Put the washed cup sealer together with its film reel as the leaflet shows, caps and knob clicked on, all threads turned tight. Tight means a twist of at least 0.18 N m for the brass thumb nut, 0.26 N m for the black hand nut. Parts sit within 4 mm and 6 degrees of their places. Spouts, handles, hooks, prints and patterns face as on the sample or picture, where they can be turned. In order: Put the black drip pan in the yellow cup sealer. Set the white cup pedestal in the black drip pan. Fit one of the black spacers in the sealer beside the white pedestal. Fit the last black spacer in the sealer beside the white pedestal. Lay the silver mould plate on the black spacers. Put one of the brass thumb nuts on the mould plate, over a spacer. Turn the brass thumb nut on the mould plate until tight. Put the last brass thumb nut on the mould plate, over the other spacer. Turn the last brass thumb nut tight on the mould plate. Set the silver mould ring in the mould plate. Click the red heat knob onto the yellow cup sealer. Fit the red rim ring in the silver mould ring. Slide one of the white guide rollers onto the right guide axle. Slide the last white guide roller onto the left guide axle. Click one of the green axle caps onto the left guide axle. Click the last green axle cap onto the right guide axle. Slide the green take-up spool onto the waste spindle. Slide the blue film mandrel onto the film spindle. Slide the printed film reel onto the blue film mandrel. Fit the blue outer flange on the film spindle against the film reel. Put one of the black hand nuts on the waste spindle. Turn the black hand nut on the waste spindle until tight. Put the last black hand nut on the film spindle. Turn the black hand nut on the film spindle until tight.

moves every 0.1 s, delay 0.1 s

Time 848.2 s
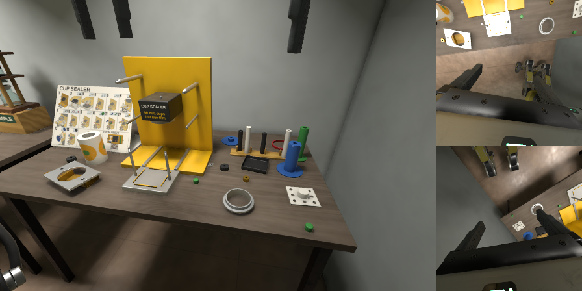C528 R532502297500600500414500551110e559470234 L446497355500600500586500449110e428476294 E531528

hold
R504505501500500501500
R512512504500501502500
R524518504501502504500
R534522502501504507500
R542522497501508509500
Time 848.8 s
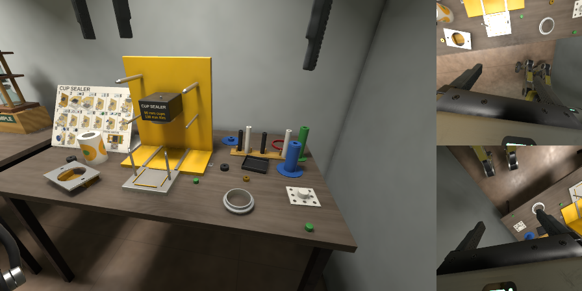C528 R542509298494600501416494554110e570472232 L446497355500600500586500449110e428476294 E531528

R546520492500512509500
R545518490500514507500
R543519490500514505500e536514481
R535518493500510503500e533516487
R525515497500506502500e524514494
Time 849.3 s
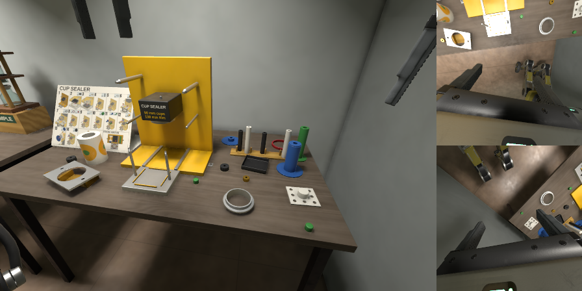C528 R564519294482598504431485571110e591478222 L446497355500600500586500449110e428476294 E531528

R513509500
hold
R501500500500500500500
R500500500
hold
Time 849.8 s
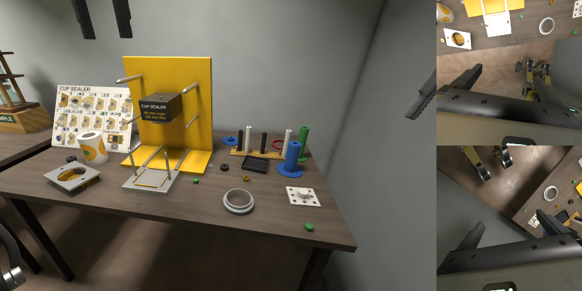C528 R568522293481598505433484573110e594481222 L446497355500600500586500449110e428476294 E531528

B500500502
B500500508
B500500516
B500500525
L499500500 B500500533
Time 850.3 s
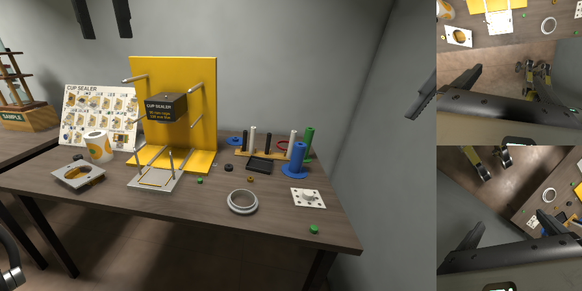C528 R568522294481598505433484573110e594481222 L446497355500600500586500449110e428476294 E531528

B500500540
B500500547
R499500501 L499500500 B500500554
B500500560
B500500566
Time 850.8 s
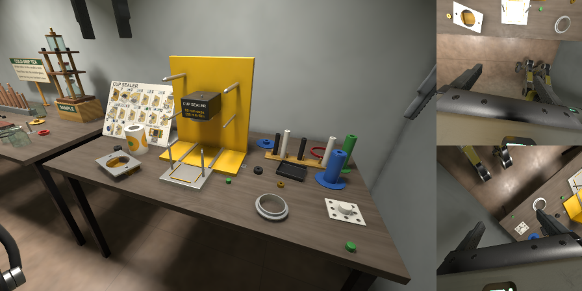C528 R567522294481598505433484573110e594480222 L446497355500600500586500449110e428476294 E531528

B500500571
L499500499 B500500575
B500500578
B500500581
B500500583
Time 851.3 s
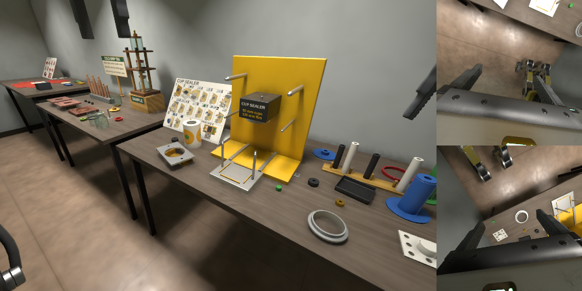C528 R567522294481598504433484573110e594480219 L445497355500600500586500449110e430476296 E531528

B500500584
B500500584
B500500583
B500500582
B500500580
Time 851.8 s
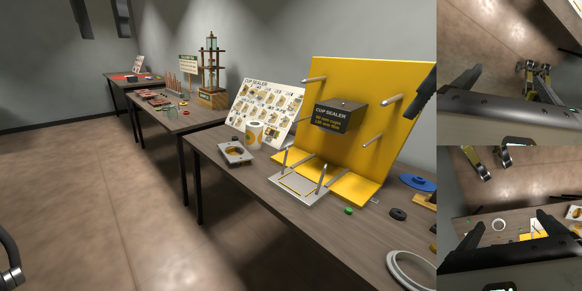C528 R567522294481598504433484573110e594480219 L445497355500600500586500449110e430476296 E531528

B500500577
B500500573
B500500568
L501500500 B500500563
B500500557
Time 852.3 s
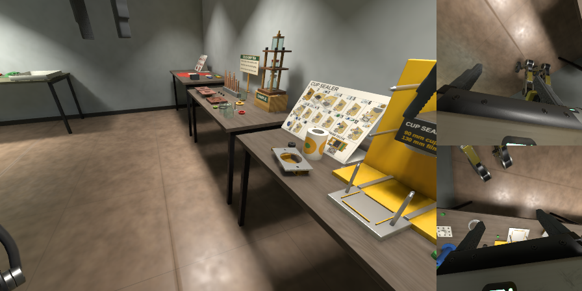C528 R567522294481598504433484573110e594480222 L445497355500600500586500449110e427476294 E531528

B500500551
B500500544
B500500536
L501500500 B500500529
R501500499 B500500521
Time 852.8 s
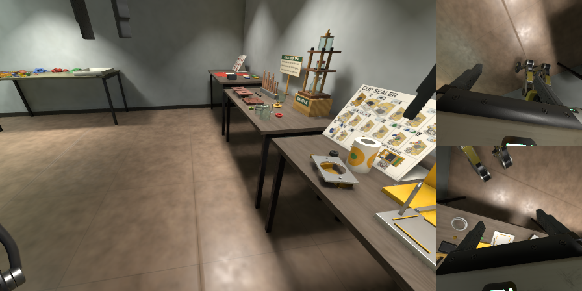C528 R567522294481598505433484573110e594480222 L446497355500600500586500449110e428476294 E531528

B500500513
L501500501
B506500500
B515500499
B526500500
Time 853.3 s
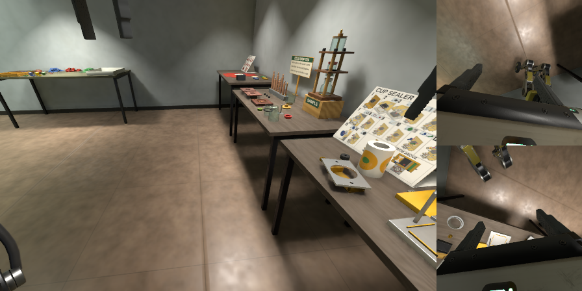C528 R568522294481598505433484572110e594481222 L446497355500600501586500449110e428476295 E531528

B536500500
B545500500
B553500500
B559500500
B563500500
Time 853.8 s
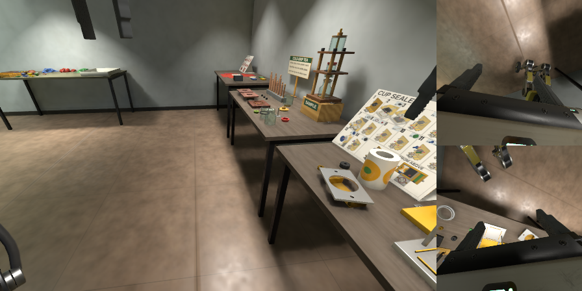C528 R568522294481598505433484573110e594481222 L446497355500600500586500449110e428476294 E531528

B566500500
B568500500
B569500499
B567500499
B564500500
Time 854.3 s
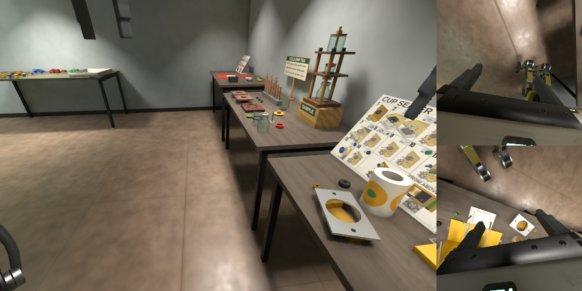C528 R567522294481598505433484573110e594481222 L446497355500600500586500449110e428476294 E531528

B559500500
B553500500
B546500500
B538500500
B528500500
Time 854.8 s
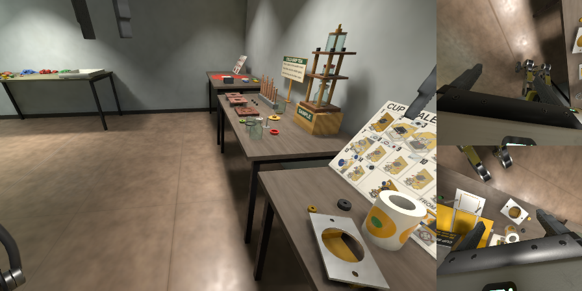C528 R567522294481598504433484573110e594481222 L446497355500600500586500449110e428476294 E531528

B517500500
B507500499
B501500495
B500500487
B500500476
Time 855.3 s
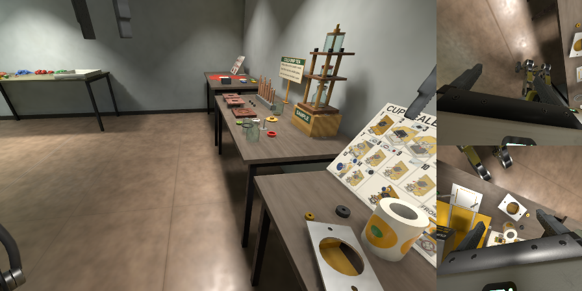C528 R567522294481598505433484573110e594481222 L446497355500600500586500449110e428476294 E531528

R502500500 L502500500 B500500465
B500500455
R501500499 L501500500 B501500447
B501500439
L501500501 B500500433
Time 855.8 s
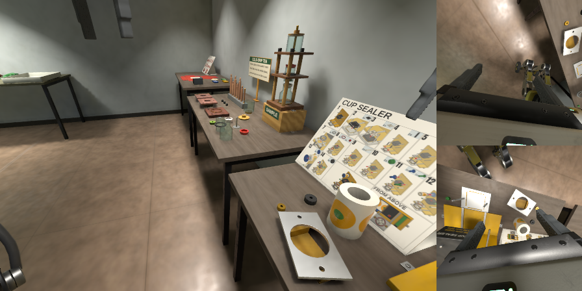C528 R568522293481598505433484573110e594481221 L446497355500600500586500449110e428476294 E531528

B500500427
B500500423
B500500420
B500500419
R500500499 B500500420
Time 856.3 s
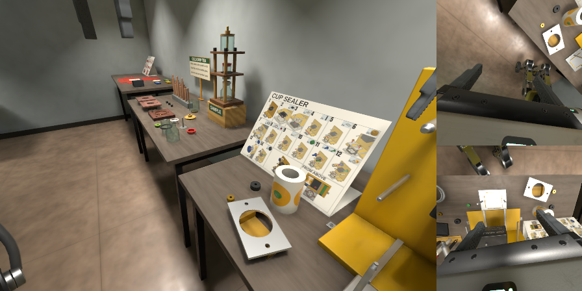C528 R568522293481598505433484573110e594481222 L446497355500600500586500449110e428476294 E531528

B500500422
B500500424
B500500428
B500500434
B500500442
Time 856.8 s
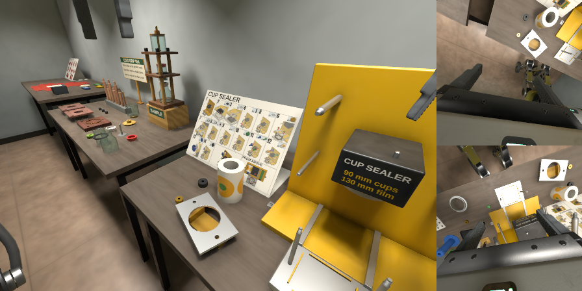C528 R568522293481598505433484573110e594481221 L446497355500600500586500449110e428476294 E531528

B500500450
B500500458
L499500500 B500500468
R499500501 B500500478
B500500489
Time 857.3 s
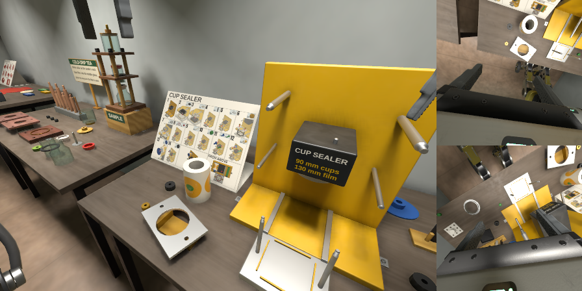C528 R568522293481598505433484573110e594481222 L446497355500600500586500449110e428476294 E531528

L498500499
hold
hold
hold
hold
E490505
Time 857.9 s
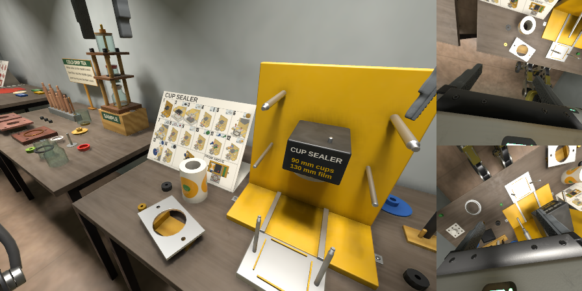C528 R568522293481598505433484573110e594481222 L446497355500600500586500449110e428476294 E531528

E465517
E432534
E400550
E381560
E379561
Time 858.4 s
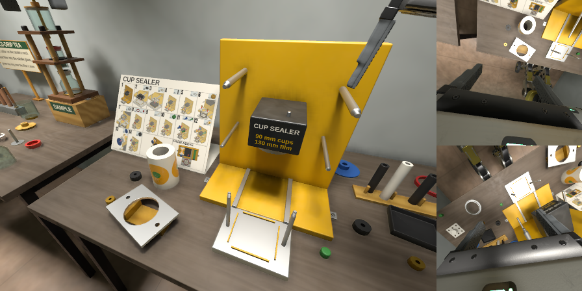C535 R551519308481598500418484555110e593478244 L418495340500600500595500470110e415474277 E518535

E395553
E427537
hold
hold
hold
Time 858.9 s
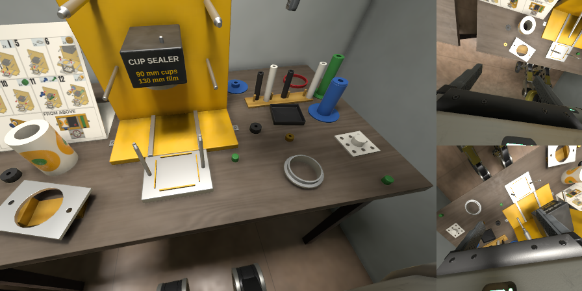C550 R506514325483598491402484508110e574473290 L375489288500600500598500521110e403469231 E489550

hold
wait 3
L499500500
L495501499501498502500
L487502498501495505500
L478502496502492508500
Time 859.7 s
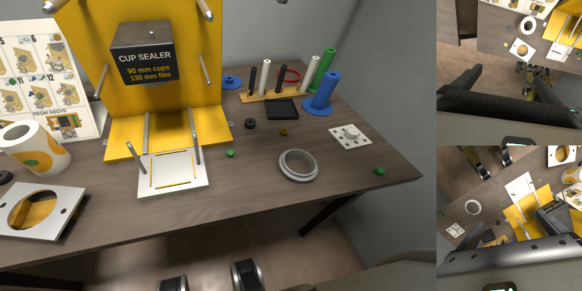C550 R505514326483598490402484507110e573473291 L373490287499600501597501523110e402469230 E488550

L468503494503489511500
L460504491504486514500
L452503488505484517500
L445501485505484520500
L439498480506484523500e491507483
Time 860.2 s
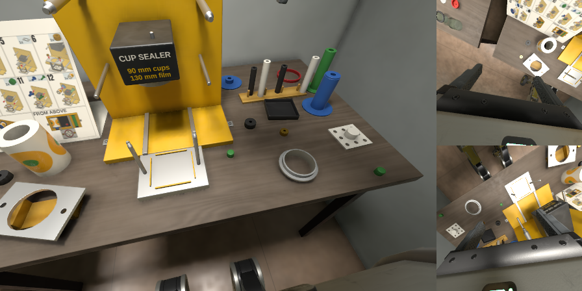C550 R505514326483598490402484507110e573473291 L352491282472596504586523547110e400470224 E488550

L435496476506484525500e490508481
L434493474506485527500e491508480
L434489473506487529500e491509480
L436486473506490530500e491511479
L440484475505493531500e491512479
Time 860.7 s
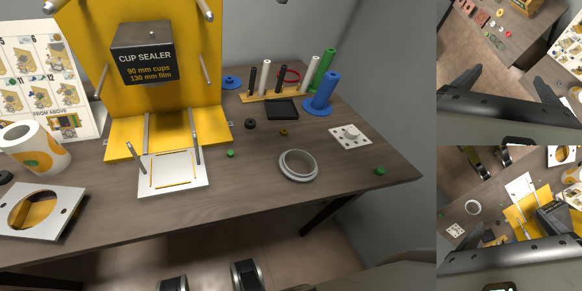C550 R505514326483598491402484507110e573473291 L321488270434575501556548568110e396474215 E488550

L447484480504498531500
L455484487503502529500
L463486495502507527500
L472490503500511525500
L481496512499514523500
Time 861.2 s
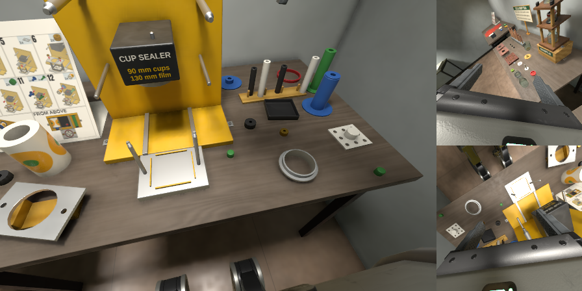C550 R505514326483598490402484507110e573473291 L294480261405531504524564573110e391481205 E488550

L489501520498517520500
L496507526497519516500e492517488
L503513529496520513500e494515490
L510517531495520510500e494514491
L514521531494520507500e494514492
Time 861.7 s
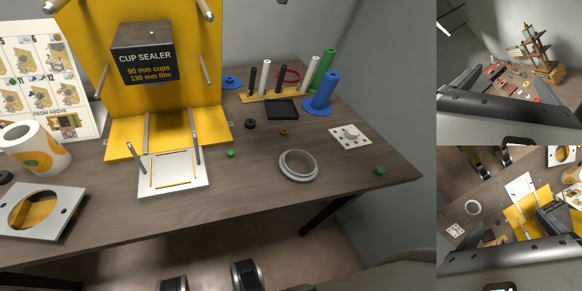C550 R505514326483598490402484507110e573473291 L290483273407499538524575561110e386491197 E488550

L516522529494519505500e495513494
L517523526495517504500e496512495
L517521523495515502500e496510496
L515519518495512501500e497507497
L512515513496509501500e498505498
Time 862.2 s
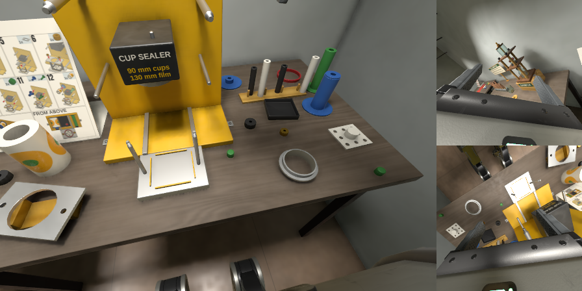C550 R505514326483598490402484507110e573473291 L298495288424498565535583544110e384497195 E488550

L508511509498506500500e499504499
L504505504499503500500
L502501501
hold
hold
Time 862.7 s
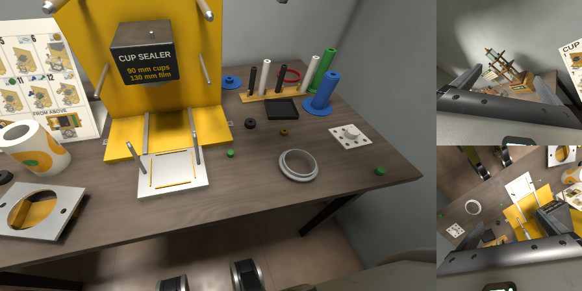C550 R505514326483598490402484507110e573473291 L301499291429500571538584538110e384498194 E488550

hold
L500500500
L502502502500501500500
L506507505499504500500
L510513510497507501500
L516517514496510501500
L524522520495514502500
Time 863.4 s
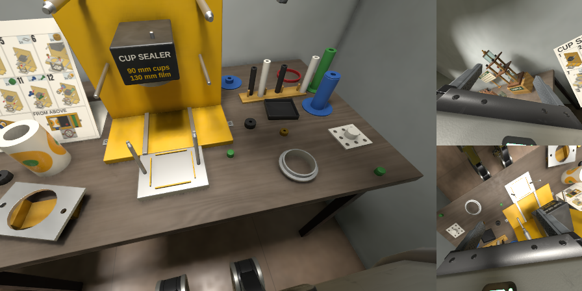C550 R505514326483598491402484507110e573473291 L304501293433501574539585535110e383500194 E488550

L533525524495518503500
L542528529495522504500
L552528533494525505500
L563528535494528507500
L575526536495531510500e490528508
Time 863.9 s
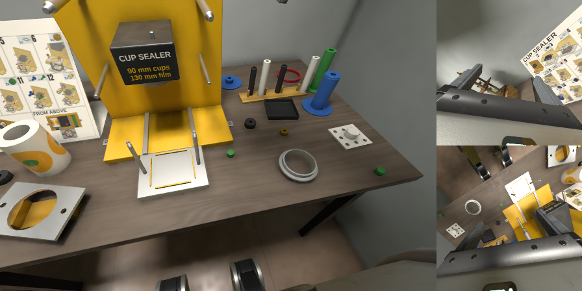C550 R505514326483598490402484507110e573473291 L327516309467507594541591508110e379513194 E488550

L586524534496535512500e490529511
L595521529496537515500e490526516
L601518521498539517500e490524520
L603516512499540520500e491519524
L602516502500541523500e491513527
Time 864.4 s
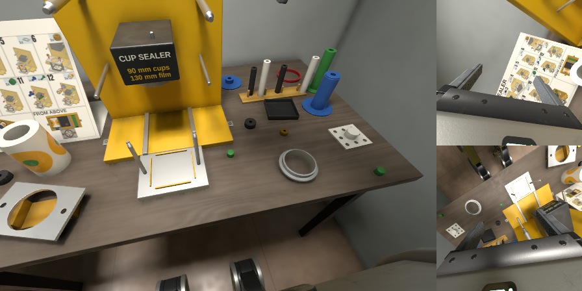C550 R505514326483598491402484507110e573473291 L370527323523512596516597484110e374524200 E488550

L598516492501541525500e493510529
L589516483502540526500e495508530
Re500500500 L577518477503538527500e496502530
L564520472503536528500e499497529
L556521468503536530500e500492530
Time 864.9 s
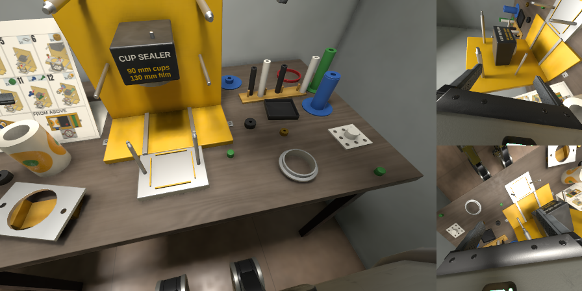C550 R505514326483598491402484507110e573473291 L418536319572534561462592494110e371529215 E488550

L541521469503532529500e501489526
L525519472503528526500e501489522
L515517476502524524500e502486519
L508515480502520521500e502487515
L502511484502516518500e502489511
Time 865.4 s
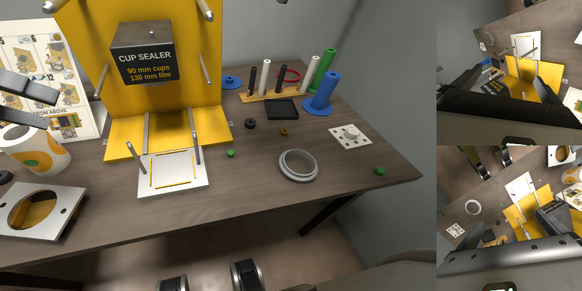C550 R505514326483598490402484507110e573473291 L439548302566573519426558534110e371522229 E488550

L499509487501513515500e502492510
L498506492501509512500e502493508
L499503495500505507500e502493505
L500501498500502503500e501496502
hold
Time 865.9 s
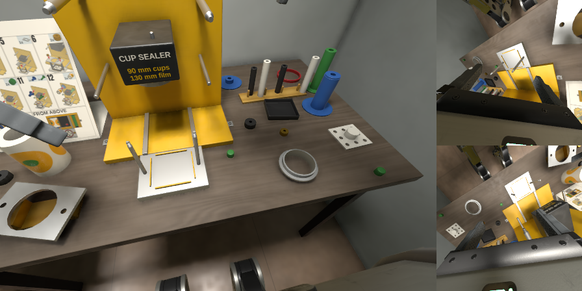C550 R505514326483598490402484507110e573473291 L438551297552585510423541548110e372519232 E488550

L500500500
hold
hold
R506502502500501500500
R516505504500502500500
R528510508501505499500
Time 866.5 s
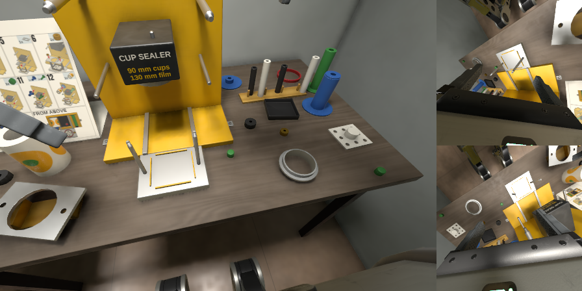C550 R508515326483598491402484508110e576474291 L438551297551585509423541548110e372518233 E488550

R538515511501508499500e532514499
R542520515501512499500e535518499
R542526518502514499500e534522500
R537531520502516498500e529524502
R532535522501518499500e524524503
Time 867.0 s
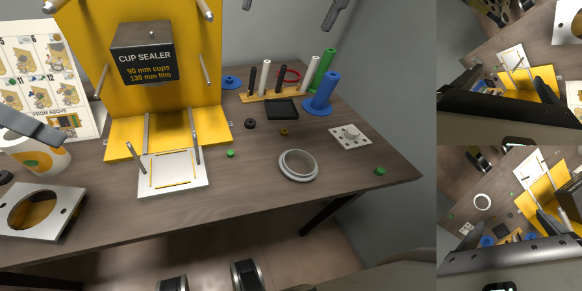C550 R527525334483599497405485526110e590481291 L438551297551585510423541548110e372518233 E488550

R528537523499518499500e518525506
R524537523498518499500
R519537523498518499500e508521510
R516536523498519499500e505520511
R515535523497519499500e501517511
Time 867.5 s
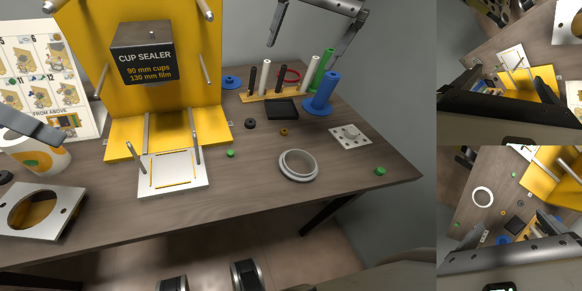C550 R541547347485599499421488560110e599496295 L438551297551585510423541548110e372518233 E488550

R513534523497518498500e498517512
R511533523497517497500e495517514
R510533523497518497500e492514514
R509532523498518497500
R509532523498518497500e490516514
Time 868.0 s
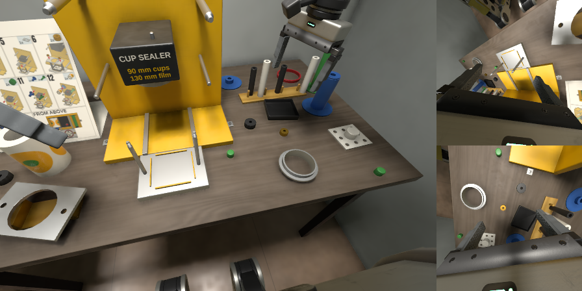C550 R547565359489599498445496584110e596504303 L438551297551585510423541548110e372518233 E488550

R509531523498518497500e488517515
R509531524499518496500
R508531525500518496500
R509532526500518496500
R509532525500517496500
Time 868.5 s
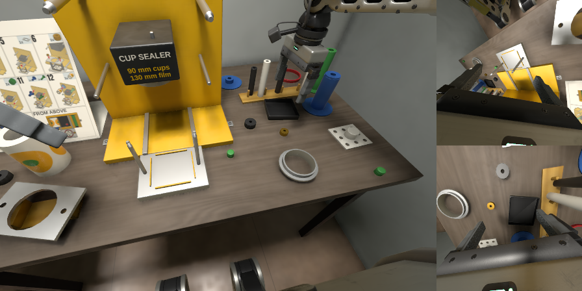C550 R552582373495600498476501597110e587513311 L438551297551585510423541548110e372518233 E488550

R508532523501516496500
R506528518501514497500
R504522511501510498500
R502513505501505499500
R501505502501502499500
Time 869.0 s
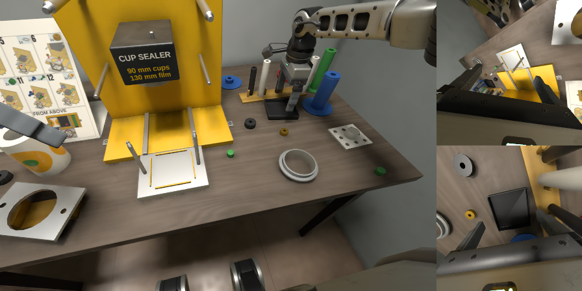C550 R554595380500600499498501600110e579521316 L438551297551585510423541548110e372518233 E488550

hold
R500500500
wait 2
R500501500
R500506501
R500513501
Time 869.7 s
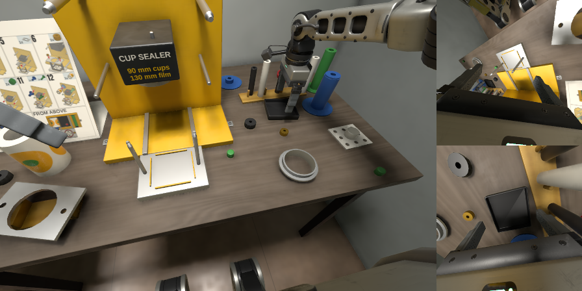C550 R555596381500600500498500600110e579521316 L438551297551585509423541548110e372518233 E488550

R499517501500500501500
R499518501
R499516501
R500514500
hold
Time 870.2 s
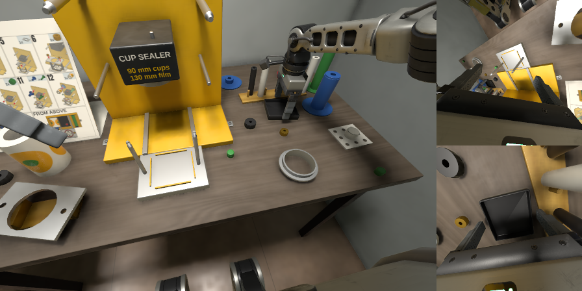C550 R554604381499600500498500600110e577526317 L438551297551585509423541548110e372518233 E488550

R500502500
R500501500
R500501500500499500479
hold
hold
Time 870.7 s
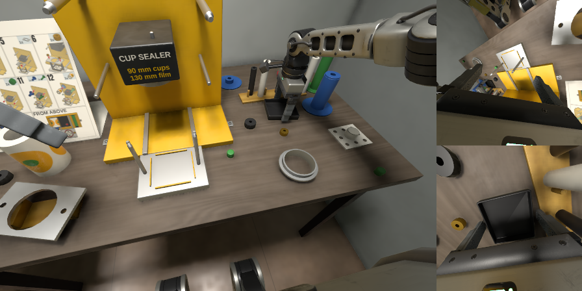C550 R554606381499600501498499600095e578526317 L438551297551585510423541548110e372518233 E488550

hold
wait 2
R500491499
R499481497
R493474486
R487475473499500499500e521480489
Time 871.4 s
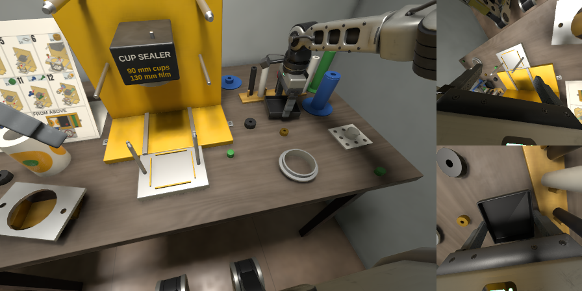C550 R553599379499600500498500600095e581522315 L438551297551585509423541548110e372518232 E488550

R482479462499499499500e523481487
R478484456e521481486
R477487452500499500500
R476489452
R476491452499499500500
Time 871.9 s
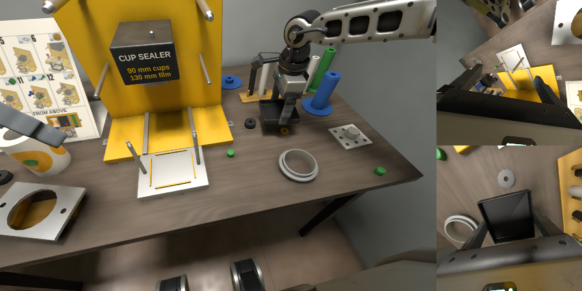C550 R542590356501600501496499600095e591512308 L438551297551585509423541548110e372518233 E488550

R475492452
R475492452
R474493452499500500500e496487498
R473493453
R472494454499499500500
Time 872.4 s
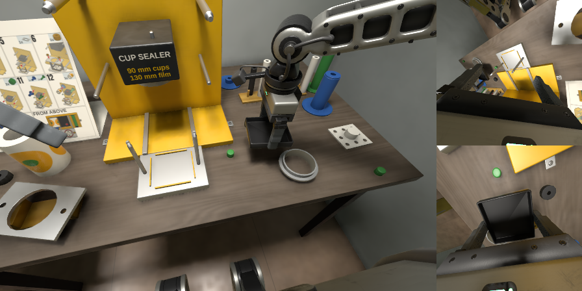C550 R530586333501600500495500600095e592507306 L438551297551585509423541548110e372518233 E488550

R471494455499499501500
R469495456499499501500
R466495457499498501500
R464495460499498501500e464486510
R460494464500497501500
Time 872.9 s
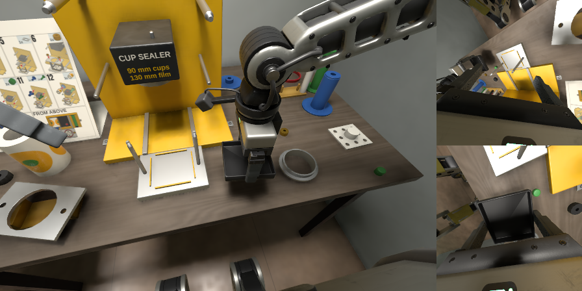C550 R511583307500600499493501600095e578500311 L438551297551585509423541548110e372518233 E488550

R457494469500496501500
R452494476500495501500
R449493485500495501500
R448494497500495500500e451500501
R450497508500494500500e456505500
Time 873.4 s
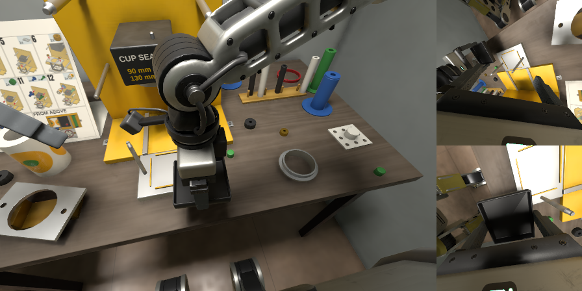C550 R489580296500600500485500599095e556497314 L438552297551585509423541548110e372518233 E488550

R460504518500495500500e467512502
R472512524500497500500e478515503
R484520526
R492524526
R495525526
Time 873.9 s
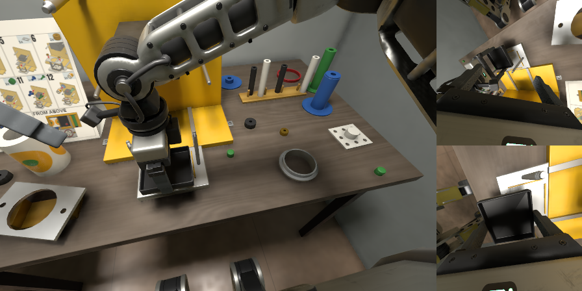C550 R472587308500600499479501598095e538505315 L438551297551585509423541548110e372518233 E488550

R495525525
R496521521
R497516516
R498508508
R500503503
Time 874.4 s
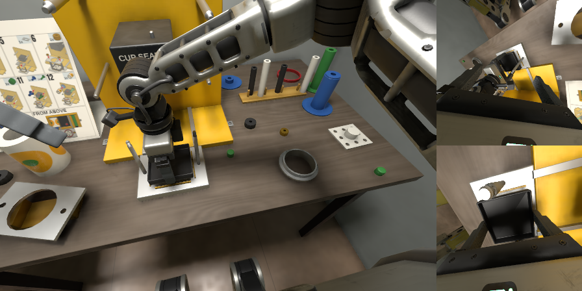C550 R470597317500600499479501598095e536513317 L438551297551585510423541548110e372518233 E488550

hold
R500500500
hold
hold
R500501501504500499500
R501503502507499497500
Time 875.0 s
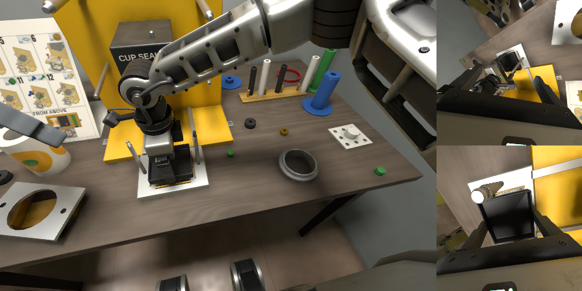C550 R470597318500600500479500598095e536513317 L438551297551585509423541548110e372518233 E488550

R500505502506499497500
R499505500503500498500
R499503498
R499502497
R499502498498500501500
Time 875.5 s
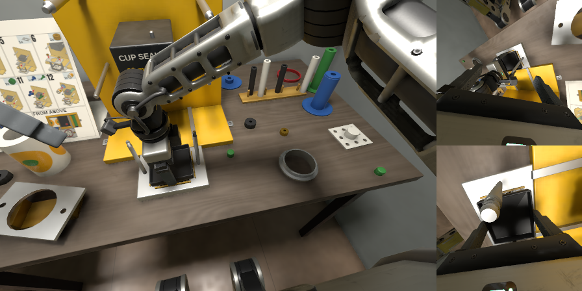C550 R470599317504600508478493597095e532512316 L438551297551585509423541548110e372518233 E488550

R499503499496500502500
R500504500495500503500
R500505501496500504515
R500503501497500502500
hold
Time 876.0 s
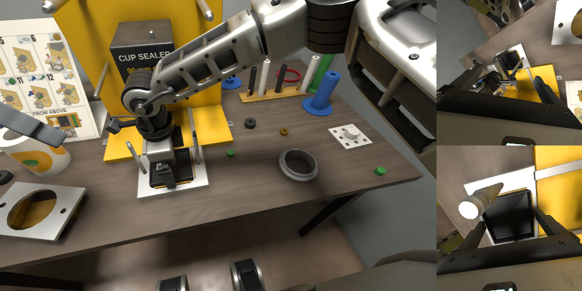C550 R469601317499600500478499598110e535516317 L438551297551585509423541548110e372518233 E488550

R500500500
hold
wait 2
R500500500500500500481
hold
hold
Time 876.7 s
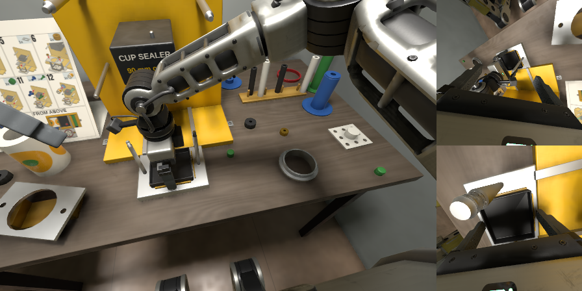C550 R470601317500600500478500598095e535516317 L438551297551585509423541548110e372518233 E488550

hold
R500500501
R500500502
hold
hold
R500500501500500500515
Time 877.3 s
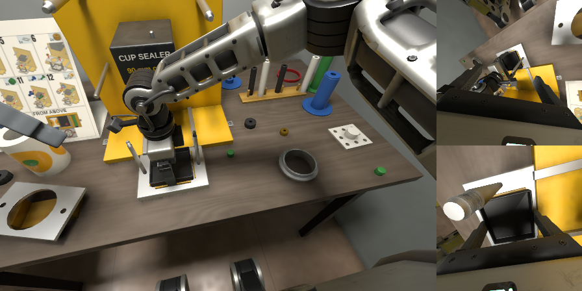C550 R469601318500600500479500598095e535516317 L438551297551585509423541548110e372518233 E488550

hold
hold
hold
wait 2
R500489498
R501477494
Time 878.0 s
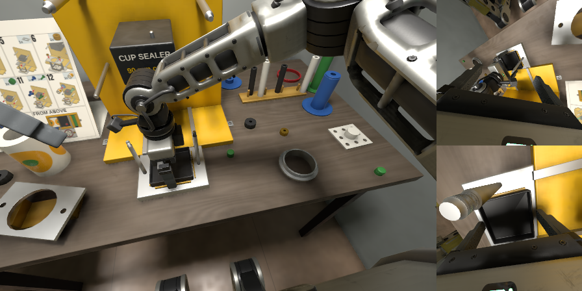C550 R470601318500600500479500598110e536515317 L438551297551585509423541548110e372518233 E488550

R503469484
R506466474
R508467470500502500500
R510471472500504500500e509474493
R520477477500509500500
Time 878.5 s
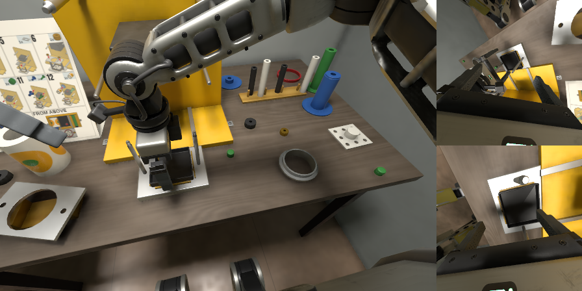C550 R472584307499600501480499598110e540502314 L438551297551585509423541548110e372518233 E488550

R530481482500515500500
R538486488500518500500
R541490493500519500500
R541493497499519500500
R539495501499519499500
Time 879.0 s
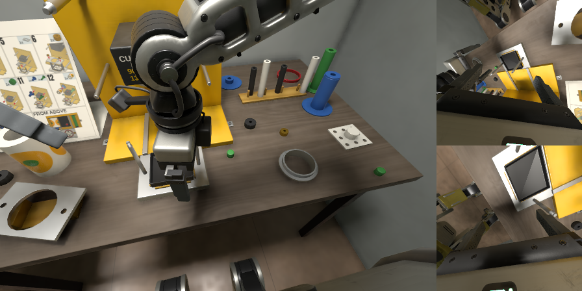C550 R490576300499600502509499600110e559494312 L438551297551585509423541548110e372519233 E488550

R537497504500519499500e534492490
R536499506500518499460
R535500509500518499460
R533501511500519499460
R532502512501519498486
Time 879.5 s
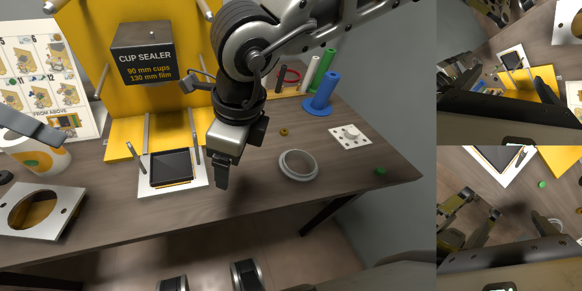C550 R510575303500600501543499590065e578492306 L438551297551585509423541548110e372518232 E488550

R532503513501519498500
R532503515501518499500
R532504516500518499500
R531504517500519499500e529515489
R531505518501519500500e531523489
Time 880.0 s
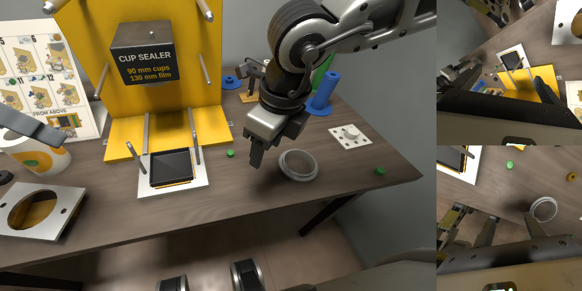C550 R527576311502600502571497570060e594497300 L438551297551585510423541548110e372519233 E488550

R532506519501519499500e531526489
R533506520501519499500e527526488
R532506520501518499500e525524486
R533506521501518500500
R534506521500519500500
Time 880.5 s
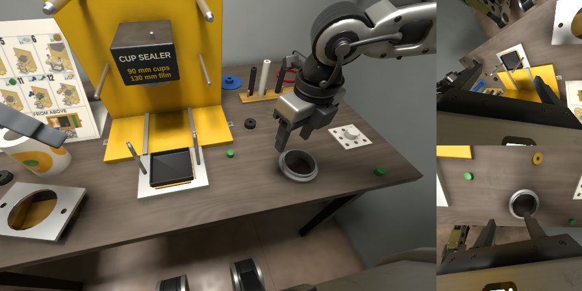C550 R544579321504600502591496541060e609510293 L438551297551585509423541548110e372518233 E488550

R535506522500519500500e518520485
R536507522501519500500e516518485
R538507522501519500500
R538506523501518501500
R540507523500518501500
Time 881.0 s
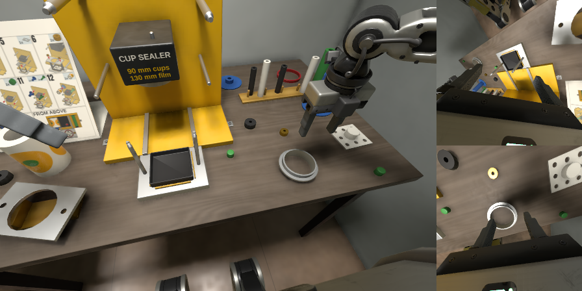C550 R561583332503600501599497510060e615518287 L438551297551585510423541548110e372518233 E488550

R543507523500519501500
R545506522500519501500
R547506522501518501500
R547508521500518501500
R545511519500517501500
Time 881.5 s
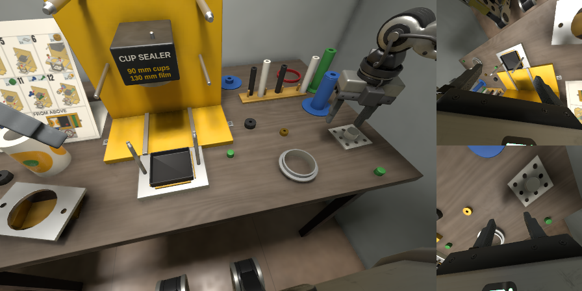C550 R587587345501600500596499472060e619523281 L438551297551585510423541548110e372518233 E488550

R540515516500516501500
R527517510501512500500
R513516505501508500500
R504510502500504500500
hold
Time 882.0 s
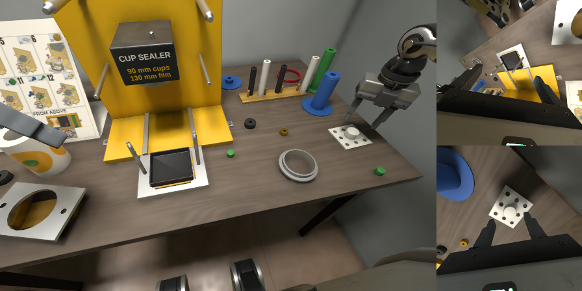C550 R602594351499600500587501451060e619525282 L438551297551585510423541548110e372518233 E488550

R500500500
hold
R500500500
hold
R500501500
R499507499500500499500
R499514498
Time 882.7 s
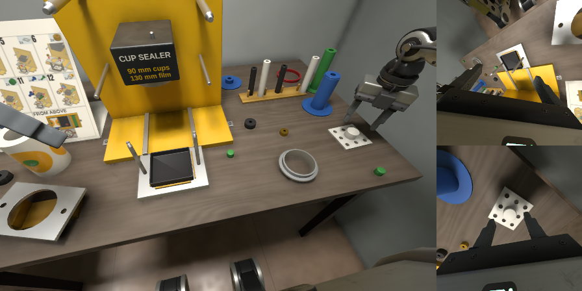C550 R602595351499600500587501451060e619525282 L438551297551585509423541548110e372518233 E488550

R499518499
R500519499
R500517500
R500514500
hold
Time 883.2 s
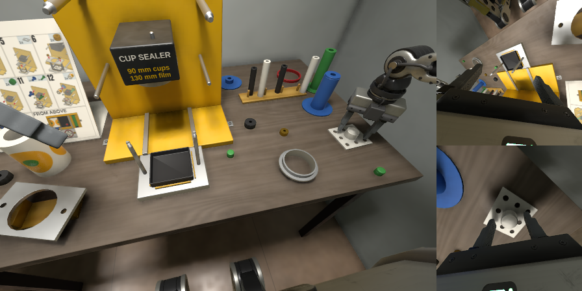C550 R602604350500600500587500451060e618526284 L438551297551585509423541548110e372518233 E488550

R500502500
hold
R500500500500501500466
hold
hold
hold
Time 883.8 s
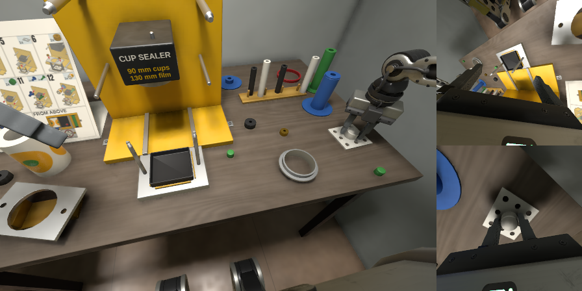C550 R602606350500600500587500450033e618527284 L438551297551585509423541548110e372518233 E488550

hold
hold
R499490500
R497480499
R485475496500500499500
R472476493
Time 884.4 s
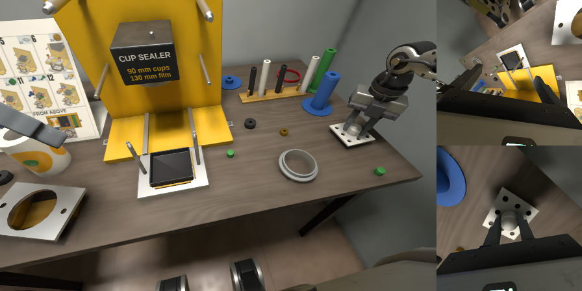C550 R601600350500600500587500450033e619526283 L438551297551585509423541548110e372518233 E488550

R460479489499500498500
R454484485499501498500
R451488481499501498500
R452490479499500498500
R453492477
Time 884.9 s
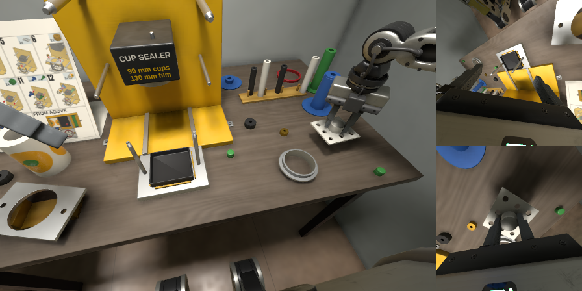C550 R578591342504600499586496450033e618523284 L438551297551585509423541548110e372518233 E488550

R453493475499500499500e489489514
R453494473
R453494473499500499500
R454496472
R455497471
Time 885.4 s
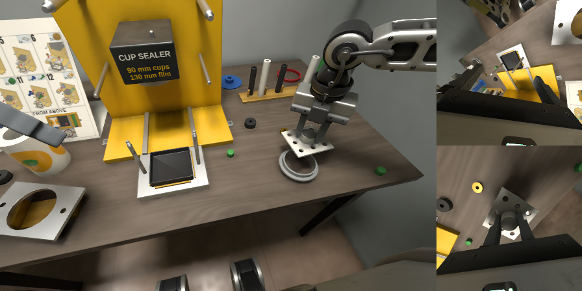C550 R551587327507600498586493450033e609517295 L438551297551585509423541548110e372518233 E488550

R454496471
R454496472
R454496473e466487525
R454497473499500502500e461488524
R453496474500500502500e458489523
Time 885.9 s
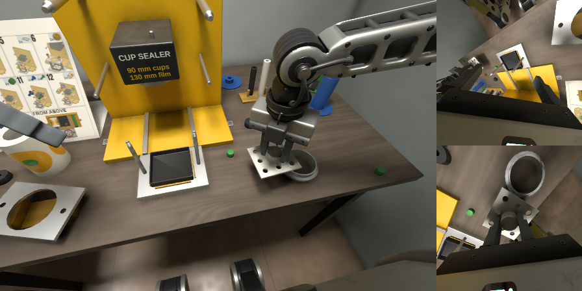C550 R526585312506600498586493450033e592512308 L438551297551585509423541548110e372518233 E488550

R452495474500501502500e454491521
R451494476500501502500e451492518
R451494479500501502500e449493514
R449492483501501502500
R448490487501502502500
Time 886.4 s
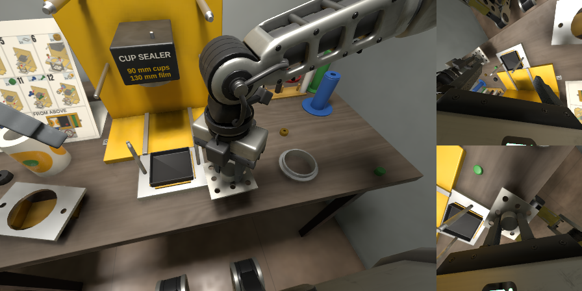C550 R503583300504600498586496449033e571508316 L438551297551585509423541548110e372518233 E488550

R448489494501502503500
R449490502
R455495513501501502500
R463503521
R476514525501501501500
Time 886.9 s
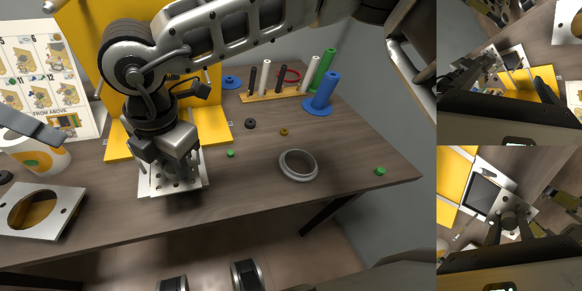C550 R475579302501600500584499446033e543508317 L438551297551585509423541548110e372518233 E488550

R488522527
R494526527
R495525526500500501500
R497521521
R498515516
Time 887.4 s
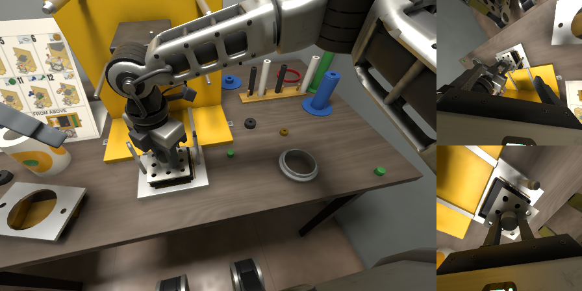C550 R470591315500600500584500446033e539517318 L438551297551585509423541548110e372518232 E488550

R499509509
hold
hold
hold
R500504500
R500509500500501500500
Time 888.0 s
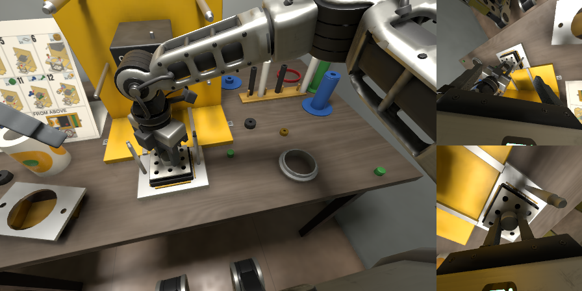C550 R470594318500600500584500446033e539519319 L438551297551585509423541548110e372518233 E488550

R500512499
R500511499
R500508500
R500506500500500500512
R500503500
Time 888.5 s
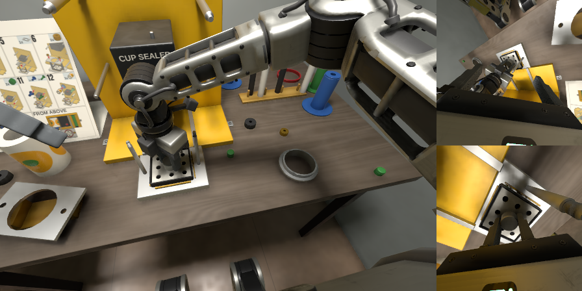C550 R470599318500600500584500445036e538522319 L438551297551585509423541548110e372518233 E488550

hold
hold
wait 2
R500489500
R501478497
R503470488
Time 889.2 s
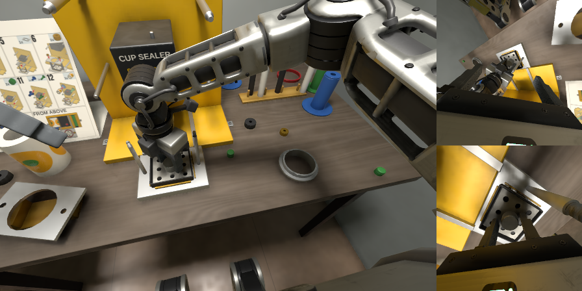C550 R470596318500600500584500445045e539519319 L438551297551585509423541548110e372518232 E488550

R505467478
R508465473501499500500
R512467474501497500500
R524469484502495499500
R536470495504492499500e534475495
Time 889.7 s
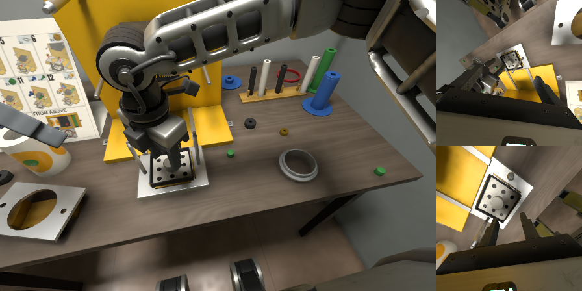C550 R475579306500600502585501448045e546508317 L438551297551585509423541548110e372518233 E488550

R544473505505491499500
R546477512505490499500
R546481519505489499500
R545483524506489499500
R544486528507489499500
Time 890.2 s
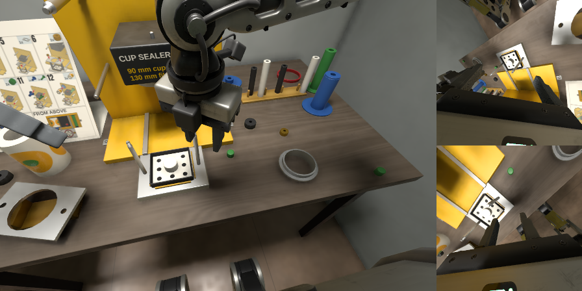C550 R495567310499599511592505462045e566501314 L438551297551585509423541548110e372518233 E488550

R542490532507489499500
R541493535508489499500
R539495538508490500500
R537497540508490500500
R535499542508490499500e529511483
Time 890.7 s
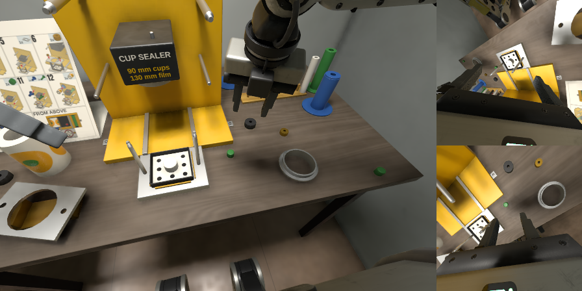C550 R520561330496597525598508484045e595507304 L438551297551585510423541548110e372518233 E488550

R533500543508491499500e523509485
R531501544507492499500
R530503545507492498500
R528504546507492498500
R527505546506493498500
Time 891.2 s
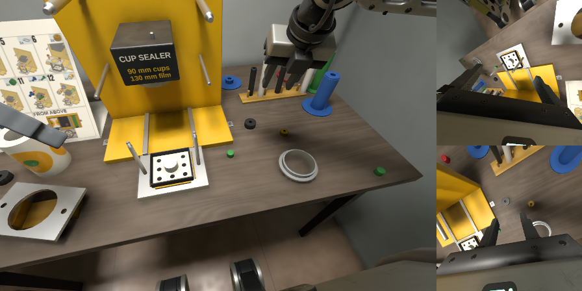C550 R537562354493593536600507501045e604513299 L438552297551585510423541548110e372519232 E488550

R526505547506494499500
R524506548505494499500
R523506548505494498500
R522507548505495498500e489503511
R520509548505495498500
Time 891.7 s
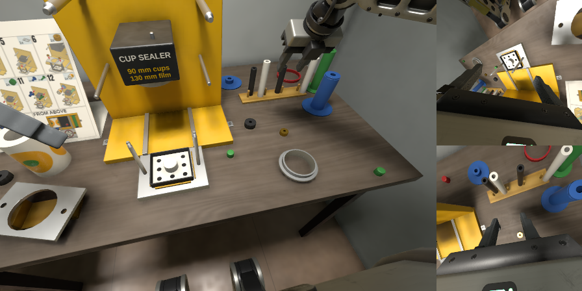C550 R550566379491589544599504513045e602517301 L438552297551585510423541548110e372519232 E488550

R517512546504495498500
R514514542504496499500
R508514532503497499500
R502512520502498499500
R499507509
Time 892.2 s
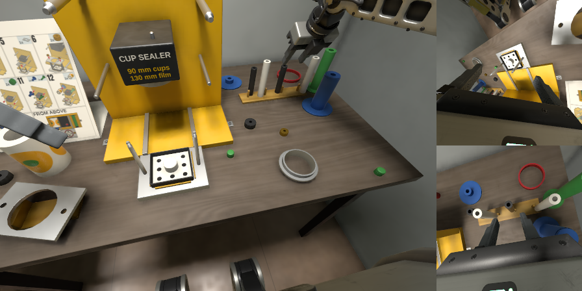C550 R558572399490587548598500520045e595520308 L438551297551585510423541548110e372518232 E488550

R499503503
hold
hold
hold
hold
R498508504
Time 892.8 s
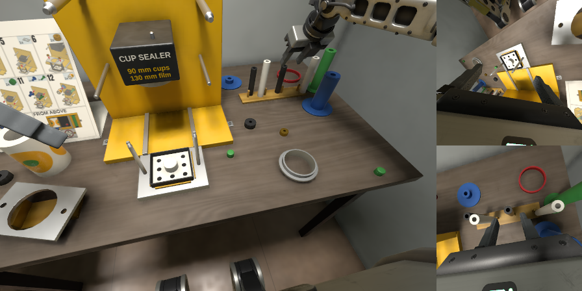C550 R558574401490587549598500521045e593522309 L438551297551585509423541548110e372518233 E488550

R497516509
R497521512
R497521512501499501500
R497521512
R498521512500500500500
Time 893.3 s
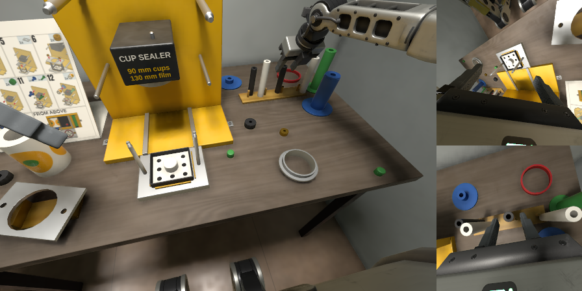C550 R557583406489586549598500521045e589526312 L438551297551585510423541548110e372518233 E488550

R497518511
R498515509
R499509505
hold
hold
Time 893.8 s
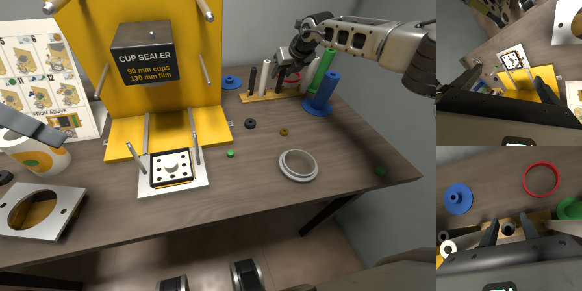C550 R556591411489587549598500521045e581531316 L438551297551585510423541548110e372518233 E488550

hold
hold
R500500500500500500465
hold
hold
hold
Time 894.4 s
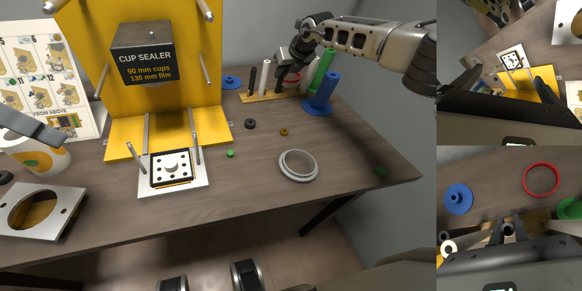C550 R556590411489587549598500521020e581531315 L438551297551585509423541548110e372518233 E488550

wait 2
R500489500
R500477500
R500468498500499500500
R500466493499497499500
R499465479499495499500
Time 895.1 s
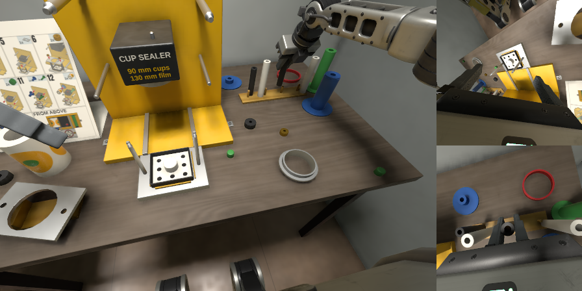C550 R556581410489587549597500522020e583528315 L438551297551585509423541548110e372518233 E488550

R497466464498492498500
R495472454498490498500e536481476
R491479450498489498500e533485475
R487485448498489498500e528491477
R482488449498488499500e523494479
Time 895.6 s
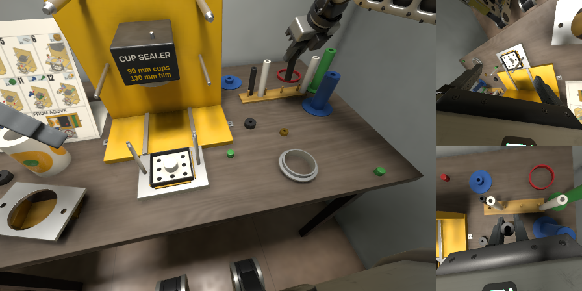C550 R552564386484588544592497539020e601517302 L438551297551585509423541548110e372518233 E488550

R476490450499487500500
R472492451499487500500
R468494453500487501500
R465495455500487502500
R462495457500486502500
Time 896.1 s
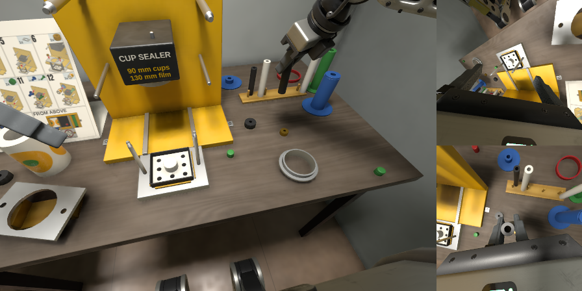C550 R537560361473588540580497560020e608516295 L438551297551585509423541548110e372518233 E488550

R460495459501486502500
R459495460501486502500
R459494460501487502500e491491507
R458493462501486502500e487489510
R457491464500486502500e483488513
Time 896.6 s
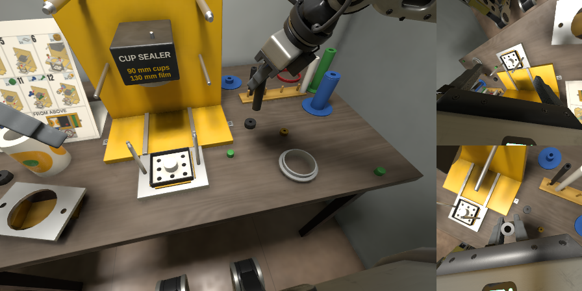C550 R518557341463586534565498576020e606514297 L438551297551585509423541548110e372518233 E488550

R456490466499486501500e477488517
R454489469500486501500e471487519
R452488474499485500500e465485520
R453488480499485500500
R461494487499487500500
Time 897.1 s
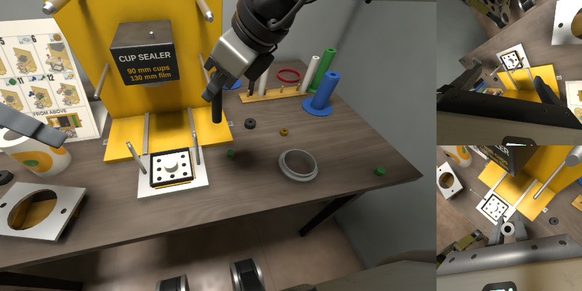C550 R491551324454586521540499592020e588506308 L438551297551585509423541548110e372518233 E488550

R472502492499490500500
R486508497499494500500
R496512499
R500509500
hold
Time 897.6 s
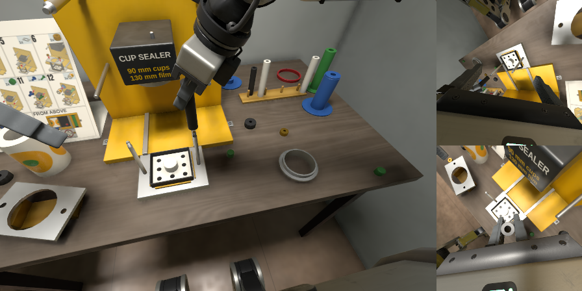C550 R483554322452587515530500595020e581507312 L438551297551585509423541548110e372518233 E488550

hold
hold
R501501501
R501503502
R501505502
R500505501
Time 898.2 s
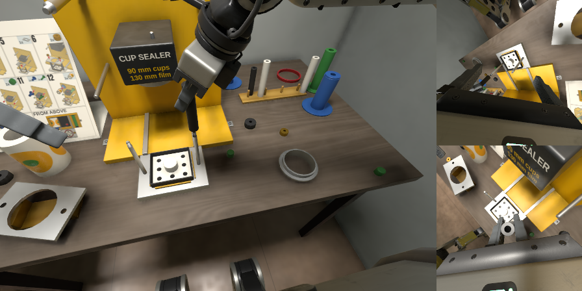C550 R483555323452587515531500595020e582508312 L438551297551585509423541548110e372518233 E488550

R500506500
R500506500
R500506500
R500506500
R500506500
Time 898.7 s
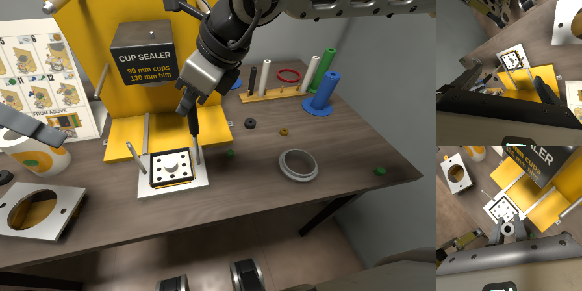C550 R483558323452587515531500595020e582509312 L438551297551585509423541548110e372518233 E488550

R500505500
R500505500
R500505500
R500505500
R500506500500500500500
hold
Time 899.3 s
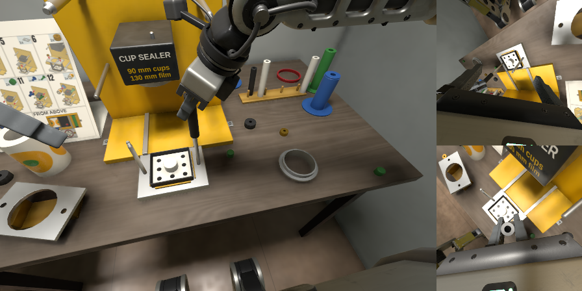C550 R483560323452586515531500595020e582510313 L438551297551585510423541548110e372518233 E488550

R500500500
hold
hold
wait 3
R500501500
R500502500
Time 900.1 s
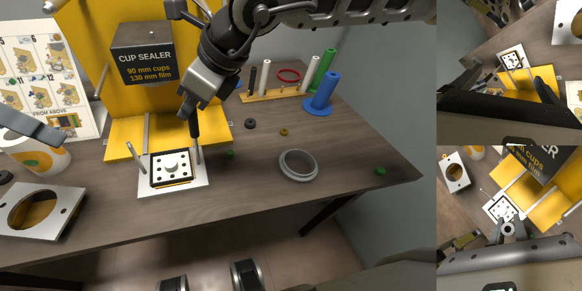C550 R483560323452586515531500595020e582510313 L438551297551585510423541548110e372518233 E488550

R500503500
R500504500
R500503500
hold
hold
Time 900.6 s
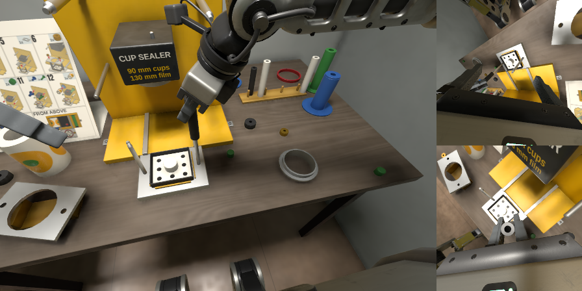C550 R483562323452586515531500595020e582511313 L438551297551585509423541548110e372518233 E488550

R500510500
R500521500
R500528500
R500530500
R500532500
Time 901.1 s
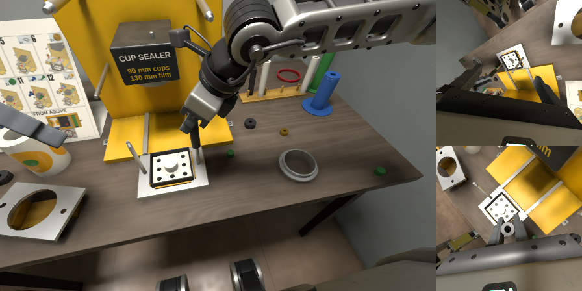C550 R483571323452586515531500595020e581514314 L438551297551585509423541548110e372518233 E488550

R500532500
R500528500e497512503
R500522500e498508502
R500515500
R500510500
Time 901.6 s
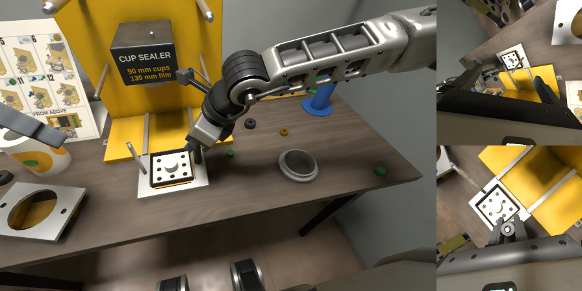C550 R483586322452586515531500595020e580522316 L438551297551585509423541548110e372518233 E488550

R500507500
R500506500
R500504500
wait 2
R500502500
R500501500500500500512
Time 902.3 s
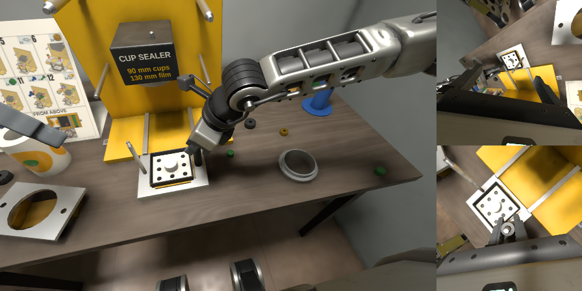C550 R483588323452586515531500595020e580523316 L438551297551585510423541548110e372518233 E488550

hold
hold
hold
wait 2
R506490499
R511480497
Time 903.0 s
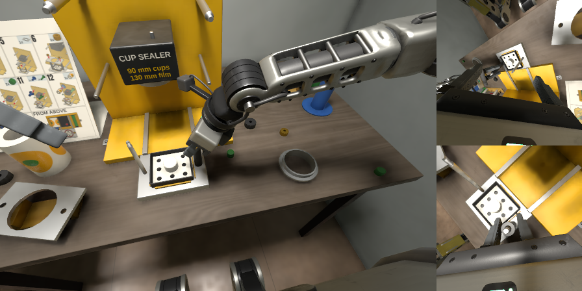C550 R483588322452586515531500595032e581523315 L438551297551585509423541548110e372518233 E488550

R515473495
R518470495
R524469497499500500500
R530470501497501499500e528487481
R538476509496502499500e533492476
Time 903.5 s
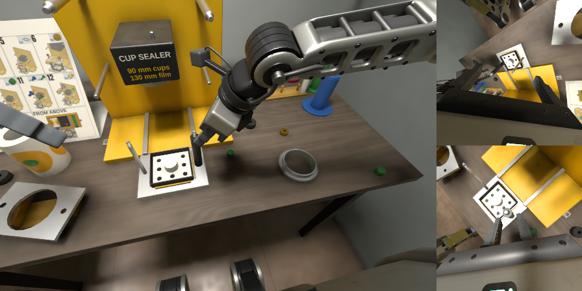C550 R492574321452586515531500595032e590518310 L438551297551585509423541548110e372518233 E488550

R545482517495503498500
R549486521493504498500
R548486521493504498500
R548486521492504498500
R548485521492504497500
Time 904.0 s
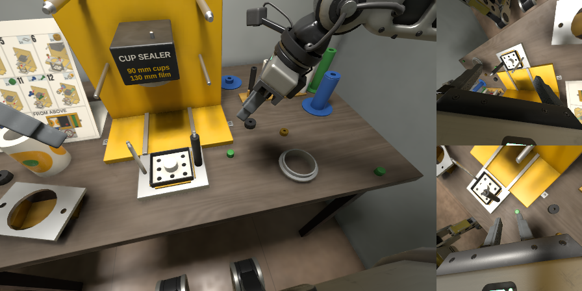C550 R518563330455589508537510592032e609518295 L438551297551585510423541548110e372518233 E488550

R547485521493504497500
R543487519494504498500
R533490515496503498500e505498493
R522493511498502498500e502495496
R511496506e501498498
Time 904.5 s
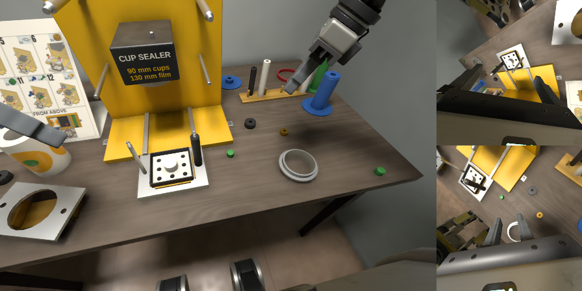C550 R540556339459591501543519588032e613518290 L438551297551585510423541548110e372519232 E488550

hold
hold
hold
hold
hold
B501500505
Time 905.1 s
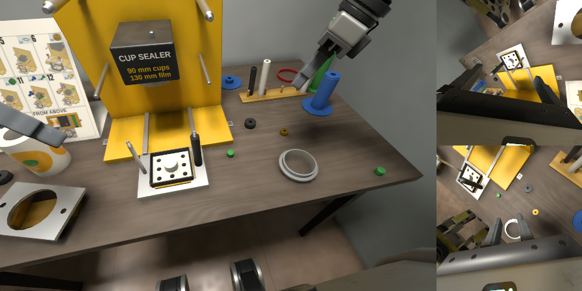C550 R541555340459591501544519588032e614518289 L438551297551585510423541548110e372518233 E488550

B503500518
B507500536
R498501500 L499500500 B510500552
B511501560
R499500500 L499500499 B511501560
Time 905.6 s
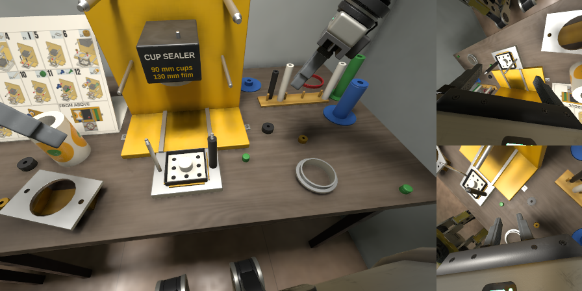C550 R541556340459591501544519588032e615518286 L438551297551585509423541548110e373518235 E488550

B509501552
L500500500 B507500538
R501500500 B503500520
L501500501
R502500499
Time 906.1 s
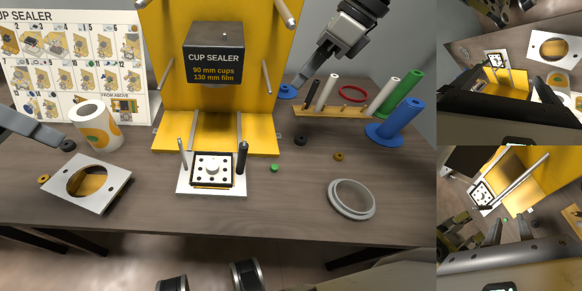C550 R541556340459591501544519588032e613518290 L438551297551585510423541548110e372518232 E488550

L501500500
hold
hold
R510502502500501499500
R521504506499503498500
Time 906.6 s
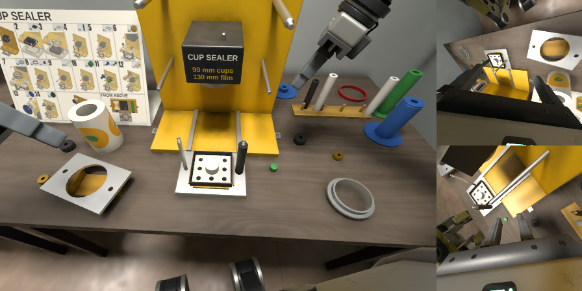C550 R543556341460592501544518588032e614519289 L438551297551585509423541548110e372518233 E488550

R531506514499506495500
R536508523499509492515
R536508532499510489500
R533507539499510487500
R529506543498510486500
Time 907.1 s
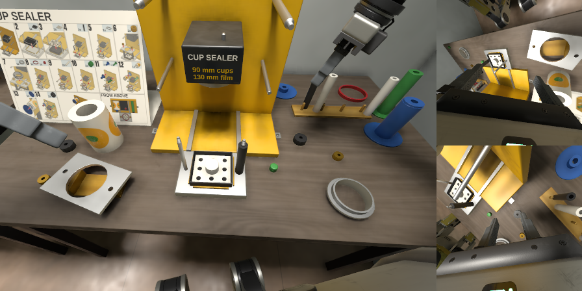C550 R561559354475597504560512579047e612518292 L438551297551585510423541548110e372518233 E488550

R527507544497509486500e472487528
R524508545497508487500e467490530
R522509545498507489500e463495531
R519515541498506492500
R516519536499504493500
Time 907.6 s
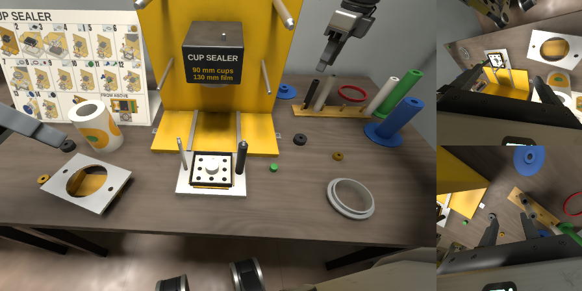C550 R573565377495600500572503570047e594515307 L438551297551585510423541548110e372518233 E488550

R510520523500503495500
R504518511
R501510504
hold
R499500501
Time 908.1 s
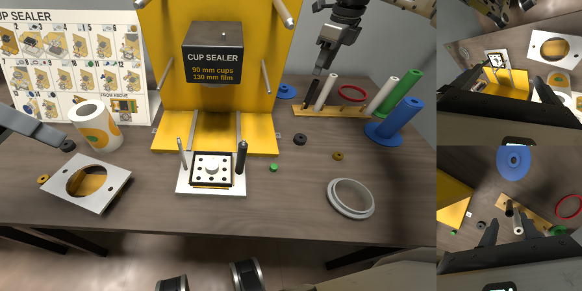C550 R576572383500600500574500568047e587519312 L438551297551585510423541548110e372518233 E488550

hold
hold
R500509500500500499500
R501518500
R501523500
R501523500
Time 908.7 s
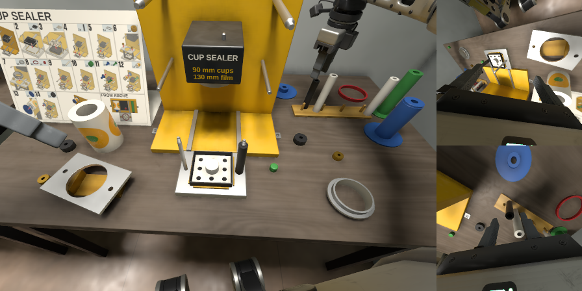C550 R576577384501600500574499568047e588521312 L438551297551585509423541548110e372518233 E488550

R500523500
R500523500
R500520500
R500516500
R500510500
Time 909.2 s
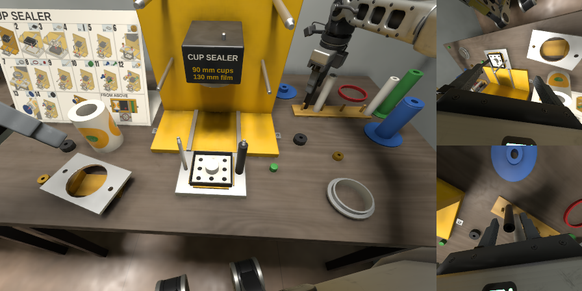C550 R576587384501600500574499568047e588525312 L438551297551585509423541548110e372518233 E488550

hold
hold
R500499500499500500463
hold
R499500500
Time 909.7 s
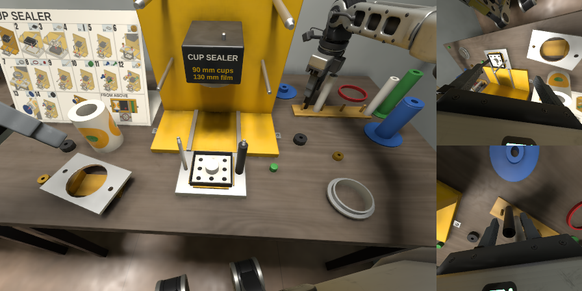C550 R576590384501600500574500568045e587527313 L438551297551585509423541548110e372518233 E488550

hold
hold
hold
R500491500
R500480500
R499472500
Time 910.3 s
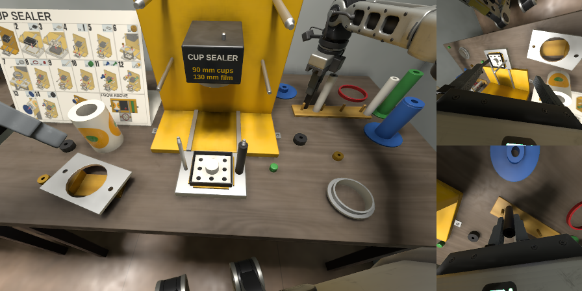C550 R576587384501600500574500568020e587525313 L438551297551585509423541548110e372518232 E488550

R496469500
R486465500501497501500
R478462498502494502500
R480460490503495500500
R488459482504496498500
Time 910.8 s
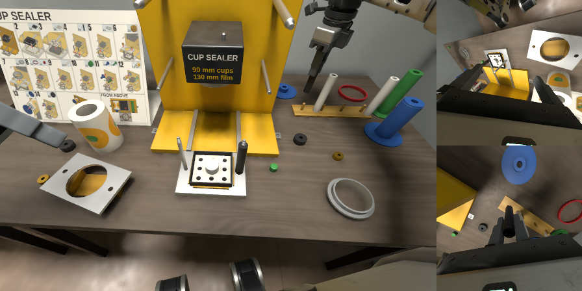C550 R570569383499600502570499571020e588516311 L438551297551585509423541548110e372518233 E488550

R494460477501496498500
R497463476497496499500
R497472481496496500500e504486493
R498481488497497501500e501489496
R499491494498498501500
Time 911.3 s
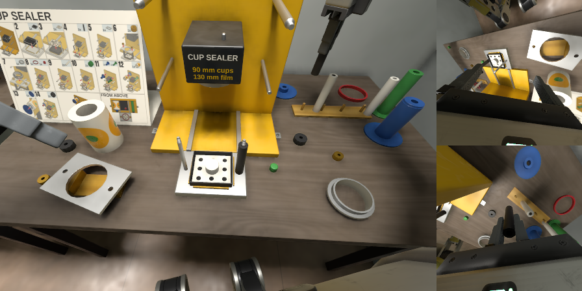C550 R567551372501600502565498576020e594508306 L438551297551585509423541548110e372518233 E488550

hold
hold
hold
R500504500e499504500 L500504500e500504500
R500511500e499511500 L500511500e500511500
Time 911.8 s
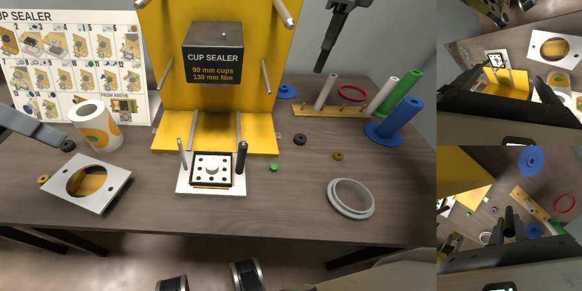C550 R567549371500600500564499577020e593508306 L438551297551585510423541548110e372518233 E488550

R500519500e500519501 L500519500e500519500
R500524500e501523501 L500524500e500523500
R500527500e501524500 L500527500e500524500
R500527500e500524500 L500527500e500524500
R500524500e500523500 L500524500e500523500
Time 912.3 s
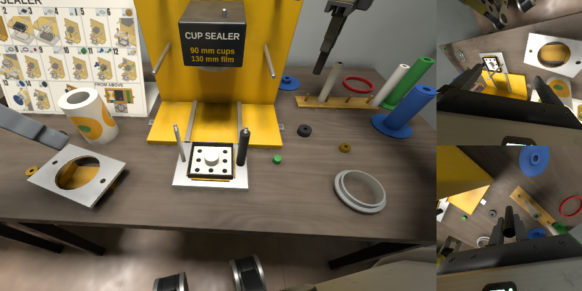C550 R567551371501600500564499577020e594507306 L438553297551585509423541548110e372517232 E488550

R500522500e500523501 L500523500e500523500
R500520500e499521501 L500520500e500521500
R500520500e499521500 L500520500e500521500
R500517500e498521501 L500517500e500521501
R500511500e498515501 L500511500e500516501
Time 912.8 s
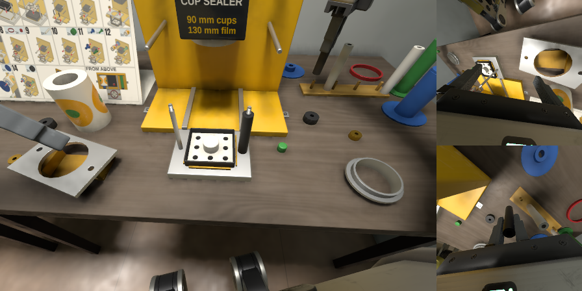C550 R567550371500600500564500577020e594508306 L438552297551585509423541548110e372519232 E488550

L500504500
hold
hold
hold
hold
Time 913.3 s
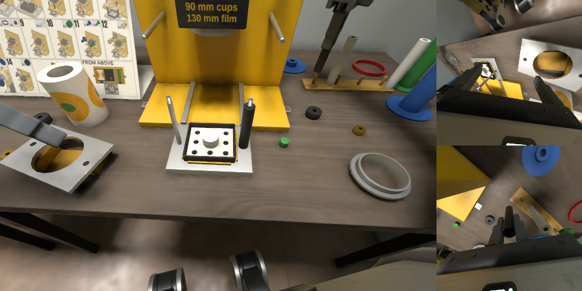C550 R567549371500600500564499577020e593508306 L438551297551585510423541548110e372518233 E488550

E504495
E519476
E538452
E549439
E542448
hold
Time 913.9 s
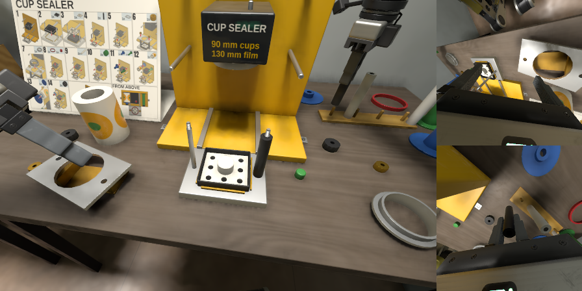C539 R587553358500600500575499567020e603512289 L449555304552585502431541559110e374522250 E496539

hold
hold
hold
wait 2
R500500498
R501498489500499500500
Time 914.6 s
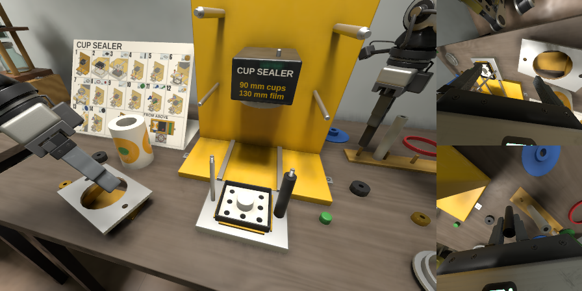C535 R594554351501600500579499562020e607513282 L453556306552585499434541564110e375523257 E500535

R502494477501498500500
R502491463502497501500
R500489453503497502500
R494488449505496503500
R487488449506494503500
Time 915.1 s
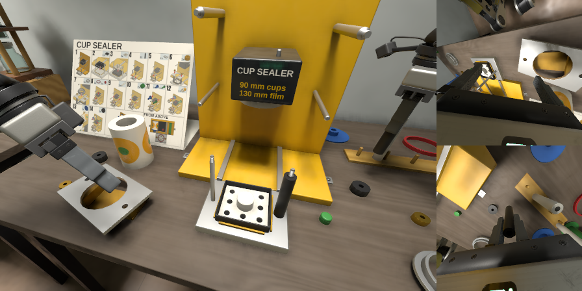C535 R595551337500600504576498565020e617515269 L453556306552585499435541564110e375523257 E500535

R478489452506492502500
R471489455505491502500
R464489459503489502500
R459489463502488501500e501495493
R455489468500486500500e496487503
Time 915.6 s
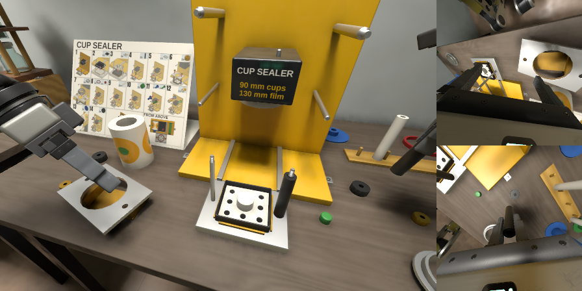C535 R583545312494599514566493575020e626520253 L453556306552585499435541564110e375523257 E500535

R452489472499485500500e491481512
R449488477498485500500
R447488481497484499500
R445488487496484498500
R445487492496485498500e466466534
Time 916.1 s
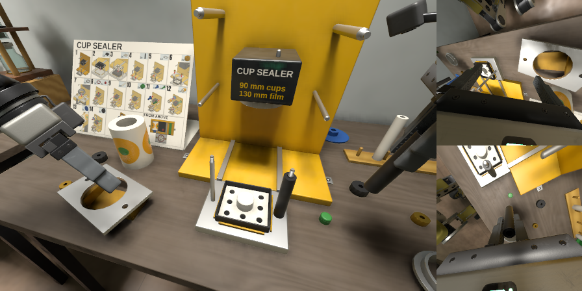C535 R555538297493599510541494591020e617507263 L453556306552585499434541564110e375523257 E500535

R444487498496486498500e460467534
R445488503497486498500e455470533
R446489510497487498500
R448489516498489498500
R450491521498491498500
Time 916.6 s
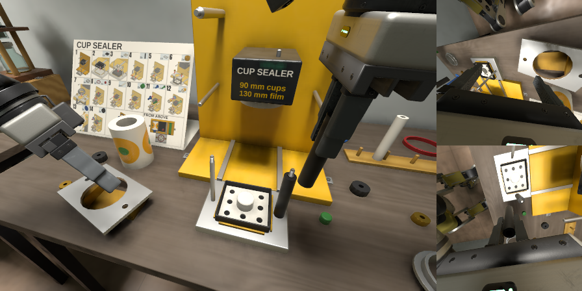C535 R526532299496600502517498599020e593492281 L453556306552586499434541564110e375523257 E500535

R452492525499492498500
R455494530499493498500
R458496531500493499500e450497515
R467502527500494499500
R477508520501496499500
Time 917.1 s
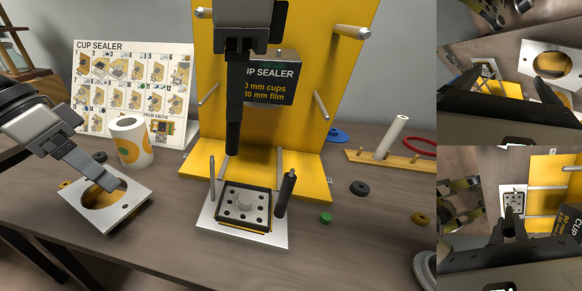C535 R503528311500600499504501600020e570490290 L453556306552586499434541564110e375523257 E500535

R489512512
R497512505501499500500
R500508501
hold
hold
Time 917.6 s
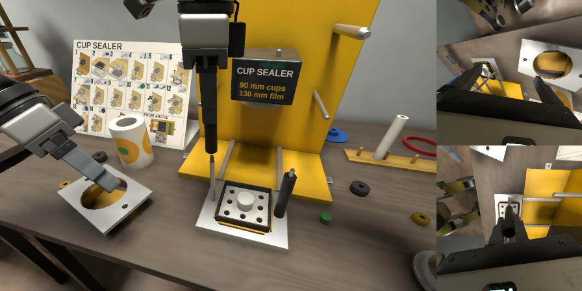C535 R497533317500600500500500600020e563492293 L453556306552585499434541564110e375523257 E500535

R501500500
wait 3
R500502500
R501505500
R501506500499500501500
R500506500
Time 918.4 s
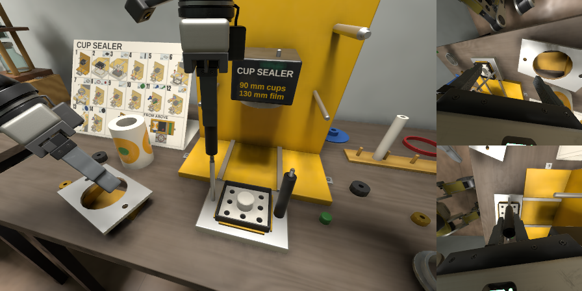C535 R497534317501600500500500600020e564492293 L453556306552585499434541564110e375523257 E500535

R500505500
R500506500
R500506500
R500506500
R500505500
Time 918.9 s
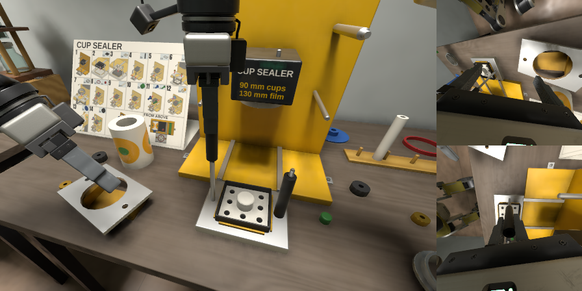C535 R497538317500600499500501600020e565494294 L453556306552585499434541564110e375523257 E500535

R500505500
R500505500
R500505500
hold
hold
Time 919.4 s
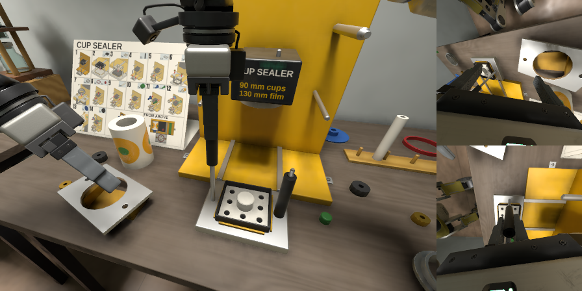C535 R497541317500600499500501600020e565495295 L453556306552585499434541564110e375523257 E500535

hold
R500510500
R500520500
R500528500
R500531500
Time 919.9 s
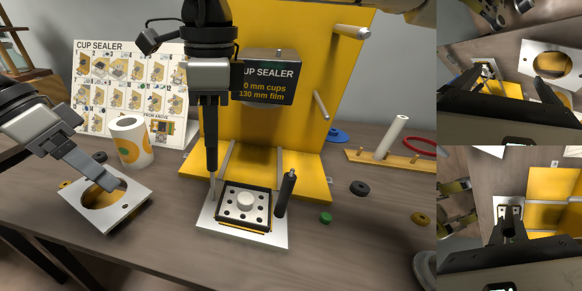C535 R497546317500600499500501600020e566498296 L453556306552585499434541564110e375523257 E500535

R500532500
R500531500e501509505
R500527500
R500522500
R500516500
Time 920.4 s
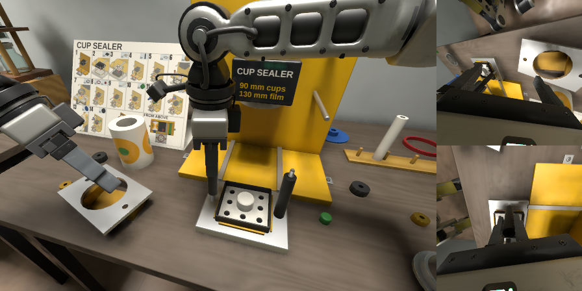C535 R497563317500600499500501600020e567504299 L453557306552585499434541564110e375524257 E500535

R500510500
R500507500
R500506500
R500504500
hold
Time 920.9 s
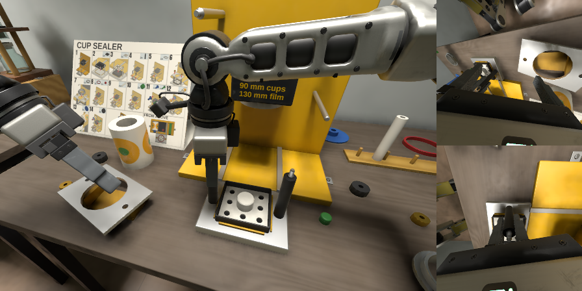C535 R497567317500600500500500600020e567505300 L453557306552585499434541564110e375524257 E500535

hold
R500502500
R500501500500500500512
hold
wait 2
R500499500
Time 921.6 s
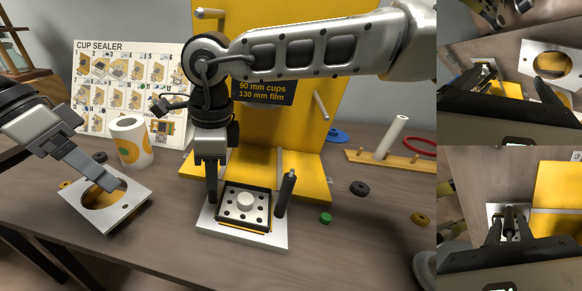C535 R497567317500600500500500600032e567505300 L453556306552585499434541564110e375524257 E500535

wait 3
R500492500 L496502500502503501500
R500483500 L492503500504507503500
R500475500 L490504500506511505500
R500473500 L490505501507514505500
R500477500 L491506501507515506500
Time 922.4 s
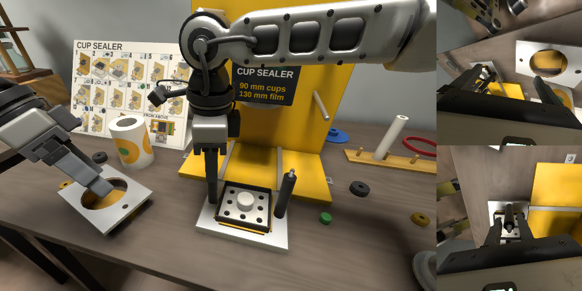C535 R497559317500600500500500600032e567502298 L450558306547588498441533574110e375524256 E500535

R500483500 L492505501507516506460
R500491500 L493505500507517507460
L493505500506517507460
R500500500 L493505500505517507462
L493505500505517506500
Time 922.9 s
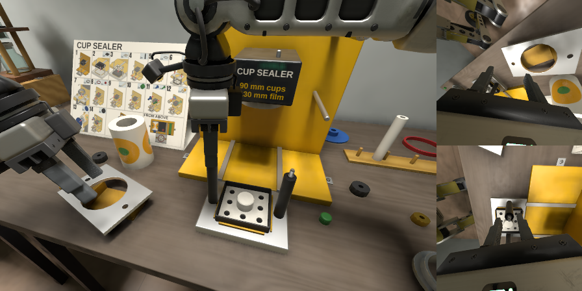C535 R497553317500600500500500600032e566500297 L446561306536593496464518592051e376523259 E500535

L493505500504517506500
L492505500504517507500
L492504501504517507500
L492504501504518506500
L492504501504518506500
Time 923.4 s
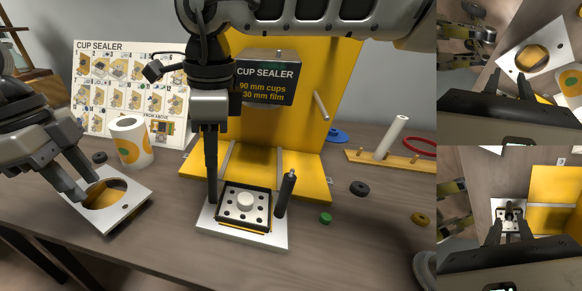C535 R497553317500600500500500600032e566500297 L442563306524597494490508599036e377523261 E500535

L492504501504517506500e502496502
L491503501504517506500
L490503501504518506500
L490503501504518506500
L490503501504517506500
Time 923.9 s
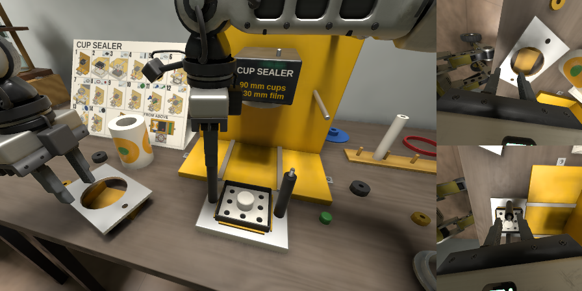C535 R497553317500600500500500600032e566500297 L437565307511599496526501596036e378522262 E500535

L490505501503517506500
L491508502503516505500
L493511501502512504500
L496512500501508503500
L499508500
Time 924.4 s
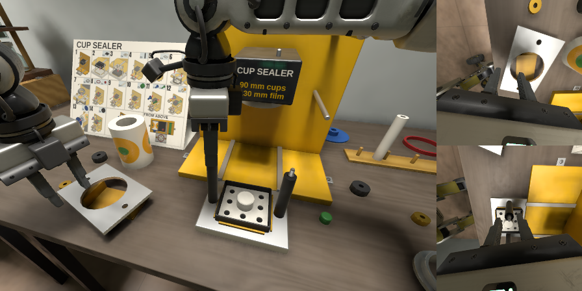C535 R497553317500600500500500600032e566500297 L433569307501600500551500586036e377524262 E500535

L500503501
L500501500
hold
hold
hold
L500506500
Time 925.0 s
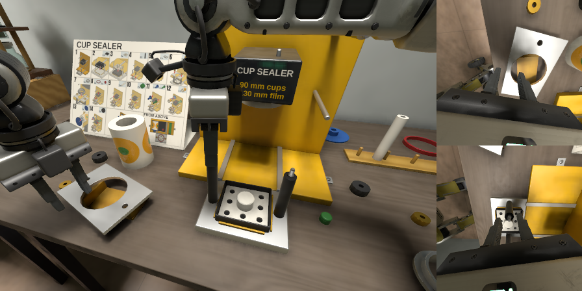C535 R497553317500600500500500600032e566500297 L432570308500600500553500585036e377524262 E500535

L500513500
L500517500
L500518500
L500516500
L500512500
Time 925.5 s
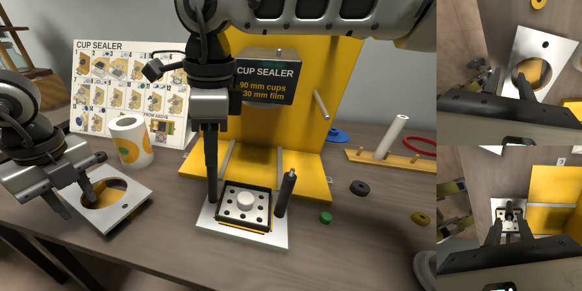C535 R497553317500600500500500600032e566500297 L432578307500600500553500585036e377527262 E500535

L500507500
hold
hold
L500500500500501500464
hold
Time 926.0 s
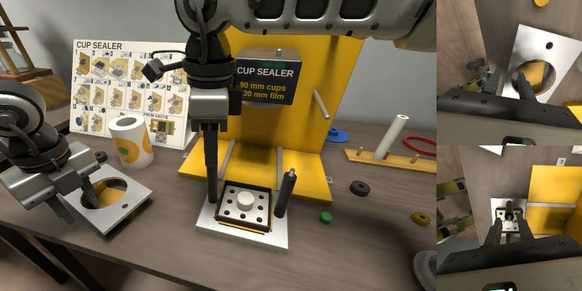C535 R497553317500600500500500600032e566500297 L432580307500600500553500585019e377527262 E500535

hold
hold
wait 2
R505492495 L500489500e500493499
R512483490500500501500 L501478499500499500500
R519473484501501503500 L509467494501498499500
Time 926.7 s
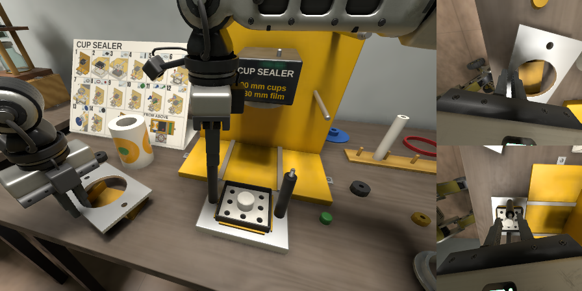C535 R499551315500600500500500600032e567499296 L432578307500600499553501585010e377526262 E500535

R524467480501501505500 L518461488500498498500
R529464478501501507500e538488478 L526460482500497497500
R532465479501502508500 L532464480500496497500
R536469481500503510500 L537469481499496496500
R540473484500503511500 L542472484499495495500e516477517
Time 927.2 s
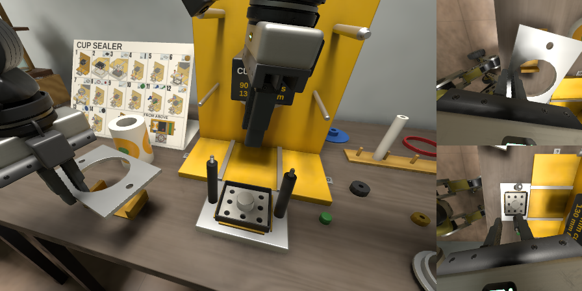C535 R513533305488599502503498600032e585494287 L445559300504600499548499587010e380519265 E500535

R543478487500504513500 L545475487500494495500e522475520
R545482489499504514500 L547478490501494496500e528474523
R547487492498505515500 L549483495501494498500e533473525
R548490494498505516500 L550486498501494500500e539473526
R546491496498505516500 L551488500501494501500e545474525
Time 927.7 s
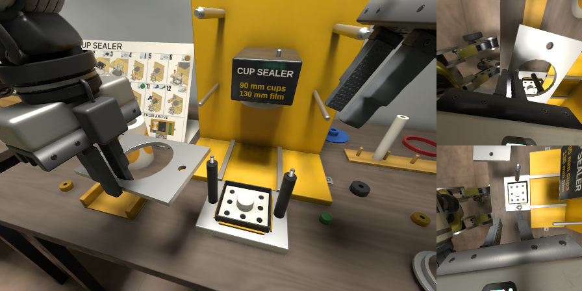C535 R539522299460591503512502599032e616508266 L472547294509600500538496593010e398503280 E500535

R543491496499505514500 L551490502501494502500e550476523
R534492497499503509500 L550493505500495503500e553479520
R523494498499501505500 L550495507500495503500e554483517
R511497499 L549497509500496503500e554488514
L546499510500497503500e551493510
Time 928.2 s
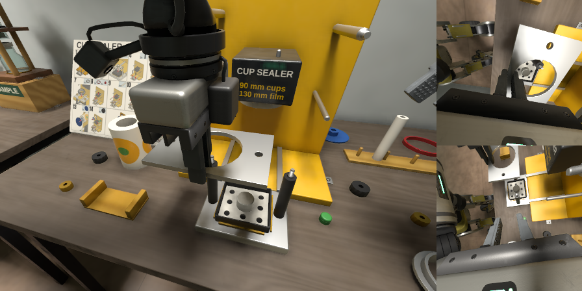C535 R555519297446584504516506599032e624517255 L497544297503600500529499596010e420494289 E500535

L535505510500497502500e539499507
L523511507e525503505
L511513504501499500500e511504504
L503512502e503504503
L499507501500500500500e499502502
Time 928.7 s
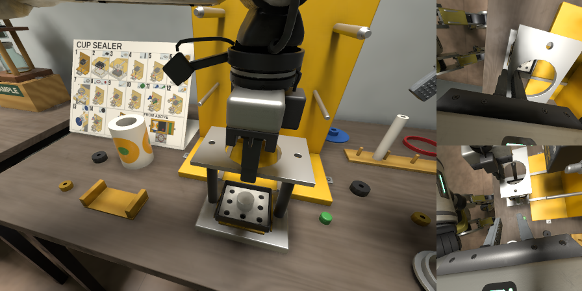C535 R555519297446584504516506599032e624517255 L511548300500600500526500597010e439493293 E500535

L499502500
hold
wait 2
L500500501
L500503501501500500500
L500505501
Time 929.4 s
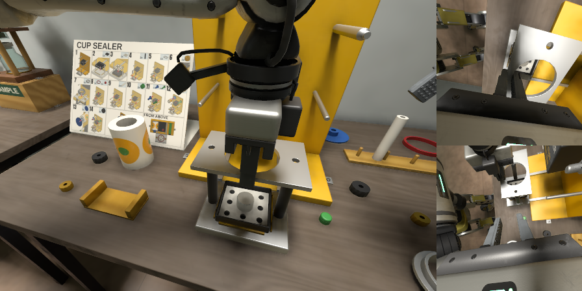C535 R555519297446584504516506599032e624517255 L510550300500600500526500597010e439494294 E500535

L500505500
L500505500
L500505500
L500505500
L500505500
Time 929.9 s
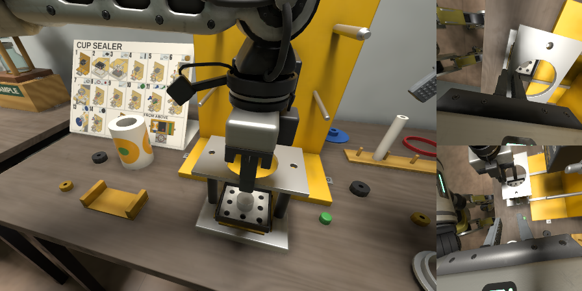C535 R555519297446584504516506599032e624517255 L510553300500600500526500597010e439495294 E500535

L500505500501500499500
L500505500
L500504500
L500505500
hold
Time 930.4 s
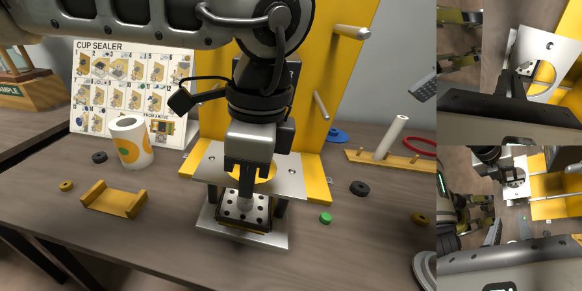C535 R555519297446584504516506599032e624517255 L510556300501600500526499597010e438496295 E500535

L500501500
hold
hold
L500500500500500500512
hold
hold
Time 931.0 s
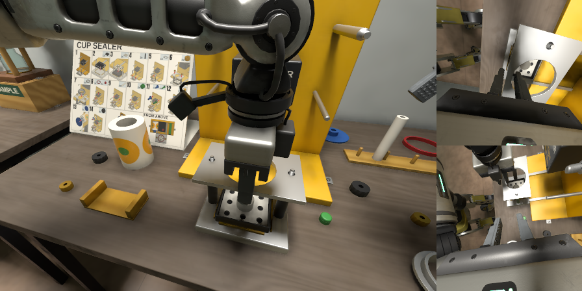C535 R555519297446584504516506599032e624517255 L510557300500600501526499597022e439496295 E500535

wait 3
L500489500
L498478501500499500500
L490472502500496500500
L479473504500493500500
L464481507499490500500
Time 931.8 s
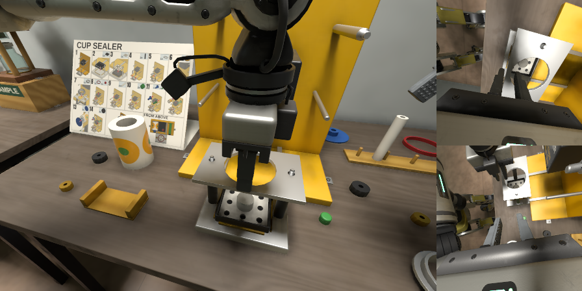C535 R555519297446584504516506599032e624517255 L507548301501600501522499598022e434493293 E500535

L453491509499488500500e456499488
L448500511500486499500e452504486
L447505512500485499530e453508484
L448509514500485500500
L449512514500485500500
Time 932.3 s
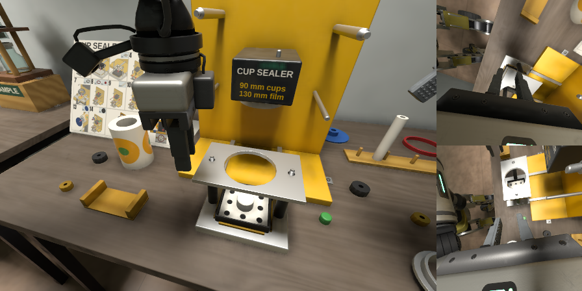C535 R555519297446584504516506599032e624517255 L482545306502600500497500600052e410496285 E500535

L450516514500485500500
L450518515500485499500
L451518516501486500500
L452519516501486500500e472517480
L452520517500485500500e476516480
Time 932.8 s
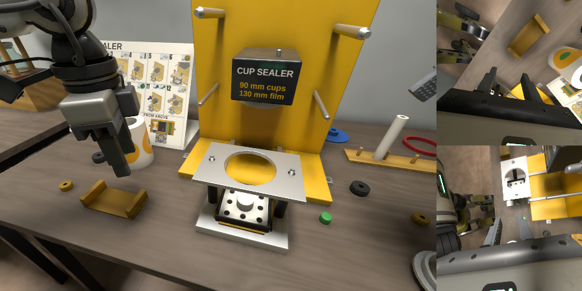C535 R555519297446584504516506599032e624517255 L455554314503600502471499596052e391506275 E500535

L452519517500485501500
L451519516500486501500
L451518516500486501500
L451518516499486501500
L451517516499486501500
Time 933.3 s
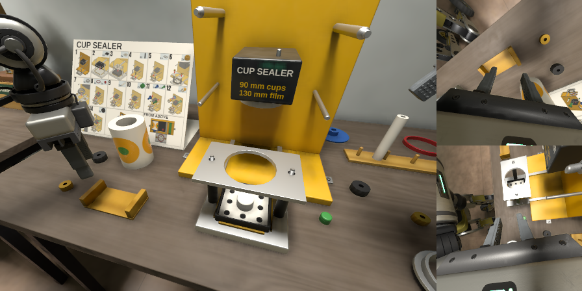C535 R555519297446584504516506599032e624517255 L429565323502600502446500584052e381516266 E500535

L453518515499487501500e492509490
L458519513500489502500
L471519509500492502500
L484518505500494501500
L494510502
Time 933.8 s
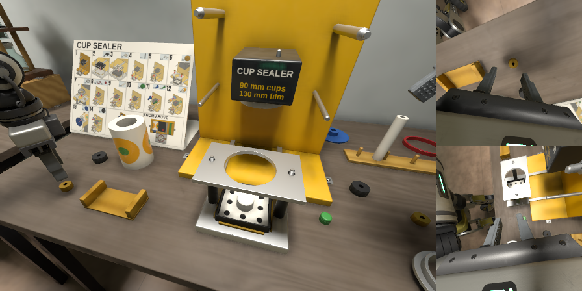C535 R555519297446584504516506599032e625517255 L408575329500600500430500572052e379520263 E500535

hold
hold
L500500500
hold
L500503500
L500509500
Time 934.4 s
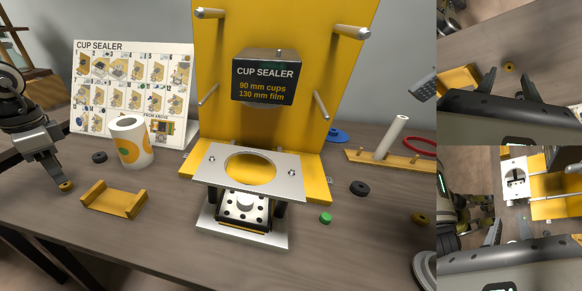C535 R555519297446584504516506599032e624517255 L407577329500600501429499570052e378521263 E500535

L500515500
L500518500
L501517500
L500514500
L500510499
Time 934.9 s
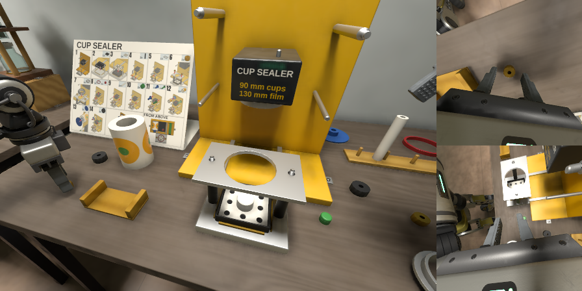C535 R555519297446584504516506599032e624517255 L407585329500600500429500570052e378523264 E500535

hold
hold
hold
L500500500499500500463
hold
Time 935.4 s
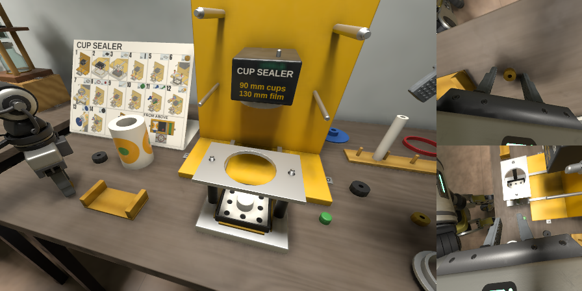C535 R555519297446584504516506599032e624517255 L407586329500600500429500570052e378524263 E500535

hold
hold
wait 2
L500489500
L503477500501501499500
L514466499501504499500
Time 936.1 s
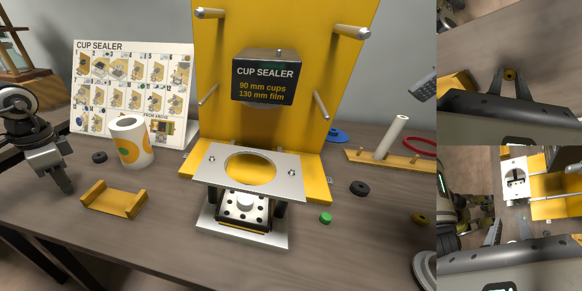C535 R555519297446584504516506599032e625517255 L408583329500600500429500571025e378523263 E500535

L527463498501507499500e506483505
L539465496501509499500
L546471494501510499500
L550476493502512499500
L551478493502514499500
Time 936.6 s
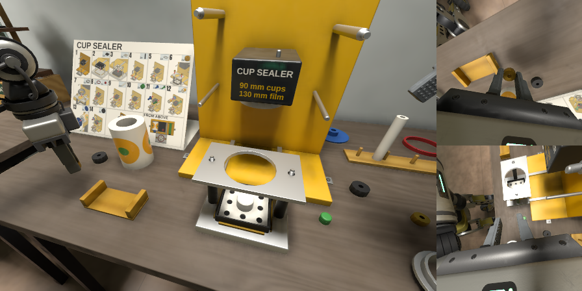C535 R555519297446584504516506599032e624517255 L426566327502600502440499580025e383515269 E500535

L552480493502515499500
L552481492502515499500e521481518
L552482492501516500500e525480519
L552483492500516501500e529481521
L552484492500515501500e533483522
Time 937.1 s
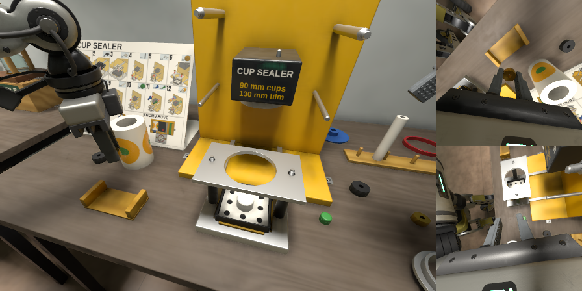C535 R555519297446584504516506599032e624517255 L453555323503600505465497594025e396505279 E500535

L552484492499514501500e536483521
L552484492499513501500
L552483492498512501500
L551483492498510501500
L548486492498508501500
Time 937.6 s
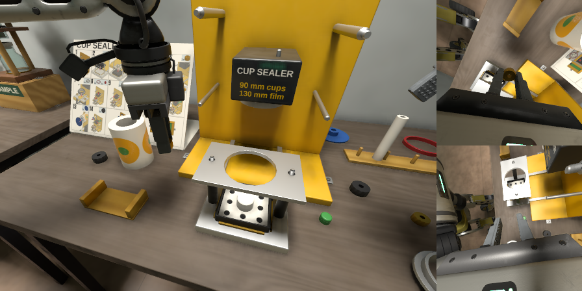C535 R555519297446584504516506599032e624517255 L481547319501600502489498599025e418497290 E500535

L539493494499507501500
L528501496499506500500
L515508498
L505512500500501500500
L500509500
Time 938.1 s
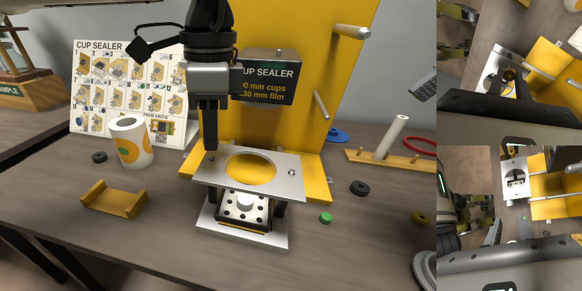C535 R555519297446584504516506599032e624517255 L497546317500600500499500600025e429497294 E500535

hold
hold
hold
L500501501e499497498
L499503501
L499505501
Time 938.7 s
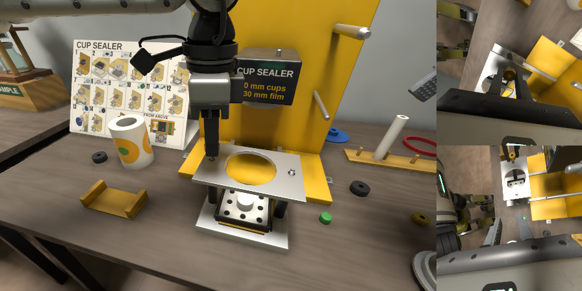C535 R555519297446584504516506599032e624517255 L497548317500600500499500600025e429496294 E500535

L499506501
L500506500501500499500
L500506500
L500506500500500500500
L500506500
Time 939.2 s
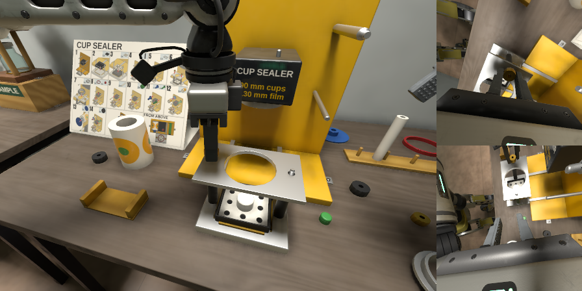C535 R555519297446584504516506599032e624517255 L497551317501600501499499600025e428498294 E500535

L500506500
hold
hold
L500501501501521500500
L500500500501542500500
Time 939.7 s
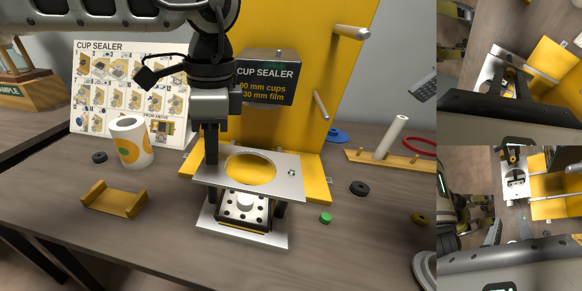C535 R555519297446584504516506599032e624517255 L497552317501600500511500599025e428499295 E500535

L500500500501551500500
L500500501501552500500e498509504
L500500501501551500500
L500500501501551500500
L500500501501551500500
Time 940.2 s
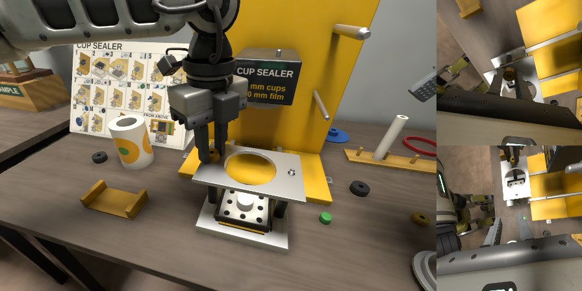C535 R555519297446584504516506599032e624517255 L497552317501600500587500550025e428505298 E500535

L501500501502551500500
L501500501502551500500e500508503
L501500501501551500500
L501500501501551500500
L501500501501544499510
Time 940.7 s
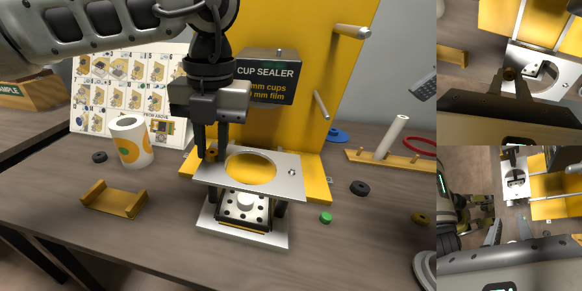C535 R555519297446584504516506599032e624517255 L497552317500600500595500468025e428509300 E500535

L501500501500507499500
L501500501500466500500e500491497
L501500500500445500500
L501500500500441499500
L500500500499440499500
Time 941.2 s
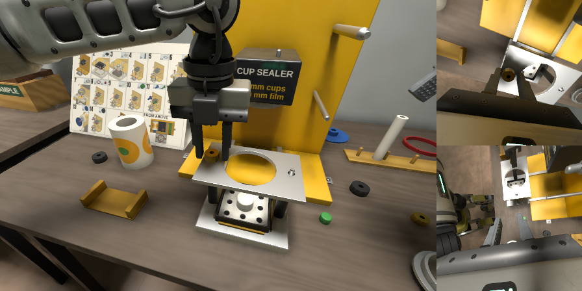C535 R555519297446584504516506599032e624517255 L497553317501600501600499508035e427508299 E500535

L499500500499440499500e499486494
L500500500499441500500
L500500500500441500500
L500500500500441499500
L500500500499441499500e500487493
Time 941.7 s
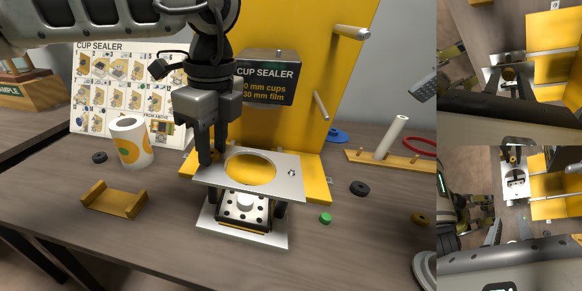C535 R555519297446584504516506599032e624517255 L497553317500600501548499588035e428502297 E500535

L500500500499441499500
L500500500500449500479
L500500499500489500500
L500500500500533500500
L500500500501555500500e499511506
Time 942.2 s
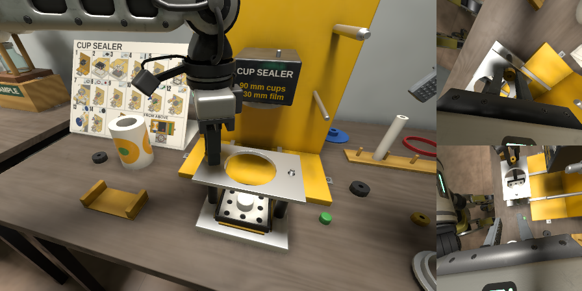C535 R555519297446584504516506599032e624517255 L497553317501600500499500600026e428499295 E500535

L500500500501559501500
L500500501501559501500
L500500501501559500500
L500499501501559500500e500511505
L500499501501559500500
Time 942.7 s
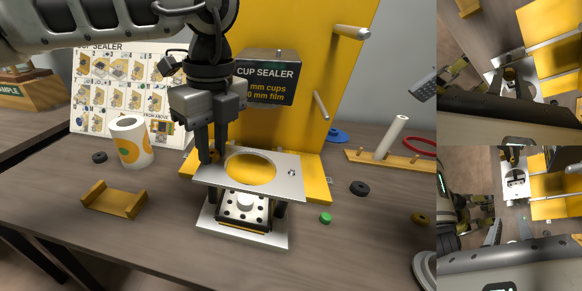C535 R555519297446584504516506599032e624517255 L497553317501600500588499547026e427505298 E500535

L501499501501559500500
L501499501502559500500e501509504
L501499501502559500500
L501499501501551500510
L501499501501511500509
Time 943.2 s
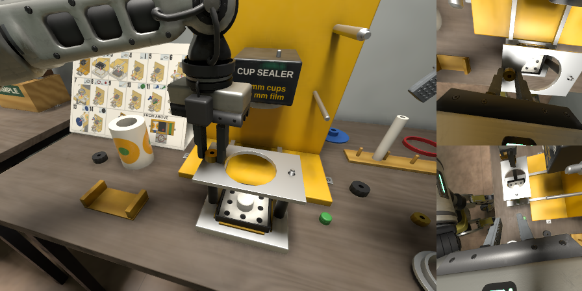C535 R555519297446584504516506599032e625517255 L497553317501600500589499454028e427510300 E500535

L501500500500468500500e500492497
L500501500500446500500
L500500500500441499500
L500500500499440499500
L500500500499440499500e500486494
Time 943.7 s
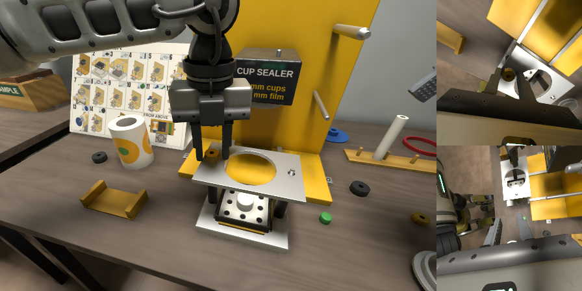C535 R555519297446584504516506599032e624517255 L497553317501600501598499519035e427508299 E500535

L500500500499441500500
L500500500500441500500
L500500500500441499500
L500500500499441499500
L500500500499441499500e502486493
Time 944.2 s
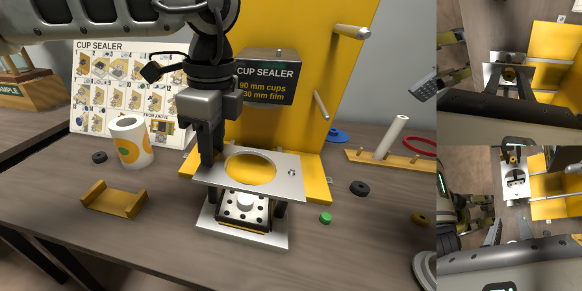C535 R555519297446584504516506599032e624517255 L497553317501600501518499598035e428500296 E500535

L500500500499445500500
L500500500500465500500
L500500500
L499500500500498500500
hold
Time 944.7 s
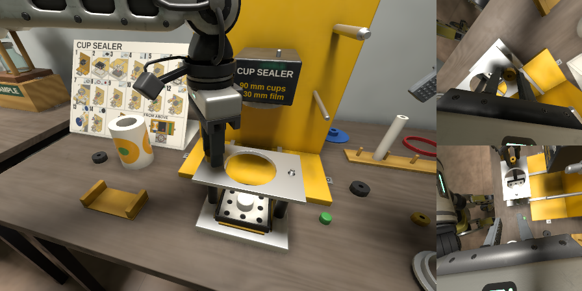C535 R555519297446584504516506599032e624517255 L497553317501600501465500594035e428496294 E500535

L500500500500504500480
L500500500500525500500
L500500500501546500500
L500500500501557500500e499511506
L500500500501559501500
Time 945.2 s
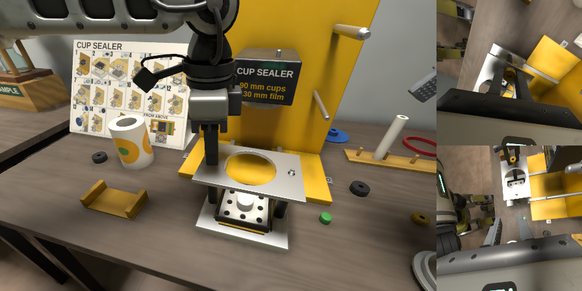C535 R555519297446584504516506599032e624517255 L497553317501600500509499600025e428499295 E500535

L500500501501559501500
L500500501501559500500
L500500501501559500500
L500500501501559500500e500509504
L501499501502559500500
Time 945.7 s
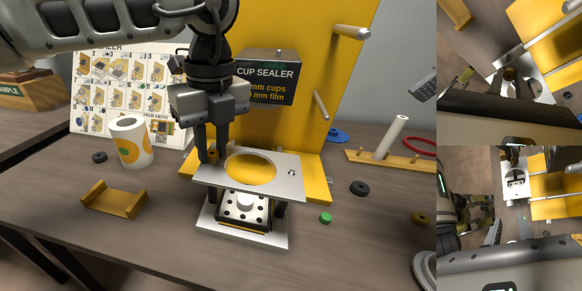C535 R555519297446584504516506599032e624517255 L497553317501600500596500527025e427507299 E500535

L501499501502559500500
L501499501501559500500
L501499501501552500510
L501499501501511499500e500500500
L501501500500467500500
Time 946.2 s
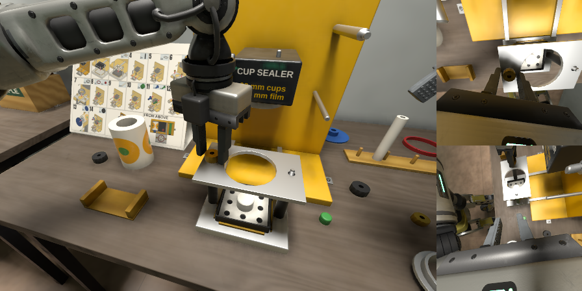C535 R555519297446584504516506599032e624517255 L497553317501600501586499449035e427511300 E500535

L500501500499445500500
L500500500499441499500e499488495
L500499500500441499500
L500500500500441500500
L500501500499441500500
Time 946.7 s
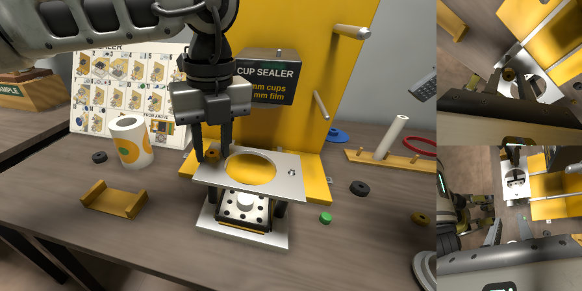C535 R555519297446584504516506599032e624517255 L497553317501600501587499550035e427505298 E500535

L500500500499441499500e500487494
L500500500500441499500
L500500500500441499500
L500500500499441499500
L500499500499449500479e502486493
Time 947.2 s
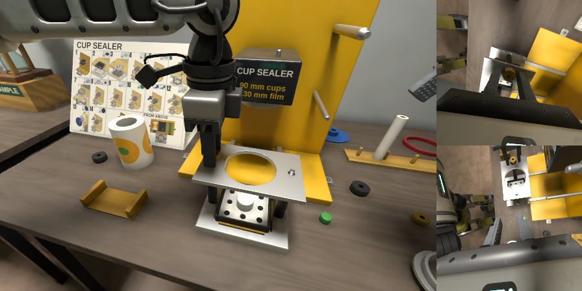C535 R555519297446584504516506599032e624517255 L497553317501600501496499600035e428499295 E500535

L500500500500489500500
L500500500501533500500
L500500500501555500500
L500500500501559500500
L500500501501559500500e500510505
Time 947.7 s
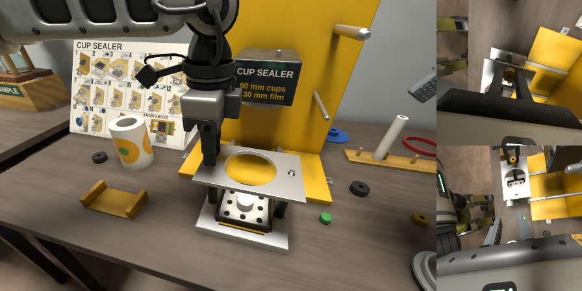C535 R555519297446584504516506599032e625517255 L497553317501600500541500591026e427503297 E500535

L500499501502559500500
L501499501502559500500
L501499501502559500500
L501499501502559500500
L501499501502559500500e500509503
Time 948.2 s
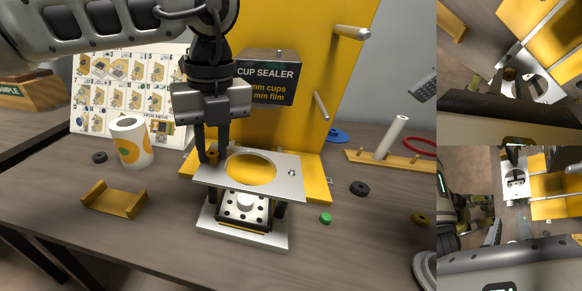C535 R555519297446584504516506599032e625517255 L497553317500600500600500506026e428509299 E500535

L501499501501559500500
L501499501501551500510
L501499501501511499509
L501500501500468499500e499492497
L500501500499446500500
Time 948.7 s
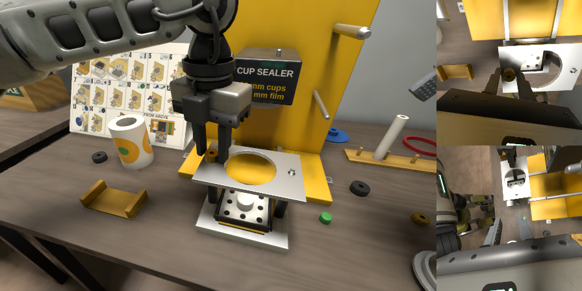C535 R555519297446584504516506599032e624517255 L497553317501600501590499456035e427511300 E500535

L500500500499441500500
L500500499499440500500
L500500500500440499500
L500500500500441499500e499486494
L500500500500441499500
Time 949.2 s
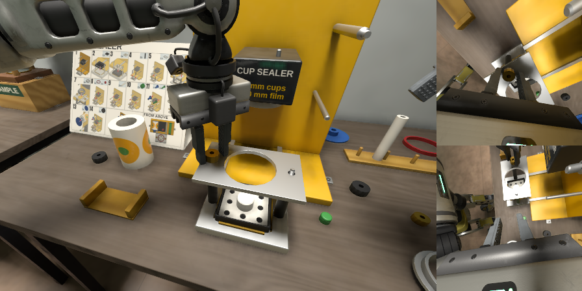C535 R555519297446584504516506599032e624517255 L497553317501600501574499567035e427504297 E500535

L500500500499441500500
L500500500499441500500
L500499500499441499500e502485492
L500500500500445499500
L500500500500465500500
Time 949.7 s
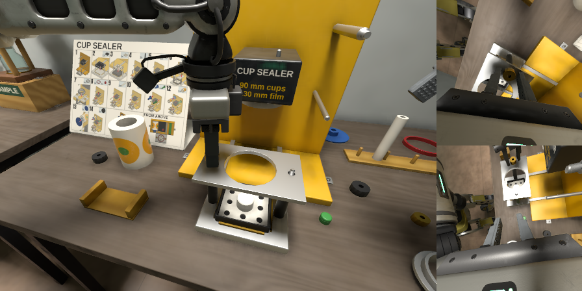C535 R555519297446584504516506599032e624517255 L497553317501600501476500597035e428497294 E500535

L500500500500487500500
L500500500
hold
L500500500500504500480
L500500500500524500500
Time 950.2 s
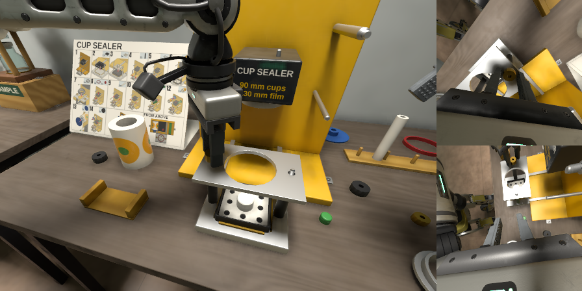C535 R555519297446584504516506599032e624517255 L497553317501600501466500594032e428496294 E500535

L500500500500546501500
L500500500500557501500
L500500500501559500500e499511506
L500500501501560500500
L500500501501557500500
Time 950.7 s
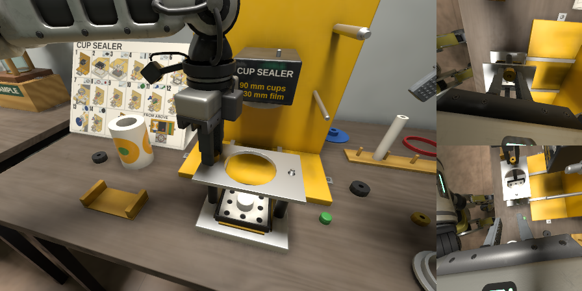C535 R555519297446584504516506599032e624517255 L497553317501600500560500580025e427503297 E500535

L500499501501543500500
L500499501501528500500
L500499501501521500500
L501499501501519500500
L501499501501519500500
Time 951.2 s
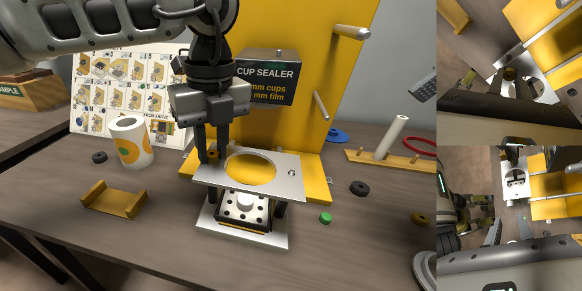C535 R555519297446584504516506599032e625517255 L497553317500600500594500535025e427507299 E500535

L501499501501522500500e499501500
L501499501502536500500
L501499501502550500500
L501499501501557500500
L501499501501551500510e500506502
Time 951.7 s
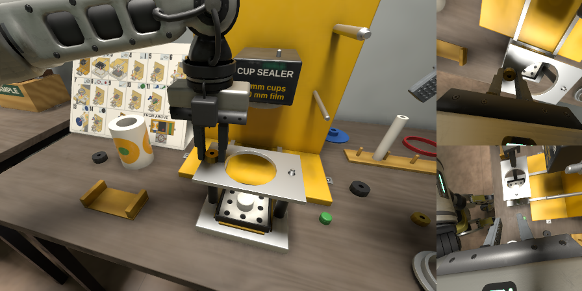C535 R555519297446584504516506599032e625517255 L497553317500600500596500473025e428510300 E500535

L501499501501511499500
L501500500500467499500
L500501500499445500500
L500501500499441500500
L500500500500441499500e499487495
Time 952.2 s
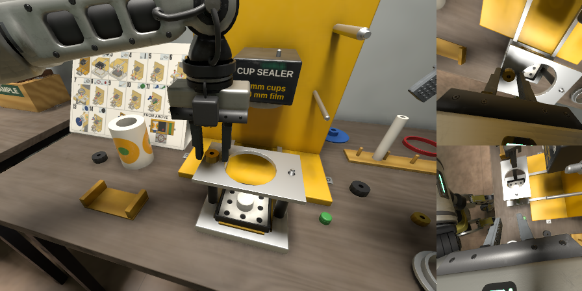C535 R555519297446584504516506599032e624517255 L497553317501600501600499509035e427509299 E500535

L500500500500441499500
L500499500499441499500
L500500500499441499500e501488494
L500500500499441500500
L500500500499441500500
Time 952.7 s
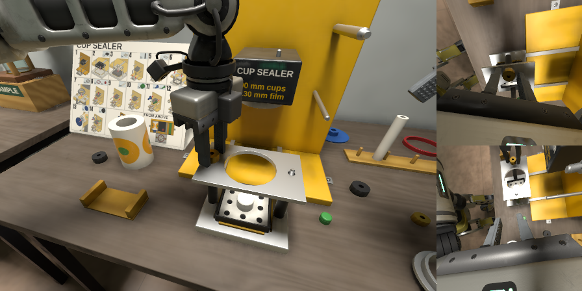C535 R555519297446584504516506599032e624517255 L497553317501600501548499588035e427503297 E500535

L500500500499441499500
L500500500500449499479e501486493
L500500500500489500500
L500500500500533501500
L500500500501555500500
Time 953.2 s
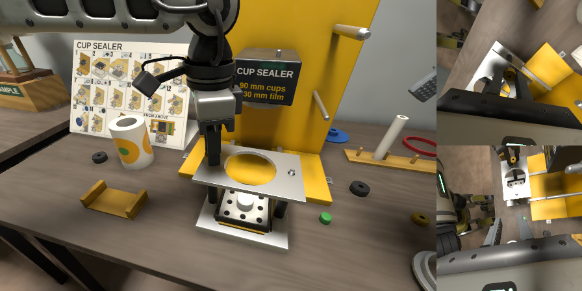C535 R555519297446584504516506599032e624517255 L497553317501600500499500600026e428499295 E500535

L500500500501556500500
L500500501501543500500
L500500501501529500500e500503501
L500499501501521500500
L500499501501519500500
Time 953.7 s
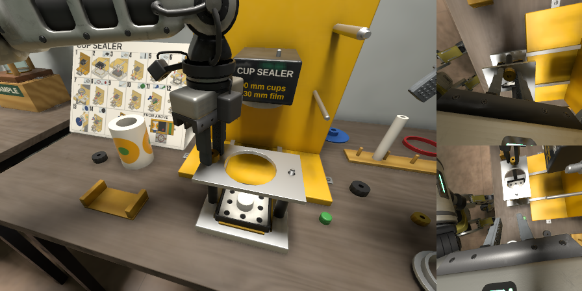C535 R555519297446584504516506599032e624517255 L497553317501600500565500576026e427504297 E500535

L500499501501519500500
L500499501501520500500
L500499501501520500500
L501499501502519500500
L501499501502519500500
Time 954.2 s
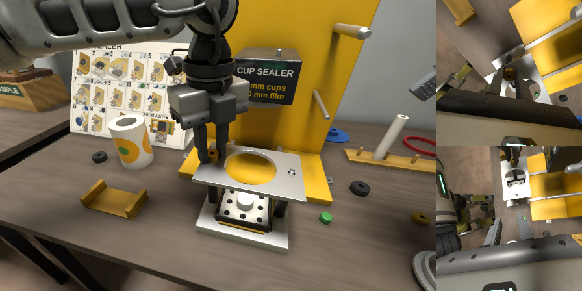C535 R555519297446584504516506599032e624517255 L497553317501600500588500548026e427506298 E500535

L501499501501519500500
L501499501501519500500
L501499501501522500500
L501499501501536500500e500504502
L501499501501548500500
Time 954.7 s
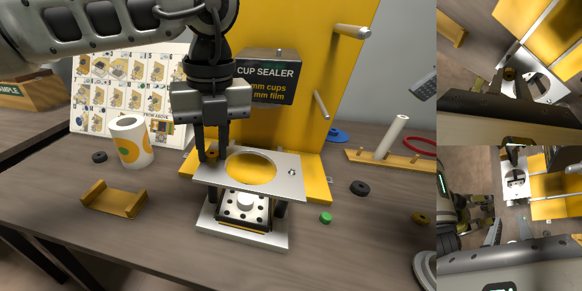C535 R555519297446584504516506599032e624517255 L497553317501600500600500504026e427509299 E500535

L501499501501541500500
L501499501501528500500
L501499501501521500500
L501499501501520500500
L502499501501520500500
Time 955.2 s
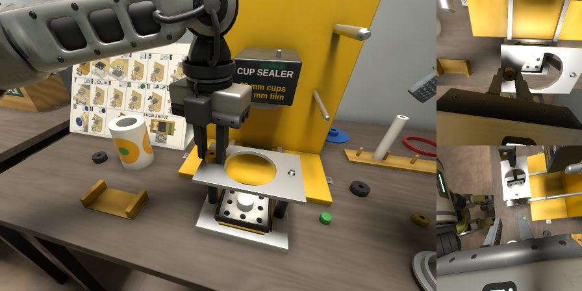C535 R555519297446584504516506599032e625517255 L497553317500600499587499450026e428512301 E500535

L502499501501514499510
L502499501501487499509e499494498
L501500500501458500500
L499500500500444500500
L500501500499441500500
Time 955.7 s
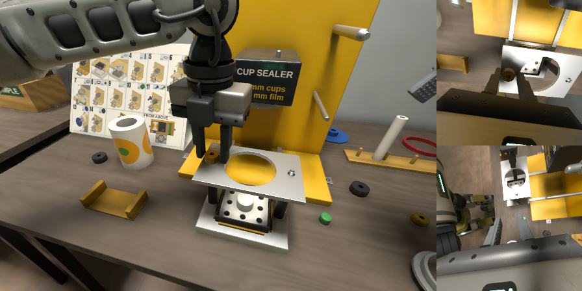C535 R555519297446584504516506599032e624517255 L497553317501600501599499486035e427510300 E500535

L500500500499440500500e500488495
L500500500499441499500
L500500500500441499500
L500500500500443500500
L500500500500457500500e501489495
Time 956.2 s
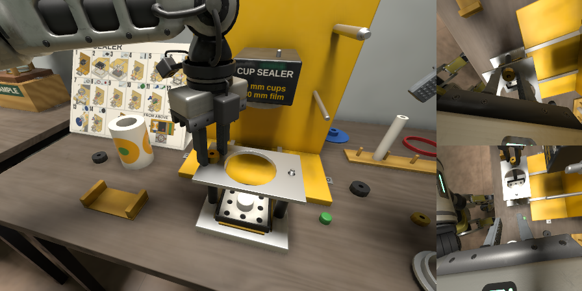C535 R555519297446584504516506599032e624517255 L497553317500600501559499581035e428504297 E500535

L500500500500472499500
L500500500500479499500
L500500500499480500500
L500500500499481500500
L500500500500481500500
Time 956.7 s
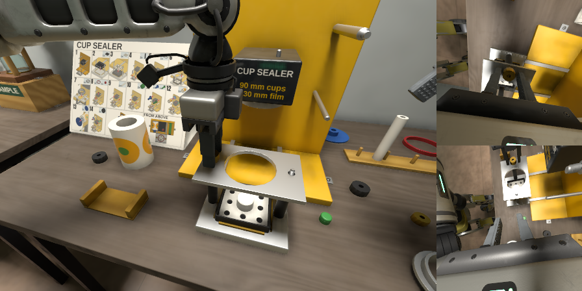C535 R555519297446584504516506599032e624517255 L497553317501600500518500598035e428501296 E500535

L500500500500481500500
L500500500500481500500
L500500500500481500500
L500500499500481500500
L500500500500481500500
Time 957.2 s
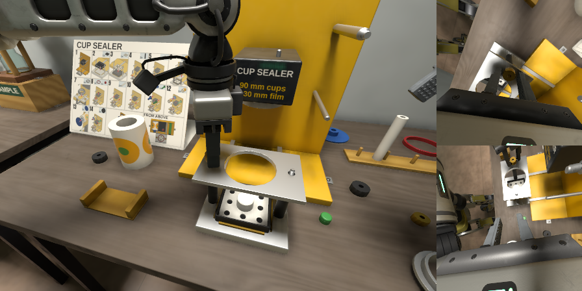C535 R555519297446584504516506599032e624517255 L497553317501600501486499599035e428499295 E500535

L500500500500482500500e501493496
L500500500500488500500
hold
hold
hold
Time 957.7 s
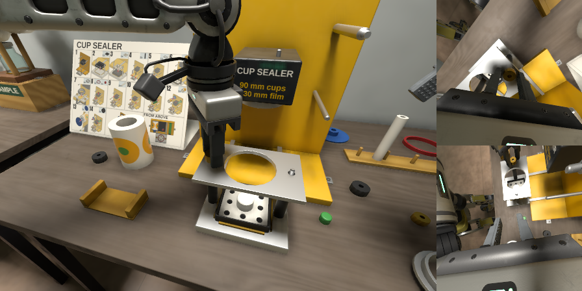C535 R555519297446584504516506599032e624517255 L497553317500600501465499594035e428497294 E500535

L500499500500525500480
L500499500500549500500
L500500500500558500500
L500501500501559500500e497511505
L500500501501559500500
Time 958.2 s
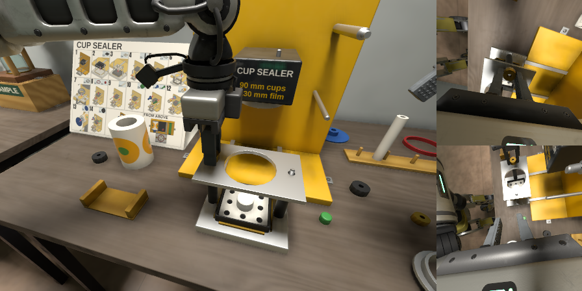C535 R555519297446584504516506599032e624517255 L497553317501600500531499595025e428501296 E500535

L500500501501559501500
L500500501501559501500
L500500501501559500500
L500500502501559500500e500509504
L501500502501559500500
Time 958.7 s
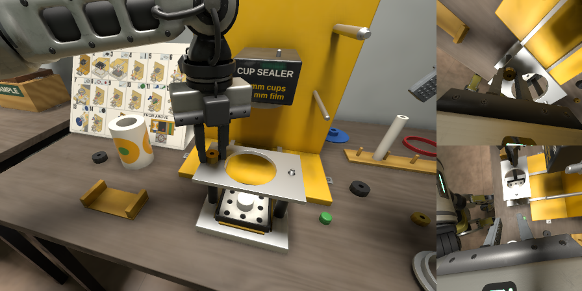C535 R555519297446584504516506599032e625517255 L497553317501600500600499506025e427509299 E500535

L501500502502559500500
L501500502502555500500
L502500502501535500500
L502500502501513500500
hold
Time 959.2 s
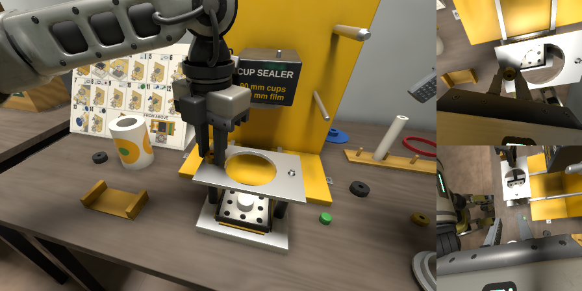C535 R555519297446584504516506599032e625517255 L497553317501600500577499437025e428513301 E500535

hold
L500500500500500500500
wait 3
L502500501501475500510
L502500501501451500500
L502500501500441499500
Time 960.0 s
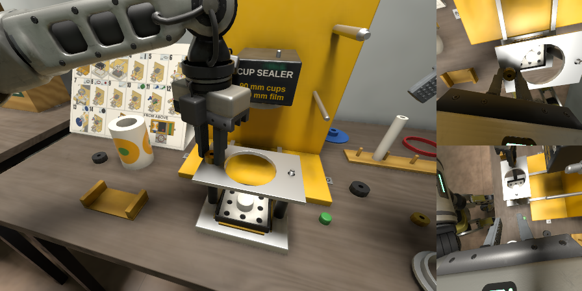C535 R555519297446584504516506599032e625517255 L497553317501600500584499446027e428513301 E500535

L500500500499441499500
L500500500499441499500e499487495
L500500500500441500500
L500500500500441500500
L500500500499441499500
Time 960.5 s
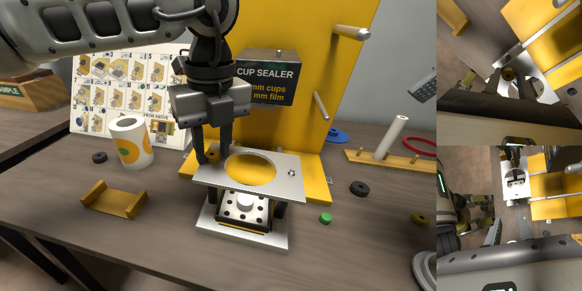C535 R555519297446584504516506599032e624517255 L497553317501600501581499559035e427506298 E500535

L500500500499441499500
L500500500499441500500e501485493
L500500500499441500500
L500500500500448499479
L500500500500489500500
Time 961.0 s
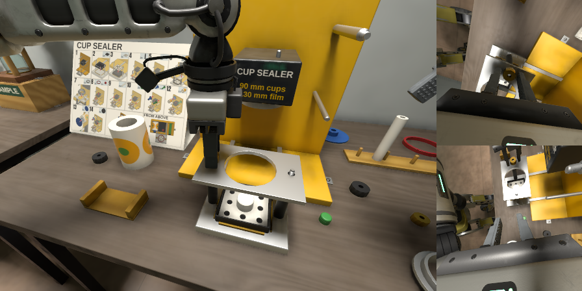C535 R555519297446584504516506599032e624517255 L497553317501600500496500600035e428500296 E500535

L500500500501533500500
L500500500501555500500
L500500500501559500500e499511505
L500500501501559501500
L500500501501558501500
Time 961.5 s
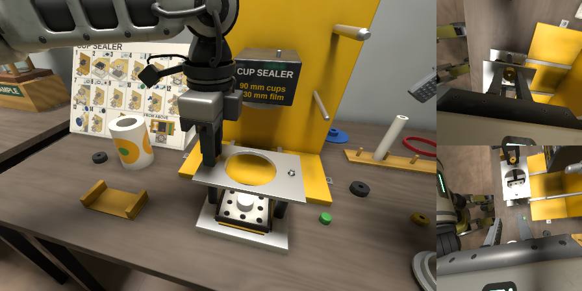C535 R555519297446584504516506599032e625517255 L497553317501600500540499591026e427504297 E500535

L500500500500490500500
hold
hold
L500500500500497499500
hold
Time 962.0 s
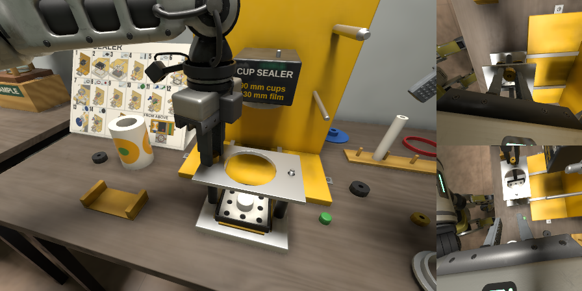C535 R555519297446584504516506599032e624517255 L497553317500600500551500586025e427505298 E500535

hold
L500500500500503499500
L501500500500506499500
L501500500501508500500
L500500500501509500500
hold
L500500501
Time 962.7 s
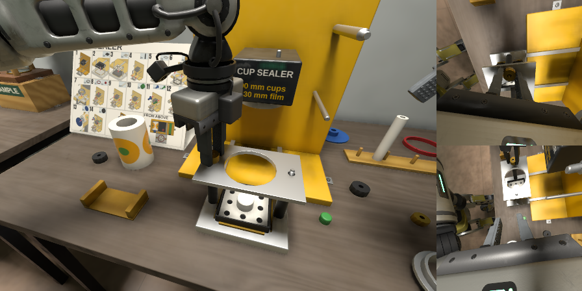C535 R555519297446584504516506599032e624517255 L497553317501600500558499582026e427505298 E500535

hold
hold
L500500501500502500512
hold
L500500500
hold
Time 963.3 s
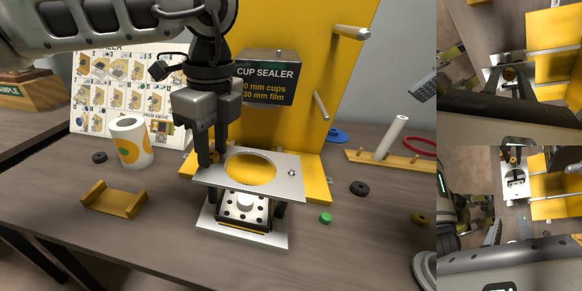C535 R555519297446584504516506599032e624517255 L497553317501600500560499580037e427506298 E500535

hold
hold
L500492500
L499483500e501489495
L498477497502500500500
L496478492504500499500
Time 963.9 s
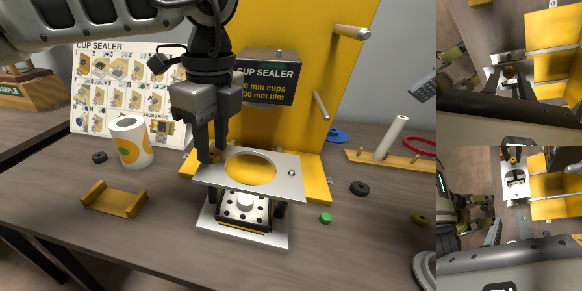C535 R555519297446584504516506599032e624517255 L497550317501600500560499580037e427504297 E500535

L491484483506501499500
L486492476509501499500
L484498477511502499500
L485501482510503498500
L490501489507503497500
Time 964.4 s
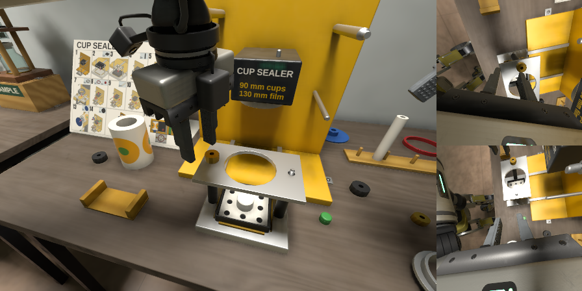C535 R555519297446584504516506599032e624517255 L491543307504599516562485577037e417498290 E500535

L495500494505502497500
L498500497
L499500499
hold
hold
B500500499
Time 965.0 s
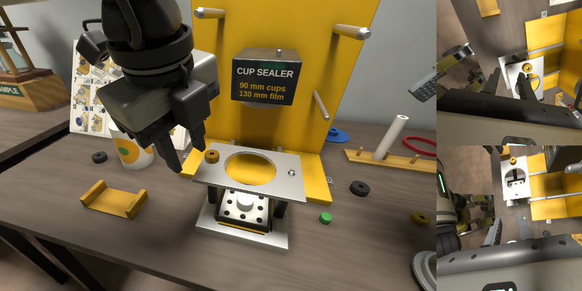C535 R555519297446584504516506599032e624517255 L488543305507597522563479574037e413498289 E500535

B500500490
B500500473
L501500500 B500500455
R501500499 B500500443
R501500499 L501500500 B500500439
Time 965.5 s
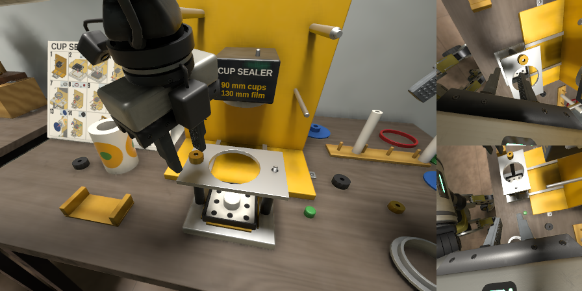C535 R555519297446584504516506599032e624517255 L489543305507597522563479574037e413498289 E500535

B500500442
B500500453
B500500470
R499500501 L499500500
hold
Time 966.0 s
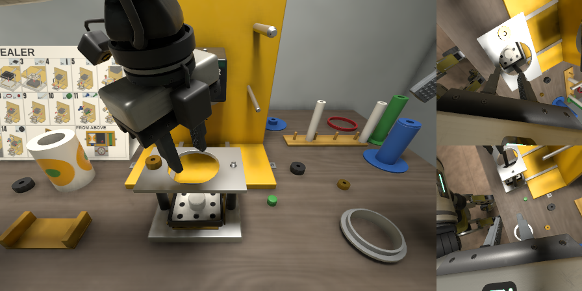C535 R555519297446584504516506599032e624517255 L489543305507597522563479575037e413498289 E500535

L499500500
hold
hold
R503510506499501498500
R508521513499502496500
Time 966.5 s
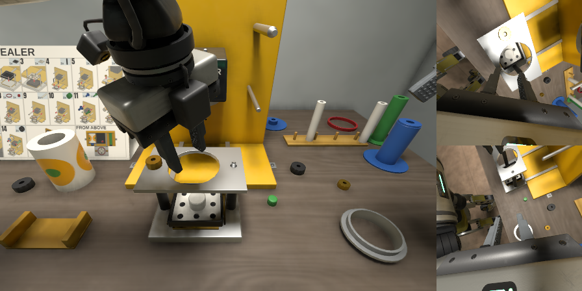C535 R556520298447585504516506598032e625517255 L489543305507597522563479574037e413498289 E500535

R513532520498504492500
R516540525497506488520
R518545528496508485500
R519546529496509484500
R519546529496509485500
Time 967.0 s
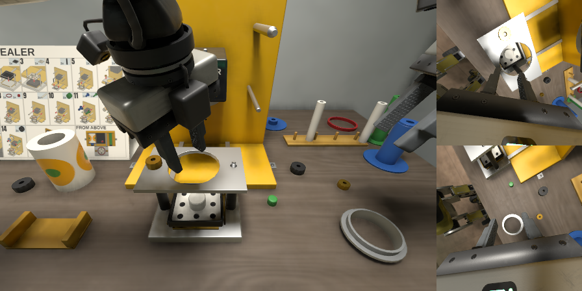C535 R563539310464593503527507596052e624520258 L489543305507597522563479574037e413498289 E500535

R519546529496509485500e494500514
R520545529497509485500
R519543529498509486500
R517543527498508488500
R514541524499507490500
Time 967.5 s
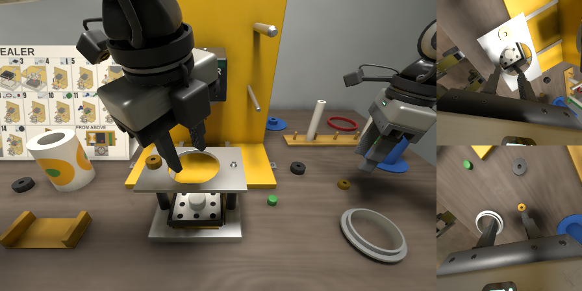C535 R573563325491600500544504590052e620521266 L488543305507597522563479574037e413498289 E500535

R509533516500504493500
R504524508500502496500
R501512502
R500504500
hold
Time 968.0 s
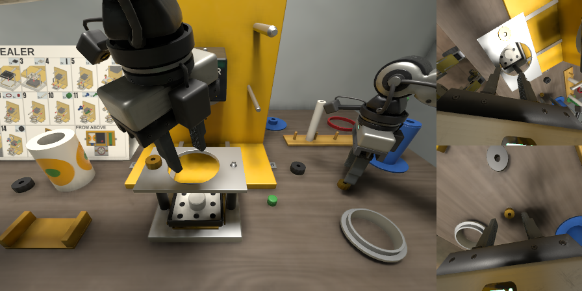C535 R577577331500600499549501587052e618524272 L489543305507597522563479574037e413498289 E500535

hold
R500506500
R500512500501501499500
R501517500
R500517500
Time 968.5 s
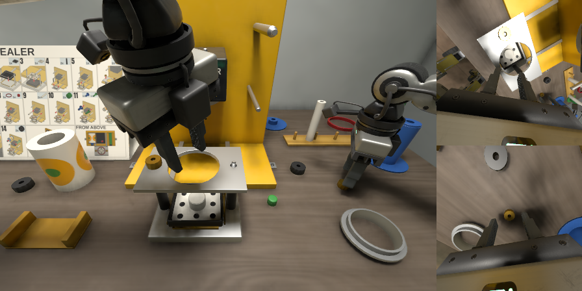C535 R577581331501600500550499587052e618526272 L489543305507597522563479574037e413498289 E500535

R500515500
R500512500
R500507500
R500502500
hold
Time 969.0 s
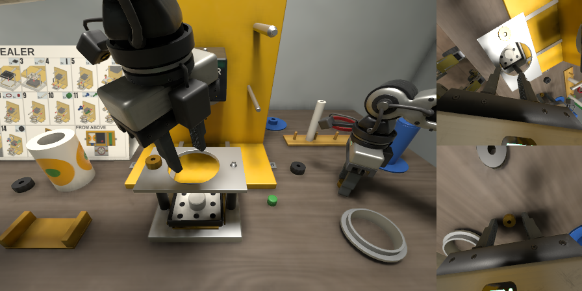C535 R577586331501600500550499587052e618527272 L489543305507597522563479574037e413498289 E500535

R500500500500500500463
hold
hold
hold
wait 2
R499488500 L492499498
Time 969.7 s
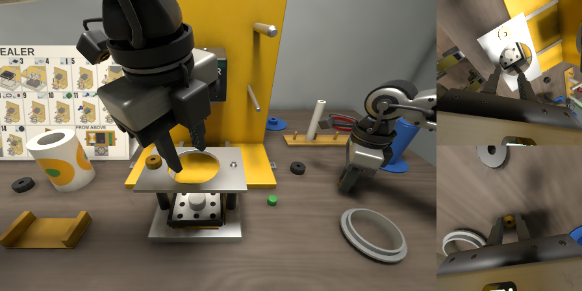C535 R577586331501600500550499587025e618527272 L489543305507597522563479574037e413498289 E500535

R497476499500499501500e499488499 L482498495500499500500
R485467497500497501500e496485503 L472496492
R472466493500494501500 L465495490500498500500
R461469488500491500500 L459495489
R455473484500490500500 L457495488500498500500
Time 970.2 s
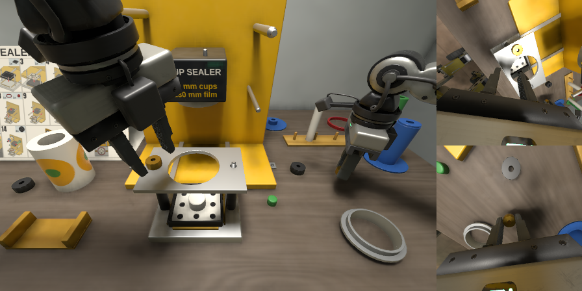C535 R566571328499600501542500591025e615521275 L473541300507597522561478576037e399502281 E500535

R453477480499489500500 L460495489500498501500
R454478477499488500500 L465495490500498501500
R455479476500488499500e479481516 L473496493
R455478477500489498500e475479517 L481498495499499500500
R455477479500489499500e470479518 L491499497
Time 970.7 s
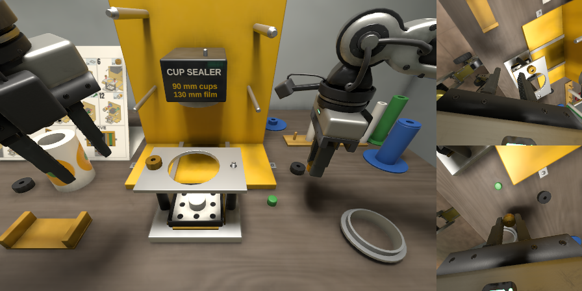C535 R541559316501600501522499597025e605512284 L456539296506597522559479578037e386508270 E500535

R454476482499490499500e467480518
R453475488499491500500e463480518
R452474494500492501500e460481516
R454475500500493501500e459483514
R458480505500493501500e461488512
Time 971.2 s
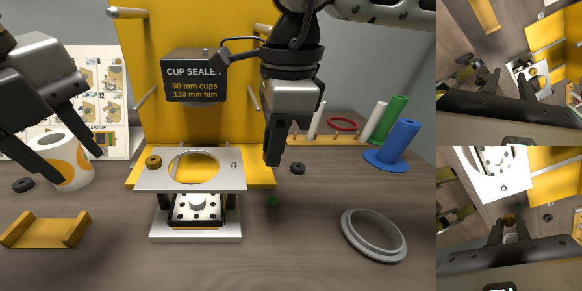C535 R516545311502600500506500600025e584502293 L456539295506597522559479578037e386508269 E500535

R468492507500494502500e471495509
R480505505500496501500
R491513503 L500500500
R497514502
R500509500500500501500
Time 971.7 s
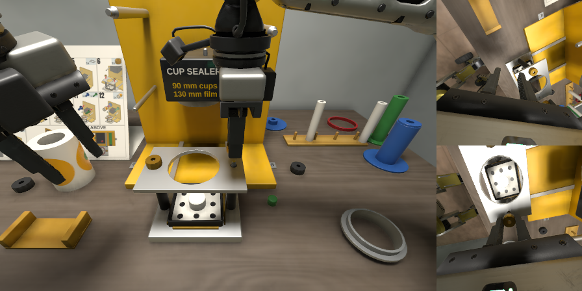C535 R506547313501600500500500600025e575502296 L456539295506597522559479578037e386508269 E500535

hold
R500500500
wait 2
R500501500
R500503500
R501505500
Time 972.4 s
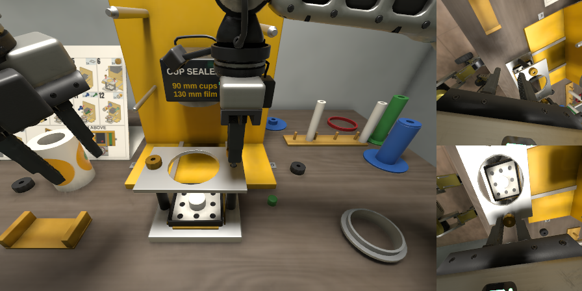C535 R506548313500600500500500600025e576502296 L456539295506597522559479578037e386508269 E500535

R501506500
R500506500
R500506500
R500506500
R500505500
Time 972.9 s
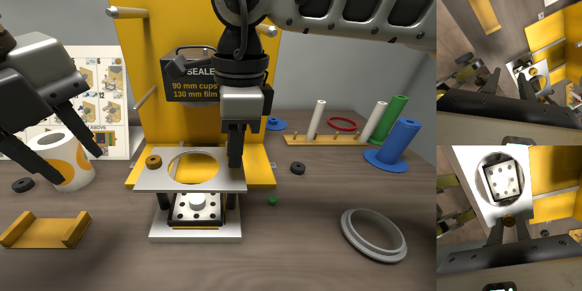C535 R507551313500600500500500600025e576504297 L456539295506597522559479578037e386508269 E500535

R500504500
hold
hold
R500501500500477500510
R500501500500455500500
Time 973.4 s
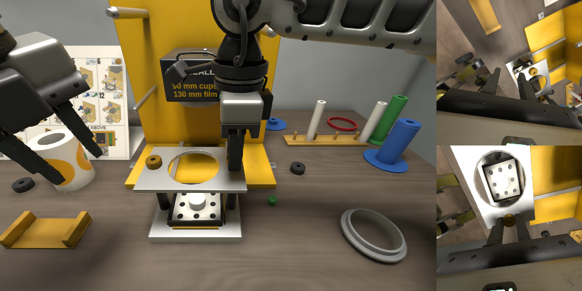C535 R507552313500600500488500599035e577505297 L456539295506597522559479578037e386508269 E500535

R500500500500446500500
R500499500500445500500e499508504
R500500500500445500500
R499500500500445500500
R500500500500445499500
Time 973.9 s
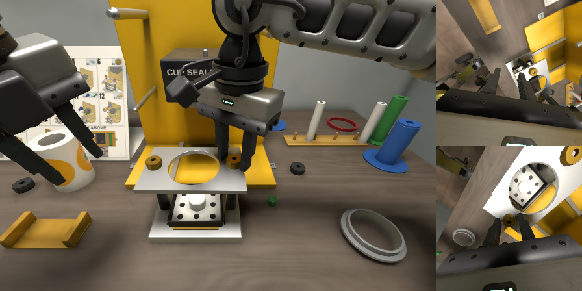C535 R507553313500600500409500542035e576511300 L456539295506597522559479578037e386508269 E500535

R500500500500445500500e498505502
R500500500500444500500e500497499
R500500500500444500500
R500499500500445500500
R500500500500453500479e499506502
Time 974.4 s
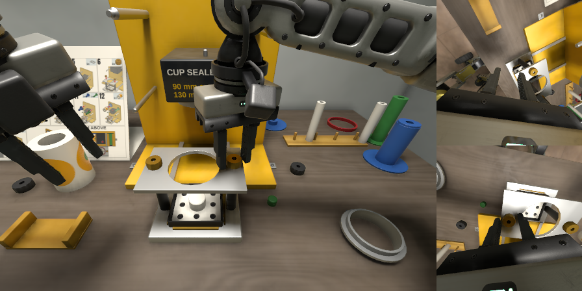C535 R507553313500600500417500445035e576514301 L456539295506597522559479578037e386508269 E500535

R500500500500491500500
R500500500500532500500
R500500500500553500500
R500500500500557500500
R500500499500558500500e501487495
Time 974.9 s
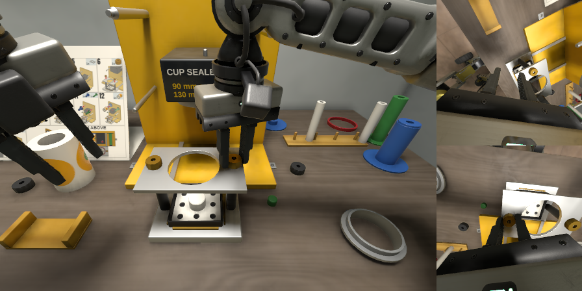C535 R507553313500600500401500488026e576511300 L456539295506597522559479578037e386508269 E500535

R499500499500558500500
R499500499500557500500
R499500500500557500500
R499500500500558500500e500486494
R499500500500558500500
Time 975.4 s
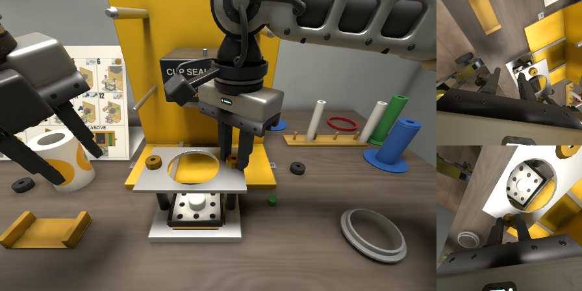C535 R507553313500600500441500581026e576505297 L456539295506597522559479578037e386508269 E500535

R499500500500557500500
R499500500500557500500
R499500500500557500500e498485492
R499500500501550500510
R499500500500511500509
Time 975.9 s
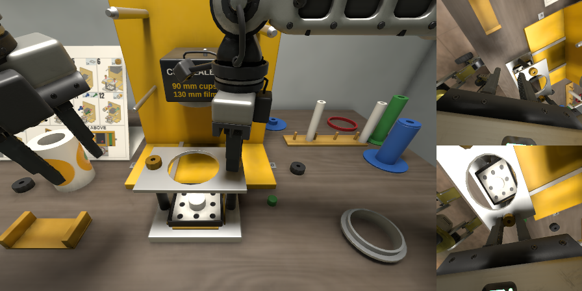C535 R507552313500600500538500592030e576498294 L456539295506597522559479578037e386508269 E500535

R499500500500468500500
R500500501500447500500
R500500500500443500500
R500500500500442500500e501511505
R500500500500442500500 Le500497498
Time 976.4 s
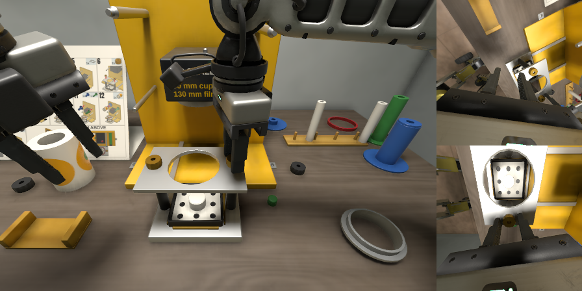C535 R506552313500600500467500594035e576503296 L456539295506597522559479578037e386508269 E500535

R500500500500442500500
R500501500500443500500
R501501500500443499500
R500500500500443499500
R500500500500442500500e499508503
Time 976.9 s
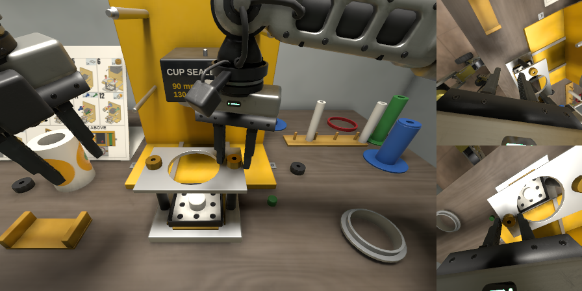C535 R507553313500600500400500507035e576510300 L456539295506597522559479578037e386507269 E500535

R500500500500442500500
R500500500500443500500
R499500500500447500500
R500500500500466500500
R500500500500487499500
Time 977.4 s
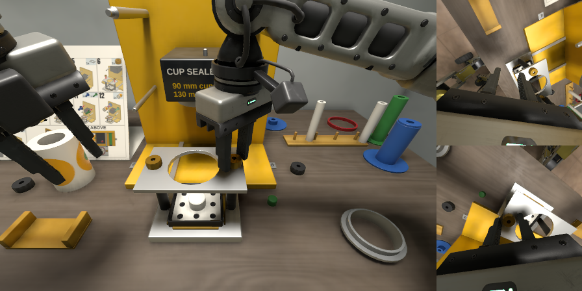C535 R507553313500600500434500425035e576515301 L456539295506597522559479578037e386507268 E500535

hold
hold
R500500500500524500480
R500500500500547501500e503490496
R500500500500557501500
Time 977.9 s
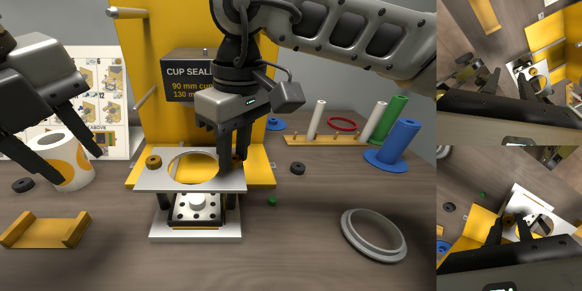C535 R507553313500600500414500448025e576513301 L456539295506597522559479578037e386507268 E500535

R500500499500557500500
R500500499500557500500
R499500499500558501500
R499500499500558501500e501487495
R499500499500557501500
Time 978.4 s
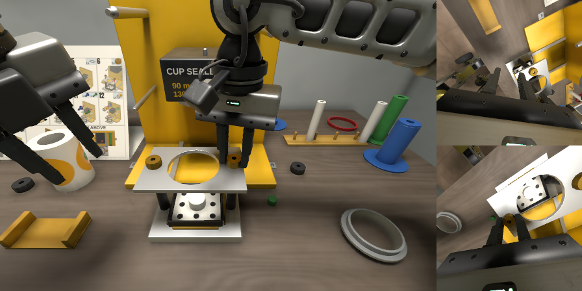C535 R507553313501600500413501550025e576508298 L456539295506597522559479578037e386507268 E500535

R499500499500557501500
R499500500500557500500
R499499500501558500500e499485493
R499499500501558501500
R499499500501557500500
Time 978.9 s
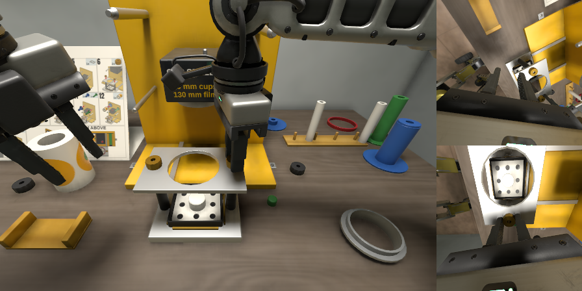C535 R507553313500600499501501600025e576501295 L456539295506597522559479578037e386507268 E500535

R499499500501550500510
R499500500501511500509e499495497
R499500500501468500500
R500500500500446500500
R500500501500442500500
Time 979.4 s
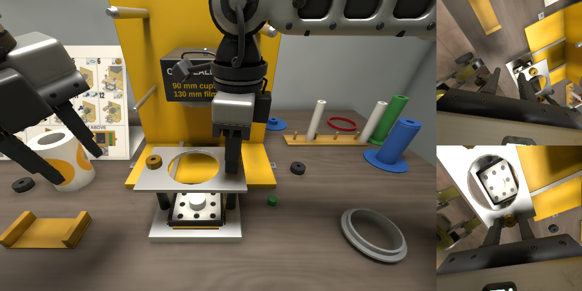C535 R506552313500600500498500600034e576501295 L456539295506597522559479578037e386507269 E500535

R500500501500443500500e501512506
R500500500500443500500
R500500500500442500500
R500501500500442500500
R500500500500443499500e499509504
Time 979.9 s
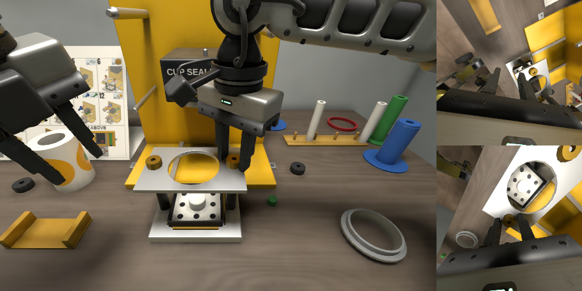C535 R506553313500600500412500547034e576508299 L456539295506597522559479578037e386507268 E500535

R500500500500443499500
R500500500500443500500
R500501500499443500500
R500500500500442500500e499509503
R500500500500450500480
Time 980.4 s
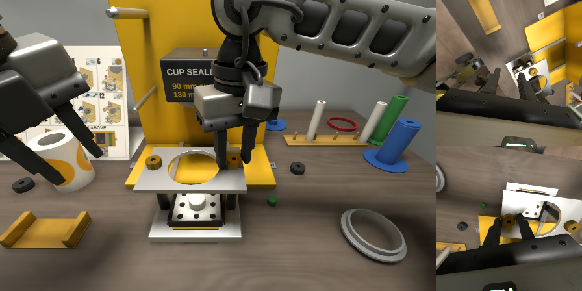C535 R506553313500600500416500446034e576514301 L456539295506597522559479578037e386507268 E500535

R500500500500490500500
R500500500500532500500
R500500500500553500500
R500500500500557500500e501486495
R500500500500558500500
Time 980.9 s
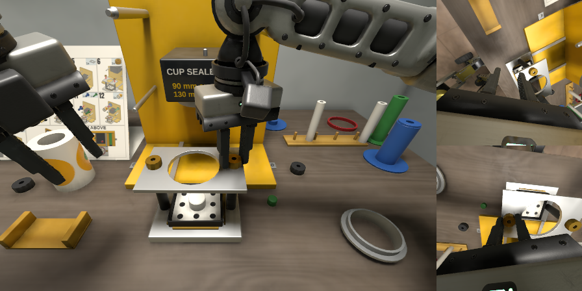C535 R507553313500600500401500488025e576511300 L456539295506597522559479578037e386507268 E500535

R499500500500558500500
R499500500500558500500
R499500500500557500500
R499500500500557500500e500486494
R499500500500557500500
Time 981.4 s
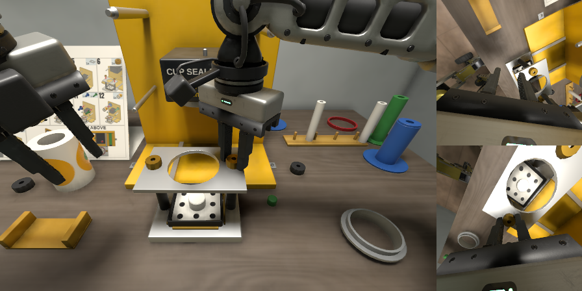C535 R507553313500600500441500581025e576505297 L456539295506597522559479578037e386507269 E500535

R499500500500558500500
R499500500500558500500
R499500500500557500500e498485493
R499500500500553500500
R499500500500534500500
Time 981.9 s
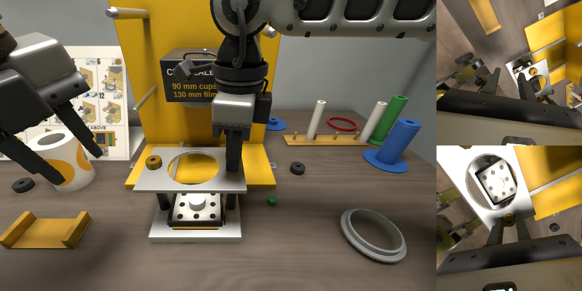C535 R507553313500600500531500595025e576500295 L456539295506597522559479578037e386507269 E500535

R499500500500513500500
hold
hold
R499500500500476500510
R499500500500452500500
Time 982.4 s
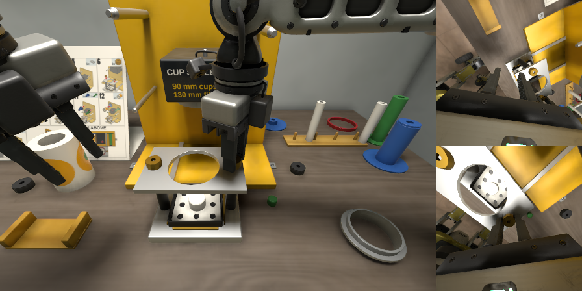C535 R507553313500600500539500592035e576498294 L456539295506597522559479578037e386507269 E500535

R500500501500443500500
R500500501500443500500e501511505
R500500500500442500500
R500500500500442500500
R501500500500443500500
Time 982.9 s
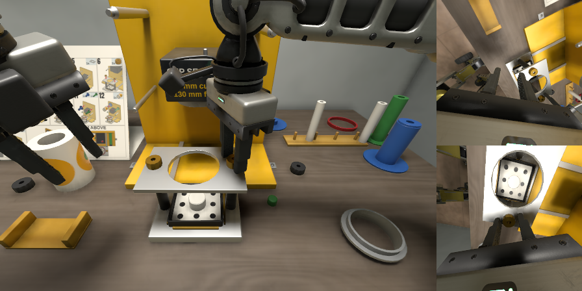C535 R506553313500600500447500585035e576504297 L456539295506597522559479578037e386507269 E500535

R500500500500443500500
R500500500500442499500e499509504
R500501500500442499500
R500500500500443500500
R500500500500443500500
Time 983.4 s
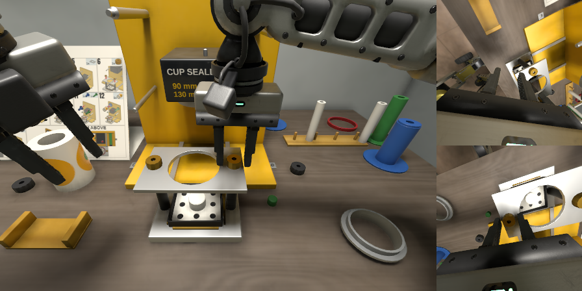C535 R507553313500600500401500485035e576512300 L456539295506597522559479578037e386507268 E500535

R500500500500442500500
R500500499500450500479e498505502
R500500500500490500500e500490497
R499500500500532500500e502480493
R500500500500553500500
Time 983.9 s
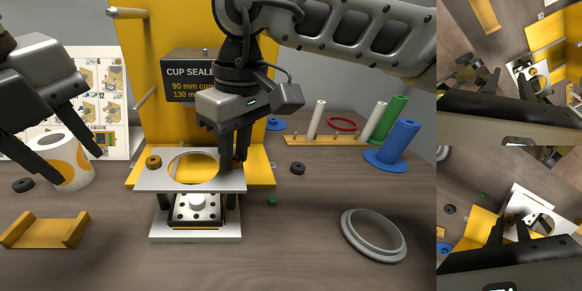C535 R507553313500600500414500448025e576511300 L456539295506597522559479578037e386507269 E500535

R500500500500557500500
R500500500500558500500e500488495
R499500500500558500500
R499500500500558500500
R499500500500557500500e499486494
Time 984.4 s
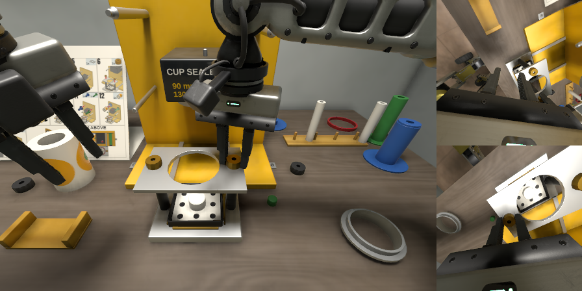C535 R507553313500600500413500550025e576504297 L456539295506597522559479578037e386507268 E500535

R499500500500557500500
R499500500500558500500
R499500500500558500500
R499500500500557500500
R499500500500557500500
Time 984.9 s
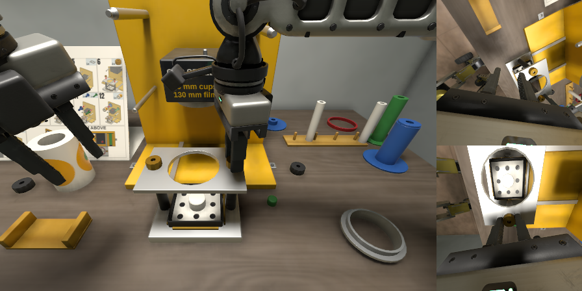C535 R507553313500600500501500600025e576498294 L456539295506597522559479578037e386507269 E500535

R499500500500550500510
R499500500500511500509
R500500500500468500500
R501500500500446500500
R500500500500442500500e501512506
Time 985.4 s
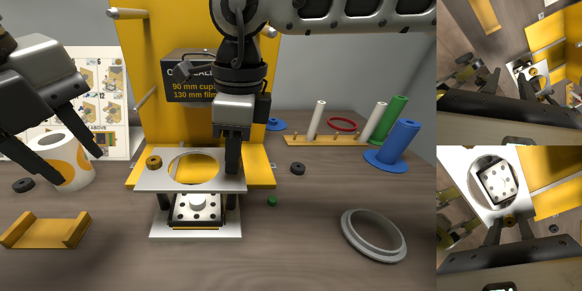C535 R507553313500600500509500600034e576498294 L456539295506597522559479578037e386507269 E500535

R500500500500442500500
R500500500500443500500
R500500500500443500500
R500500500500443500500
R500500500500442500500e500509504
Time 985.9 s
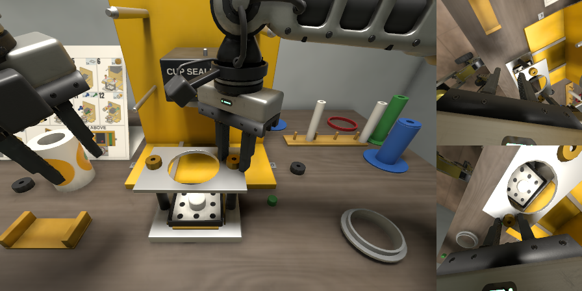C535 R506553313500600500412500547034e576506298 L456539295506597522559479578037e386507268 E500535

R500501500500442500500
R500500500500443500500
R500501500500443499500
R500500500500443500500
R500500500500446500500e499508503
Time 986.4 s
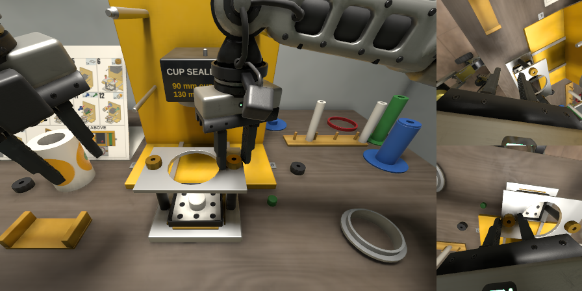C535 R507553313500600500416500446034e576512300 L456539295506597522559479578037e386507269 E500535

R500500500500466500500
R500500500500487500500
hold
hold
R500500500500524500480
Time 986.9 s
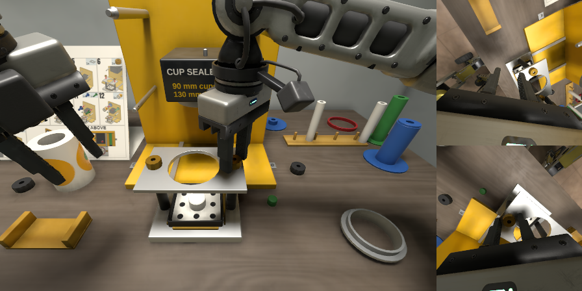C535 R507553313500600500436500423034e576513301 L456539295506597522559479578037e386507268 E500535

R500500500500548500500
R500500500500557500500
R500500500500557500500e500487495
R499500500500557500500
R499500500500558500500
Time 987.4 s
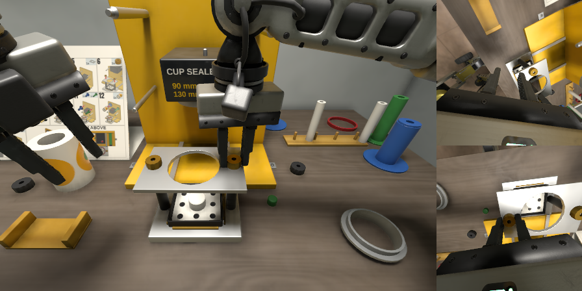C535 R507553313500600500400500499025e576509299 L456539295506597522559479578037e386507268 E500535

R499500500500558500500
R499500500500557500500e500486494
R499500500500557500500
R499500500500558500500
R499500500500558500500
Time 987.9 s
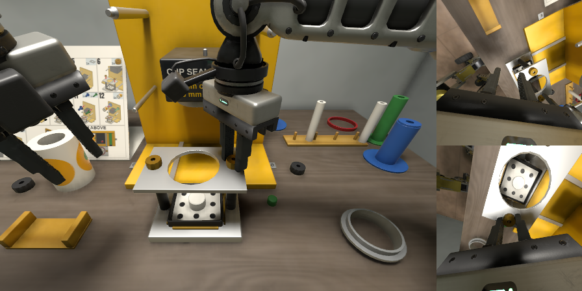C535 R507553313500600500460500592025e576502296 L456539295506597522559479578037e386507269 E500535

R499500500500557500500e498485492
R499499500500557500500
R499499500500550500510
R499500500500510500509
R500500500500468500500
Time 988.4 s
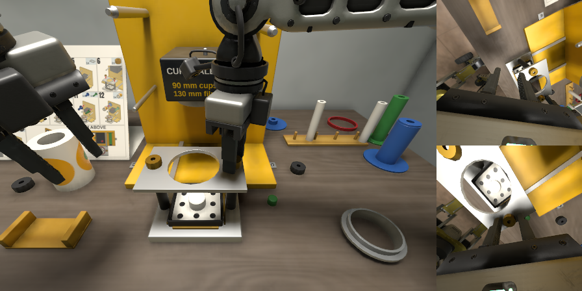C535 R506553313500600500536500593034e576496293 L456539295506597522559479578037e386507269 E500535

R500500500500447500500e502512507
R500500500500443500500
R500500500500442500500
R501501500500442500500e501512506
R500500500500443500500
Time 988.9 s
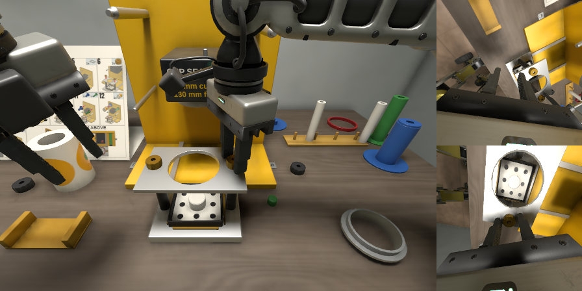C535 R507553313500600500439500579034e577504296 L456539295506597522559479578037e386507268 E500535

R500500500500443500500
R500500501500442499500
R500500500500442499500e499510504
R499500500500443500500
R500500500500443500500
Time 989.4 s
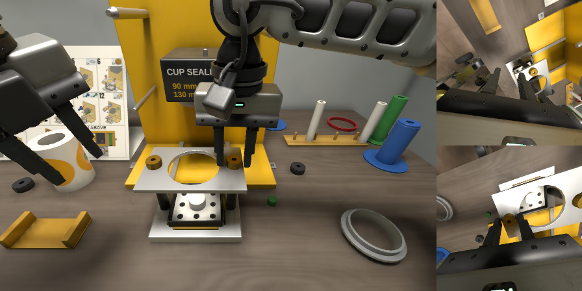C535 R507553313500600500400500496034e576509299 L456539295506597522559479578037e386507268 E500535

R500501500500443500500
R500500499500450500480e499508503
R500500500500489500500
R500500500500532500500
R500500500500553500500e501488496
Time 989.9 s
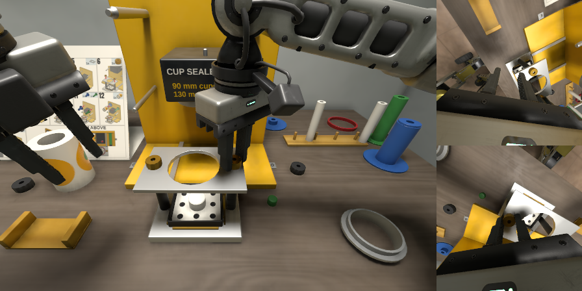C535 R507553313500600500420500440025e576513300 L456539295506597522559479578037e386507268 E500535

R500500500500557500500
R500500500500558500500
R499500500500558500500
R499500500500558500500e500486494
R499500500500557500500
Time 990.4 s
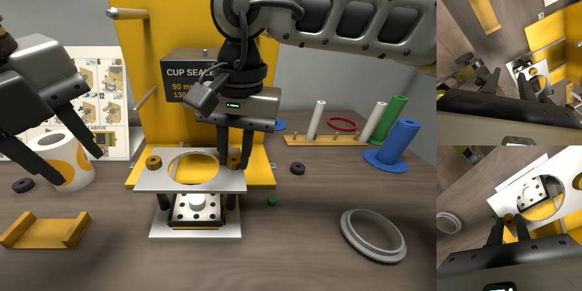C535 R507553313500600500413500550025e576506298 L456539295506597522559479578037e386508268 E500535

R499499500500557500500
R499499500500557500500
R499499500500558500500e499486493
R499499500501558500500
R499499500501557500500
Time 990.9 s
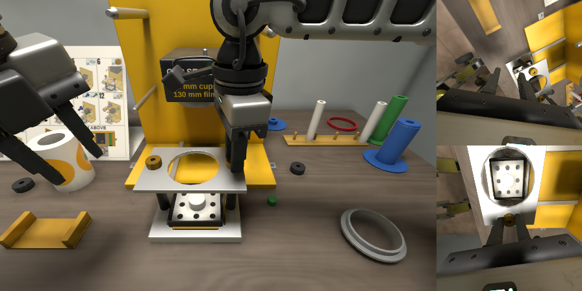C535 R507553313500600500501500600025e576499294 L456539295506597522559479578037e386507269 E500535

R499499500501553500500e497485492
R499499500501534500500
R499499500501513500500
hold
hold
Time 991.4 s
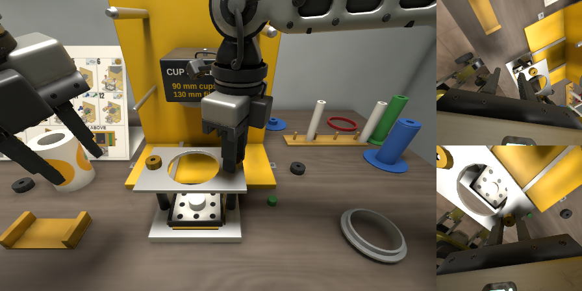C535 R507553313500600500550500586025e575495292 L456539295506597522559479578037e386507268 E500535

R499499501500476500510
R499499500500452500500
R500500500500443500500
R500501500501442500500e502512506
R500501500500442500500
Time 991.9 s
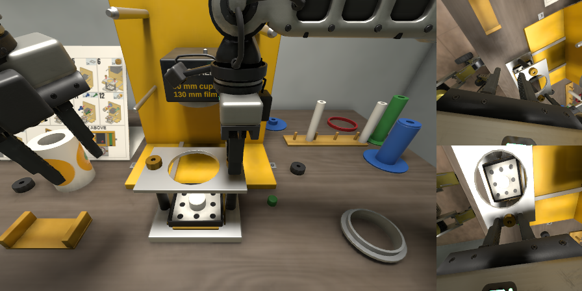C535 R506553313500600500477500597035e576501295 L456539295506597522559479578037e386507268 E500535

R500500500500443500500
R501500501500443500500
R500500500500443500500e500510504
R500500500500443500500
R500500500500442500500
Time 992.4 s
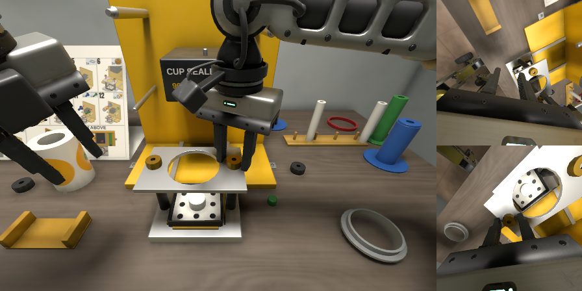C535 R506553313500600500407500538035e576506298 L456539295506597522559479578037e386507268 E500535

R500500500500442500500
R500500500500443499500e498509504
R500500500500443499500
R500500500500450500479
R500501500500489500500
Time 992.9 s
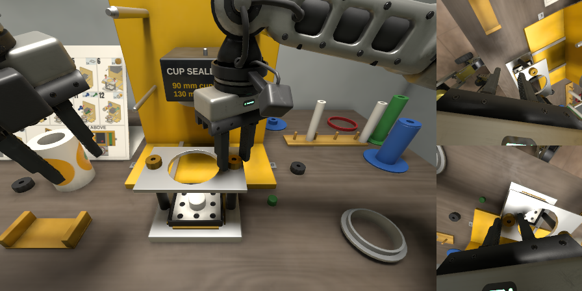C535 R507553313500600500421500438034e576512300 L456539295506597522559479578037e386507269 E500535

R500500500500532500500e501491497
R500500500500553500500
R500500500500557500500
R500500500500558500500
R499500500500559500500
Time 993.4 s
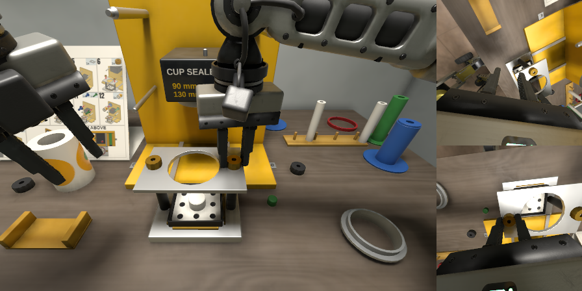C535 R507553313500600500400500507026e576509299 L456539295506597522559479578037e386507268 E500535

R499500500500560500500e500486494
R499500500500557500500
R499500500500543500500
R499500500500529500500
R500500500501522500500
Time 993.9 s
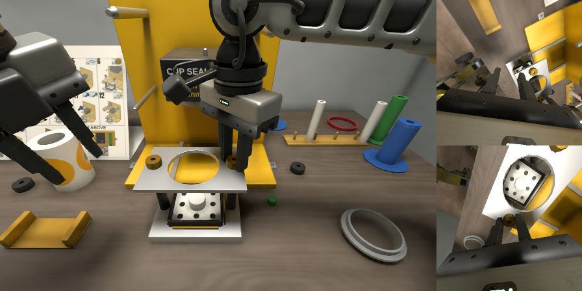C535 R507553313501600500440501580026e576504297 L456539295506597522559479578037e386507269 E500535

R500500500501520501500
R500500501500520501500
R500500501500521500500
R500500500500493500500
hold
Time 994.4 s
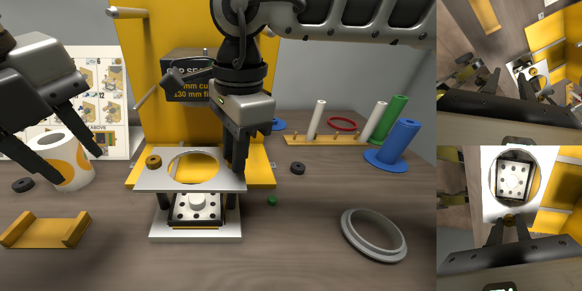C535 R507553313500600500458500591026e576503296 L456539295506597522559479578037e386507269 E500535

hold
hold
hold
R500500500500505499500
R500500500500510499500
R500500500500509500500
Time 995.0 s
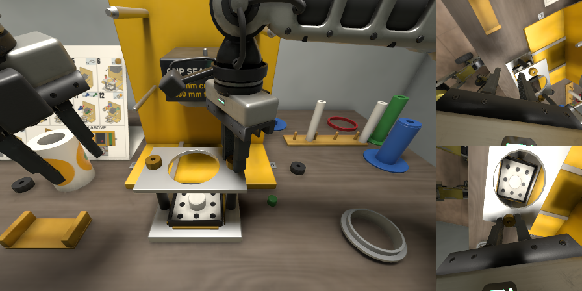C535 R507553313501600500457500590025e576503296 L456539295506597522559479578037e386507268 E500535

hold
R500500500500503500500
hold
hold
R500500500500502500512
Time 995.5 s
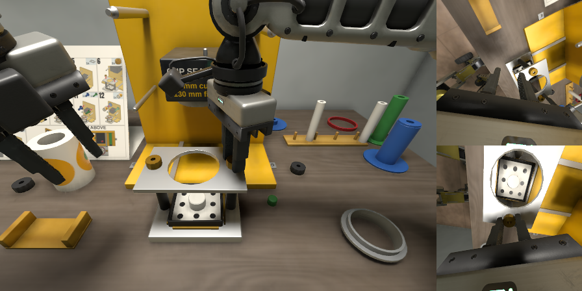C535 R506553313500600500460500592025e576503296 L456539295506597522559479578037e386507268 E500535

hold
hold
hold
hold
hold
R500490500
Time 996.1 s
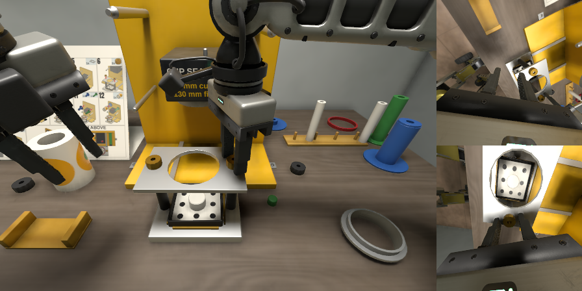C535 R507553313500600500461500592037e576503296 L456539295506597522559479578037e386507268 E500535

R501481499
R507480497
R516486494500501500500
R530495490500503501500e530498486
R541503486500504501540
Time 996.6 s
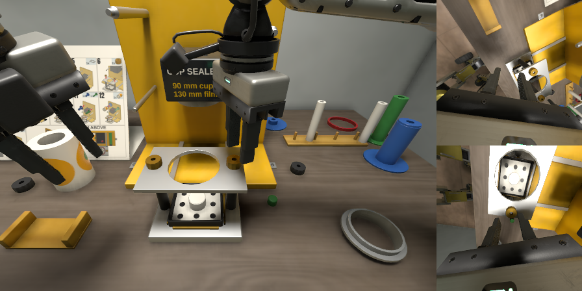C535 R511545311500600500462500593037e583500292 L456539295506597522559479578037e386507268 E500535

R548509485500506501540
R549513486500507501540
R548518489501509500540
R547522491501510499500
R546525492501512498500e536519471
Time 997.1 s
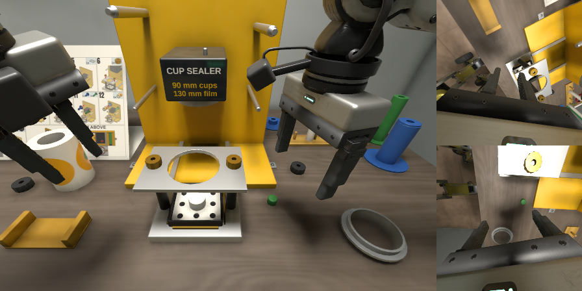C535 R536552304498600502475498597110e607508279 L456538295506597522559479578037e386507268 E500535

R546526493500512498500e534520468
R547524494500511499500e531522465
R548522495499509499500
R546520496499507500500
R541520497499505500500
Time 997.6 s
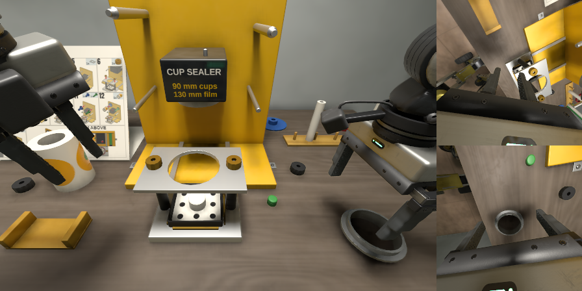C535 R562565301500600502494498600110e623521260 L456539295506597522559479578037e386507268 E500535

R528519498499503500500
R514517499499502499500
R505510500
hold
hold
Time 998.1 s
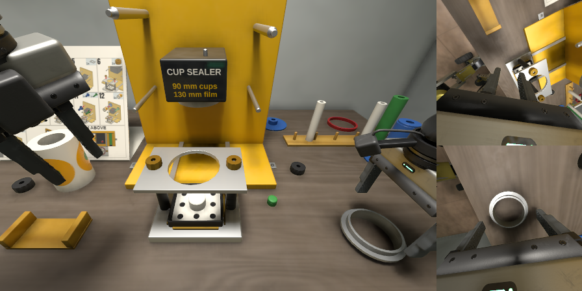C535 R572573300501600500499500600110e627526254 L456539295506597522559479578037e386507268 E500535

hold
hold
R500506500500501501500
R499513499
R499517499
R500517499
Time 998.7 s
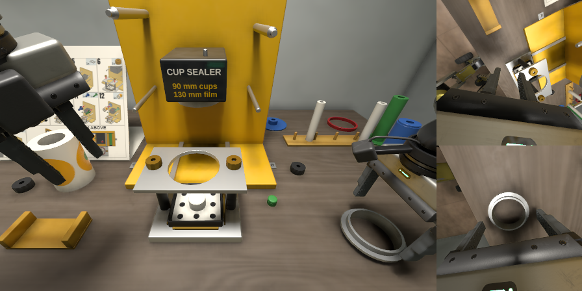C535 R572577300500600500500500600110e627527253 L456539295506597522559479578037e386507268 E500535

R500515500
R500512500
hold
R500502500
hold
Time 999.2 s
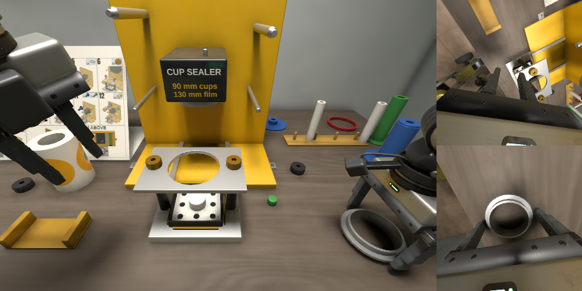C535 R572583300500600500500500600110e627529253 L456539295506597522559479578037e386507269 E500535

R500500500500500500468
hold
hold
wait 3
R499489500 L496493506502501500500
R497477500 L491486512504502500500
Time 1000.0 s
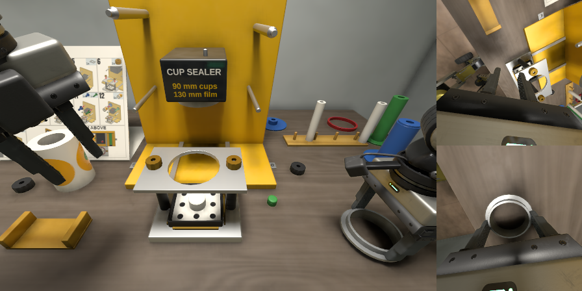C535 R572582299500600500500500600084e627529253 L456539295506597522559479578037e385507268 E500535

R486467501500498501500 L485477520507505499500
R474462502500496502500e490480521 L481471526510507499500
R463461503500495503500e485475528 L478467529513508500500
R458464503500494504500e482473529 L478466530514508500500
R456466502500493504500 L479467529513507500500
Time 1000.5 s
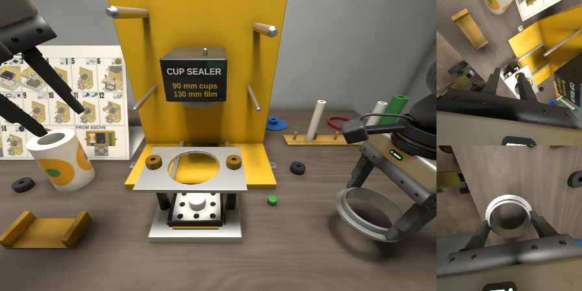C535 R559564301496600500494499600084e621518264 L446524308510592537567466566037e382509264 E500535

R456467502501492503500 L481470526512506501500
R455468503503490502500 L486477519509504501500
R454469504503489502500 L491485513505503500500
R454471505503489500500e463472525 L495493507502501500500
R454473506503488498500 L498498502
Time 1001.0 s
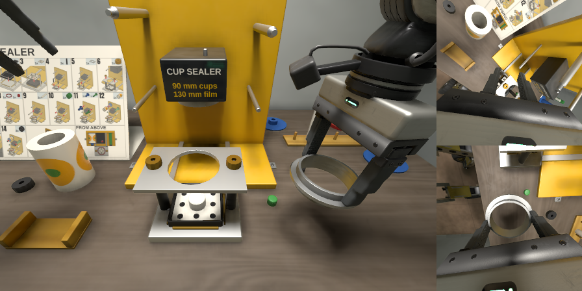C535 R538548302492600502479496598084e609507277 L439512318514586550572457554037e382509263 E500535

R452476507502488497500
R451480509501489497500
R450487512500491497500
R449493514499492497500e445488517
R449501515498493498500
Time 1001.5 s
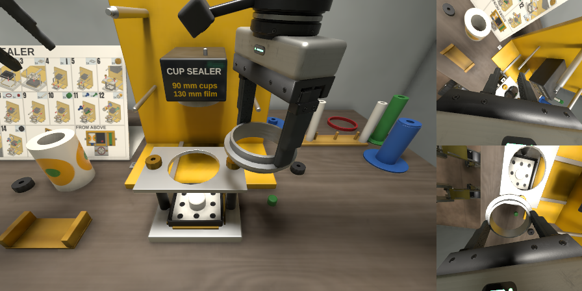C535 R512536306497600503459496591084e582495289 L438512319513585550572457554037e382509263 E500535

R452508515499494499500
R464517512499496499500
R477521508499497500500
R489520505
R497516502
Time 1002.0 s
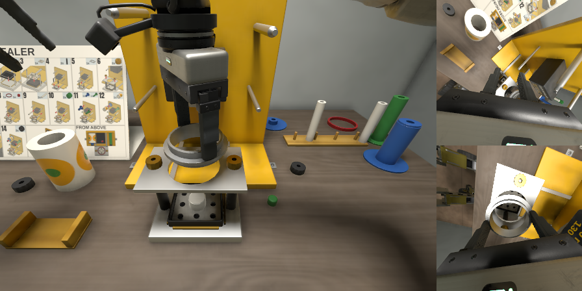C535 R490543313500600500450500587084e559498297 L438512319513585550572457554037e382509263 E500535

R501509500
hold
hold
hold
R500501500
R500503500
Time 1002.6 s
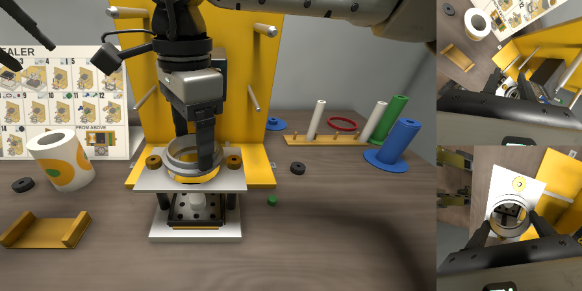C535 R489546313499600500450500587084e560499297 L438512319513585550572457554037e382509263 E500535

R499505500500500499500
R499505500
R500505500
R501505500
R500505500
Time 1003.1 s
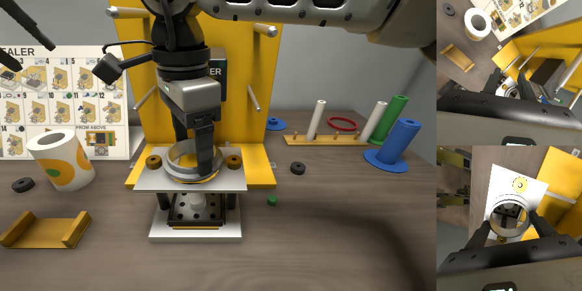C535 R489549313500600500450500587084e559500298 L438512319513585550572457554037e382509263 E500535

R500506500
R500506500
R500505500
R500503500
hold
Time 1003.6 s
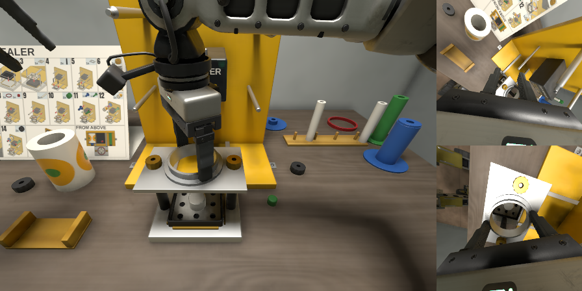C535 R489552313500600500450500587084e560501298 L438512319513585550572457554037e382509263 E500535

hold
R500501500500500500516
hold
hold
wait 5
R500490500 L503504492
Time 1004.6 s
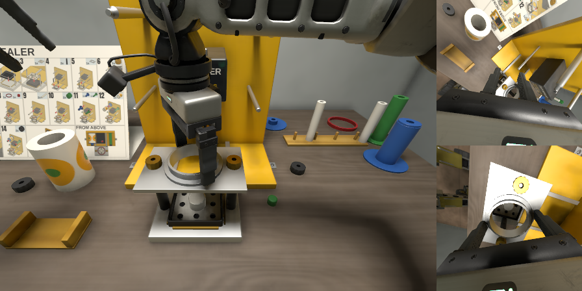C535 R489552313500600500450500587100e560501298 L438512319513585550572457554037e382509263 E500535

R500481499 L506508482
R501479493 L510512470500501500500
R502483486500501500500 L512515462e492503485
R504486476501503501500e509485490 L511516459500501500500e492503483
R506487467503505502500 L510515461500502500500e494503486
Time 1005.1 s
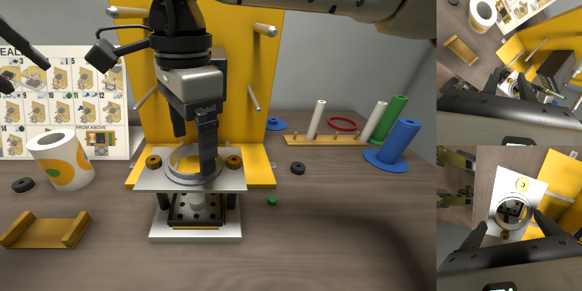C535 R490544309500600500451500587100e561496295 L443517305514585550573457553037e379511257 E500535

R510482468502508504500 L508512470e496502490
R513476475500509506500 L505508481
R513479483499507506500 L503504491
R510486488498504503500 L501501497
R505493494
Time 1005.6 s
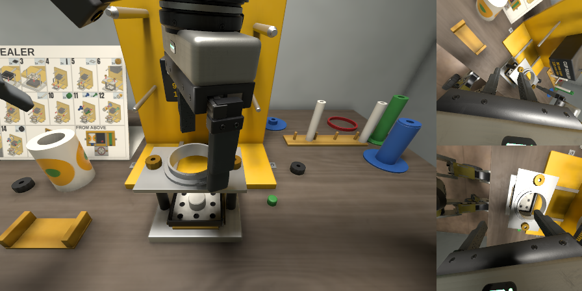C535 R495534295491600503463494593100e572490290 L446522293514585550574457552037e377512254 E500535

hold
hold
hold
R500500500500500501500 B501500496
B504500483
B508500466
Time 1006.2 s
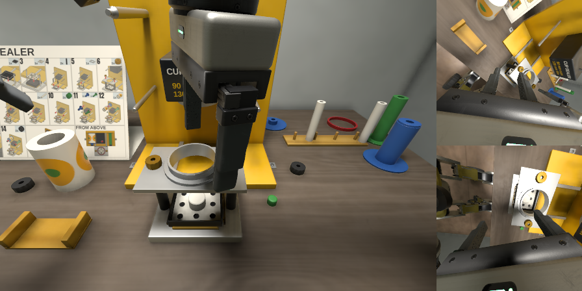C535 R496533294491600502463495593100e572490289 L446522293515585550574457552037e377512254 E500535

R501501501 L501501501 B511499450
B514499440
R502500500 B515499435
L500500501500501500500 B514500437
B512500446
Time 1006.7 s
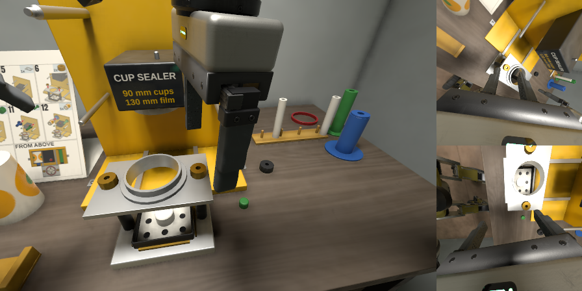C535 R497533294491600502464495593100e574490288 L446522293515585550574457552037e378512257 E500535

L500499499500500500500 B509500459
R499500500 B505499476
L499500499 B502499495
B501500512
R499500500 B501501526
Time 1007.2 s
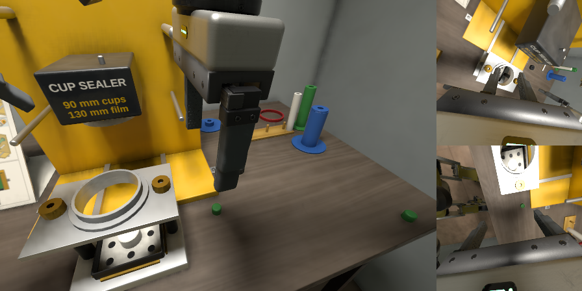C535 R496533295491600502463495593100e572490290 L446522293515585550574457552037e377512253 E500535

R499500500 L499500500 B502500539
R499500500 B504500551
R499500500 L500500499 B505500560
B506500567
L500500499500499500500 B506500573
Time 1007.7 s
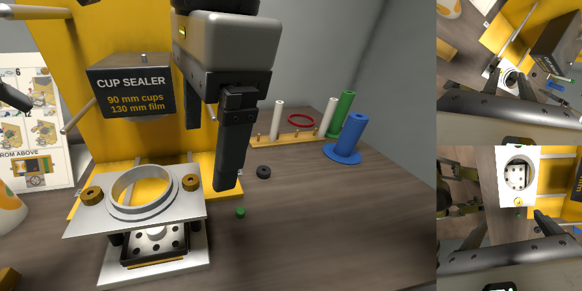C535 R496533295491600502463495593100e572490289 L446522293515585550574457552037e377512254 E500535

L500500500 B506501575
B505501575
B505500572
B505500566
B504500557
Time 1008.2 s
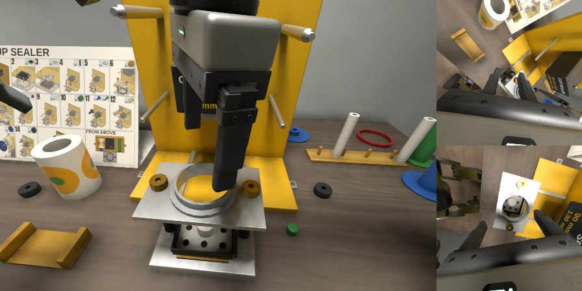C535 R496533294491600502463495593100e570490291 L446522293514585550573457552037e376512251 E500535

B503500547
B503500535
B502500522
L501500501
R501500500 L501500500500501500500
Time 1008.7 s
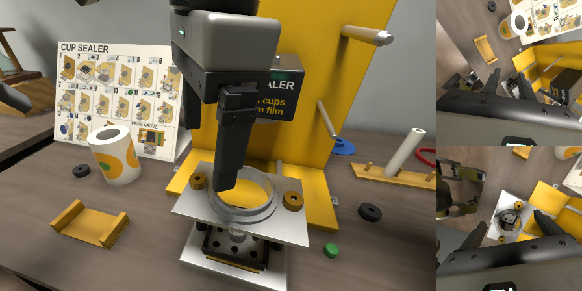C535 R496533294491600502463495593100e572490289 L446522293514585550573457552037e377512254 E500535

hold
hold
hold
R510503495
R521507490501501501500
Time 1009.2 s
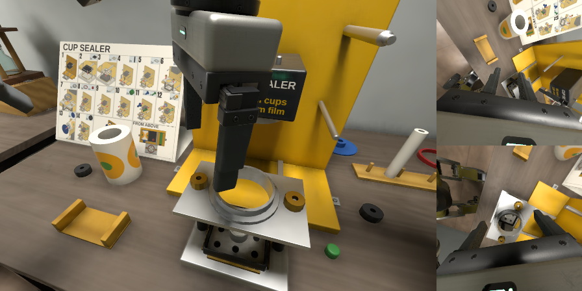C535 R498533294491600502464495593100e574490289 L446522293515585550574457552037e377512254 E500535

R533510486501502503500
R541513483501503504500
R547514484501504504500
R549513487502505505500e557521472
R551510494502506506500e558527465
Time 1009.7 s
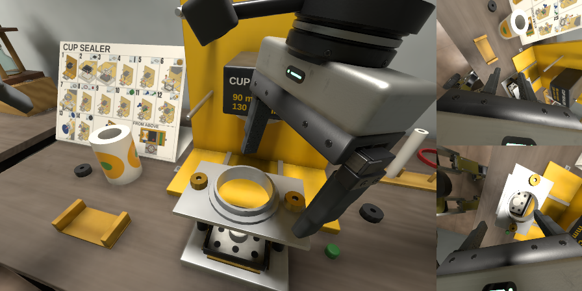C535 R517539287485599505469490595100e593496284 L446522293515585550574457552037e377512254 E500535

R552508501502506507500e555534460
R552505509501507507500e548537457
R551503516502508506460
R549501522502509506460
R548499526502509506468
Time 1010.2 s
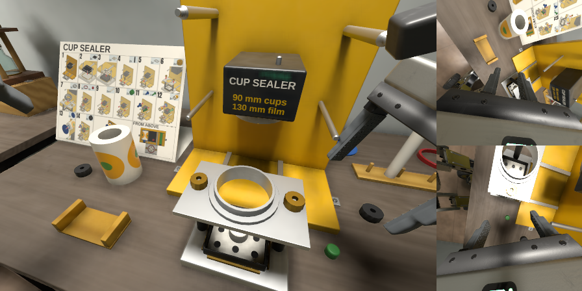C535 R544542290473596512483483597070e621514262 L446522293515585550574457552037e377512254 E500535

R546498530502509505500
R544497534502509504500
R542497537502510504500
R540497539502510504500
R537497542503511505500
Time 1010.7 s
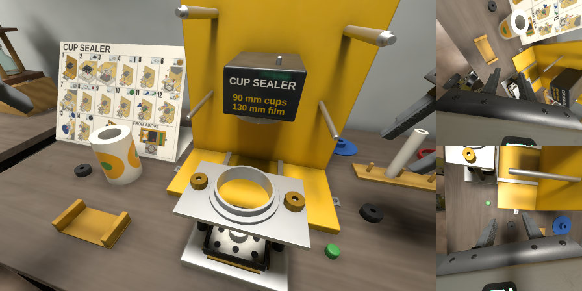C535 R570541310466592521504479598054e628526249 L446522293515585550574457552037e377512254 E500535

R534498545503512505500
R530499549502513505500
R525501551502513506500e495494516
R518505554502513507500e493493520
R511508555502514507500
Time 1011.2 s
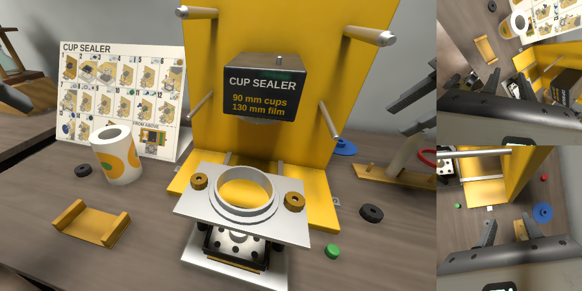C535 R585542335462586532528478593054e626524255 L446522293515585550574457552037e377512254 E500535

R502514555501513507500
R495518553501513508500
R488523551501512508500
R482527548500511508500
R478529545499510508500
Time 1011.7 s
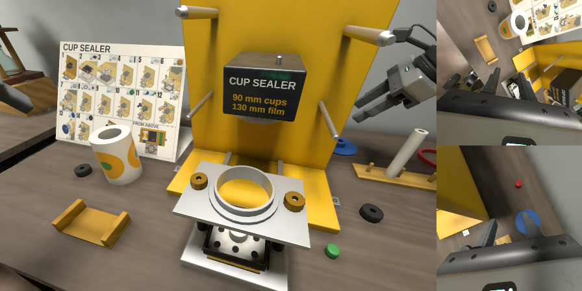C535 R583551359459581541549482585054e621525267 L446522293515585550574457552037e377512254 E500535

R475530542499510508500e480506531
R473531540499509507500e478506529
R472532538499509507500
R471533535499509508500
R473531531498508508500
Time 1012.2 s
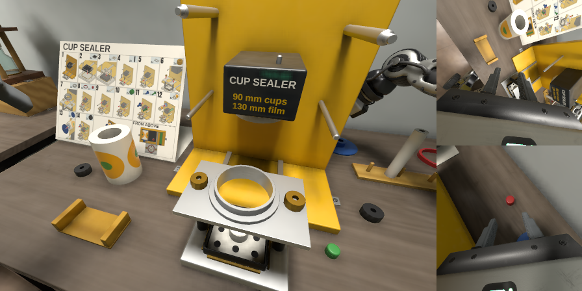C535 R570569382455576546566494575054e607530285 L446522293515585550574457552037e377512254 E500535

R478524524498506506500
R484517516499505504500
R492509508
R497503502500501501500
hold
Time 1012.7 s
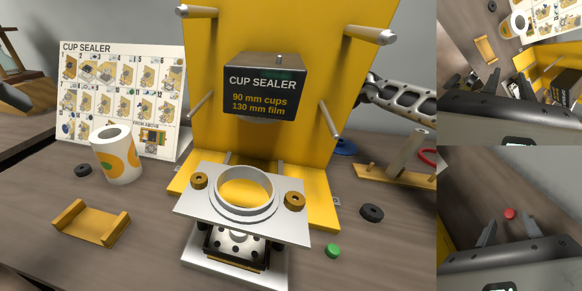C535 R563577389453574548571500570054e600534292 L446522293515585550574457552037e377512254 E500535

hold
hold
R496506505
R492513510500501500500
R490516511
R491513509
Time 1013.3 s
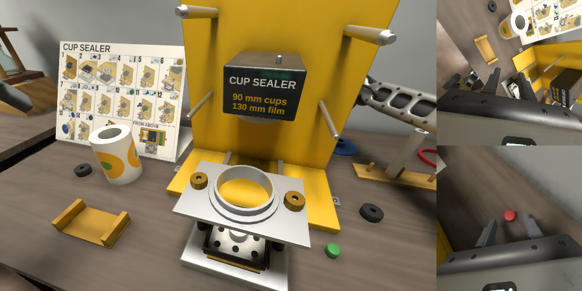C535 R561581392453574548572500570054e596537294 L446522293515585550574457552037e377512254 E500535

R495508505
hold
R500500500
R500500500500500500462
hold
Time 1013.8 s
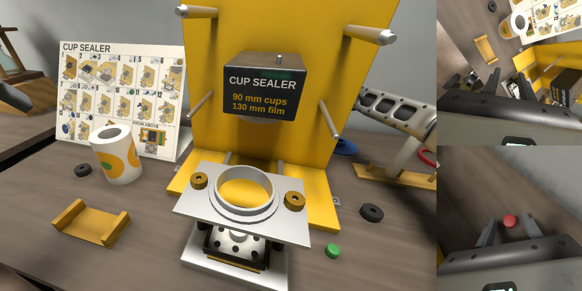C535 R559583393453574548572500569046e594538296 L446522293515585550574457552037e377512254 E500535

hold
hold
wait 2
E495491
E481469
E465441
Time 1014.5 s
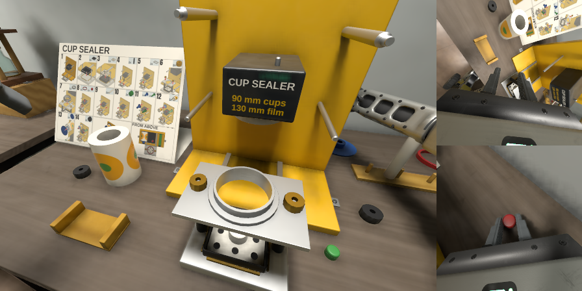C533 R555584394452574547570500571027e593539297 L444523292514585550573457553037e377513251 E499533

E455425
E458430
hold
hold
hold
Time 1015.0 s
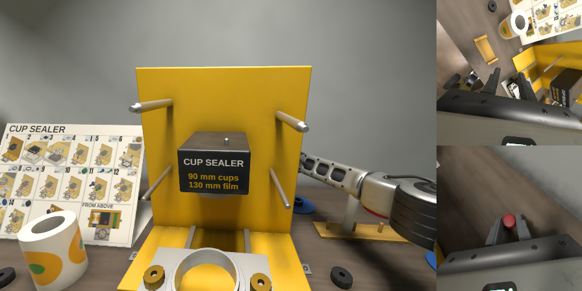C516 R526591400445574538557500582027e579545311 L434529280505585552562457565037e375519228 E489516

hold
hold
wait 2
R500489500
R503478498
R512469491
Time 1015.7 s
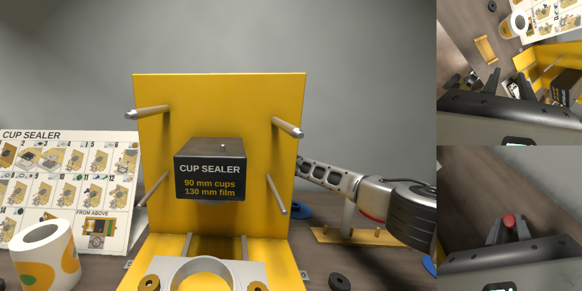C515 R524586400444574538556500583027e580543312 L434529279504585552562457566037e375519227 E488515

R522467484
R530466478
R533468473499501500500
R535470471
R535471470
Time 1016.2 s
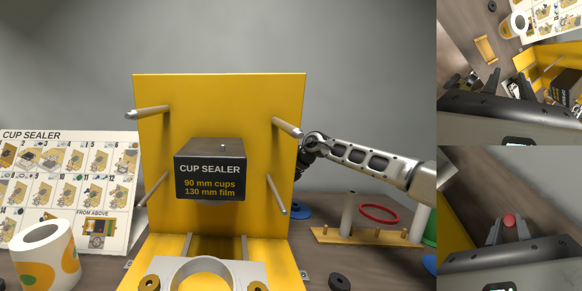C515 R540569388445574538557500582027e598536301 L434529279504585552562457566037e375519227 E488515

R534471469
R531469468499500501500
R528467468499501501500
R525465467500501500500
R520463466500501499500
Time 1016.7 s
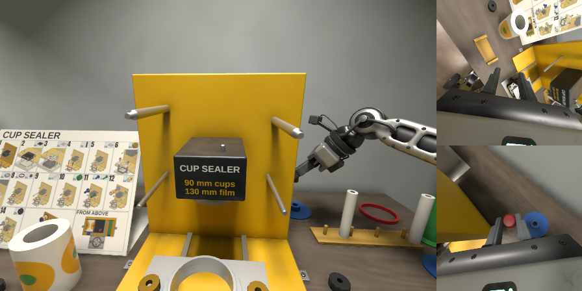C515 R555554373445574539558501581027e611533289 L434529279504585552562457566037e375519227 E488515

R514461466500502499500e513493480
R506459467500502500500e509491484
R500457468500502500500e506490487
R494457469501503499500
R487457471501503499500
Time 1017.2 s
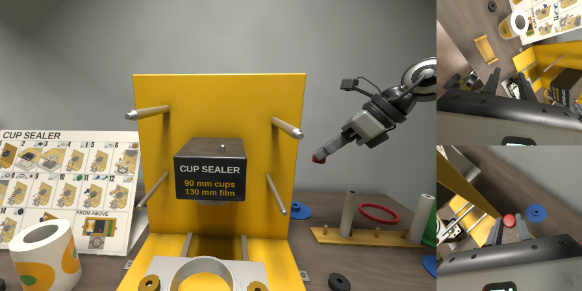C515 R559530354448574542562499578027e618529278 L434530279504585552562457566037e375520227 E488515

R481459472501503499500
R477460474501504499500
R472462475501504499500
R468464476500504500500
R464467478500504500500
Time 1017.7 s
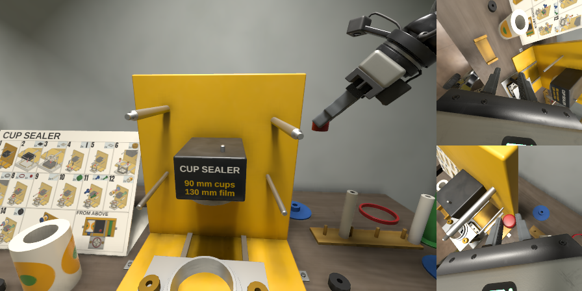C515 R546509340452574547568497574027e612518282 L434530279504585552562457566037e375519227 E488515

R460471479500504500500e479470508
R456478481500504500500
R453484483500504501500
R450493486499503502500
R449502487499503502500
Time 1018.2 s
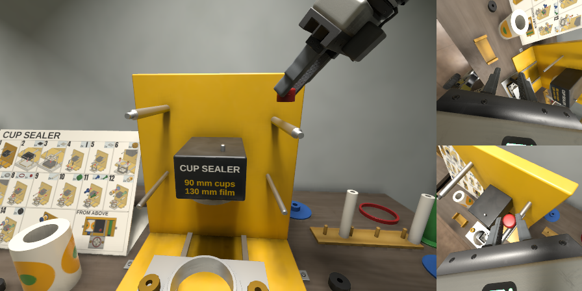C515 R522498330455574550573498568027e599504287 L434529279504585552562457566037e375519227 E488515

R450512490499502501500
R454521493499502501500e478489509
R467526496
R482526497500501501500
R493522499
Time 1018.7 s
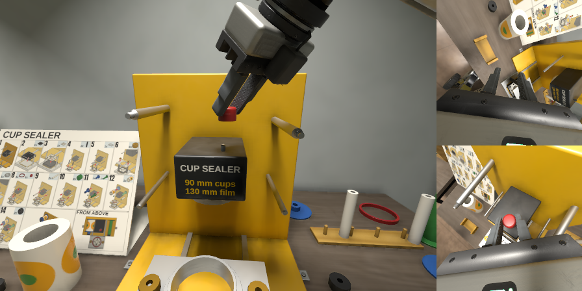C515 R502509326456574551575499566027e590500291 L434529279504585552562457566037e375519227 E488515

R498516500
R500508500
hold
hold
R500500500
R501502501
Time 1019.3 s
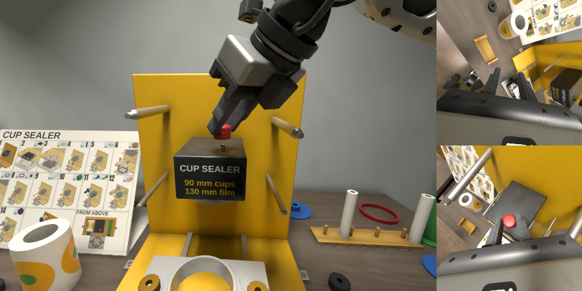C515 R501513326456574551576500566027e591501292 L434529279504585552562457566037e375519227 E488515

R501505501
R501506501499500500500
R501506501
R500505501
R500505500
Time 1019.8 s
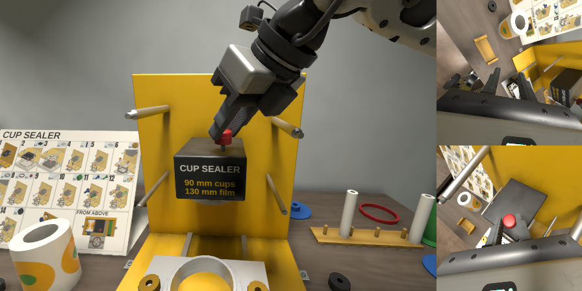C515 R501516327456575550575500566027e592503293 L434529279504585552562457566037e375519227 E488515

R500506500
R500506500
R500505500
R500505500
hold
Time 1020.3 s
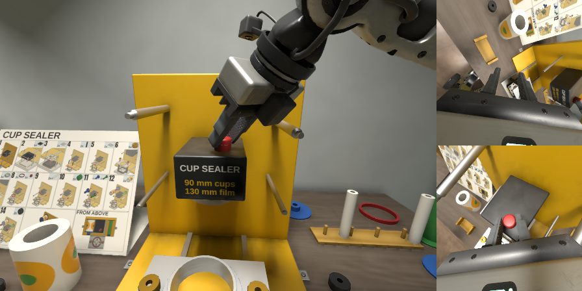C515 R501518326456574550576500566027e593504293 L434529279504585552562457566037e375519227 E488515

hold
R500506500
R500508500
R500509500
hold
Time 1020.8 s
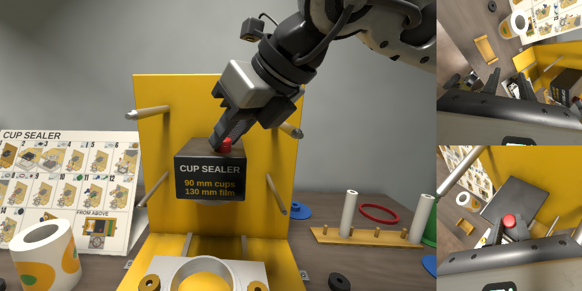C515 R501519327455573551576500566027e593504293 L434529279504585552562457566037e375519227 E488515

hold
R500505500
R500503500
R500500500
R500498500
hold
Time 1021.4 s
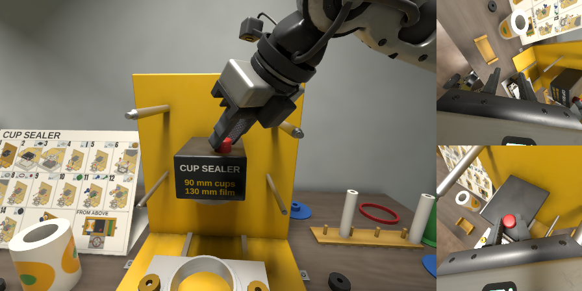C515 R501519326456574550576500566027e592504293 L434529279504585552562457566037e375519227 E488515

hold
R500500500
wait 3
R500500500500500500512
hold
hold
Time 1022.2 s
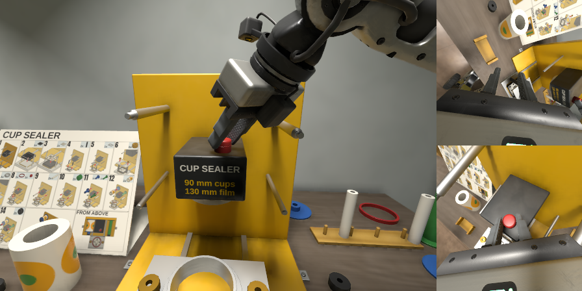C515 R501519326456575550576500566039e592504293 L434529279504585552562457566037e375519227 E488515

hold
R505491494
R512480489
R520469488500502500500
R527464492499504501500
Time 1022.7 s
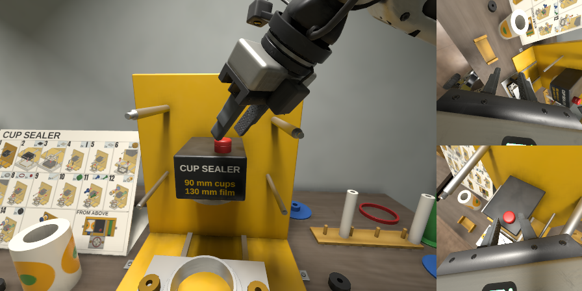C515 R506511323457575551576500565039e594502290 L434529279504585552562457566037e375519227 E488515

R535463500498505502500
R541467509498506502500
R544476517498508501500
R547485522497509501500e514506490
R548498525496510501500
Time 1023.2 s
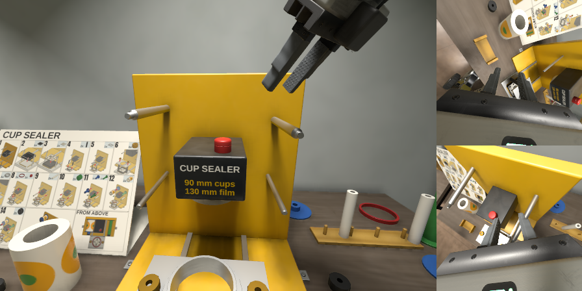C515 R528496328461575553584505555039e601503285 L434529279504585552562457566037e375519227 E488515

R548508526495511501540
R546516527494511500540
R545521526493512500540
R543526525493513500531
R542529525493513499500
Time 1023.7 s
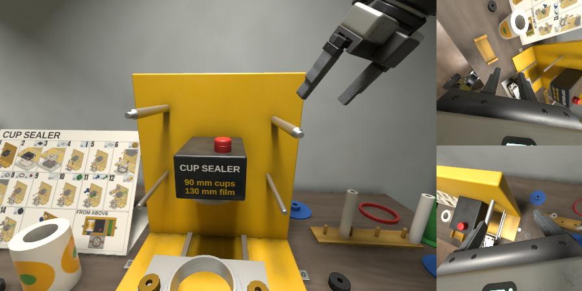C515 R553505342471581551593512535110e608511283 L434529279504585552562457566037e375519227 E488515

R541531525493514499500
R539532525492514499500e507511497
R538533525492514499500
R538533525493514498500
R537534525494515498500
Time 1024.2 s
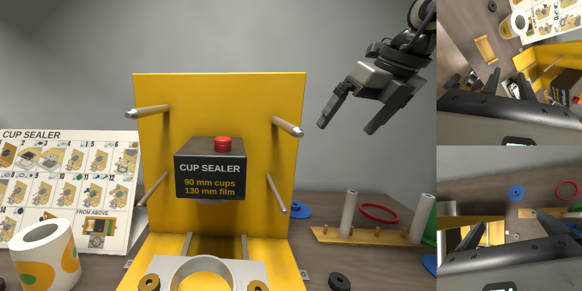C515 R574522356485588544599513508110e611518283 L434529279504585552562457566037e375519227 E488515

R536534525494515498500
R536535525494515497500
R536535525494515497500
R535535525495515497500
R535535525496516497500
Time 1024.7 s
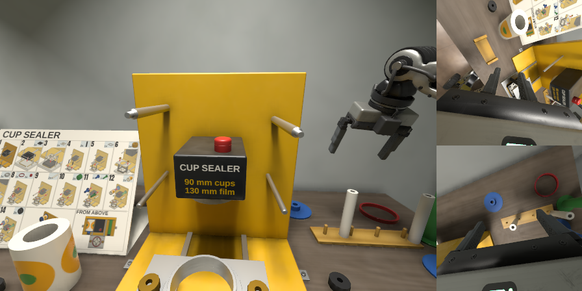C515 R591539368499593537598509482110e610521286 L434529279504585552562457566037e375519227 E488515

R535536524496516497500
R535537523497516497500
R534538521498516497500e488504516
R535538519499516497500
R535539515500517497500
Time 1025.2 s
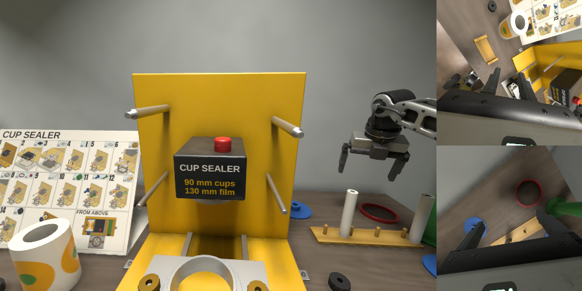C515 R612561381515595528587501451110e603525295 L434529279504585552562457566037e375519227 E488515

R534541510501518497500
R531541503502518497500
R528539498503517498500
R520532497503513498500
R512522498502508499500
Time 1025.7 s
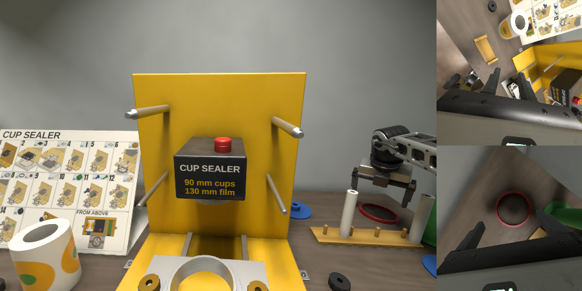C515 R628582382527593524568499427110e603533297 L434529279504585552562457566037e375519227 E488515

R505511499501504499500
hold
hold
hold
R501508503
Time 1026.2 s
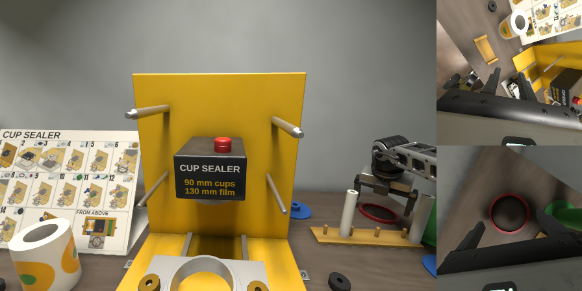C515 R629585382529593524566499425110e603534297 L434529279504585552562457566037e375519227 E488515

R503516505501499501500
R504519506
R505515505
R502509503
hold
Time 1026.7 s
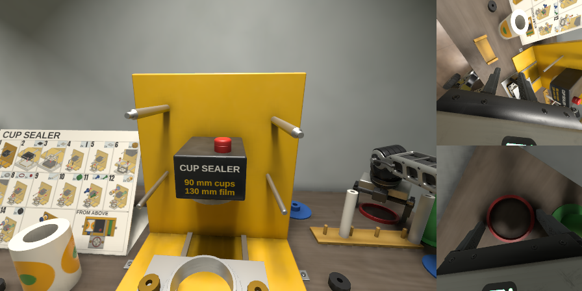C515 R631592384528593525566500425110e601538300 L434529279504585552562457566037e375519227 E488515

hold
hold
R500500500500500500485
hold
hold
hold
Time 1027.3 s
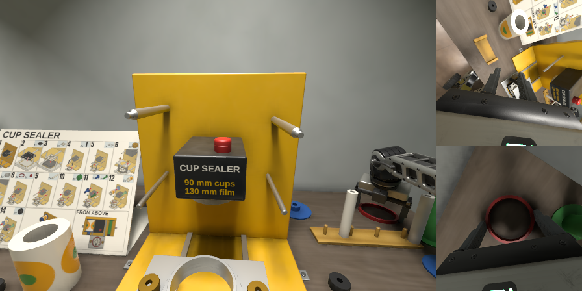C515 R631592384528593525566501425100e601538300 L434529279504585552562457566037e375519227 E488515

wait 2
R500490500
R499478501500499500500
R491467505499495501500
R482463507498491502500
R473461503498487503500
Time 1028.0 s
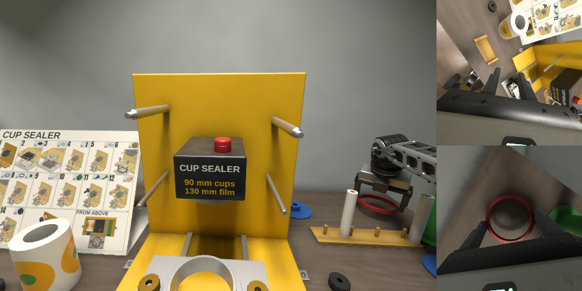C515 R627580386524594526571501430100e598533302 L434529279504585552562457566037e375519227 E488515

R468462496500484504500
R467464488502484504500
R466465483503486505500
R464466481504486506500
R463467482504486507500
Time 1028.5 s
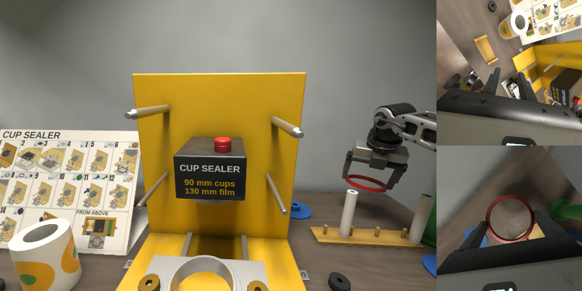C515 R609561380509594534588509452100e608527291 L434529279504585552562457566037e375519227 E488515

R465469485503486507500
R468471489501487507500
R475477493500490505500
R483483496500494503500e497491500
R492492498
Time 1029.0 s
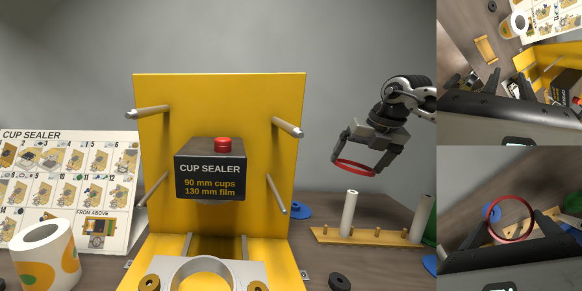C515 R595548375493593537594519470100e609525289 L434529279504585552562457566037e375519227 E488515

R497497500
hold
hold
B499500500
B491500500
B477500499
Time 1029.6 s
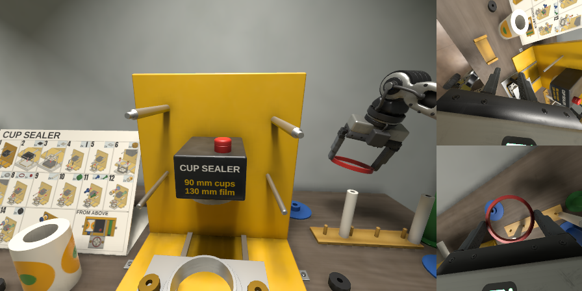C515 R594546374492593537594519471100e609523288 L434529279504585552562457566037e375519226 E488515

R501498498501500500500 B462500498
R501498498 B450500497
B444500496
B444500496
B450500497
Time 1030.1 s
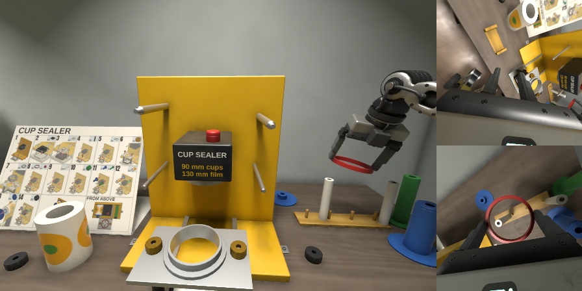C515 R594546374492592537594519471100e609523288 L434529279504585552562457566037e375519227 E488515

B460500498
B475500499
B490500500
hold
hold
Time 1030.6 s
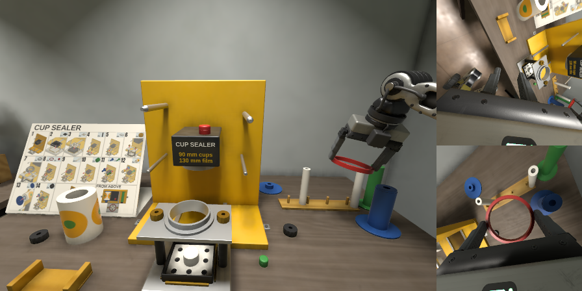C515 R594546374492592537594519472100e609523289 L434529279504585552562457566037e375519227 E488515

hold
hold
R499500499
R491499494500499500500
R482498488500497499500
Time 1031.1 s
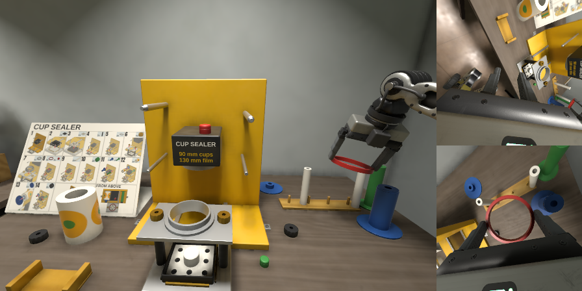C515 R593546374492593537594519472100e609523288 L434529279504585552562457566037e375519227 E488515

R471498481499494498500
R463498475499490498500
R458499472499488497500
R456499470499487497500
R456500470499486497500
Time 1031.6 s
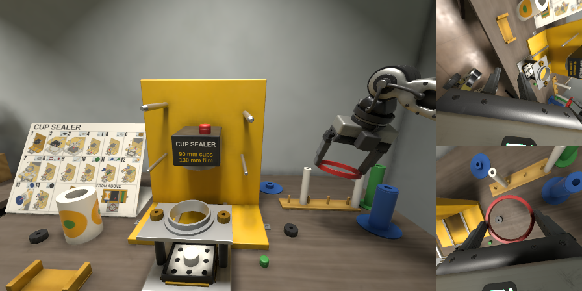C515 R573545360491593535598514489100e612524285 L434529279504585552562457566037e375519227 E488515

R457500470500486498500
R456500470500486498500e498494500
R456501470500486498500e496492502
R455500472501486499500e493492505
R454500473501486499500
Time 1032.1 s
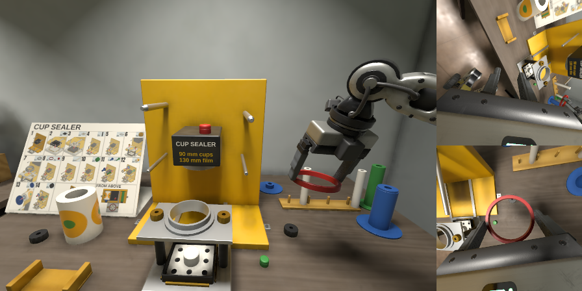C515 R552546346487593533599510512100e611522285 L434529279504585552562457566037e375519227 E488515

R454500475501486499500
R453500477502486499500
R451500479502486499500
R450499482502487499500
R449499486502487499500e470483518
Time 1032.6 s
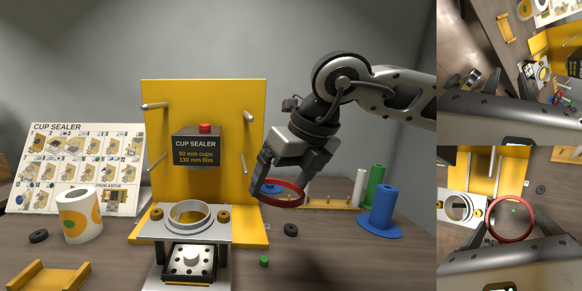C515 R524545332480593532592506539100e600515294 L434529279504585552562457566037e375519227 E488515

R449499490502487498500e465482518
R448498496502487498500e461485519
R448498501501488499500e457489518
R449500506501489499500
R453504508501490498500
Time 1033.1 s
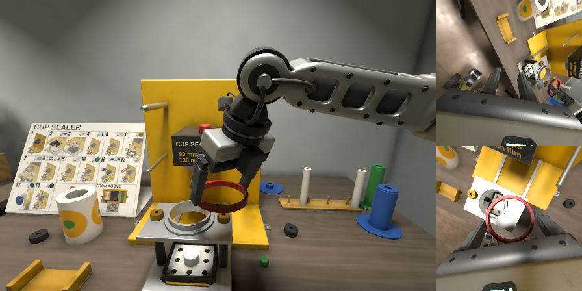C515 R499544331477593529582502558100e583509302 L434529279504585552562457566037e375519227 E488515

R465510508502491499500
R479516506502494499500
R491516504501497500500
R497513501
R501508500
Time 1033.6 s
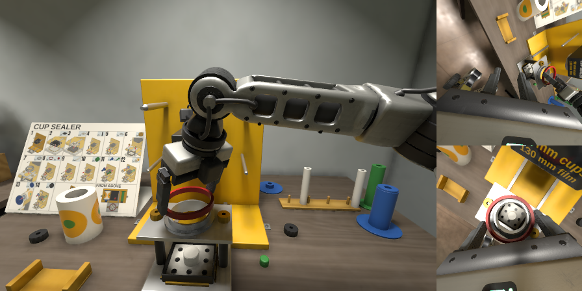C515 R485551334475593528574499567100e569510307 L434529279504585552562457566037e375519227 E488515

hold
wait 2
R500501500
R500503501499500500500
R500505502
R500506501
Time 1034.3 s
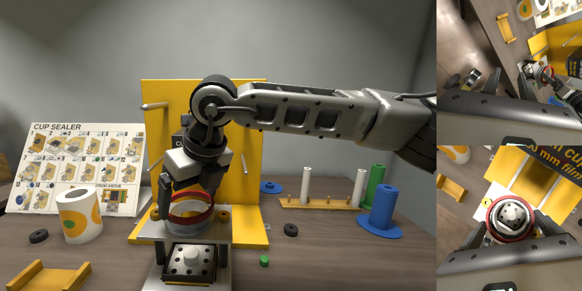C515 R485553334475593528574500567100e570511308 L434529279504585552562457566037e375519227 E488515

R500506500
R500505500
R501505500
R501506500
R500506500
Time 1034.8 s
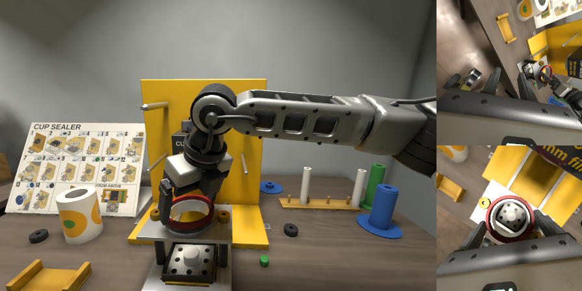C515 R485556334475593528574500567100e570513309 L434529279504585552562457566037e375519227 E488515

R500505500
hold
R500501500
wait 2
R500501500500500500510
hold
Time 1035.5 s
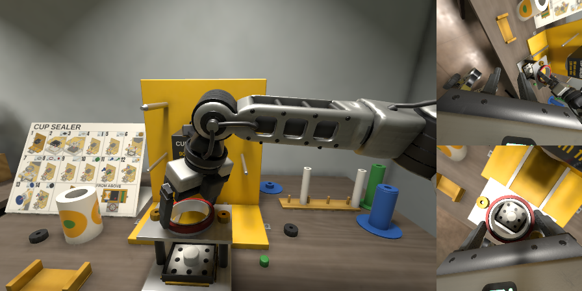C515 R485558334475593527574501567100e570513309 L434529279504585552562457566037e375519227 E488515

hold
hold
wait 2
R503489497
R508479494
R521472493501501500500
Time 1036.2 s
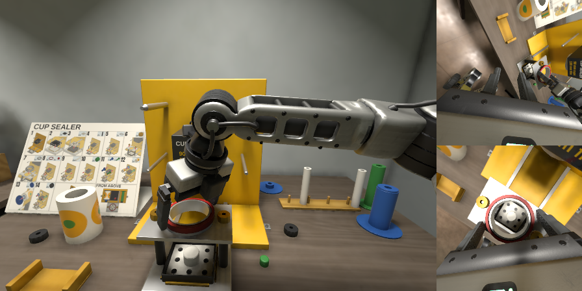C515 R486555333475593528574501567110e572512308 L434529279504585552562457566037e375519227 E488515

R534472495501502499500
R544477499501503500500
R549484504501503500460e540501482
R552490510501503500460
R551493515501504500460
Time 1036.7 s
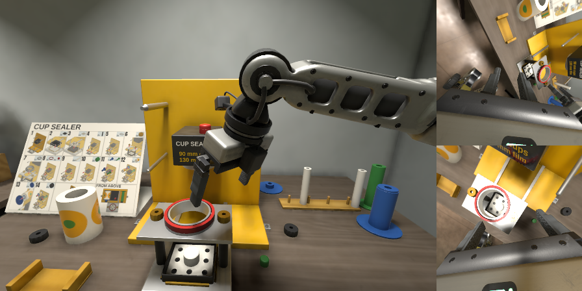C515 R507543333476592531577499564089e590511299 L434529279504585552562457566037e375519227 E488515

R550497521501505501475
R548499524501505501500
R547501527501505501500
R545502530501504501500
R544504532501504501500e514510490
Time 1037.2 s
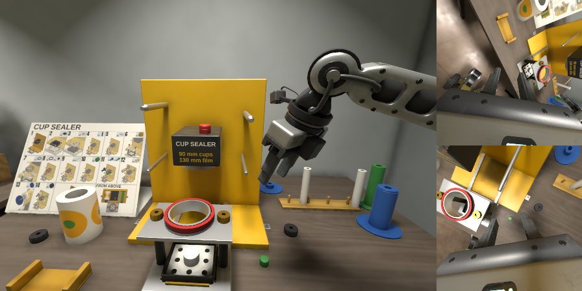C515 R533542345477591534582500557049e605520292 L434529279504585552562457566037e375519227 E488515

R543505534501505501500e510506492
R541504535500505500500
R539505537500504500500
R538506538500503500500
R537506539500503500500
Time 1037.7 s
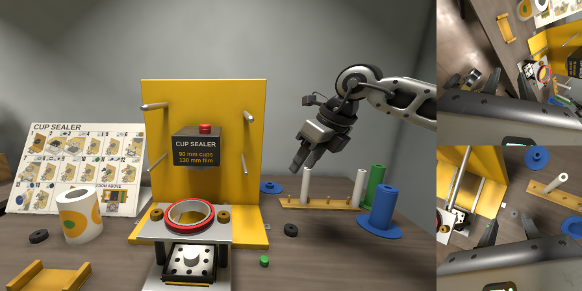C515 R555545364478591536586501551049e607523291 L434529279504585552562457566037e375519227 E488515

R536505540500503499500
R534505541501503499500
R530508541
R525511538501502499500
R516513529
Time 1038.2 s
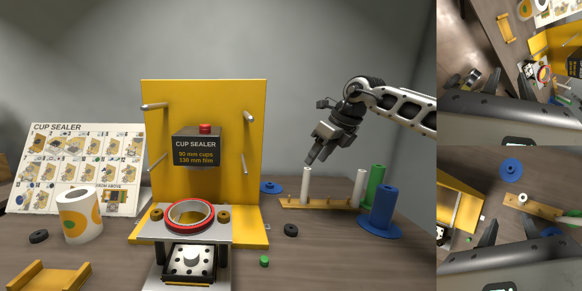C515 R572548383480591537588501547049e600523297 L434529279504585552562457566037e375519227 E488515

R507513519
R501508509501501500500
R499503503
hold
hold
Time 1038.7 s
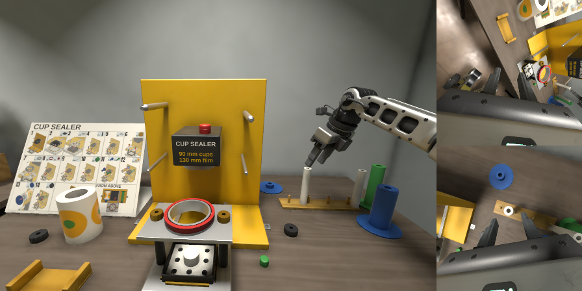C515 R577553392481591538589500545049e594524303 L434529279504585552562457566037e375519227 E488515

hold
hold
hold
R499499501
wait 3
R499509503
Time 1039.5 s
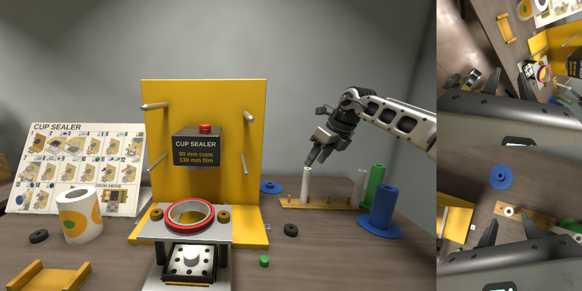C515 R577553392481591538589500545049e593524303 L434529279504585552562457566037e375519227 E488515

R497518506
R496523508499500500500
R496522509
R495522509
R496522509
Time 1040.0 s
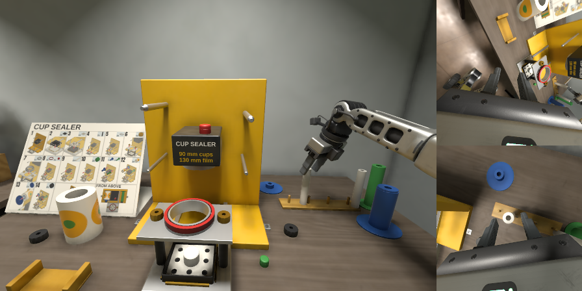C515 R575564396481591537589500545049e591529305 L434529279504585552562457566037e375519227 E488515

R496520508
R496516507
R498509503
hold
R500500500
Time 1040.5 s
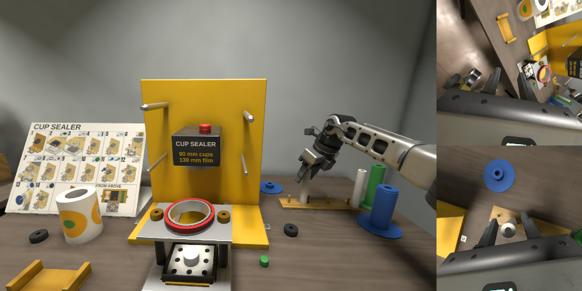C515 R573570399481591537589500545049e588532307 L434529279504585552562457566037e375519227 E488515

hold
R500500500500500500462
hold
hold
hold
hold
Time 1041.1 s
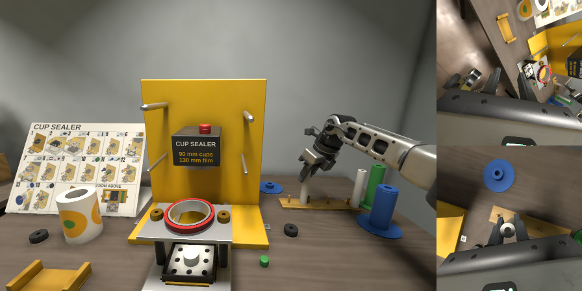C515 R573570399481591537589500545021e588532307 L434529279504585552562457566037e375519227 E488515

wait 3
R500489500 L496495505503500501500
R500478500 L491489510506501502500
R498470498501498500500 L487483515509502504500
R497469494502496499500 L485479518511502505500
R494475484503493497500 L485480517511502505500
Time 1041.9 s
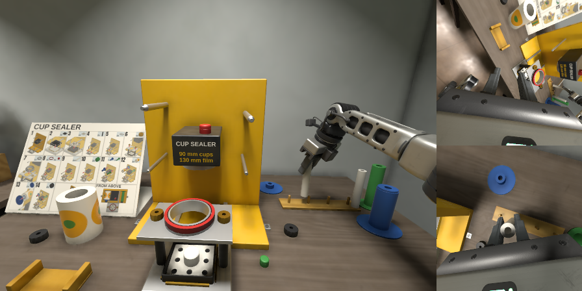C515 R573559398480590538588499548021e587527307 L429523285501579562565453559037e374520226 E488515

R490481474504491497500 L486482514510502505500
R486486465504489496500e536495474 L488484512509502504500
R481490457504488496500 L490487510507502503500
R477493452504486495500 L492491507504501502500
R476495451504485495500 L497495504502500501500
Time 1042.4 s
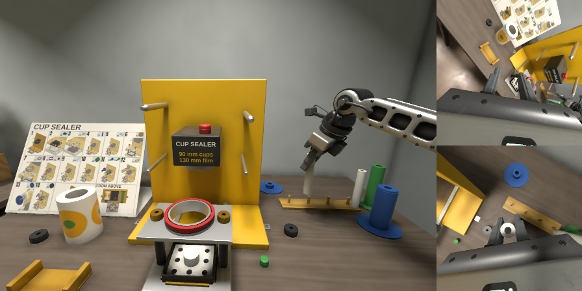C515 R566553381480589541578489562021e602525297 L423516291499570572570450550037e374522225 E488515

R475496452505485494500 L499499501
R474497453506485493500
R474496456506484492500
R474496460506484492500
R473496465507485491500
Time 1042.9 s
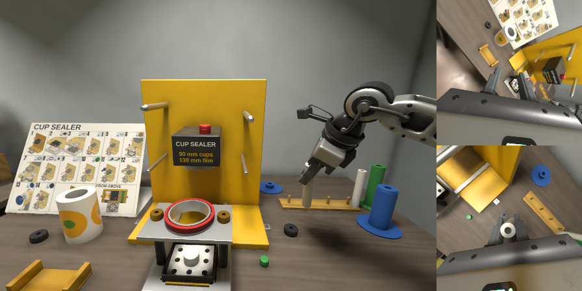C515 R551550354479587546552470580021e613527285 L423515292499569572571449550037e374522225 E488515

R473495469507485491500
R473495473507485491500
R474495476508486490500e494489504
R473495479509486489500e491486506
R472495481509487489500 L500500500
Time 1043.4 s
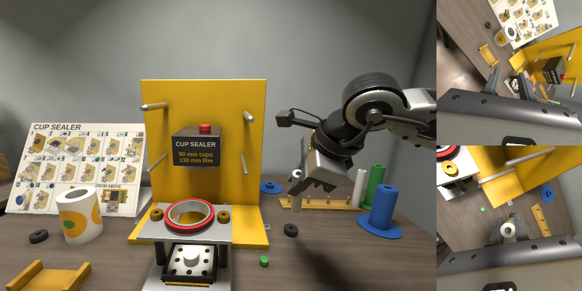C515 R537547340482582554522450584021e611523286 L423515292499569572571449550037e374522225 E488515

R472495484509488489500
R472494486509488489500
R471495488509488488500
R470495489509488488500
R469495490509489488500
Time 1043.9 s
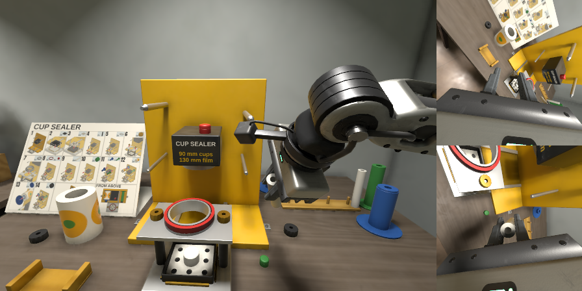C515 R523545333486577563495436577021e603516292 L423515292498569572570449550037e374522225 E488515

R469495492510489488500
R467495493510490488500e464478512
R466496494510490487500e461477510
R465496495510490487500
R464497495510490488500
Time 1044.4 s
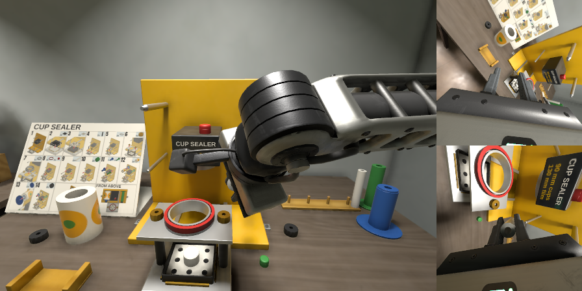C515 R503542329490566574462428559021e580504300 L423515292498569572570449550037e374522225 E488515

R463497496510490488500
R461498497510490487500
R459500497510490487500
R458502497510490487500
R457504498510490488500
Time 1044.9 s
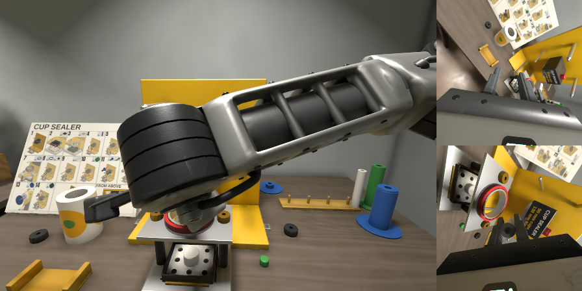C515 R482542327490554584436432536021e555498302 L423515292498569572570449550037e374522225 E488515

R454506498510489488500
R453508499510489487500
R453510500511490487500e453501489
R460510504510491489500
R471507508508493490500
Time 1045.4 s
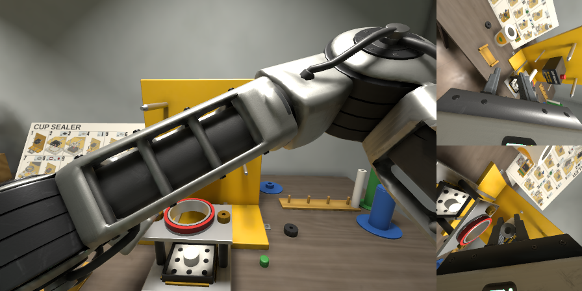C515 R458546327485540591417445511021e531498298 L423515292498569572570449550037e374522225 E488515

R484504511505495493500
R494502513
R500500511
R501500507
hold
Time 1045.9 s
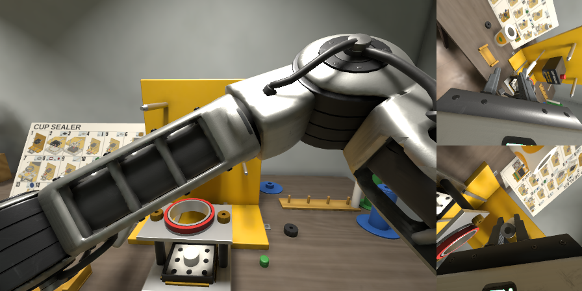C515 R454547333483537591414449505021e528500298 L423515292499569572571449550037e374522225 E488515

R500500500500500499500
hold
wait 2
R500500501
R500501503
R501501505501501500500
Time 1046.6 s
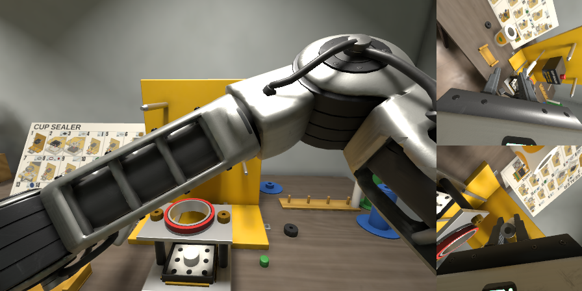C515 R454547333484537591413450505021e528500298 L423515292499569572570449550037e374522225 E488515

R501501506
R500500506
R500500506
R501500506
R501500505
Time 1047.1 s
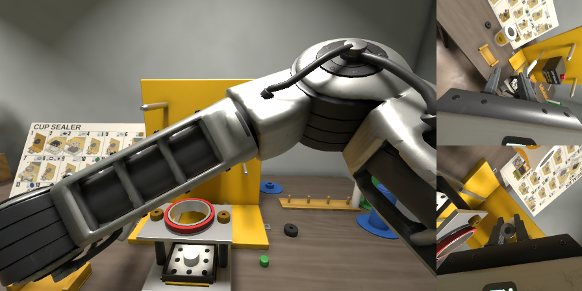C515 R454548336484536592413450505021e528500298 L423515292499569572570449550037e374522225 E488515

hold
hold
hold
R500500510
R501500521
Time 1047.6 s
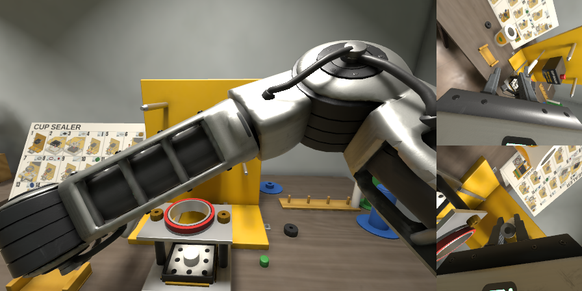C515 R454548339484536592413450505021e529501299 L423515292499569572570449550037e374522225 E488515

R502500529
R502500531
R502500532
R502499532
R502499532
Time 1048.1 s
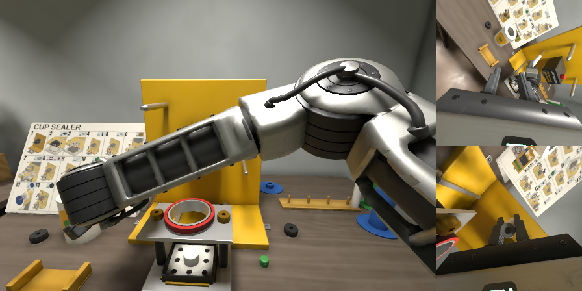C515 R455548353485536592413450505021e531504302 L423515292499569572570449550037e374522225 E488515

R502500532
R502500529
R501500523
R501499516
R501500510
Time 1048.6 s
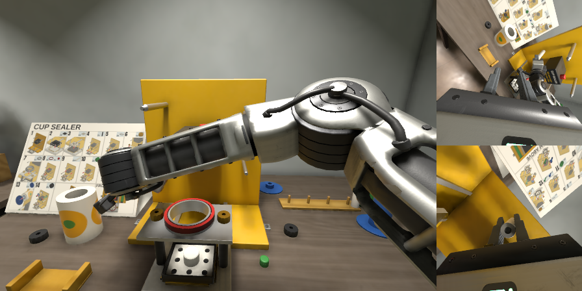C515 R456548369484536592413450505021e533508305 L423515292499569572570449550037e374522225 E488515

R501500507
R500499506
R500499504
hold
hold
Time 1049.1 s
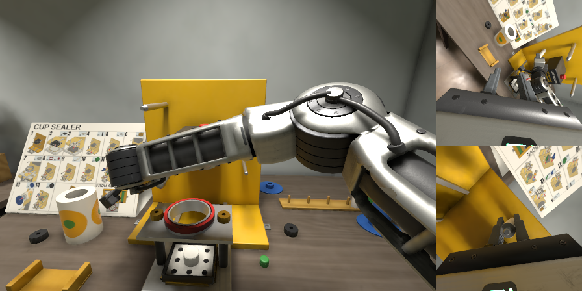C515 R456548371484537592413450505021e533509305 L423515292499569572570449550037e374522225 E488515

R500500503
R500500506
R501500509
R501500512
hold
hold
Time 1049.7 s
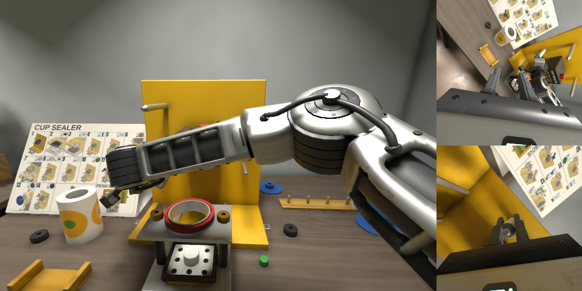C515 R456548372485537592413450505021e532510306 L423515292498569573571449549037e374522225 E488515

hold
R501500514
R501500515
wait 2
R501500508
R501500501500500501512
R501500500
R500500500
hold
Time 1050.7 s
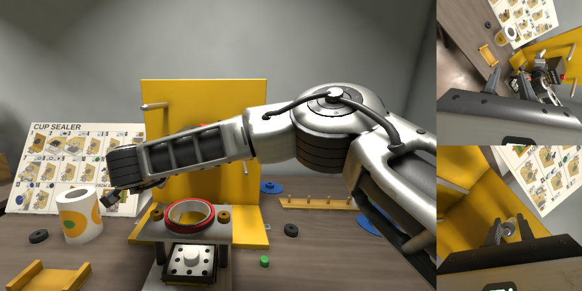C515 R456548372485536592414450505033e533509306 L423515292499569572571449550037e374522225 E488515

hold
hold
hold
hold
R500500499
hold
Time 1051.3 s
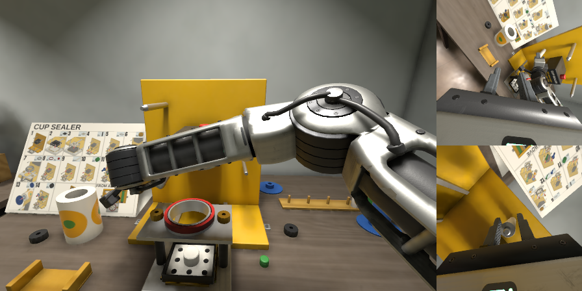C515 R456548371484536592414450505033e533509306 L423515292499569572570449550037e374522225 E488515

hold
hold
R502495487
R505490474
R506486465
R509485462499502502500
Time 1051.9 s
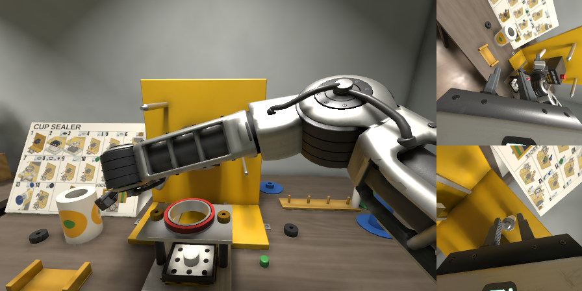C515 R457545364484536592414450505033e535504304 L423515292499569572571449550037e374522225 E488515

R518486462497506508500
R528487465494510514500
R536489472493513517500e527486496
R540491478493514518500
R542494483494514518500
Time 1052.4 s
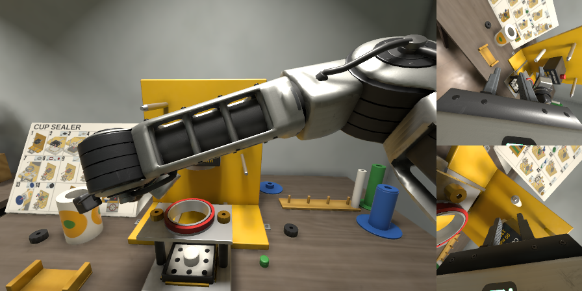C515 R471538346490541591428434522033e548497301 L423515292499569572571449550037e374522225 E488515

R542496488494514518500
R540497491495515518500
R538498494495516518500
R537500496496516517500
R536501498496515517500
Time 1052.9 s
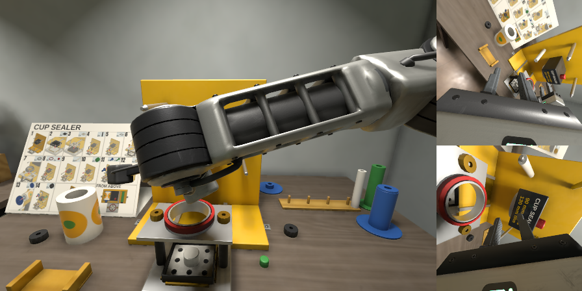C515 R492536340499547588462418544033e564498301 L423515292499569572570449550037e374522225 E488515

R535501499497516516500
R534501501497516516515
R533502502498516516500e524506496
R533503504498517516500e523507495
R532503505499517516500e522509496
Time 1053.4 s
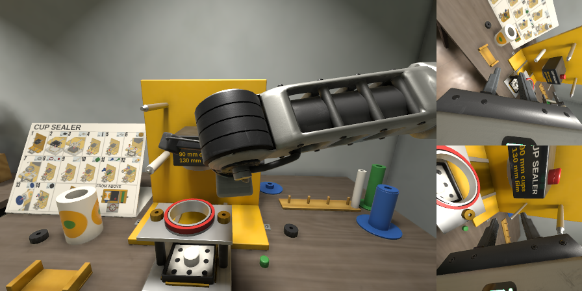C515 R509537340508553585498415553048e576501300 L423515292499569572570449550037e374522225 E488515

R531504505500517515500e522510497
R531504506500517515500e521510496
R530504507500517515500
R531504508501518515500
R531504509501518514500
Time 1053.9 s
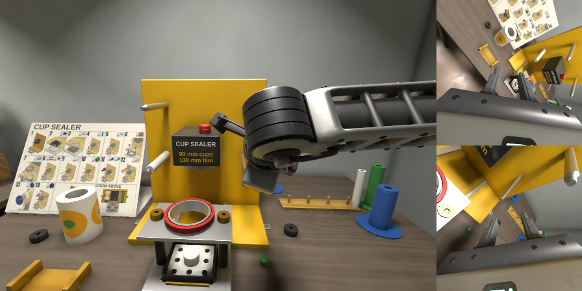C515 R525538343518557580539421548048e588506298 L423515292499569572570449550037e374522225 E488515

R530504510501518514500
R530505510502518514500
R530505510503518513500
R530505511503519513500
R530505512503519513500e512508494
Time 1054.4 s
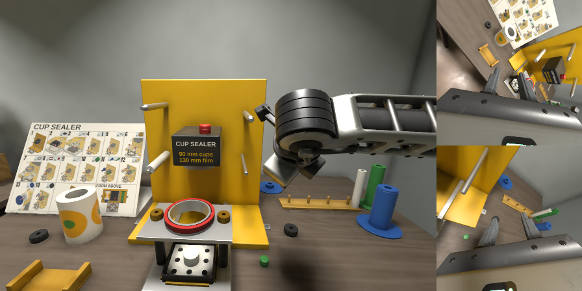C515 R543541349530561574573436523048e598514295 L423515292499569572570449550037e374522225 E488515

R531505513503519512500e512508494
R531504514503519512500e510508495
R531505515504519512500e508509496
R531506516504519511500e508508496
R531506517504519510500
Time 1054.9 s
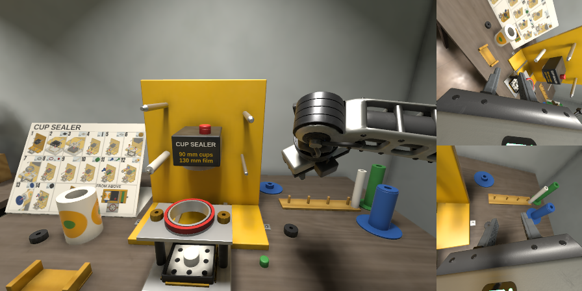C515 R558544356539564566588453494048e603518293 L423515292499569572570449550037e374522225 E488515

R532505518505520510500
R533506519505520510500
R534507521505520509500
R535506523506520509500
R536507525506521509500
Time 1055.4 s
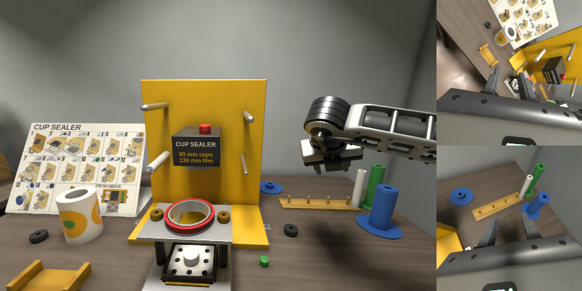C515 R578548367550568553585473454048e605523293 L423515292499569572571449550037e374522225 E488515

R537507527506521508500
R538508530506521507500
R539509531506520506500
R540511532507520506500e483503515
R538512530507519505500e479502517
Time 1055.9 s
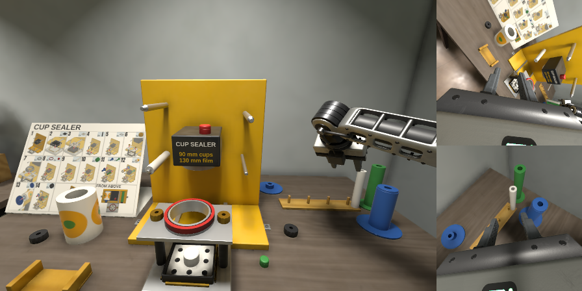C515 R599552382559571539563491423048e599525299 L423515292499569572570449550037e374522225 E488515

R529512523506516503500
R519511514504511502500
R509506507502505501500
R503502503
hold
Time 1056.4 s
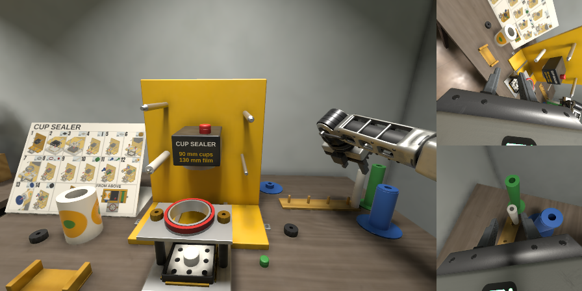C515 R611557391563571531545500411048e592527304 L423515292499569572570449550037e374522225 E488515

hold
hold
hold
R505506498501500500500
R511512498
R515516500
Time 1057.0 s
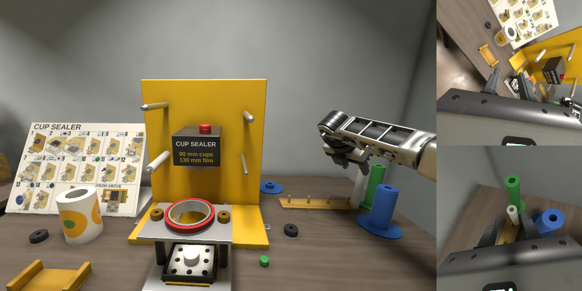C515 R612559391563571532545501411048e593527304 L423515292499569572570449550037e374522225 E488515

R514517503
R514516505
R514515506
R512514507
R510511506
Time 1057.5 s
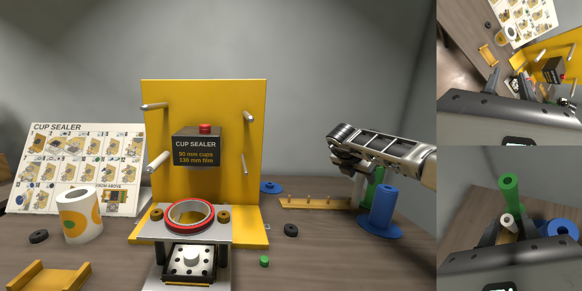C515 R620567393563571532545501411048e595531303 L423515292499569572570449550037e374522225 E488515

R505506503
hold
R500500500
hold
R501500500500500500462
R500500500
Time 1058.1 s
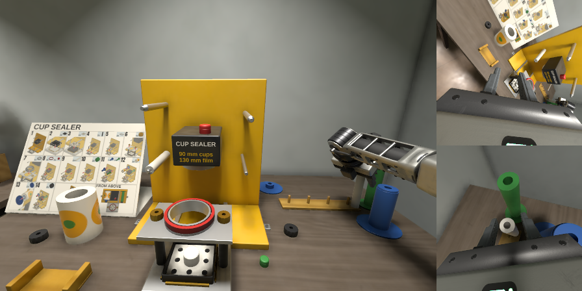C515 R622570394563571532545501411048e594533304 L423515292499569572570449550037e374522225 E488515

hold
hold
hold
hold
R500491500
R500481500
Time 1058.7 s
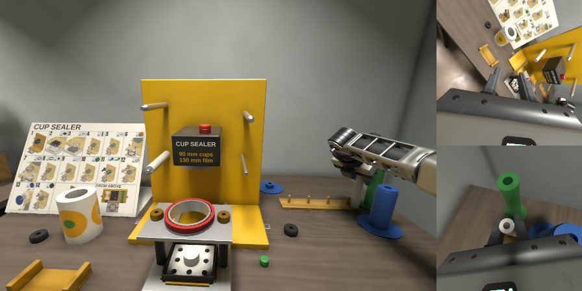C515 R622569394563571532545500411022e594533304 L423515292499569572570449550037e374522225 E488515

R499473499
R496473497500501502500
R485481492501503506500
R472491486501505510500
R463499480501506513500
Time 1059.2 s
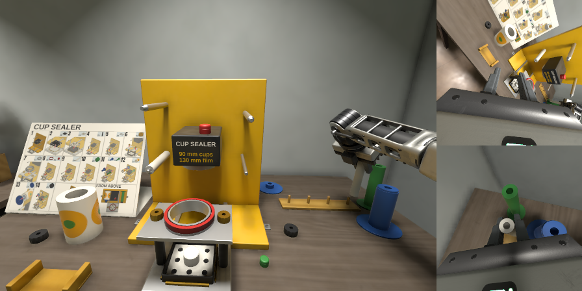C515 R615558391558575531542505409022e594527303 L423515292499569572570449550037e374522225 E488515

R458505477500508515500
R457508478499509516500
R458509480499510515500
R460509482499511515500
R461509484499511515500
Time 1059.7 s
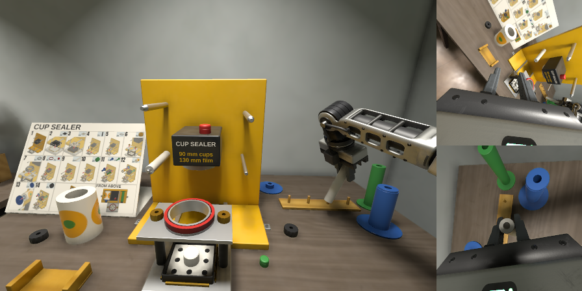C515 R593561380540589523523514404022e597528301 L423515292499569572570449550037e374522225 E488515

R461508485498511515500e497499502
R462508487499511514500
R462507488499511514500
R462508489499511515500
R461506490499511515500
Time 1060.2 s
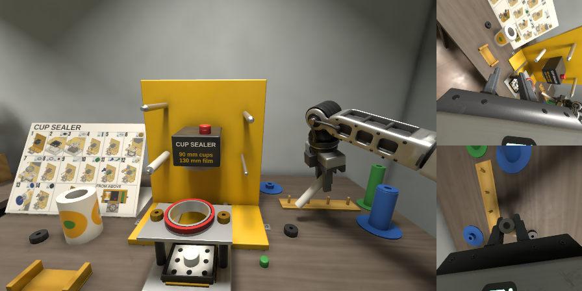C515 R573565373519597515499516401022e595529303 L423515292499569572570449550037e374522225 E488515

R461506491500510515500
R462505492500509515500
R464504493499508514500
R470502494499506510500
R478502496499503506500
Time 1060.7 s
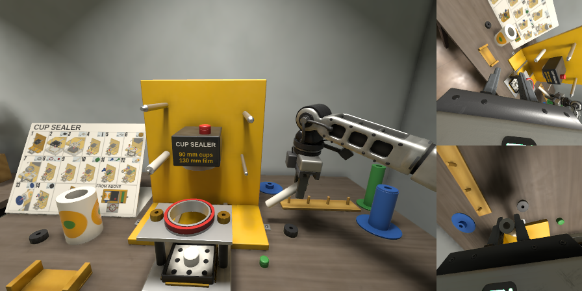C515 R553568368497599513480512403022e594532304 L423515292499569572570449550037e374522225 E488515

R488501498500501503500
hold
hold
hold
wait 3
R501499501
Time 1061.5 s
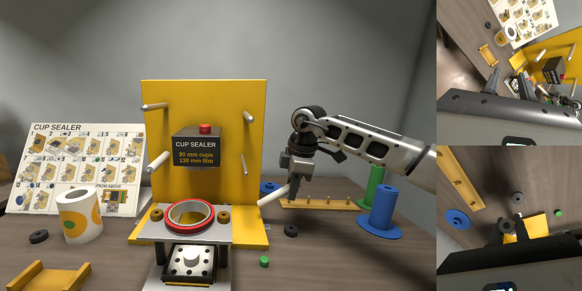C515 R550568368495599513478511403022e594533304 L423515292499569572570449550037e374522225 E488515

hold
hold
hold
B501500497
B501500487
B500500472
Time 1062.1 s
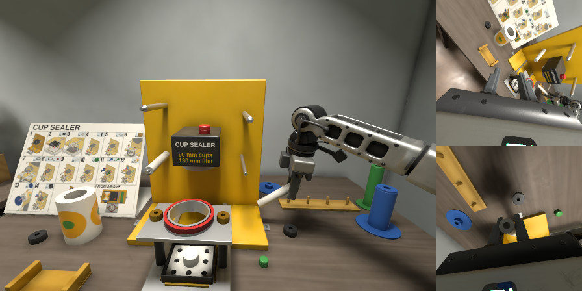C515 R551568368495599513478511403022e594532304 L423515292499569572570449550037e374522225 E488515

R501500500 B499500457
R502500499 L501500500 B500500446
L501500501 B500500437
B500500430
R501500500 B500500426
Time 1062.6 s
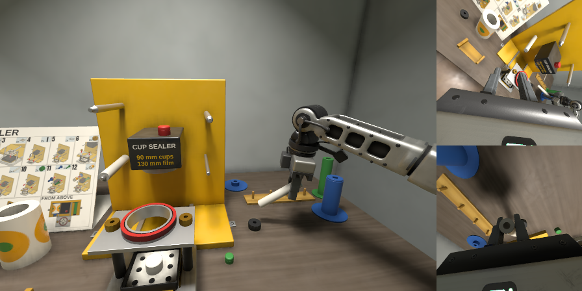C515 R551568368495599513478511403022e594533304 L423515292499569572570449550037e374522225 E488515

B500500426
B500500430
B500500437
R499500500 B500500446
B500500457
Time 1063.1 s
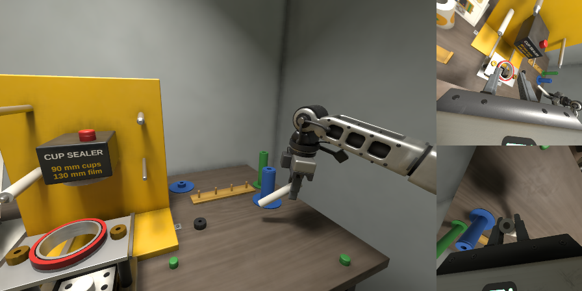C515 R551568368495599513478511403022e594533304 L423515292499569572570449550037e374522225 E488515

R499500500 B500500471
R499500500 B500500486
R498500500 L499500499
hold
hold
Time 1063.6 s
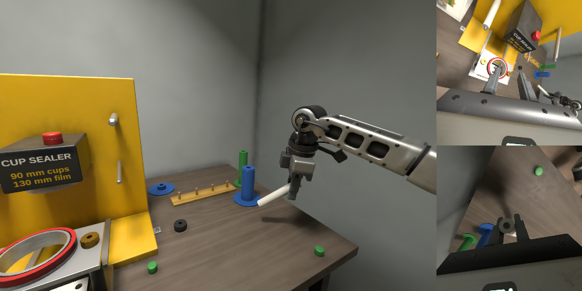C515 R551568368495599513479511403022e594533304 L423515292499569572570449550037e374522225 E488515

hold
R495500497501496500500
R489499493502492500500
R485498491503487499500
R483498490504484498500
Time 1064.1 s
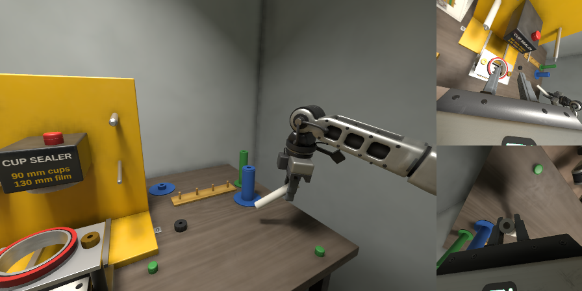C515 R548568366494599514486513402022e594533304 L423515292499569572571449550037e374522225 E488515

R483499490505482497500
R485499491505482496500
R487498493506482496500
R488498494506482496500
R489498493506483496500
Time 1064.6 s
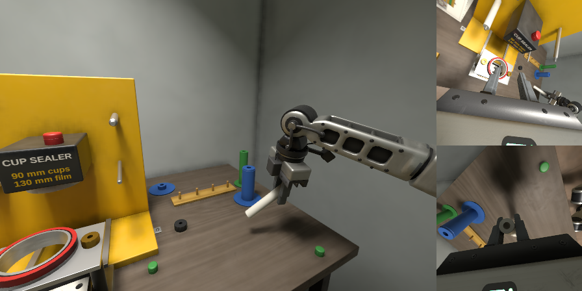C515 R539567362494597522520523405022e595533304 L423515292499569572570449550037e374522225 E488515

R489498493506483496500
R489497494507482495500
R489497495507483495500
R489498494507483495500
R489498494507483494500
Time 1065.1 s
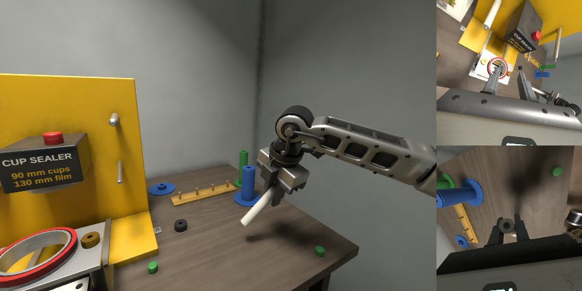C515 R533565358494594533554531422022e595532303 L423515292499569572570449550037e374522225 E488515

R490497494507483494500
R490497494506483494500
R490497494507484494500
R489497494507484493500
R489497494507483493500
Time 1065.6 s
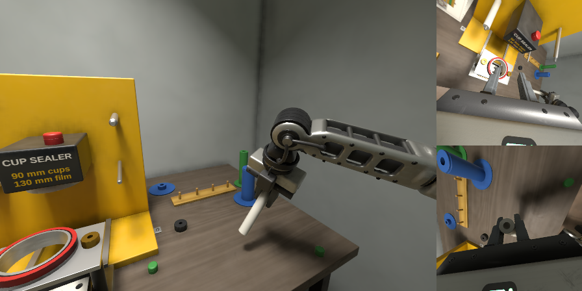C515 R527564355493590543579531447022e595532303 L423515292499569572570449550037e374522225 E488515

R490496495507483493500e500495499
R490496495507484493500
R490497494507484493500
R489497494507484493500
R489496494507484493500
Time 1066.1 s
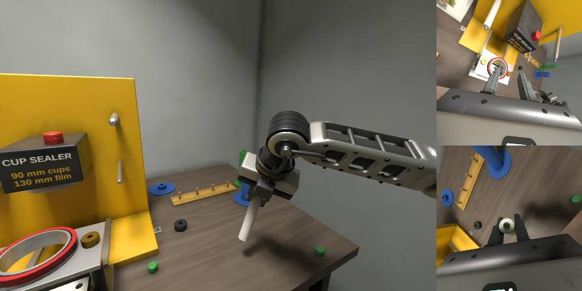C515 R522562352490585552594525478022e595530303 L423515292499569572570449550037e374522225 E488515

R489496494507484492500
R489497493507484492500
R489497494507484492500
R489496494507484492500
R489496494507484492500
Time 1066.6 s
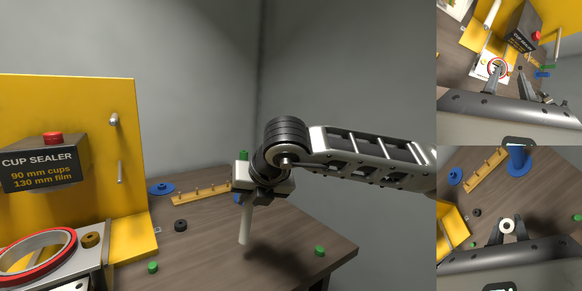C515 R516560349486580559599513506022e594529304 L423515292499569572570449550037e374522225 E488515

R489496494507485492500
R489496494508485491500
R489497494508485491500e498493500
R489497493507484491500
R489496493507484491500
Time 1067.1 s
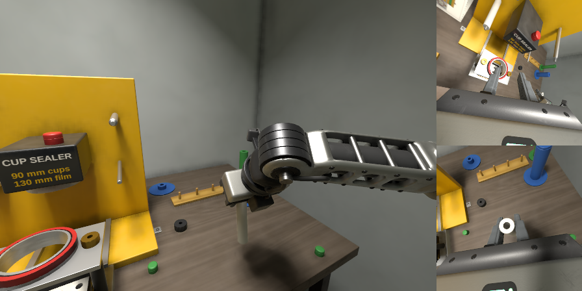C515 R510558345480573565592492538022e592527304 L423515292499569572571449550037e374522225 E488515

R488496494507485491500
R488496494507485492500
R488497493507485491500
R490497494507486492500
R493498497505491495500
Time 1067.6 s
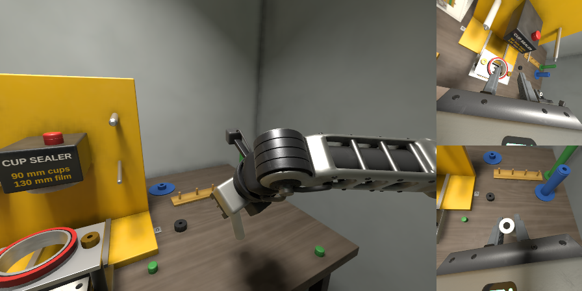C515 R504556342473568568576471559022e591525305 L423515292499569572570449550037e374522225 E488515

hold
hold
hold
R495499497503494496500
R490497494506488492500
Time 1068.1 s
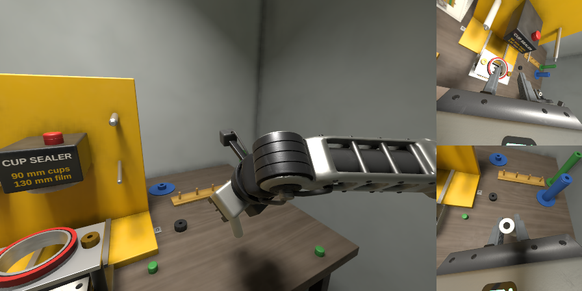C515 R502556341471567569571467562022e590525305 L423515292499569572571449550037e374522225 E488515

R488496493508485491500
R488497493508485491500
R487497493508485491500
R487497493508485491500e496493500
R487497493508485491500
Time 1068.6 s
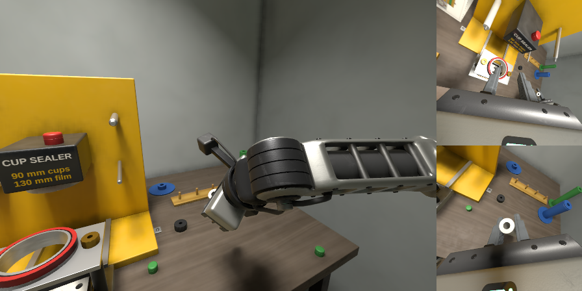C515 R496554337463562569544446572022e588523305 L423515292499569572570449550037e374522225 E488515

R488497493508485491500
R487497493508485491500
R487497493508485491500
R487497492508485491500
R487498492508485491500
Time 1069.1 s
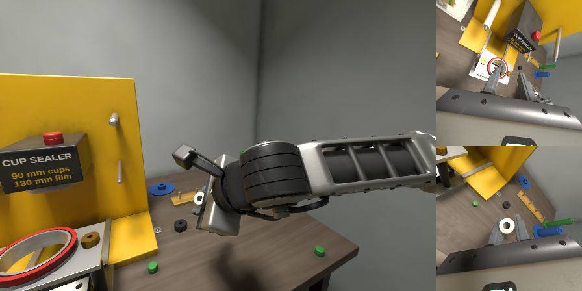C515 R489553333454559566513431571022e586520306 L423515292499569572570449550037e374522225 E488515

R487498492509485492500
R487498492509485492500
R487498491509485492500
R486498491508485492500e494491499
R486498491509485492500e494491499
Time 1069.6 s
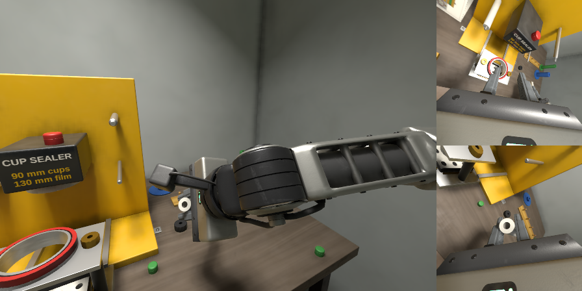C515 R481552329445556562483420558022e583518306 L423515292499569572571449550037e374522225 E488515

R486497491509485492500
R486498491509485492500
R486498490509485493500
R485499489510485493500
R485499489510486493500
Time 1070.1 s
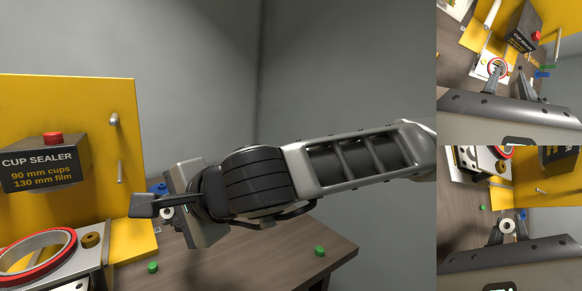C515 R474551323436554555458416535022e579515307 L423515292499569572570449550037e374522225 E488515

R485498489510486493500
R485498489510485493500
R485499489511485494500
R484499489511485494500
R484499489511486494500e489490499
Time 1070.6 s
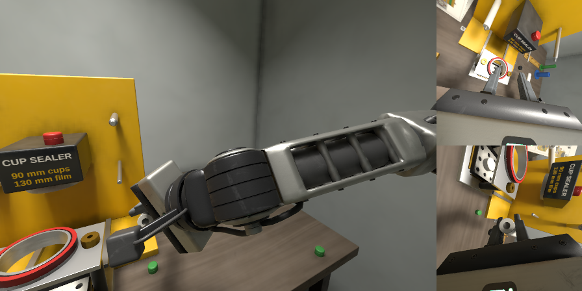C515 R465550318429553547442418504022e574512307 L423515292499569572570449550037e374522225 E488515

R484499491512486494500
R485499494512487494500
R486499496512488495500
R488499500511490496500
R491499505509492497500
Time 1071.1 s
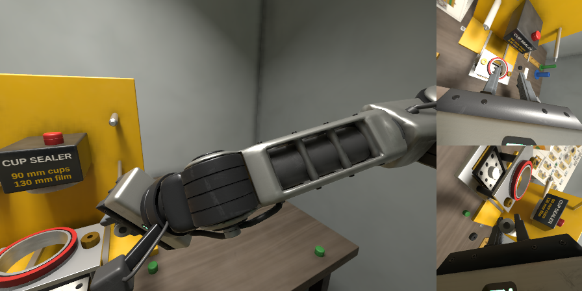C515 R458550315424551541437426476022e569509307 L423515292499569572570449550037e374522225 E488515

R493499509505496498500
R494500510
R496500507
R499500503
hold
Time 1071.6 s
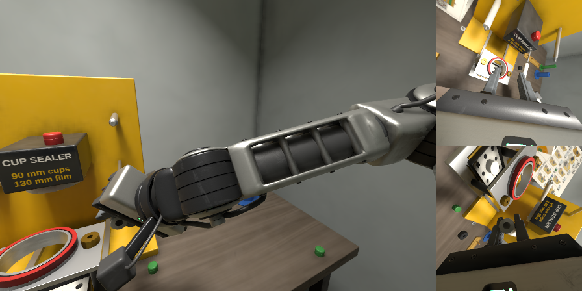C515 R455549318424550541437430468022e567509307 L423515292499569572570449550037e374522225 E488515

hold
hold
hold
R500500499
hold
R499500499
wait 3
R500499502
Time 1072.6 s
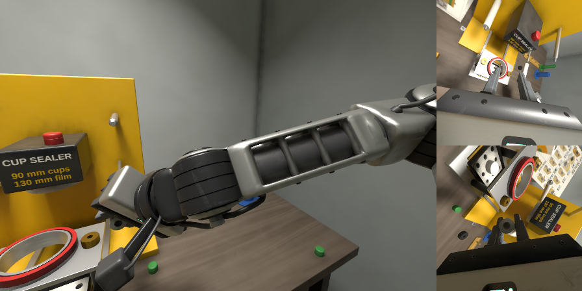C515 R455549318424550541437429468022e567509307 L423515292499569572570449550037e374522225 E488515

R499499505
R498499506501499500500
R497499506
R497499505500500500500
R497500505
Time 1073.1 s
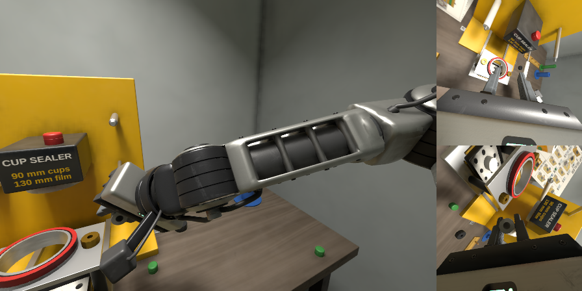C515 R454549321423550540437430467022e566509307 L423515292499569572570449550037e374522225 E488515

R498500505
R497500507
R500500500
hold
hold
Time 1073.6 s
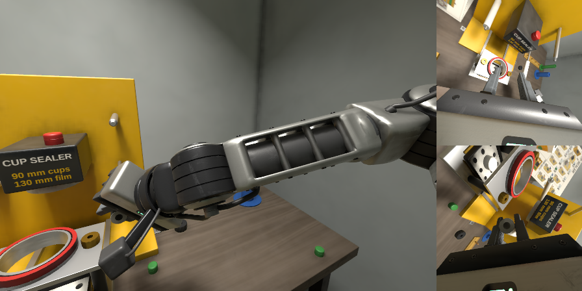C515 R454549321423550540437430467022e566509308 L423515292499569572570449550037e374522225 E488515

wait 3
R499500503
R499501504
R499501505
R500501505
R500500505
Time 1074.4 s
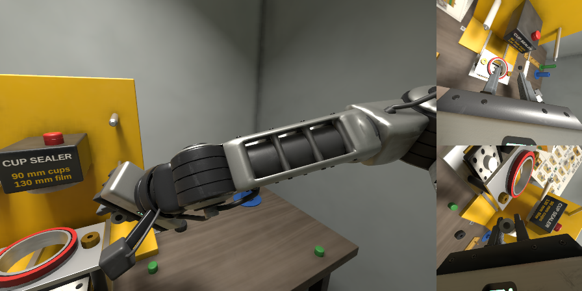C515 R454549321423550540437430467022e566509308 L423515292499569573571449550037e374522225 E488515

R499499505
R498499504
R497500504
hold
R497501504
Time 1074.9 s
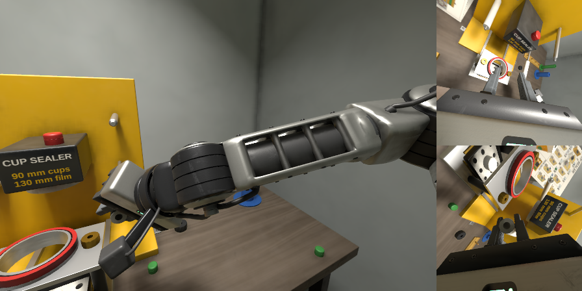C515 R453549321424550540437430468022e566509308 L423515292498569573571449550037e374522225 E488515

R498502504
hold
R499502505
hold
R500501505
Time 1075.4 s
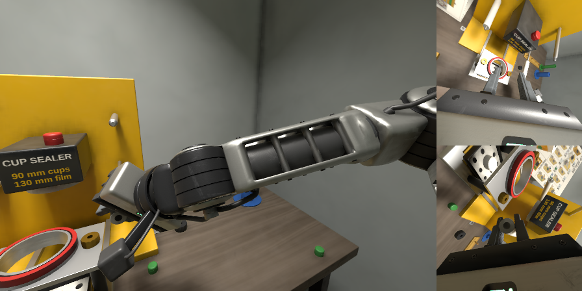C515 R453549321423550541437430467022e566509308 L423515292499569573571449550037e374522225 E488515

hold
R499500505
R498500504
hold
hold
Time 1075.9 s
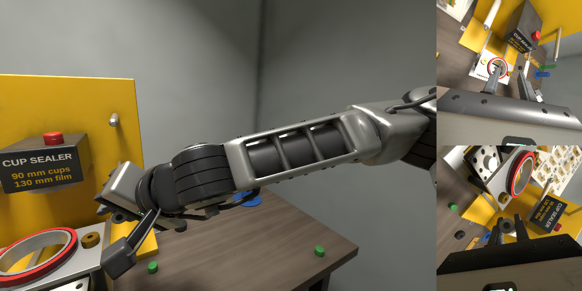C515 R454549321423550540437430467022e566509308 L423515292499569572571449550037e374522225 E488515

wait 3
R500501505
R501501506
R501500506
R500499505
R499498505
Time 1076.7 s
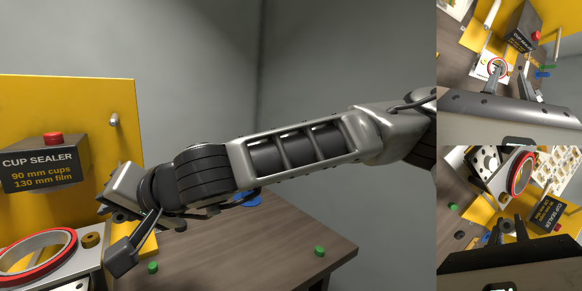C515 R454549321423550539437430467022e567509308 L423515292499569572571449550037e374522225 E488515

R498498504
R497498504
R497499504
R497500504
R496501503
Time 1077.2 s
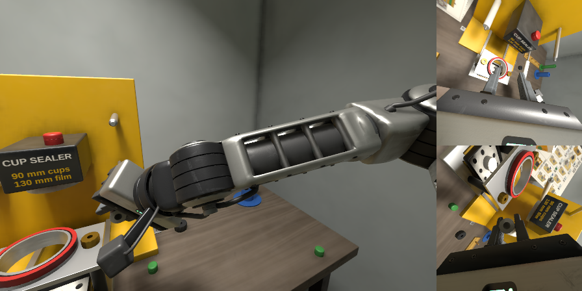C515 R453549321424551540437430468022e566509308 L423515292499569572571449550037e374522225 E488515

hold
R497502504
R498503504
R499504504
R499503505
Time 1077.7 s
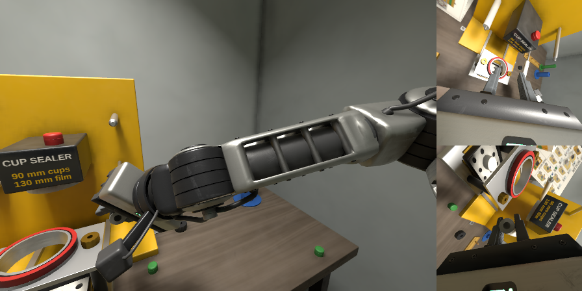C515 R453549321423549541437430467022e565510308 L423515292498569573571449550037e374522225 E488515

R500503505
R500502505
R501502506
R501501506
R501500506
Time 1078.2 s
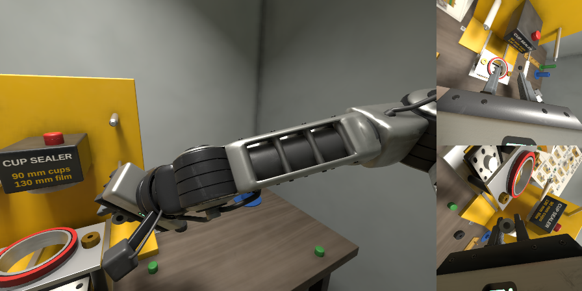C515 R454549321423549540438430466022e567510308 L423515292499569573571449550037e374522225 E488515

R499500505
R498500504
hold
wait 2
R500500502
R501500499
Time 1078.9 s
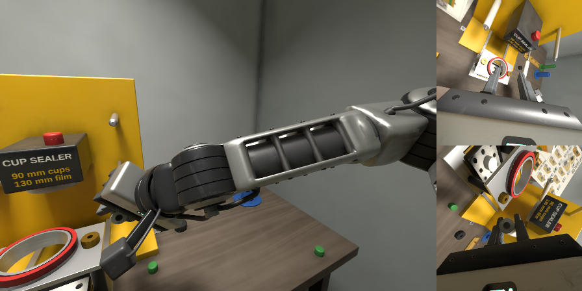C515 R454549321423550540437430467022e566510308 L423515292499569572570449550037e374522225 E488515

R503500496
R503500494
hold
hold
hold
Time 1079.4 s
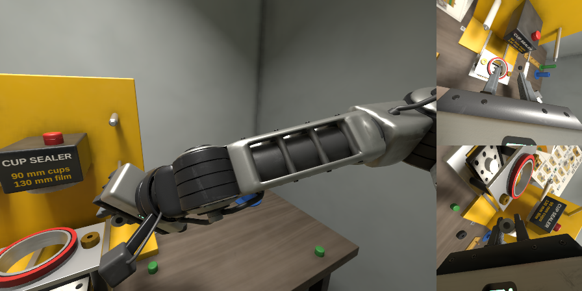C515 R455549319423550540437430467022e567510308 L423515292499569572570449550037e374522225 E488515

R500500501
R499500503
R498500504
R497501505499500500500
R497500505
R497500505e497496499
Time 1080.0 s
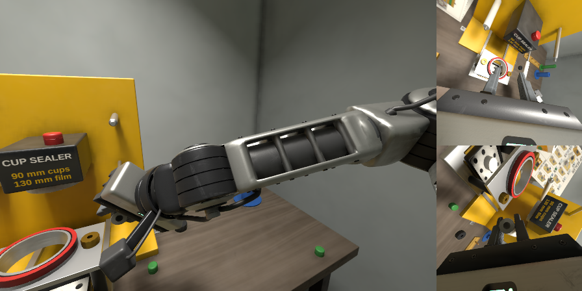C515 R454549321423550540437429468022e566510308 L423515292499569572570449550037e374522225 E488515

R497500504e497496499
R498499503e498499499
hold
R500500500
hold
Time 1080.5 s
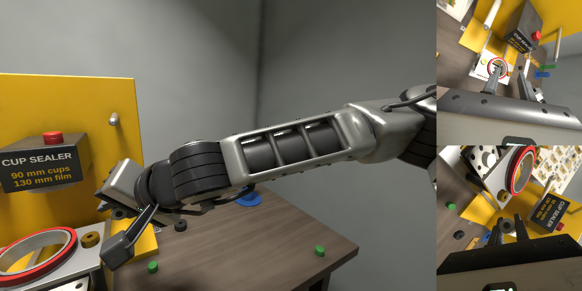C515 R453549323423550540437429468022e565509308 L423515292499569572570449550037e374522225 E488515

R499500501
R496500508
R491500517
R488500524
R486500528
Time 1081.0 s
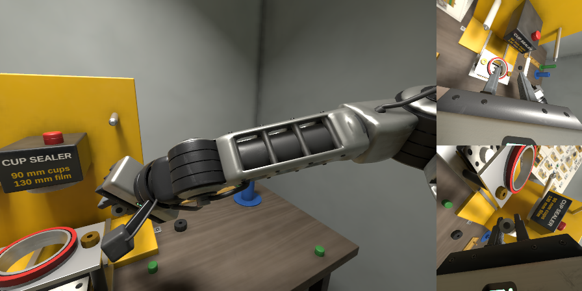C515 R450549328423550540437429468022e563510309 L423515292499569572570449550037e374522225 E488515

R485500529
R485500529
R485500529
R485500529e481501501
R487500525e483502501
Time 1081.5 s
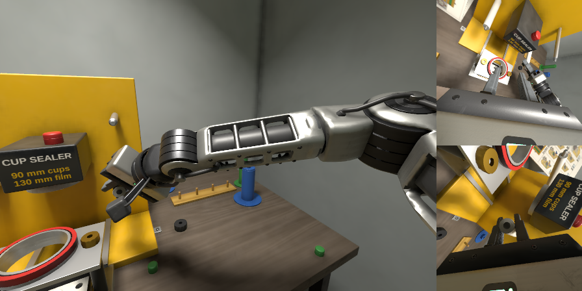C515 R442549344423550540437429468022e554511310 L423515292498569572571449550037e374522225 E488515

R489500521
R493500515
R495500510
R497500507
R497500506
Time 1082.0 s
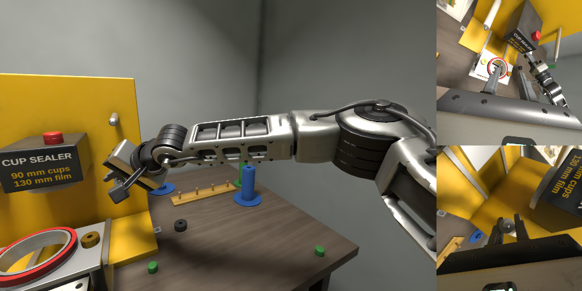C515 R438549352423550540437429468022e549514311 L423515292499569572571449550037e374522225 E488515

R498500504
hold
hold
R500500501
R500500500500500500512
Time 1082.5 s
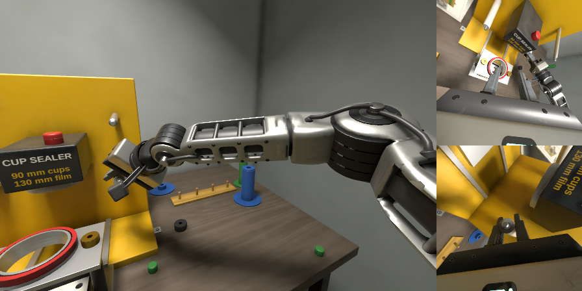C515 R437549353423550540437429468022e548514311 L423515292499569572571449550037e374522225 E488515

hold
hold
hold
hold
hold
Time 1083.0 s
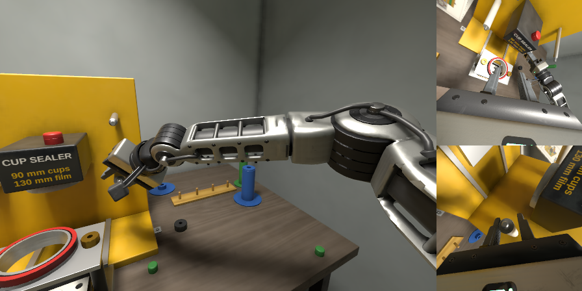C515 R437549353423551540437429468034e548514311 L423515292499569572570449550037e374522225 E488515

hold
E504506
E514523
E523539
E525542
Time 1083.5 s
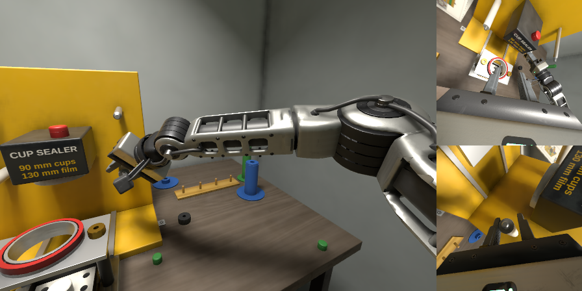C519 R443547356425551543435429471034e552513309 L426513295502569572573449547037e374520230 E491519

hold
hold
hold
hold
hold
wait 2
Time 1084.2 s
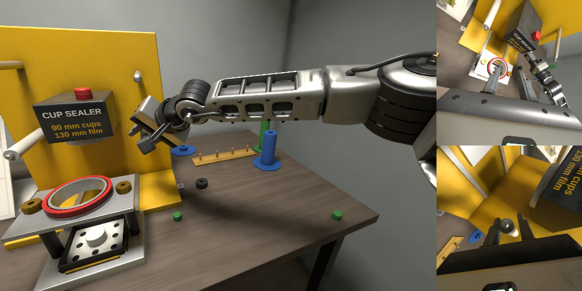C525 R451545359428550548434429475034e557510306 L430511300506569572575449542037e374518238 E494525

R508494495
R516489489
R523484485
R526484484500500499500
R532487484499500497500
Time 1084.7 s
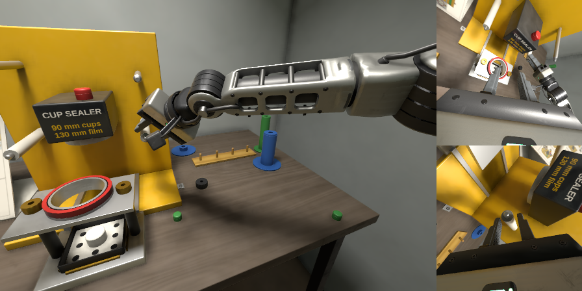C525 R459539354428551548434430475034e567506303 L430511300506569572575449542037e374518238 E494525

R538494485497500495500
R546506489495500493500e536498488
R551516493494499491500e536503488
R552522496494499489500
R552524497493499488513
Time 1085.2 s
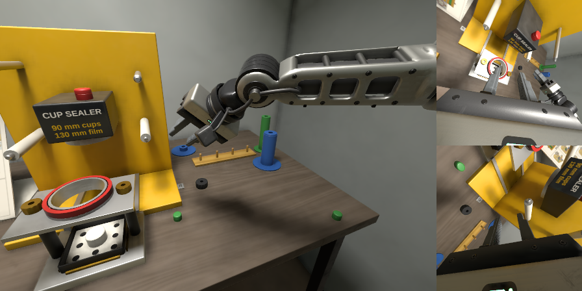C525 R484543348436563543425437479034e586506297 L430511300506569572575449542037e374518238 E494525

R553525497493499488500
R553524497492499487500
R553523497492499486500
R553522496492499485500e519505488
R554522496491499485500e517503488
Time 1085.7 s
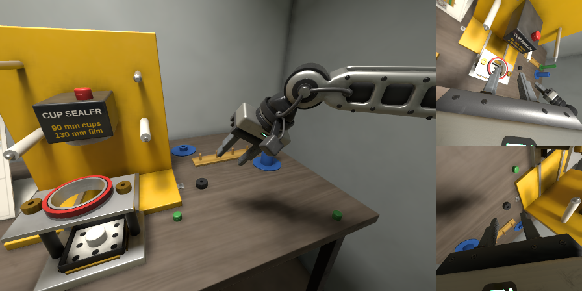C525 R512556346453582532412455485047e599512290 L430511300506569572575449542037e374518238 E494525

R554521496491498485500e515504489
R554522495491498485500e513505490
R554521494491499485500e512505490
R554519493491500486500e512505490
R555518493491500487500e512506490
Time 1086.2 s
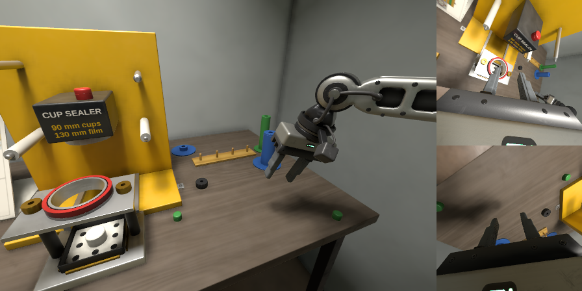C525 R541567343476596516403477489047e607514285 L430511300506569572575449542037e374518238 E494525

R555516492492499487500e512505489
R554516492493499488500
R551516491493500489500
R547518491494500491500
R533517494495500493500
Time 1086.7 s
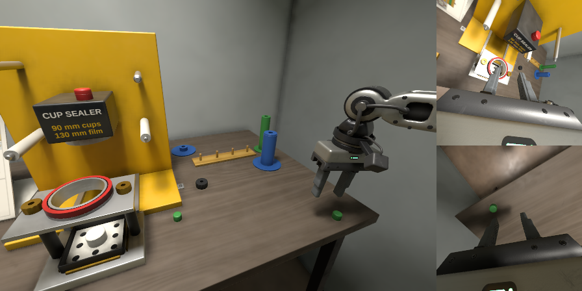C525 R567575339494600503401494490047e612518280 L430511300506569572575449542037e374518238 E494525

R519516496497500495500
R507510499
hold
hold
hold
hold
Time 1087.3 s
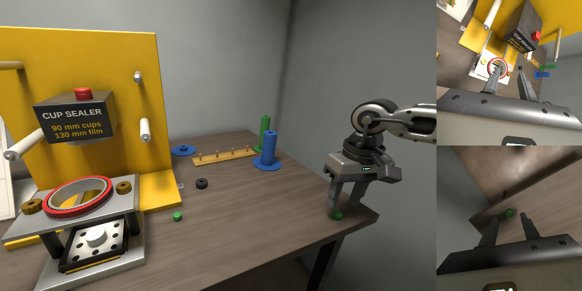C525 R574580338500600500401500489047e615521278 L430511300506569572575449542037e374518238 E494525

R500506500
R500512500
R500517500
R500517500
R500515500
R500512500e498498502
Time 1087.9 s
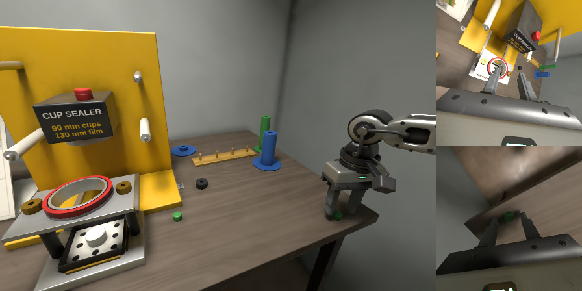C525 R574586338500600500401500489047e615523279 L430511300506569572575449542037e374518238 E494525

R500507500e498498502
hold
hold
hold
R500500500500500500462
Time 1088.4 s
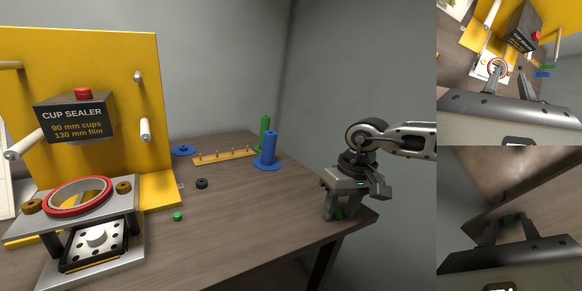C525 R574589338500600500401500489047e614523279 L430511300506569572575449542037e374518238 E494525

hold
hold
hold
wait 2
R500489500
R500479499500500499500
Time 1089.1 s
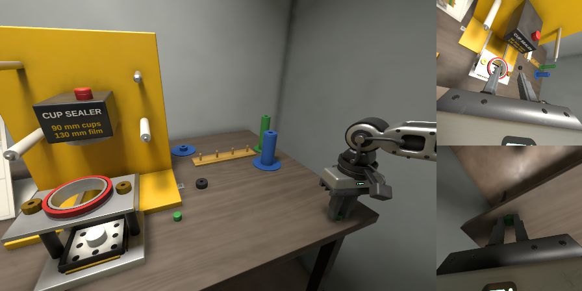C525 R574589338500600500401500489020e614522279 L430511300506569572575449542037e374518238 E494525

R499475496501499498500
R498479492502498497500
R498484486504495495500
R499490481505493493500
R498494481505494493500
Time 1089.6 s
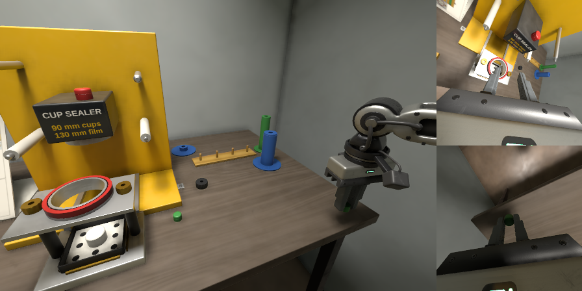C525 R574578332507600506402508483020e617520274 L430511300506569572575449542037e374518238 E494525

R498495486503496494500
R499497492
R499500497500499499500
R500501500
hold
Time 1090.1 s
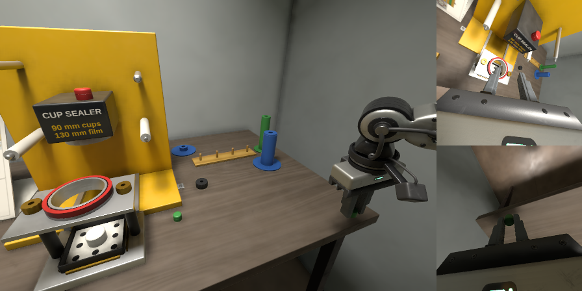C525 R573577328512599509403514479020e618520273 L430511300506569572575449542037e374518238 E494525

R500500500 B500500501
B500500508
B500500520
B500500535
R499500501 L499500499 B500500548
B500500560
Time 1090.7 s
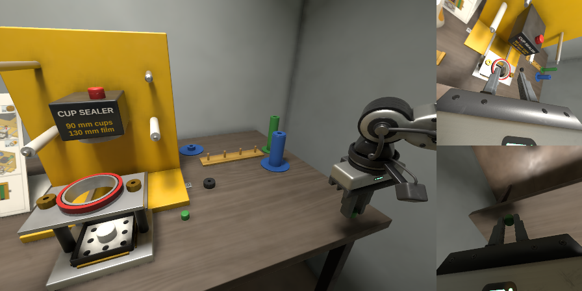C525 R573577328512599509403514479020e618520273 L430511300506569572575449542037e374518238 E494525

B500500568
R499500500 B500500572
B500500573
B500500572
B500500567
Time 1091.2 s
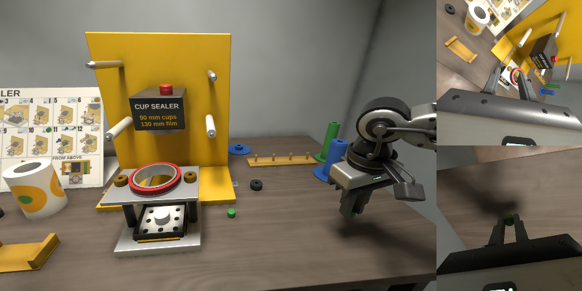C525 R573577328512599509403514479020e616520276 L429511299506569572575449542037e374518235 E494525

B500500559
B500500549
B500500536
R501500500 B500500522
hold
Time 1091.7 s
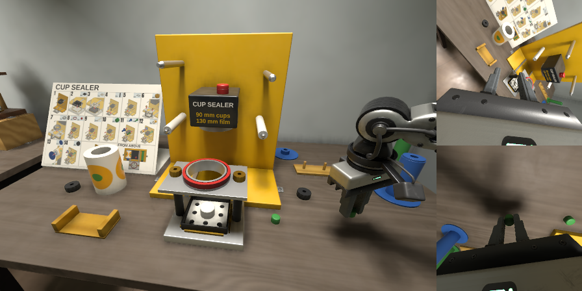C525 R573577328513599509403514479020e617520274 L429511299506569572575449542037e374518237 E494525

R501500499 L501500501
R501500499
hold
hold
R494497502502497499500
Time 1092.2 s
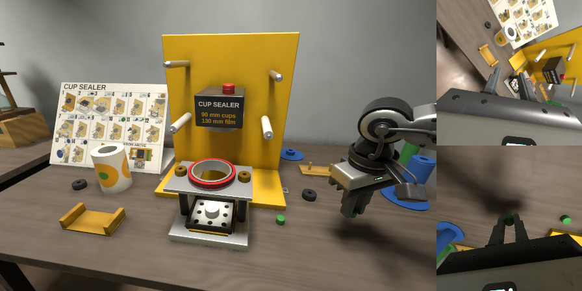C525 R573577328512599509403514479020e618520273 L430511300506569572575449542037e374518238 E494525

R487494505505494497500
R483491507508492495500
R483490508510490493500
R484489508511490491500
R485488508511490489500
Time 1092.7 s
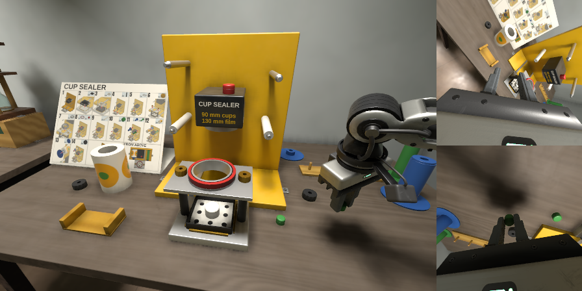C525 R567573331517596521407523470020e615517276 L430511300506569572575449542037e374518238 E494525

R487487508510490488500
R488487508509490487500
R488486508508491487500
R488486508508491487500
R487485508508490486500e480483510
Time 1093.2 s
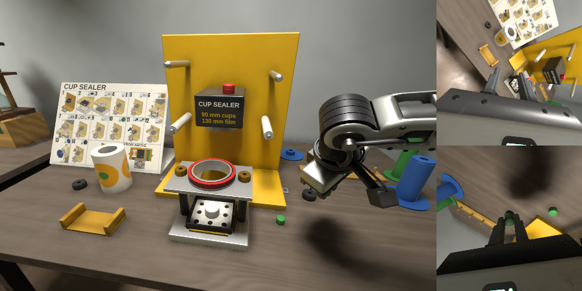C525 R560566335532585542422549461020e607510282 L430511300506569572575449542037e374518238 E494525

R487485507508490486500e479482509
R487485506507490486500
R487486506507490487500
R486486506507489487500
R485486505507489487500
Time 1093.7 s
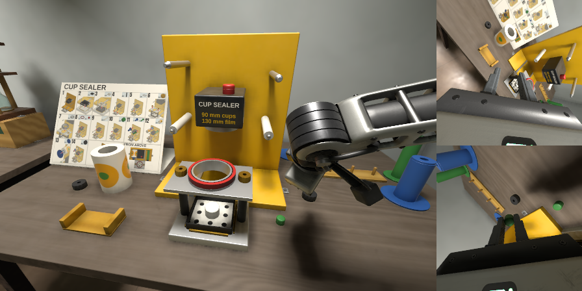C525 R552558339542566562448574457020e595501288 L430511300506569572575449542037e374518238 E494525

R485486504508489488500
R485486504508489488500
R484487504508488488500
R484488504508488488500
R484489503508488489500
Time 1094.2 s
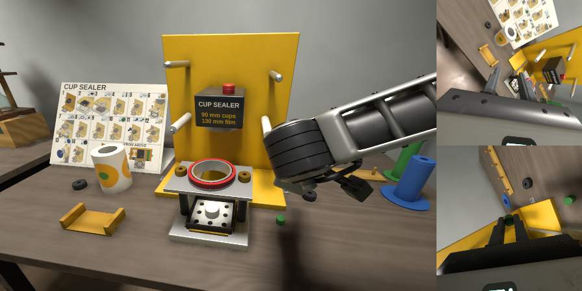C525 R543551341540546579476589461020e586496290 L430511300506569572575449542037e374518238 E494525

R484489502508488489500
R484489501509488489500
R485491501509489489500
R485492500510489489500
R484492500510489489500
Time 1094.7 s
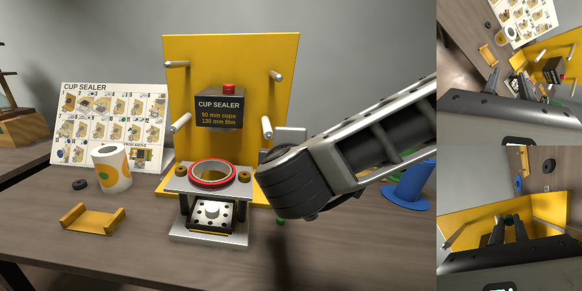C525 R535545342529525592502596474020e579492290 L430511300506569572575449542037e374518238 E494525

R485492501510490489500
R487494503510491489500
R491496506509494491500
R495497508507496493500
R499498511504498496500
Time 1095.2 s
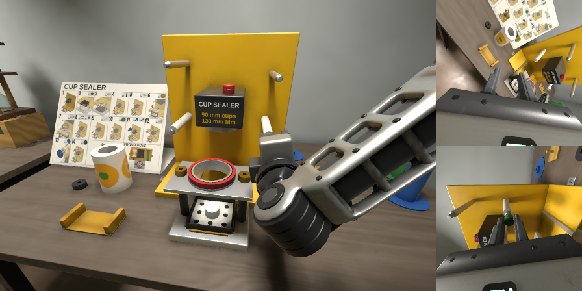C525 R528542344517503599523597493020e572491292 L430511300506569572575449542037e374518238 E494525

R502500512
R502500508
hold
hold
hold
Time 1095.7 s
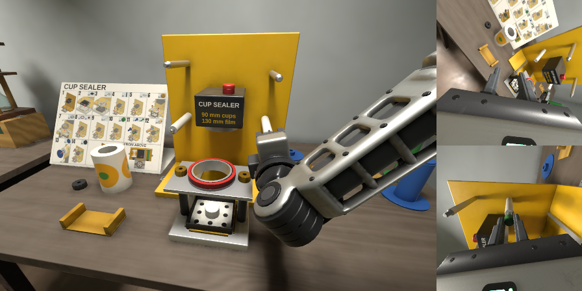C525 R529541348515501599526597495020e572491292 L430511300506569572575449542037e374518238 E494525

hold
R500501502
R501501504501500500500
R501501506
R501501506
R501500506
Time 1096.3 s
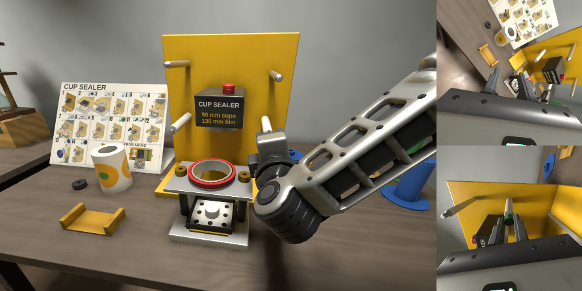C525 R529542350515500599526597496020e572491292 L430511300506569572575449542037e374518238 E494525

R501500506
R501499507
R500500501500500500500
hold
hold
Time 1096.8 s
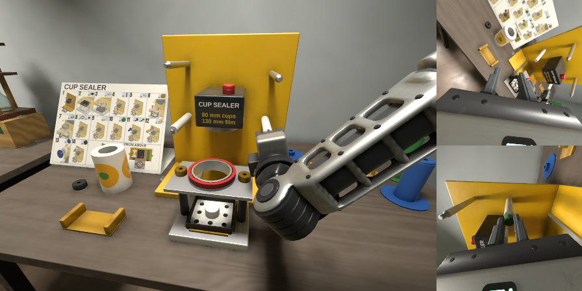C525 R529542350515500599526597496020e572491292 L430511300506569572575449542037e374518238 E494525

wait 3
R501500502
R502500504
R502500504
R502500502
R501500500
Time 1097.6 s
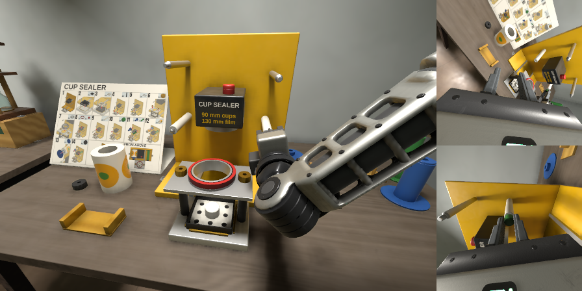C525 R530542351515500599526597496020e573491292 L430511300506569572575449542037e374518238 E494525

R500499500500501500500
hold
R499500500
R498500500
R498501500
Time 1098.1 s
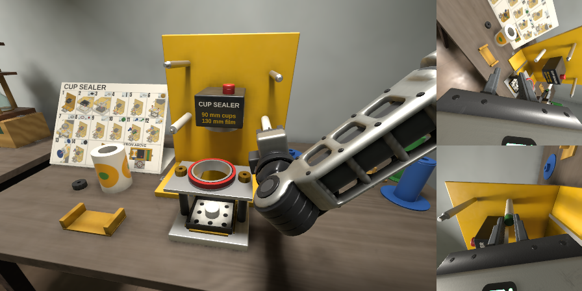C525 R530541351516500599526597496020e572491292 L430511300506569572575449542037e374518238 E494525

R499502500
R500502500
hold
R501502500
R502501500
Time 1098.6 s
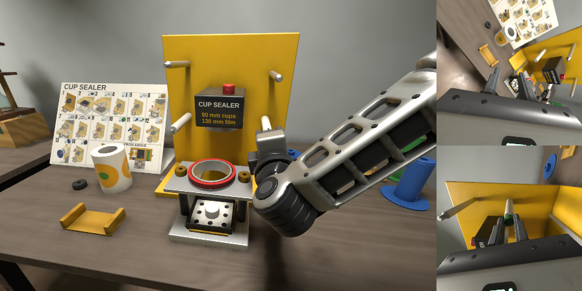C525 R530542352516499599526597497020e572491292 L430511300506569572575449542037e374518238 E494525

hold
R501500500
R500500500
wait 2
R500500501
R500500502
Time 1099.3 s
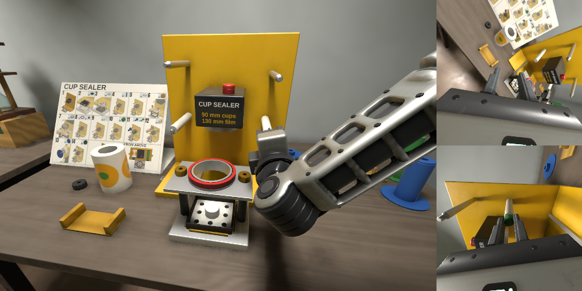C525 R530542351516500599526597496020e572491292 L430511300506569572575449542037e374518238 E494525

R501500503
R501500504
R501500504
R501500503
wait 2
R502500506
R502500508
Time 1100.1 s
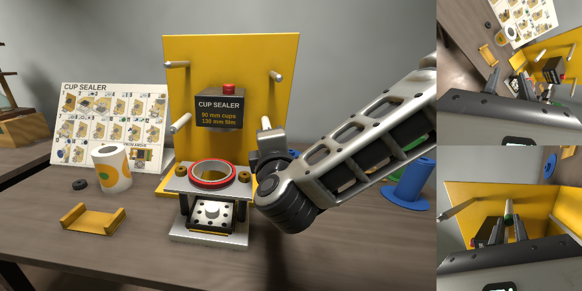C525 R530542353516500599526597496020e573491292 L430511300506569572575449542037e374518238 E494525

R502500509
hold
hold
R502500505
R501500502
R501501500
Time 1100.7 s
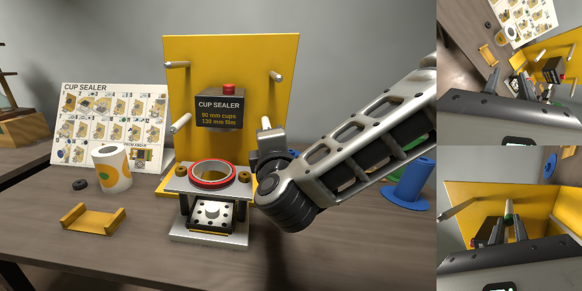C525 R530542353515500599526597496020e573491292 L430511300506569572575449542037e374518238 E494525

R501501498
hold
hold
R500500500500500500500
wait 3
R500500499500500500512
hold
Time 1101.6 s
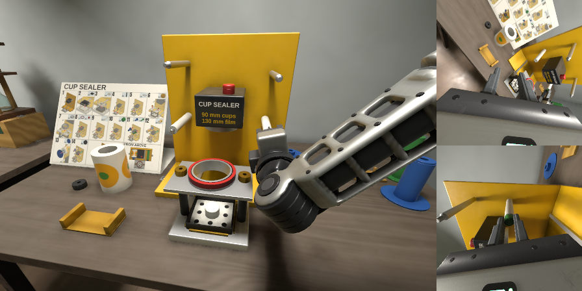C525 R530541353515500599526597496020e573491292 L430511300506569572575449542037e374518238 E494525

hold
hold
hold
R499500489
R498501479500501500500
R498500479497501503500
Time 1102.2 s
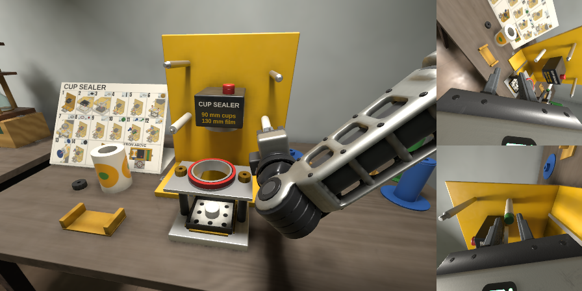C525 R529542348516500599526597496032e572490292 L430511300506569572575449542037e374518238 E494525

R499500485492502507500
R502499490489504510500
R503498493487505512500
R504498495486506512500
R505499496486506512500
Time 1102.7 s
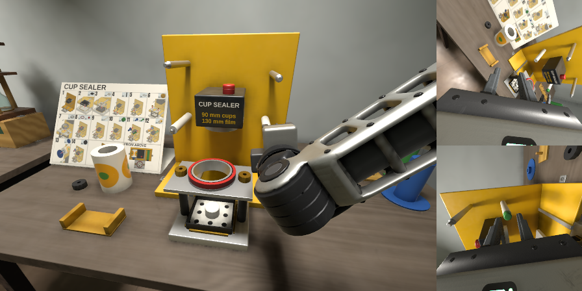C525 R530541342521523595507597475032e579489287 L430511300506569572575449542037e374518238 E494525

R505501496487506512500
R505502496487507511515
R506503495486508511500
R506504494486508512500
R506506494487507512500
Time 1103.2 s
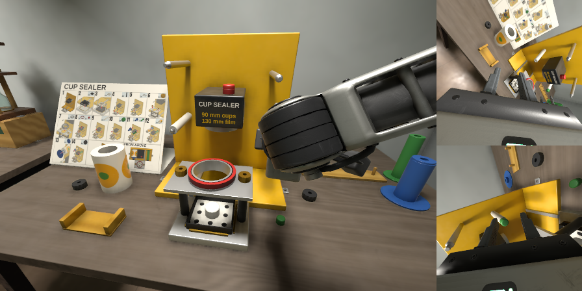C525 R533542340525548584485588454047e585490285 L430511300506569572575449542037e374518238 E494525

R506508494487507511500
R506510494487508511500
R507512493487508512500
R507514493487507512500
R507516493486507512500
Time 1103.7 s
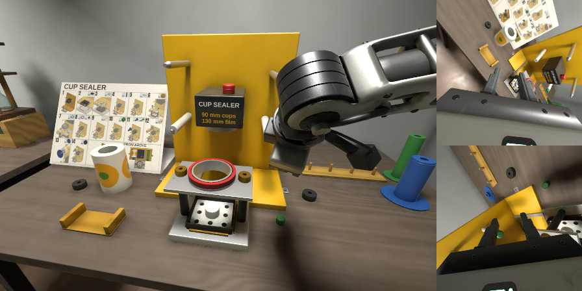C525 R537548336521574564458566438047e594495283 L430511300506569572575449542037e374518238 E494525

R506518494486507511500
R505520494487507511500
R505523495487507511500
R505524496486507511500
R503524497485508510500
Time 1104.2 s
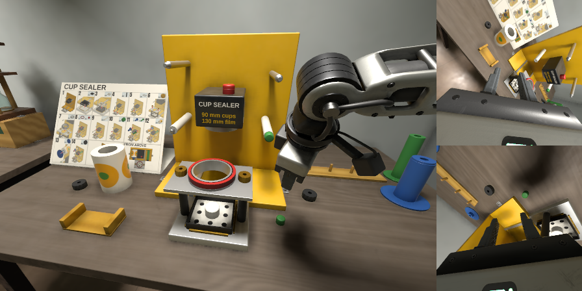C525 R540559333511591540438538431047e600503284 L430511300506569572575449542037e374518238 E494525

R501524498485508509500
R499524500485509507500
R498524502485509506500
R496525503485509505500e491509513
R496525504486509504500e490509513
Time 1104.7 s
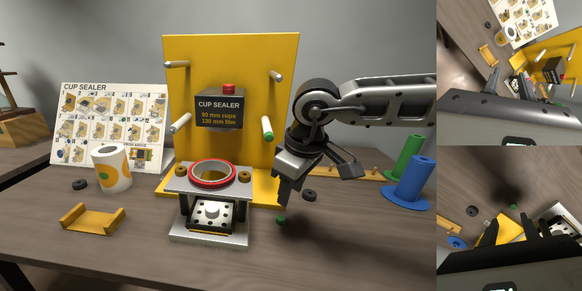C525 R539572333502599512424510436047e599510290 L430511300506569572575449542037e374518238 E494525

R497522503489507503500e491508511
R498519501493504502500e495509508
R499511501497502501500
hold
hold
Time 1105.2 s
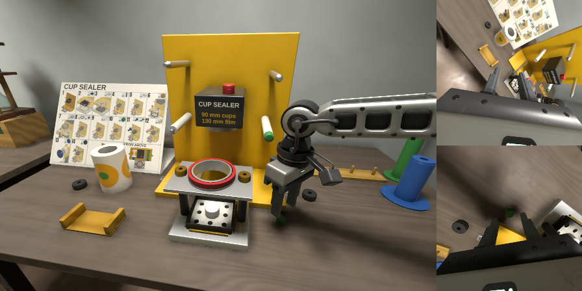C525 R538580334500600500419500442047e596513294 L430511300506569572575449542037e374518238 E494525

hold
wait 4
R500506500
R500512500
R500517499
R499517499
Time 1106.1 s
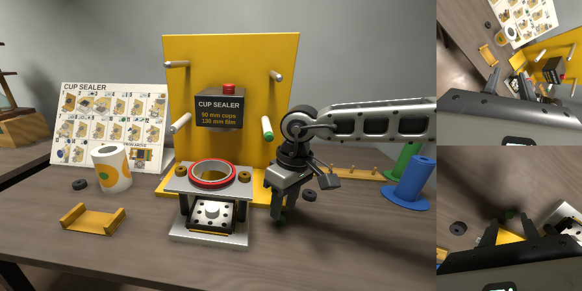C525 R538584334500600500419500442047e596515294 L430511300506569572575449542037e374518238 E494525

R500515500
R500512500500499499500
R500507500
R500503500500500500500
R500500500
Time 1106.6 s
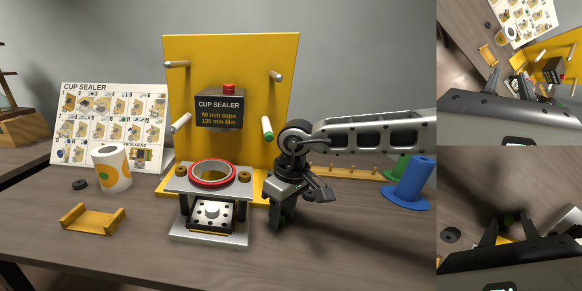C525 R538590334501600500419501441047e596517295 L430511300506569572575449542037e374518238 E494525

hold
R500500500500500500462
R500500500
hold
hold
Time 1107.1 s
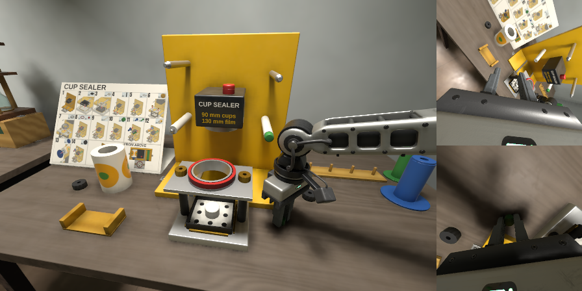C525 R538589334500600500419500441020e596517295 L430511300506569572575449542037e374518238 E494525

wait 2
R500489500
R500477500502499500500
R501465501507497498500e503481490
R501457501511495496500
R500454502514493494500
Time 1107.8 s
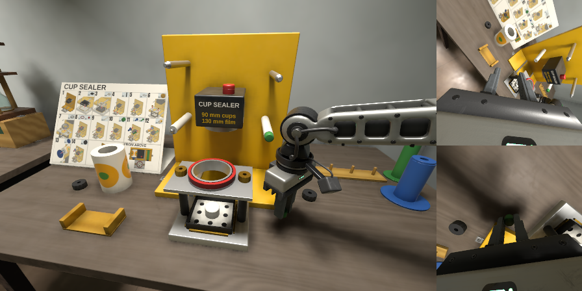C525 R538578334502600507421506439020e597511292 L430511300506569572575449542037e374518238 E494525

R499457502515492493500
R497462503515492493500
R494465504515492493500e494480492
R490470505515492492500e490480494
R487474506515492492500e487482497
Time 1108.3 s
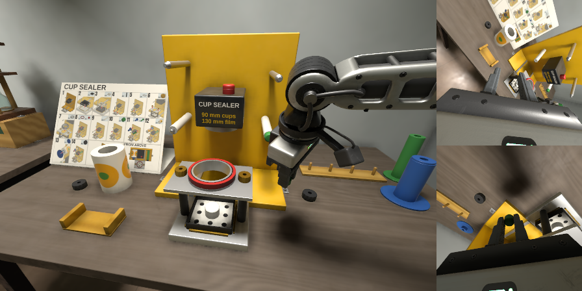C525 R537559336510594532431530434020e596502287 L430511300506569572575449542037e374518238 E494525

R484477507515493492500e484484499
R482479508515493492500e481484500
R478482508515493492500
R476483508515493492500
R473485507515493492500
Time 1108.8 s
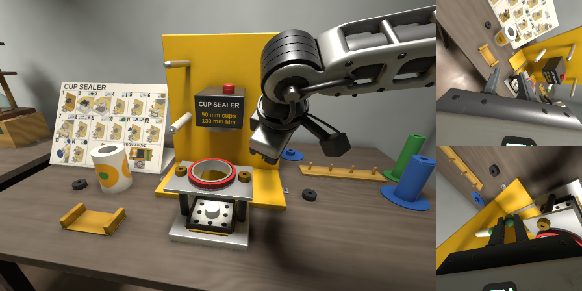C525 R528546339517579559447558438020e587493287 L430511300506569572575449542037e374518238 E494525

R471487507515493492500
R468489507516494492500
R467490506516494492500
R464492505516494491500
R463494505516495491500
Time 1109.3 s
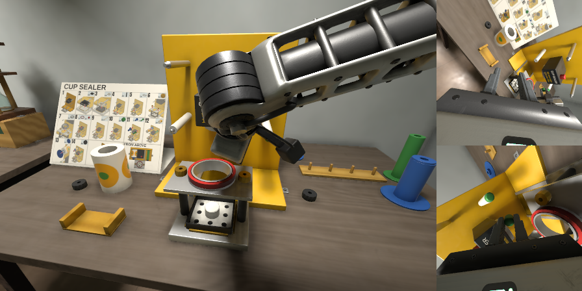C525 R510539343519553582466582454020e565486289 L430511300506569572575449542037e374518238 E494525

R461497505515495491500
R459498505515495492500
R457501507516495491500
R454504508516495491500
R453506511515496491500
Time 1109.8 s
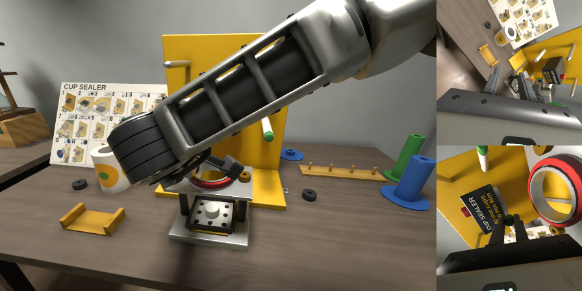C525 R488538347518524595485597479020e537489290 L430511300506569572575449542037e374518238 E494525

R455507513514497490500e452529503
R465507515512498491500e466530506
R477506516509498493500e480525507
R491503516e494517508
R499501514e503510508
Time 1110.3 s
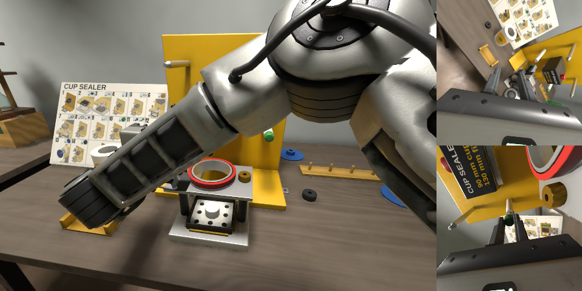C525 R469541354516500599500600500020e521502292 L430511300506569572575449542037e374518238 E494525

R502500509500500500500e505505506
hold
hold
hold
R501500501
R502499503
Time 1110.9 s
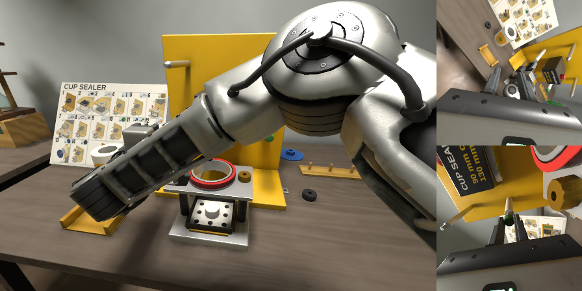C525 R470542357515500599500600500020e522504294 L430511300506569572575449542037e374518238 E494525

R502499505
R501500506
R501500506
R501500506
R501500506
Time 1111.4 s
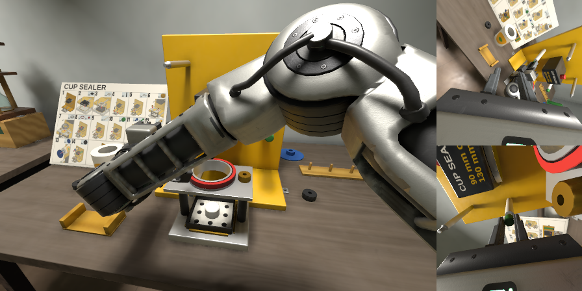C525 R470541360516500599500600500020e523504294 L430511300506569572575449542037e374518238 E494525

R501500506
R501500506
R501500504
R500500500
hold
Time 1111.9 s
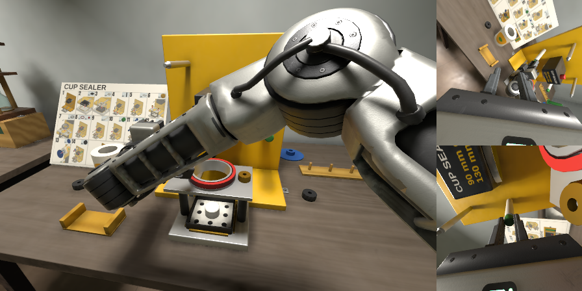C525 R471541362516500599500600500020e523504295 L430511300506569572575449542037e374518238 E494525

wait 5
R500500502
R501500505
R501500507
R502500508
hold
R502500508
hold
hold
R502500511
R503500513
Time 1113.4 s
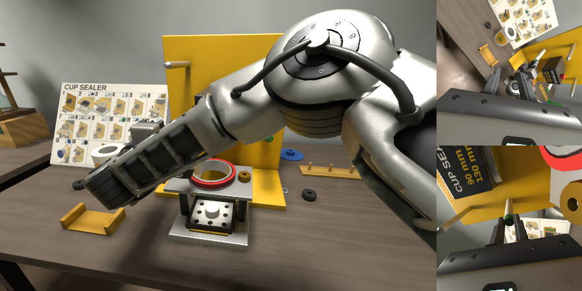C525 R471541362515500599500600500020e523505295 L430511300506569572575449542037e374518239 E494525

R503500516
R503499517
R503499517
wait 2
R502499513
R502499510
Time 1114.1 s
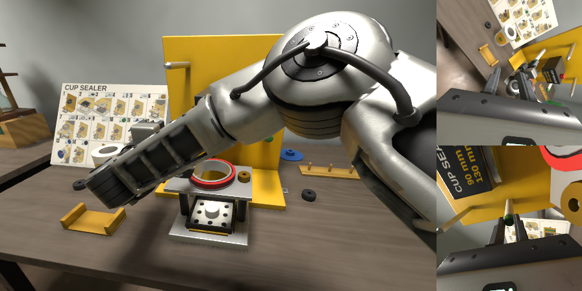C525 R471542363516500599500600500020e522505296 L430511300506569572575449542037e374518239 E494525

R501499507
R501499504
R500499501
R500499498
hold
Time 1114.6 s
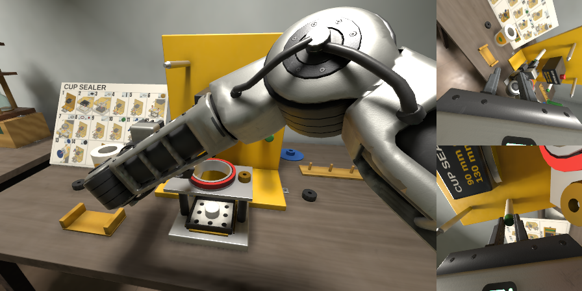C525 R471541362516500599500600500020e523504295 L430511300506569572575449542037e374518238 E494525

hold
R500499499
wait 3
R500499499500500500512
hold
hold
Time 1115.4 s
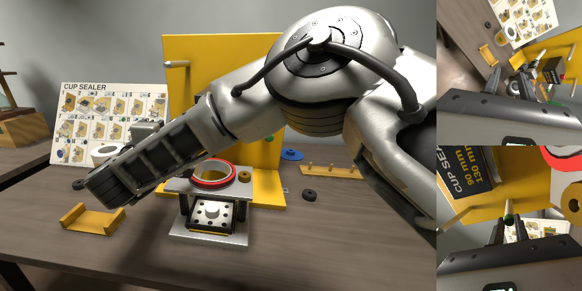C525 R471541362515500599500600500032e523504295 L430511300506569572575449542037e374518238 E494525

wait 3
E494498
E473491
E442481
E414471
E401467
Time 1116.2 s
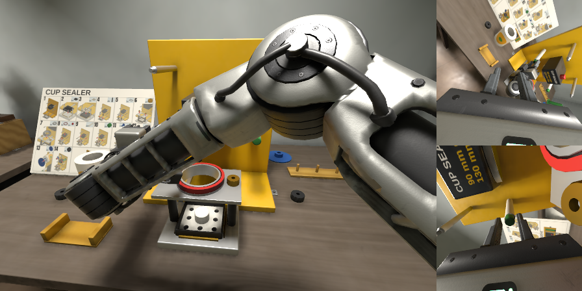C522 R452542356502500600500600500032e513505297 L420512289496569572569449552037e374519221 E486522

E409469
E437479
hold
hold
hold
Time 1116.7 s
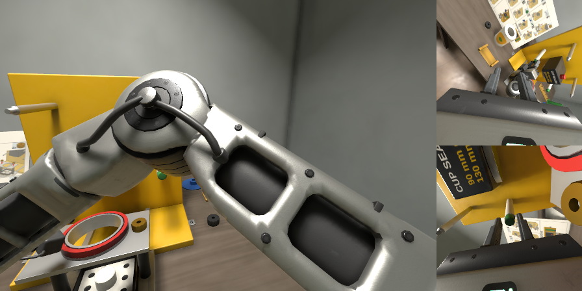C515 R409545330465500594500600500032e487508297 L404515255470569566545449574037e385522175 E465515

hold
hold
hold
R504500490
R508500480500500501500
R509497480498500504500
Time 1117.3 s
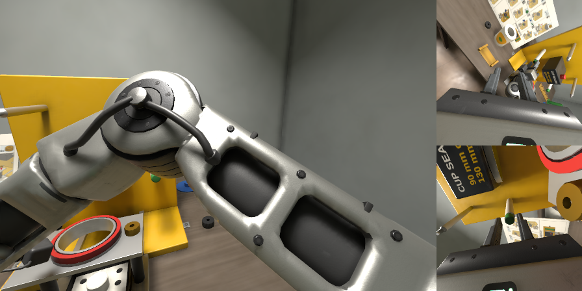C515 R410545325464500593500600500032e487507295 L403515255469569566544449574037e386522174 E464515

R510494488496501508500
R514486496493501513500
R519479500492502516500
R522475503492503517500
R523473506492503516500
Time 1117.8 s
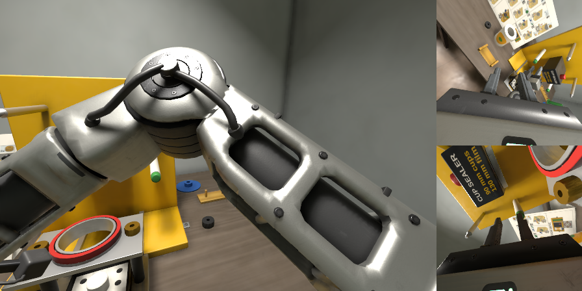C515 R417538322466503594479597490032e491502298 L403515255469569566544449574037e386522174 E464515

R523473508491503516500
R523472510492503517500
R523473511492504517500e526485509
R523475512492504517500e527484506
R523476512492504517500
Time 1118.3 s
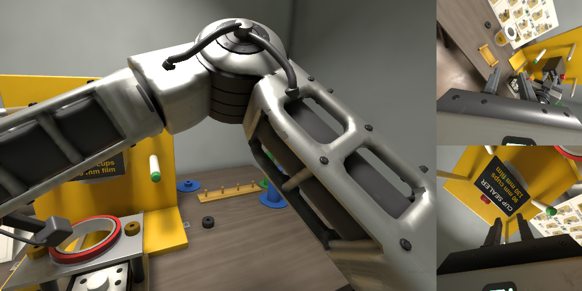C515 R429523327470507595450583478032e505494304 L403515255469569566544449574037e386522174 E464515

R523478512492504517500
R522479512492505516500
R522481513492505516500
R521483513492505517500
R521485513493505517500
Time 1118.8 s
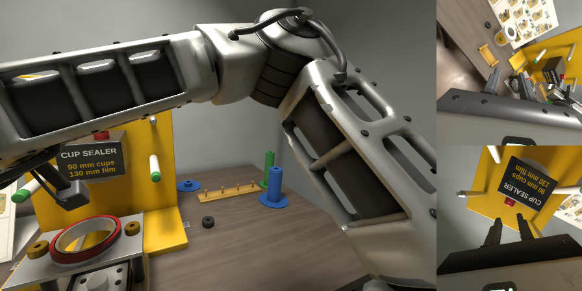C515 R443511334475514596423557471032e521490311 L403515255469569566544449574037e386522174 E464515

R520487513493505516500
R520489513493506516500
R520490514492506517500
R519491514492506517500
R519492514493506516500
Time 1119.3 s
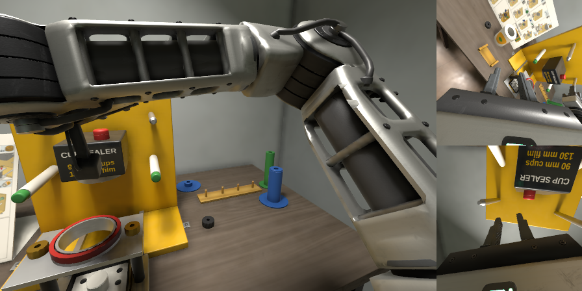C515 R453505341480520596407526475032e531492316 L403515255469569566544449574037e386522174 E464515

R519494513493506516530
R519495513493506516500
R519496514493507516500
R518497515493507516500
R518498515493507517500
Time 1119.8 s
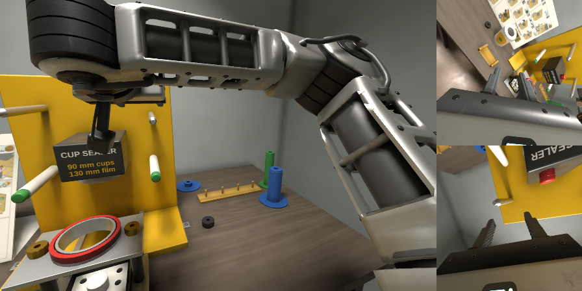C515 R463503349484528595401494485062e540495320 L403515255469569566544449574037e386522174 E464515

R518499515494507516500
R518499514494507516500
R518500514493507516500
R518501515493508516500
R518502516494508516500
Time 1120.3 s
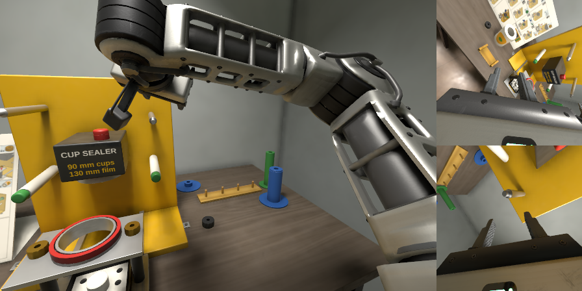C515 R473503357487535593407464501062e548500324 L403515255469569566544449574037e386522174 E464515

R518503516494508516500
R518504515494508516500
R517504514494508515500
R511502509496505509500
hold
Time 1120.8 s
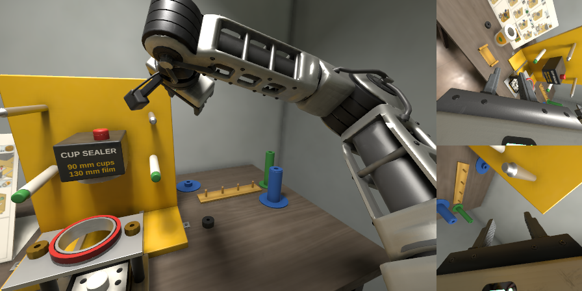C515 R482504364490541590421442517062e555504326 L403515255469569566544449574037e386522174 E464515

hold
hold
R508502507498504506500
R515505514495507513500
R519507518494508516500
R519507517494509516500
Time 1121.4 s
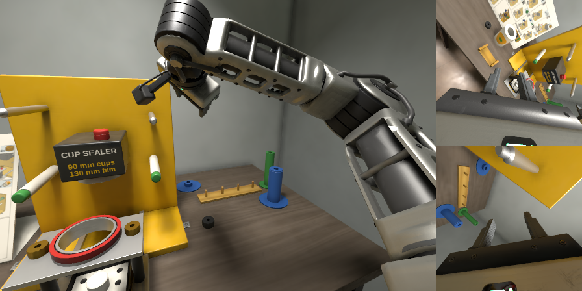C515 R486506368490544589430434525062e559508327 L403515255469569566544449574037e386522174 E464515

R518506517494509516500
R518507517494509516500
R519509517495509516500
R519509517495510516500
R519509518494510515500
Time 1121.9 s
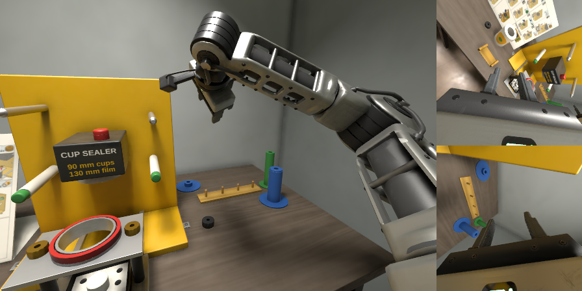C515 R496510377491551586458420543062e566514328 L403515255469569566544449574037e386522174 E464515

R519510518494509515500
R519511518495509515500
R520511518495510516500
R520511518494510515500
R520512518494510515500
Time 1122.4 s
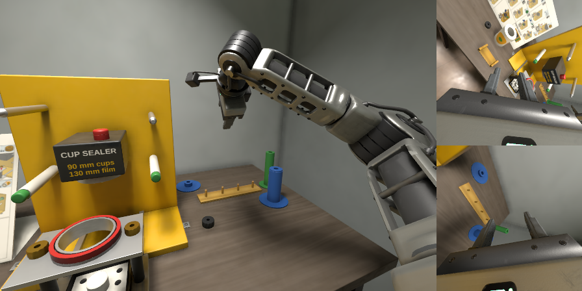C515 R506515387491557582491418556062e573521328 L403515255469569566544449574037e386522174 E464515

R520512518495509515500
R521513518495510515500
R521514519495510515500
R521514519495510516500
R522514518495510516500
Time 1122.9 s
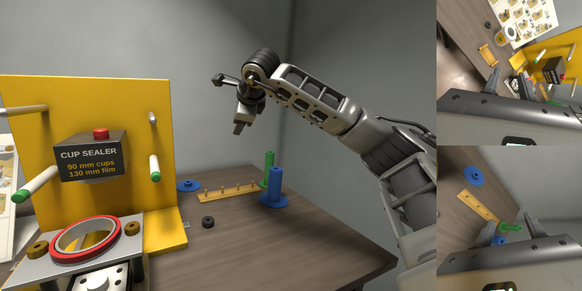C515 R517522397488562577524426563062e579527326 L403515255469569566544449574037e386522174 E464515

R523515518495510515500
R523516519495510515500
R524516519494510515500e511506494
R525517518494510515500
R526517518495510515500
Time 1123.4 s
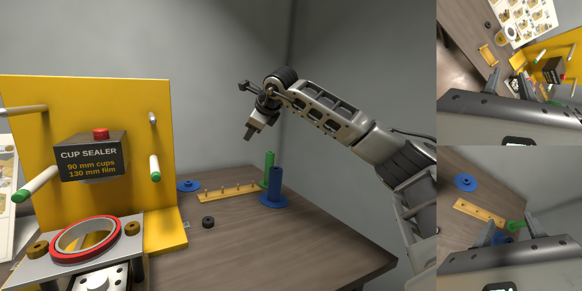C515 R529530406485566574552442563062e584530324 L403515255469569566544449574037e386522174 E464515

R526518518495510515500
R527519518495510515500
R528520518494510514500
R528520519494510514500
R527520519494511515500
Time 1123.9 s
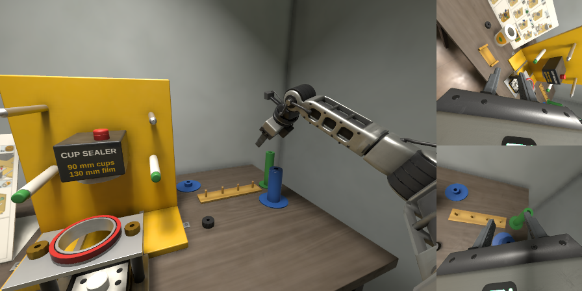C515 R545541417479569570578469554062e588535322 L403515255469569566544449574037e386522174 E464515

R526521518494511515500
R523521518494511513500
R518521517495510511500
R510517514496508509500
R505511509497506506500
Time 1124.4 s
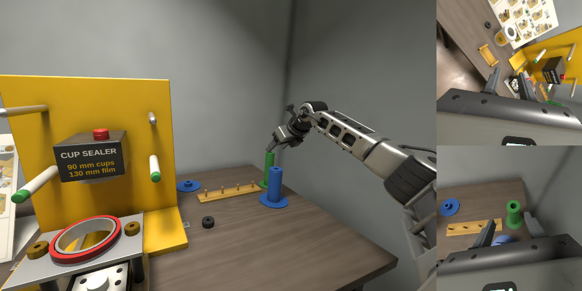C515 R556552426475570567592495539062e586537323 L403515255469569566544449574037e386522174 E464515

R501505505
hold
R500500500500500500500
hold
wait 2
R497507506
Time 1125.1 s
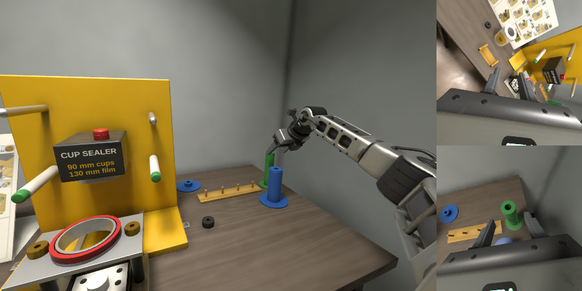C515 R557554428475571566593500536062e585537324 L403515255469569566544449574037e386522174 E464515

R495514513
R493518517
R494517517
R494517516
R494516516
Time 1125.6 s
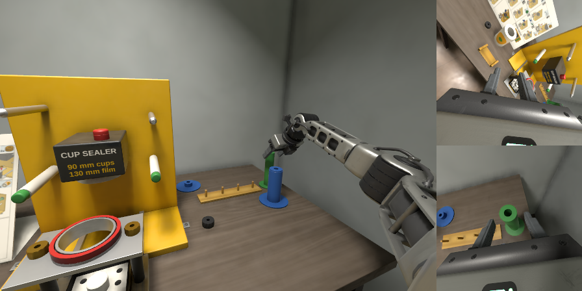C515 R555561434475571566593500536062e579537328 L403515255469569566544449574037e386522174 E464515

R494515514
R495512512
R498507507
R499503502
hold
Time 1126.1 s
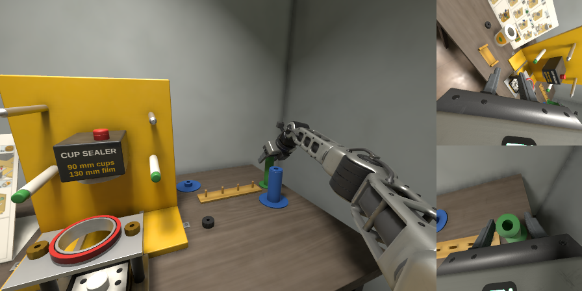C515 R552568441475571566593500536062e568539333 L403515255469569566544449574037e386522174 E464515

hold
hold
R500500500499500500462
hold
hold
hold
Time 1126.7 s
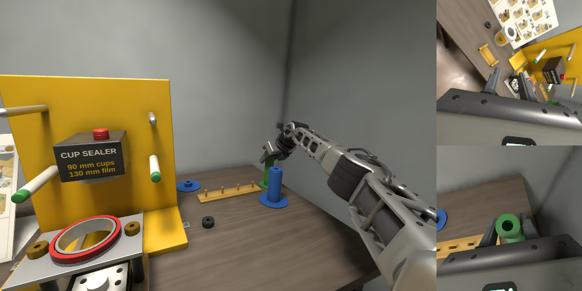C515 R552568441475571566593500536035e567538333 L403515255469569566544449574037e386522174 E464515

hold
hold
R500491500
R500481500501498499500
R497474497503494496500
R495471493504490493500
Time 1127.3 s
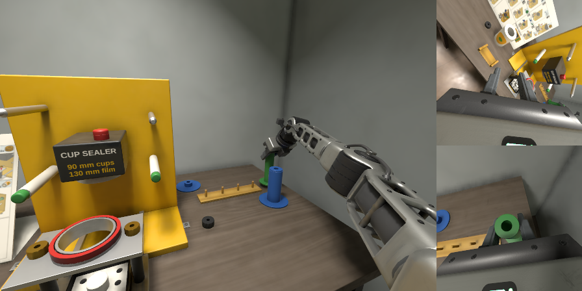C515 R552563441474571566593499538035e566537333 L403515255469569566544449574037e386522174 E464515

R493466489505487491500
R489462485506486490500
R487461482507485490500
R486462479507485490500e517488492
R486463477507485490500
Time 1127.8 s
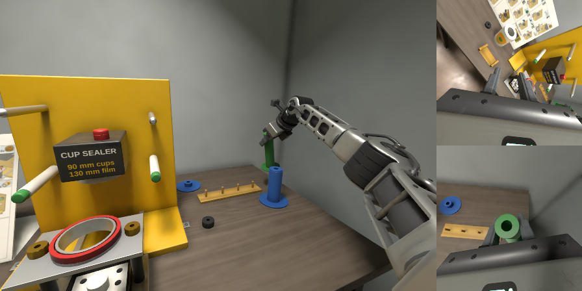C515 R546542432470568566576476560035e575530329 L403515255469569566544449574037e386522174 E464515

R485465476507486489500
R485468475507486489500
R484470473507485489500
R484472472507485490500
R483474471507486490500
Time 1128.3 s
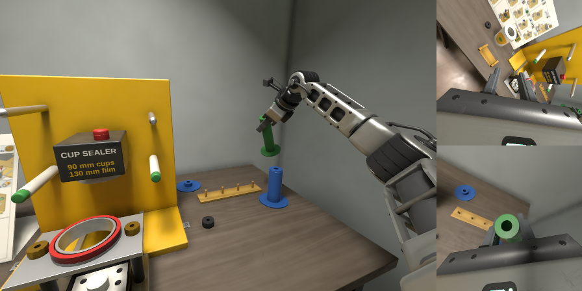C515 R539527420466566567554456572035e580528326 L403515255469569566544449574037e386522174 E464515

R483477469507486489500
R483479468507486489500
R483481467506485489500
R482482466506485489500
R482484465507486489500
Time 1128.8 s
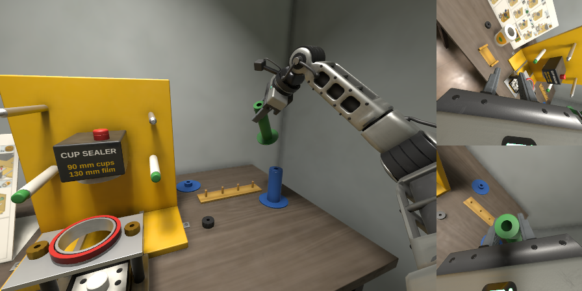C515 R529515403461565565523438575035e584526323 L403515255469569566544449574037e386522174 E464515

R482486463507486490500
R482487462507485490500
R481488462507485490500
R480490461507485490500
R480491459507485490500e501492497
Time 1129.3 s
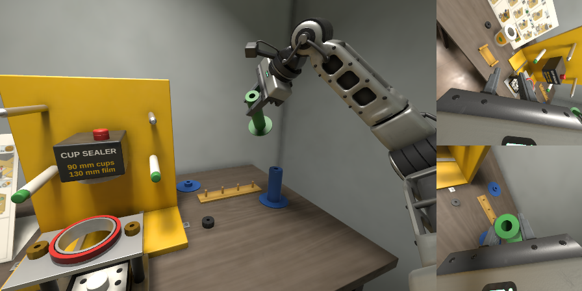C515 R518508380456564563488426567035e586525322 L403515255469569566544449574037e386522174 E464515

R480493458507485490500
R480494457508485490500
R479496456508485491500
R478496455508485491500
R478497455508485491500
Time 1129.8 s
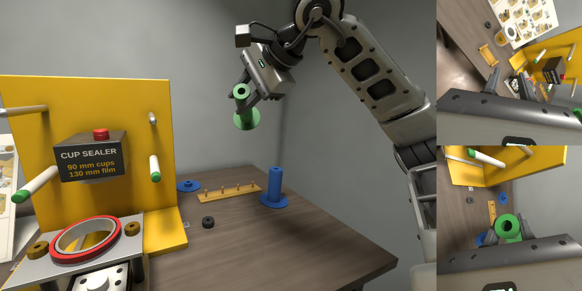C515 R509505360451564560461423550035e586522321 L403515255469569566544449574037e386522174 E464515

R477499455508484492500
R477501454509484493500
R477503454510484494500e494489499
R476505454510485494500
R475507455510485495500
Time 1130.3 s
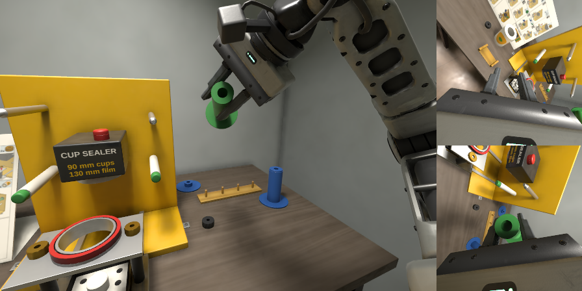C515 R496506335443561555439424522035e582517321 L403515255469569566544449574037e386522174 E464515

R473510457511484496500
R472514460511485497500
R471518467512486498500e486491503
R471518475512486498500
R476515490510488499500
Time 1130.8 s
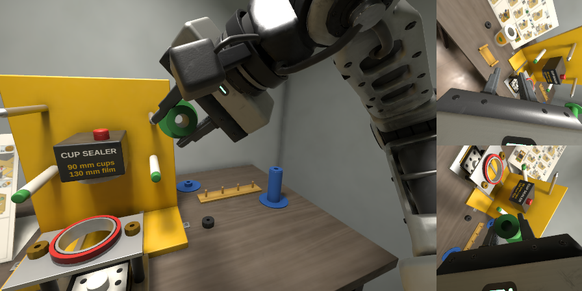C515 R480514313432553550433427485035e573511324 L403515255469569566544449574037e386522174 E464515

R481510504507492499500
R488504512504496500500
R493501513
R497500508
hold
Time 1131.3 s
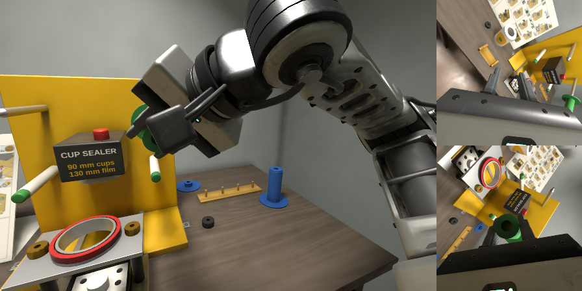C515 R474517317428550548434429475035e571514326 L403515255469569566544449574037e386522174 E464515

R500499500
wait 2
R500499501501500500500
R500499504
R499500506
R499500506
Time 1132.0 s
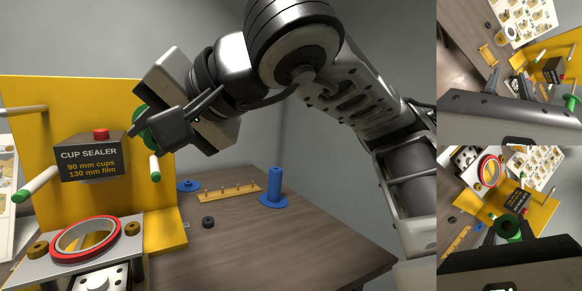C515 R473517318428550548434429475035e571514326 L403515255469569566544449574037e386522174 E464515

R498499505
R498499505
R498500505
R498500505
R498500505
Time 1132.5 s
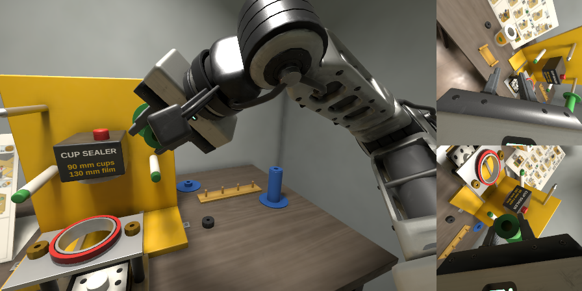C515 R472516321428550548434429475035e571515326 L403515255469569566544449574037e386522174 E464515

R498500506
R499499506
R499499505
R498499505
R497500505
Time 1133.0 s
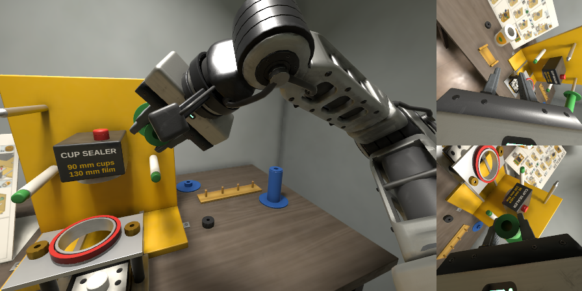C515 R471516324428550548434429475035e571516327 L403515255469569566544449574037e386522174 E464515

hold
R500499501501500501500
hold
hold
R496499510
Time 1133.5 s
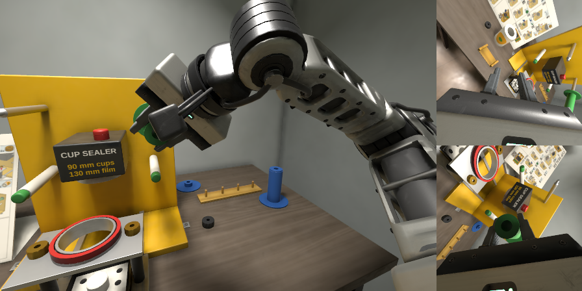C515 R471517325428550548434429475035e571516327 L403515255469569566544449574037e386522174 E464515

R492499520
R490499527
R489499529501500500500e496502502
R488499531
R488499531
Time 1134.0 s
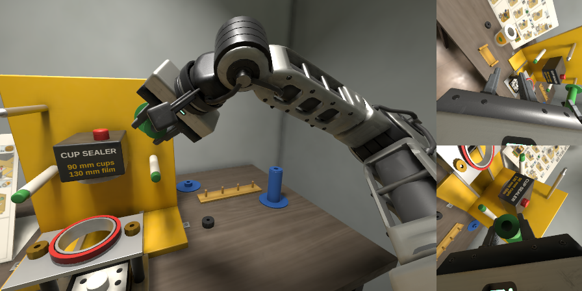C515 R466516339428550548434429474035e569518329 L403515255469569566544449574037e386522174 E464515

R488499531
R489499531
R490499527
R492498523
R494498516
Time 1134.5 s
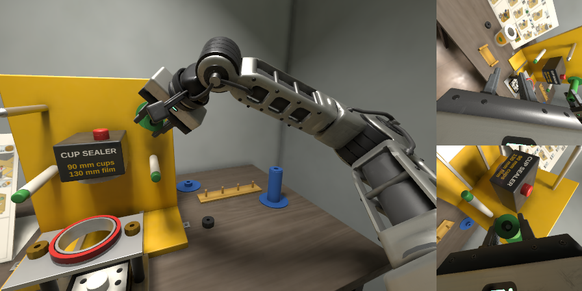C515 R460517353428550548434429474035e565520330 L403515255469569566544449574037e386522174 E464515

R496498510
R498497507
R499497506
R499497504
hold
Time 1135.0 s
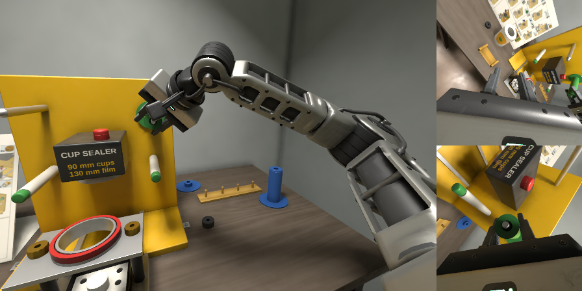C515 R458517357428550549434430474035e563521331 L403515255469569566544449574037e386522174 E464515

hold
R500497502
R500498501500500500512
hold
R500499500
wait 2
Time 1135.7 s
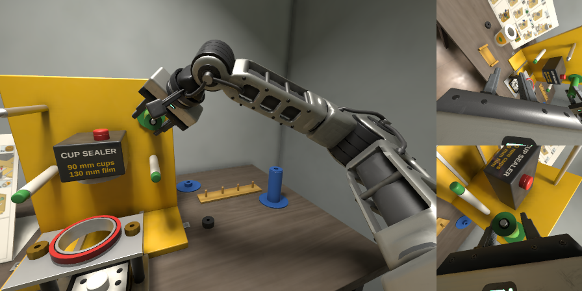C515 R459516357428550549434430474047e563520331 L403515255469569566544449574037e386522174 E464515

hold
hold
R500501500
R501502500
hold
R500500500
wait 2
R508495494
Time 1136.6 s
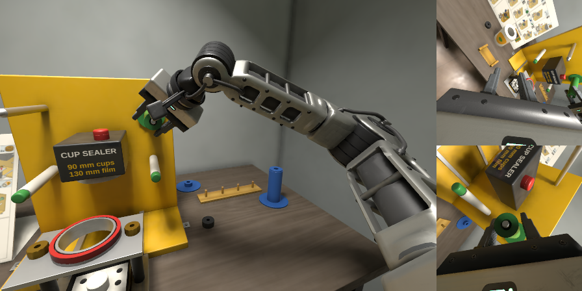C515 R459516357428550549434430474047e563521331 L403515255469569566544449574037e386522174 E464515

R516489489
R523484485
R524483484499500501500e518495492
R527486489496502502500
R530491498493504503500
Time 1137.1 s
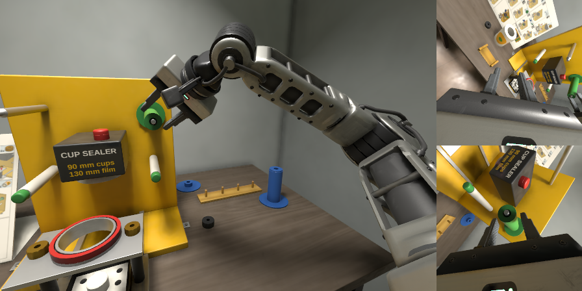C515 R469510351428549548435428475047e571519328 L403515255469569566544449574037e386522174 E464515

R533500511489507504500
R535507523486509506500
R535511530485509507500
R533512532485509507500
R530513530485509506500
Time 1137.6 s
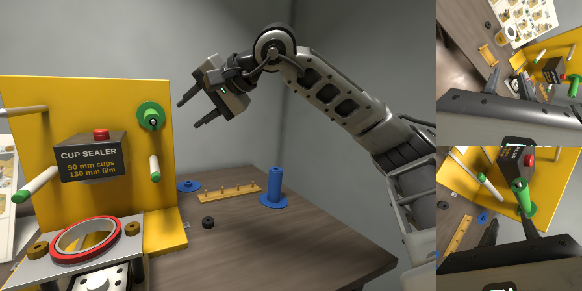C515 R487512360429553547441420502047e583527324 L403515255469569566544449574037e386522174 E464515

R528513528485510506500
R526512527485510506500
R524511526485509506525
R524511525485509506500
R523512524485510506500
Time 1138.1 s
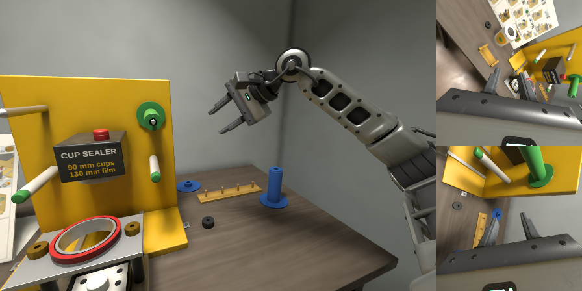C515 R501518375430558543453418534065e588531322 L403515255469569566544449574037e386522174 E464515

R523512523485510506500
R522512522485510506500
R522512521485510505500e502499498
R521512520485510505500
R522512520485510506500
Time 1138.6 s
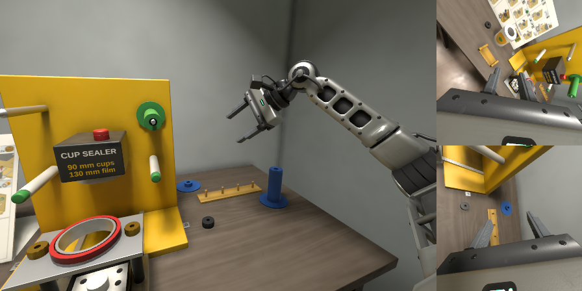C515 R513525387432562539471428563072e589532321 L403515255469569566544449574037e386522174 E464515

R522514520485510505500
R523514518485511505500
R522514517486511505500
R524515516486511504500
R525516515486511504500
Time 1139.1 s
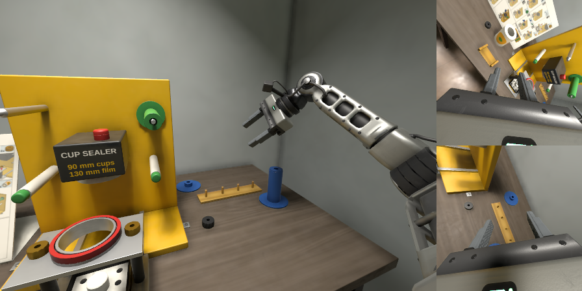C515 R525532397432565534492447585072e588533322 L403515255469569566544449574037e386522174 E464515

R526517512486511505500
R528519511486512505500
R530521509486512504500
R532523506486512504500
R536526502486513504500
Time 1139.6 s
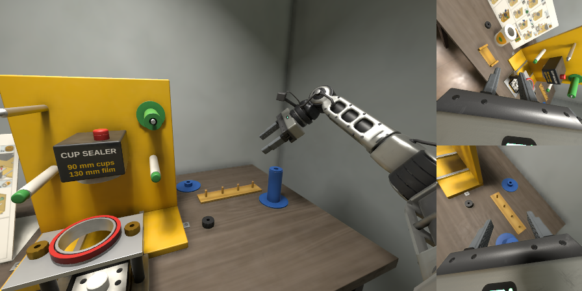C515 R538541403433568531512469594072e588534322 L403515255469569566544449574037e386522174 E464515

R538528499487513504500
R535529497488512504500
R530529497489511504500
R518523498491509503500
R507516500494506502500
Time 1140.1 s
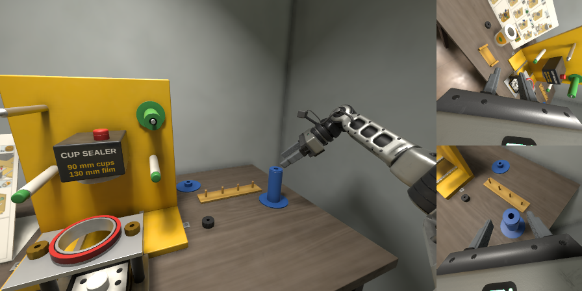C515 R558557402435570530537495593072e595539316 L403515255469569566544449574037e386522174 E464515

R501508500497503501500
R501503500
hold
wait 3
R499499500
R499499501
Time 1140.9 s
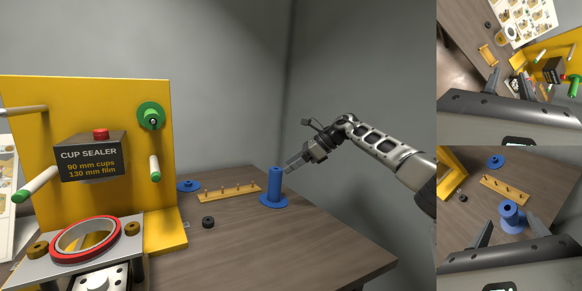C515 R559560402435570529541500591072e595539316 L403515255469569566544449574037e386522174 E464515

hold
hold
hold
R494507502
R488514504499500499500
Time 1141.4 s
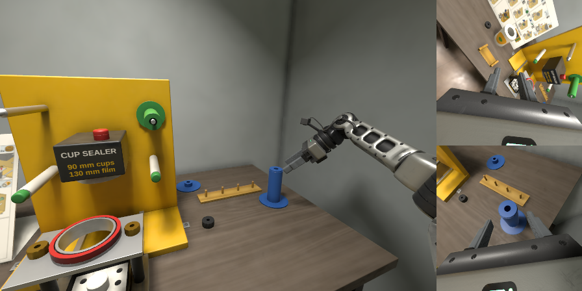C515 R558561403435570529541499591072e595539316 L403515255469569566544449574037e386522174 E464515

R485518506
R485518506
R485517507
R485517507
R486515506
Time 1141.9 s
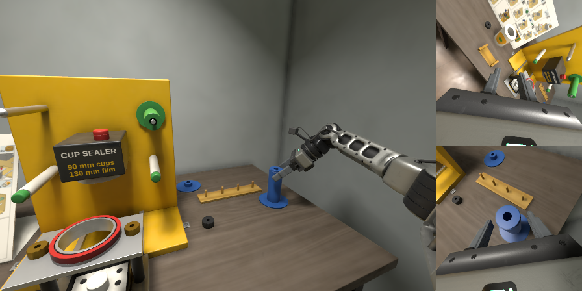C515 R550570406436571529541500591072e592541319 L403515255469569566544449574037e386522174 E464515

R489512505
R494507503
hold
hold
R500499500500500500462
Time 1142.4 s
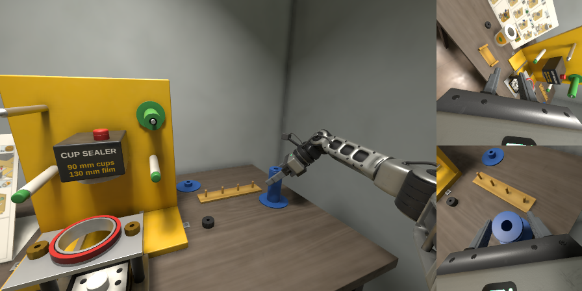C515 R547574407436571529541500591072e591541320 L403515255469569566544449574037e386522174 E464515

hold
R500500500
hold
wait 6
R500492500
R499482500
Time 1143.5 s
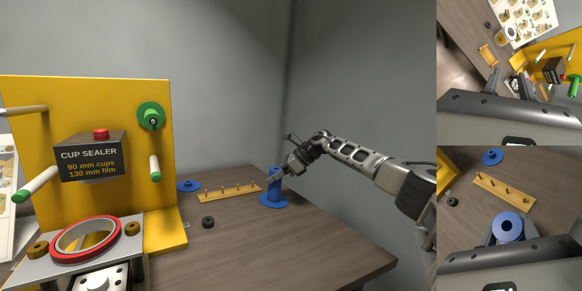C515 R547574407436571529541500591046e591541320 L403515255469569566544449574037e386522174 E464515

R496469502501499499500
R491463505502498498500e486486511
R481463509502497498500e479484512
R471468511503497497500e474483516
R466477513503498498500
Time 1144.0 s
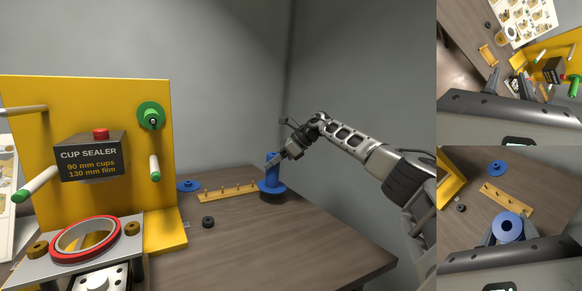C515 R541557410437572528538497593046e582534326 L403515255469569566544449574037e386522174 E464515

R466485514503499499500
R474492512
R482495508502499500500
R492497504
hold
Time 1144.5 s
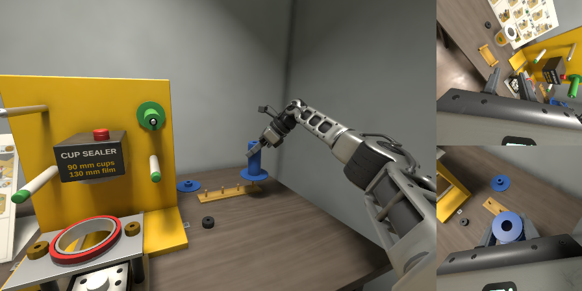C515 R527551416437572530535492593046e571531331 L403515255469569566544449574037e386522174 E464515

R500499500
hold
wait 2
B501500505
R500500500500500499500 B501500518
R498500500 B500500536
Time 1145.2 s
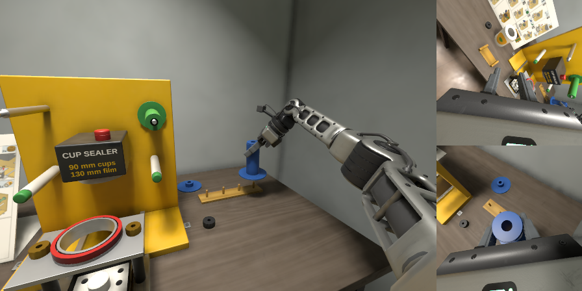C515 R527551416438572530535492593046e571531331 L403515255469569566544449574037e386522174 E464515

L499500499 B499500551
B500500560
R499499500 L500500499 B500500560
B500500551
B500500536
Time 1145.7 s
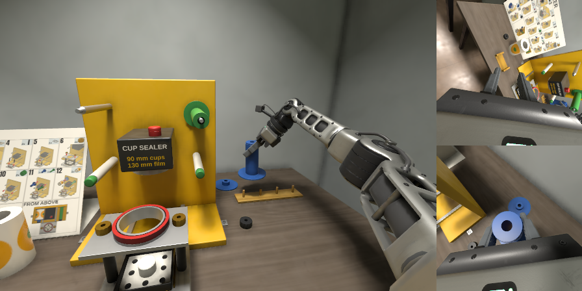C515 R526551416438573530535492593046e571531331 L403515254469569566544449574037e386522173 E464515

R503500500 B500500518
L500500501
R503500500
hold
R500499499
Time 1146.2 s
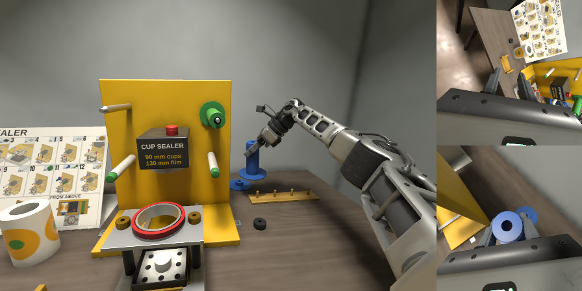C515 R527551416438573530535492593046e571531331 L403515255469569566544449574037e386522174 E464515

hold
R500499500
hold
hold
hold
R500490493501499499500
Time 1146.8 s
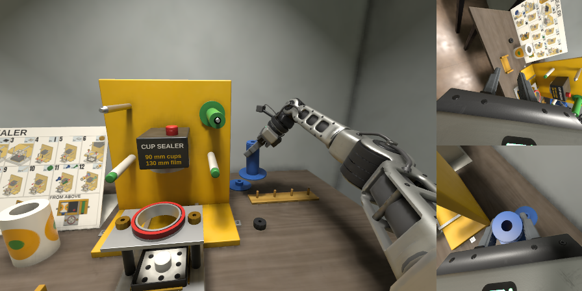C515 R527551416438573530535492593046e571531331 L403515255469569566544449574037e386522174 E464515

R500480486502498499500
R500468478504497498500
R500461474505496497500
R499457470507495495500
R499456469509494494500
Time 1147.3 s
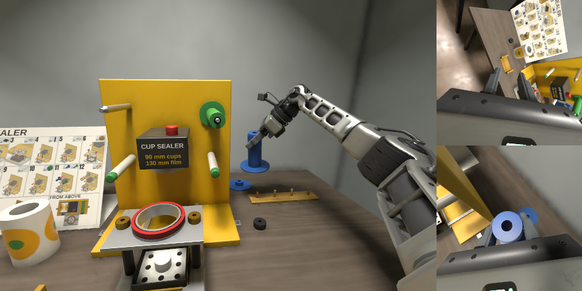C515 R527537406440573532530484594046e580528326 L403515255469569566544449574037e386522174 E464515

R498456468510493493500
R497457468510492493500
R495458468511491492500
R494460468513490491500
R491462467513490490500
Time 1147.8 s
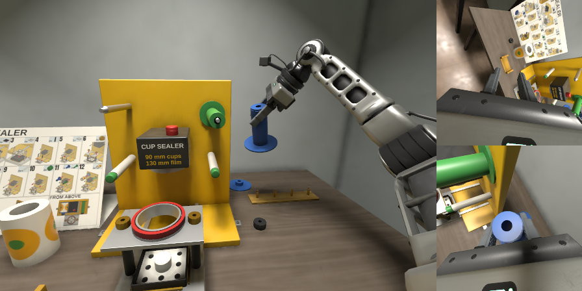C515 R525514389445574538513463592046e583522323 L403515255469569566544449574037e386522174 E464515

R490465467512490490500
R487467467512489490500e496483495
R485470467513489491500
R483472467513489491500
R482474467512489490500
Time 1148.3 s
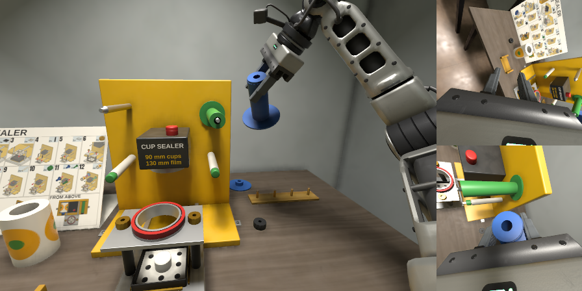C515 R519496371450573546488441580046e580513321 L403515255469569566544449574037e386522174 E464515

R479476467512489490500
R476479466512489490500
R473482465511488490500
R471484465511488491500
R469488465511489490500e484480494
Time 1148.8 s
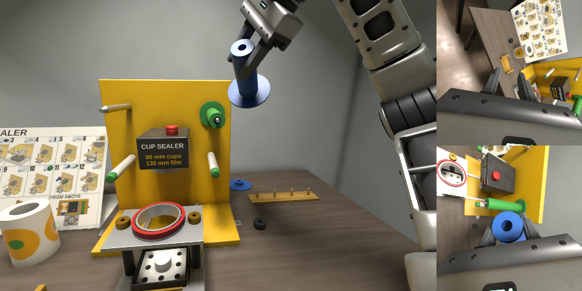C515 R506485353453572551460431560046e572503320 L403515255469569566544449574037e386522174 E464515

R467491466511489490500
R465494467511488490500
R463498468511488489500
R462503469511489489500
R461507471511490488500
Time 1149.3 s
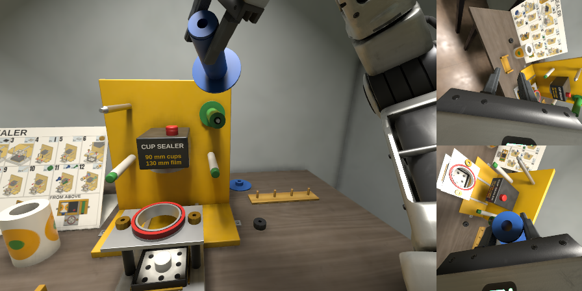C515 R490482337455570556439431538046e563495317 L403515255469569566544449574037e386522174 E464515

R460512474510490487500e471484492
R459517476509491486500e474482487
R460522478509491486500e473484487
R461526480509492486500e468490490
R461530483508492487500e465495493
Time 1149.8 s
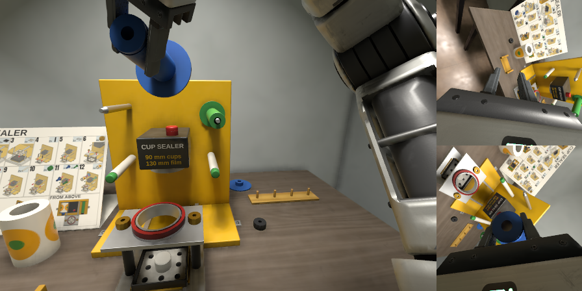C515 R466491322463569562417446511046e544486311 L403515255469569566544449574037e386522174 E464515

R461533486507493487500
R463535490507493486500
R465534495507493486500
R473528503506494489500
R481519509505496491500
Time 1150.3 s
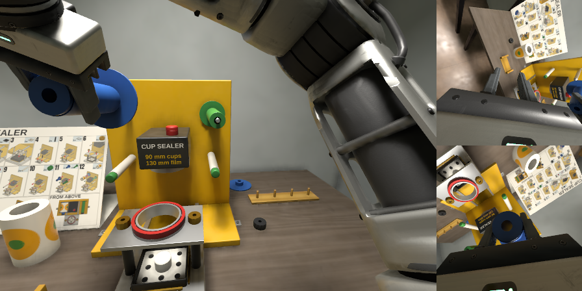C515 R446509317472569567405469493046e525486309 L403515255469569566544449574037e386522174 E464515

R490510513
R496503513501499498500
R500499508
hold
R500499500
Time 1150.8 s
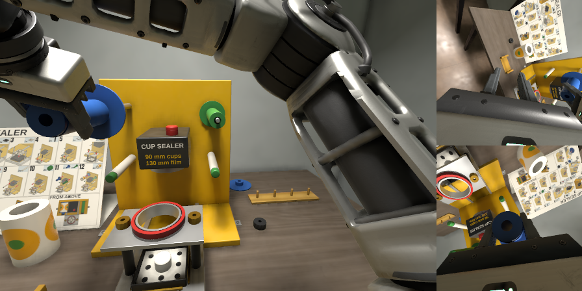C515 R442513322475569568404475490046e522488309 L403515255469569566544449574037e386522174 E464515

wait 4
R500499499
hold
hold
hold
R500499500
R500499502
R501499505501501501500
R501499507
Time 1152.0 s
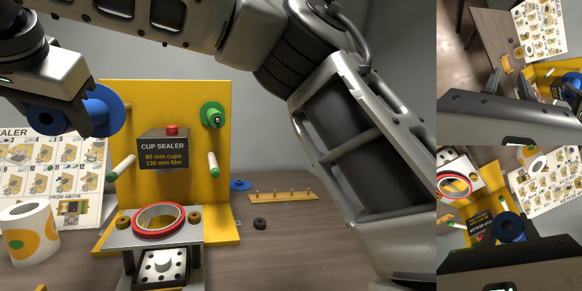C515 R442512323475568568404475490046e523488310 L403515255469569566544449574037e386522174 E464515

R500499506
R499499505
R499500505
R500500506
R500499506
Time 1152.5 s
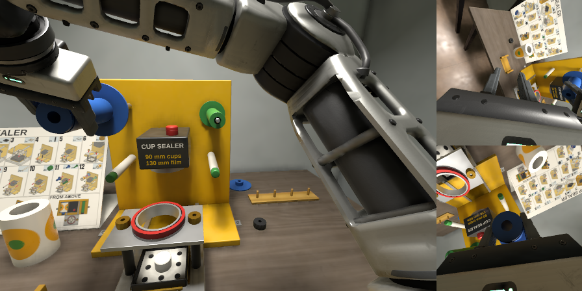C515 R442512326475568569404474490046e523489311 L403515255469569566544449574037e386522174 E464515

R500499506
R499499506
R499499506
R500499505
R500500505
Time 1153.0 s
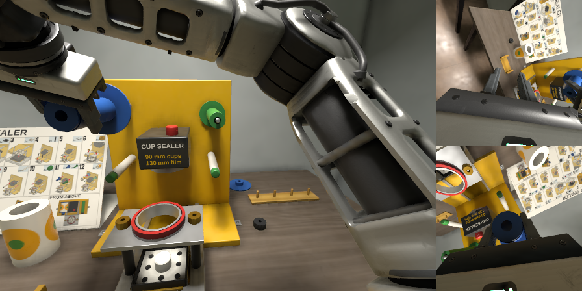C515 R442512329475568569404474490046e523490312 L403515255469569566544449574037e386522174 E464515

hold
hold
hold
R499499510
R498499522
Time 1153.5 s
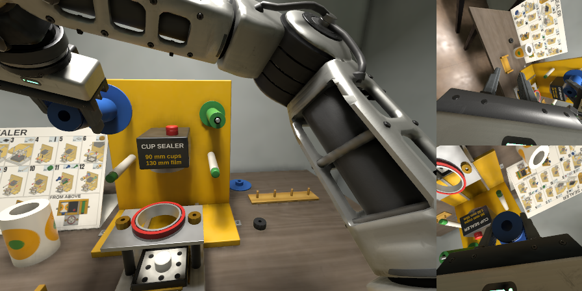C515 R442512331475568569404474490046e523490312 L403515255469569566544449574037e386522174 E464515

R497500530
R497500532
R497499533
R497499533
R497499533
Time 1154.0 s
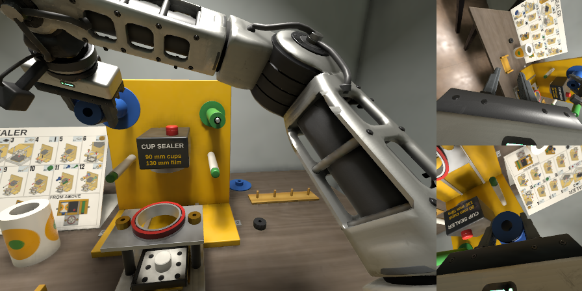C515 R440512346475568568404474490046e523493315 L403515255469569566544449574037e386522174 E464515

R496499533
R497499530
R497499524
R498499517501500500500
R499499511
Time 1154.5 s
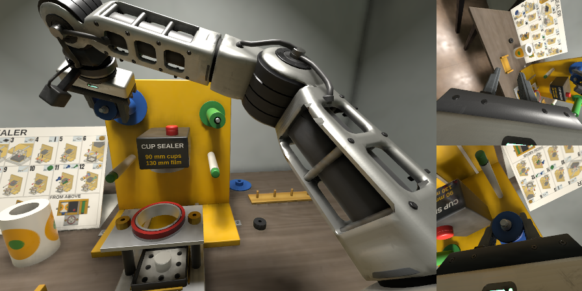C515 R438512363475568569404474490046e520498318 L403515255469569566544449574037e386522174 E464515

R499499507
R499499506
R500499504
R500499504
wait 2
R500499502
R500499501500501500512
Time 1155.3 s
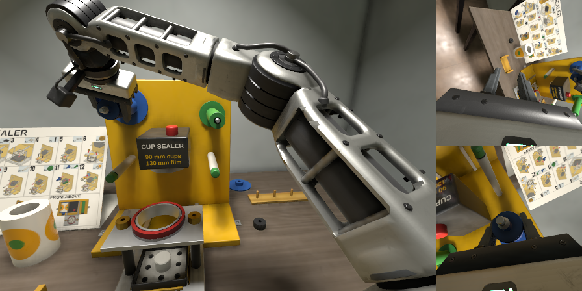C515 R438512364475568569404475490046e519498318 L403515255469569566544449574037e386522174 E464515

hold
R500501500500500500500
hold
hold
hold
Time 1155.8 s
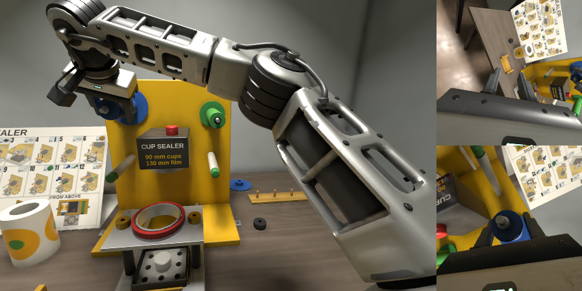C515 R438512365475568569404475490058e519498318 L403515255469569566544449574037e386522174 E464515

E502500
E518502
E547505
E581510
E608513
E620514
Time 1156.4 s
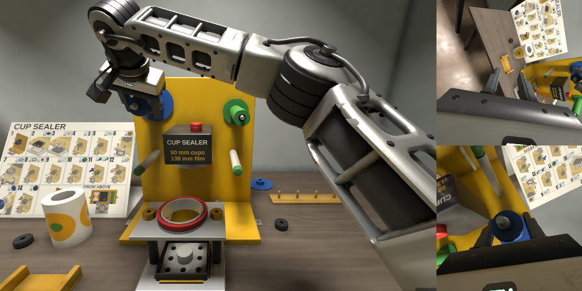C516 R469511375490568573404475511058e538498312 L411515275484569571559449563037e377521199 E476516

E614513
E590511
E555507
hold
hold
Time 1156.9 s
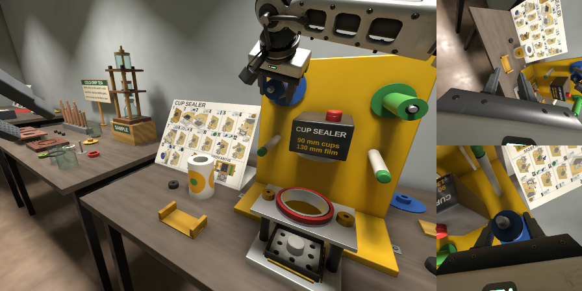C520 R542510372526568568421475555058e573496284 L444513311520569570582449527037e378520261 E505520

hold
hold
hold
hold
R497494494 L507505508500500501500
R495487487 L514511517500499502500
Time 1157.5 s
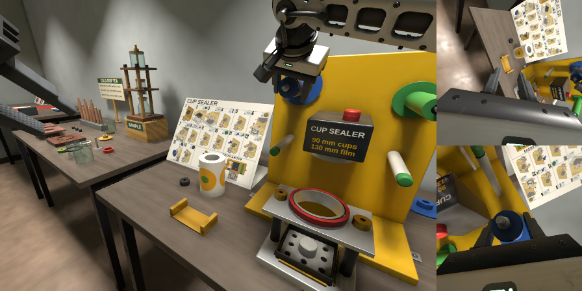C520 R545509370527568568422475557058e574496282 L447514314520569569583450526037e379520265 E506520

R493482482 L523517525500499503500
R493481481 L528521531500498504500
R493484484 L530525535499497506500
R495488488 L529527537499497508540
R497494493 L528528537500497511540e532489533
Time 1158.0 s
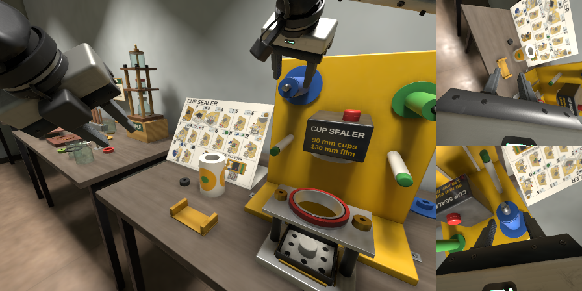C520 R541501362527568568422475557058e574491278 L461526330511572569586459530055e390515280 E506520

L527528536500496512540
L527528537500496513532
L526528538500496514500
L526526538501496513500
L527525538501496512500
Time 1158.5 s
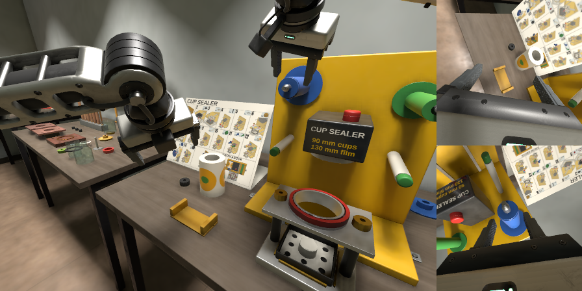C520 R541500361527568568422475557058e574491278 L475541350488572569591480537110e412512297 E506520

L528523539501496511500
L529522539502496510500
L531521538502497508500
L532520538501498507500
L531519537501498506500
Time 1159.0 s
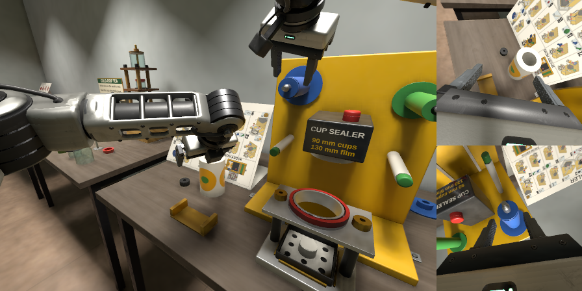C520 R541500361527568568422475557058e574491278 L491553371472567568590495542110e440517307 E506520

L526519535501498504500
L516517529501499503500
L506513520501499502500
L501506511
hold
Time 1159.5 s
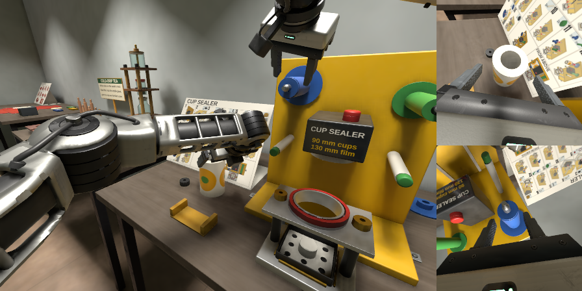C520 R541500361527568568422475557058e574491278 L499561384466565568589500545110e456523308 E506520

L499499501
L499500500
hold
hold
L496504506
L493509513500500501500
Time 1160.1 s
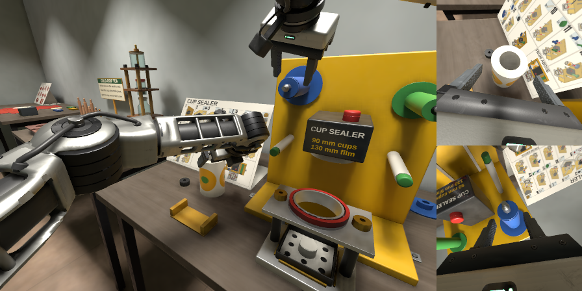C520 R541500361527568568422475557058e574491278 L498561384466565568590499545110e456524308 E506520

L491513517
L492514516
L493513516
L493513515
L494512513
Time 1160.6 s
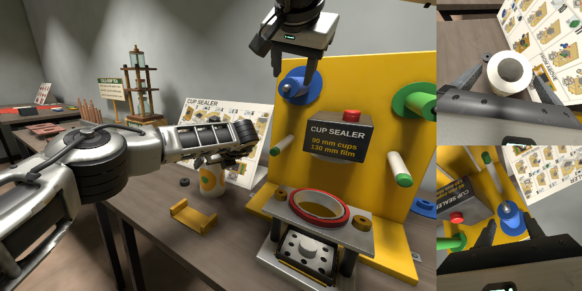C520 R541500361527568568422475557058e574491278 L494568393466565568589500545110e458529309 E506520

L494511511
L497506506
L499502502
hold
L500500500500500500465
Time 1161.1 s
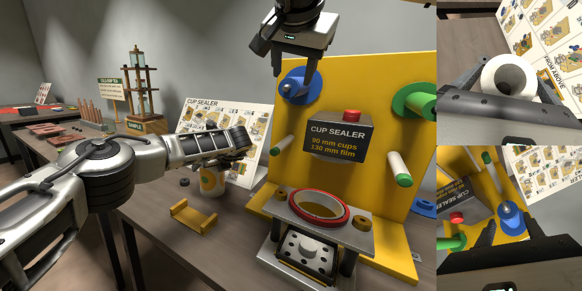C520 R541500361527568568422475557058e574491278 L492571396466564568589500545110e459531309 E506520

hold
hold
hold
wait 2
R500497491 L500489499499500499500
R501495479 L499479497498501497500
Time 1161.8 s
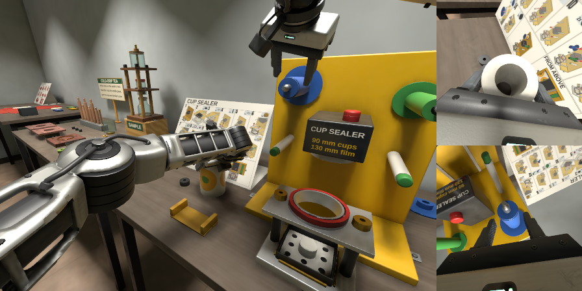C520 R541500361527568568422475557058e574490277 L492571396466565568590500545085e459531309 E506520

R506495467501500501500 L494471485497501493500
R512499460502501502500e531494477 L489471472494501488500
R520507459 L484473461492501485500
R526515462500502501500 L482477455491502485500
R531523468499503500500 L481482452491501485500
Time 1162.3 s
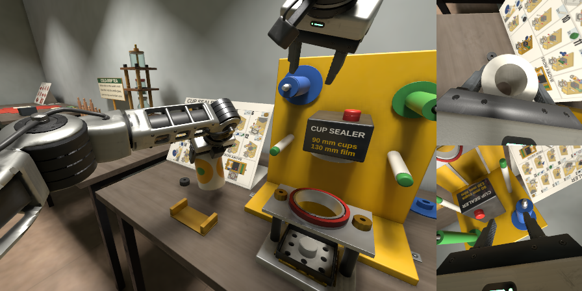C520 R547500342527567569423472557058e591489266 L487557383481576562589488543085e436520307 E506520

R533528472499503499500 L480484451491500484500
R533530478498502499500 L480486450490500484500
R530529484498501499500 L480486450489499484500
R523523490 L482488452489498484500
R515516494 L483489455488498485500
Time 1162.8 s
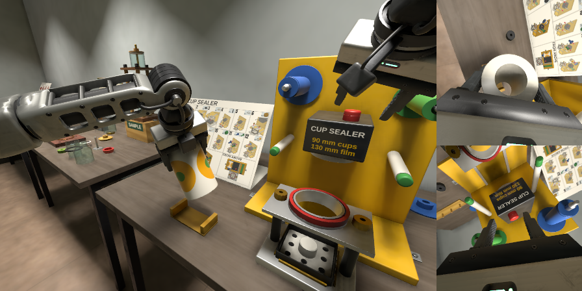C520 R564515330530567567424474560058e608498258 L477550357505588548583470547085e410520299 E506520

R508508498499500500500 L485490458487498485500
L487490461487497485500
L488491463487496486500
L489491466486496486500
L491491468485496486500e481503483
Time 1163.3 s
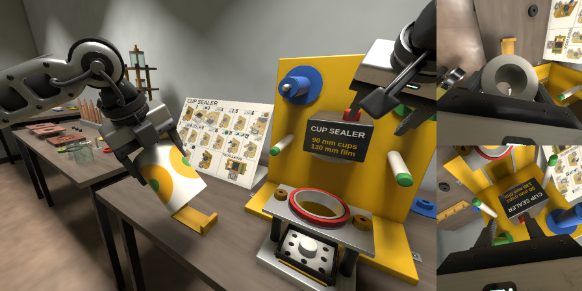C520 R567518329530568567424474560058e610500257 L470545338525592531573461557085e398523291 E506520

L492492470485495487500
L493492472485495488500
L494492474485495489500
L495492476484496489500
L495492477484496489500
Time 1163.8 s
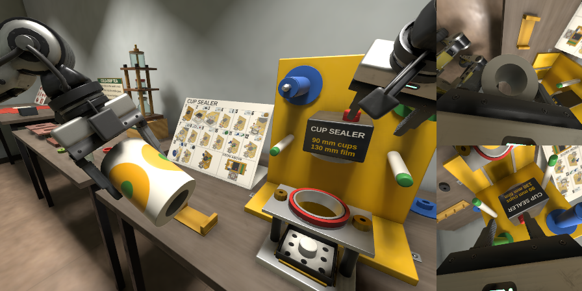C520 R567518329530568567424474560058e610500257 L466540321546589507557464574085e387527281 E506520

L495493479484496490500
L496492480484496490500
L498493482483496491500
L498493483483496491500
L499492484483496491500
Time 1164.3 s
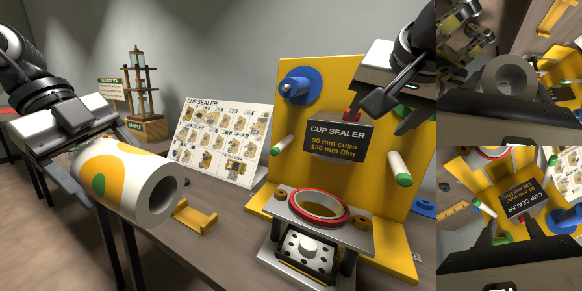C520 R567518329530568567424474560058e610500257 L464537310561578486545480587085e383531276 E506520

L499492484483496491500
L500492486483497492500
L500493487483497492500
L501493488482497492500
L501492488482497492500
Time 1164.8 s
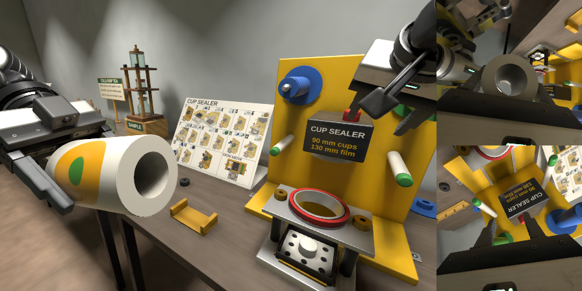C520 R567518329530568567424474560058e610500257 L464533302574560469538502593085e380534272 E506520

L502492489483497492500
L502493491484497493500
L501495495490498495500
L500498498496500498500
hold
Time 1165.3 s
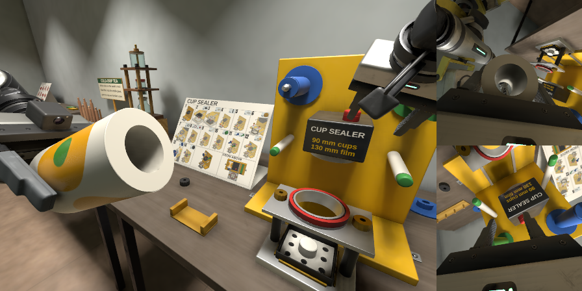C520 R567518329530568567424474560058e610500257 L464530298581542459535521591085e378536269 E506520

hold
L502496497493499497500
L503493494486498494500
L504492494482497492500
L505491494482497492500e497501492
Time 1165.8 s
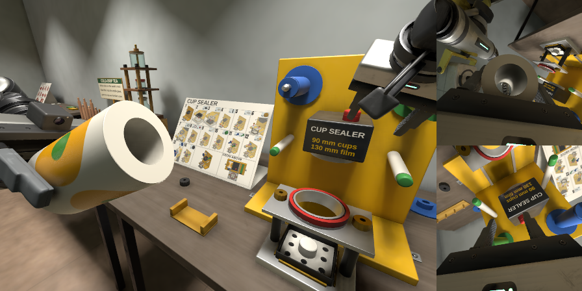C520 R567518329530568567424474560058e610500257 L465528296584531456535532588085e378538268 E506520

L506491496482497493500
L506491497483497493500
L507492498482497493500
L508491498482497493500
L509491499483497494500
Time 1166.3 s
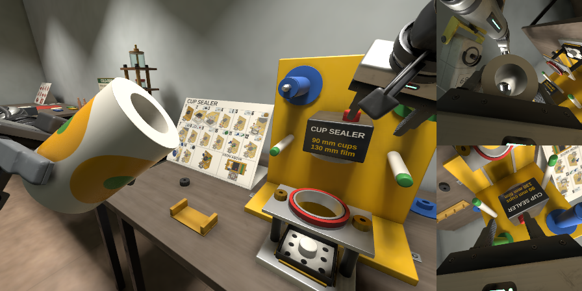C520 R567518329530568567424474560058e610500257 L468524295589507454536553577085e376539265 E506520

L509491501483497494500
L510491503482497494500
L512491504482496494500
L514491505482496495500
L515491506482497495500
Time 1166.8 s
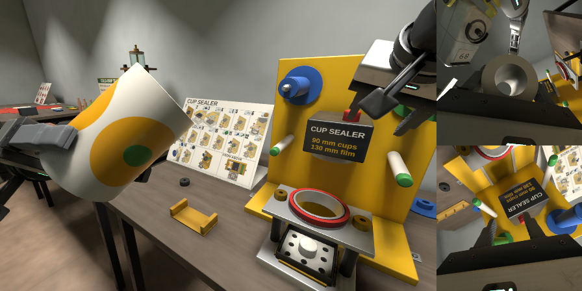C520 R567518329530568567424474560058e610500257 L474519296591483462538571559085e376541264 E506520

L517490507482497496500
L519490509482496496500
L521490511482496497500
L523489513482496497500
L526488515482497498500e509499519
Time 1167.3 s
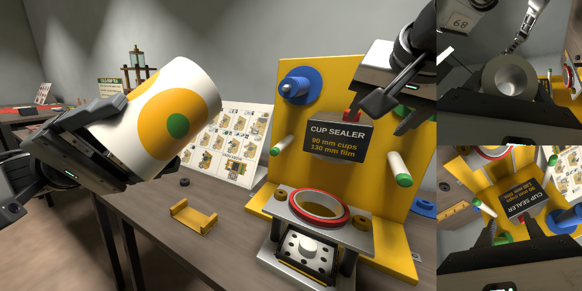C520 R567518329530568567424474560058e610500257 L485514301591464479541586531085e379543270 E506520

L528489518481497499500
L532488520481497499500
L534487522482497499500
L537487525482497500500
L539487527481498501500
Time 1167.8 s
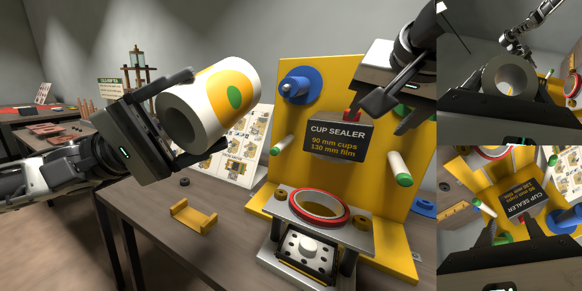C520 R567518329530568567424474560058e610500257 L501508312591458498542591502085e389543285 E506520

L540487530482499501500
L539488531483499501500
L532491528485499500500
L523494524488499499500
L515497519493499499500
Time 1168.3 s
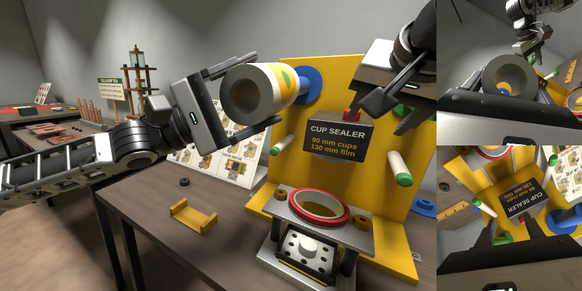C520 R567518329530568567424474560058e610500257 L521503327592462512540588474085e406544299 E506520

L510498513
L504499507
hold
L500499500501500500500
hold
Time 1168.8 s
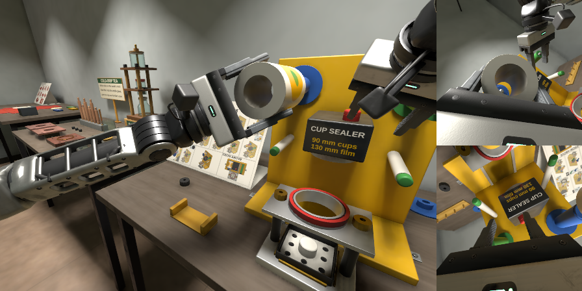C520 R567518329530568567424474560058e610500257 L524503332591462514540586470085e409543301 E506520

hold
hold
hold
L500499502
L500500505501500499500
L501500506
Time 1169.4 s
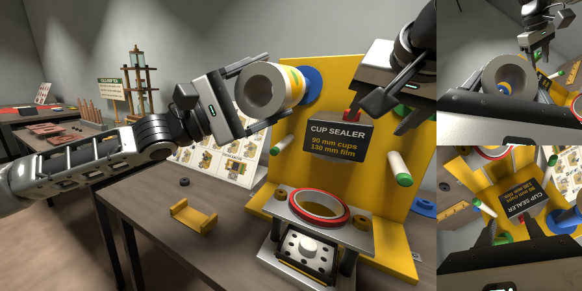C520 R567518329530568567424474560058e610500257 L524502332591462514540587471085e409542301 E506520

L502500505
L503499504
L503499505
L503499505
L504499504
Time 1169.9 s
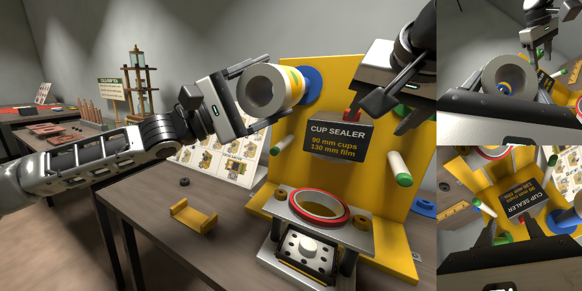C520 R567518329530568567424474560058e610500257 L526503335591462514541587471085e410541302 E506520

L504499505
L503500505
L503500504
L503500504
L504499505
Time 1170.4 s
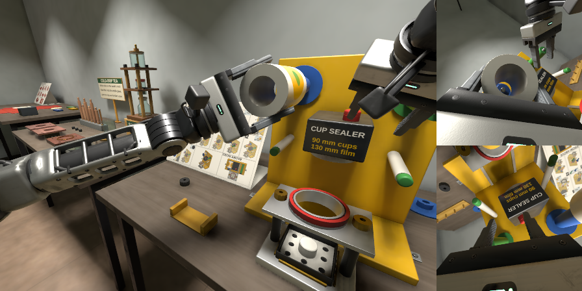C520 R567518329530568567424474560058e610500257 L528503338591462514541587471085e413540303 E506520

L504499505
L503499505e503494501
L503499504
L503499504
L504500505
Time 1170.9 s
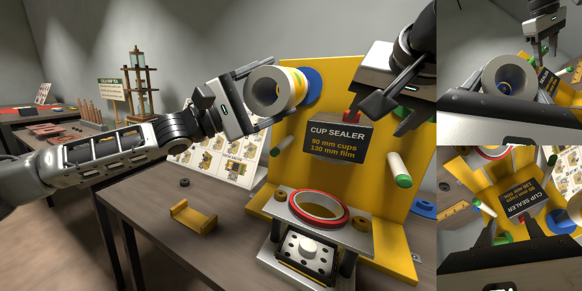C520 R567519329530568567424474560058e610500257 L530503341591462514541587471085e415538304 E506520

L504499505
L503499504
L503499504
L503499504
L504499505
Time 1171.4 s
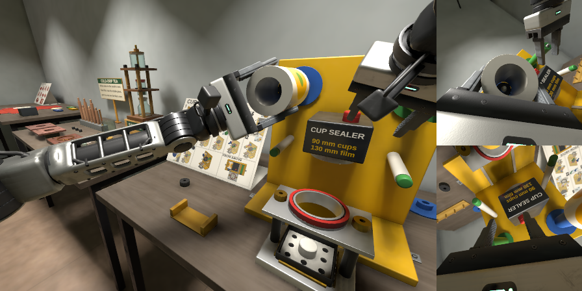C520 R567519329530568567424474560058e610500257 L531503343591462514541587471085e417537305 E506520

L503499504
L502500502
hold
hold
L500499500
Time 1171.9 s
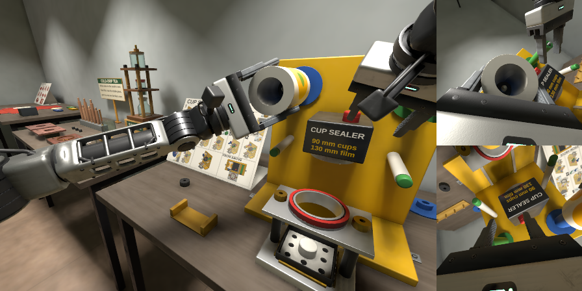C520 R567519329530568567424474560058e610500257 L532503344591462514541587471085e418537306 E506520

L502499502
L507499510
L513499518
L517499524
L519499526
L519499527
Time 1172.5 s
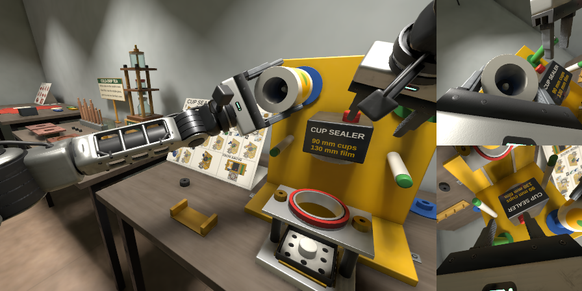C520 R567519329530568567424474560058e610500257 L538503352591461513541587471085e429533308 E506520

L519499526
L517500523
L513499518
L508499512
L506499508
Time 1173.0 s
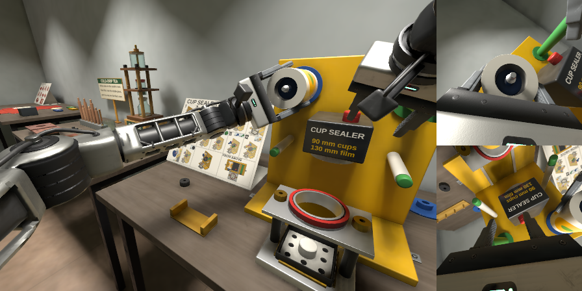C520 R567519329530568567424474560058e610500257 L547503364591461513541587471085e443530310 E506520

L505499506
L504499505
hold
hold
hold
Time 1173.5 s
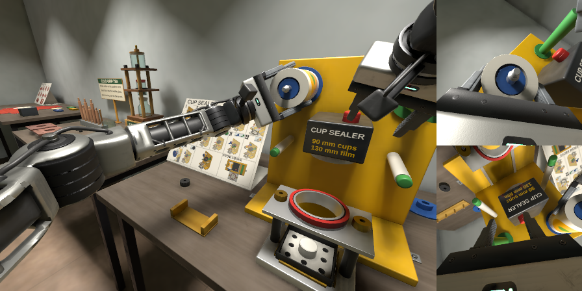C520 R567518329530568567424474560058e610500257 L548503366591461513541587471085e446530310 E506520

hold
L501500502
L500500501500500500516
hold
hold
L500501499
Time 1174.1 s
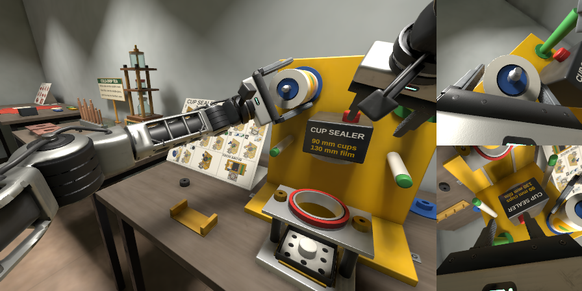C520 R567519329530568567424474560058e610500257 L548503366591461513541587471101e446530310 E506520

hold
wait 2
E498499
E482497
E452492
E421487
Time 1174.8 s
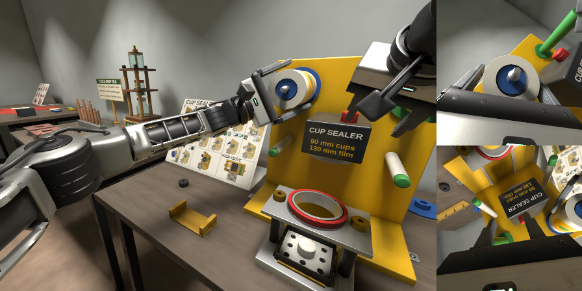C520 R563519332528568568422474557058e609500261 L543503368591461517542587473101e442530308 E504520

E402484
E404484
E427488
hold
hold
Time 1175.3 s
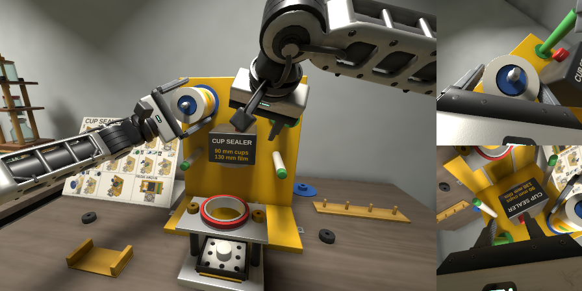C515 R512520349495568573405474518058e584502305 L478505373575461554550587494101e413532275 E478515

hold
hold
hold
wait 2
R509504494500500499500 L494503496
R519508488 L488507491
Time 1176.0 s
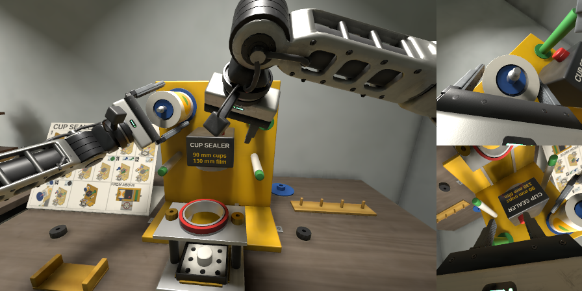C515 R508521349493568573404475514058e582503307 L472505371573461557550587496101e411532271 E476515

R531513485499499498500 L482509486e479502486
R540517486498497497500 L481510484e478504485
R546520495497497497500 L483509487e482504487
R547521507496497496500 L488507491
R545522518496498496500 L494503495
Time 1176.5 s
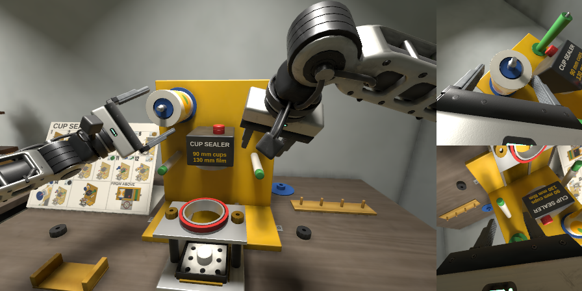C515 R527528344493570571403479511058e601516301 L464509365572461557550587496101e401534265 E476515

R542521526496499496503 L498501498
R539520531497499497500
R536519535498499497500
R534519537498500497500
R532520538498501497500
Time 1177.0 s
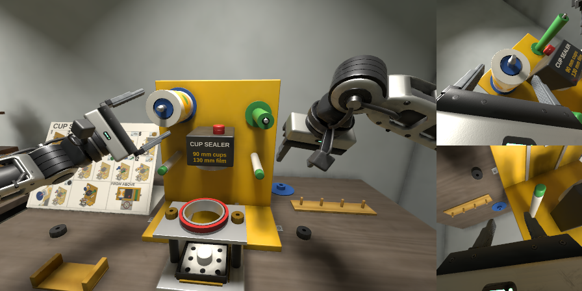C515 R548539359495575566401486509061e610530295 L463510364572461557550587496101e400534264 E476515

R529520540499501497500
R527520541500500497500e500502500
R525521542500500497500
R522521544501501498500
R518525545501501498500
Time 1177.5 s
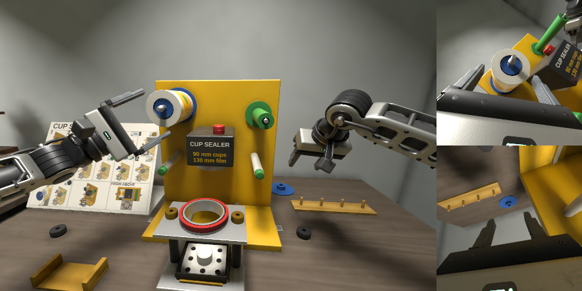C515 R564551381500576564401491511061e610532296 L463510364572461557550587496101e400534264 E476515

R514526544501500497500
R509528544501500497500
R503530543501500497500
R496533541502500497500
R491535539502500498500
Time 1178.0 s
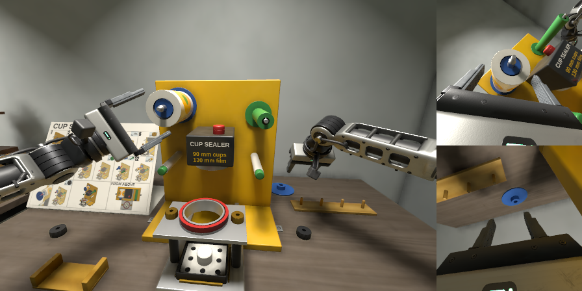C515 R570566404504576565401496511061e600531307 L463510364572461557550587496101e400534264 E476515

R487536535502499498500e470501525
R486534531
R489526524501499499500
R493519516
R495509508
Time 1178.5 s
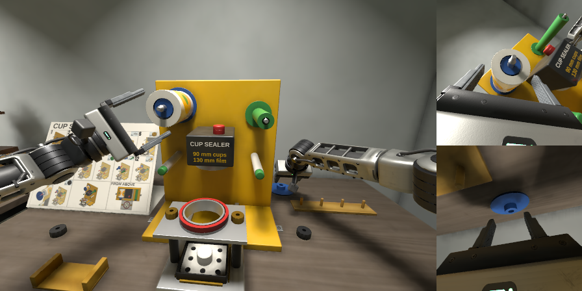C515 R566582419506574566401500510061e588533316 L463510364572461557550587495101e400534264 E476515

hold
hold
hold
hold
R501507506500500499500
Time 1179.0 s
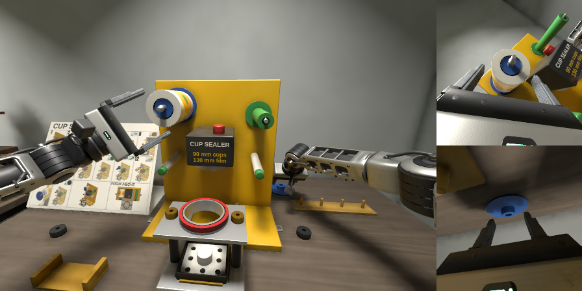C515 R564585421506574567400499510061e586534318 L463510364572461557550587496101e400534264 E476515

R502513512
R501516514
R502513512
R501508507
hold
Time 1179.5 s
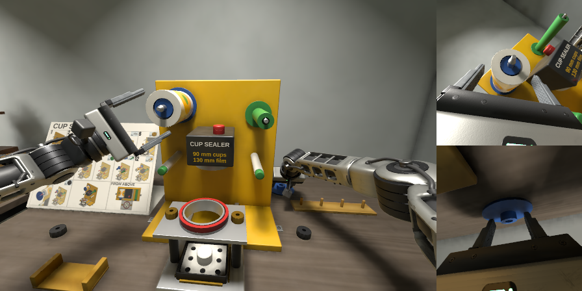C515 R565591427507574567400500510061e579538321 L463510364572461557550587495101e400534264 E476515

hold
R500500500500500500462
R500500500
hold
hold
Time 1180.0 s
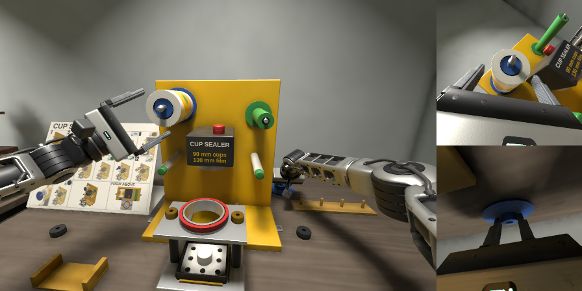C515 R565591427507574567400500510033e579538321 L463510364572461557550587496101e400534264 E476515

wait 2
R500488499500501501500 L496502490501502502500
R500475496500503503500 L492505479502505504500
R502464484501508506500 L488506467503509506500
R504462471502512510500 L489509460505513508500
R504462460502514512500 L489509453506515509500
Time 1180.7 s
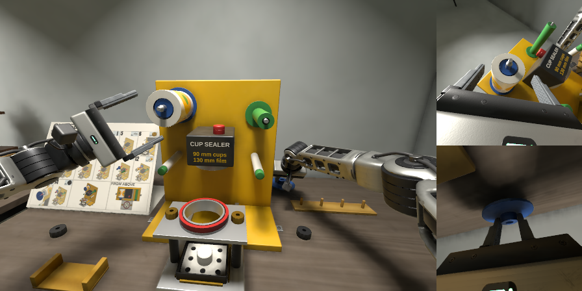C515 R566580422507574567402494518033e587532316 L459512354580465549543590494101e393532257 E476515

R503464455501515513500 L490510449505516510500
R501467453501515513500 L490511446505515510500
R499469453502515513500 L490511445505514511500e483489471
R496473454502515514500 L490512445505513512500e484488468
R494475456501515514500 L490513445505513513500e486490469
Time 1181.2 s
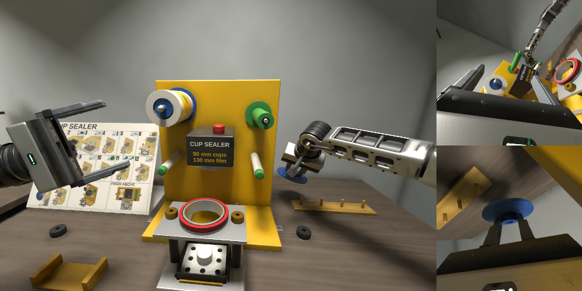C515 R566562399508573568414470542033e605531302 L454517326595478523524597494101e384527242 E476515

R492478459501515514500 L491514446505513513500e488493471
R490480461501515514500 L491513448506513513500e490494471
R488483462501515514500 L490511449506513512500e492495474
R487484464501515514500 L490510453506512510500e494495477
R485484466502515514500 L492507464504509507500e495498480
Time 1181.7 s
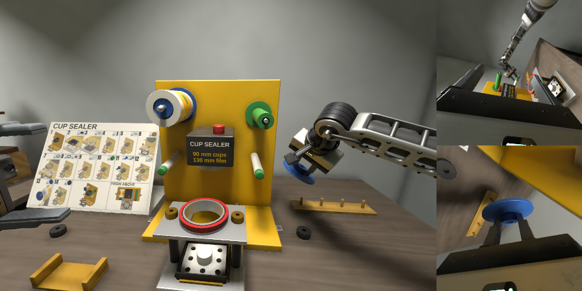C515 R561551377508573568439450561033e610532296 L448524298600499500501600501101e378524226 E476515

R484486468502515515500 L495505475502506504500
R482487469501514515500 L497502487501503502500
R481488470501514514500
R480488472501514514500
R479488473501514515500
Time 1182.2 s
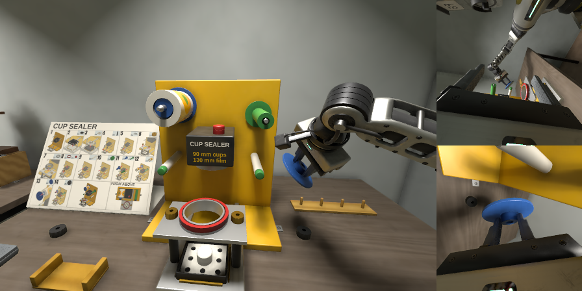C515 R553544362507573568469436571033e610531296 L446526289600504493496600504101e377525222 E476515

R478489474502514515500e492484505 L500500500
R477489475502515515500
R476489476501515515500
R475490477501514515500
R475490478502514515500
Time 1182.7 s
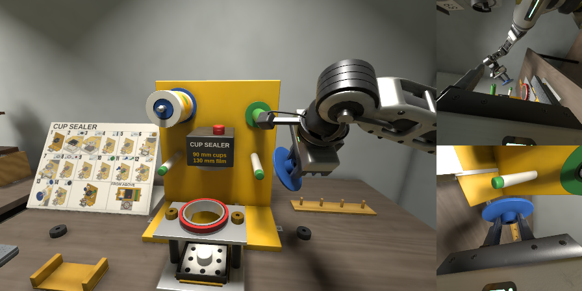C515 R539538347505572569511431572033e603521300 L446526289600504493496600504101e377525222 E476515

R474490479502514515500
R473489480501514514500
R472489482501514515500e476475507
R471489483502514515500e475472504
R470489485502514515500e473469500
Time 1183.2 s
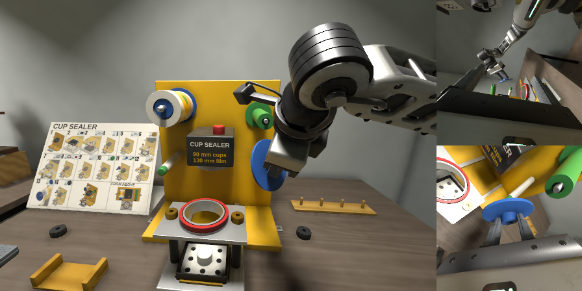C515 R525532336504571570546437562033e591508304 L446526289600504493496600504101e377525222 E476515

R469489487502515515500e471470499
R468489488502514515500e469470496
R466488491502514514500e468470493
R465486493502514514500e466474494
R464486496501514515500e464480497
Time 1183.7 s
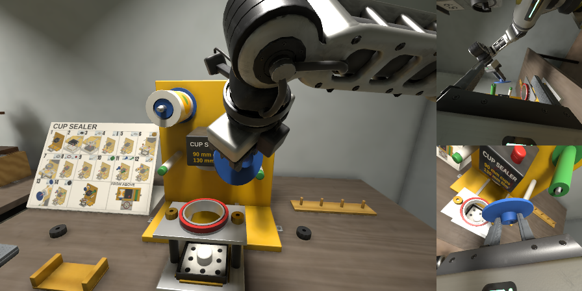C515 R508526330505570572576451543033e574492302 L446526289600504493496600504101e377525223 E476515

R463486499502514515500e463483498
R461485503502515514500e460486497
R458483507502515514500
R457482511503514514500
R456482515503514514500
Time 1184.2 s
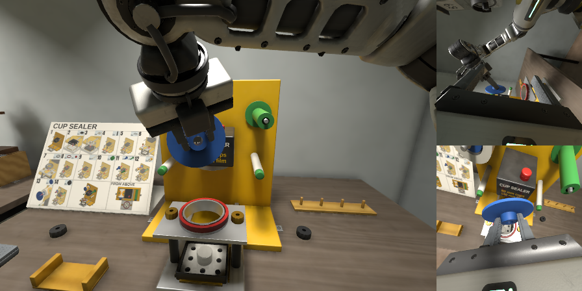C515 R489518330506569572593470521033e557485301 L447526289600504493496600504101e377525223 E476515

R457481521503514514500
R460482526503514514500
R470486527503512513500
R480490526503509510500
R492494522502505506500
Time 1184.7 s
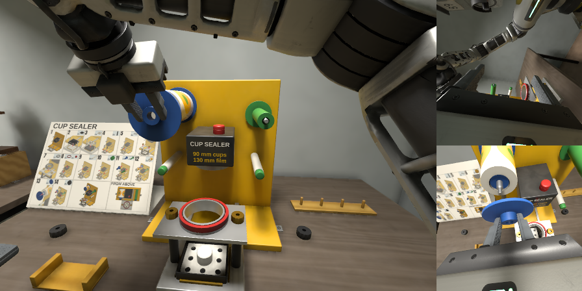C515 R468509341508568573600494494033e534486299 L447526289600504493496600504101e377525222 E476515

R499498517
R501500510
hold
hold
hold
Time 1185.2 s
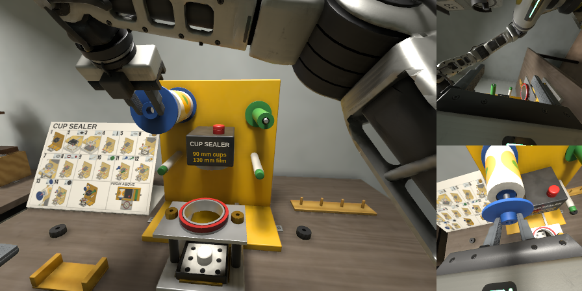C515 R466508349508567574599500490033e531487300 L446526289600504493496600504101e377525222 E476515

R501499501
R502499503
R503499505
R502500505
R501500505500499500500
R501500506
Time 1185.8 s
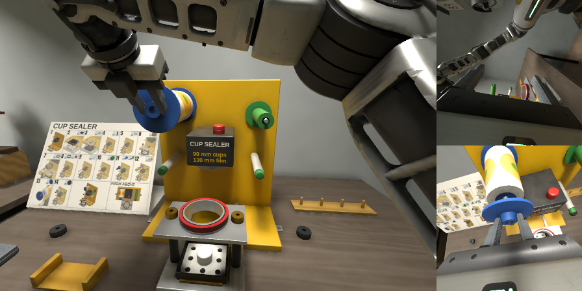C515 R466508350508567574599500490033e532488301 L446526289600504493496600504101e377525222 E476515

R501500506
R501500506
R500500506
R500500506
R500500505
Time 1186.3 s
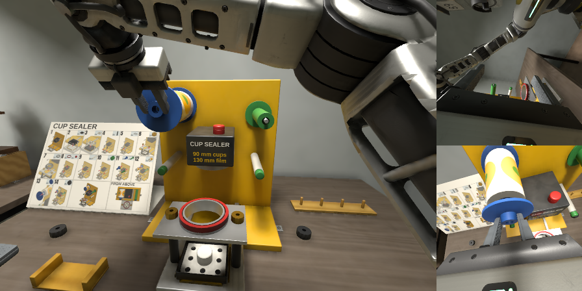C515 R467508354507567574600500491033e532489302 L446526289600504493496600504101e377525222 E476515

R501499505
R501499506
R501500505
hold
hold
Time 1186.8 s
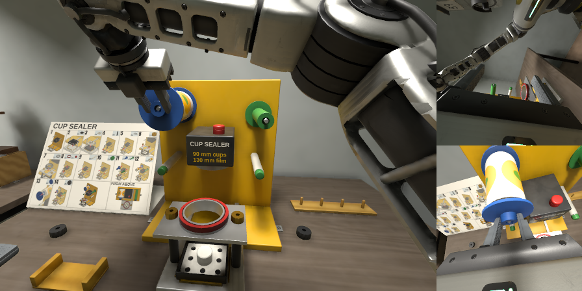C515 R467508357507567574600500491033e532489302 L446526289600504493496600504101e377525222 E476515

hold
R500499503
R500499507
R501500508
R501500507
hold
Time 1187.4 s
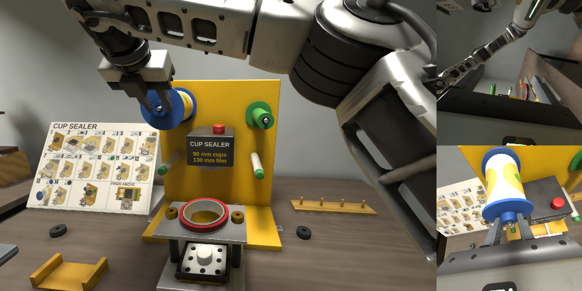C515 R467508359507567574600500491033e531490303 L446526289600504493496600504101e377525222 E476515

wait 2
R500500502
R500500501500500500512
R500500500
R500501500
hold
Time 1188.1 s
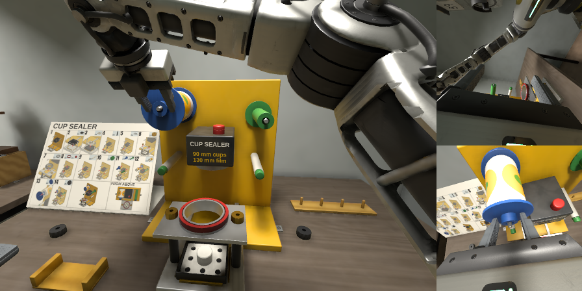C515 R467508359507567574600500490045e531490303 L446526289600504493496600504101e377525222 E476515

hold
hold
hold
R499493492
R499486483
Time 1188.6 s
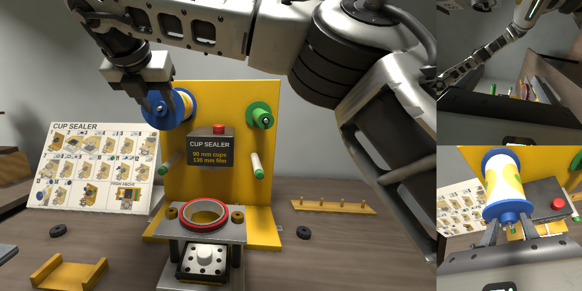C515 R467508359507567574600500490045e531489302 L446526289600504493496600504101e377525222 E476515

R501488477
R506498477498501500500
R514514479497502501500
R522529481496502501500e529498506
R528538485496501501500
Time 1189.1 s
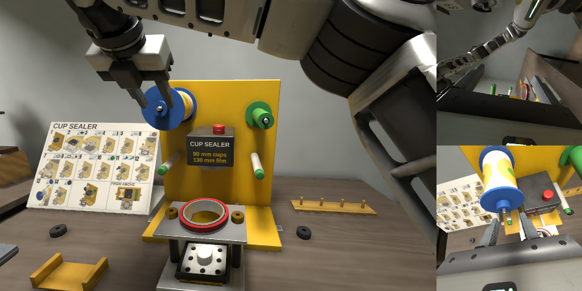C515 R471508348508569572599500489045e539487302 L446526289600504493496600504101e377525223 E476515

R531540487496501502500
R532541488496501501500
R530538489496501500500
R522530492496500500500
R514521494
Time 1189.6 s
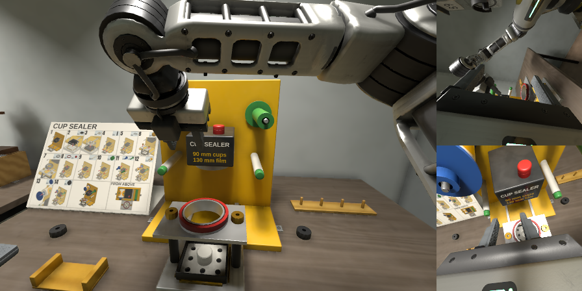C515 R487528341507574567599501488045e556491307 L446526289600504493496600504101e377525222 E476515

R507511497
hold
hold
hold
B500500496
B500500486
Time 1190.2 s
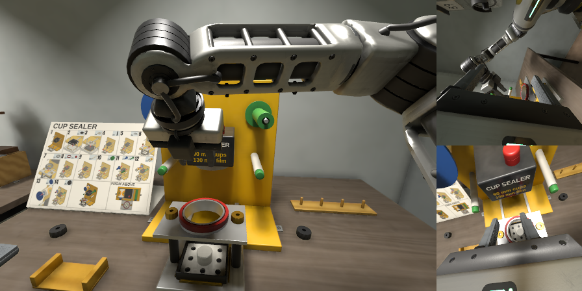C515 R490532340507575566599501488045e558492308 L446526289600504493496600504101e377525223 E476515

B500500472
R501500500500501500500 B500500458
R502500500 L501500501 B500500445
B500500436
B500500430
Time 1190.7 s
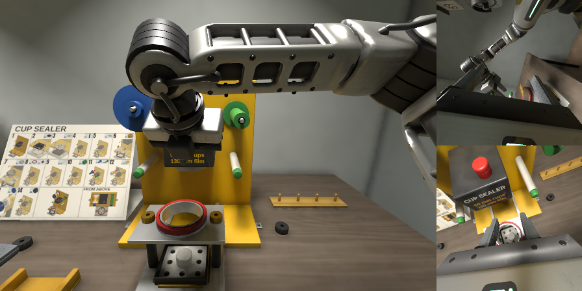C515 R490532340508575566599501487045e560492306 L447526289600504493496600504101e378525226 E476515

B500500427
B500500427
B500500432
B500500440
B500500450
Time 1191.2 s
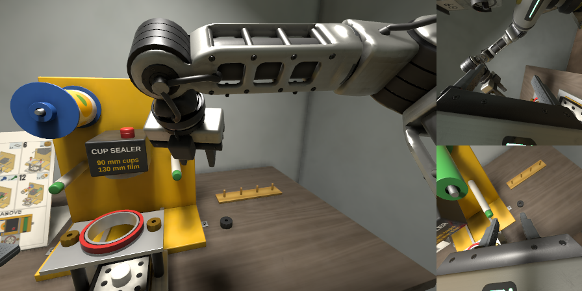C515 R490532340508575566599501487045e560492307 L447526289600504492496600504101e378525225 E476515

B500500462
B500500476
R499500500
R498500500 L499500499
hold
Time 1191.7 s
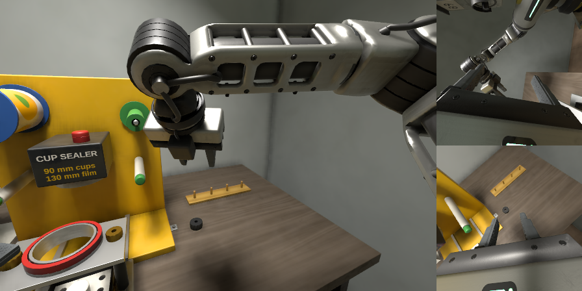C515 R490532340508575566599501487045e557492308 L447526289600504493496600504101e377525222 E476515

hold
hold
R499509506497501501500
R498520512494501502500
R498530518489503502500
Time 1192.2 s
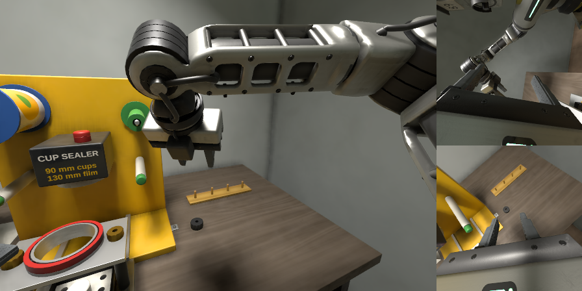C515 R489535342508577564599502486045e557494310 L446526289600504493496600504101e377525223 E476515

R498535521485504503518
R498539523483505503500
R499542525483506503500
R498543526483506503500
R497543527483506504500
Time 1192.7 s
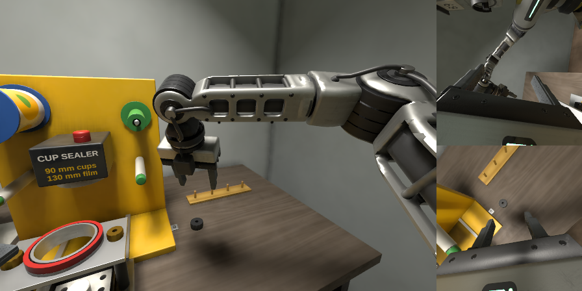C515 R488555353508592539597501477063e554507319 L447526289600504493496600504101e377525222 E476515

R495541527483506505500
R494538526484506505500
R492535524485506505500
R492532521486505505500
R495527514490503504500
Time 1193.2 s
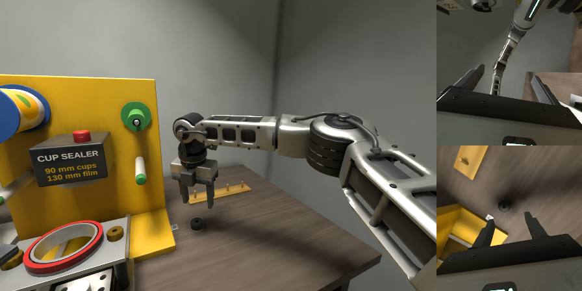C515 R485576367503600508594500466063e544523325 L446526289600504493496600504101e377525222 E476515

R497521507494502502500
R498511503
hold
hold
hold
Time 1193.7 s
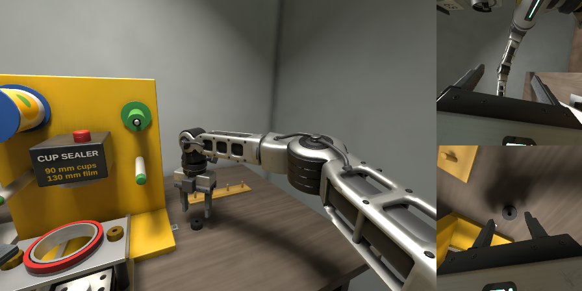C515 R484583370500600500593500463063e541527325 L446526289600504493496600504101e377525222 E476515

R501506500
R501513500500500501500
R501519500
R500519500
R500516500
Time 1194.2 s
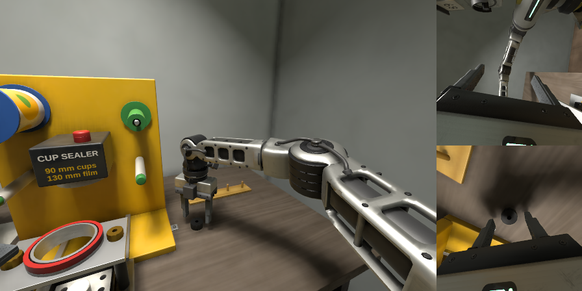C515 R484589370499600500593501463063e542530326 L446526289600504493496600504101e377525222 E476515

R500513500
R500507500
hold
hold
R500500500500500500462
hold
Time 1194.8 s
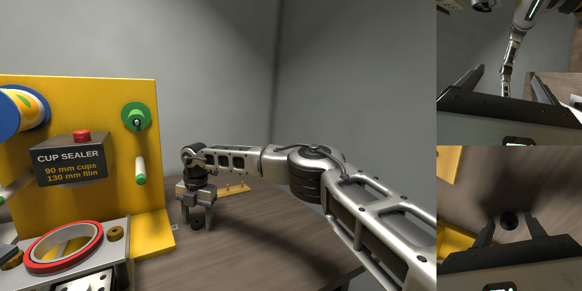C515 R484594370499600500593501463063e542532326 L446526289600504493496600504101e377525222 E476515

hold
hold
hold
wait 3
R500492500 L493496494
R500483499500498500500 L486491487
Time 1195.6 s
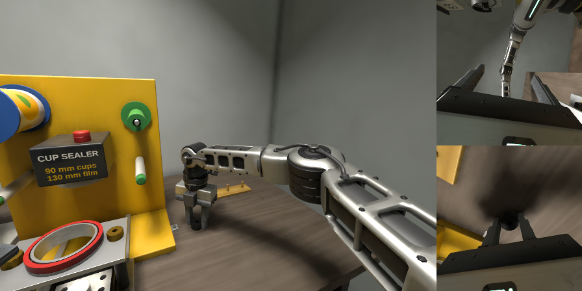C515 R484593370500600500593500463037e542532326 L446525289600504493496600504101e377525222 E476515

R500480498502493500500 L479487480500499500500
R502483496504488499500 L475485478
R503486494505484498500e510486498 L478487481500499500500
R504487492505482498500 L485491487
R505489491505482497500 L493496493
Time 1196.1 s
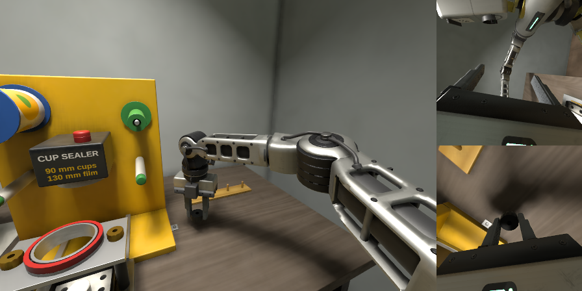C515 R485584367501600507599500486037e546525326 L435519279600504494496600504101e375526211 E476515

R505490490505482496500 L498498498
R505490489504482495500
R505491490504482494500
R505491490504482494500
R504492490505483493500
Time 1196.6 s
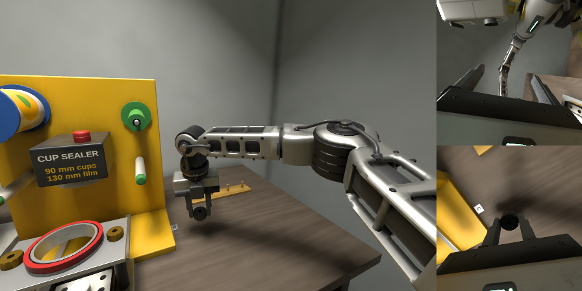C515 R488579362506598517598491519037e551521324 L434518278600504494496600504101e375526210 E476515

R504491490505483493500
R503492491504483493500
R503491492504483493500
R503492492504483492500
R503491492504483492500
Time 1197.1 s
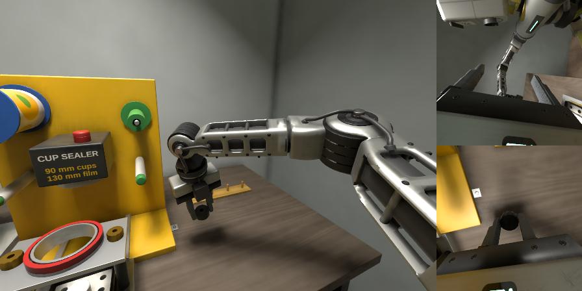C515 R490574357512595528585476547037e553516323 L434518278600504494496600504101e375526210 E476515

R502492492504483492500
R501491493504483491500
R500491493504484491500
R500491494504484491500e498489495
R501491494504484491500
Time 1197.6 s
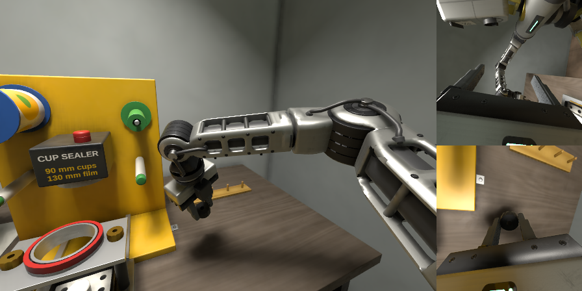C515 R490569353516590540561459568037e552512321 L434518278600504494496600504101e375526210 E476515

R500491494503484490500 L500500500
R499491494503484490500
R499490495504484490500
R499490495504484490500
R499490495504484490500
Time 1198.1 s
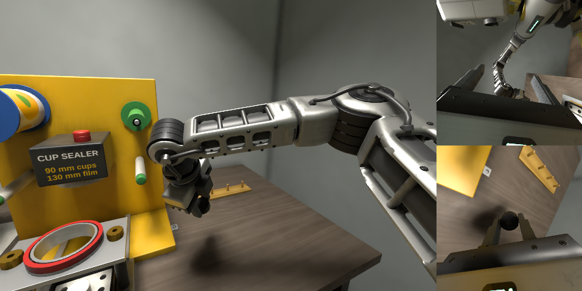C515 R490564350519584551530446579037e551507319 L434518278600504494496600504101e375526210 E476515

R498490496504484490500
R498490496504484490500
R498490496504485489500
R497489496505485489500
R497489496505485489500
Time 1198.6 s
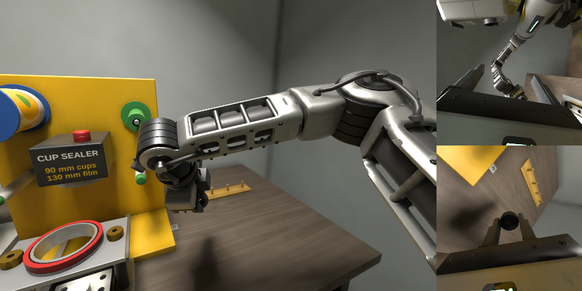C515 R489558348518576563495437577037e550503317 L434518278600504494496600504101e375526210 E476515

R497489496504485489500
R497490496504486490500
R497494498503492494500
hold
R500500500500500499500
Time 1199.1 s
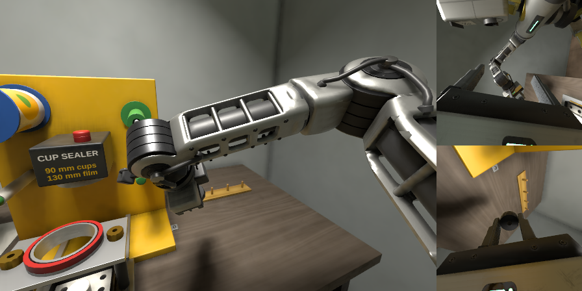C515 R488554347515569570472435570037e549501315 L434518278600504494496600504101e375526210 E476515

hold
R500499500500499499500
R498495499502494496500
R496491497504488491500
R495489496505486489500e498489492
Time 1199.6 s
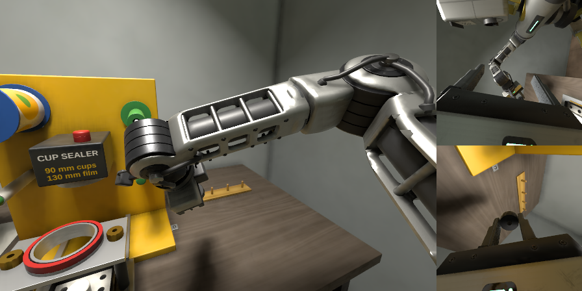C515 R487553346514566573461435566037e549499314 L434518278600504494496600504101e375526210 E476515

R495488497506486488500
R495487497506486488500
R495488497506486488500
R494488497506486488500
R494488497506487488500
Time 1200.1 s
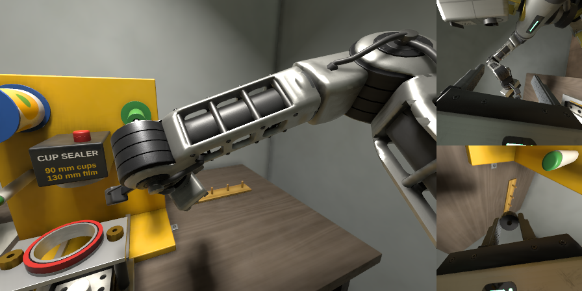C515 R484546344507555583432441544037e548494310 L434518278600504494496600504101e375526210 E476515

R494487497506487488500
R494487497507487488500
R493487496507487487500
R493487496508488487500
R493487496508488488500
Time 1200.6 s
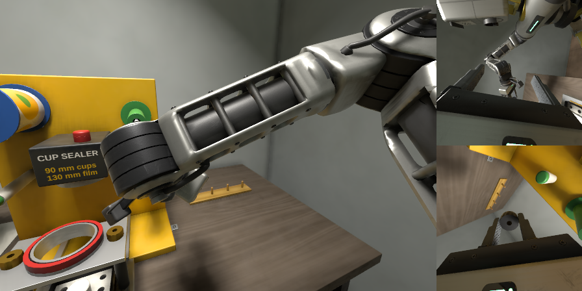C515 R481540343498545589414454522037e548491307 L434518278600504494496600504101e375526210 E476515

R493487496508488488500
R492486496508488487500
R492486496509489487500
R492486496509489487500
R492486496509489487500
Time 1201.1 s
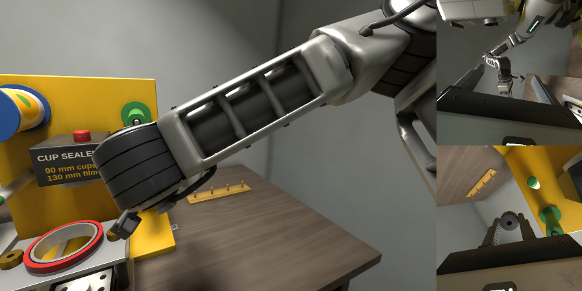C515 R477533341488532594403474496037e549487303 L434518278600504494496600504101e375526210 E476515

R491485495509490487500
R491485494510490487500e500490488
R491485494510490487500
R491485494510490487500
R490485494511491487500
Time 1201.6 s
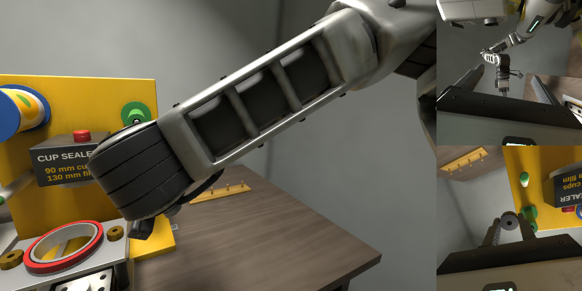C515 R472524338474519595404504473037e549482297 L434518278600504494496600504101e375526210 E476515

R490485494511492487500
R490484495511492487500
R489485496511492486500e501500501
R489486498512493486500e500501503
R489487501512495487500e498499498
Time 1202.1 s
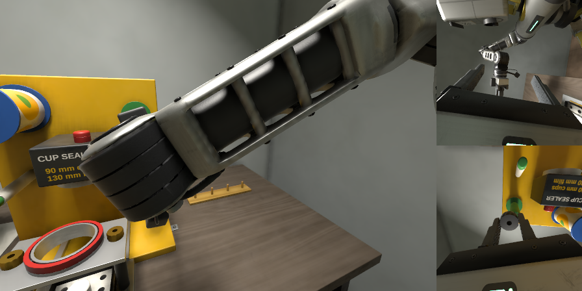C515 R466517335465508593412532464037e550480294 L434518278600504494496600504101e375527210 E476515

R490489503511496489500e496497495
R492493506508497492500
R494497510505499496500
R495500511
R497500508500500499500
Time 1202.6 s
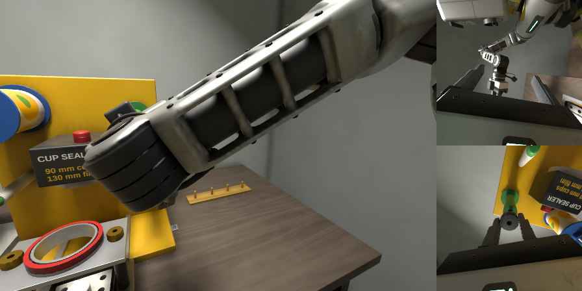C515 R462513338460499592420550466037e548480294 L434518278600504494496600504101e375526210 E476515

hold
hold
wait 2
R498501501
R497502503
R496502505
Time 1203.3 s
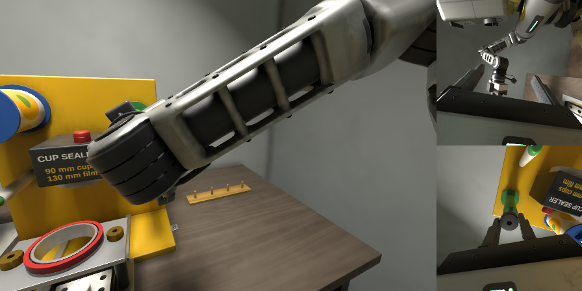C515 R461513340460500592421550466037e547480295 L434518278600504494496600504101e375526210 E476515

R497500505
R497500505
R498500505
R498500506
R497500506
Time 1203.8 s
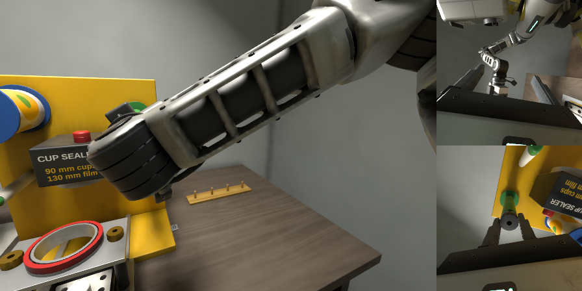C515 R460513343460500592420550466037e546481296 L434518278600504494496600504101e375526210 E476515

R500500500
hold
hold
R499500500
hold
hold
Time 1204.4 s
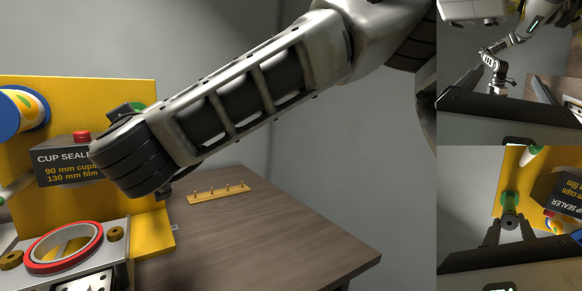C515 R460513343461500592420550466037e546481296 L434518278600504494496600504101e375526210 E476515

R498500500491499522500
R498500501481499544500
R498500501477499552500
R498500501477499553500
R498500501477499553500e503525524
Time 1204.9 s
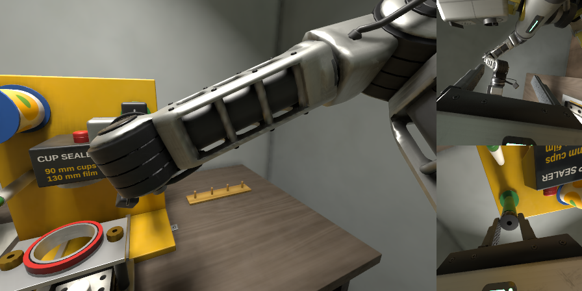C515 R460513343461500592409488461037e548488304 L434518278600504494496600504101e375526210 E476515

R498500501477499553500
R498500501477499554500
R498500501477499554500
R498500501477499553500
R499500501477500553500e497528515
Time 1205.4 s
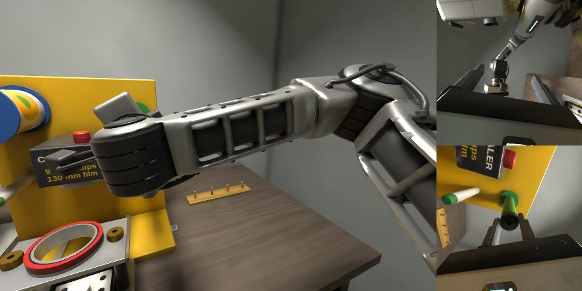C515 R459513343460500592465407485037e548502316 L434518278600504494496600504101e375527210 E476515

R499500501477500554500
R499500501477500554500e498519509
R499500501477500553500e499506503
R499500501479500550500e500500500
R500500499487500532500
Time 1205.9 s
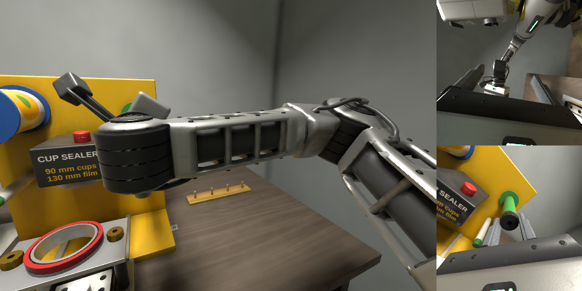C515 R459513343460500592563427527037e547513322 L434518278600504494496600504101e375527210 E476515

R501501496495500512500
hold
hold
hold
R500500498510500478510e502484493
R499500500519500456500
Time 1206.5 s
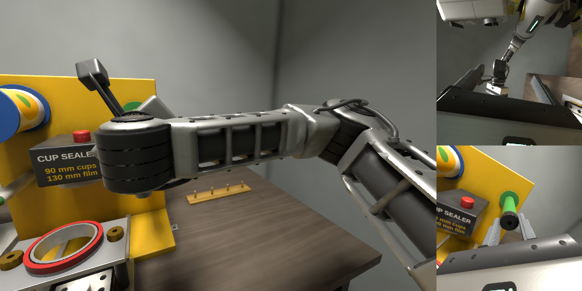C515 R460513343460500592570436531037e547513322 L434518278600504494496600504101e376526210 E476515

R499500501524500446500
R500501502524500446500e503469482
R500500500523500446500
R500499499523500446500
R500500500523500446500
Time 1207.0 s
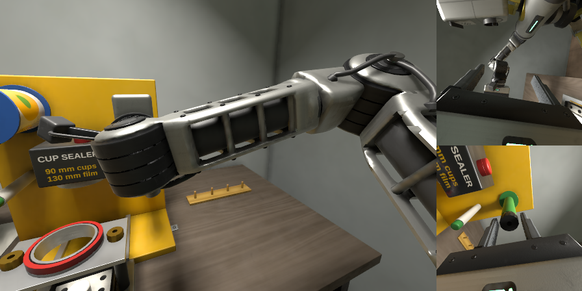C515 R459513343460500592489401495047e549498313 L434518278600504494496600504101e375527210 E476515

R500500500523500446500e497473474
R500500500523500446500
R500500500524500446500
R500500500524500446500
R501500500523501446500e494484479
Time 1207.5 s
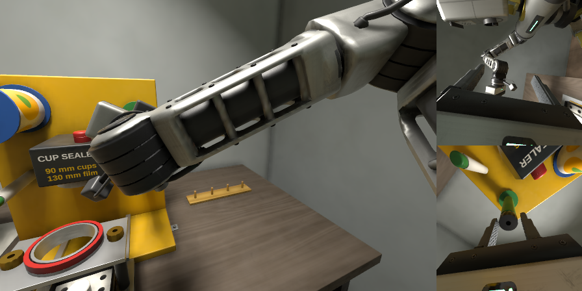C515 R459513344460499592411475461047e546482297 L434518278600504494496600504101e375526210 E476515

R501500500523501446500e497493490
R500501500523500446500e499499498
R500500500523500446500e500500500
R500499500520500453480e501502504
R500500500504500491500
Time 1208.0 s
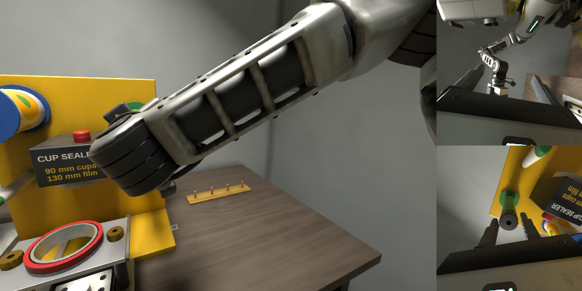C515 R459513343460500592438574473047e546481295 L434518278600504494496600504101e375526210 E476515

R500500500487500531500
R500500500478500551500
R500501500476500556500
R499501500475500556500
R499501500475500556500
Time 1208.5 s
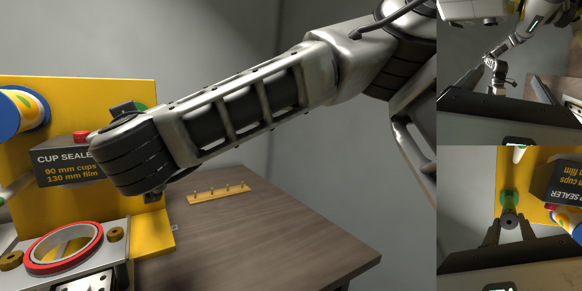C515 R459513343460500592411525461037e548489306 L434519278600504494496600504101e375527210 E476515

R499501500476500556500
R499501500476500556500
R498501499476499556500
R498501499476499556500
R498500499476499555500e496527513
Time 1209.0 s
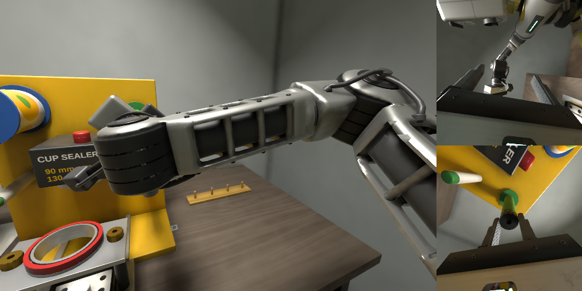C515 R460513344461500592441424474037e548505318 L434519278600504494496600504101e375527210 E476515

R498500499476499555500e497516507
R498500499476499556500e498505502
R498499499476499556500e499499499
R498499499476499556500e499501500
R498499499476499556500e499500500
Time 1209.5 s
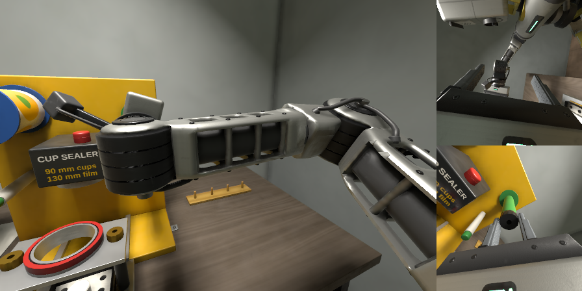C515 R460513344461500592545413520037e547513322 L434518278600504494496600504101e375526210 E476515

R498498499476499556500e499501500
R498498499478499553500e499501500
R498498499486499534500
hold
hold
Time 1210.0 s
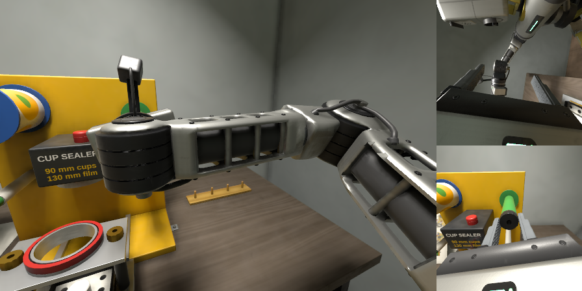C515 R459514344461501592591483539037e547514322 L434518278600504494496600504101e375526210 E476515

hold
R499498499510499477510e503483492
R498498499520499455500
R499499500524500445500
R500501501524500444500e502468481
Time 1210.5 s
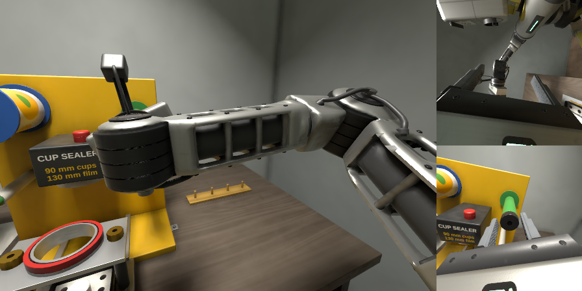C515 R459513343460500592580451535047e548508319 L434518278600504494496600504101e375526210 E476515

R500500500524500444500
R500500499524500445500
R500501500524500445500e499472477
R500500500524500444500
R500499500524500444500
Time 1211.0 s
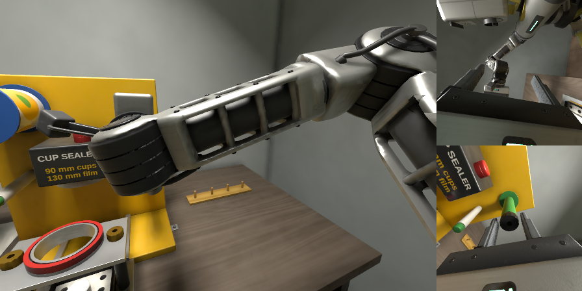C515 R459513344460499592484402492047e548489306 L434518278600504494496600504101e375526210 E476515

R500500500523500445500e494475472
R500501500523500445500
R501500499524500445500e495485480
R501500500524500445500e498496493
R500500501524501445500e499499498
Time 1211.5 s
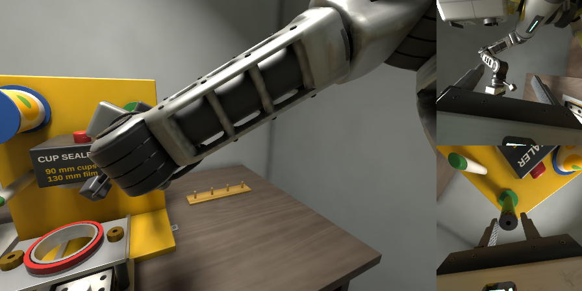C515 R459513344460500592415462463047e546481295 L434518278600504494496600504101e375527210 E476515

R500500500524501445500e499500500
R500500499524500444500e501501502
R500500500524500444500e501501501
R500500501521500452480e500501501
R500500500504500490500
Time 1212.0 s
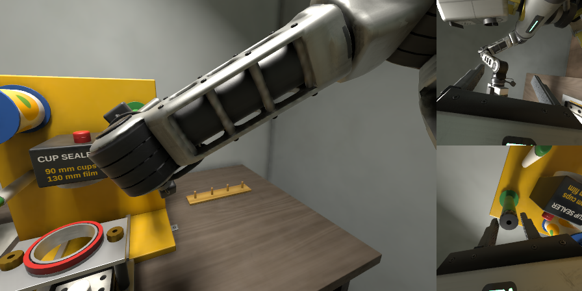C515 R459513344460500592431566470047e545480295 L434518278600504494496600504101e375527210 E476515

R500500500486500531500
R500500499477500552500
R499500499476500555500
R499500499476500555500
R499500499476499555500
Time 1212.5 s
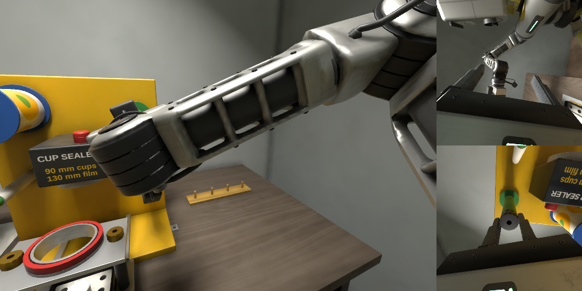C515 R459513344460500592409514461036e548492308 L434518278600504494496600504101e375527210 E476515

R499500499476499555500
R499500499476500555500
R499500499476499556500
R499500499476499556500
R499500498476499555500e496528514
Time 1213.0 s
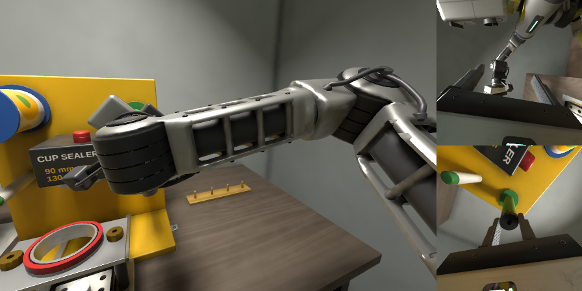C515 R459513344461500592449417478036e548508319 L434518278600504494496600504101e375527210 E476515

R499500498476499555500e497518508
R499500498476499555500e497507502
R499499498476499555500e500500500
R499499498476499555500e501500500
R499499498476499556500e500499499
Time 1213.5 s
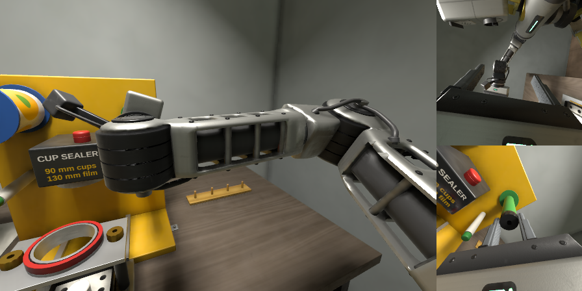C515 R460513344461501592546413520036e547514322 L434518278600504494496600504101e375527210 E476515

R499499498476500556500e499501500
R499499498478500552500e499501501
R499499498487499533500
hold
R499498498500500502500
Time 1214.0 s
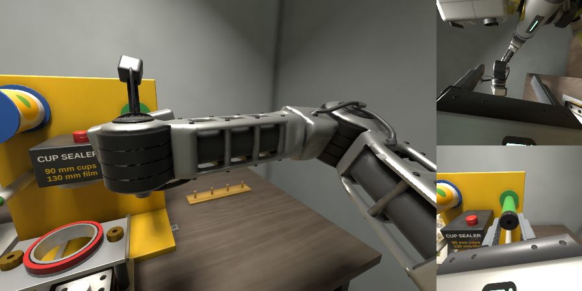C515 R459514344460500592590482539036e547515322 L434518278600504494496600504101e375526210 E476515

hold
hold
R499498499511499476510
R499499499521499454500e505470486
R499499499525500445500
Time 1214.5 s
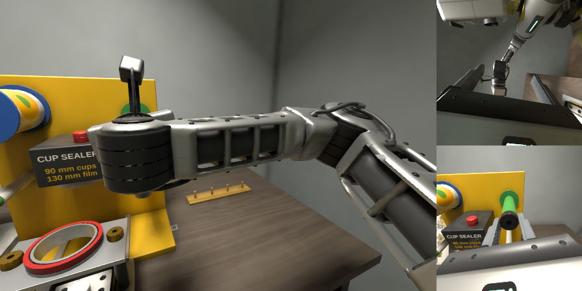C515 R459513344460500592584461537047e548509320 L434518278600504494496600504101e375527210 E476515

R500500500524501444500
R500500500524500444500e501469480
R500500500524500444500
R501500500524500445500
R500500500523500445500e498473475
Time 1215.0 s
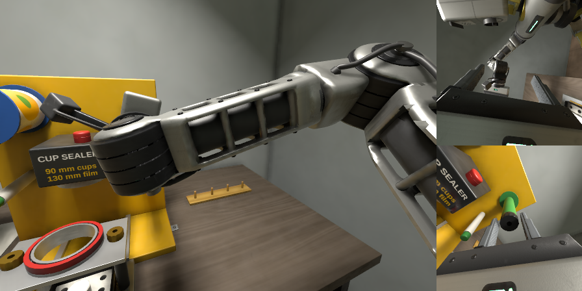C515 R459513344460500592514401506046e548496311 L434518278600504494496600504101e375527210 E476515

R500500500523500445500
R500500500524500445500e494474471
R500501500524500445500
R500500500524501445500e494484479
R500500500524501445500e498494491
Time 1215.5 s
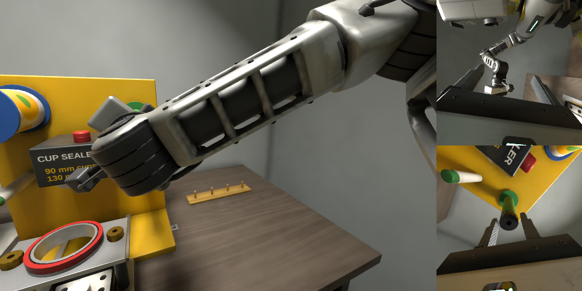C515 R459513344460500592420452465046e545481295 L434518278600504494496600504101e375527210 E476515

R501500500523500444500e500499498
R500500500524500444500e501499500
R500499500524500445500e500500500
R500501500524500445500e499500500
R500500500521500452481e501502503
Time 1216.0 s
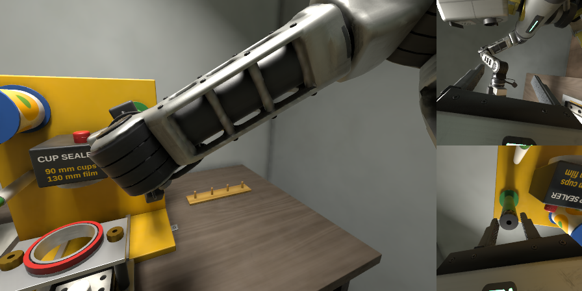C515 R459513344460500592425557467046e545480295 L434518278600504494496600504101e375526210 E476515

R500500500505500490500
R499500500486500531500
R499500500477500551500
R499500500476500555500
R499500500476500556500
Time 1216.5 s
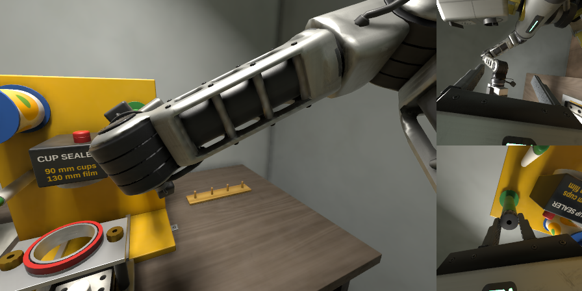C515 R459513344460500592418546465036e547486302 L434518278600504494496600504101e375526210 E476515

R499500500475500556500
R499500499475500556500
R499500499476500556500
R499500499476500556500
R498500499476499556500
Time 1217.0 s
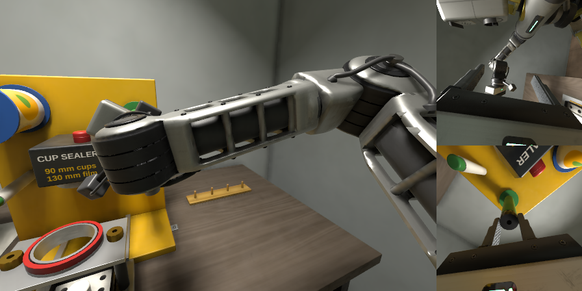C515 R459513344460500592427440468036e549502316 L434518278600504494496600504101e375526210 E476515

R498500499476499556500e495529514
R498500499476499556500e497517508
R498500499476499556500e498507503
R498499499476499556500e499502501
R498499499476499556500e500499499
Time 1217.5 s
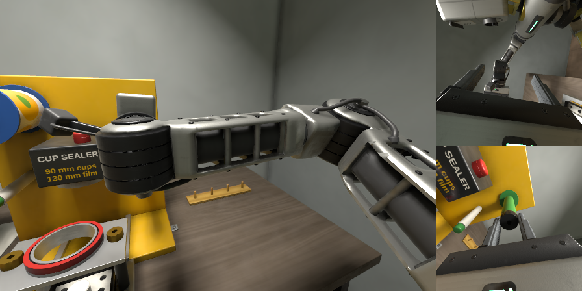C515 R459513344461500592517402507036e547513322 L434518278600504494496600504101e375527210 E476515

R498499499476499556500e500500500
R499499499476499555500e500500500
R499499499478499552500e500500500
R499499499486499533500e500499499
R499498499495499513500
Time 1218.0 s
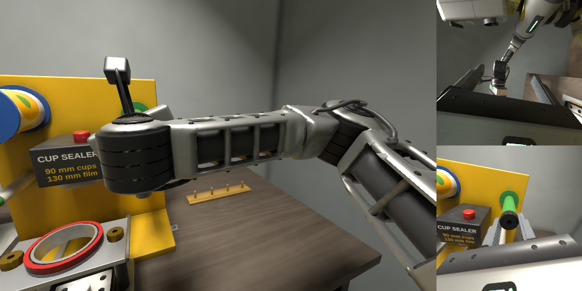C515 R459513344461500592590478538036e547513322 L434518278600504494496600504101e375527210 E476515

hold
hold
R499498499510499477510
R499498499520499454500e504472487
R499499499524500445500
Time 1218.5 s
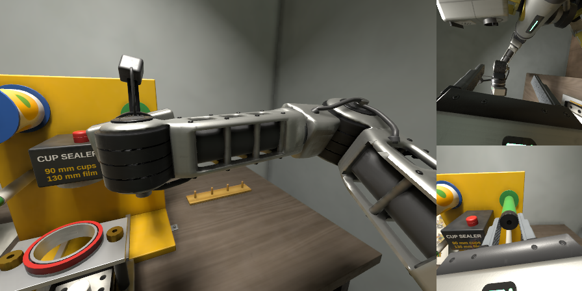C515 R459513344460500592584460536046e548508319 L434518278600504494496600504101e375526210 E476515

R500502501524500445500
R500502501524500444500e502470479
R500501500524500444500
R500500500523500445500
R500500500523500445500e497473475
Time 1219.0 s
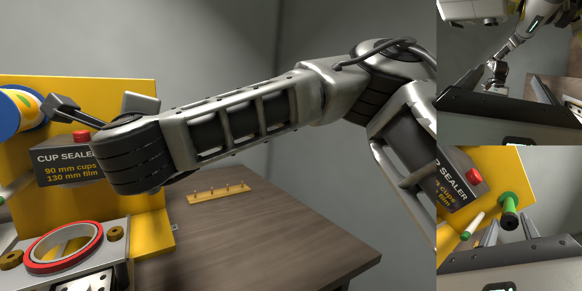C515 R459513344460499592514401505046e548495311 L434518278600504494496600504101e375526210 E476515

R501500500524500445500
R500500499524500445500
R500501500523500444500
R500500500524501444500e495486481
R501499500524500445500e497494491
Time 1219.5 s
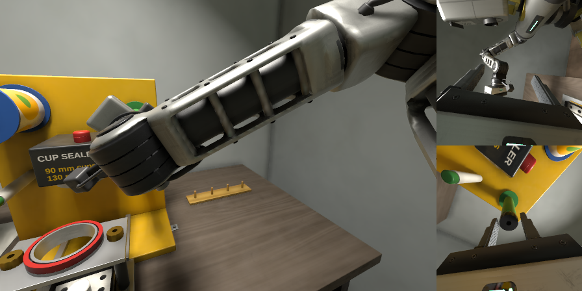C515 R459513344460500592419452465046e545481295 L434518278600504494496600504101e375526210 E476515

R500500501524500445500e500499499
R500500500524500445500e500499500
R500501500524500445500e500500500
R500500500524500445500e500499499
R500500500521500452481e500501501
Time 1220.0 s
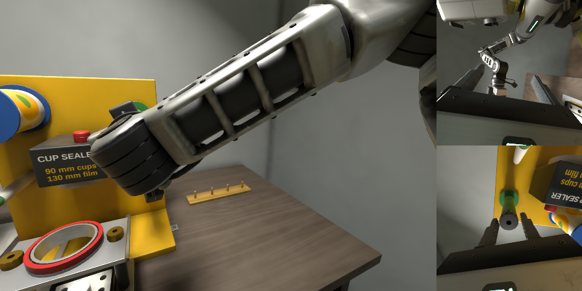C515 R459513344460500592425557467046e545480295 L434518278600504494496600504101e375526210 E476515

R500500500504500490500
R500500500486500531500
R500500500478500551500
R499500500476500555500
R499500499475500555500
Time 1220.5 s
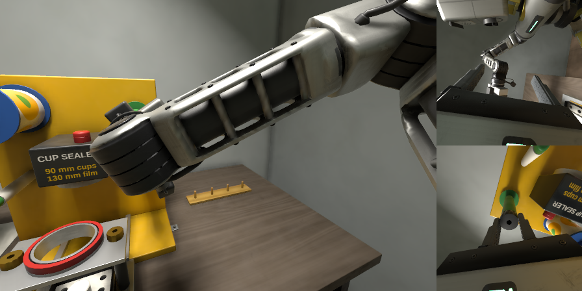C515 R459513344460500592414535463036e548489305 L434518278600504494496600504101e375526210 E476515

R499500499475500555500
R499500499476500555500
R499500499476500556500
R499500499476500556500
R499500499476500555500
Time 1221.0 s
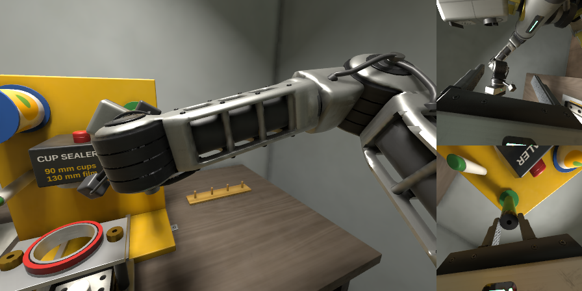C515 R459513344460500592427440469036e549501315 L434518278600504494496600504101e375526210 E476515

R498500499476499555500
R498500499476500555500e496519509
R498500498476500555500e498506503
R498499498476500556500e500501501
R499499498476500556500e499498499
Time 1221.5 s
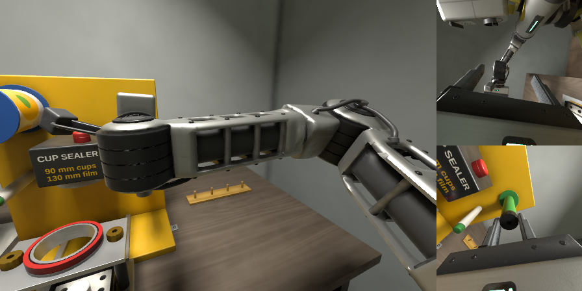C515 R459513344461500592527404512036e547514322 L434518278600504494496600504101e375527210 E476515

R499499498476500555500e499500500
R499499498476500555500e499500500
R499499498478500552500e499499500
R499498498486500533500
hold
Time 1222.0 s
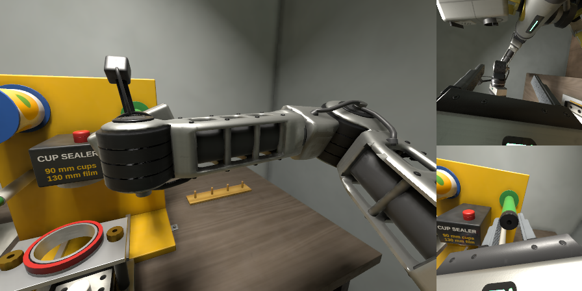C515 R459514344461501592590478539036e547514322 L434518278600504494496600504101e375526210 E476515

R499498498500500502500
hold
hold
R499498499511499477510e502483492
R499498499520499454500
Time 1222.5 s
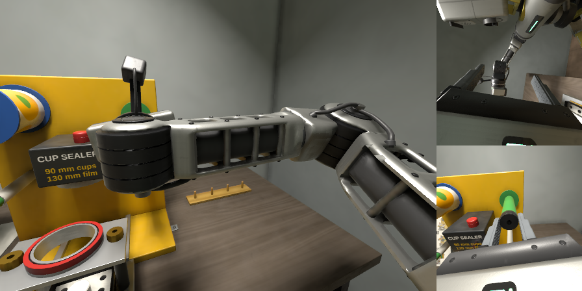C515 R459513344460500592588471538038e547512321 L434518278600504494496600504101e375527210 E476515

R499499499524500445500
R500501500524500445500e502469482
R500500500524500445500
R500500500523500447500
R500500500517500459500e500479483
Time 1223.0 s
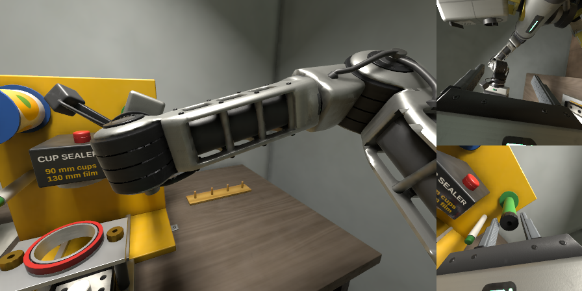C515 R459513344460500592516402507046e548496312 L434518278600504494496600504101e375527210 E476515

R500500500511500473500
R500500500508500481500
R500500501508500482500
R500500500508500482500
R500500499509500479500e498488489
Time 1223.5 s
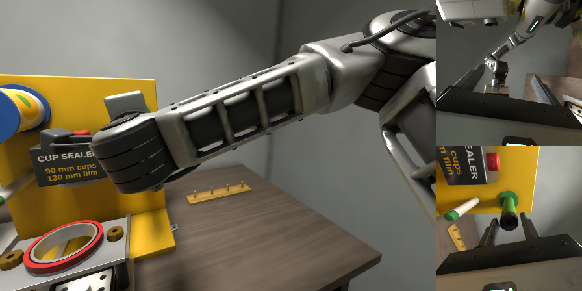C515 R459513344460500592478403490046e548491307 L434518278600504494496600504101e375526210 E476515

R500500500514500467500
R500500500520500453500
R500500500523500446500e492477470
R500500500524500445500e494483477
R501500500524500445500e497493490
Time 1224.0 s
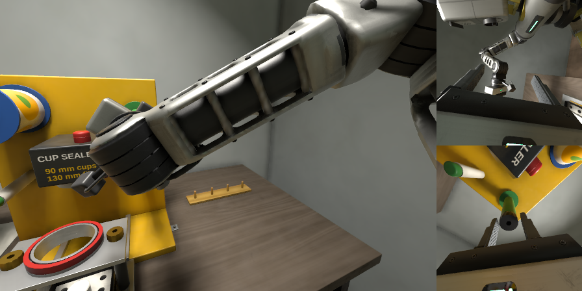C515 R459513344460500592415462463046e545481295 L434518278600504494496600504101e375527210 E476515

R501501501524500445500e500499498
R500500500524500445500e500501501
R499500499524500445500e500501501
R500500500524501444500e500501501
R500500500521501452481e501502503
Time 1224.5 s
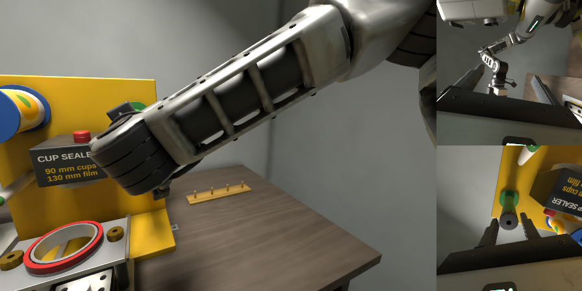C515 R459513344460500592431566470046e545480295 L434518278600504494496600504101e375526210 E476515

R500500500504500490500
R499500500486500531500
R499500500478500551500
R499500500476499555500
R499500499476499556500
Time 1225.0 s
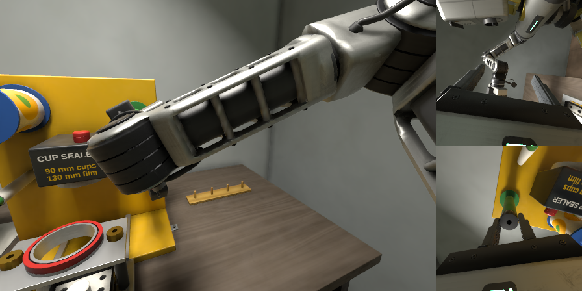C515 R459513344461500592411525462037e548489305 L434518278600504494496600504101e375526210 E476515

R499500499476499556500
R499500499476499556500
R499500499476499556500
R499500499476499556500
R499500499476499556500
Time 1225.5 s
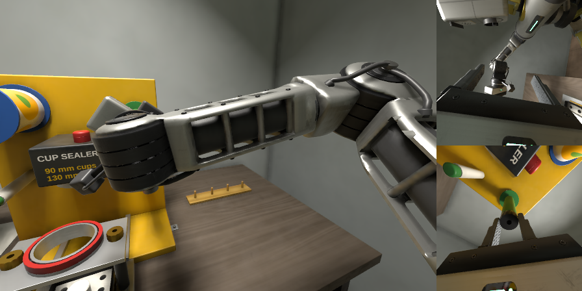C515 R459513344461500592440424475037e549505318 L434518278600504494496600504101e375526210 E476515

R498500499476500556500e495528514
R498500499476500556500e496517508
R499499499477500555500e498507503
R499499499478500553500e499502501
R499499499483500541500e500498499
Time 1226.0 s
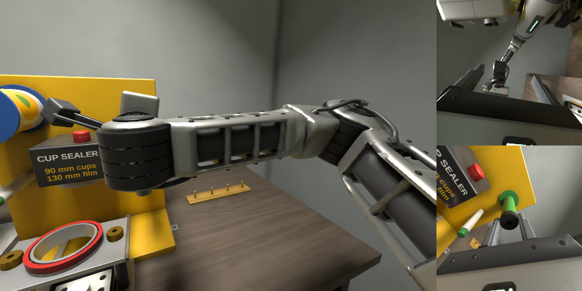C515 R459513344460501592535408516037e547514322 L434518278600504494496600504101e375526210 E476515

R499499499489500527500e500496499
R499499499492500520500
R499499499493500518500e498503501
R499499499493500518500e499499499
R499499499491500521500e499498499
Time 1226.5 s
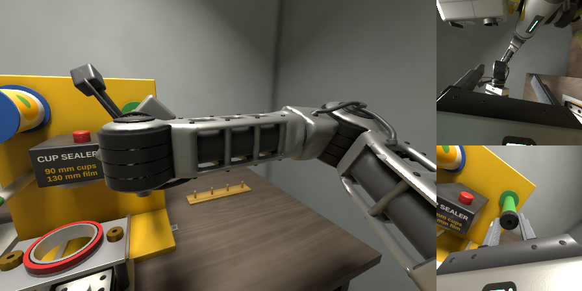C515 R459513344460500592569434530037e547514322 L434518278600504494496600504101e375527210 E476515

R499499499486500534500e499500500
R499499499482500543500e499502501
R499499499486500532500
R500501500507500484500e500500500
R500501500
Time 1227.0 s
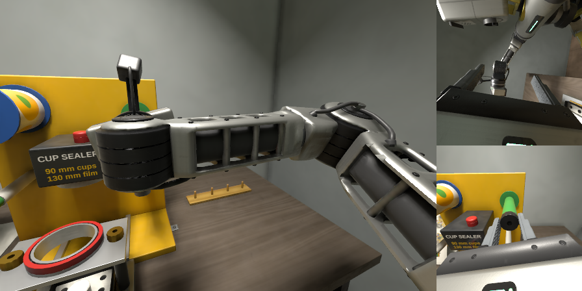C515 R459513344460500592587467537036e547514322 L434518278600504494496600504101e375526210 E476515

hold
hold
hold
R500500499498500503500
R500500499496500508500e500499500
R500500499496500508500
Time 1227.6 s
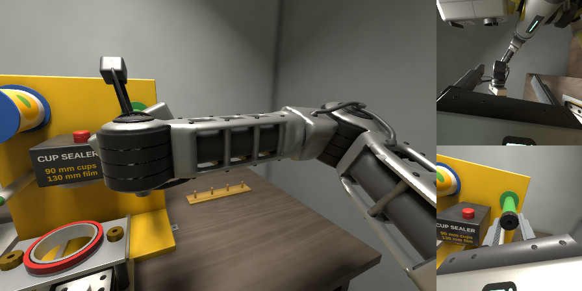C515 R459513344460500592585461536036e547514322 L434518278600504494496600504101e375526210 E476515

hold
hold
hold
R500500499498500503512
hold
hold
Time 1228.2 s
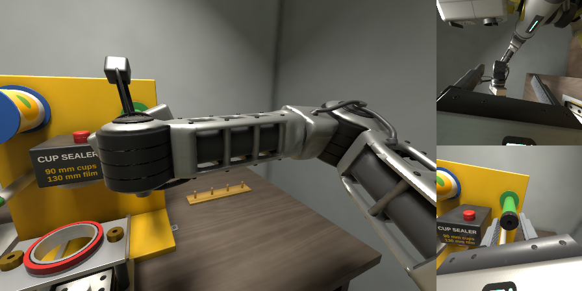C515 R459513344460500592586464537048e547514322 L434519278600504494496600504101e375527210 E476515

hold
hold
hold
E507500
E528502
E559504
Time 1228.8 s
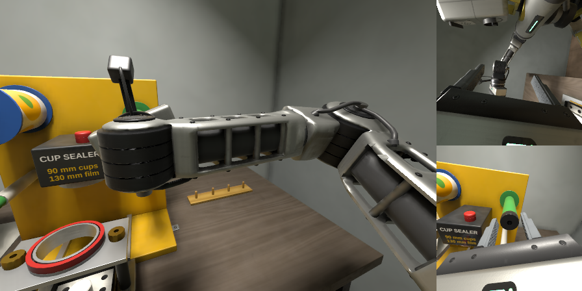C515 R463513345463501593587466535048e550514320 L436519280600504491496600504101e375527214 E478515

E592507
E621509
E640511
E647511
E641511
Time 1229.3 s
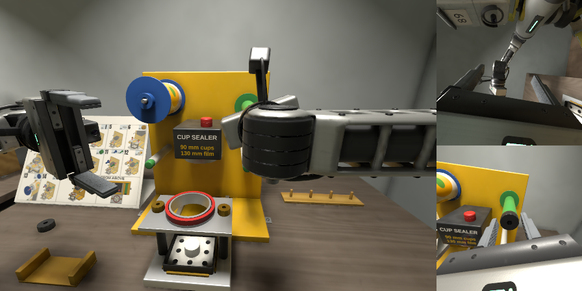C518 R538512345524501597591466478048e594513275 L478517308576504435499600506101e390525289 E513518

E624509
E596507
E561504
hold
hold
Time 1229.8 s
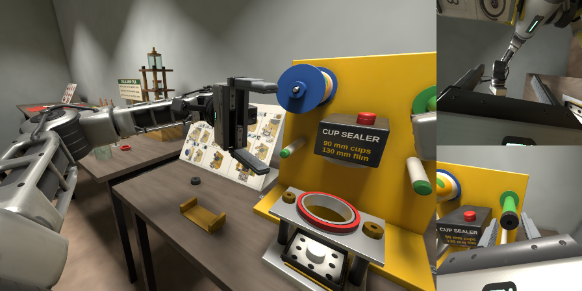C520 R588511314567501574570466437048e605512225 L518517309537504407502600505101e432525334 E541520

hold
hold
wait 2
R495500495e497491497 L499507508503500502500
R490500489e494483494 L497515516506499504500
R489500488e494484494 L495522523509498507500
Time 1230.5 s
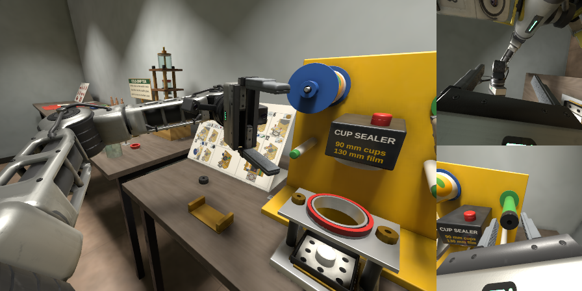C520 R589511312568501574569466437048e605511223 L519518310535506407501600507101e433525335 E542520

R491500490e496489496 L495526526512497509500
Re497494499 L495528528514496510500
R498500498 L493528528514496510500
L492529529515496510500
R500500500 L491530531515495510462
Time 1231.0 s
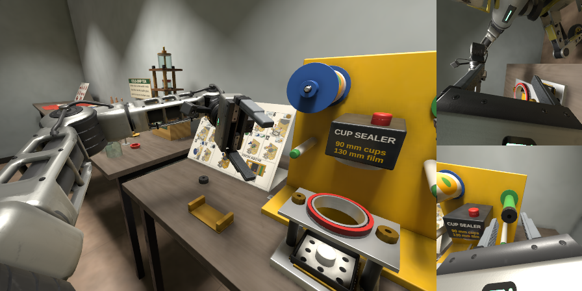C520 R585511308568501574569465437048e603506221 L515533325537534414483594530101e434523335 E542520

L490531533515495510500
L488533535515495510500
L487534537515495510500
L486533539515495509500e503496500
L485532540515495509500
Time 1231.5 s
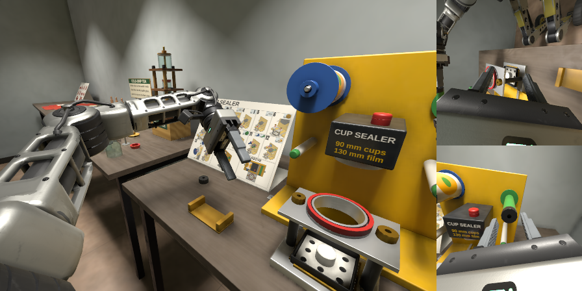C520 R585511308568501574569466437048e603506221 L510548342536560429465580549063e435524335 E542520

L484531541516495509500
L483530543516495510500
L483527544515496510500
L484524543515496511500
L483522543515496511500
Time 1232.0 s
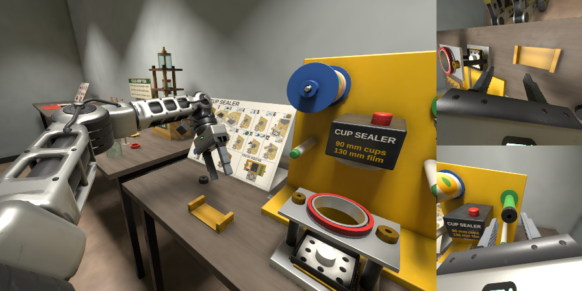C520 R585511308568501574569466437048e603506221 L501564364529583452448556564063e438523336 E542520

L484518544515496510500
L484517545515495510500
L485515546515495511500
L485512547515495511500
L487511545514495510500
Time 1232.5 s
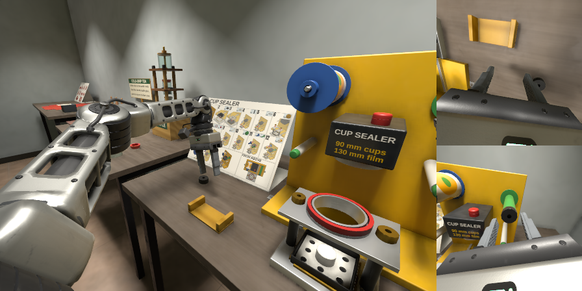C520 R585511308568501574569466437048e603506221 L491575390512597480433522570063e450523339 E542520

L489513540513496509500
L493514529510497506500
L497514517507497503500
L499509507504498501500
hold
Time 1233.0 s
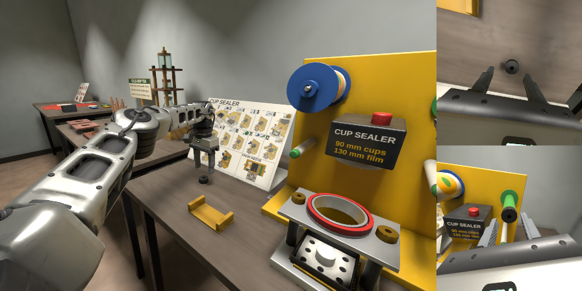C520 R585511308568501574569466437048e603506221 L486582406500600499427501568063e458526340 E542520

L500499500501500500500
hold
L500500500
hold
L500502500
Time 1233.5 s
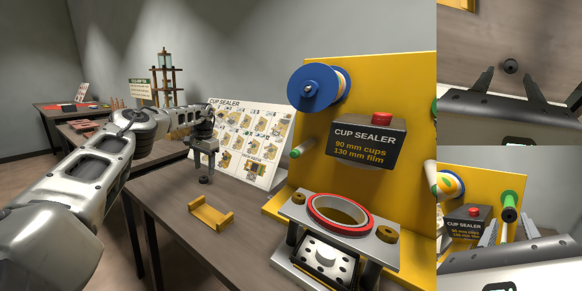C520 R585511308568501574569466437048e603506221 L486582406500600500426500568063e457526340 E542520

L500507500
L499513500
L499517500500500501500
L499518500
L500517500
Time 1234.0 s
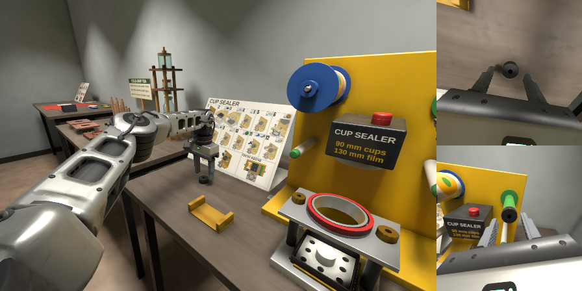C520 R585511308568501574569466437048e603506221 L486587406499600500427500568063e457528340 E542520

L500514500
L500508499
hold
hold
hold
L499500501500500500462
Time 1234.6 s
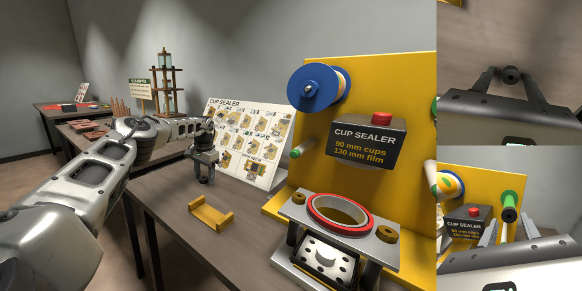C520 R585511308568501574569466437048e603506221 L486592406499600500427500568063e456530341 E542520

hold
L500500500
hold
hold
hold
L501489500501500499500
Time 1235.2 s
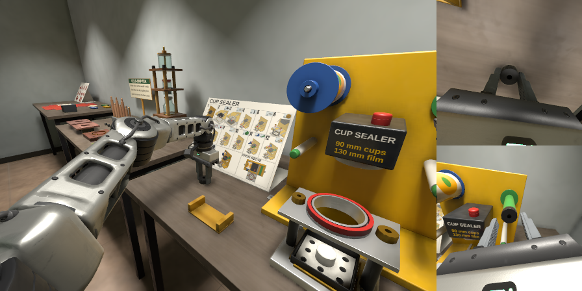C520 R585511308568501574569466437048e603506221 L486592406499600500427500568036e456530341 E542520

L502477499502501499500
L507467493506505497500
L512465487510508495500
L516465483513510495500e459489489
L518468481515510495500e464494490
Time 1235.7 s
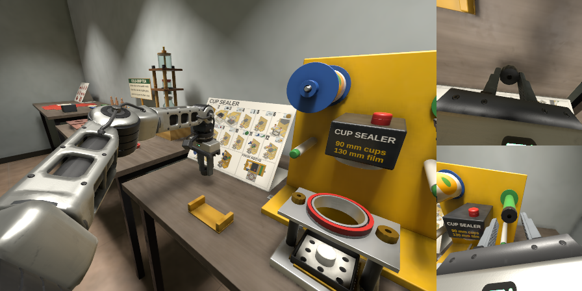C520 R585511308568501574569466437048e603506221 L489580403504600508431497572036e447523338 E542520

L519470481516510496500
L519471481516511496500
L519471482516511497500
L519471482516510498500
L519470482516510498500
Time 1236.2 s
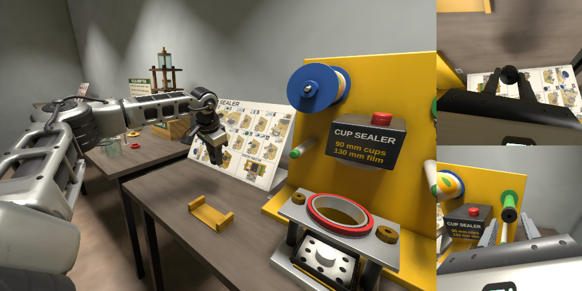C520 R585511308568501574569465437048e603506221 L498564393515592536445478581036e431521333 E542520

L518470483516510498500
L518470483516510499500
L519470482516510499500
L520470481515511499500e497493496
L520470480515511499500e498492496
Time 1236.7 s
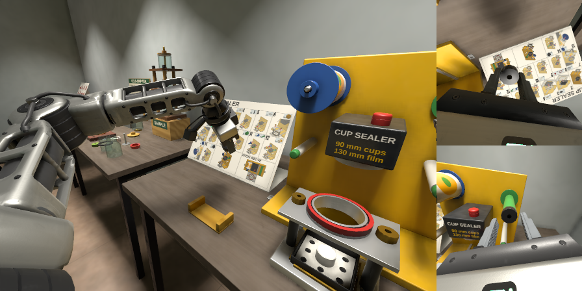C520 R585511308568501574569466437048e603506221 L510546383527575560461452579036e427519330 E542520

L520470479516511499500e499493497
L520471479516511499500e500494498
L520472478516511498500e499493497
L520473477516511498500e501494498
L520473476516511498500e502495499
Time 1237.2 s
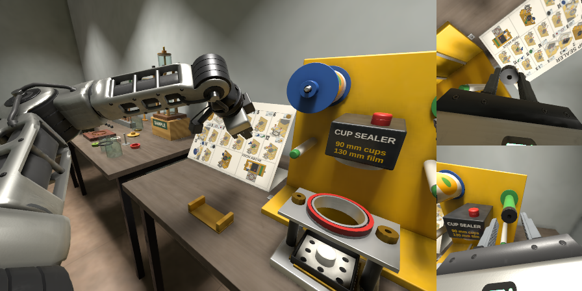C520 R585511308568501574569466437048e603506221 L520530372543555572474431568036e427515328 E542520

L520474476516511498500e503494499
L519475475516510498500e502492498
L518476474516510497500
L518476473517509497500
L518477473517508497500
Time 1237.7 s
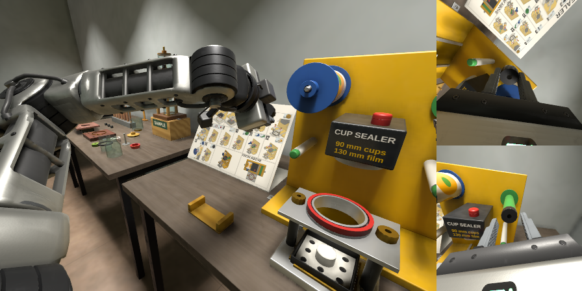C520 R585511308568501574569465437048e603506221 L531516358558530575482414548036e429511328 E542520

L519478473517507497500
L518480476517506497500
L516485485516504497500
L513490494513503498500
L511496503507501499500
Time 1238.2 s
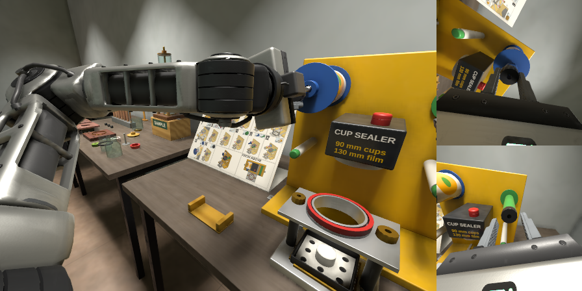C520 R585511308568501574569466437048e603506221 L540506347567504574482404522036e435507329 E542520

L509499508e506496501
L506500507
hold
hold
hold
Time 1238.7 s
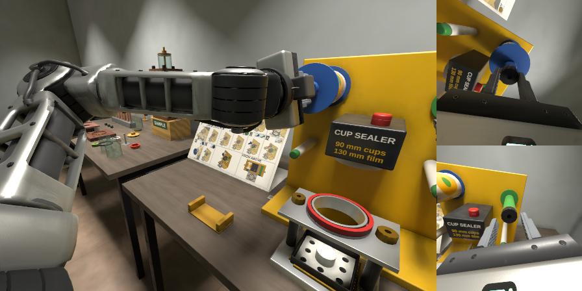C520 R585511308568501574569466437048e603506221 L543506349567501574481403518036e437506329 E542520

L501500501
L502500502501501500500
L503500504
L503500505500500499500
L504499505
L504499504
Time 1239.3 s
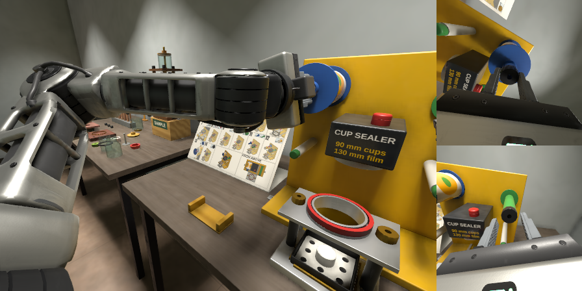C520 R585511308568501574569466437048e603506221 L545505351568500574481403518036e438507330 E542520

L504500504
L504500504
L504500504
hold
L501500500
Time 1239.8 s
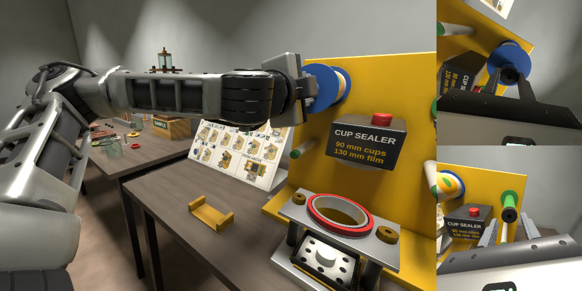C520 R585511308568500574569465437048e603506221 L546505353568500574480404517036e439507330 E542520

hold
hold
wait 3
L502500501516500517500
L502500501531500533500e499487492
L502500502537500540500
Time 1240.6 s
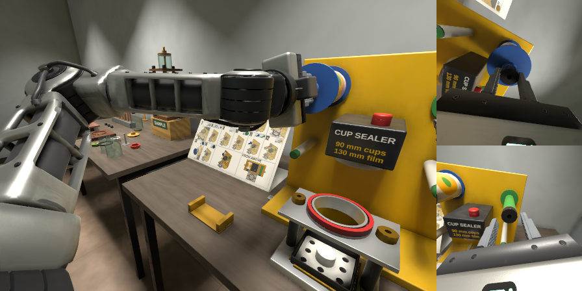C520 R585511308568501574569465437048e603506221 L546505352568499574496400503036e439505329 E542520

L502500502538500541500e500488493
L502499502539500541500e501494497
L502499501539500541500e501497498
L502499501539500540500e501498498
L503498501539500540500e501499500
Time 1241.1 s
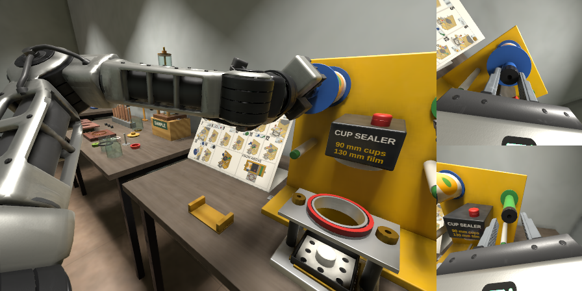C520 R585511308568501574569465437048e603506221 L546506353568500573561443444036e438501326 E542520

L503498501539500540500e502501502
L503498501539500540500e502501502
L503498500539500540500e501499500
L503498500537501538500e501499500
L502498498524501524500
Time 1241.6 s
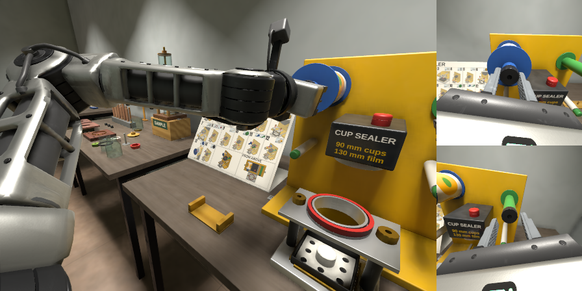C520 R585511308568501574569465437048e603506221 L546506353567501574568539438036e438501326 E542520

L500498496510501509500
hold
L500498496502501500500
hold
hold
L501499498484501482510
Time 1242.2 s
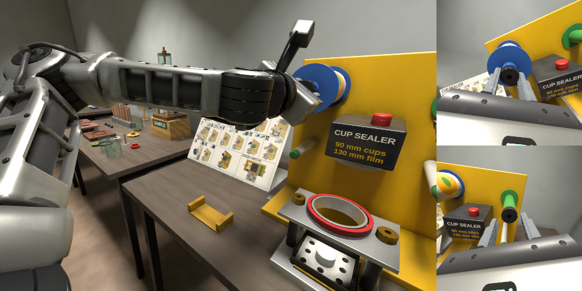C520 R585512308568501574569465437048e603506221 L545506353567501574560557444036e438501326 E542520

L502501500467500464500
L501501502460499457500
L500501502459500456500e502517509
L500500500459500456500
L500500499460500456500
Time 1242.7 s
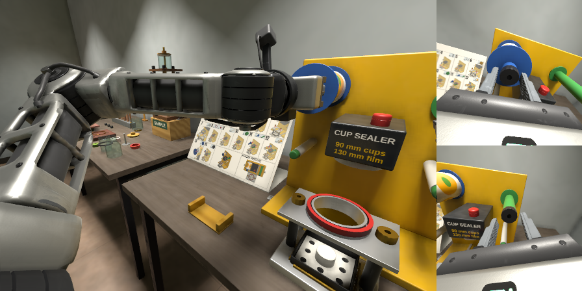C520 R585512308568501574569465437048e603506221 L546506353568501574571471436046e439510332 E542520

L500500500460499456500e503515508
L500500500459500456500
L500500500459500456500
L500500501459499457500e504513506
L500500500460499457500
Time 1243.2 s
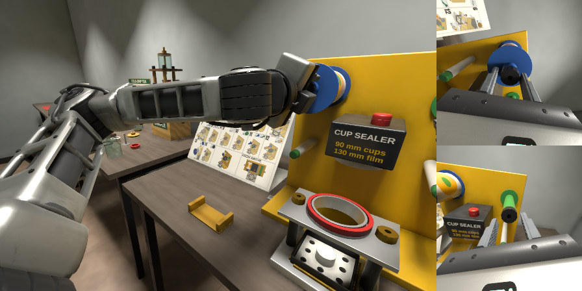C520 R585511308568501574569466437048e603506221 L546506353568501574522404482046e441517335 E542520

L500500500460500456500e504512504
L500500500460500456500
L500499500459500456500
L500500500459499456500e507514505
L500500500459499456500
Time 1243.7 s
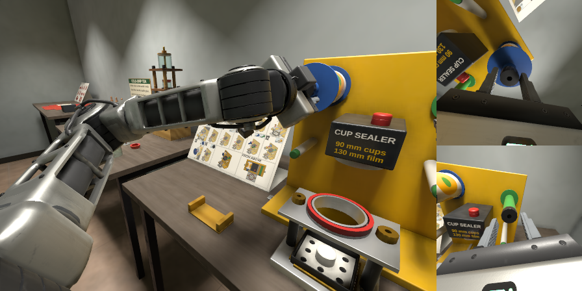C520 R585511308568501574569466437048e603506221 L546506353568501573442440555046e444525338 E542520

L500500499460500456500e506512503
L500501500460500457500
L500500500460499457500
L501500500465499462480
L501500500493500492500e501500500
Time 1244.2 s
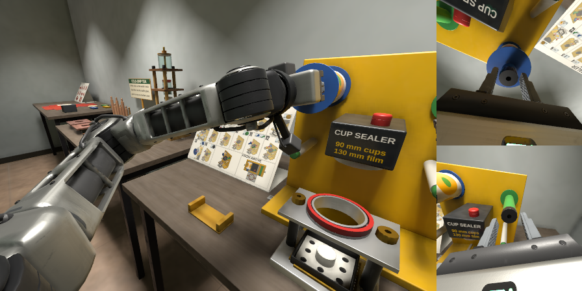C520 R585511308568501574569466437048e603506221 L546506353567501574433542561046e448533340 E542520

L500500500523500525500
L499500501538500542500
L500500500542501545500
L500500500542501545500e491483495
L500500500539501543500
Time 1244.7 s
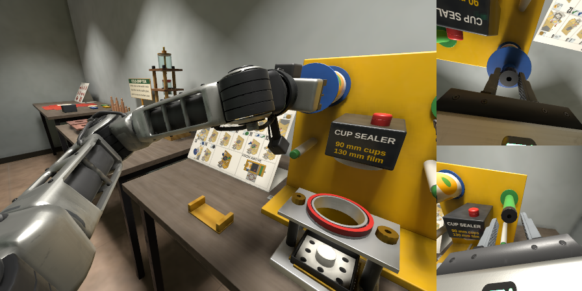C520 R585511308568501574569466437048e603506221 L546506353567501574429475565037e445526338 E542520

L500500499530501532500
L501500499520501521500
L501500499515501516500
L501500499514501515500
L501501499513501515500
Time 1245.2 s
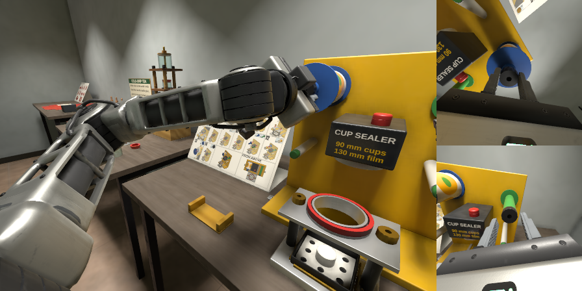C520 R585511308568501574569465437048e603506221 L546506353567501574453423543037e444523337 E542520

L501501499515501517500
L501501499525501527500e495490496
L501501498535501538500
L501501498540502544500
L501502498540502545500e494485493
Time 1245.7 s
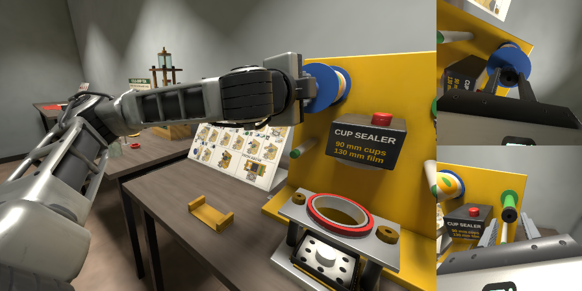C520 R585511308568501574569465437048e603506221 L546505353567500575494400506037e442518336 E542520

L501502498541501545500
L501503498541501545500
L501503498541501546500e495484492
L501504498541501546500
L501504499540501545500
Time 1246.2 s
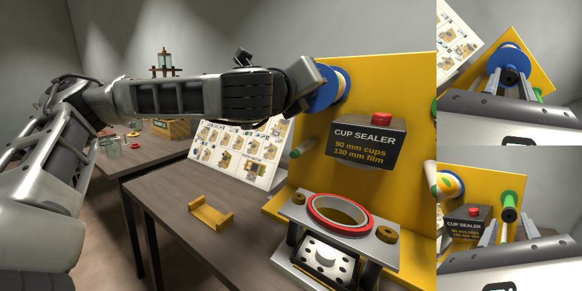C520 R585511308568501574569466437048e603506221 L546505353567500574564449442037e440510332 E542520

L500504499540501545500e496484490
L500504499540501546500e496481488
L499504499539501544500e496483488
L499504500529501533500e498492494
L499504500519501522500e498500499
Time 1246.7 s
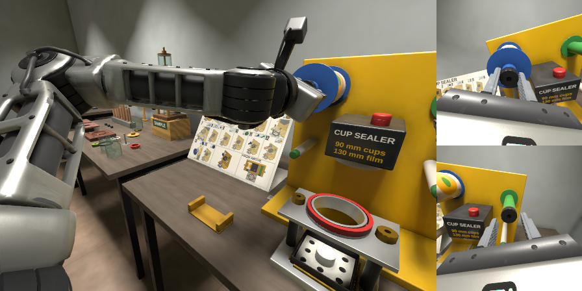C520 R585511308568501574569466437048e603506221 L546505353567500574562554444037e438501327 E542520

L499504500514500516500e499500500
L499504500512500515500
L498504500512500515500
L498503500512500515500
L498503500507500510500
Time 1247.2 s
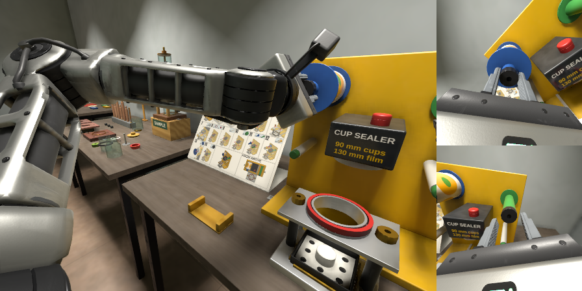C520 R585512308568501574569466437048e603506221 L546505353567500574536587467037e438499325 E542520

L498503500502500504500
hold
hold
L499500500500500500500
hold
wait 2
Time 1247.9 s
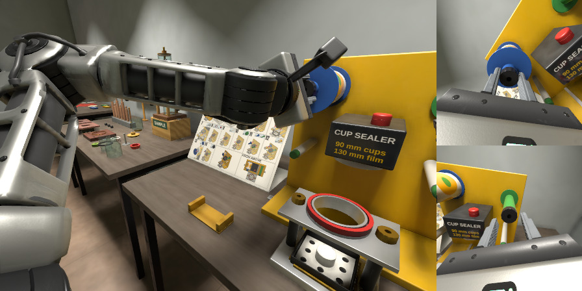C520 R585511308568501574569466437048e603506221 L546505353567500574530591472037e439498325 E542520

L500500500500500500500
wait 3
L499502500481500481510
L499503501464500463500
L499503501458500456500e500520513
L499500500459500456500
L500499499459500456500
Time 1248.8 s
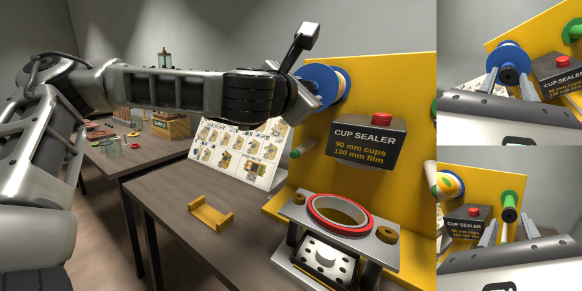C520 R585511308568501574569466437048e603506221 L546506353567501574566543439047e439506330 E542520

L500500500459499456500e503516509
L500500501459499455500
L500500500459500455500e503514507
L500500500459500455500
L500500500459500456500
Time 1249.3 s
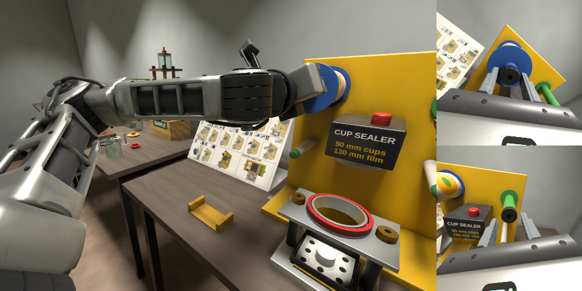C520 R585511308568501574569466437048e603506221 L546506353568501574558437448047e441515334 E542520

L500501500458500456500
L500500500458500455500e505512504
L500499500459499455500
L500499500459499456500
L500500500459500456500e505514505
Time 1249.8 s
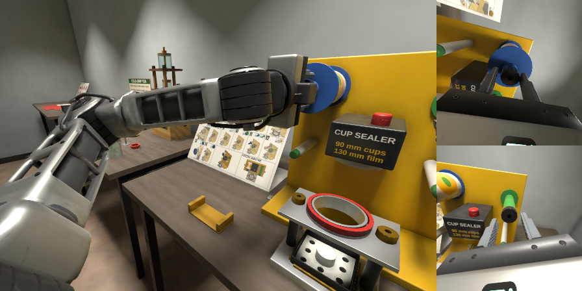C520 R585511308568501574569466437048e603506221 L546506353568501574492401509047e443521337 E542520

L500500500459500455500
L500500500459499455500
L501501500458499456500e508513504
L501500500459500456500
L500500500459500455500
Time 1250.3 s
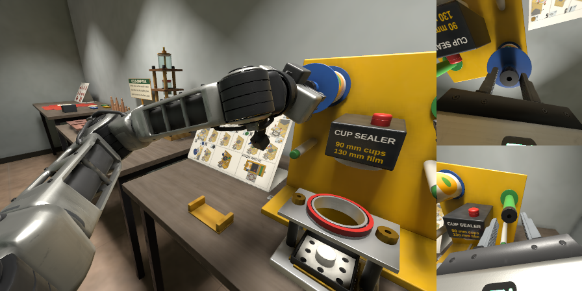C520 R585512308568501574569465437048e603506221 L546506353568501574428478566047e447530340 E542520

L500500501459499455500e509515503
L500500500464499462480
L500500499493500492500
L500500500523501525500
L500501500539501542500
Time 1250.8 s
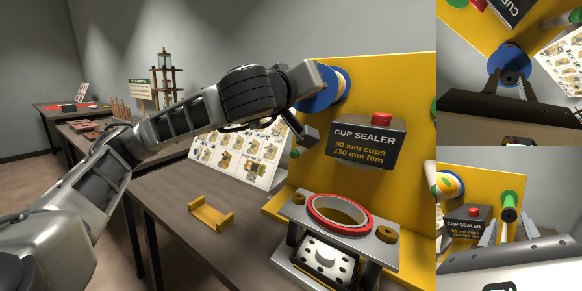C520 R585511308568501574569466437048e603506221 L546506353567501574432540561037e449534340 E542520

L500501500542501545500e489482496
L500500500542501545500
L500501500540501542500
L500501500530501532500
L500501499520501522500e495491497
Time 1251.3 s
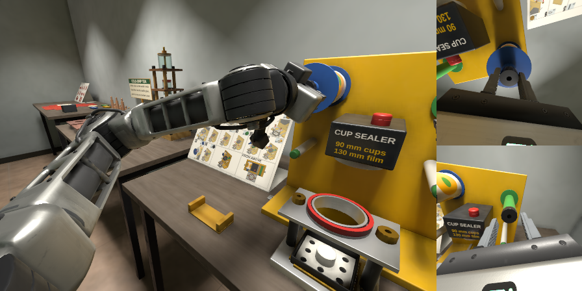C520 R585511308568501574569466437048e603506221 L546506353567501574442439553037e445526339 E542520

L500501499515501516500
L500501499513501515500
L500501499513501515500
L501501499515501517500
L501501499525501527500
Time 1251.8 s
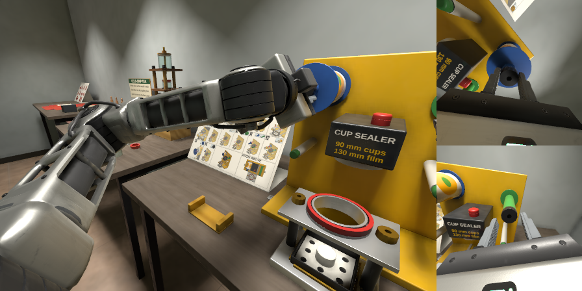C520 R585511308568501574569466437048e603506221 L546506353567501574465412532037e444523338 E542520

L501501499535501538500e493486495
L501502499539501544500
L501502499540501545500
L501502499541502545500
L501502499541501546500e494485493
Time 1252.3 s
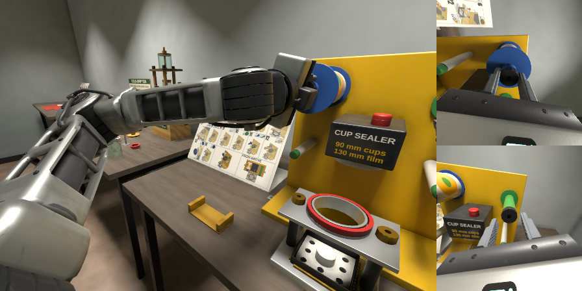C520 R585511308568501574569466437048e603506221 L546505353567500574526406476037e442517336 E542520

L500503499541501546500
L500503499539501543500
L500503499529501533500
L500503499519501522500e497491495
L500503499514501517500
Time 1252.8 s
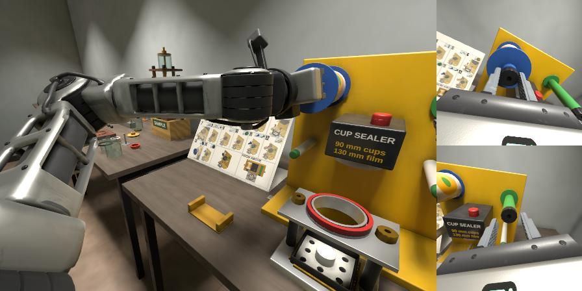C520 R585511308568501574569466437048e603506221 L546505353567500574573482434037e440511332 E542520

L500503499513501516500
L500503499513501515500
L499503499514501517500
L499503499524501527500
L499503499534501539500e496484490
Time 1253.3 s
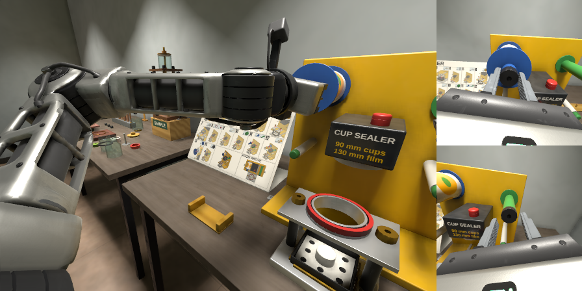C520 R585511308568501574569466437048e603506221 L546505353567500574571528435037e439506330 E542520

L499503500539501544500
L499503500538501542500e497481486
L499503500524500527500
L499503500508500511500
hold
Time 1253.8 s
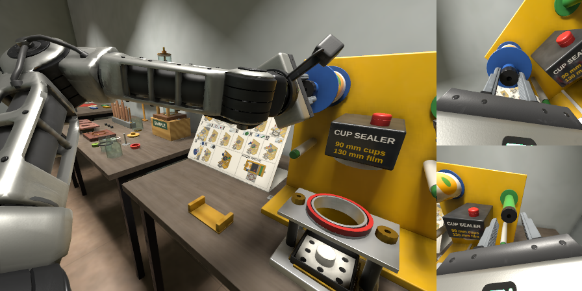C520 R585512308568501574569466437048e603506221 L546505353567500574531591471037e438498325 E542520

hold
L500500500500500500500
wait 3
L499502500482500482510
L499502500465500463509
L499502501458500456500e501520513
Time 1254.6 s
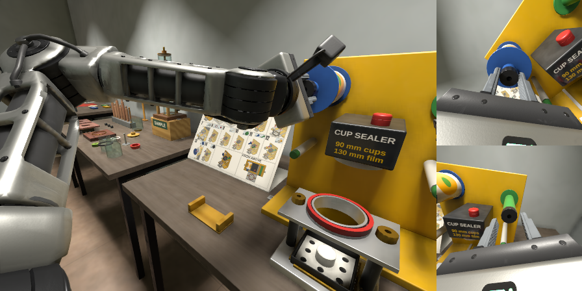C520 R585511308568501574569466437048e603506221 L546506353567500574539585464047e438500326 E542520

L500500500458500456500
L500499500459500455500
L500500500459499455500e503516509
L500500500459499456500
L500500500459500456500
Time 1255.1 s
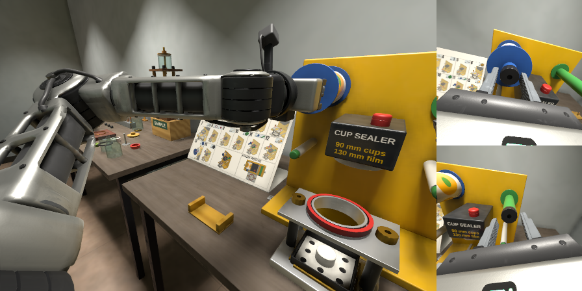C520 R585512308568501574569465437048e603506221 L546506353567501574573488433046e440510332 E542520

L500500501458500455500e503515507
L500500500458500455500
L500500499459499456500
L500501500459499456500e504512505
L500500500459500455500
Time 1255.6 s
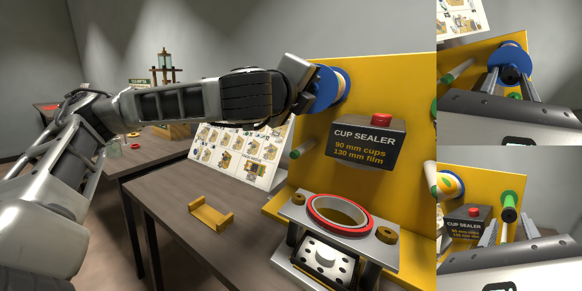C520 R585512308568501574569466437048e603506221 L546506353567502574517402486046e442519336 E542520

L500499500459500455500
L500500501459499456500e506514505
L500500500459499456500
L500500500459500455500
L500500500459500455500e505515504
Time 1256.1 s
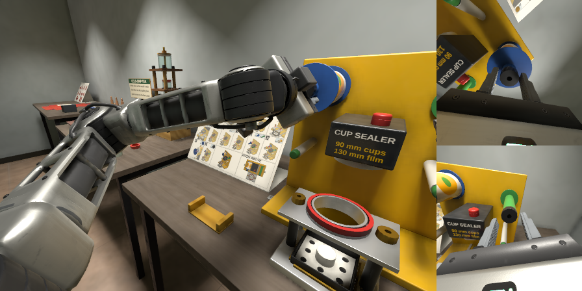C520 R585511308568501574569466437048e603506221 L546506353568501574443438553046e445528339 E542520

L501500500459499456500
L501499499459499456500
L500500500458500455500e508516503
L499500500464500461481
L500500500493500492500
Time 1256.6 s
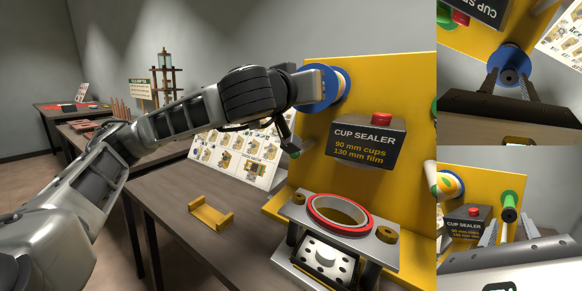C520 R585511308568501574569466437048e603506221 L546506353568501574433543561046e449536341 E542520

L500501501523499525500
L500501501539500542500e491480496
L500501501542500545500
L500501500542500545500
L500501500542500544500
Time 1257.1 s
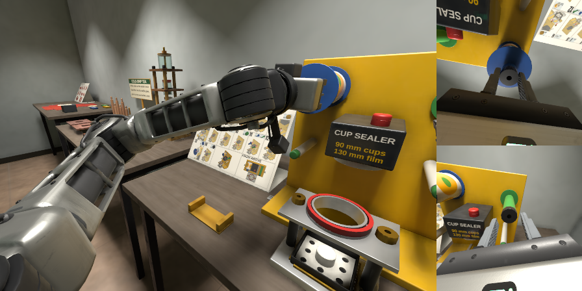C520 R585512308568501574569466437048e603506221 L546506353567501574429475566037e446528339 E542520

L500501500542501544500e492485495
L500501500541501544500
L500501500541501545500
L500502500541501545500e495485494
L500502500541501545500
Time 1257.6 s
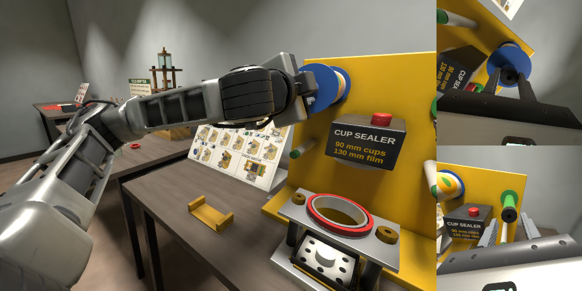C520 R585511308568501574569466437048e603506221 L546506353567501574486402514037e443520337 E542520

L500502500541501545500
L500502500541501545500e494486494
L500502500541501545500
L500502500541501545500
L500502500541502545500e494485491
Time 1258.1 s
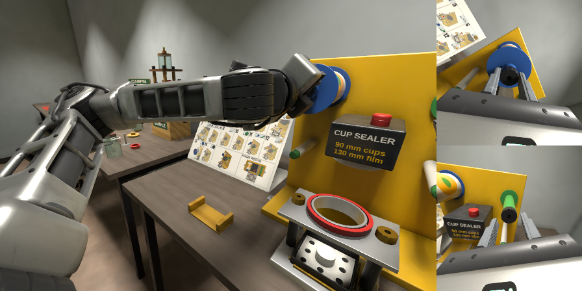C520 R585512308568501574569466437048e603506221 L546506353567500574560440447037e441513334 E542520

L500503500541502545500
L500503500541501545500
L500503500541501545500e496484490
L500503500539501543500
L500503500529501533500
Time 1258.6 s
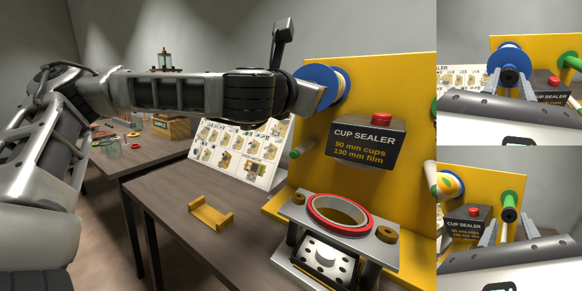C520 R585511308568501574569466437048e603506221 L546505353567500574569536437037e439506330 E542520

L499503500519501522500
L499503500514501517500
L499503500513501516500
L499503500513501515500
L499503500511501514500e498492494
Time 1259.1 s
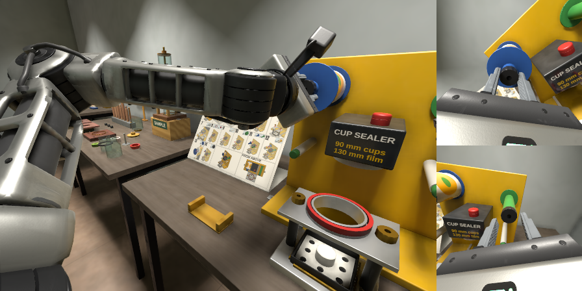C520 R585511308568501574569466437048e603506221 L546505353567500574540584464037e438500326 E542520

L499503500507501509500
hold
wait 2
L500500500500500500500
hold
hold
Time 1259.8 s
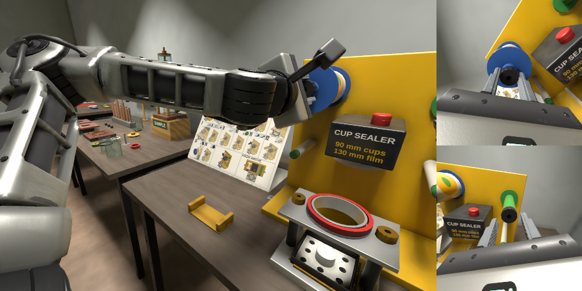C520 R585511308568501574569466437048e603506221 L546505353567500574531591472037e439499325 E542520

hold
L499502500481500482510
L500502500464500464509
L500502501458500456500e501519512
L500500500459500456500
L500499500459500456500
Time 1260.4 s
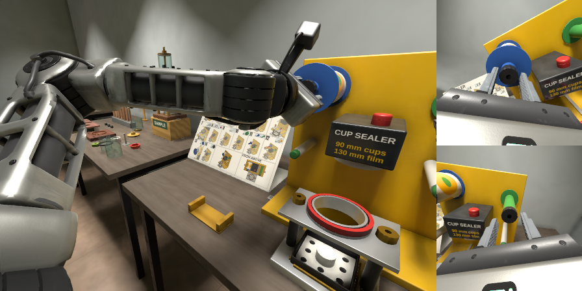C520 R585511308568501574569465437048e603506221 L546506353567501574562553442046e439504329 E542520

L500500500459500455500e503516509
L500500500459499455500
L500500499459499456500
L500500500459500456500
L500500501459500455500e503514506
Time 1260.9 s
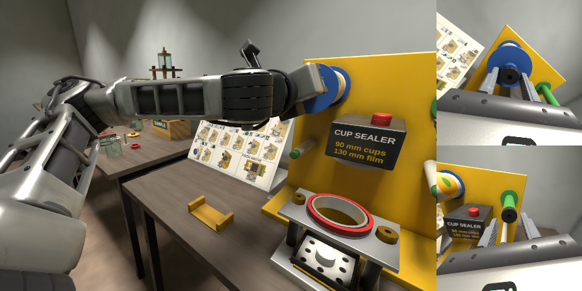C520 R585511308568501574569466437048e603506221 L546506353567501574558438448046e441515335 E542520

L500500501459500455500
L500500500459500456500
L500500500458500456500e505513505
L500500500458499455500
L500500499459499455500
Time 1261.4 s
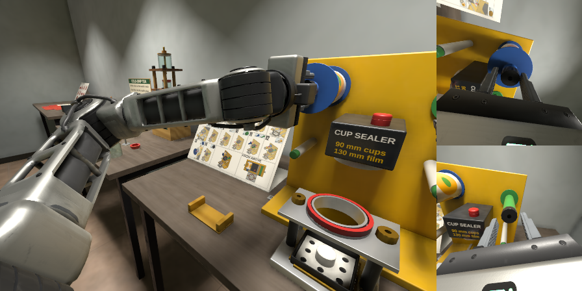C520 R585512308568501574569466437048e603506221 L546506353568501574484403516046e443523337 E542520

L500501500459500456500e506512503
L500500500459500456500
L500499500459499455500
L501500500459499455500
L501500500459500456500e509515503
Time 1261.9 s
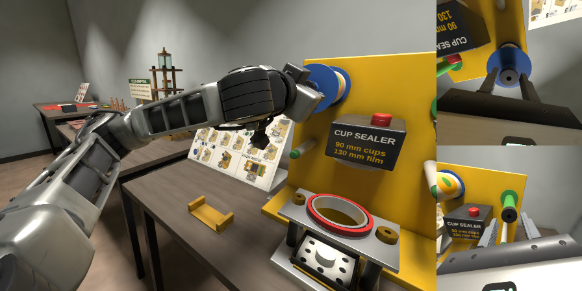C520 R585512308568501574569465437048e603506221 L546506353567501574430467564046e446529339 E542520

L500500500459500456500
L500500500464500461481
L500501500492500492500e501501500
L500500500523500525500
L499500500539500541500
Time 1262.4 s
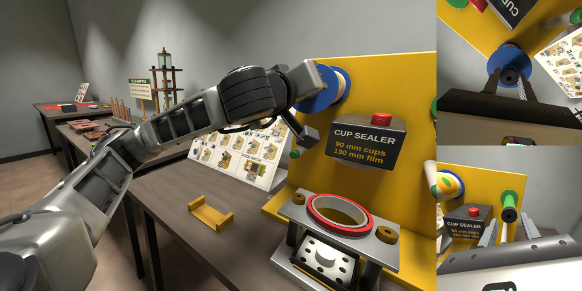C520 R585512308568501574569466437048e603506221 L546506353568501573433540562037e449534340 E542520

L499500500542500545500e491482496
L500500500542500545500
L500500500542500545500
L500500499542501544500e492484495
L500500499542501544500
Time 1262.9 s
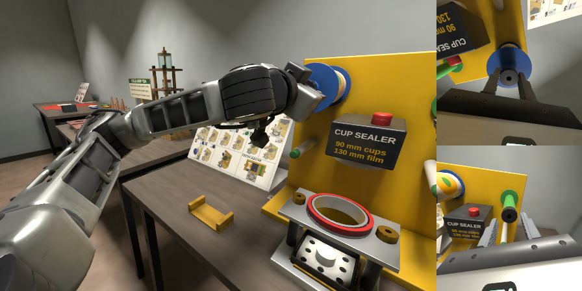C520 R585511308568501574569465437048e603506221 L546506354567501574444435552037e445525338 E542520

L500501499542501544500
L500501499541501545500e494486495
L501501499541501545500
L501502498541501545500
L501502498541502545500e494485493
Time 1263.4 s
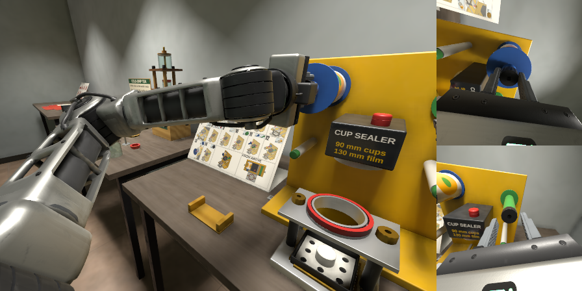C520 R585511308568501574569466437048e603506221 L546506354567501574519403484037e442518336 E542520

L501503498541502545500
L500503499541501545500
L500503499541501545500e495485492
L500503499541501546500
L500504499541501546500
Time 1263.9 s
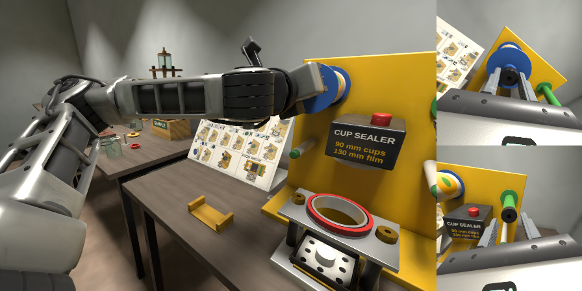C520 R585511308568501574569466437048e603506221 L546505354567500574573480435037e440509332 E542520

L500504499541501545500e495485491
L499504499540501545500e495482489
L499504500540501546500e495482488
L499504500537501543500e496483488
L498503500523501527500e497489491
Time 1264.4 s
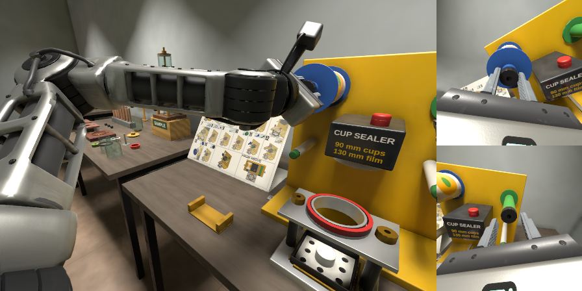C520 R585512308568501574569466436048e603506221 L546505354567500574545580460037e439500326 E542520

L498503500508501511500
hold
hold
L498503500503500506500
L499503501507500509500e499501500
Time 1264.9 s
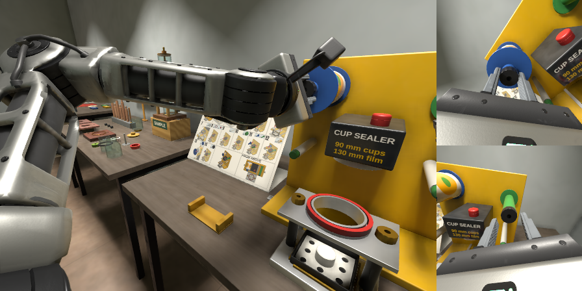C520 R585512308568501574569466437048e603506221 L546505353568500574531591472037e438499325 E542520

L499503501505500507500
L499503501502500504500
hold
hold
L500500500500500500500
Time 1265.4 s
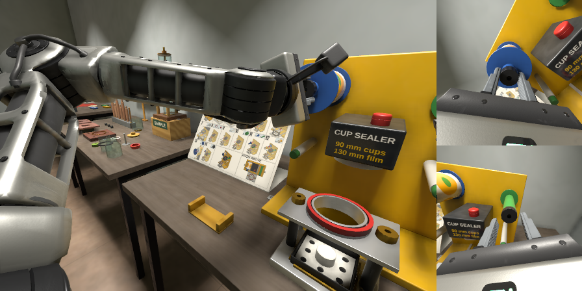C520 R585511308568501574569466437048e603506221 L547505353568500573524594477037e438499325 E542520

hold
hold
hold
L500500500500500500512
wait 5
L499501500492500493500
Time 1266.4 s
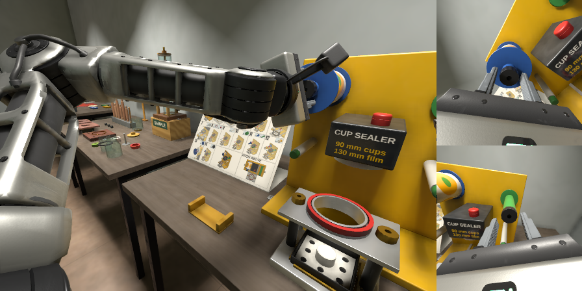C520 R585511308568501574569466437048e603506221 L547505353568500573524594477049e438499325 E542520

L499502500485499486476
L500502501488499488500
hold
L500502500
L500502500500500500500
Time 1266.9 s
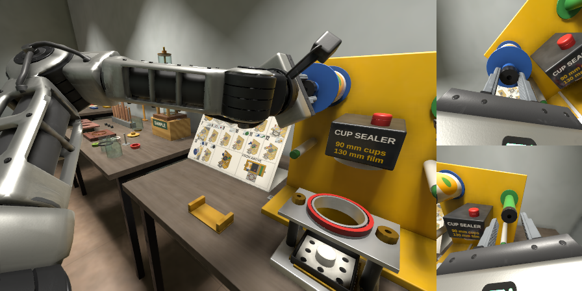C520 R585511308568501574569466437048e603506221 L546505354567501574537586465037e439501326 E542520

L500502500503500503500
L500502500506500507500
L500502500509500510500
L500502500509501510500
L500502500506501507500
hold
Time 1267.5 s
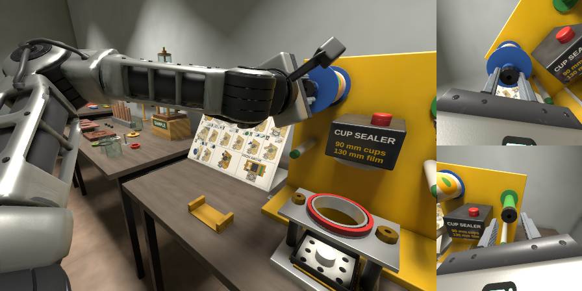C520 R585511308568501574569466437048e603506221 L546505354567501574529591472037e438500326 E542520

L500502500502500503500
hold
hold
L500502500502500503513
hold
hold
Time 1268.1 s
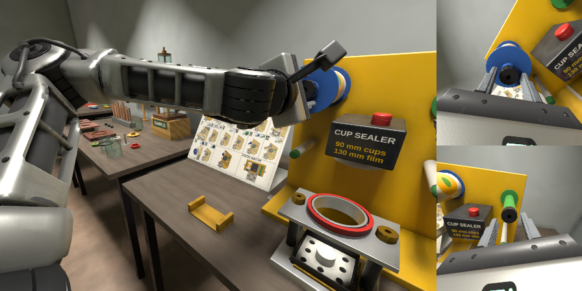C520 R585511308568501574569466437048e603506221 L546506354568501574527593474050e438500325 E542520

hold
hold
hold
R497490497 L493500492
R494478493 L486500484
R493464487 L482496478e486508500
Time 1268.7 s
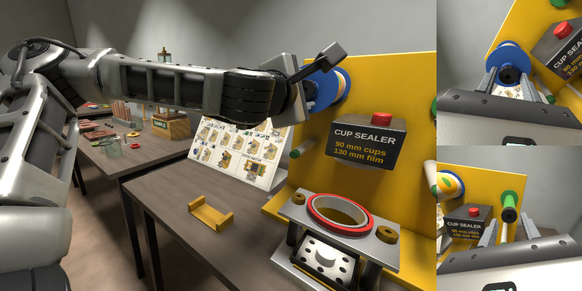C520 R584509307568501574569465437048e602504220 L544506351568501574526593475050e436500325 E542520

R495456484 L484492476500501500500e488505498
R496452483 L495481475499503500500e494493492
R496454484500499500503 L506471473499504501500
R496465487 L509473467500506500500
R496477491 L506481462501507499500
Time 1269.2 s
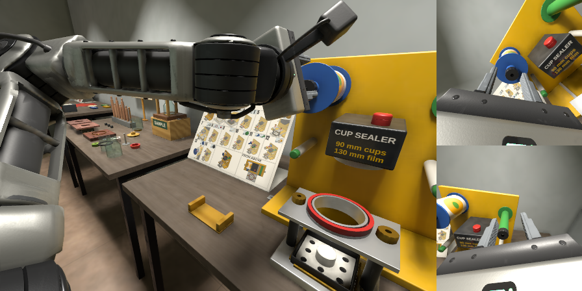C520 R582487300567501574570465437050e600496213 L541498339570502571524593473050e434498322 E542520

R496489496 L501490467501506500500
R499496499 L498495476500504500500e500500501
L498499488e501504505
L499501497500501500500
L500500500
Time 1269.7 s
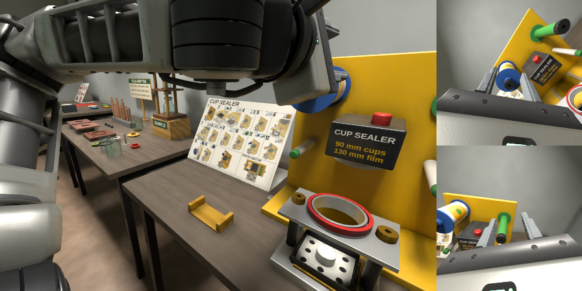C520 R581481297567501574570466437051e599494212 L542493325576501565523593472050e435495320 E542520

hold
hold
hold
hold
hold
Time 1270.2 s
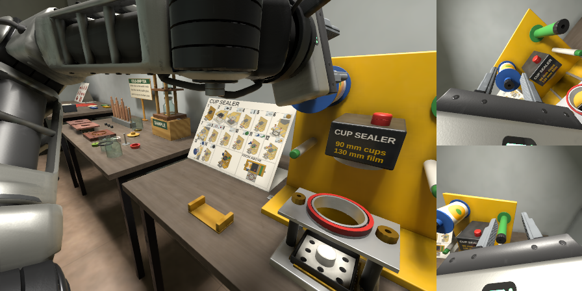C520 R581481297567501574570466437051e599494212 L541493325576501564522593472050e434495320 E542520

hold
hold
hold
hold
hold
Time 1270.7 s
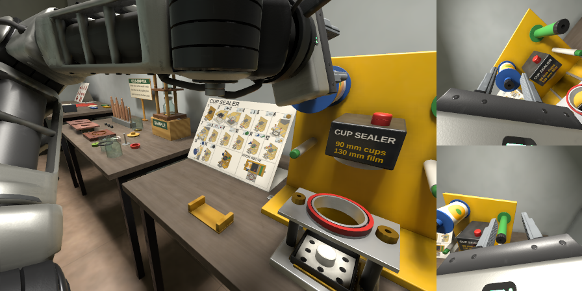C520 R581481297567501574570466437051e599494212 L541493325576501564522593472050e434495320 E542520

done
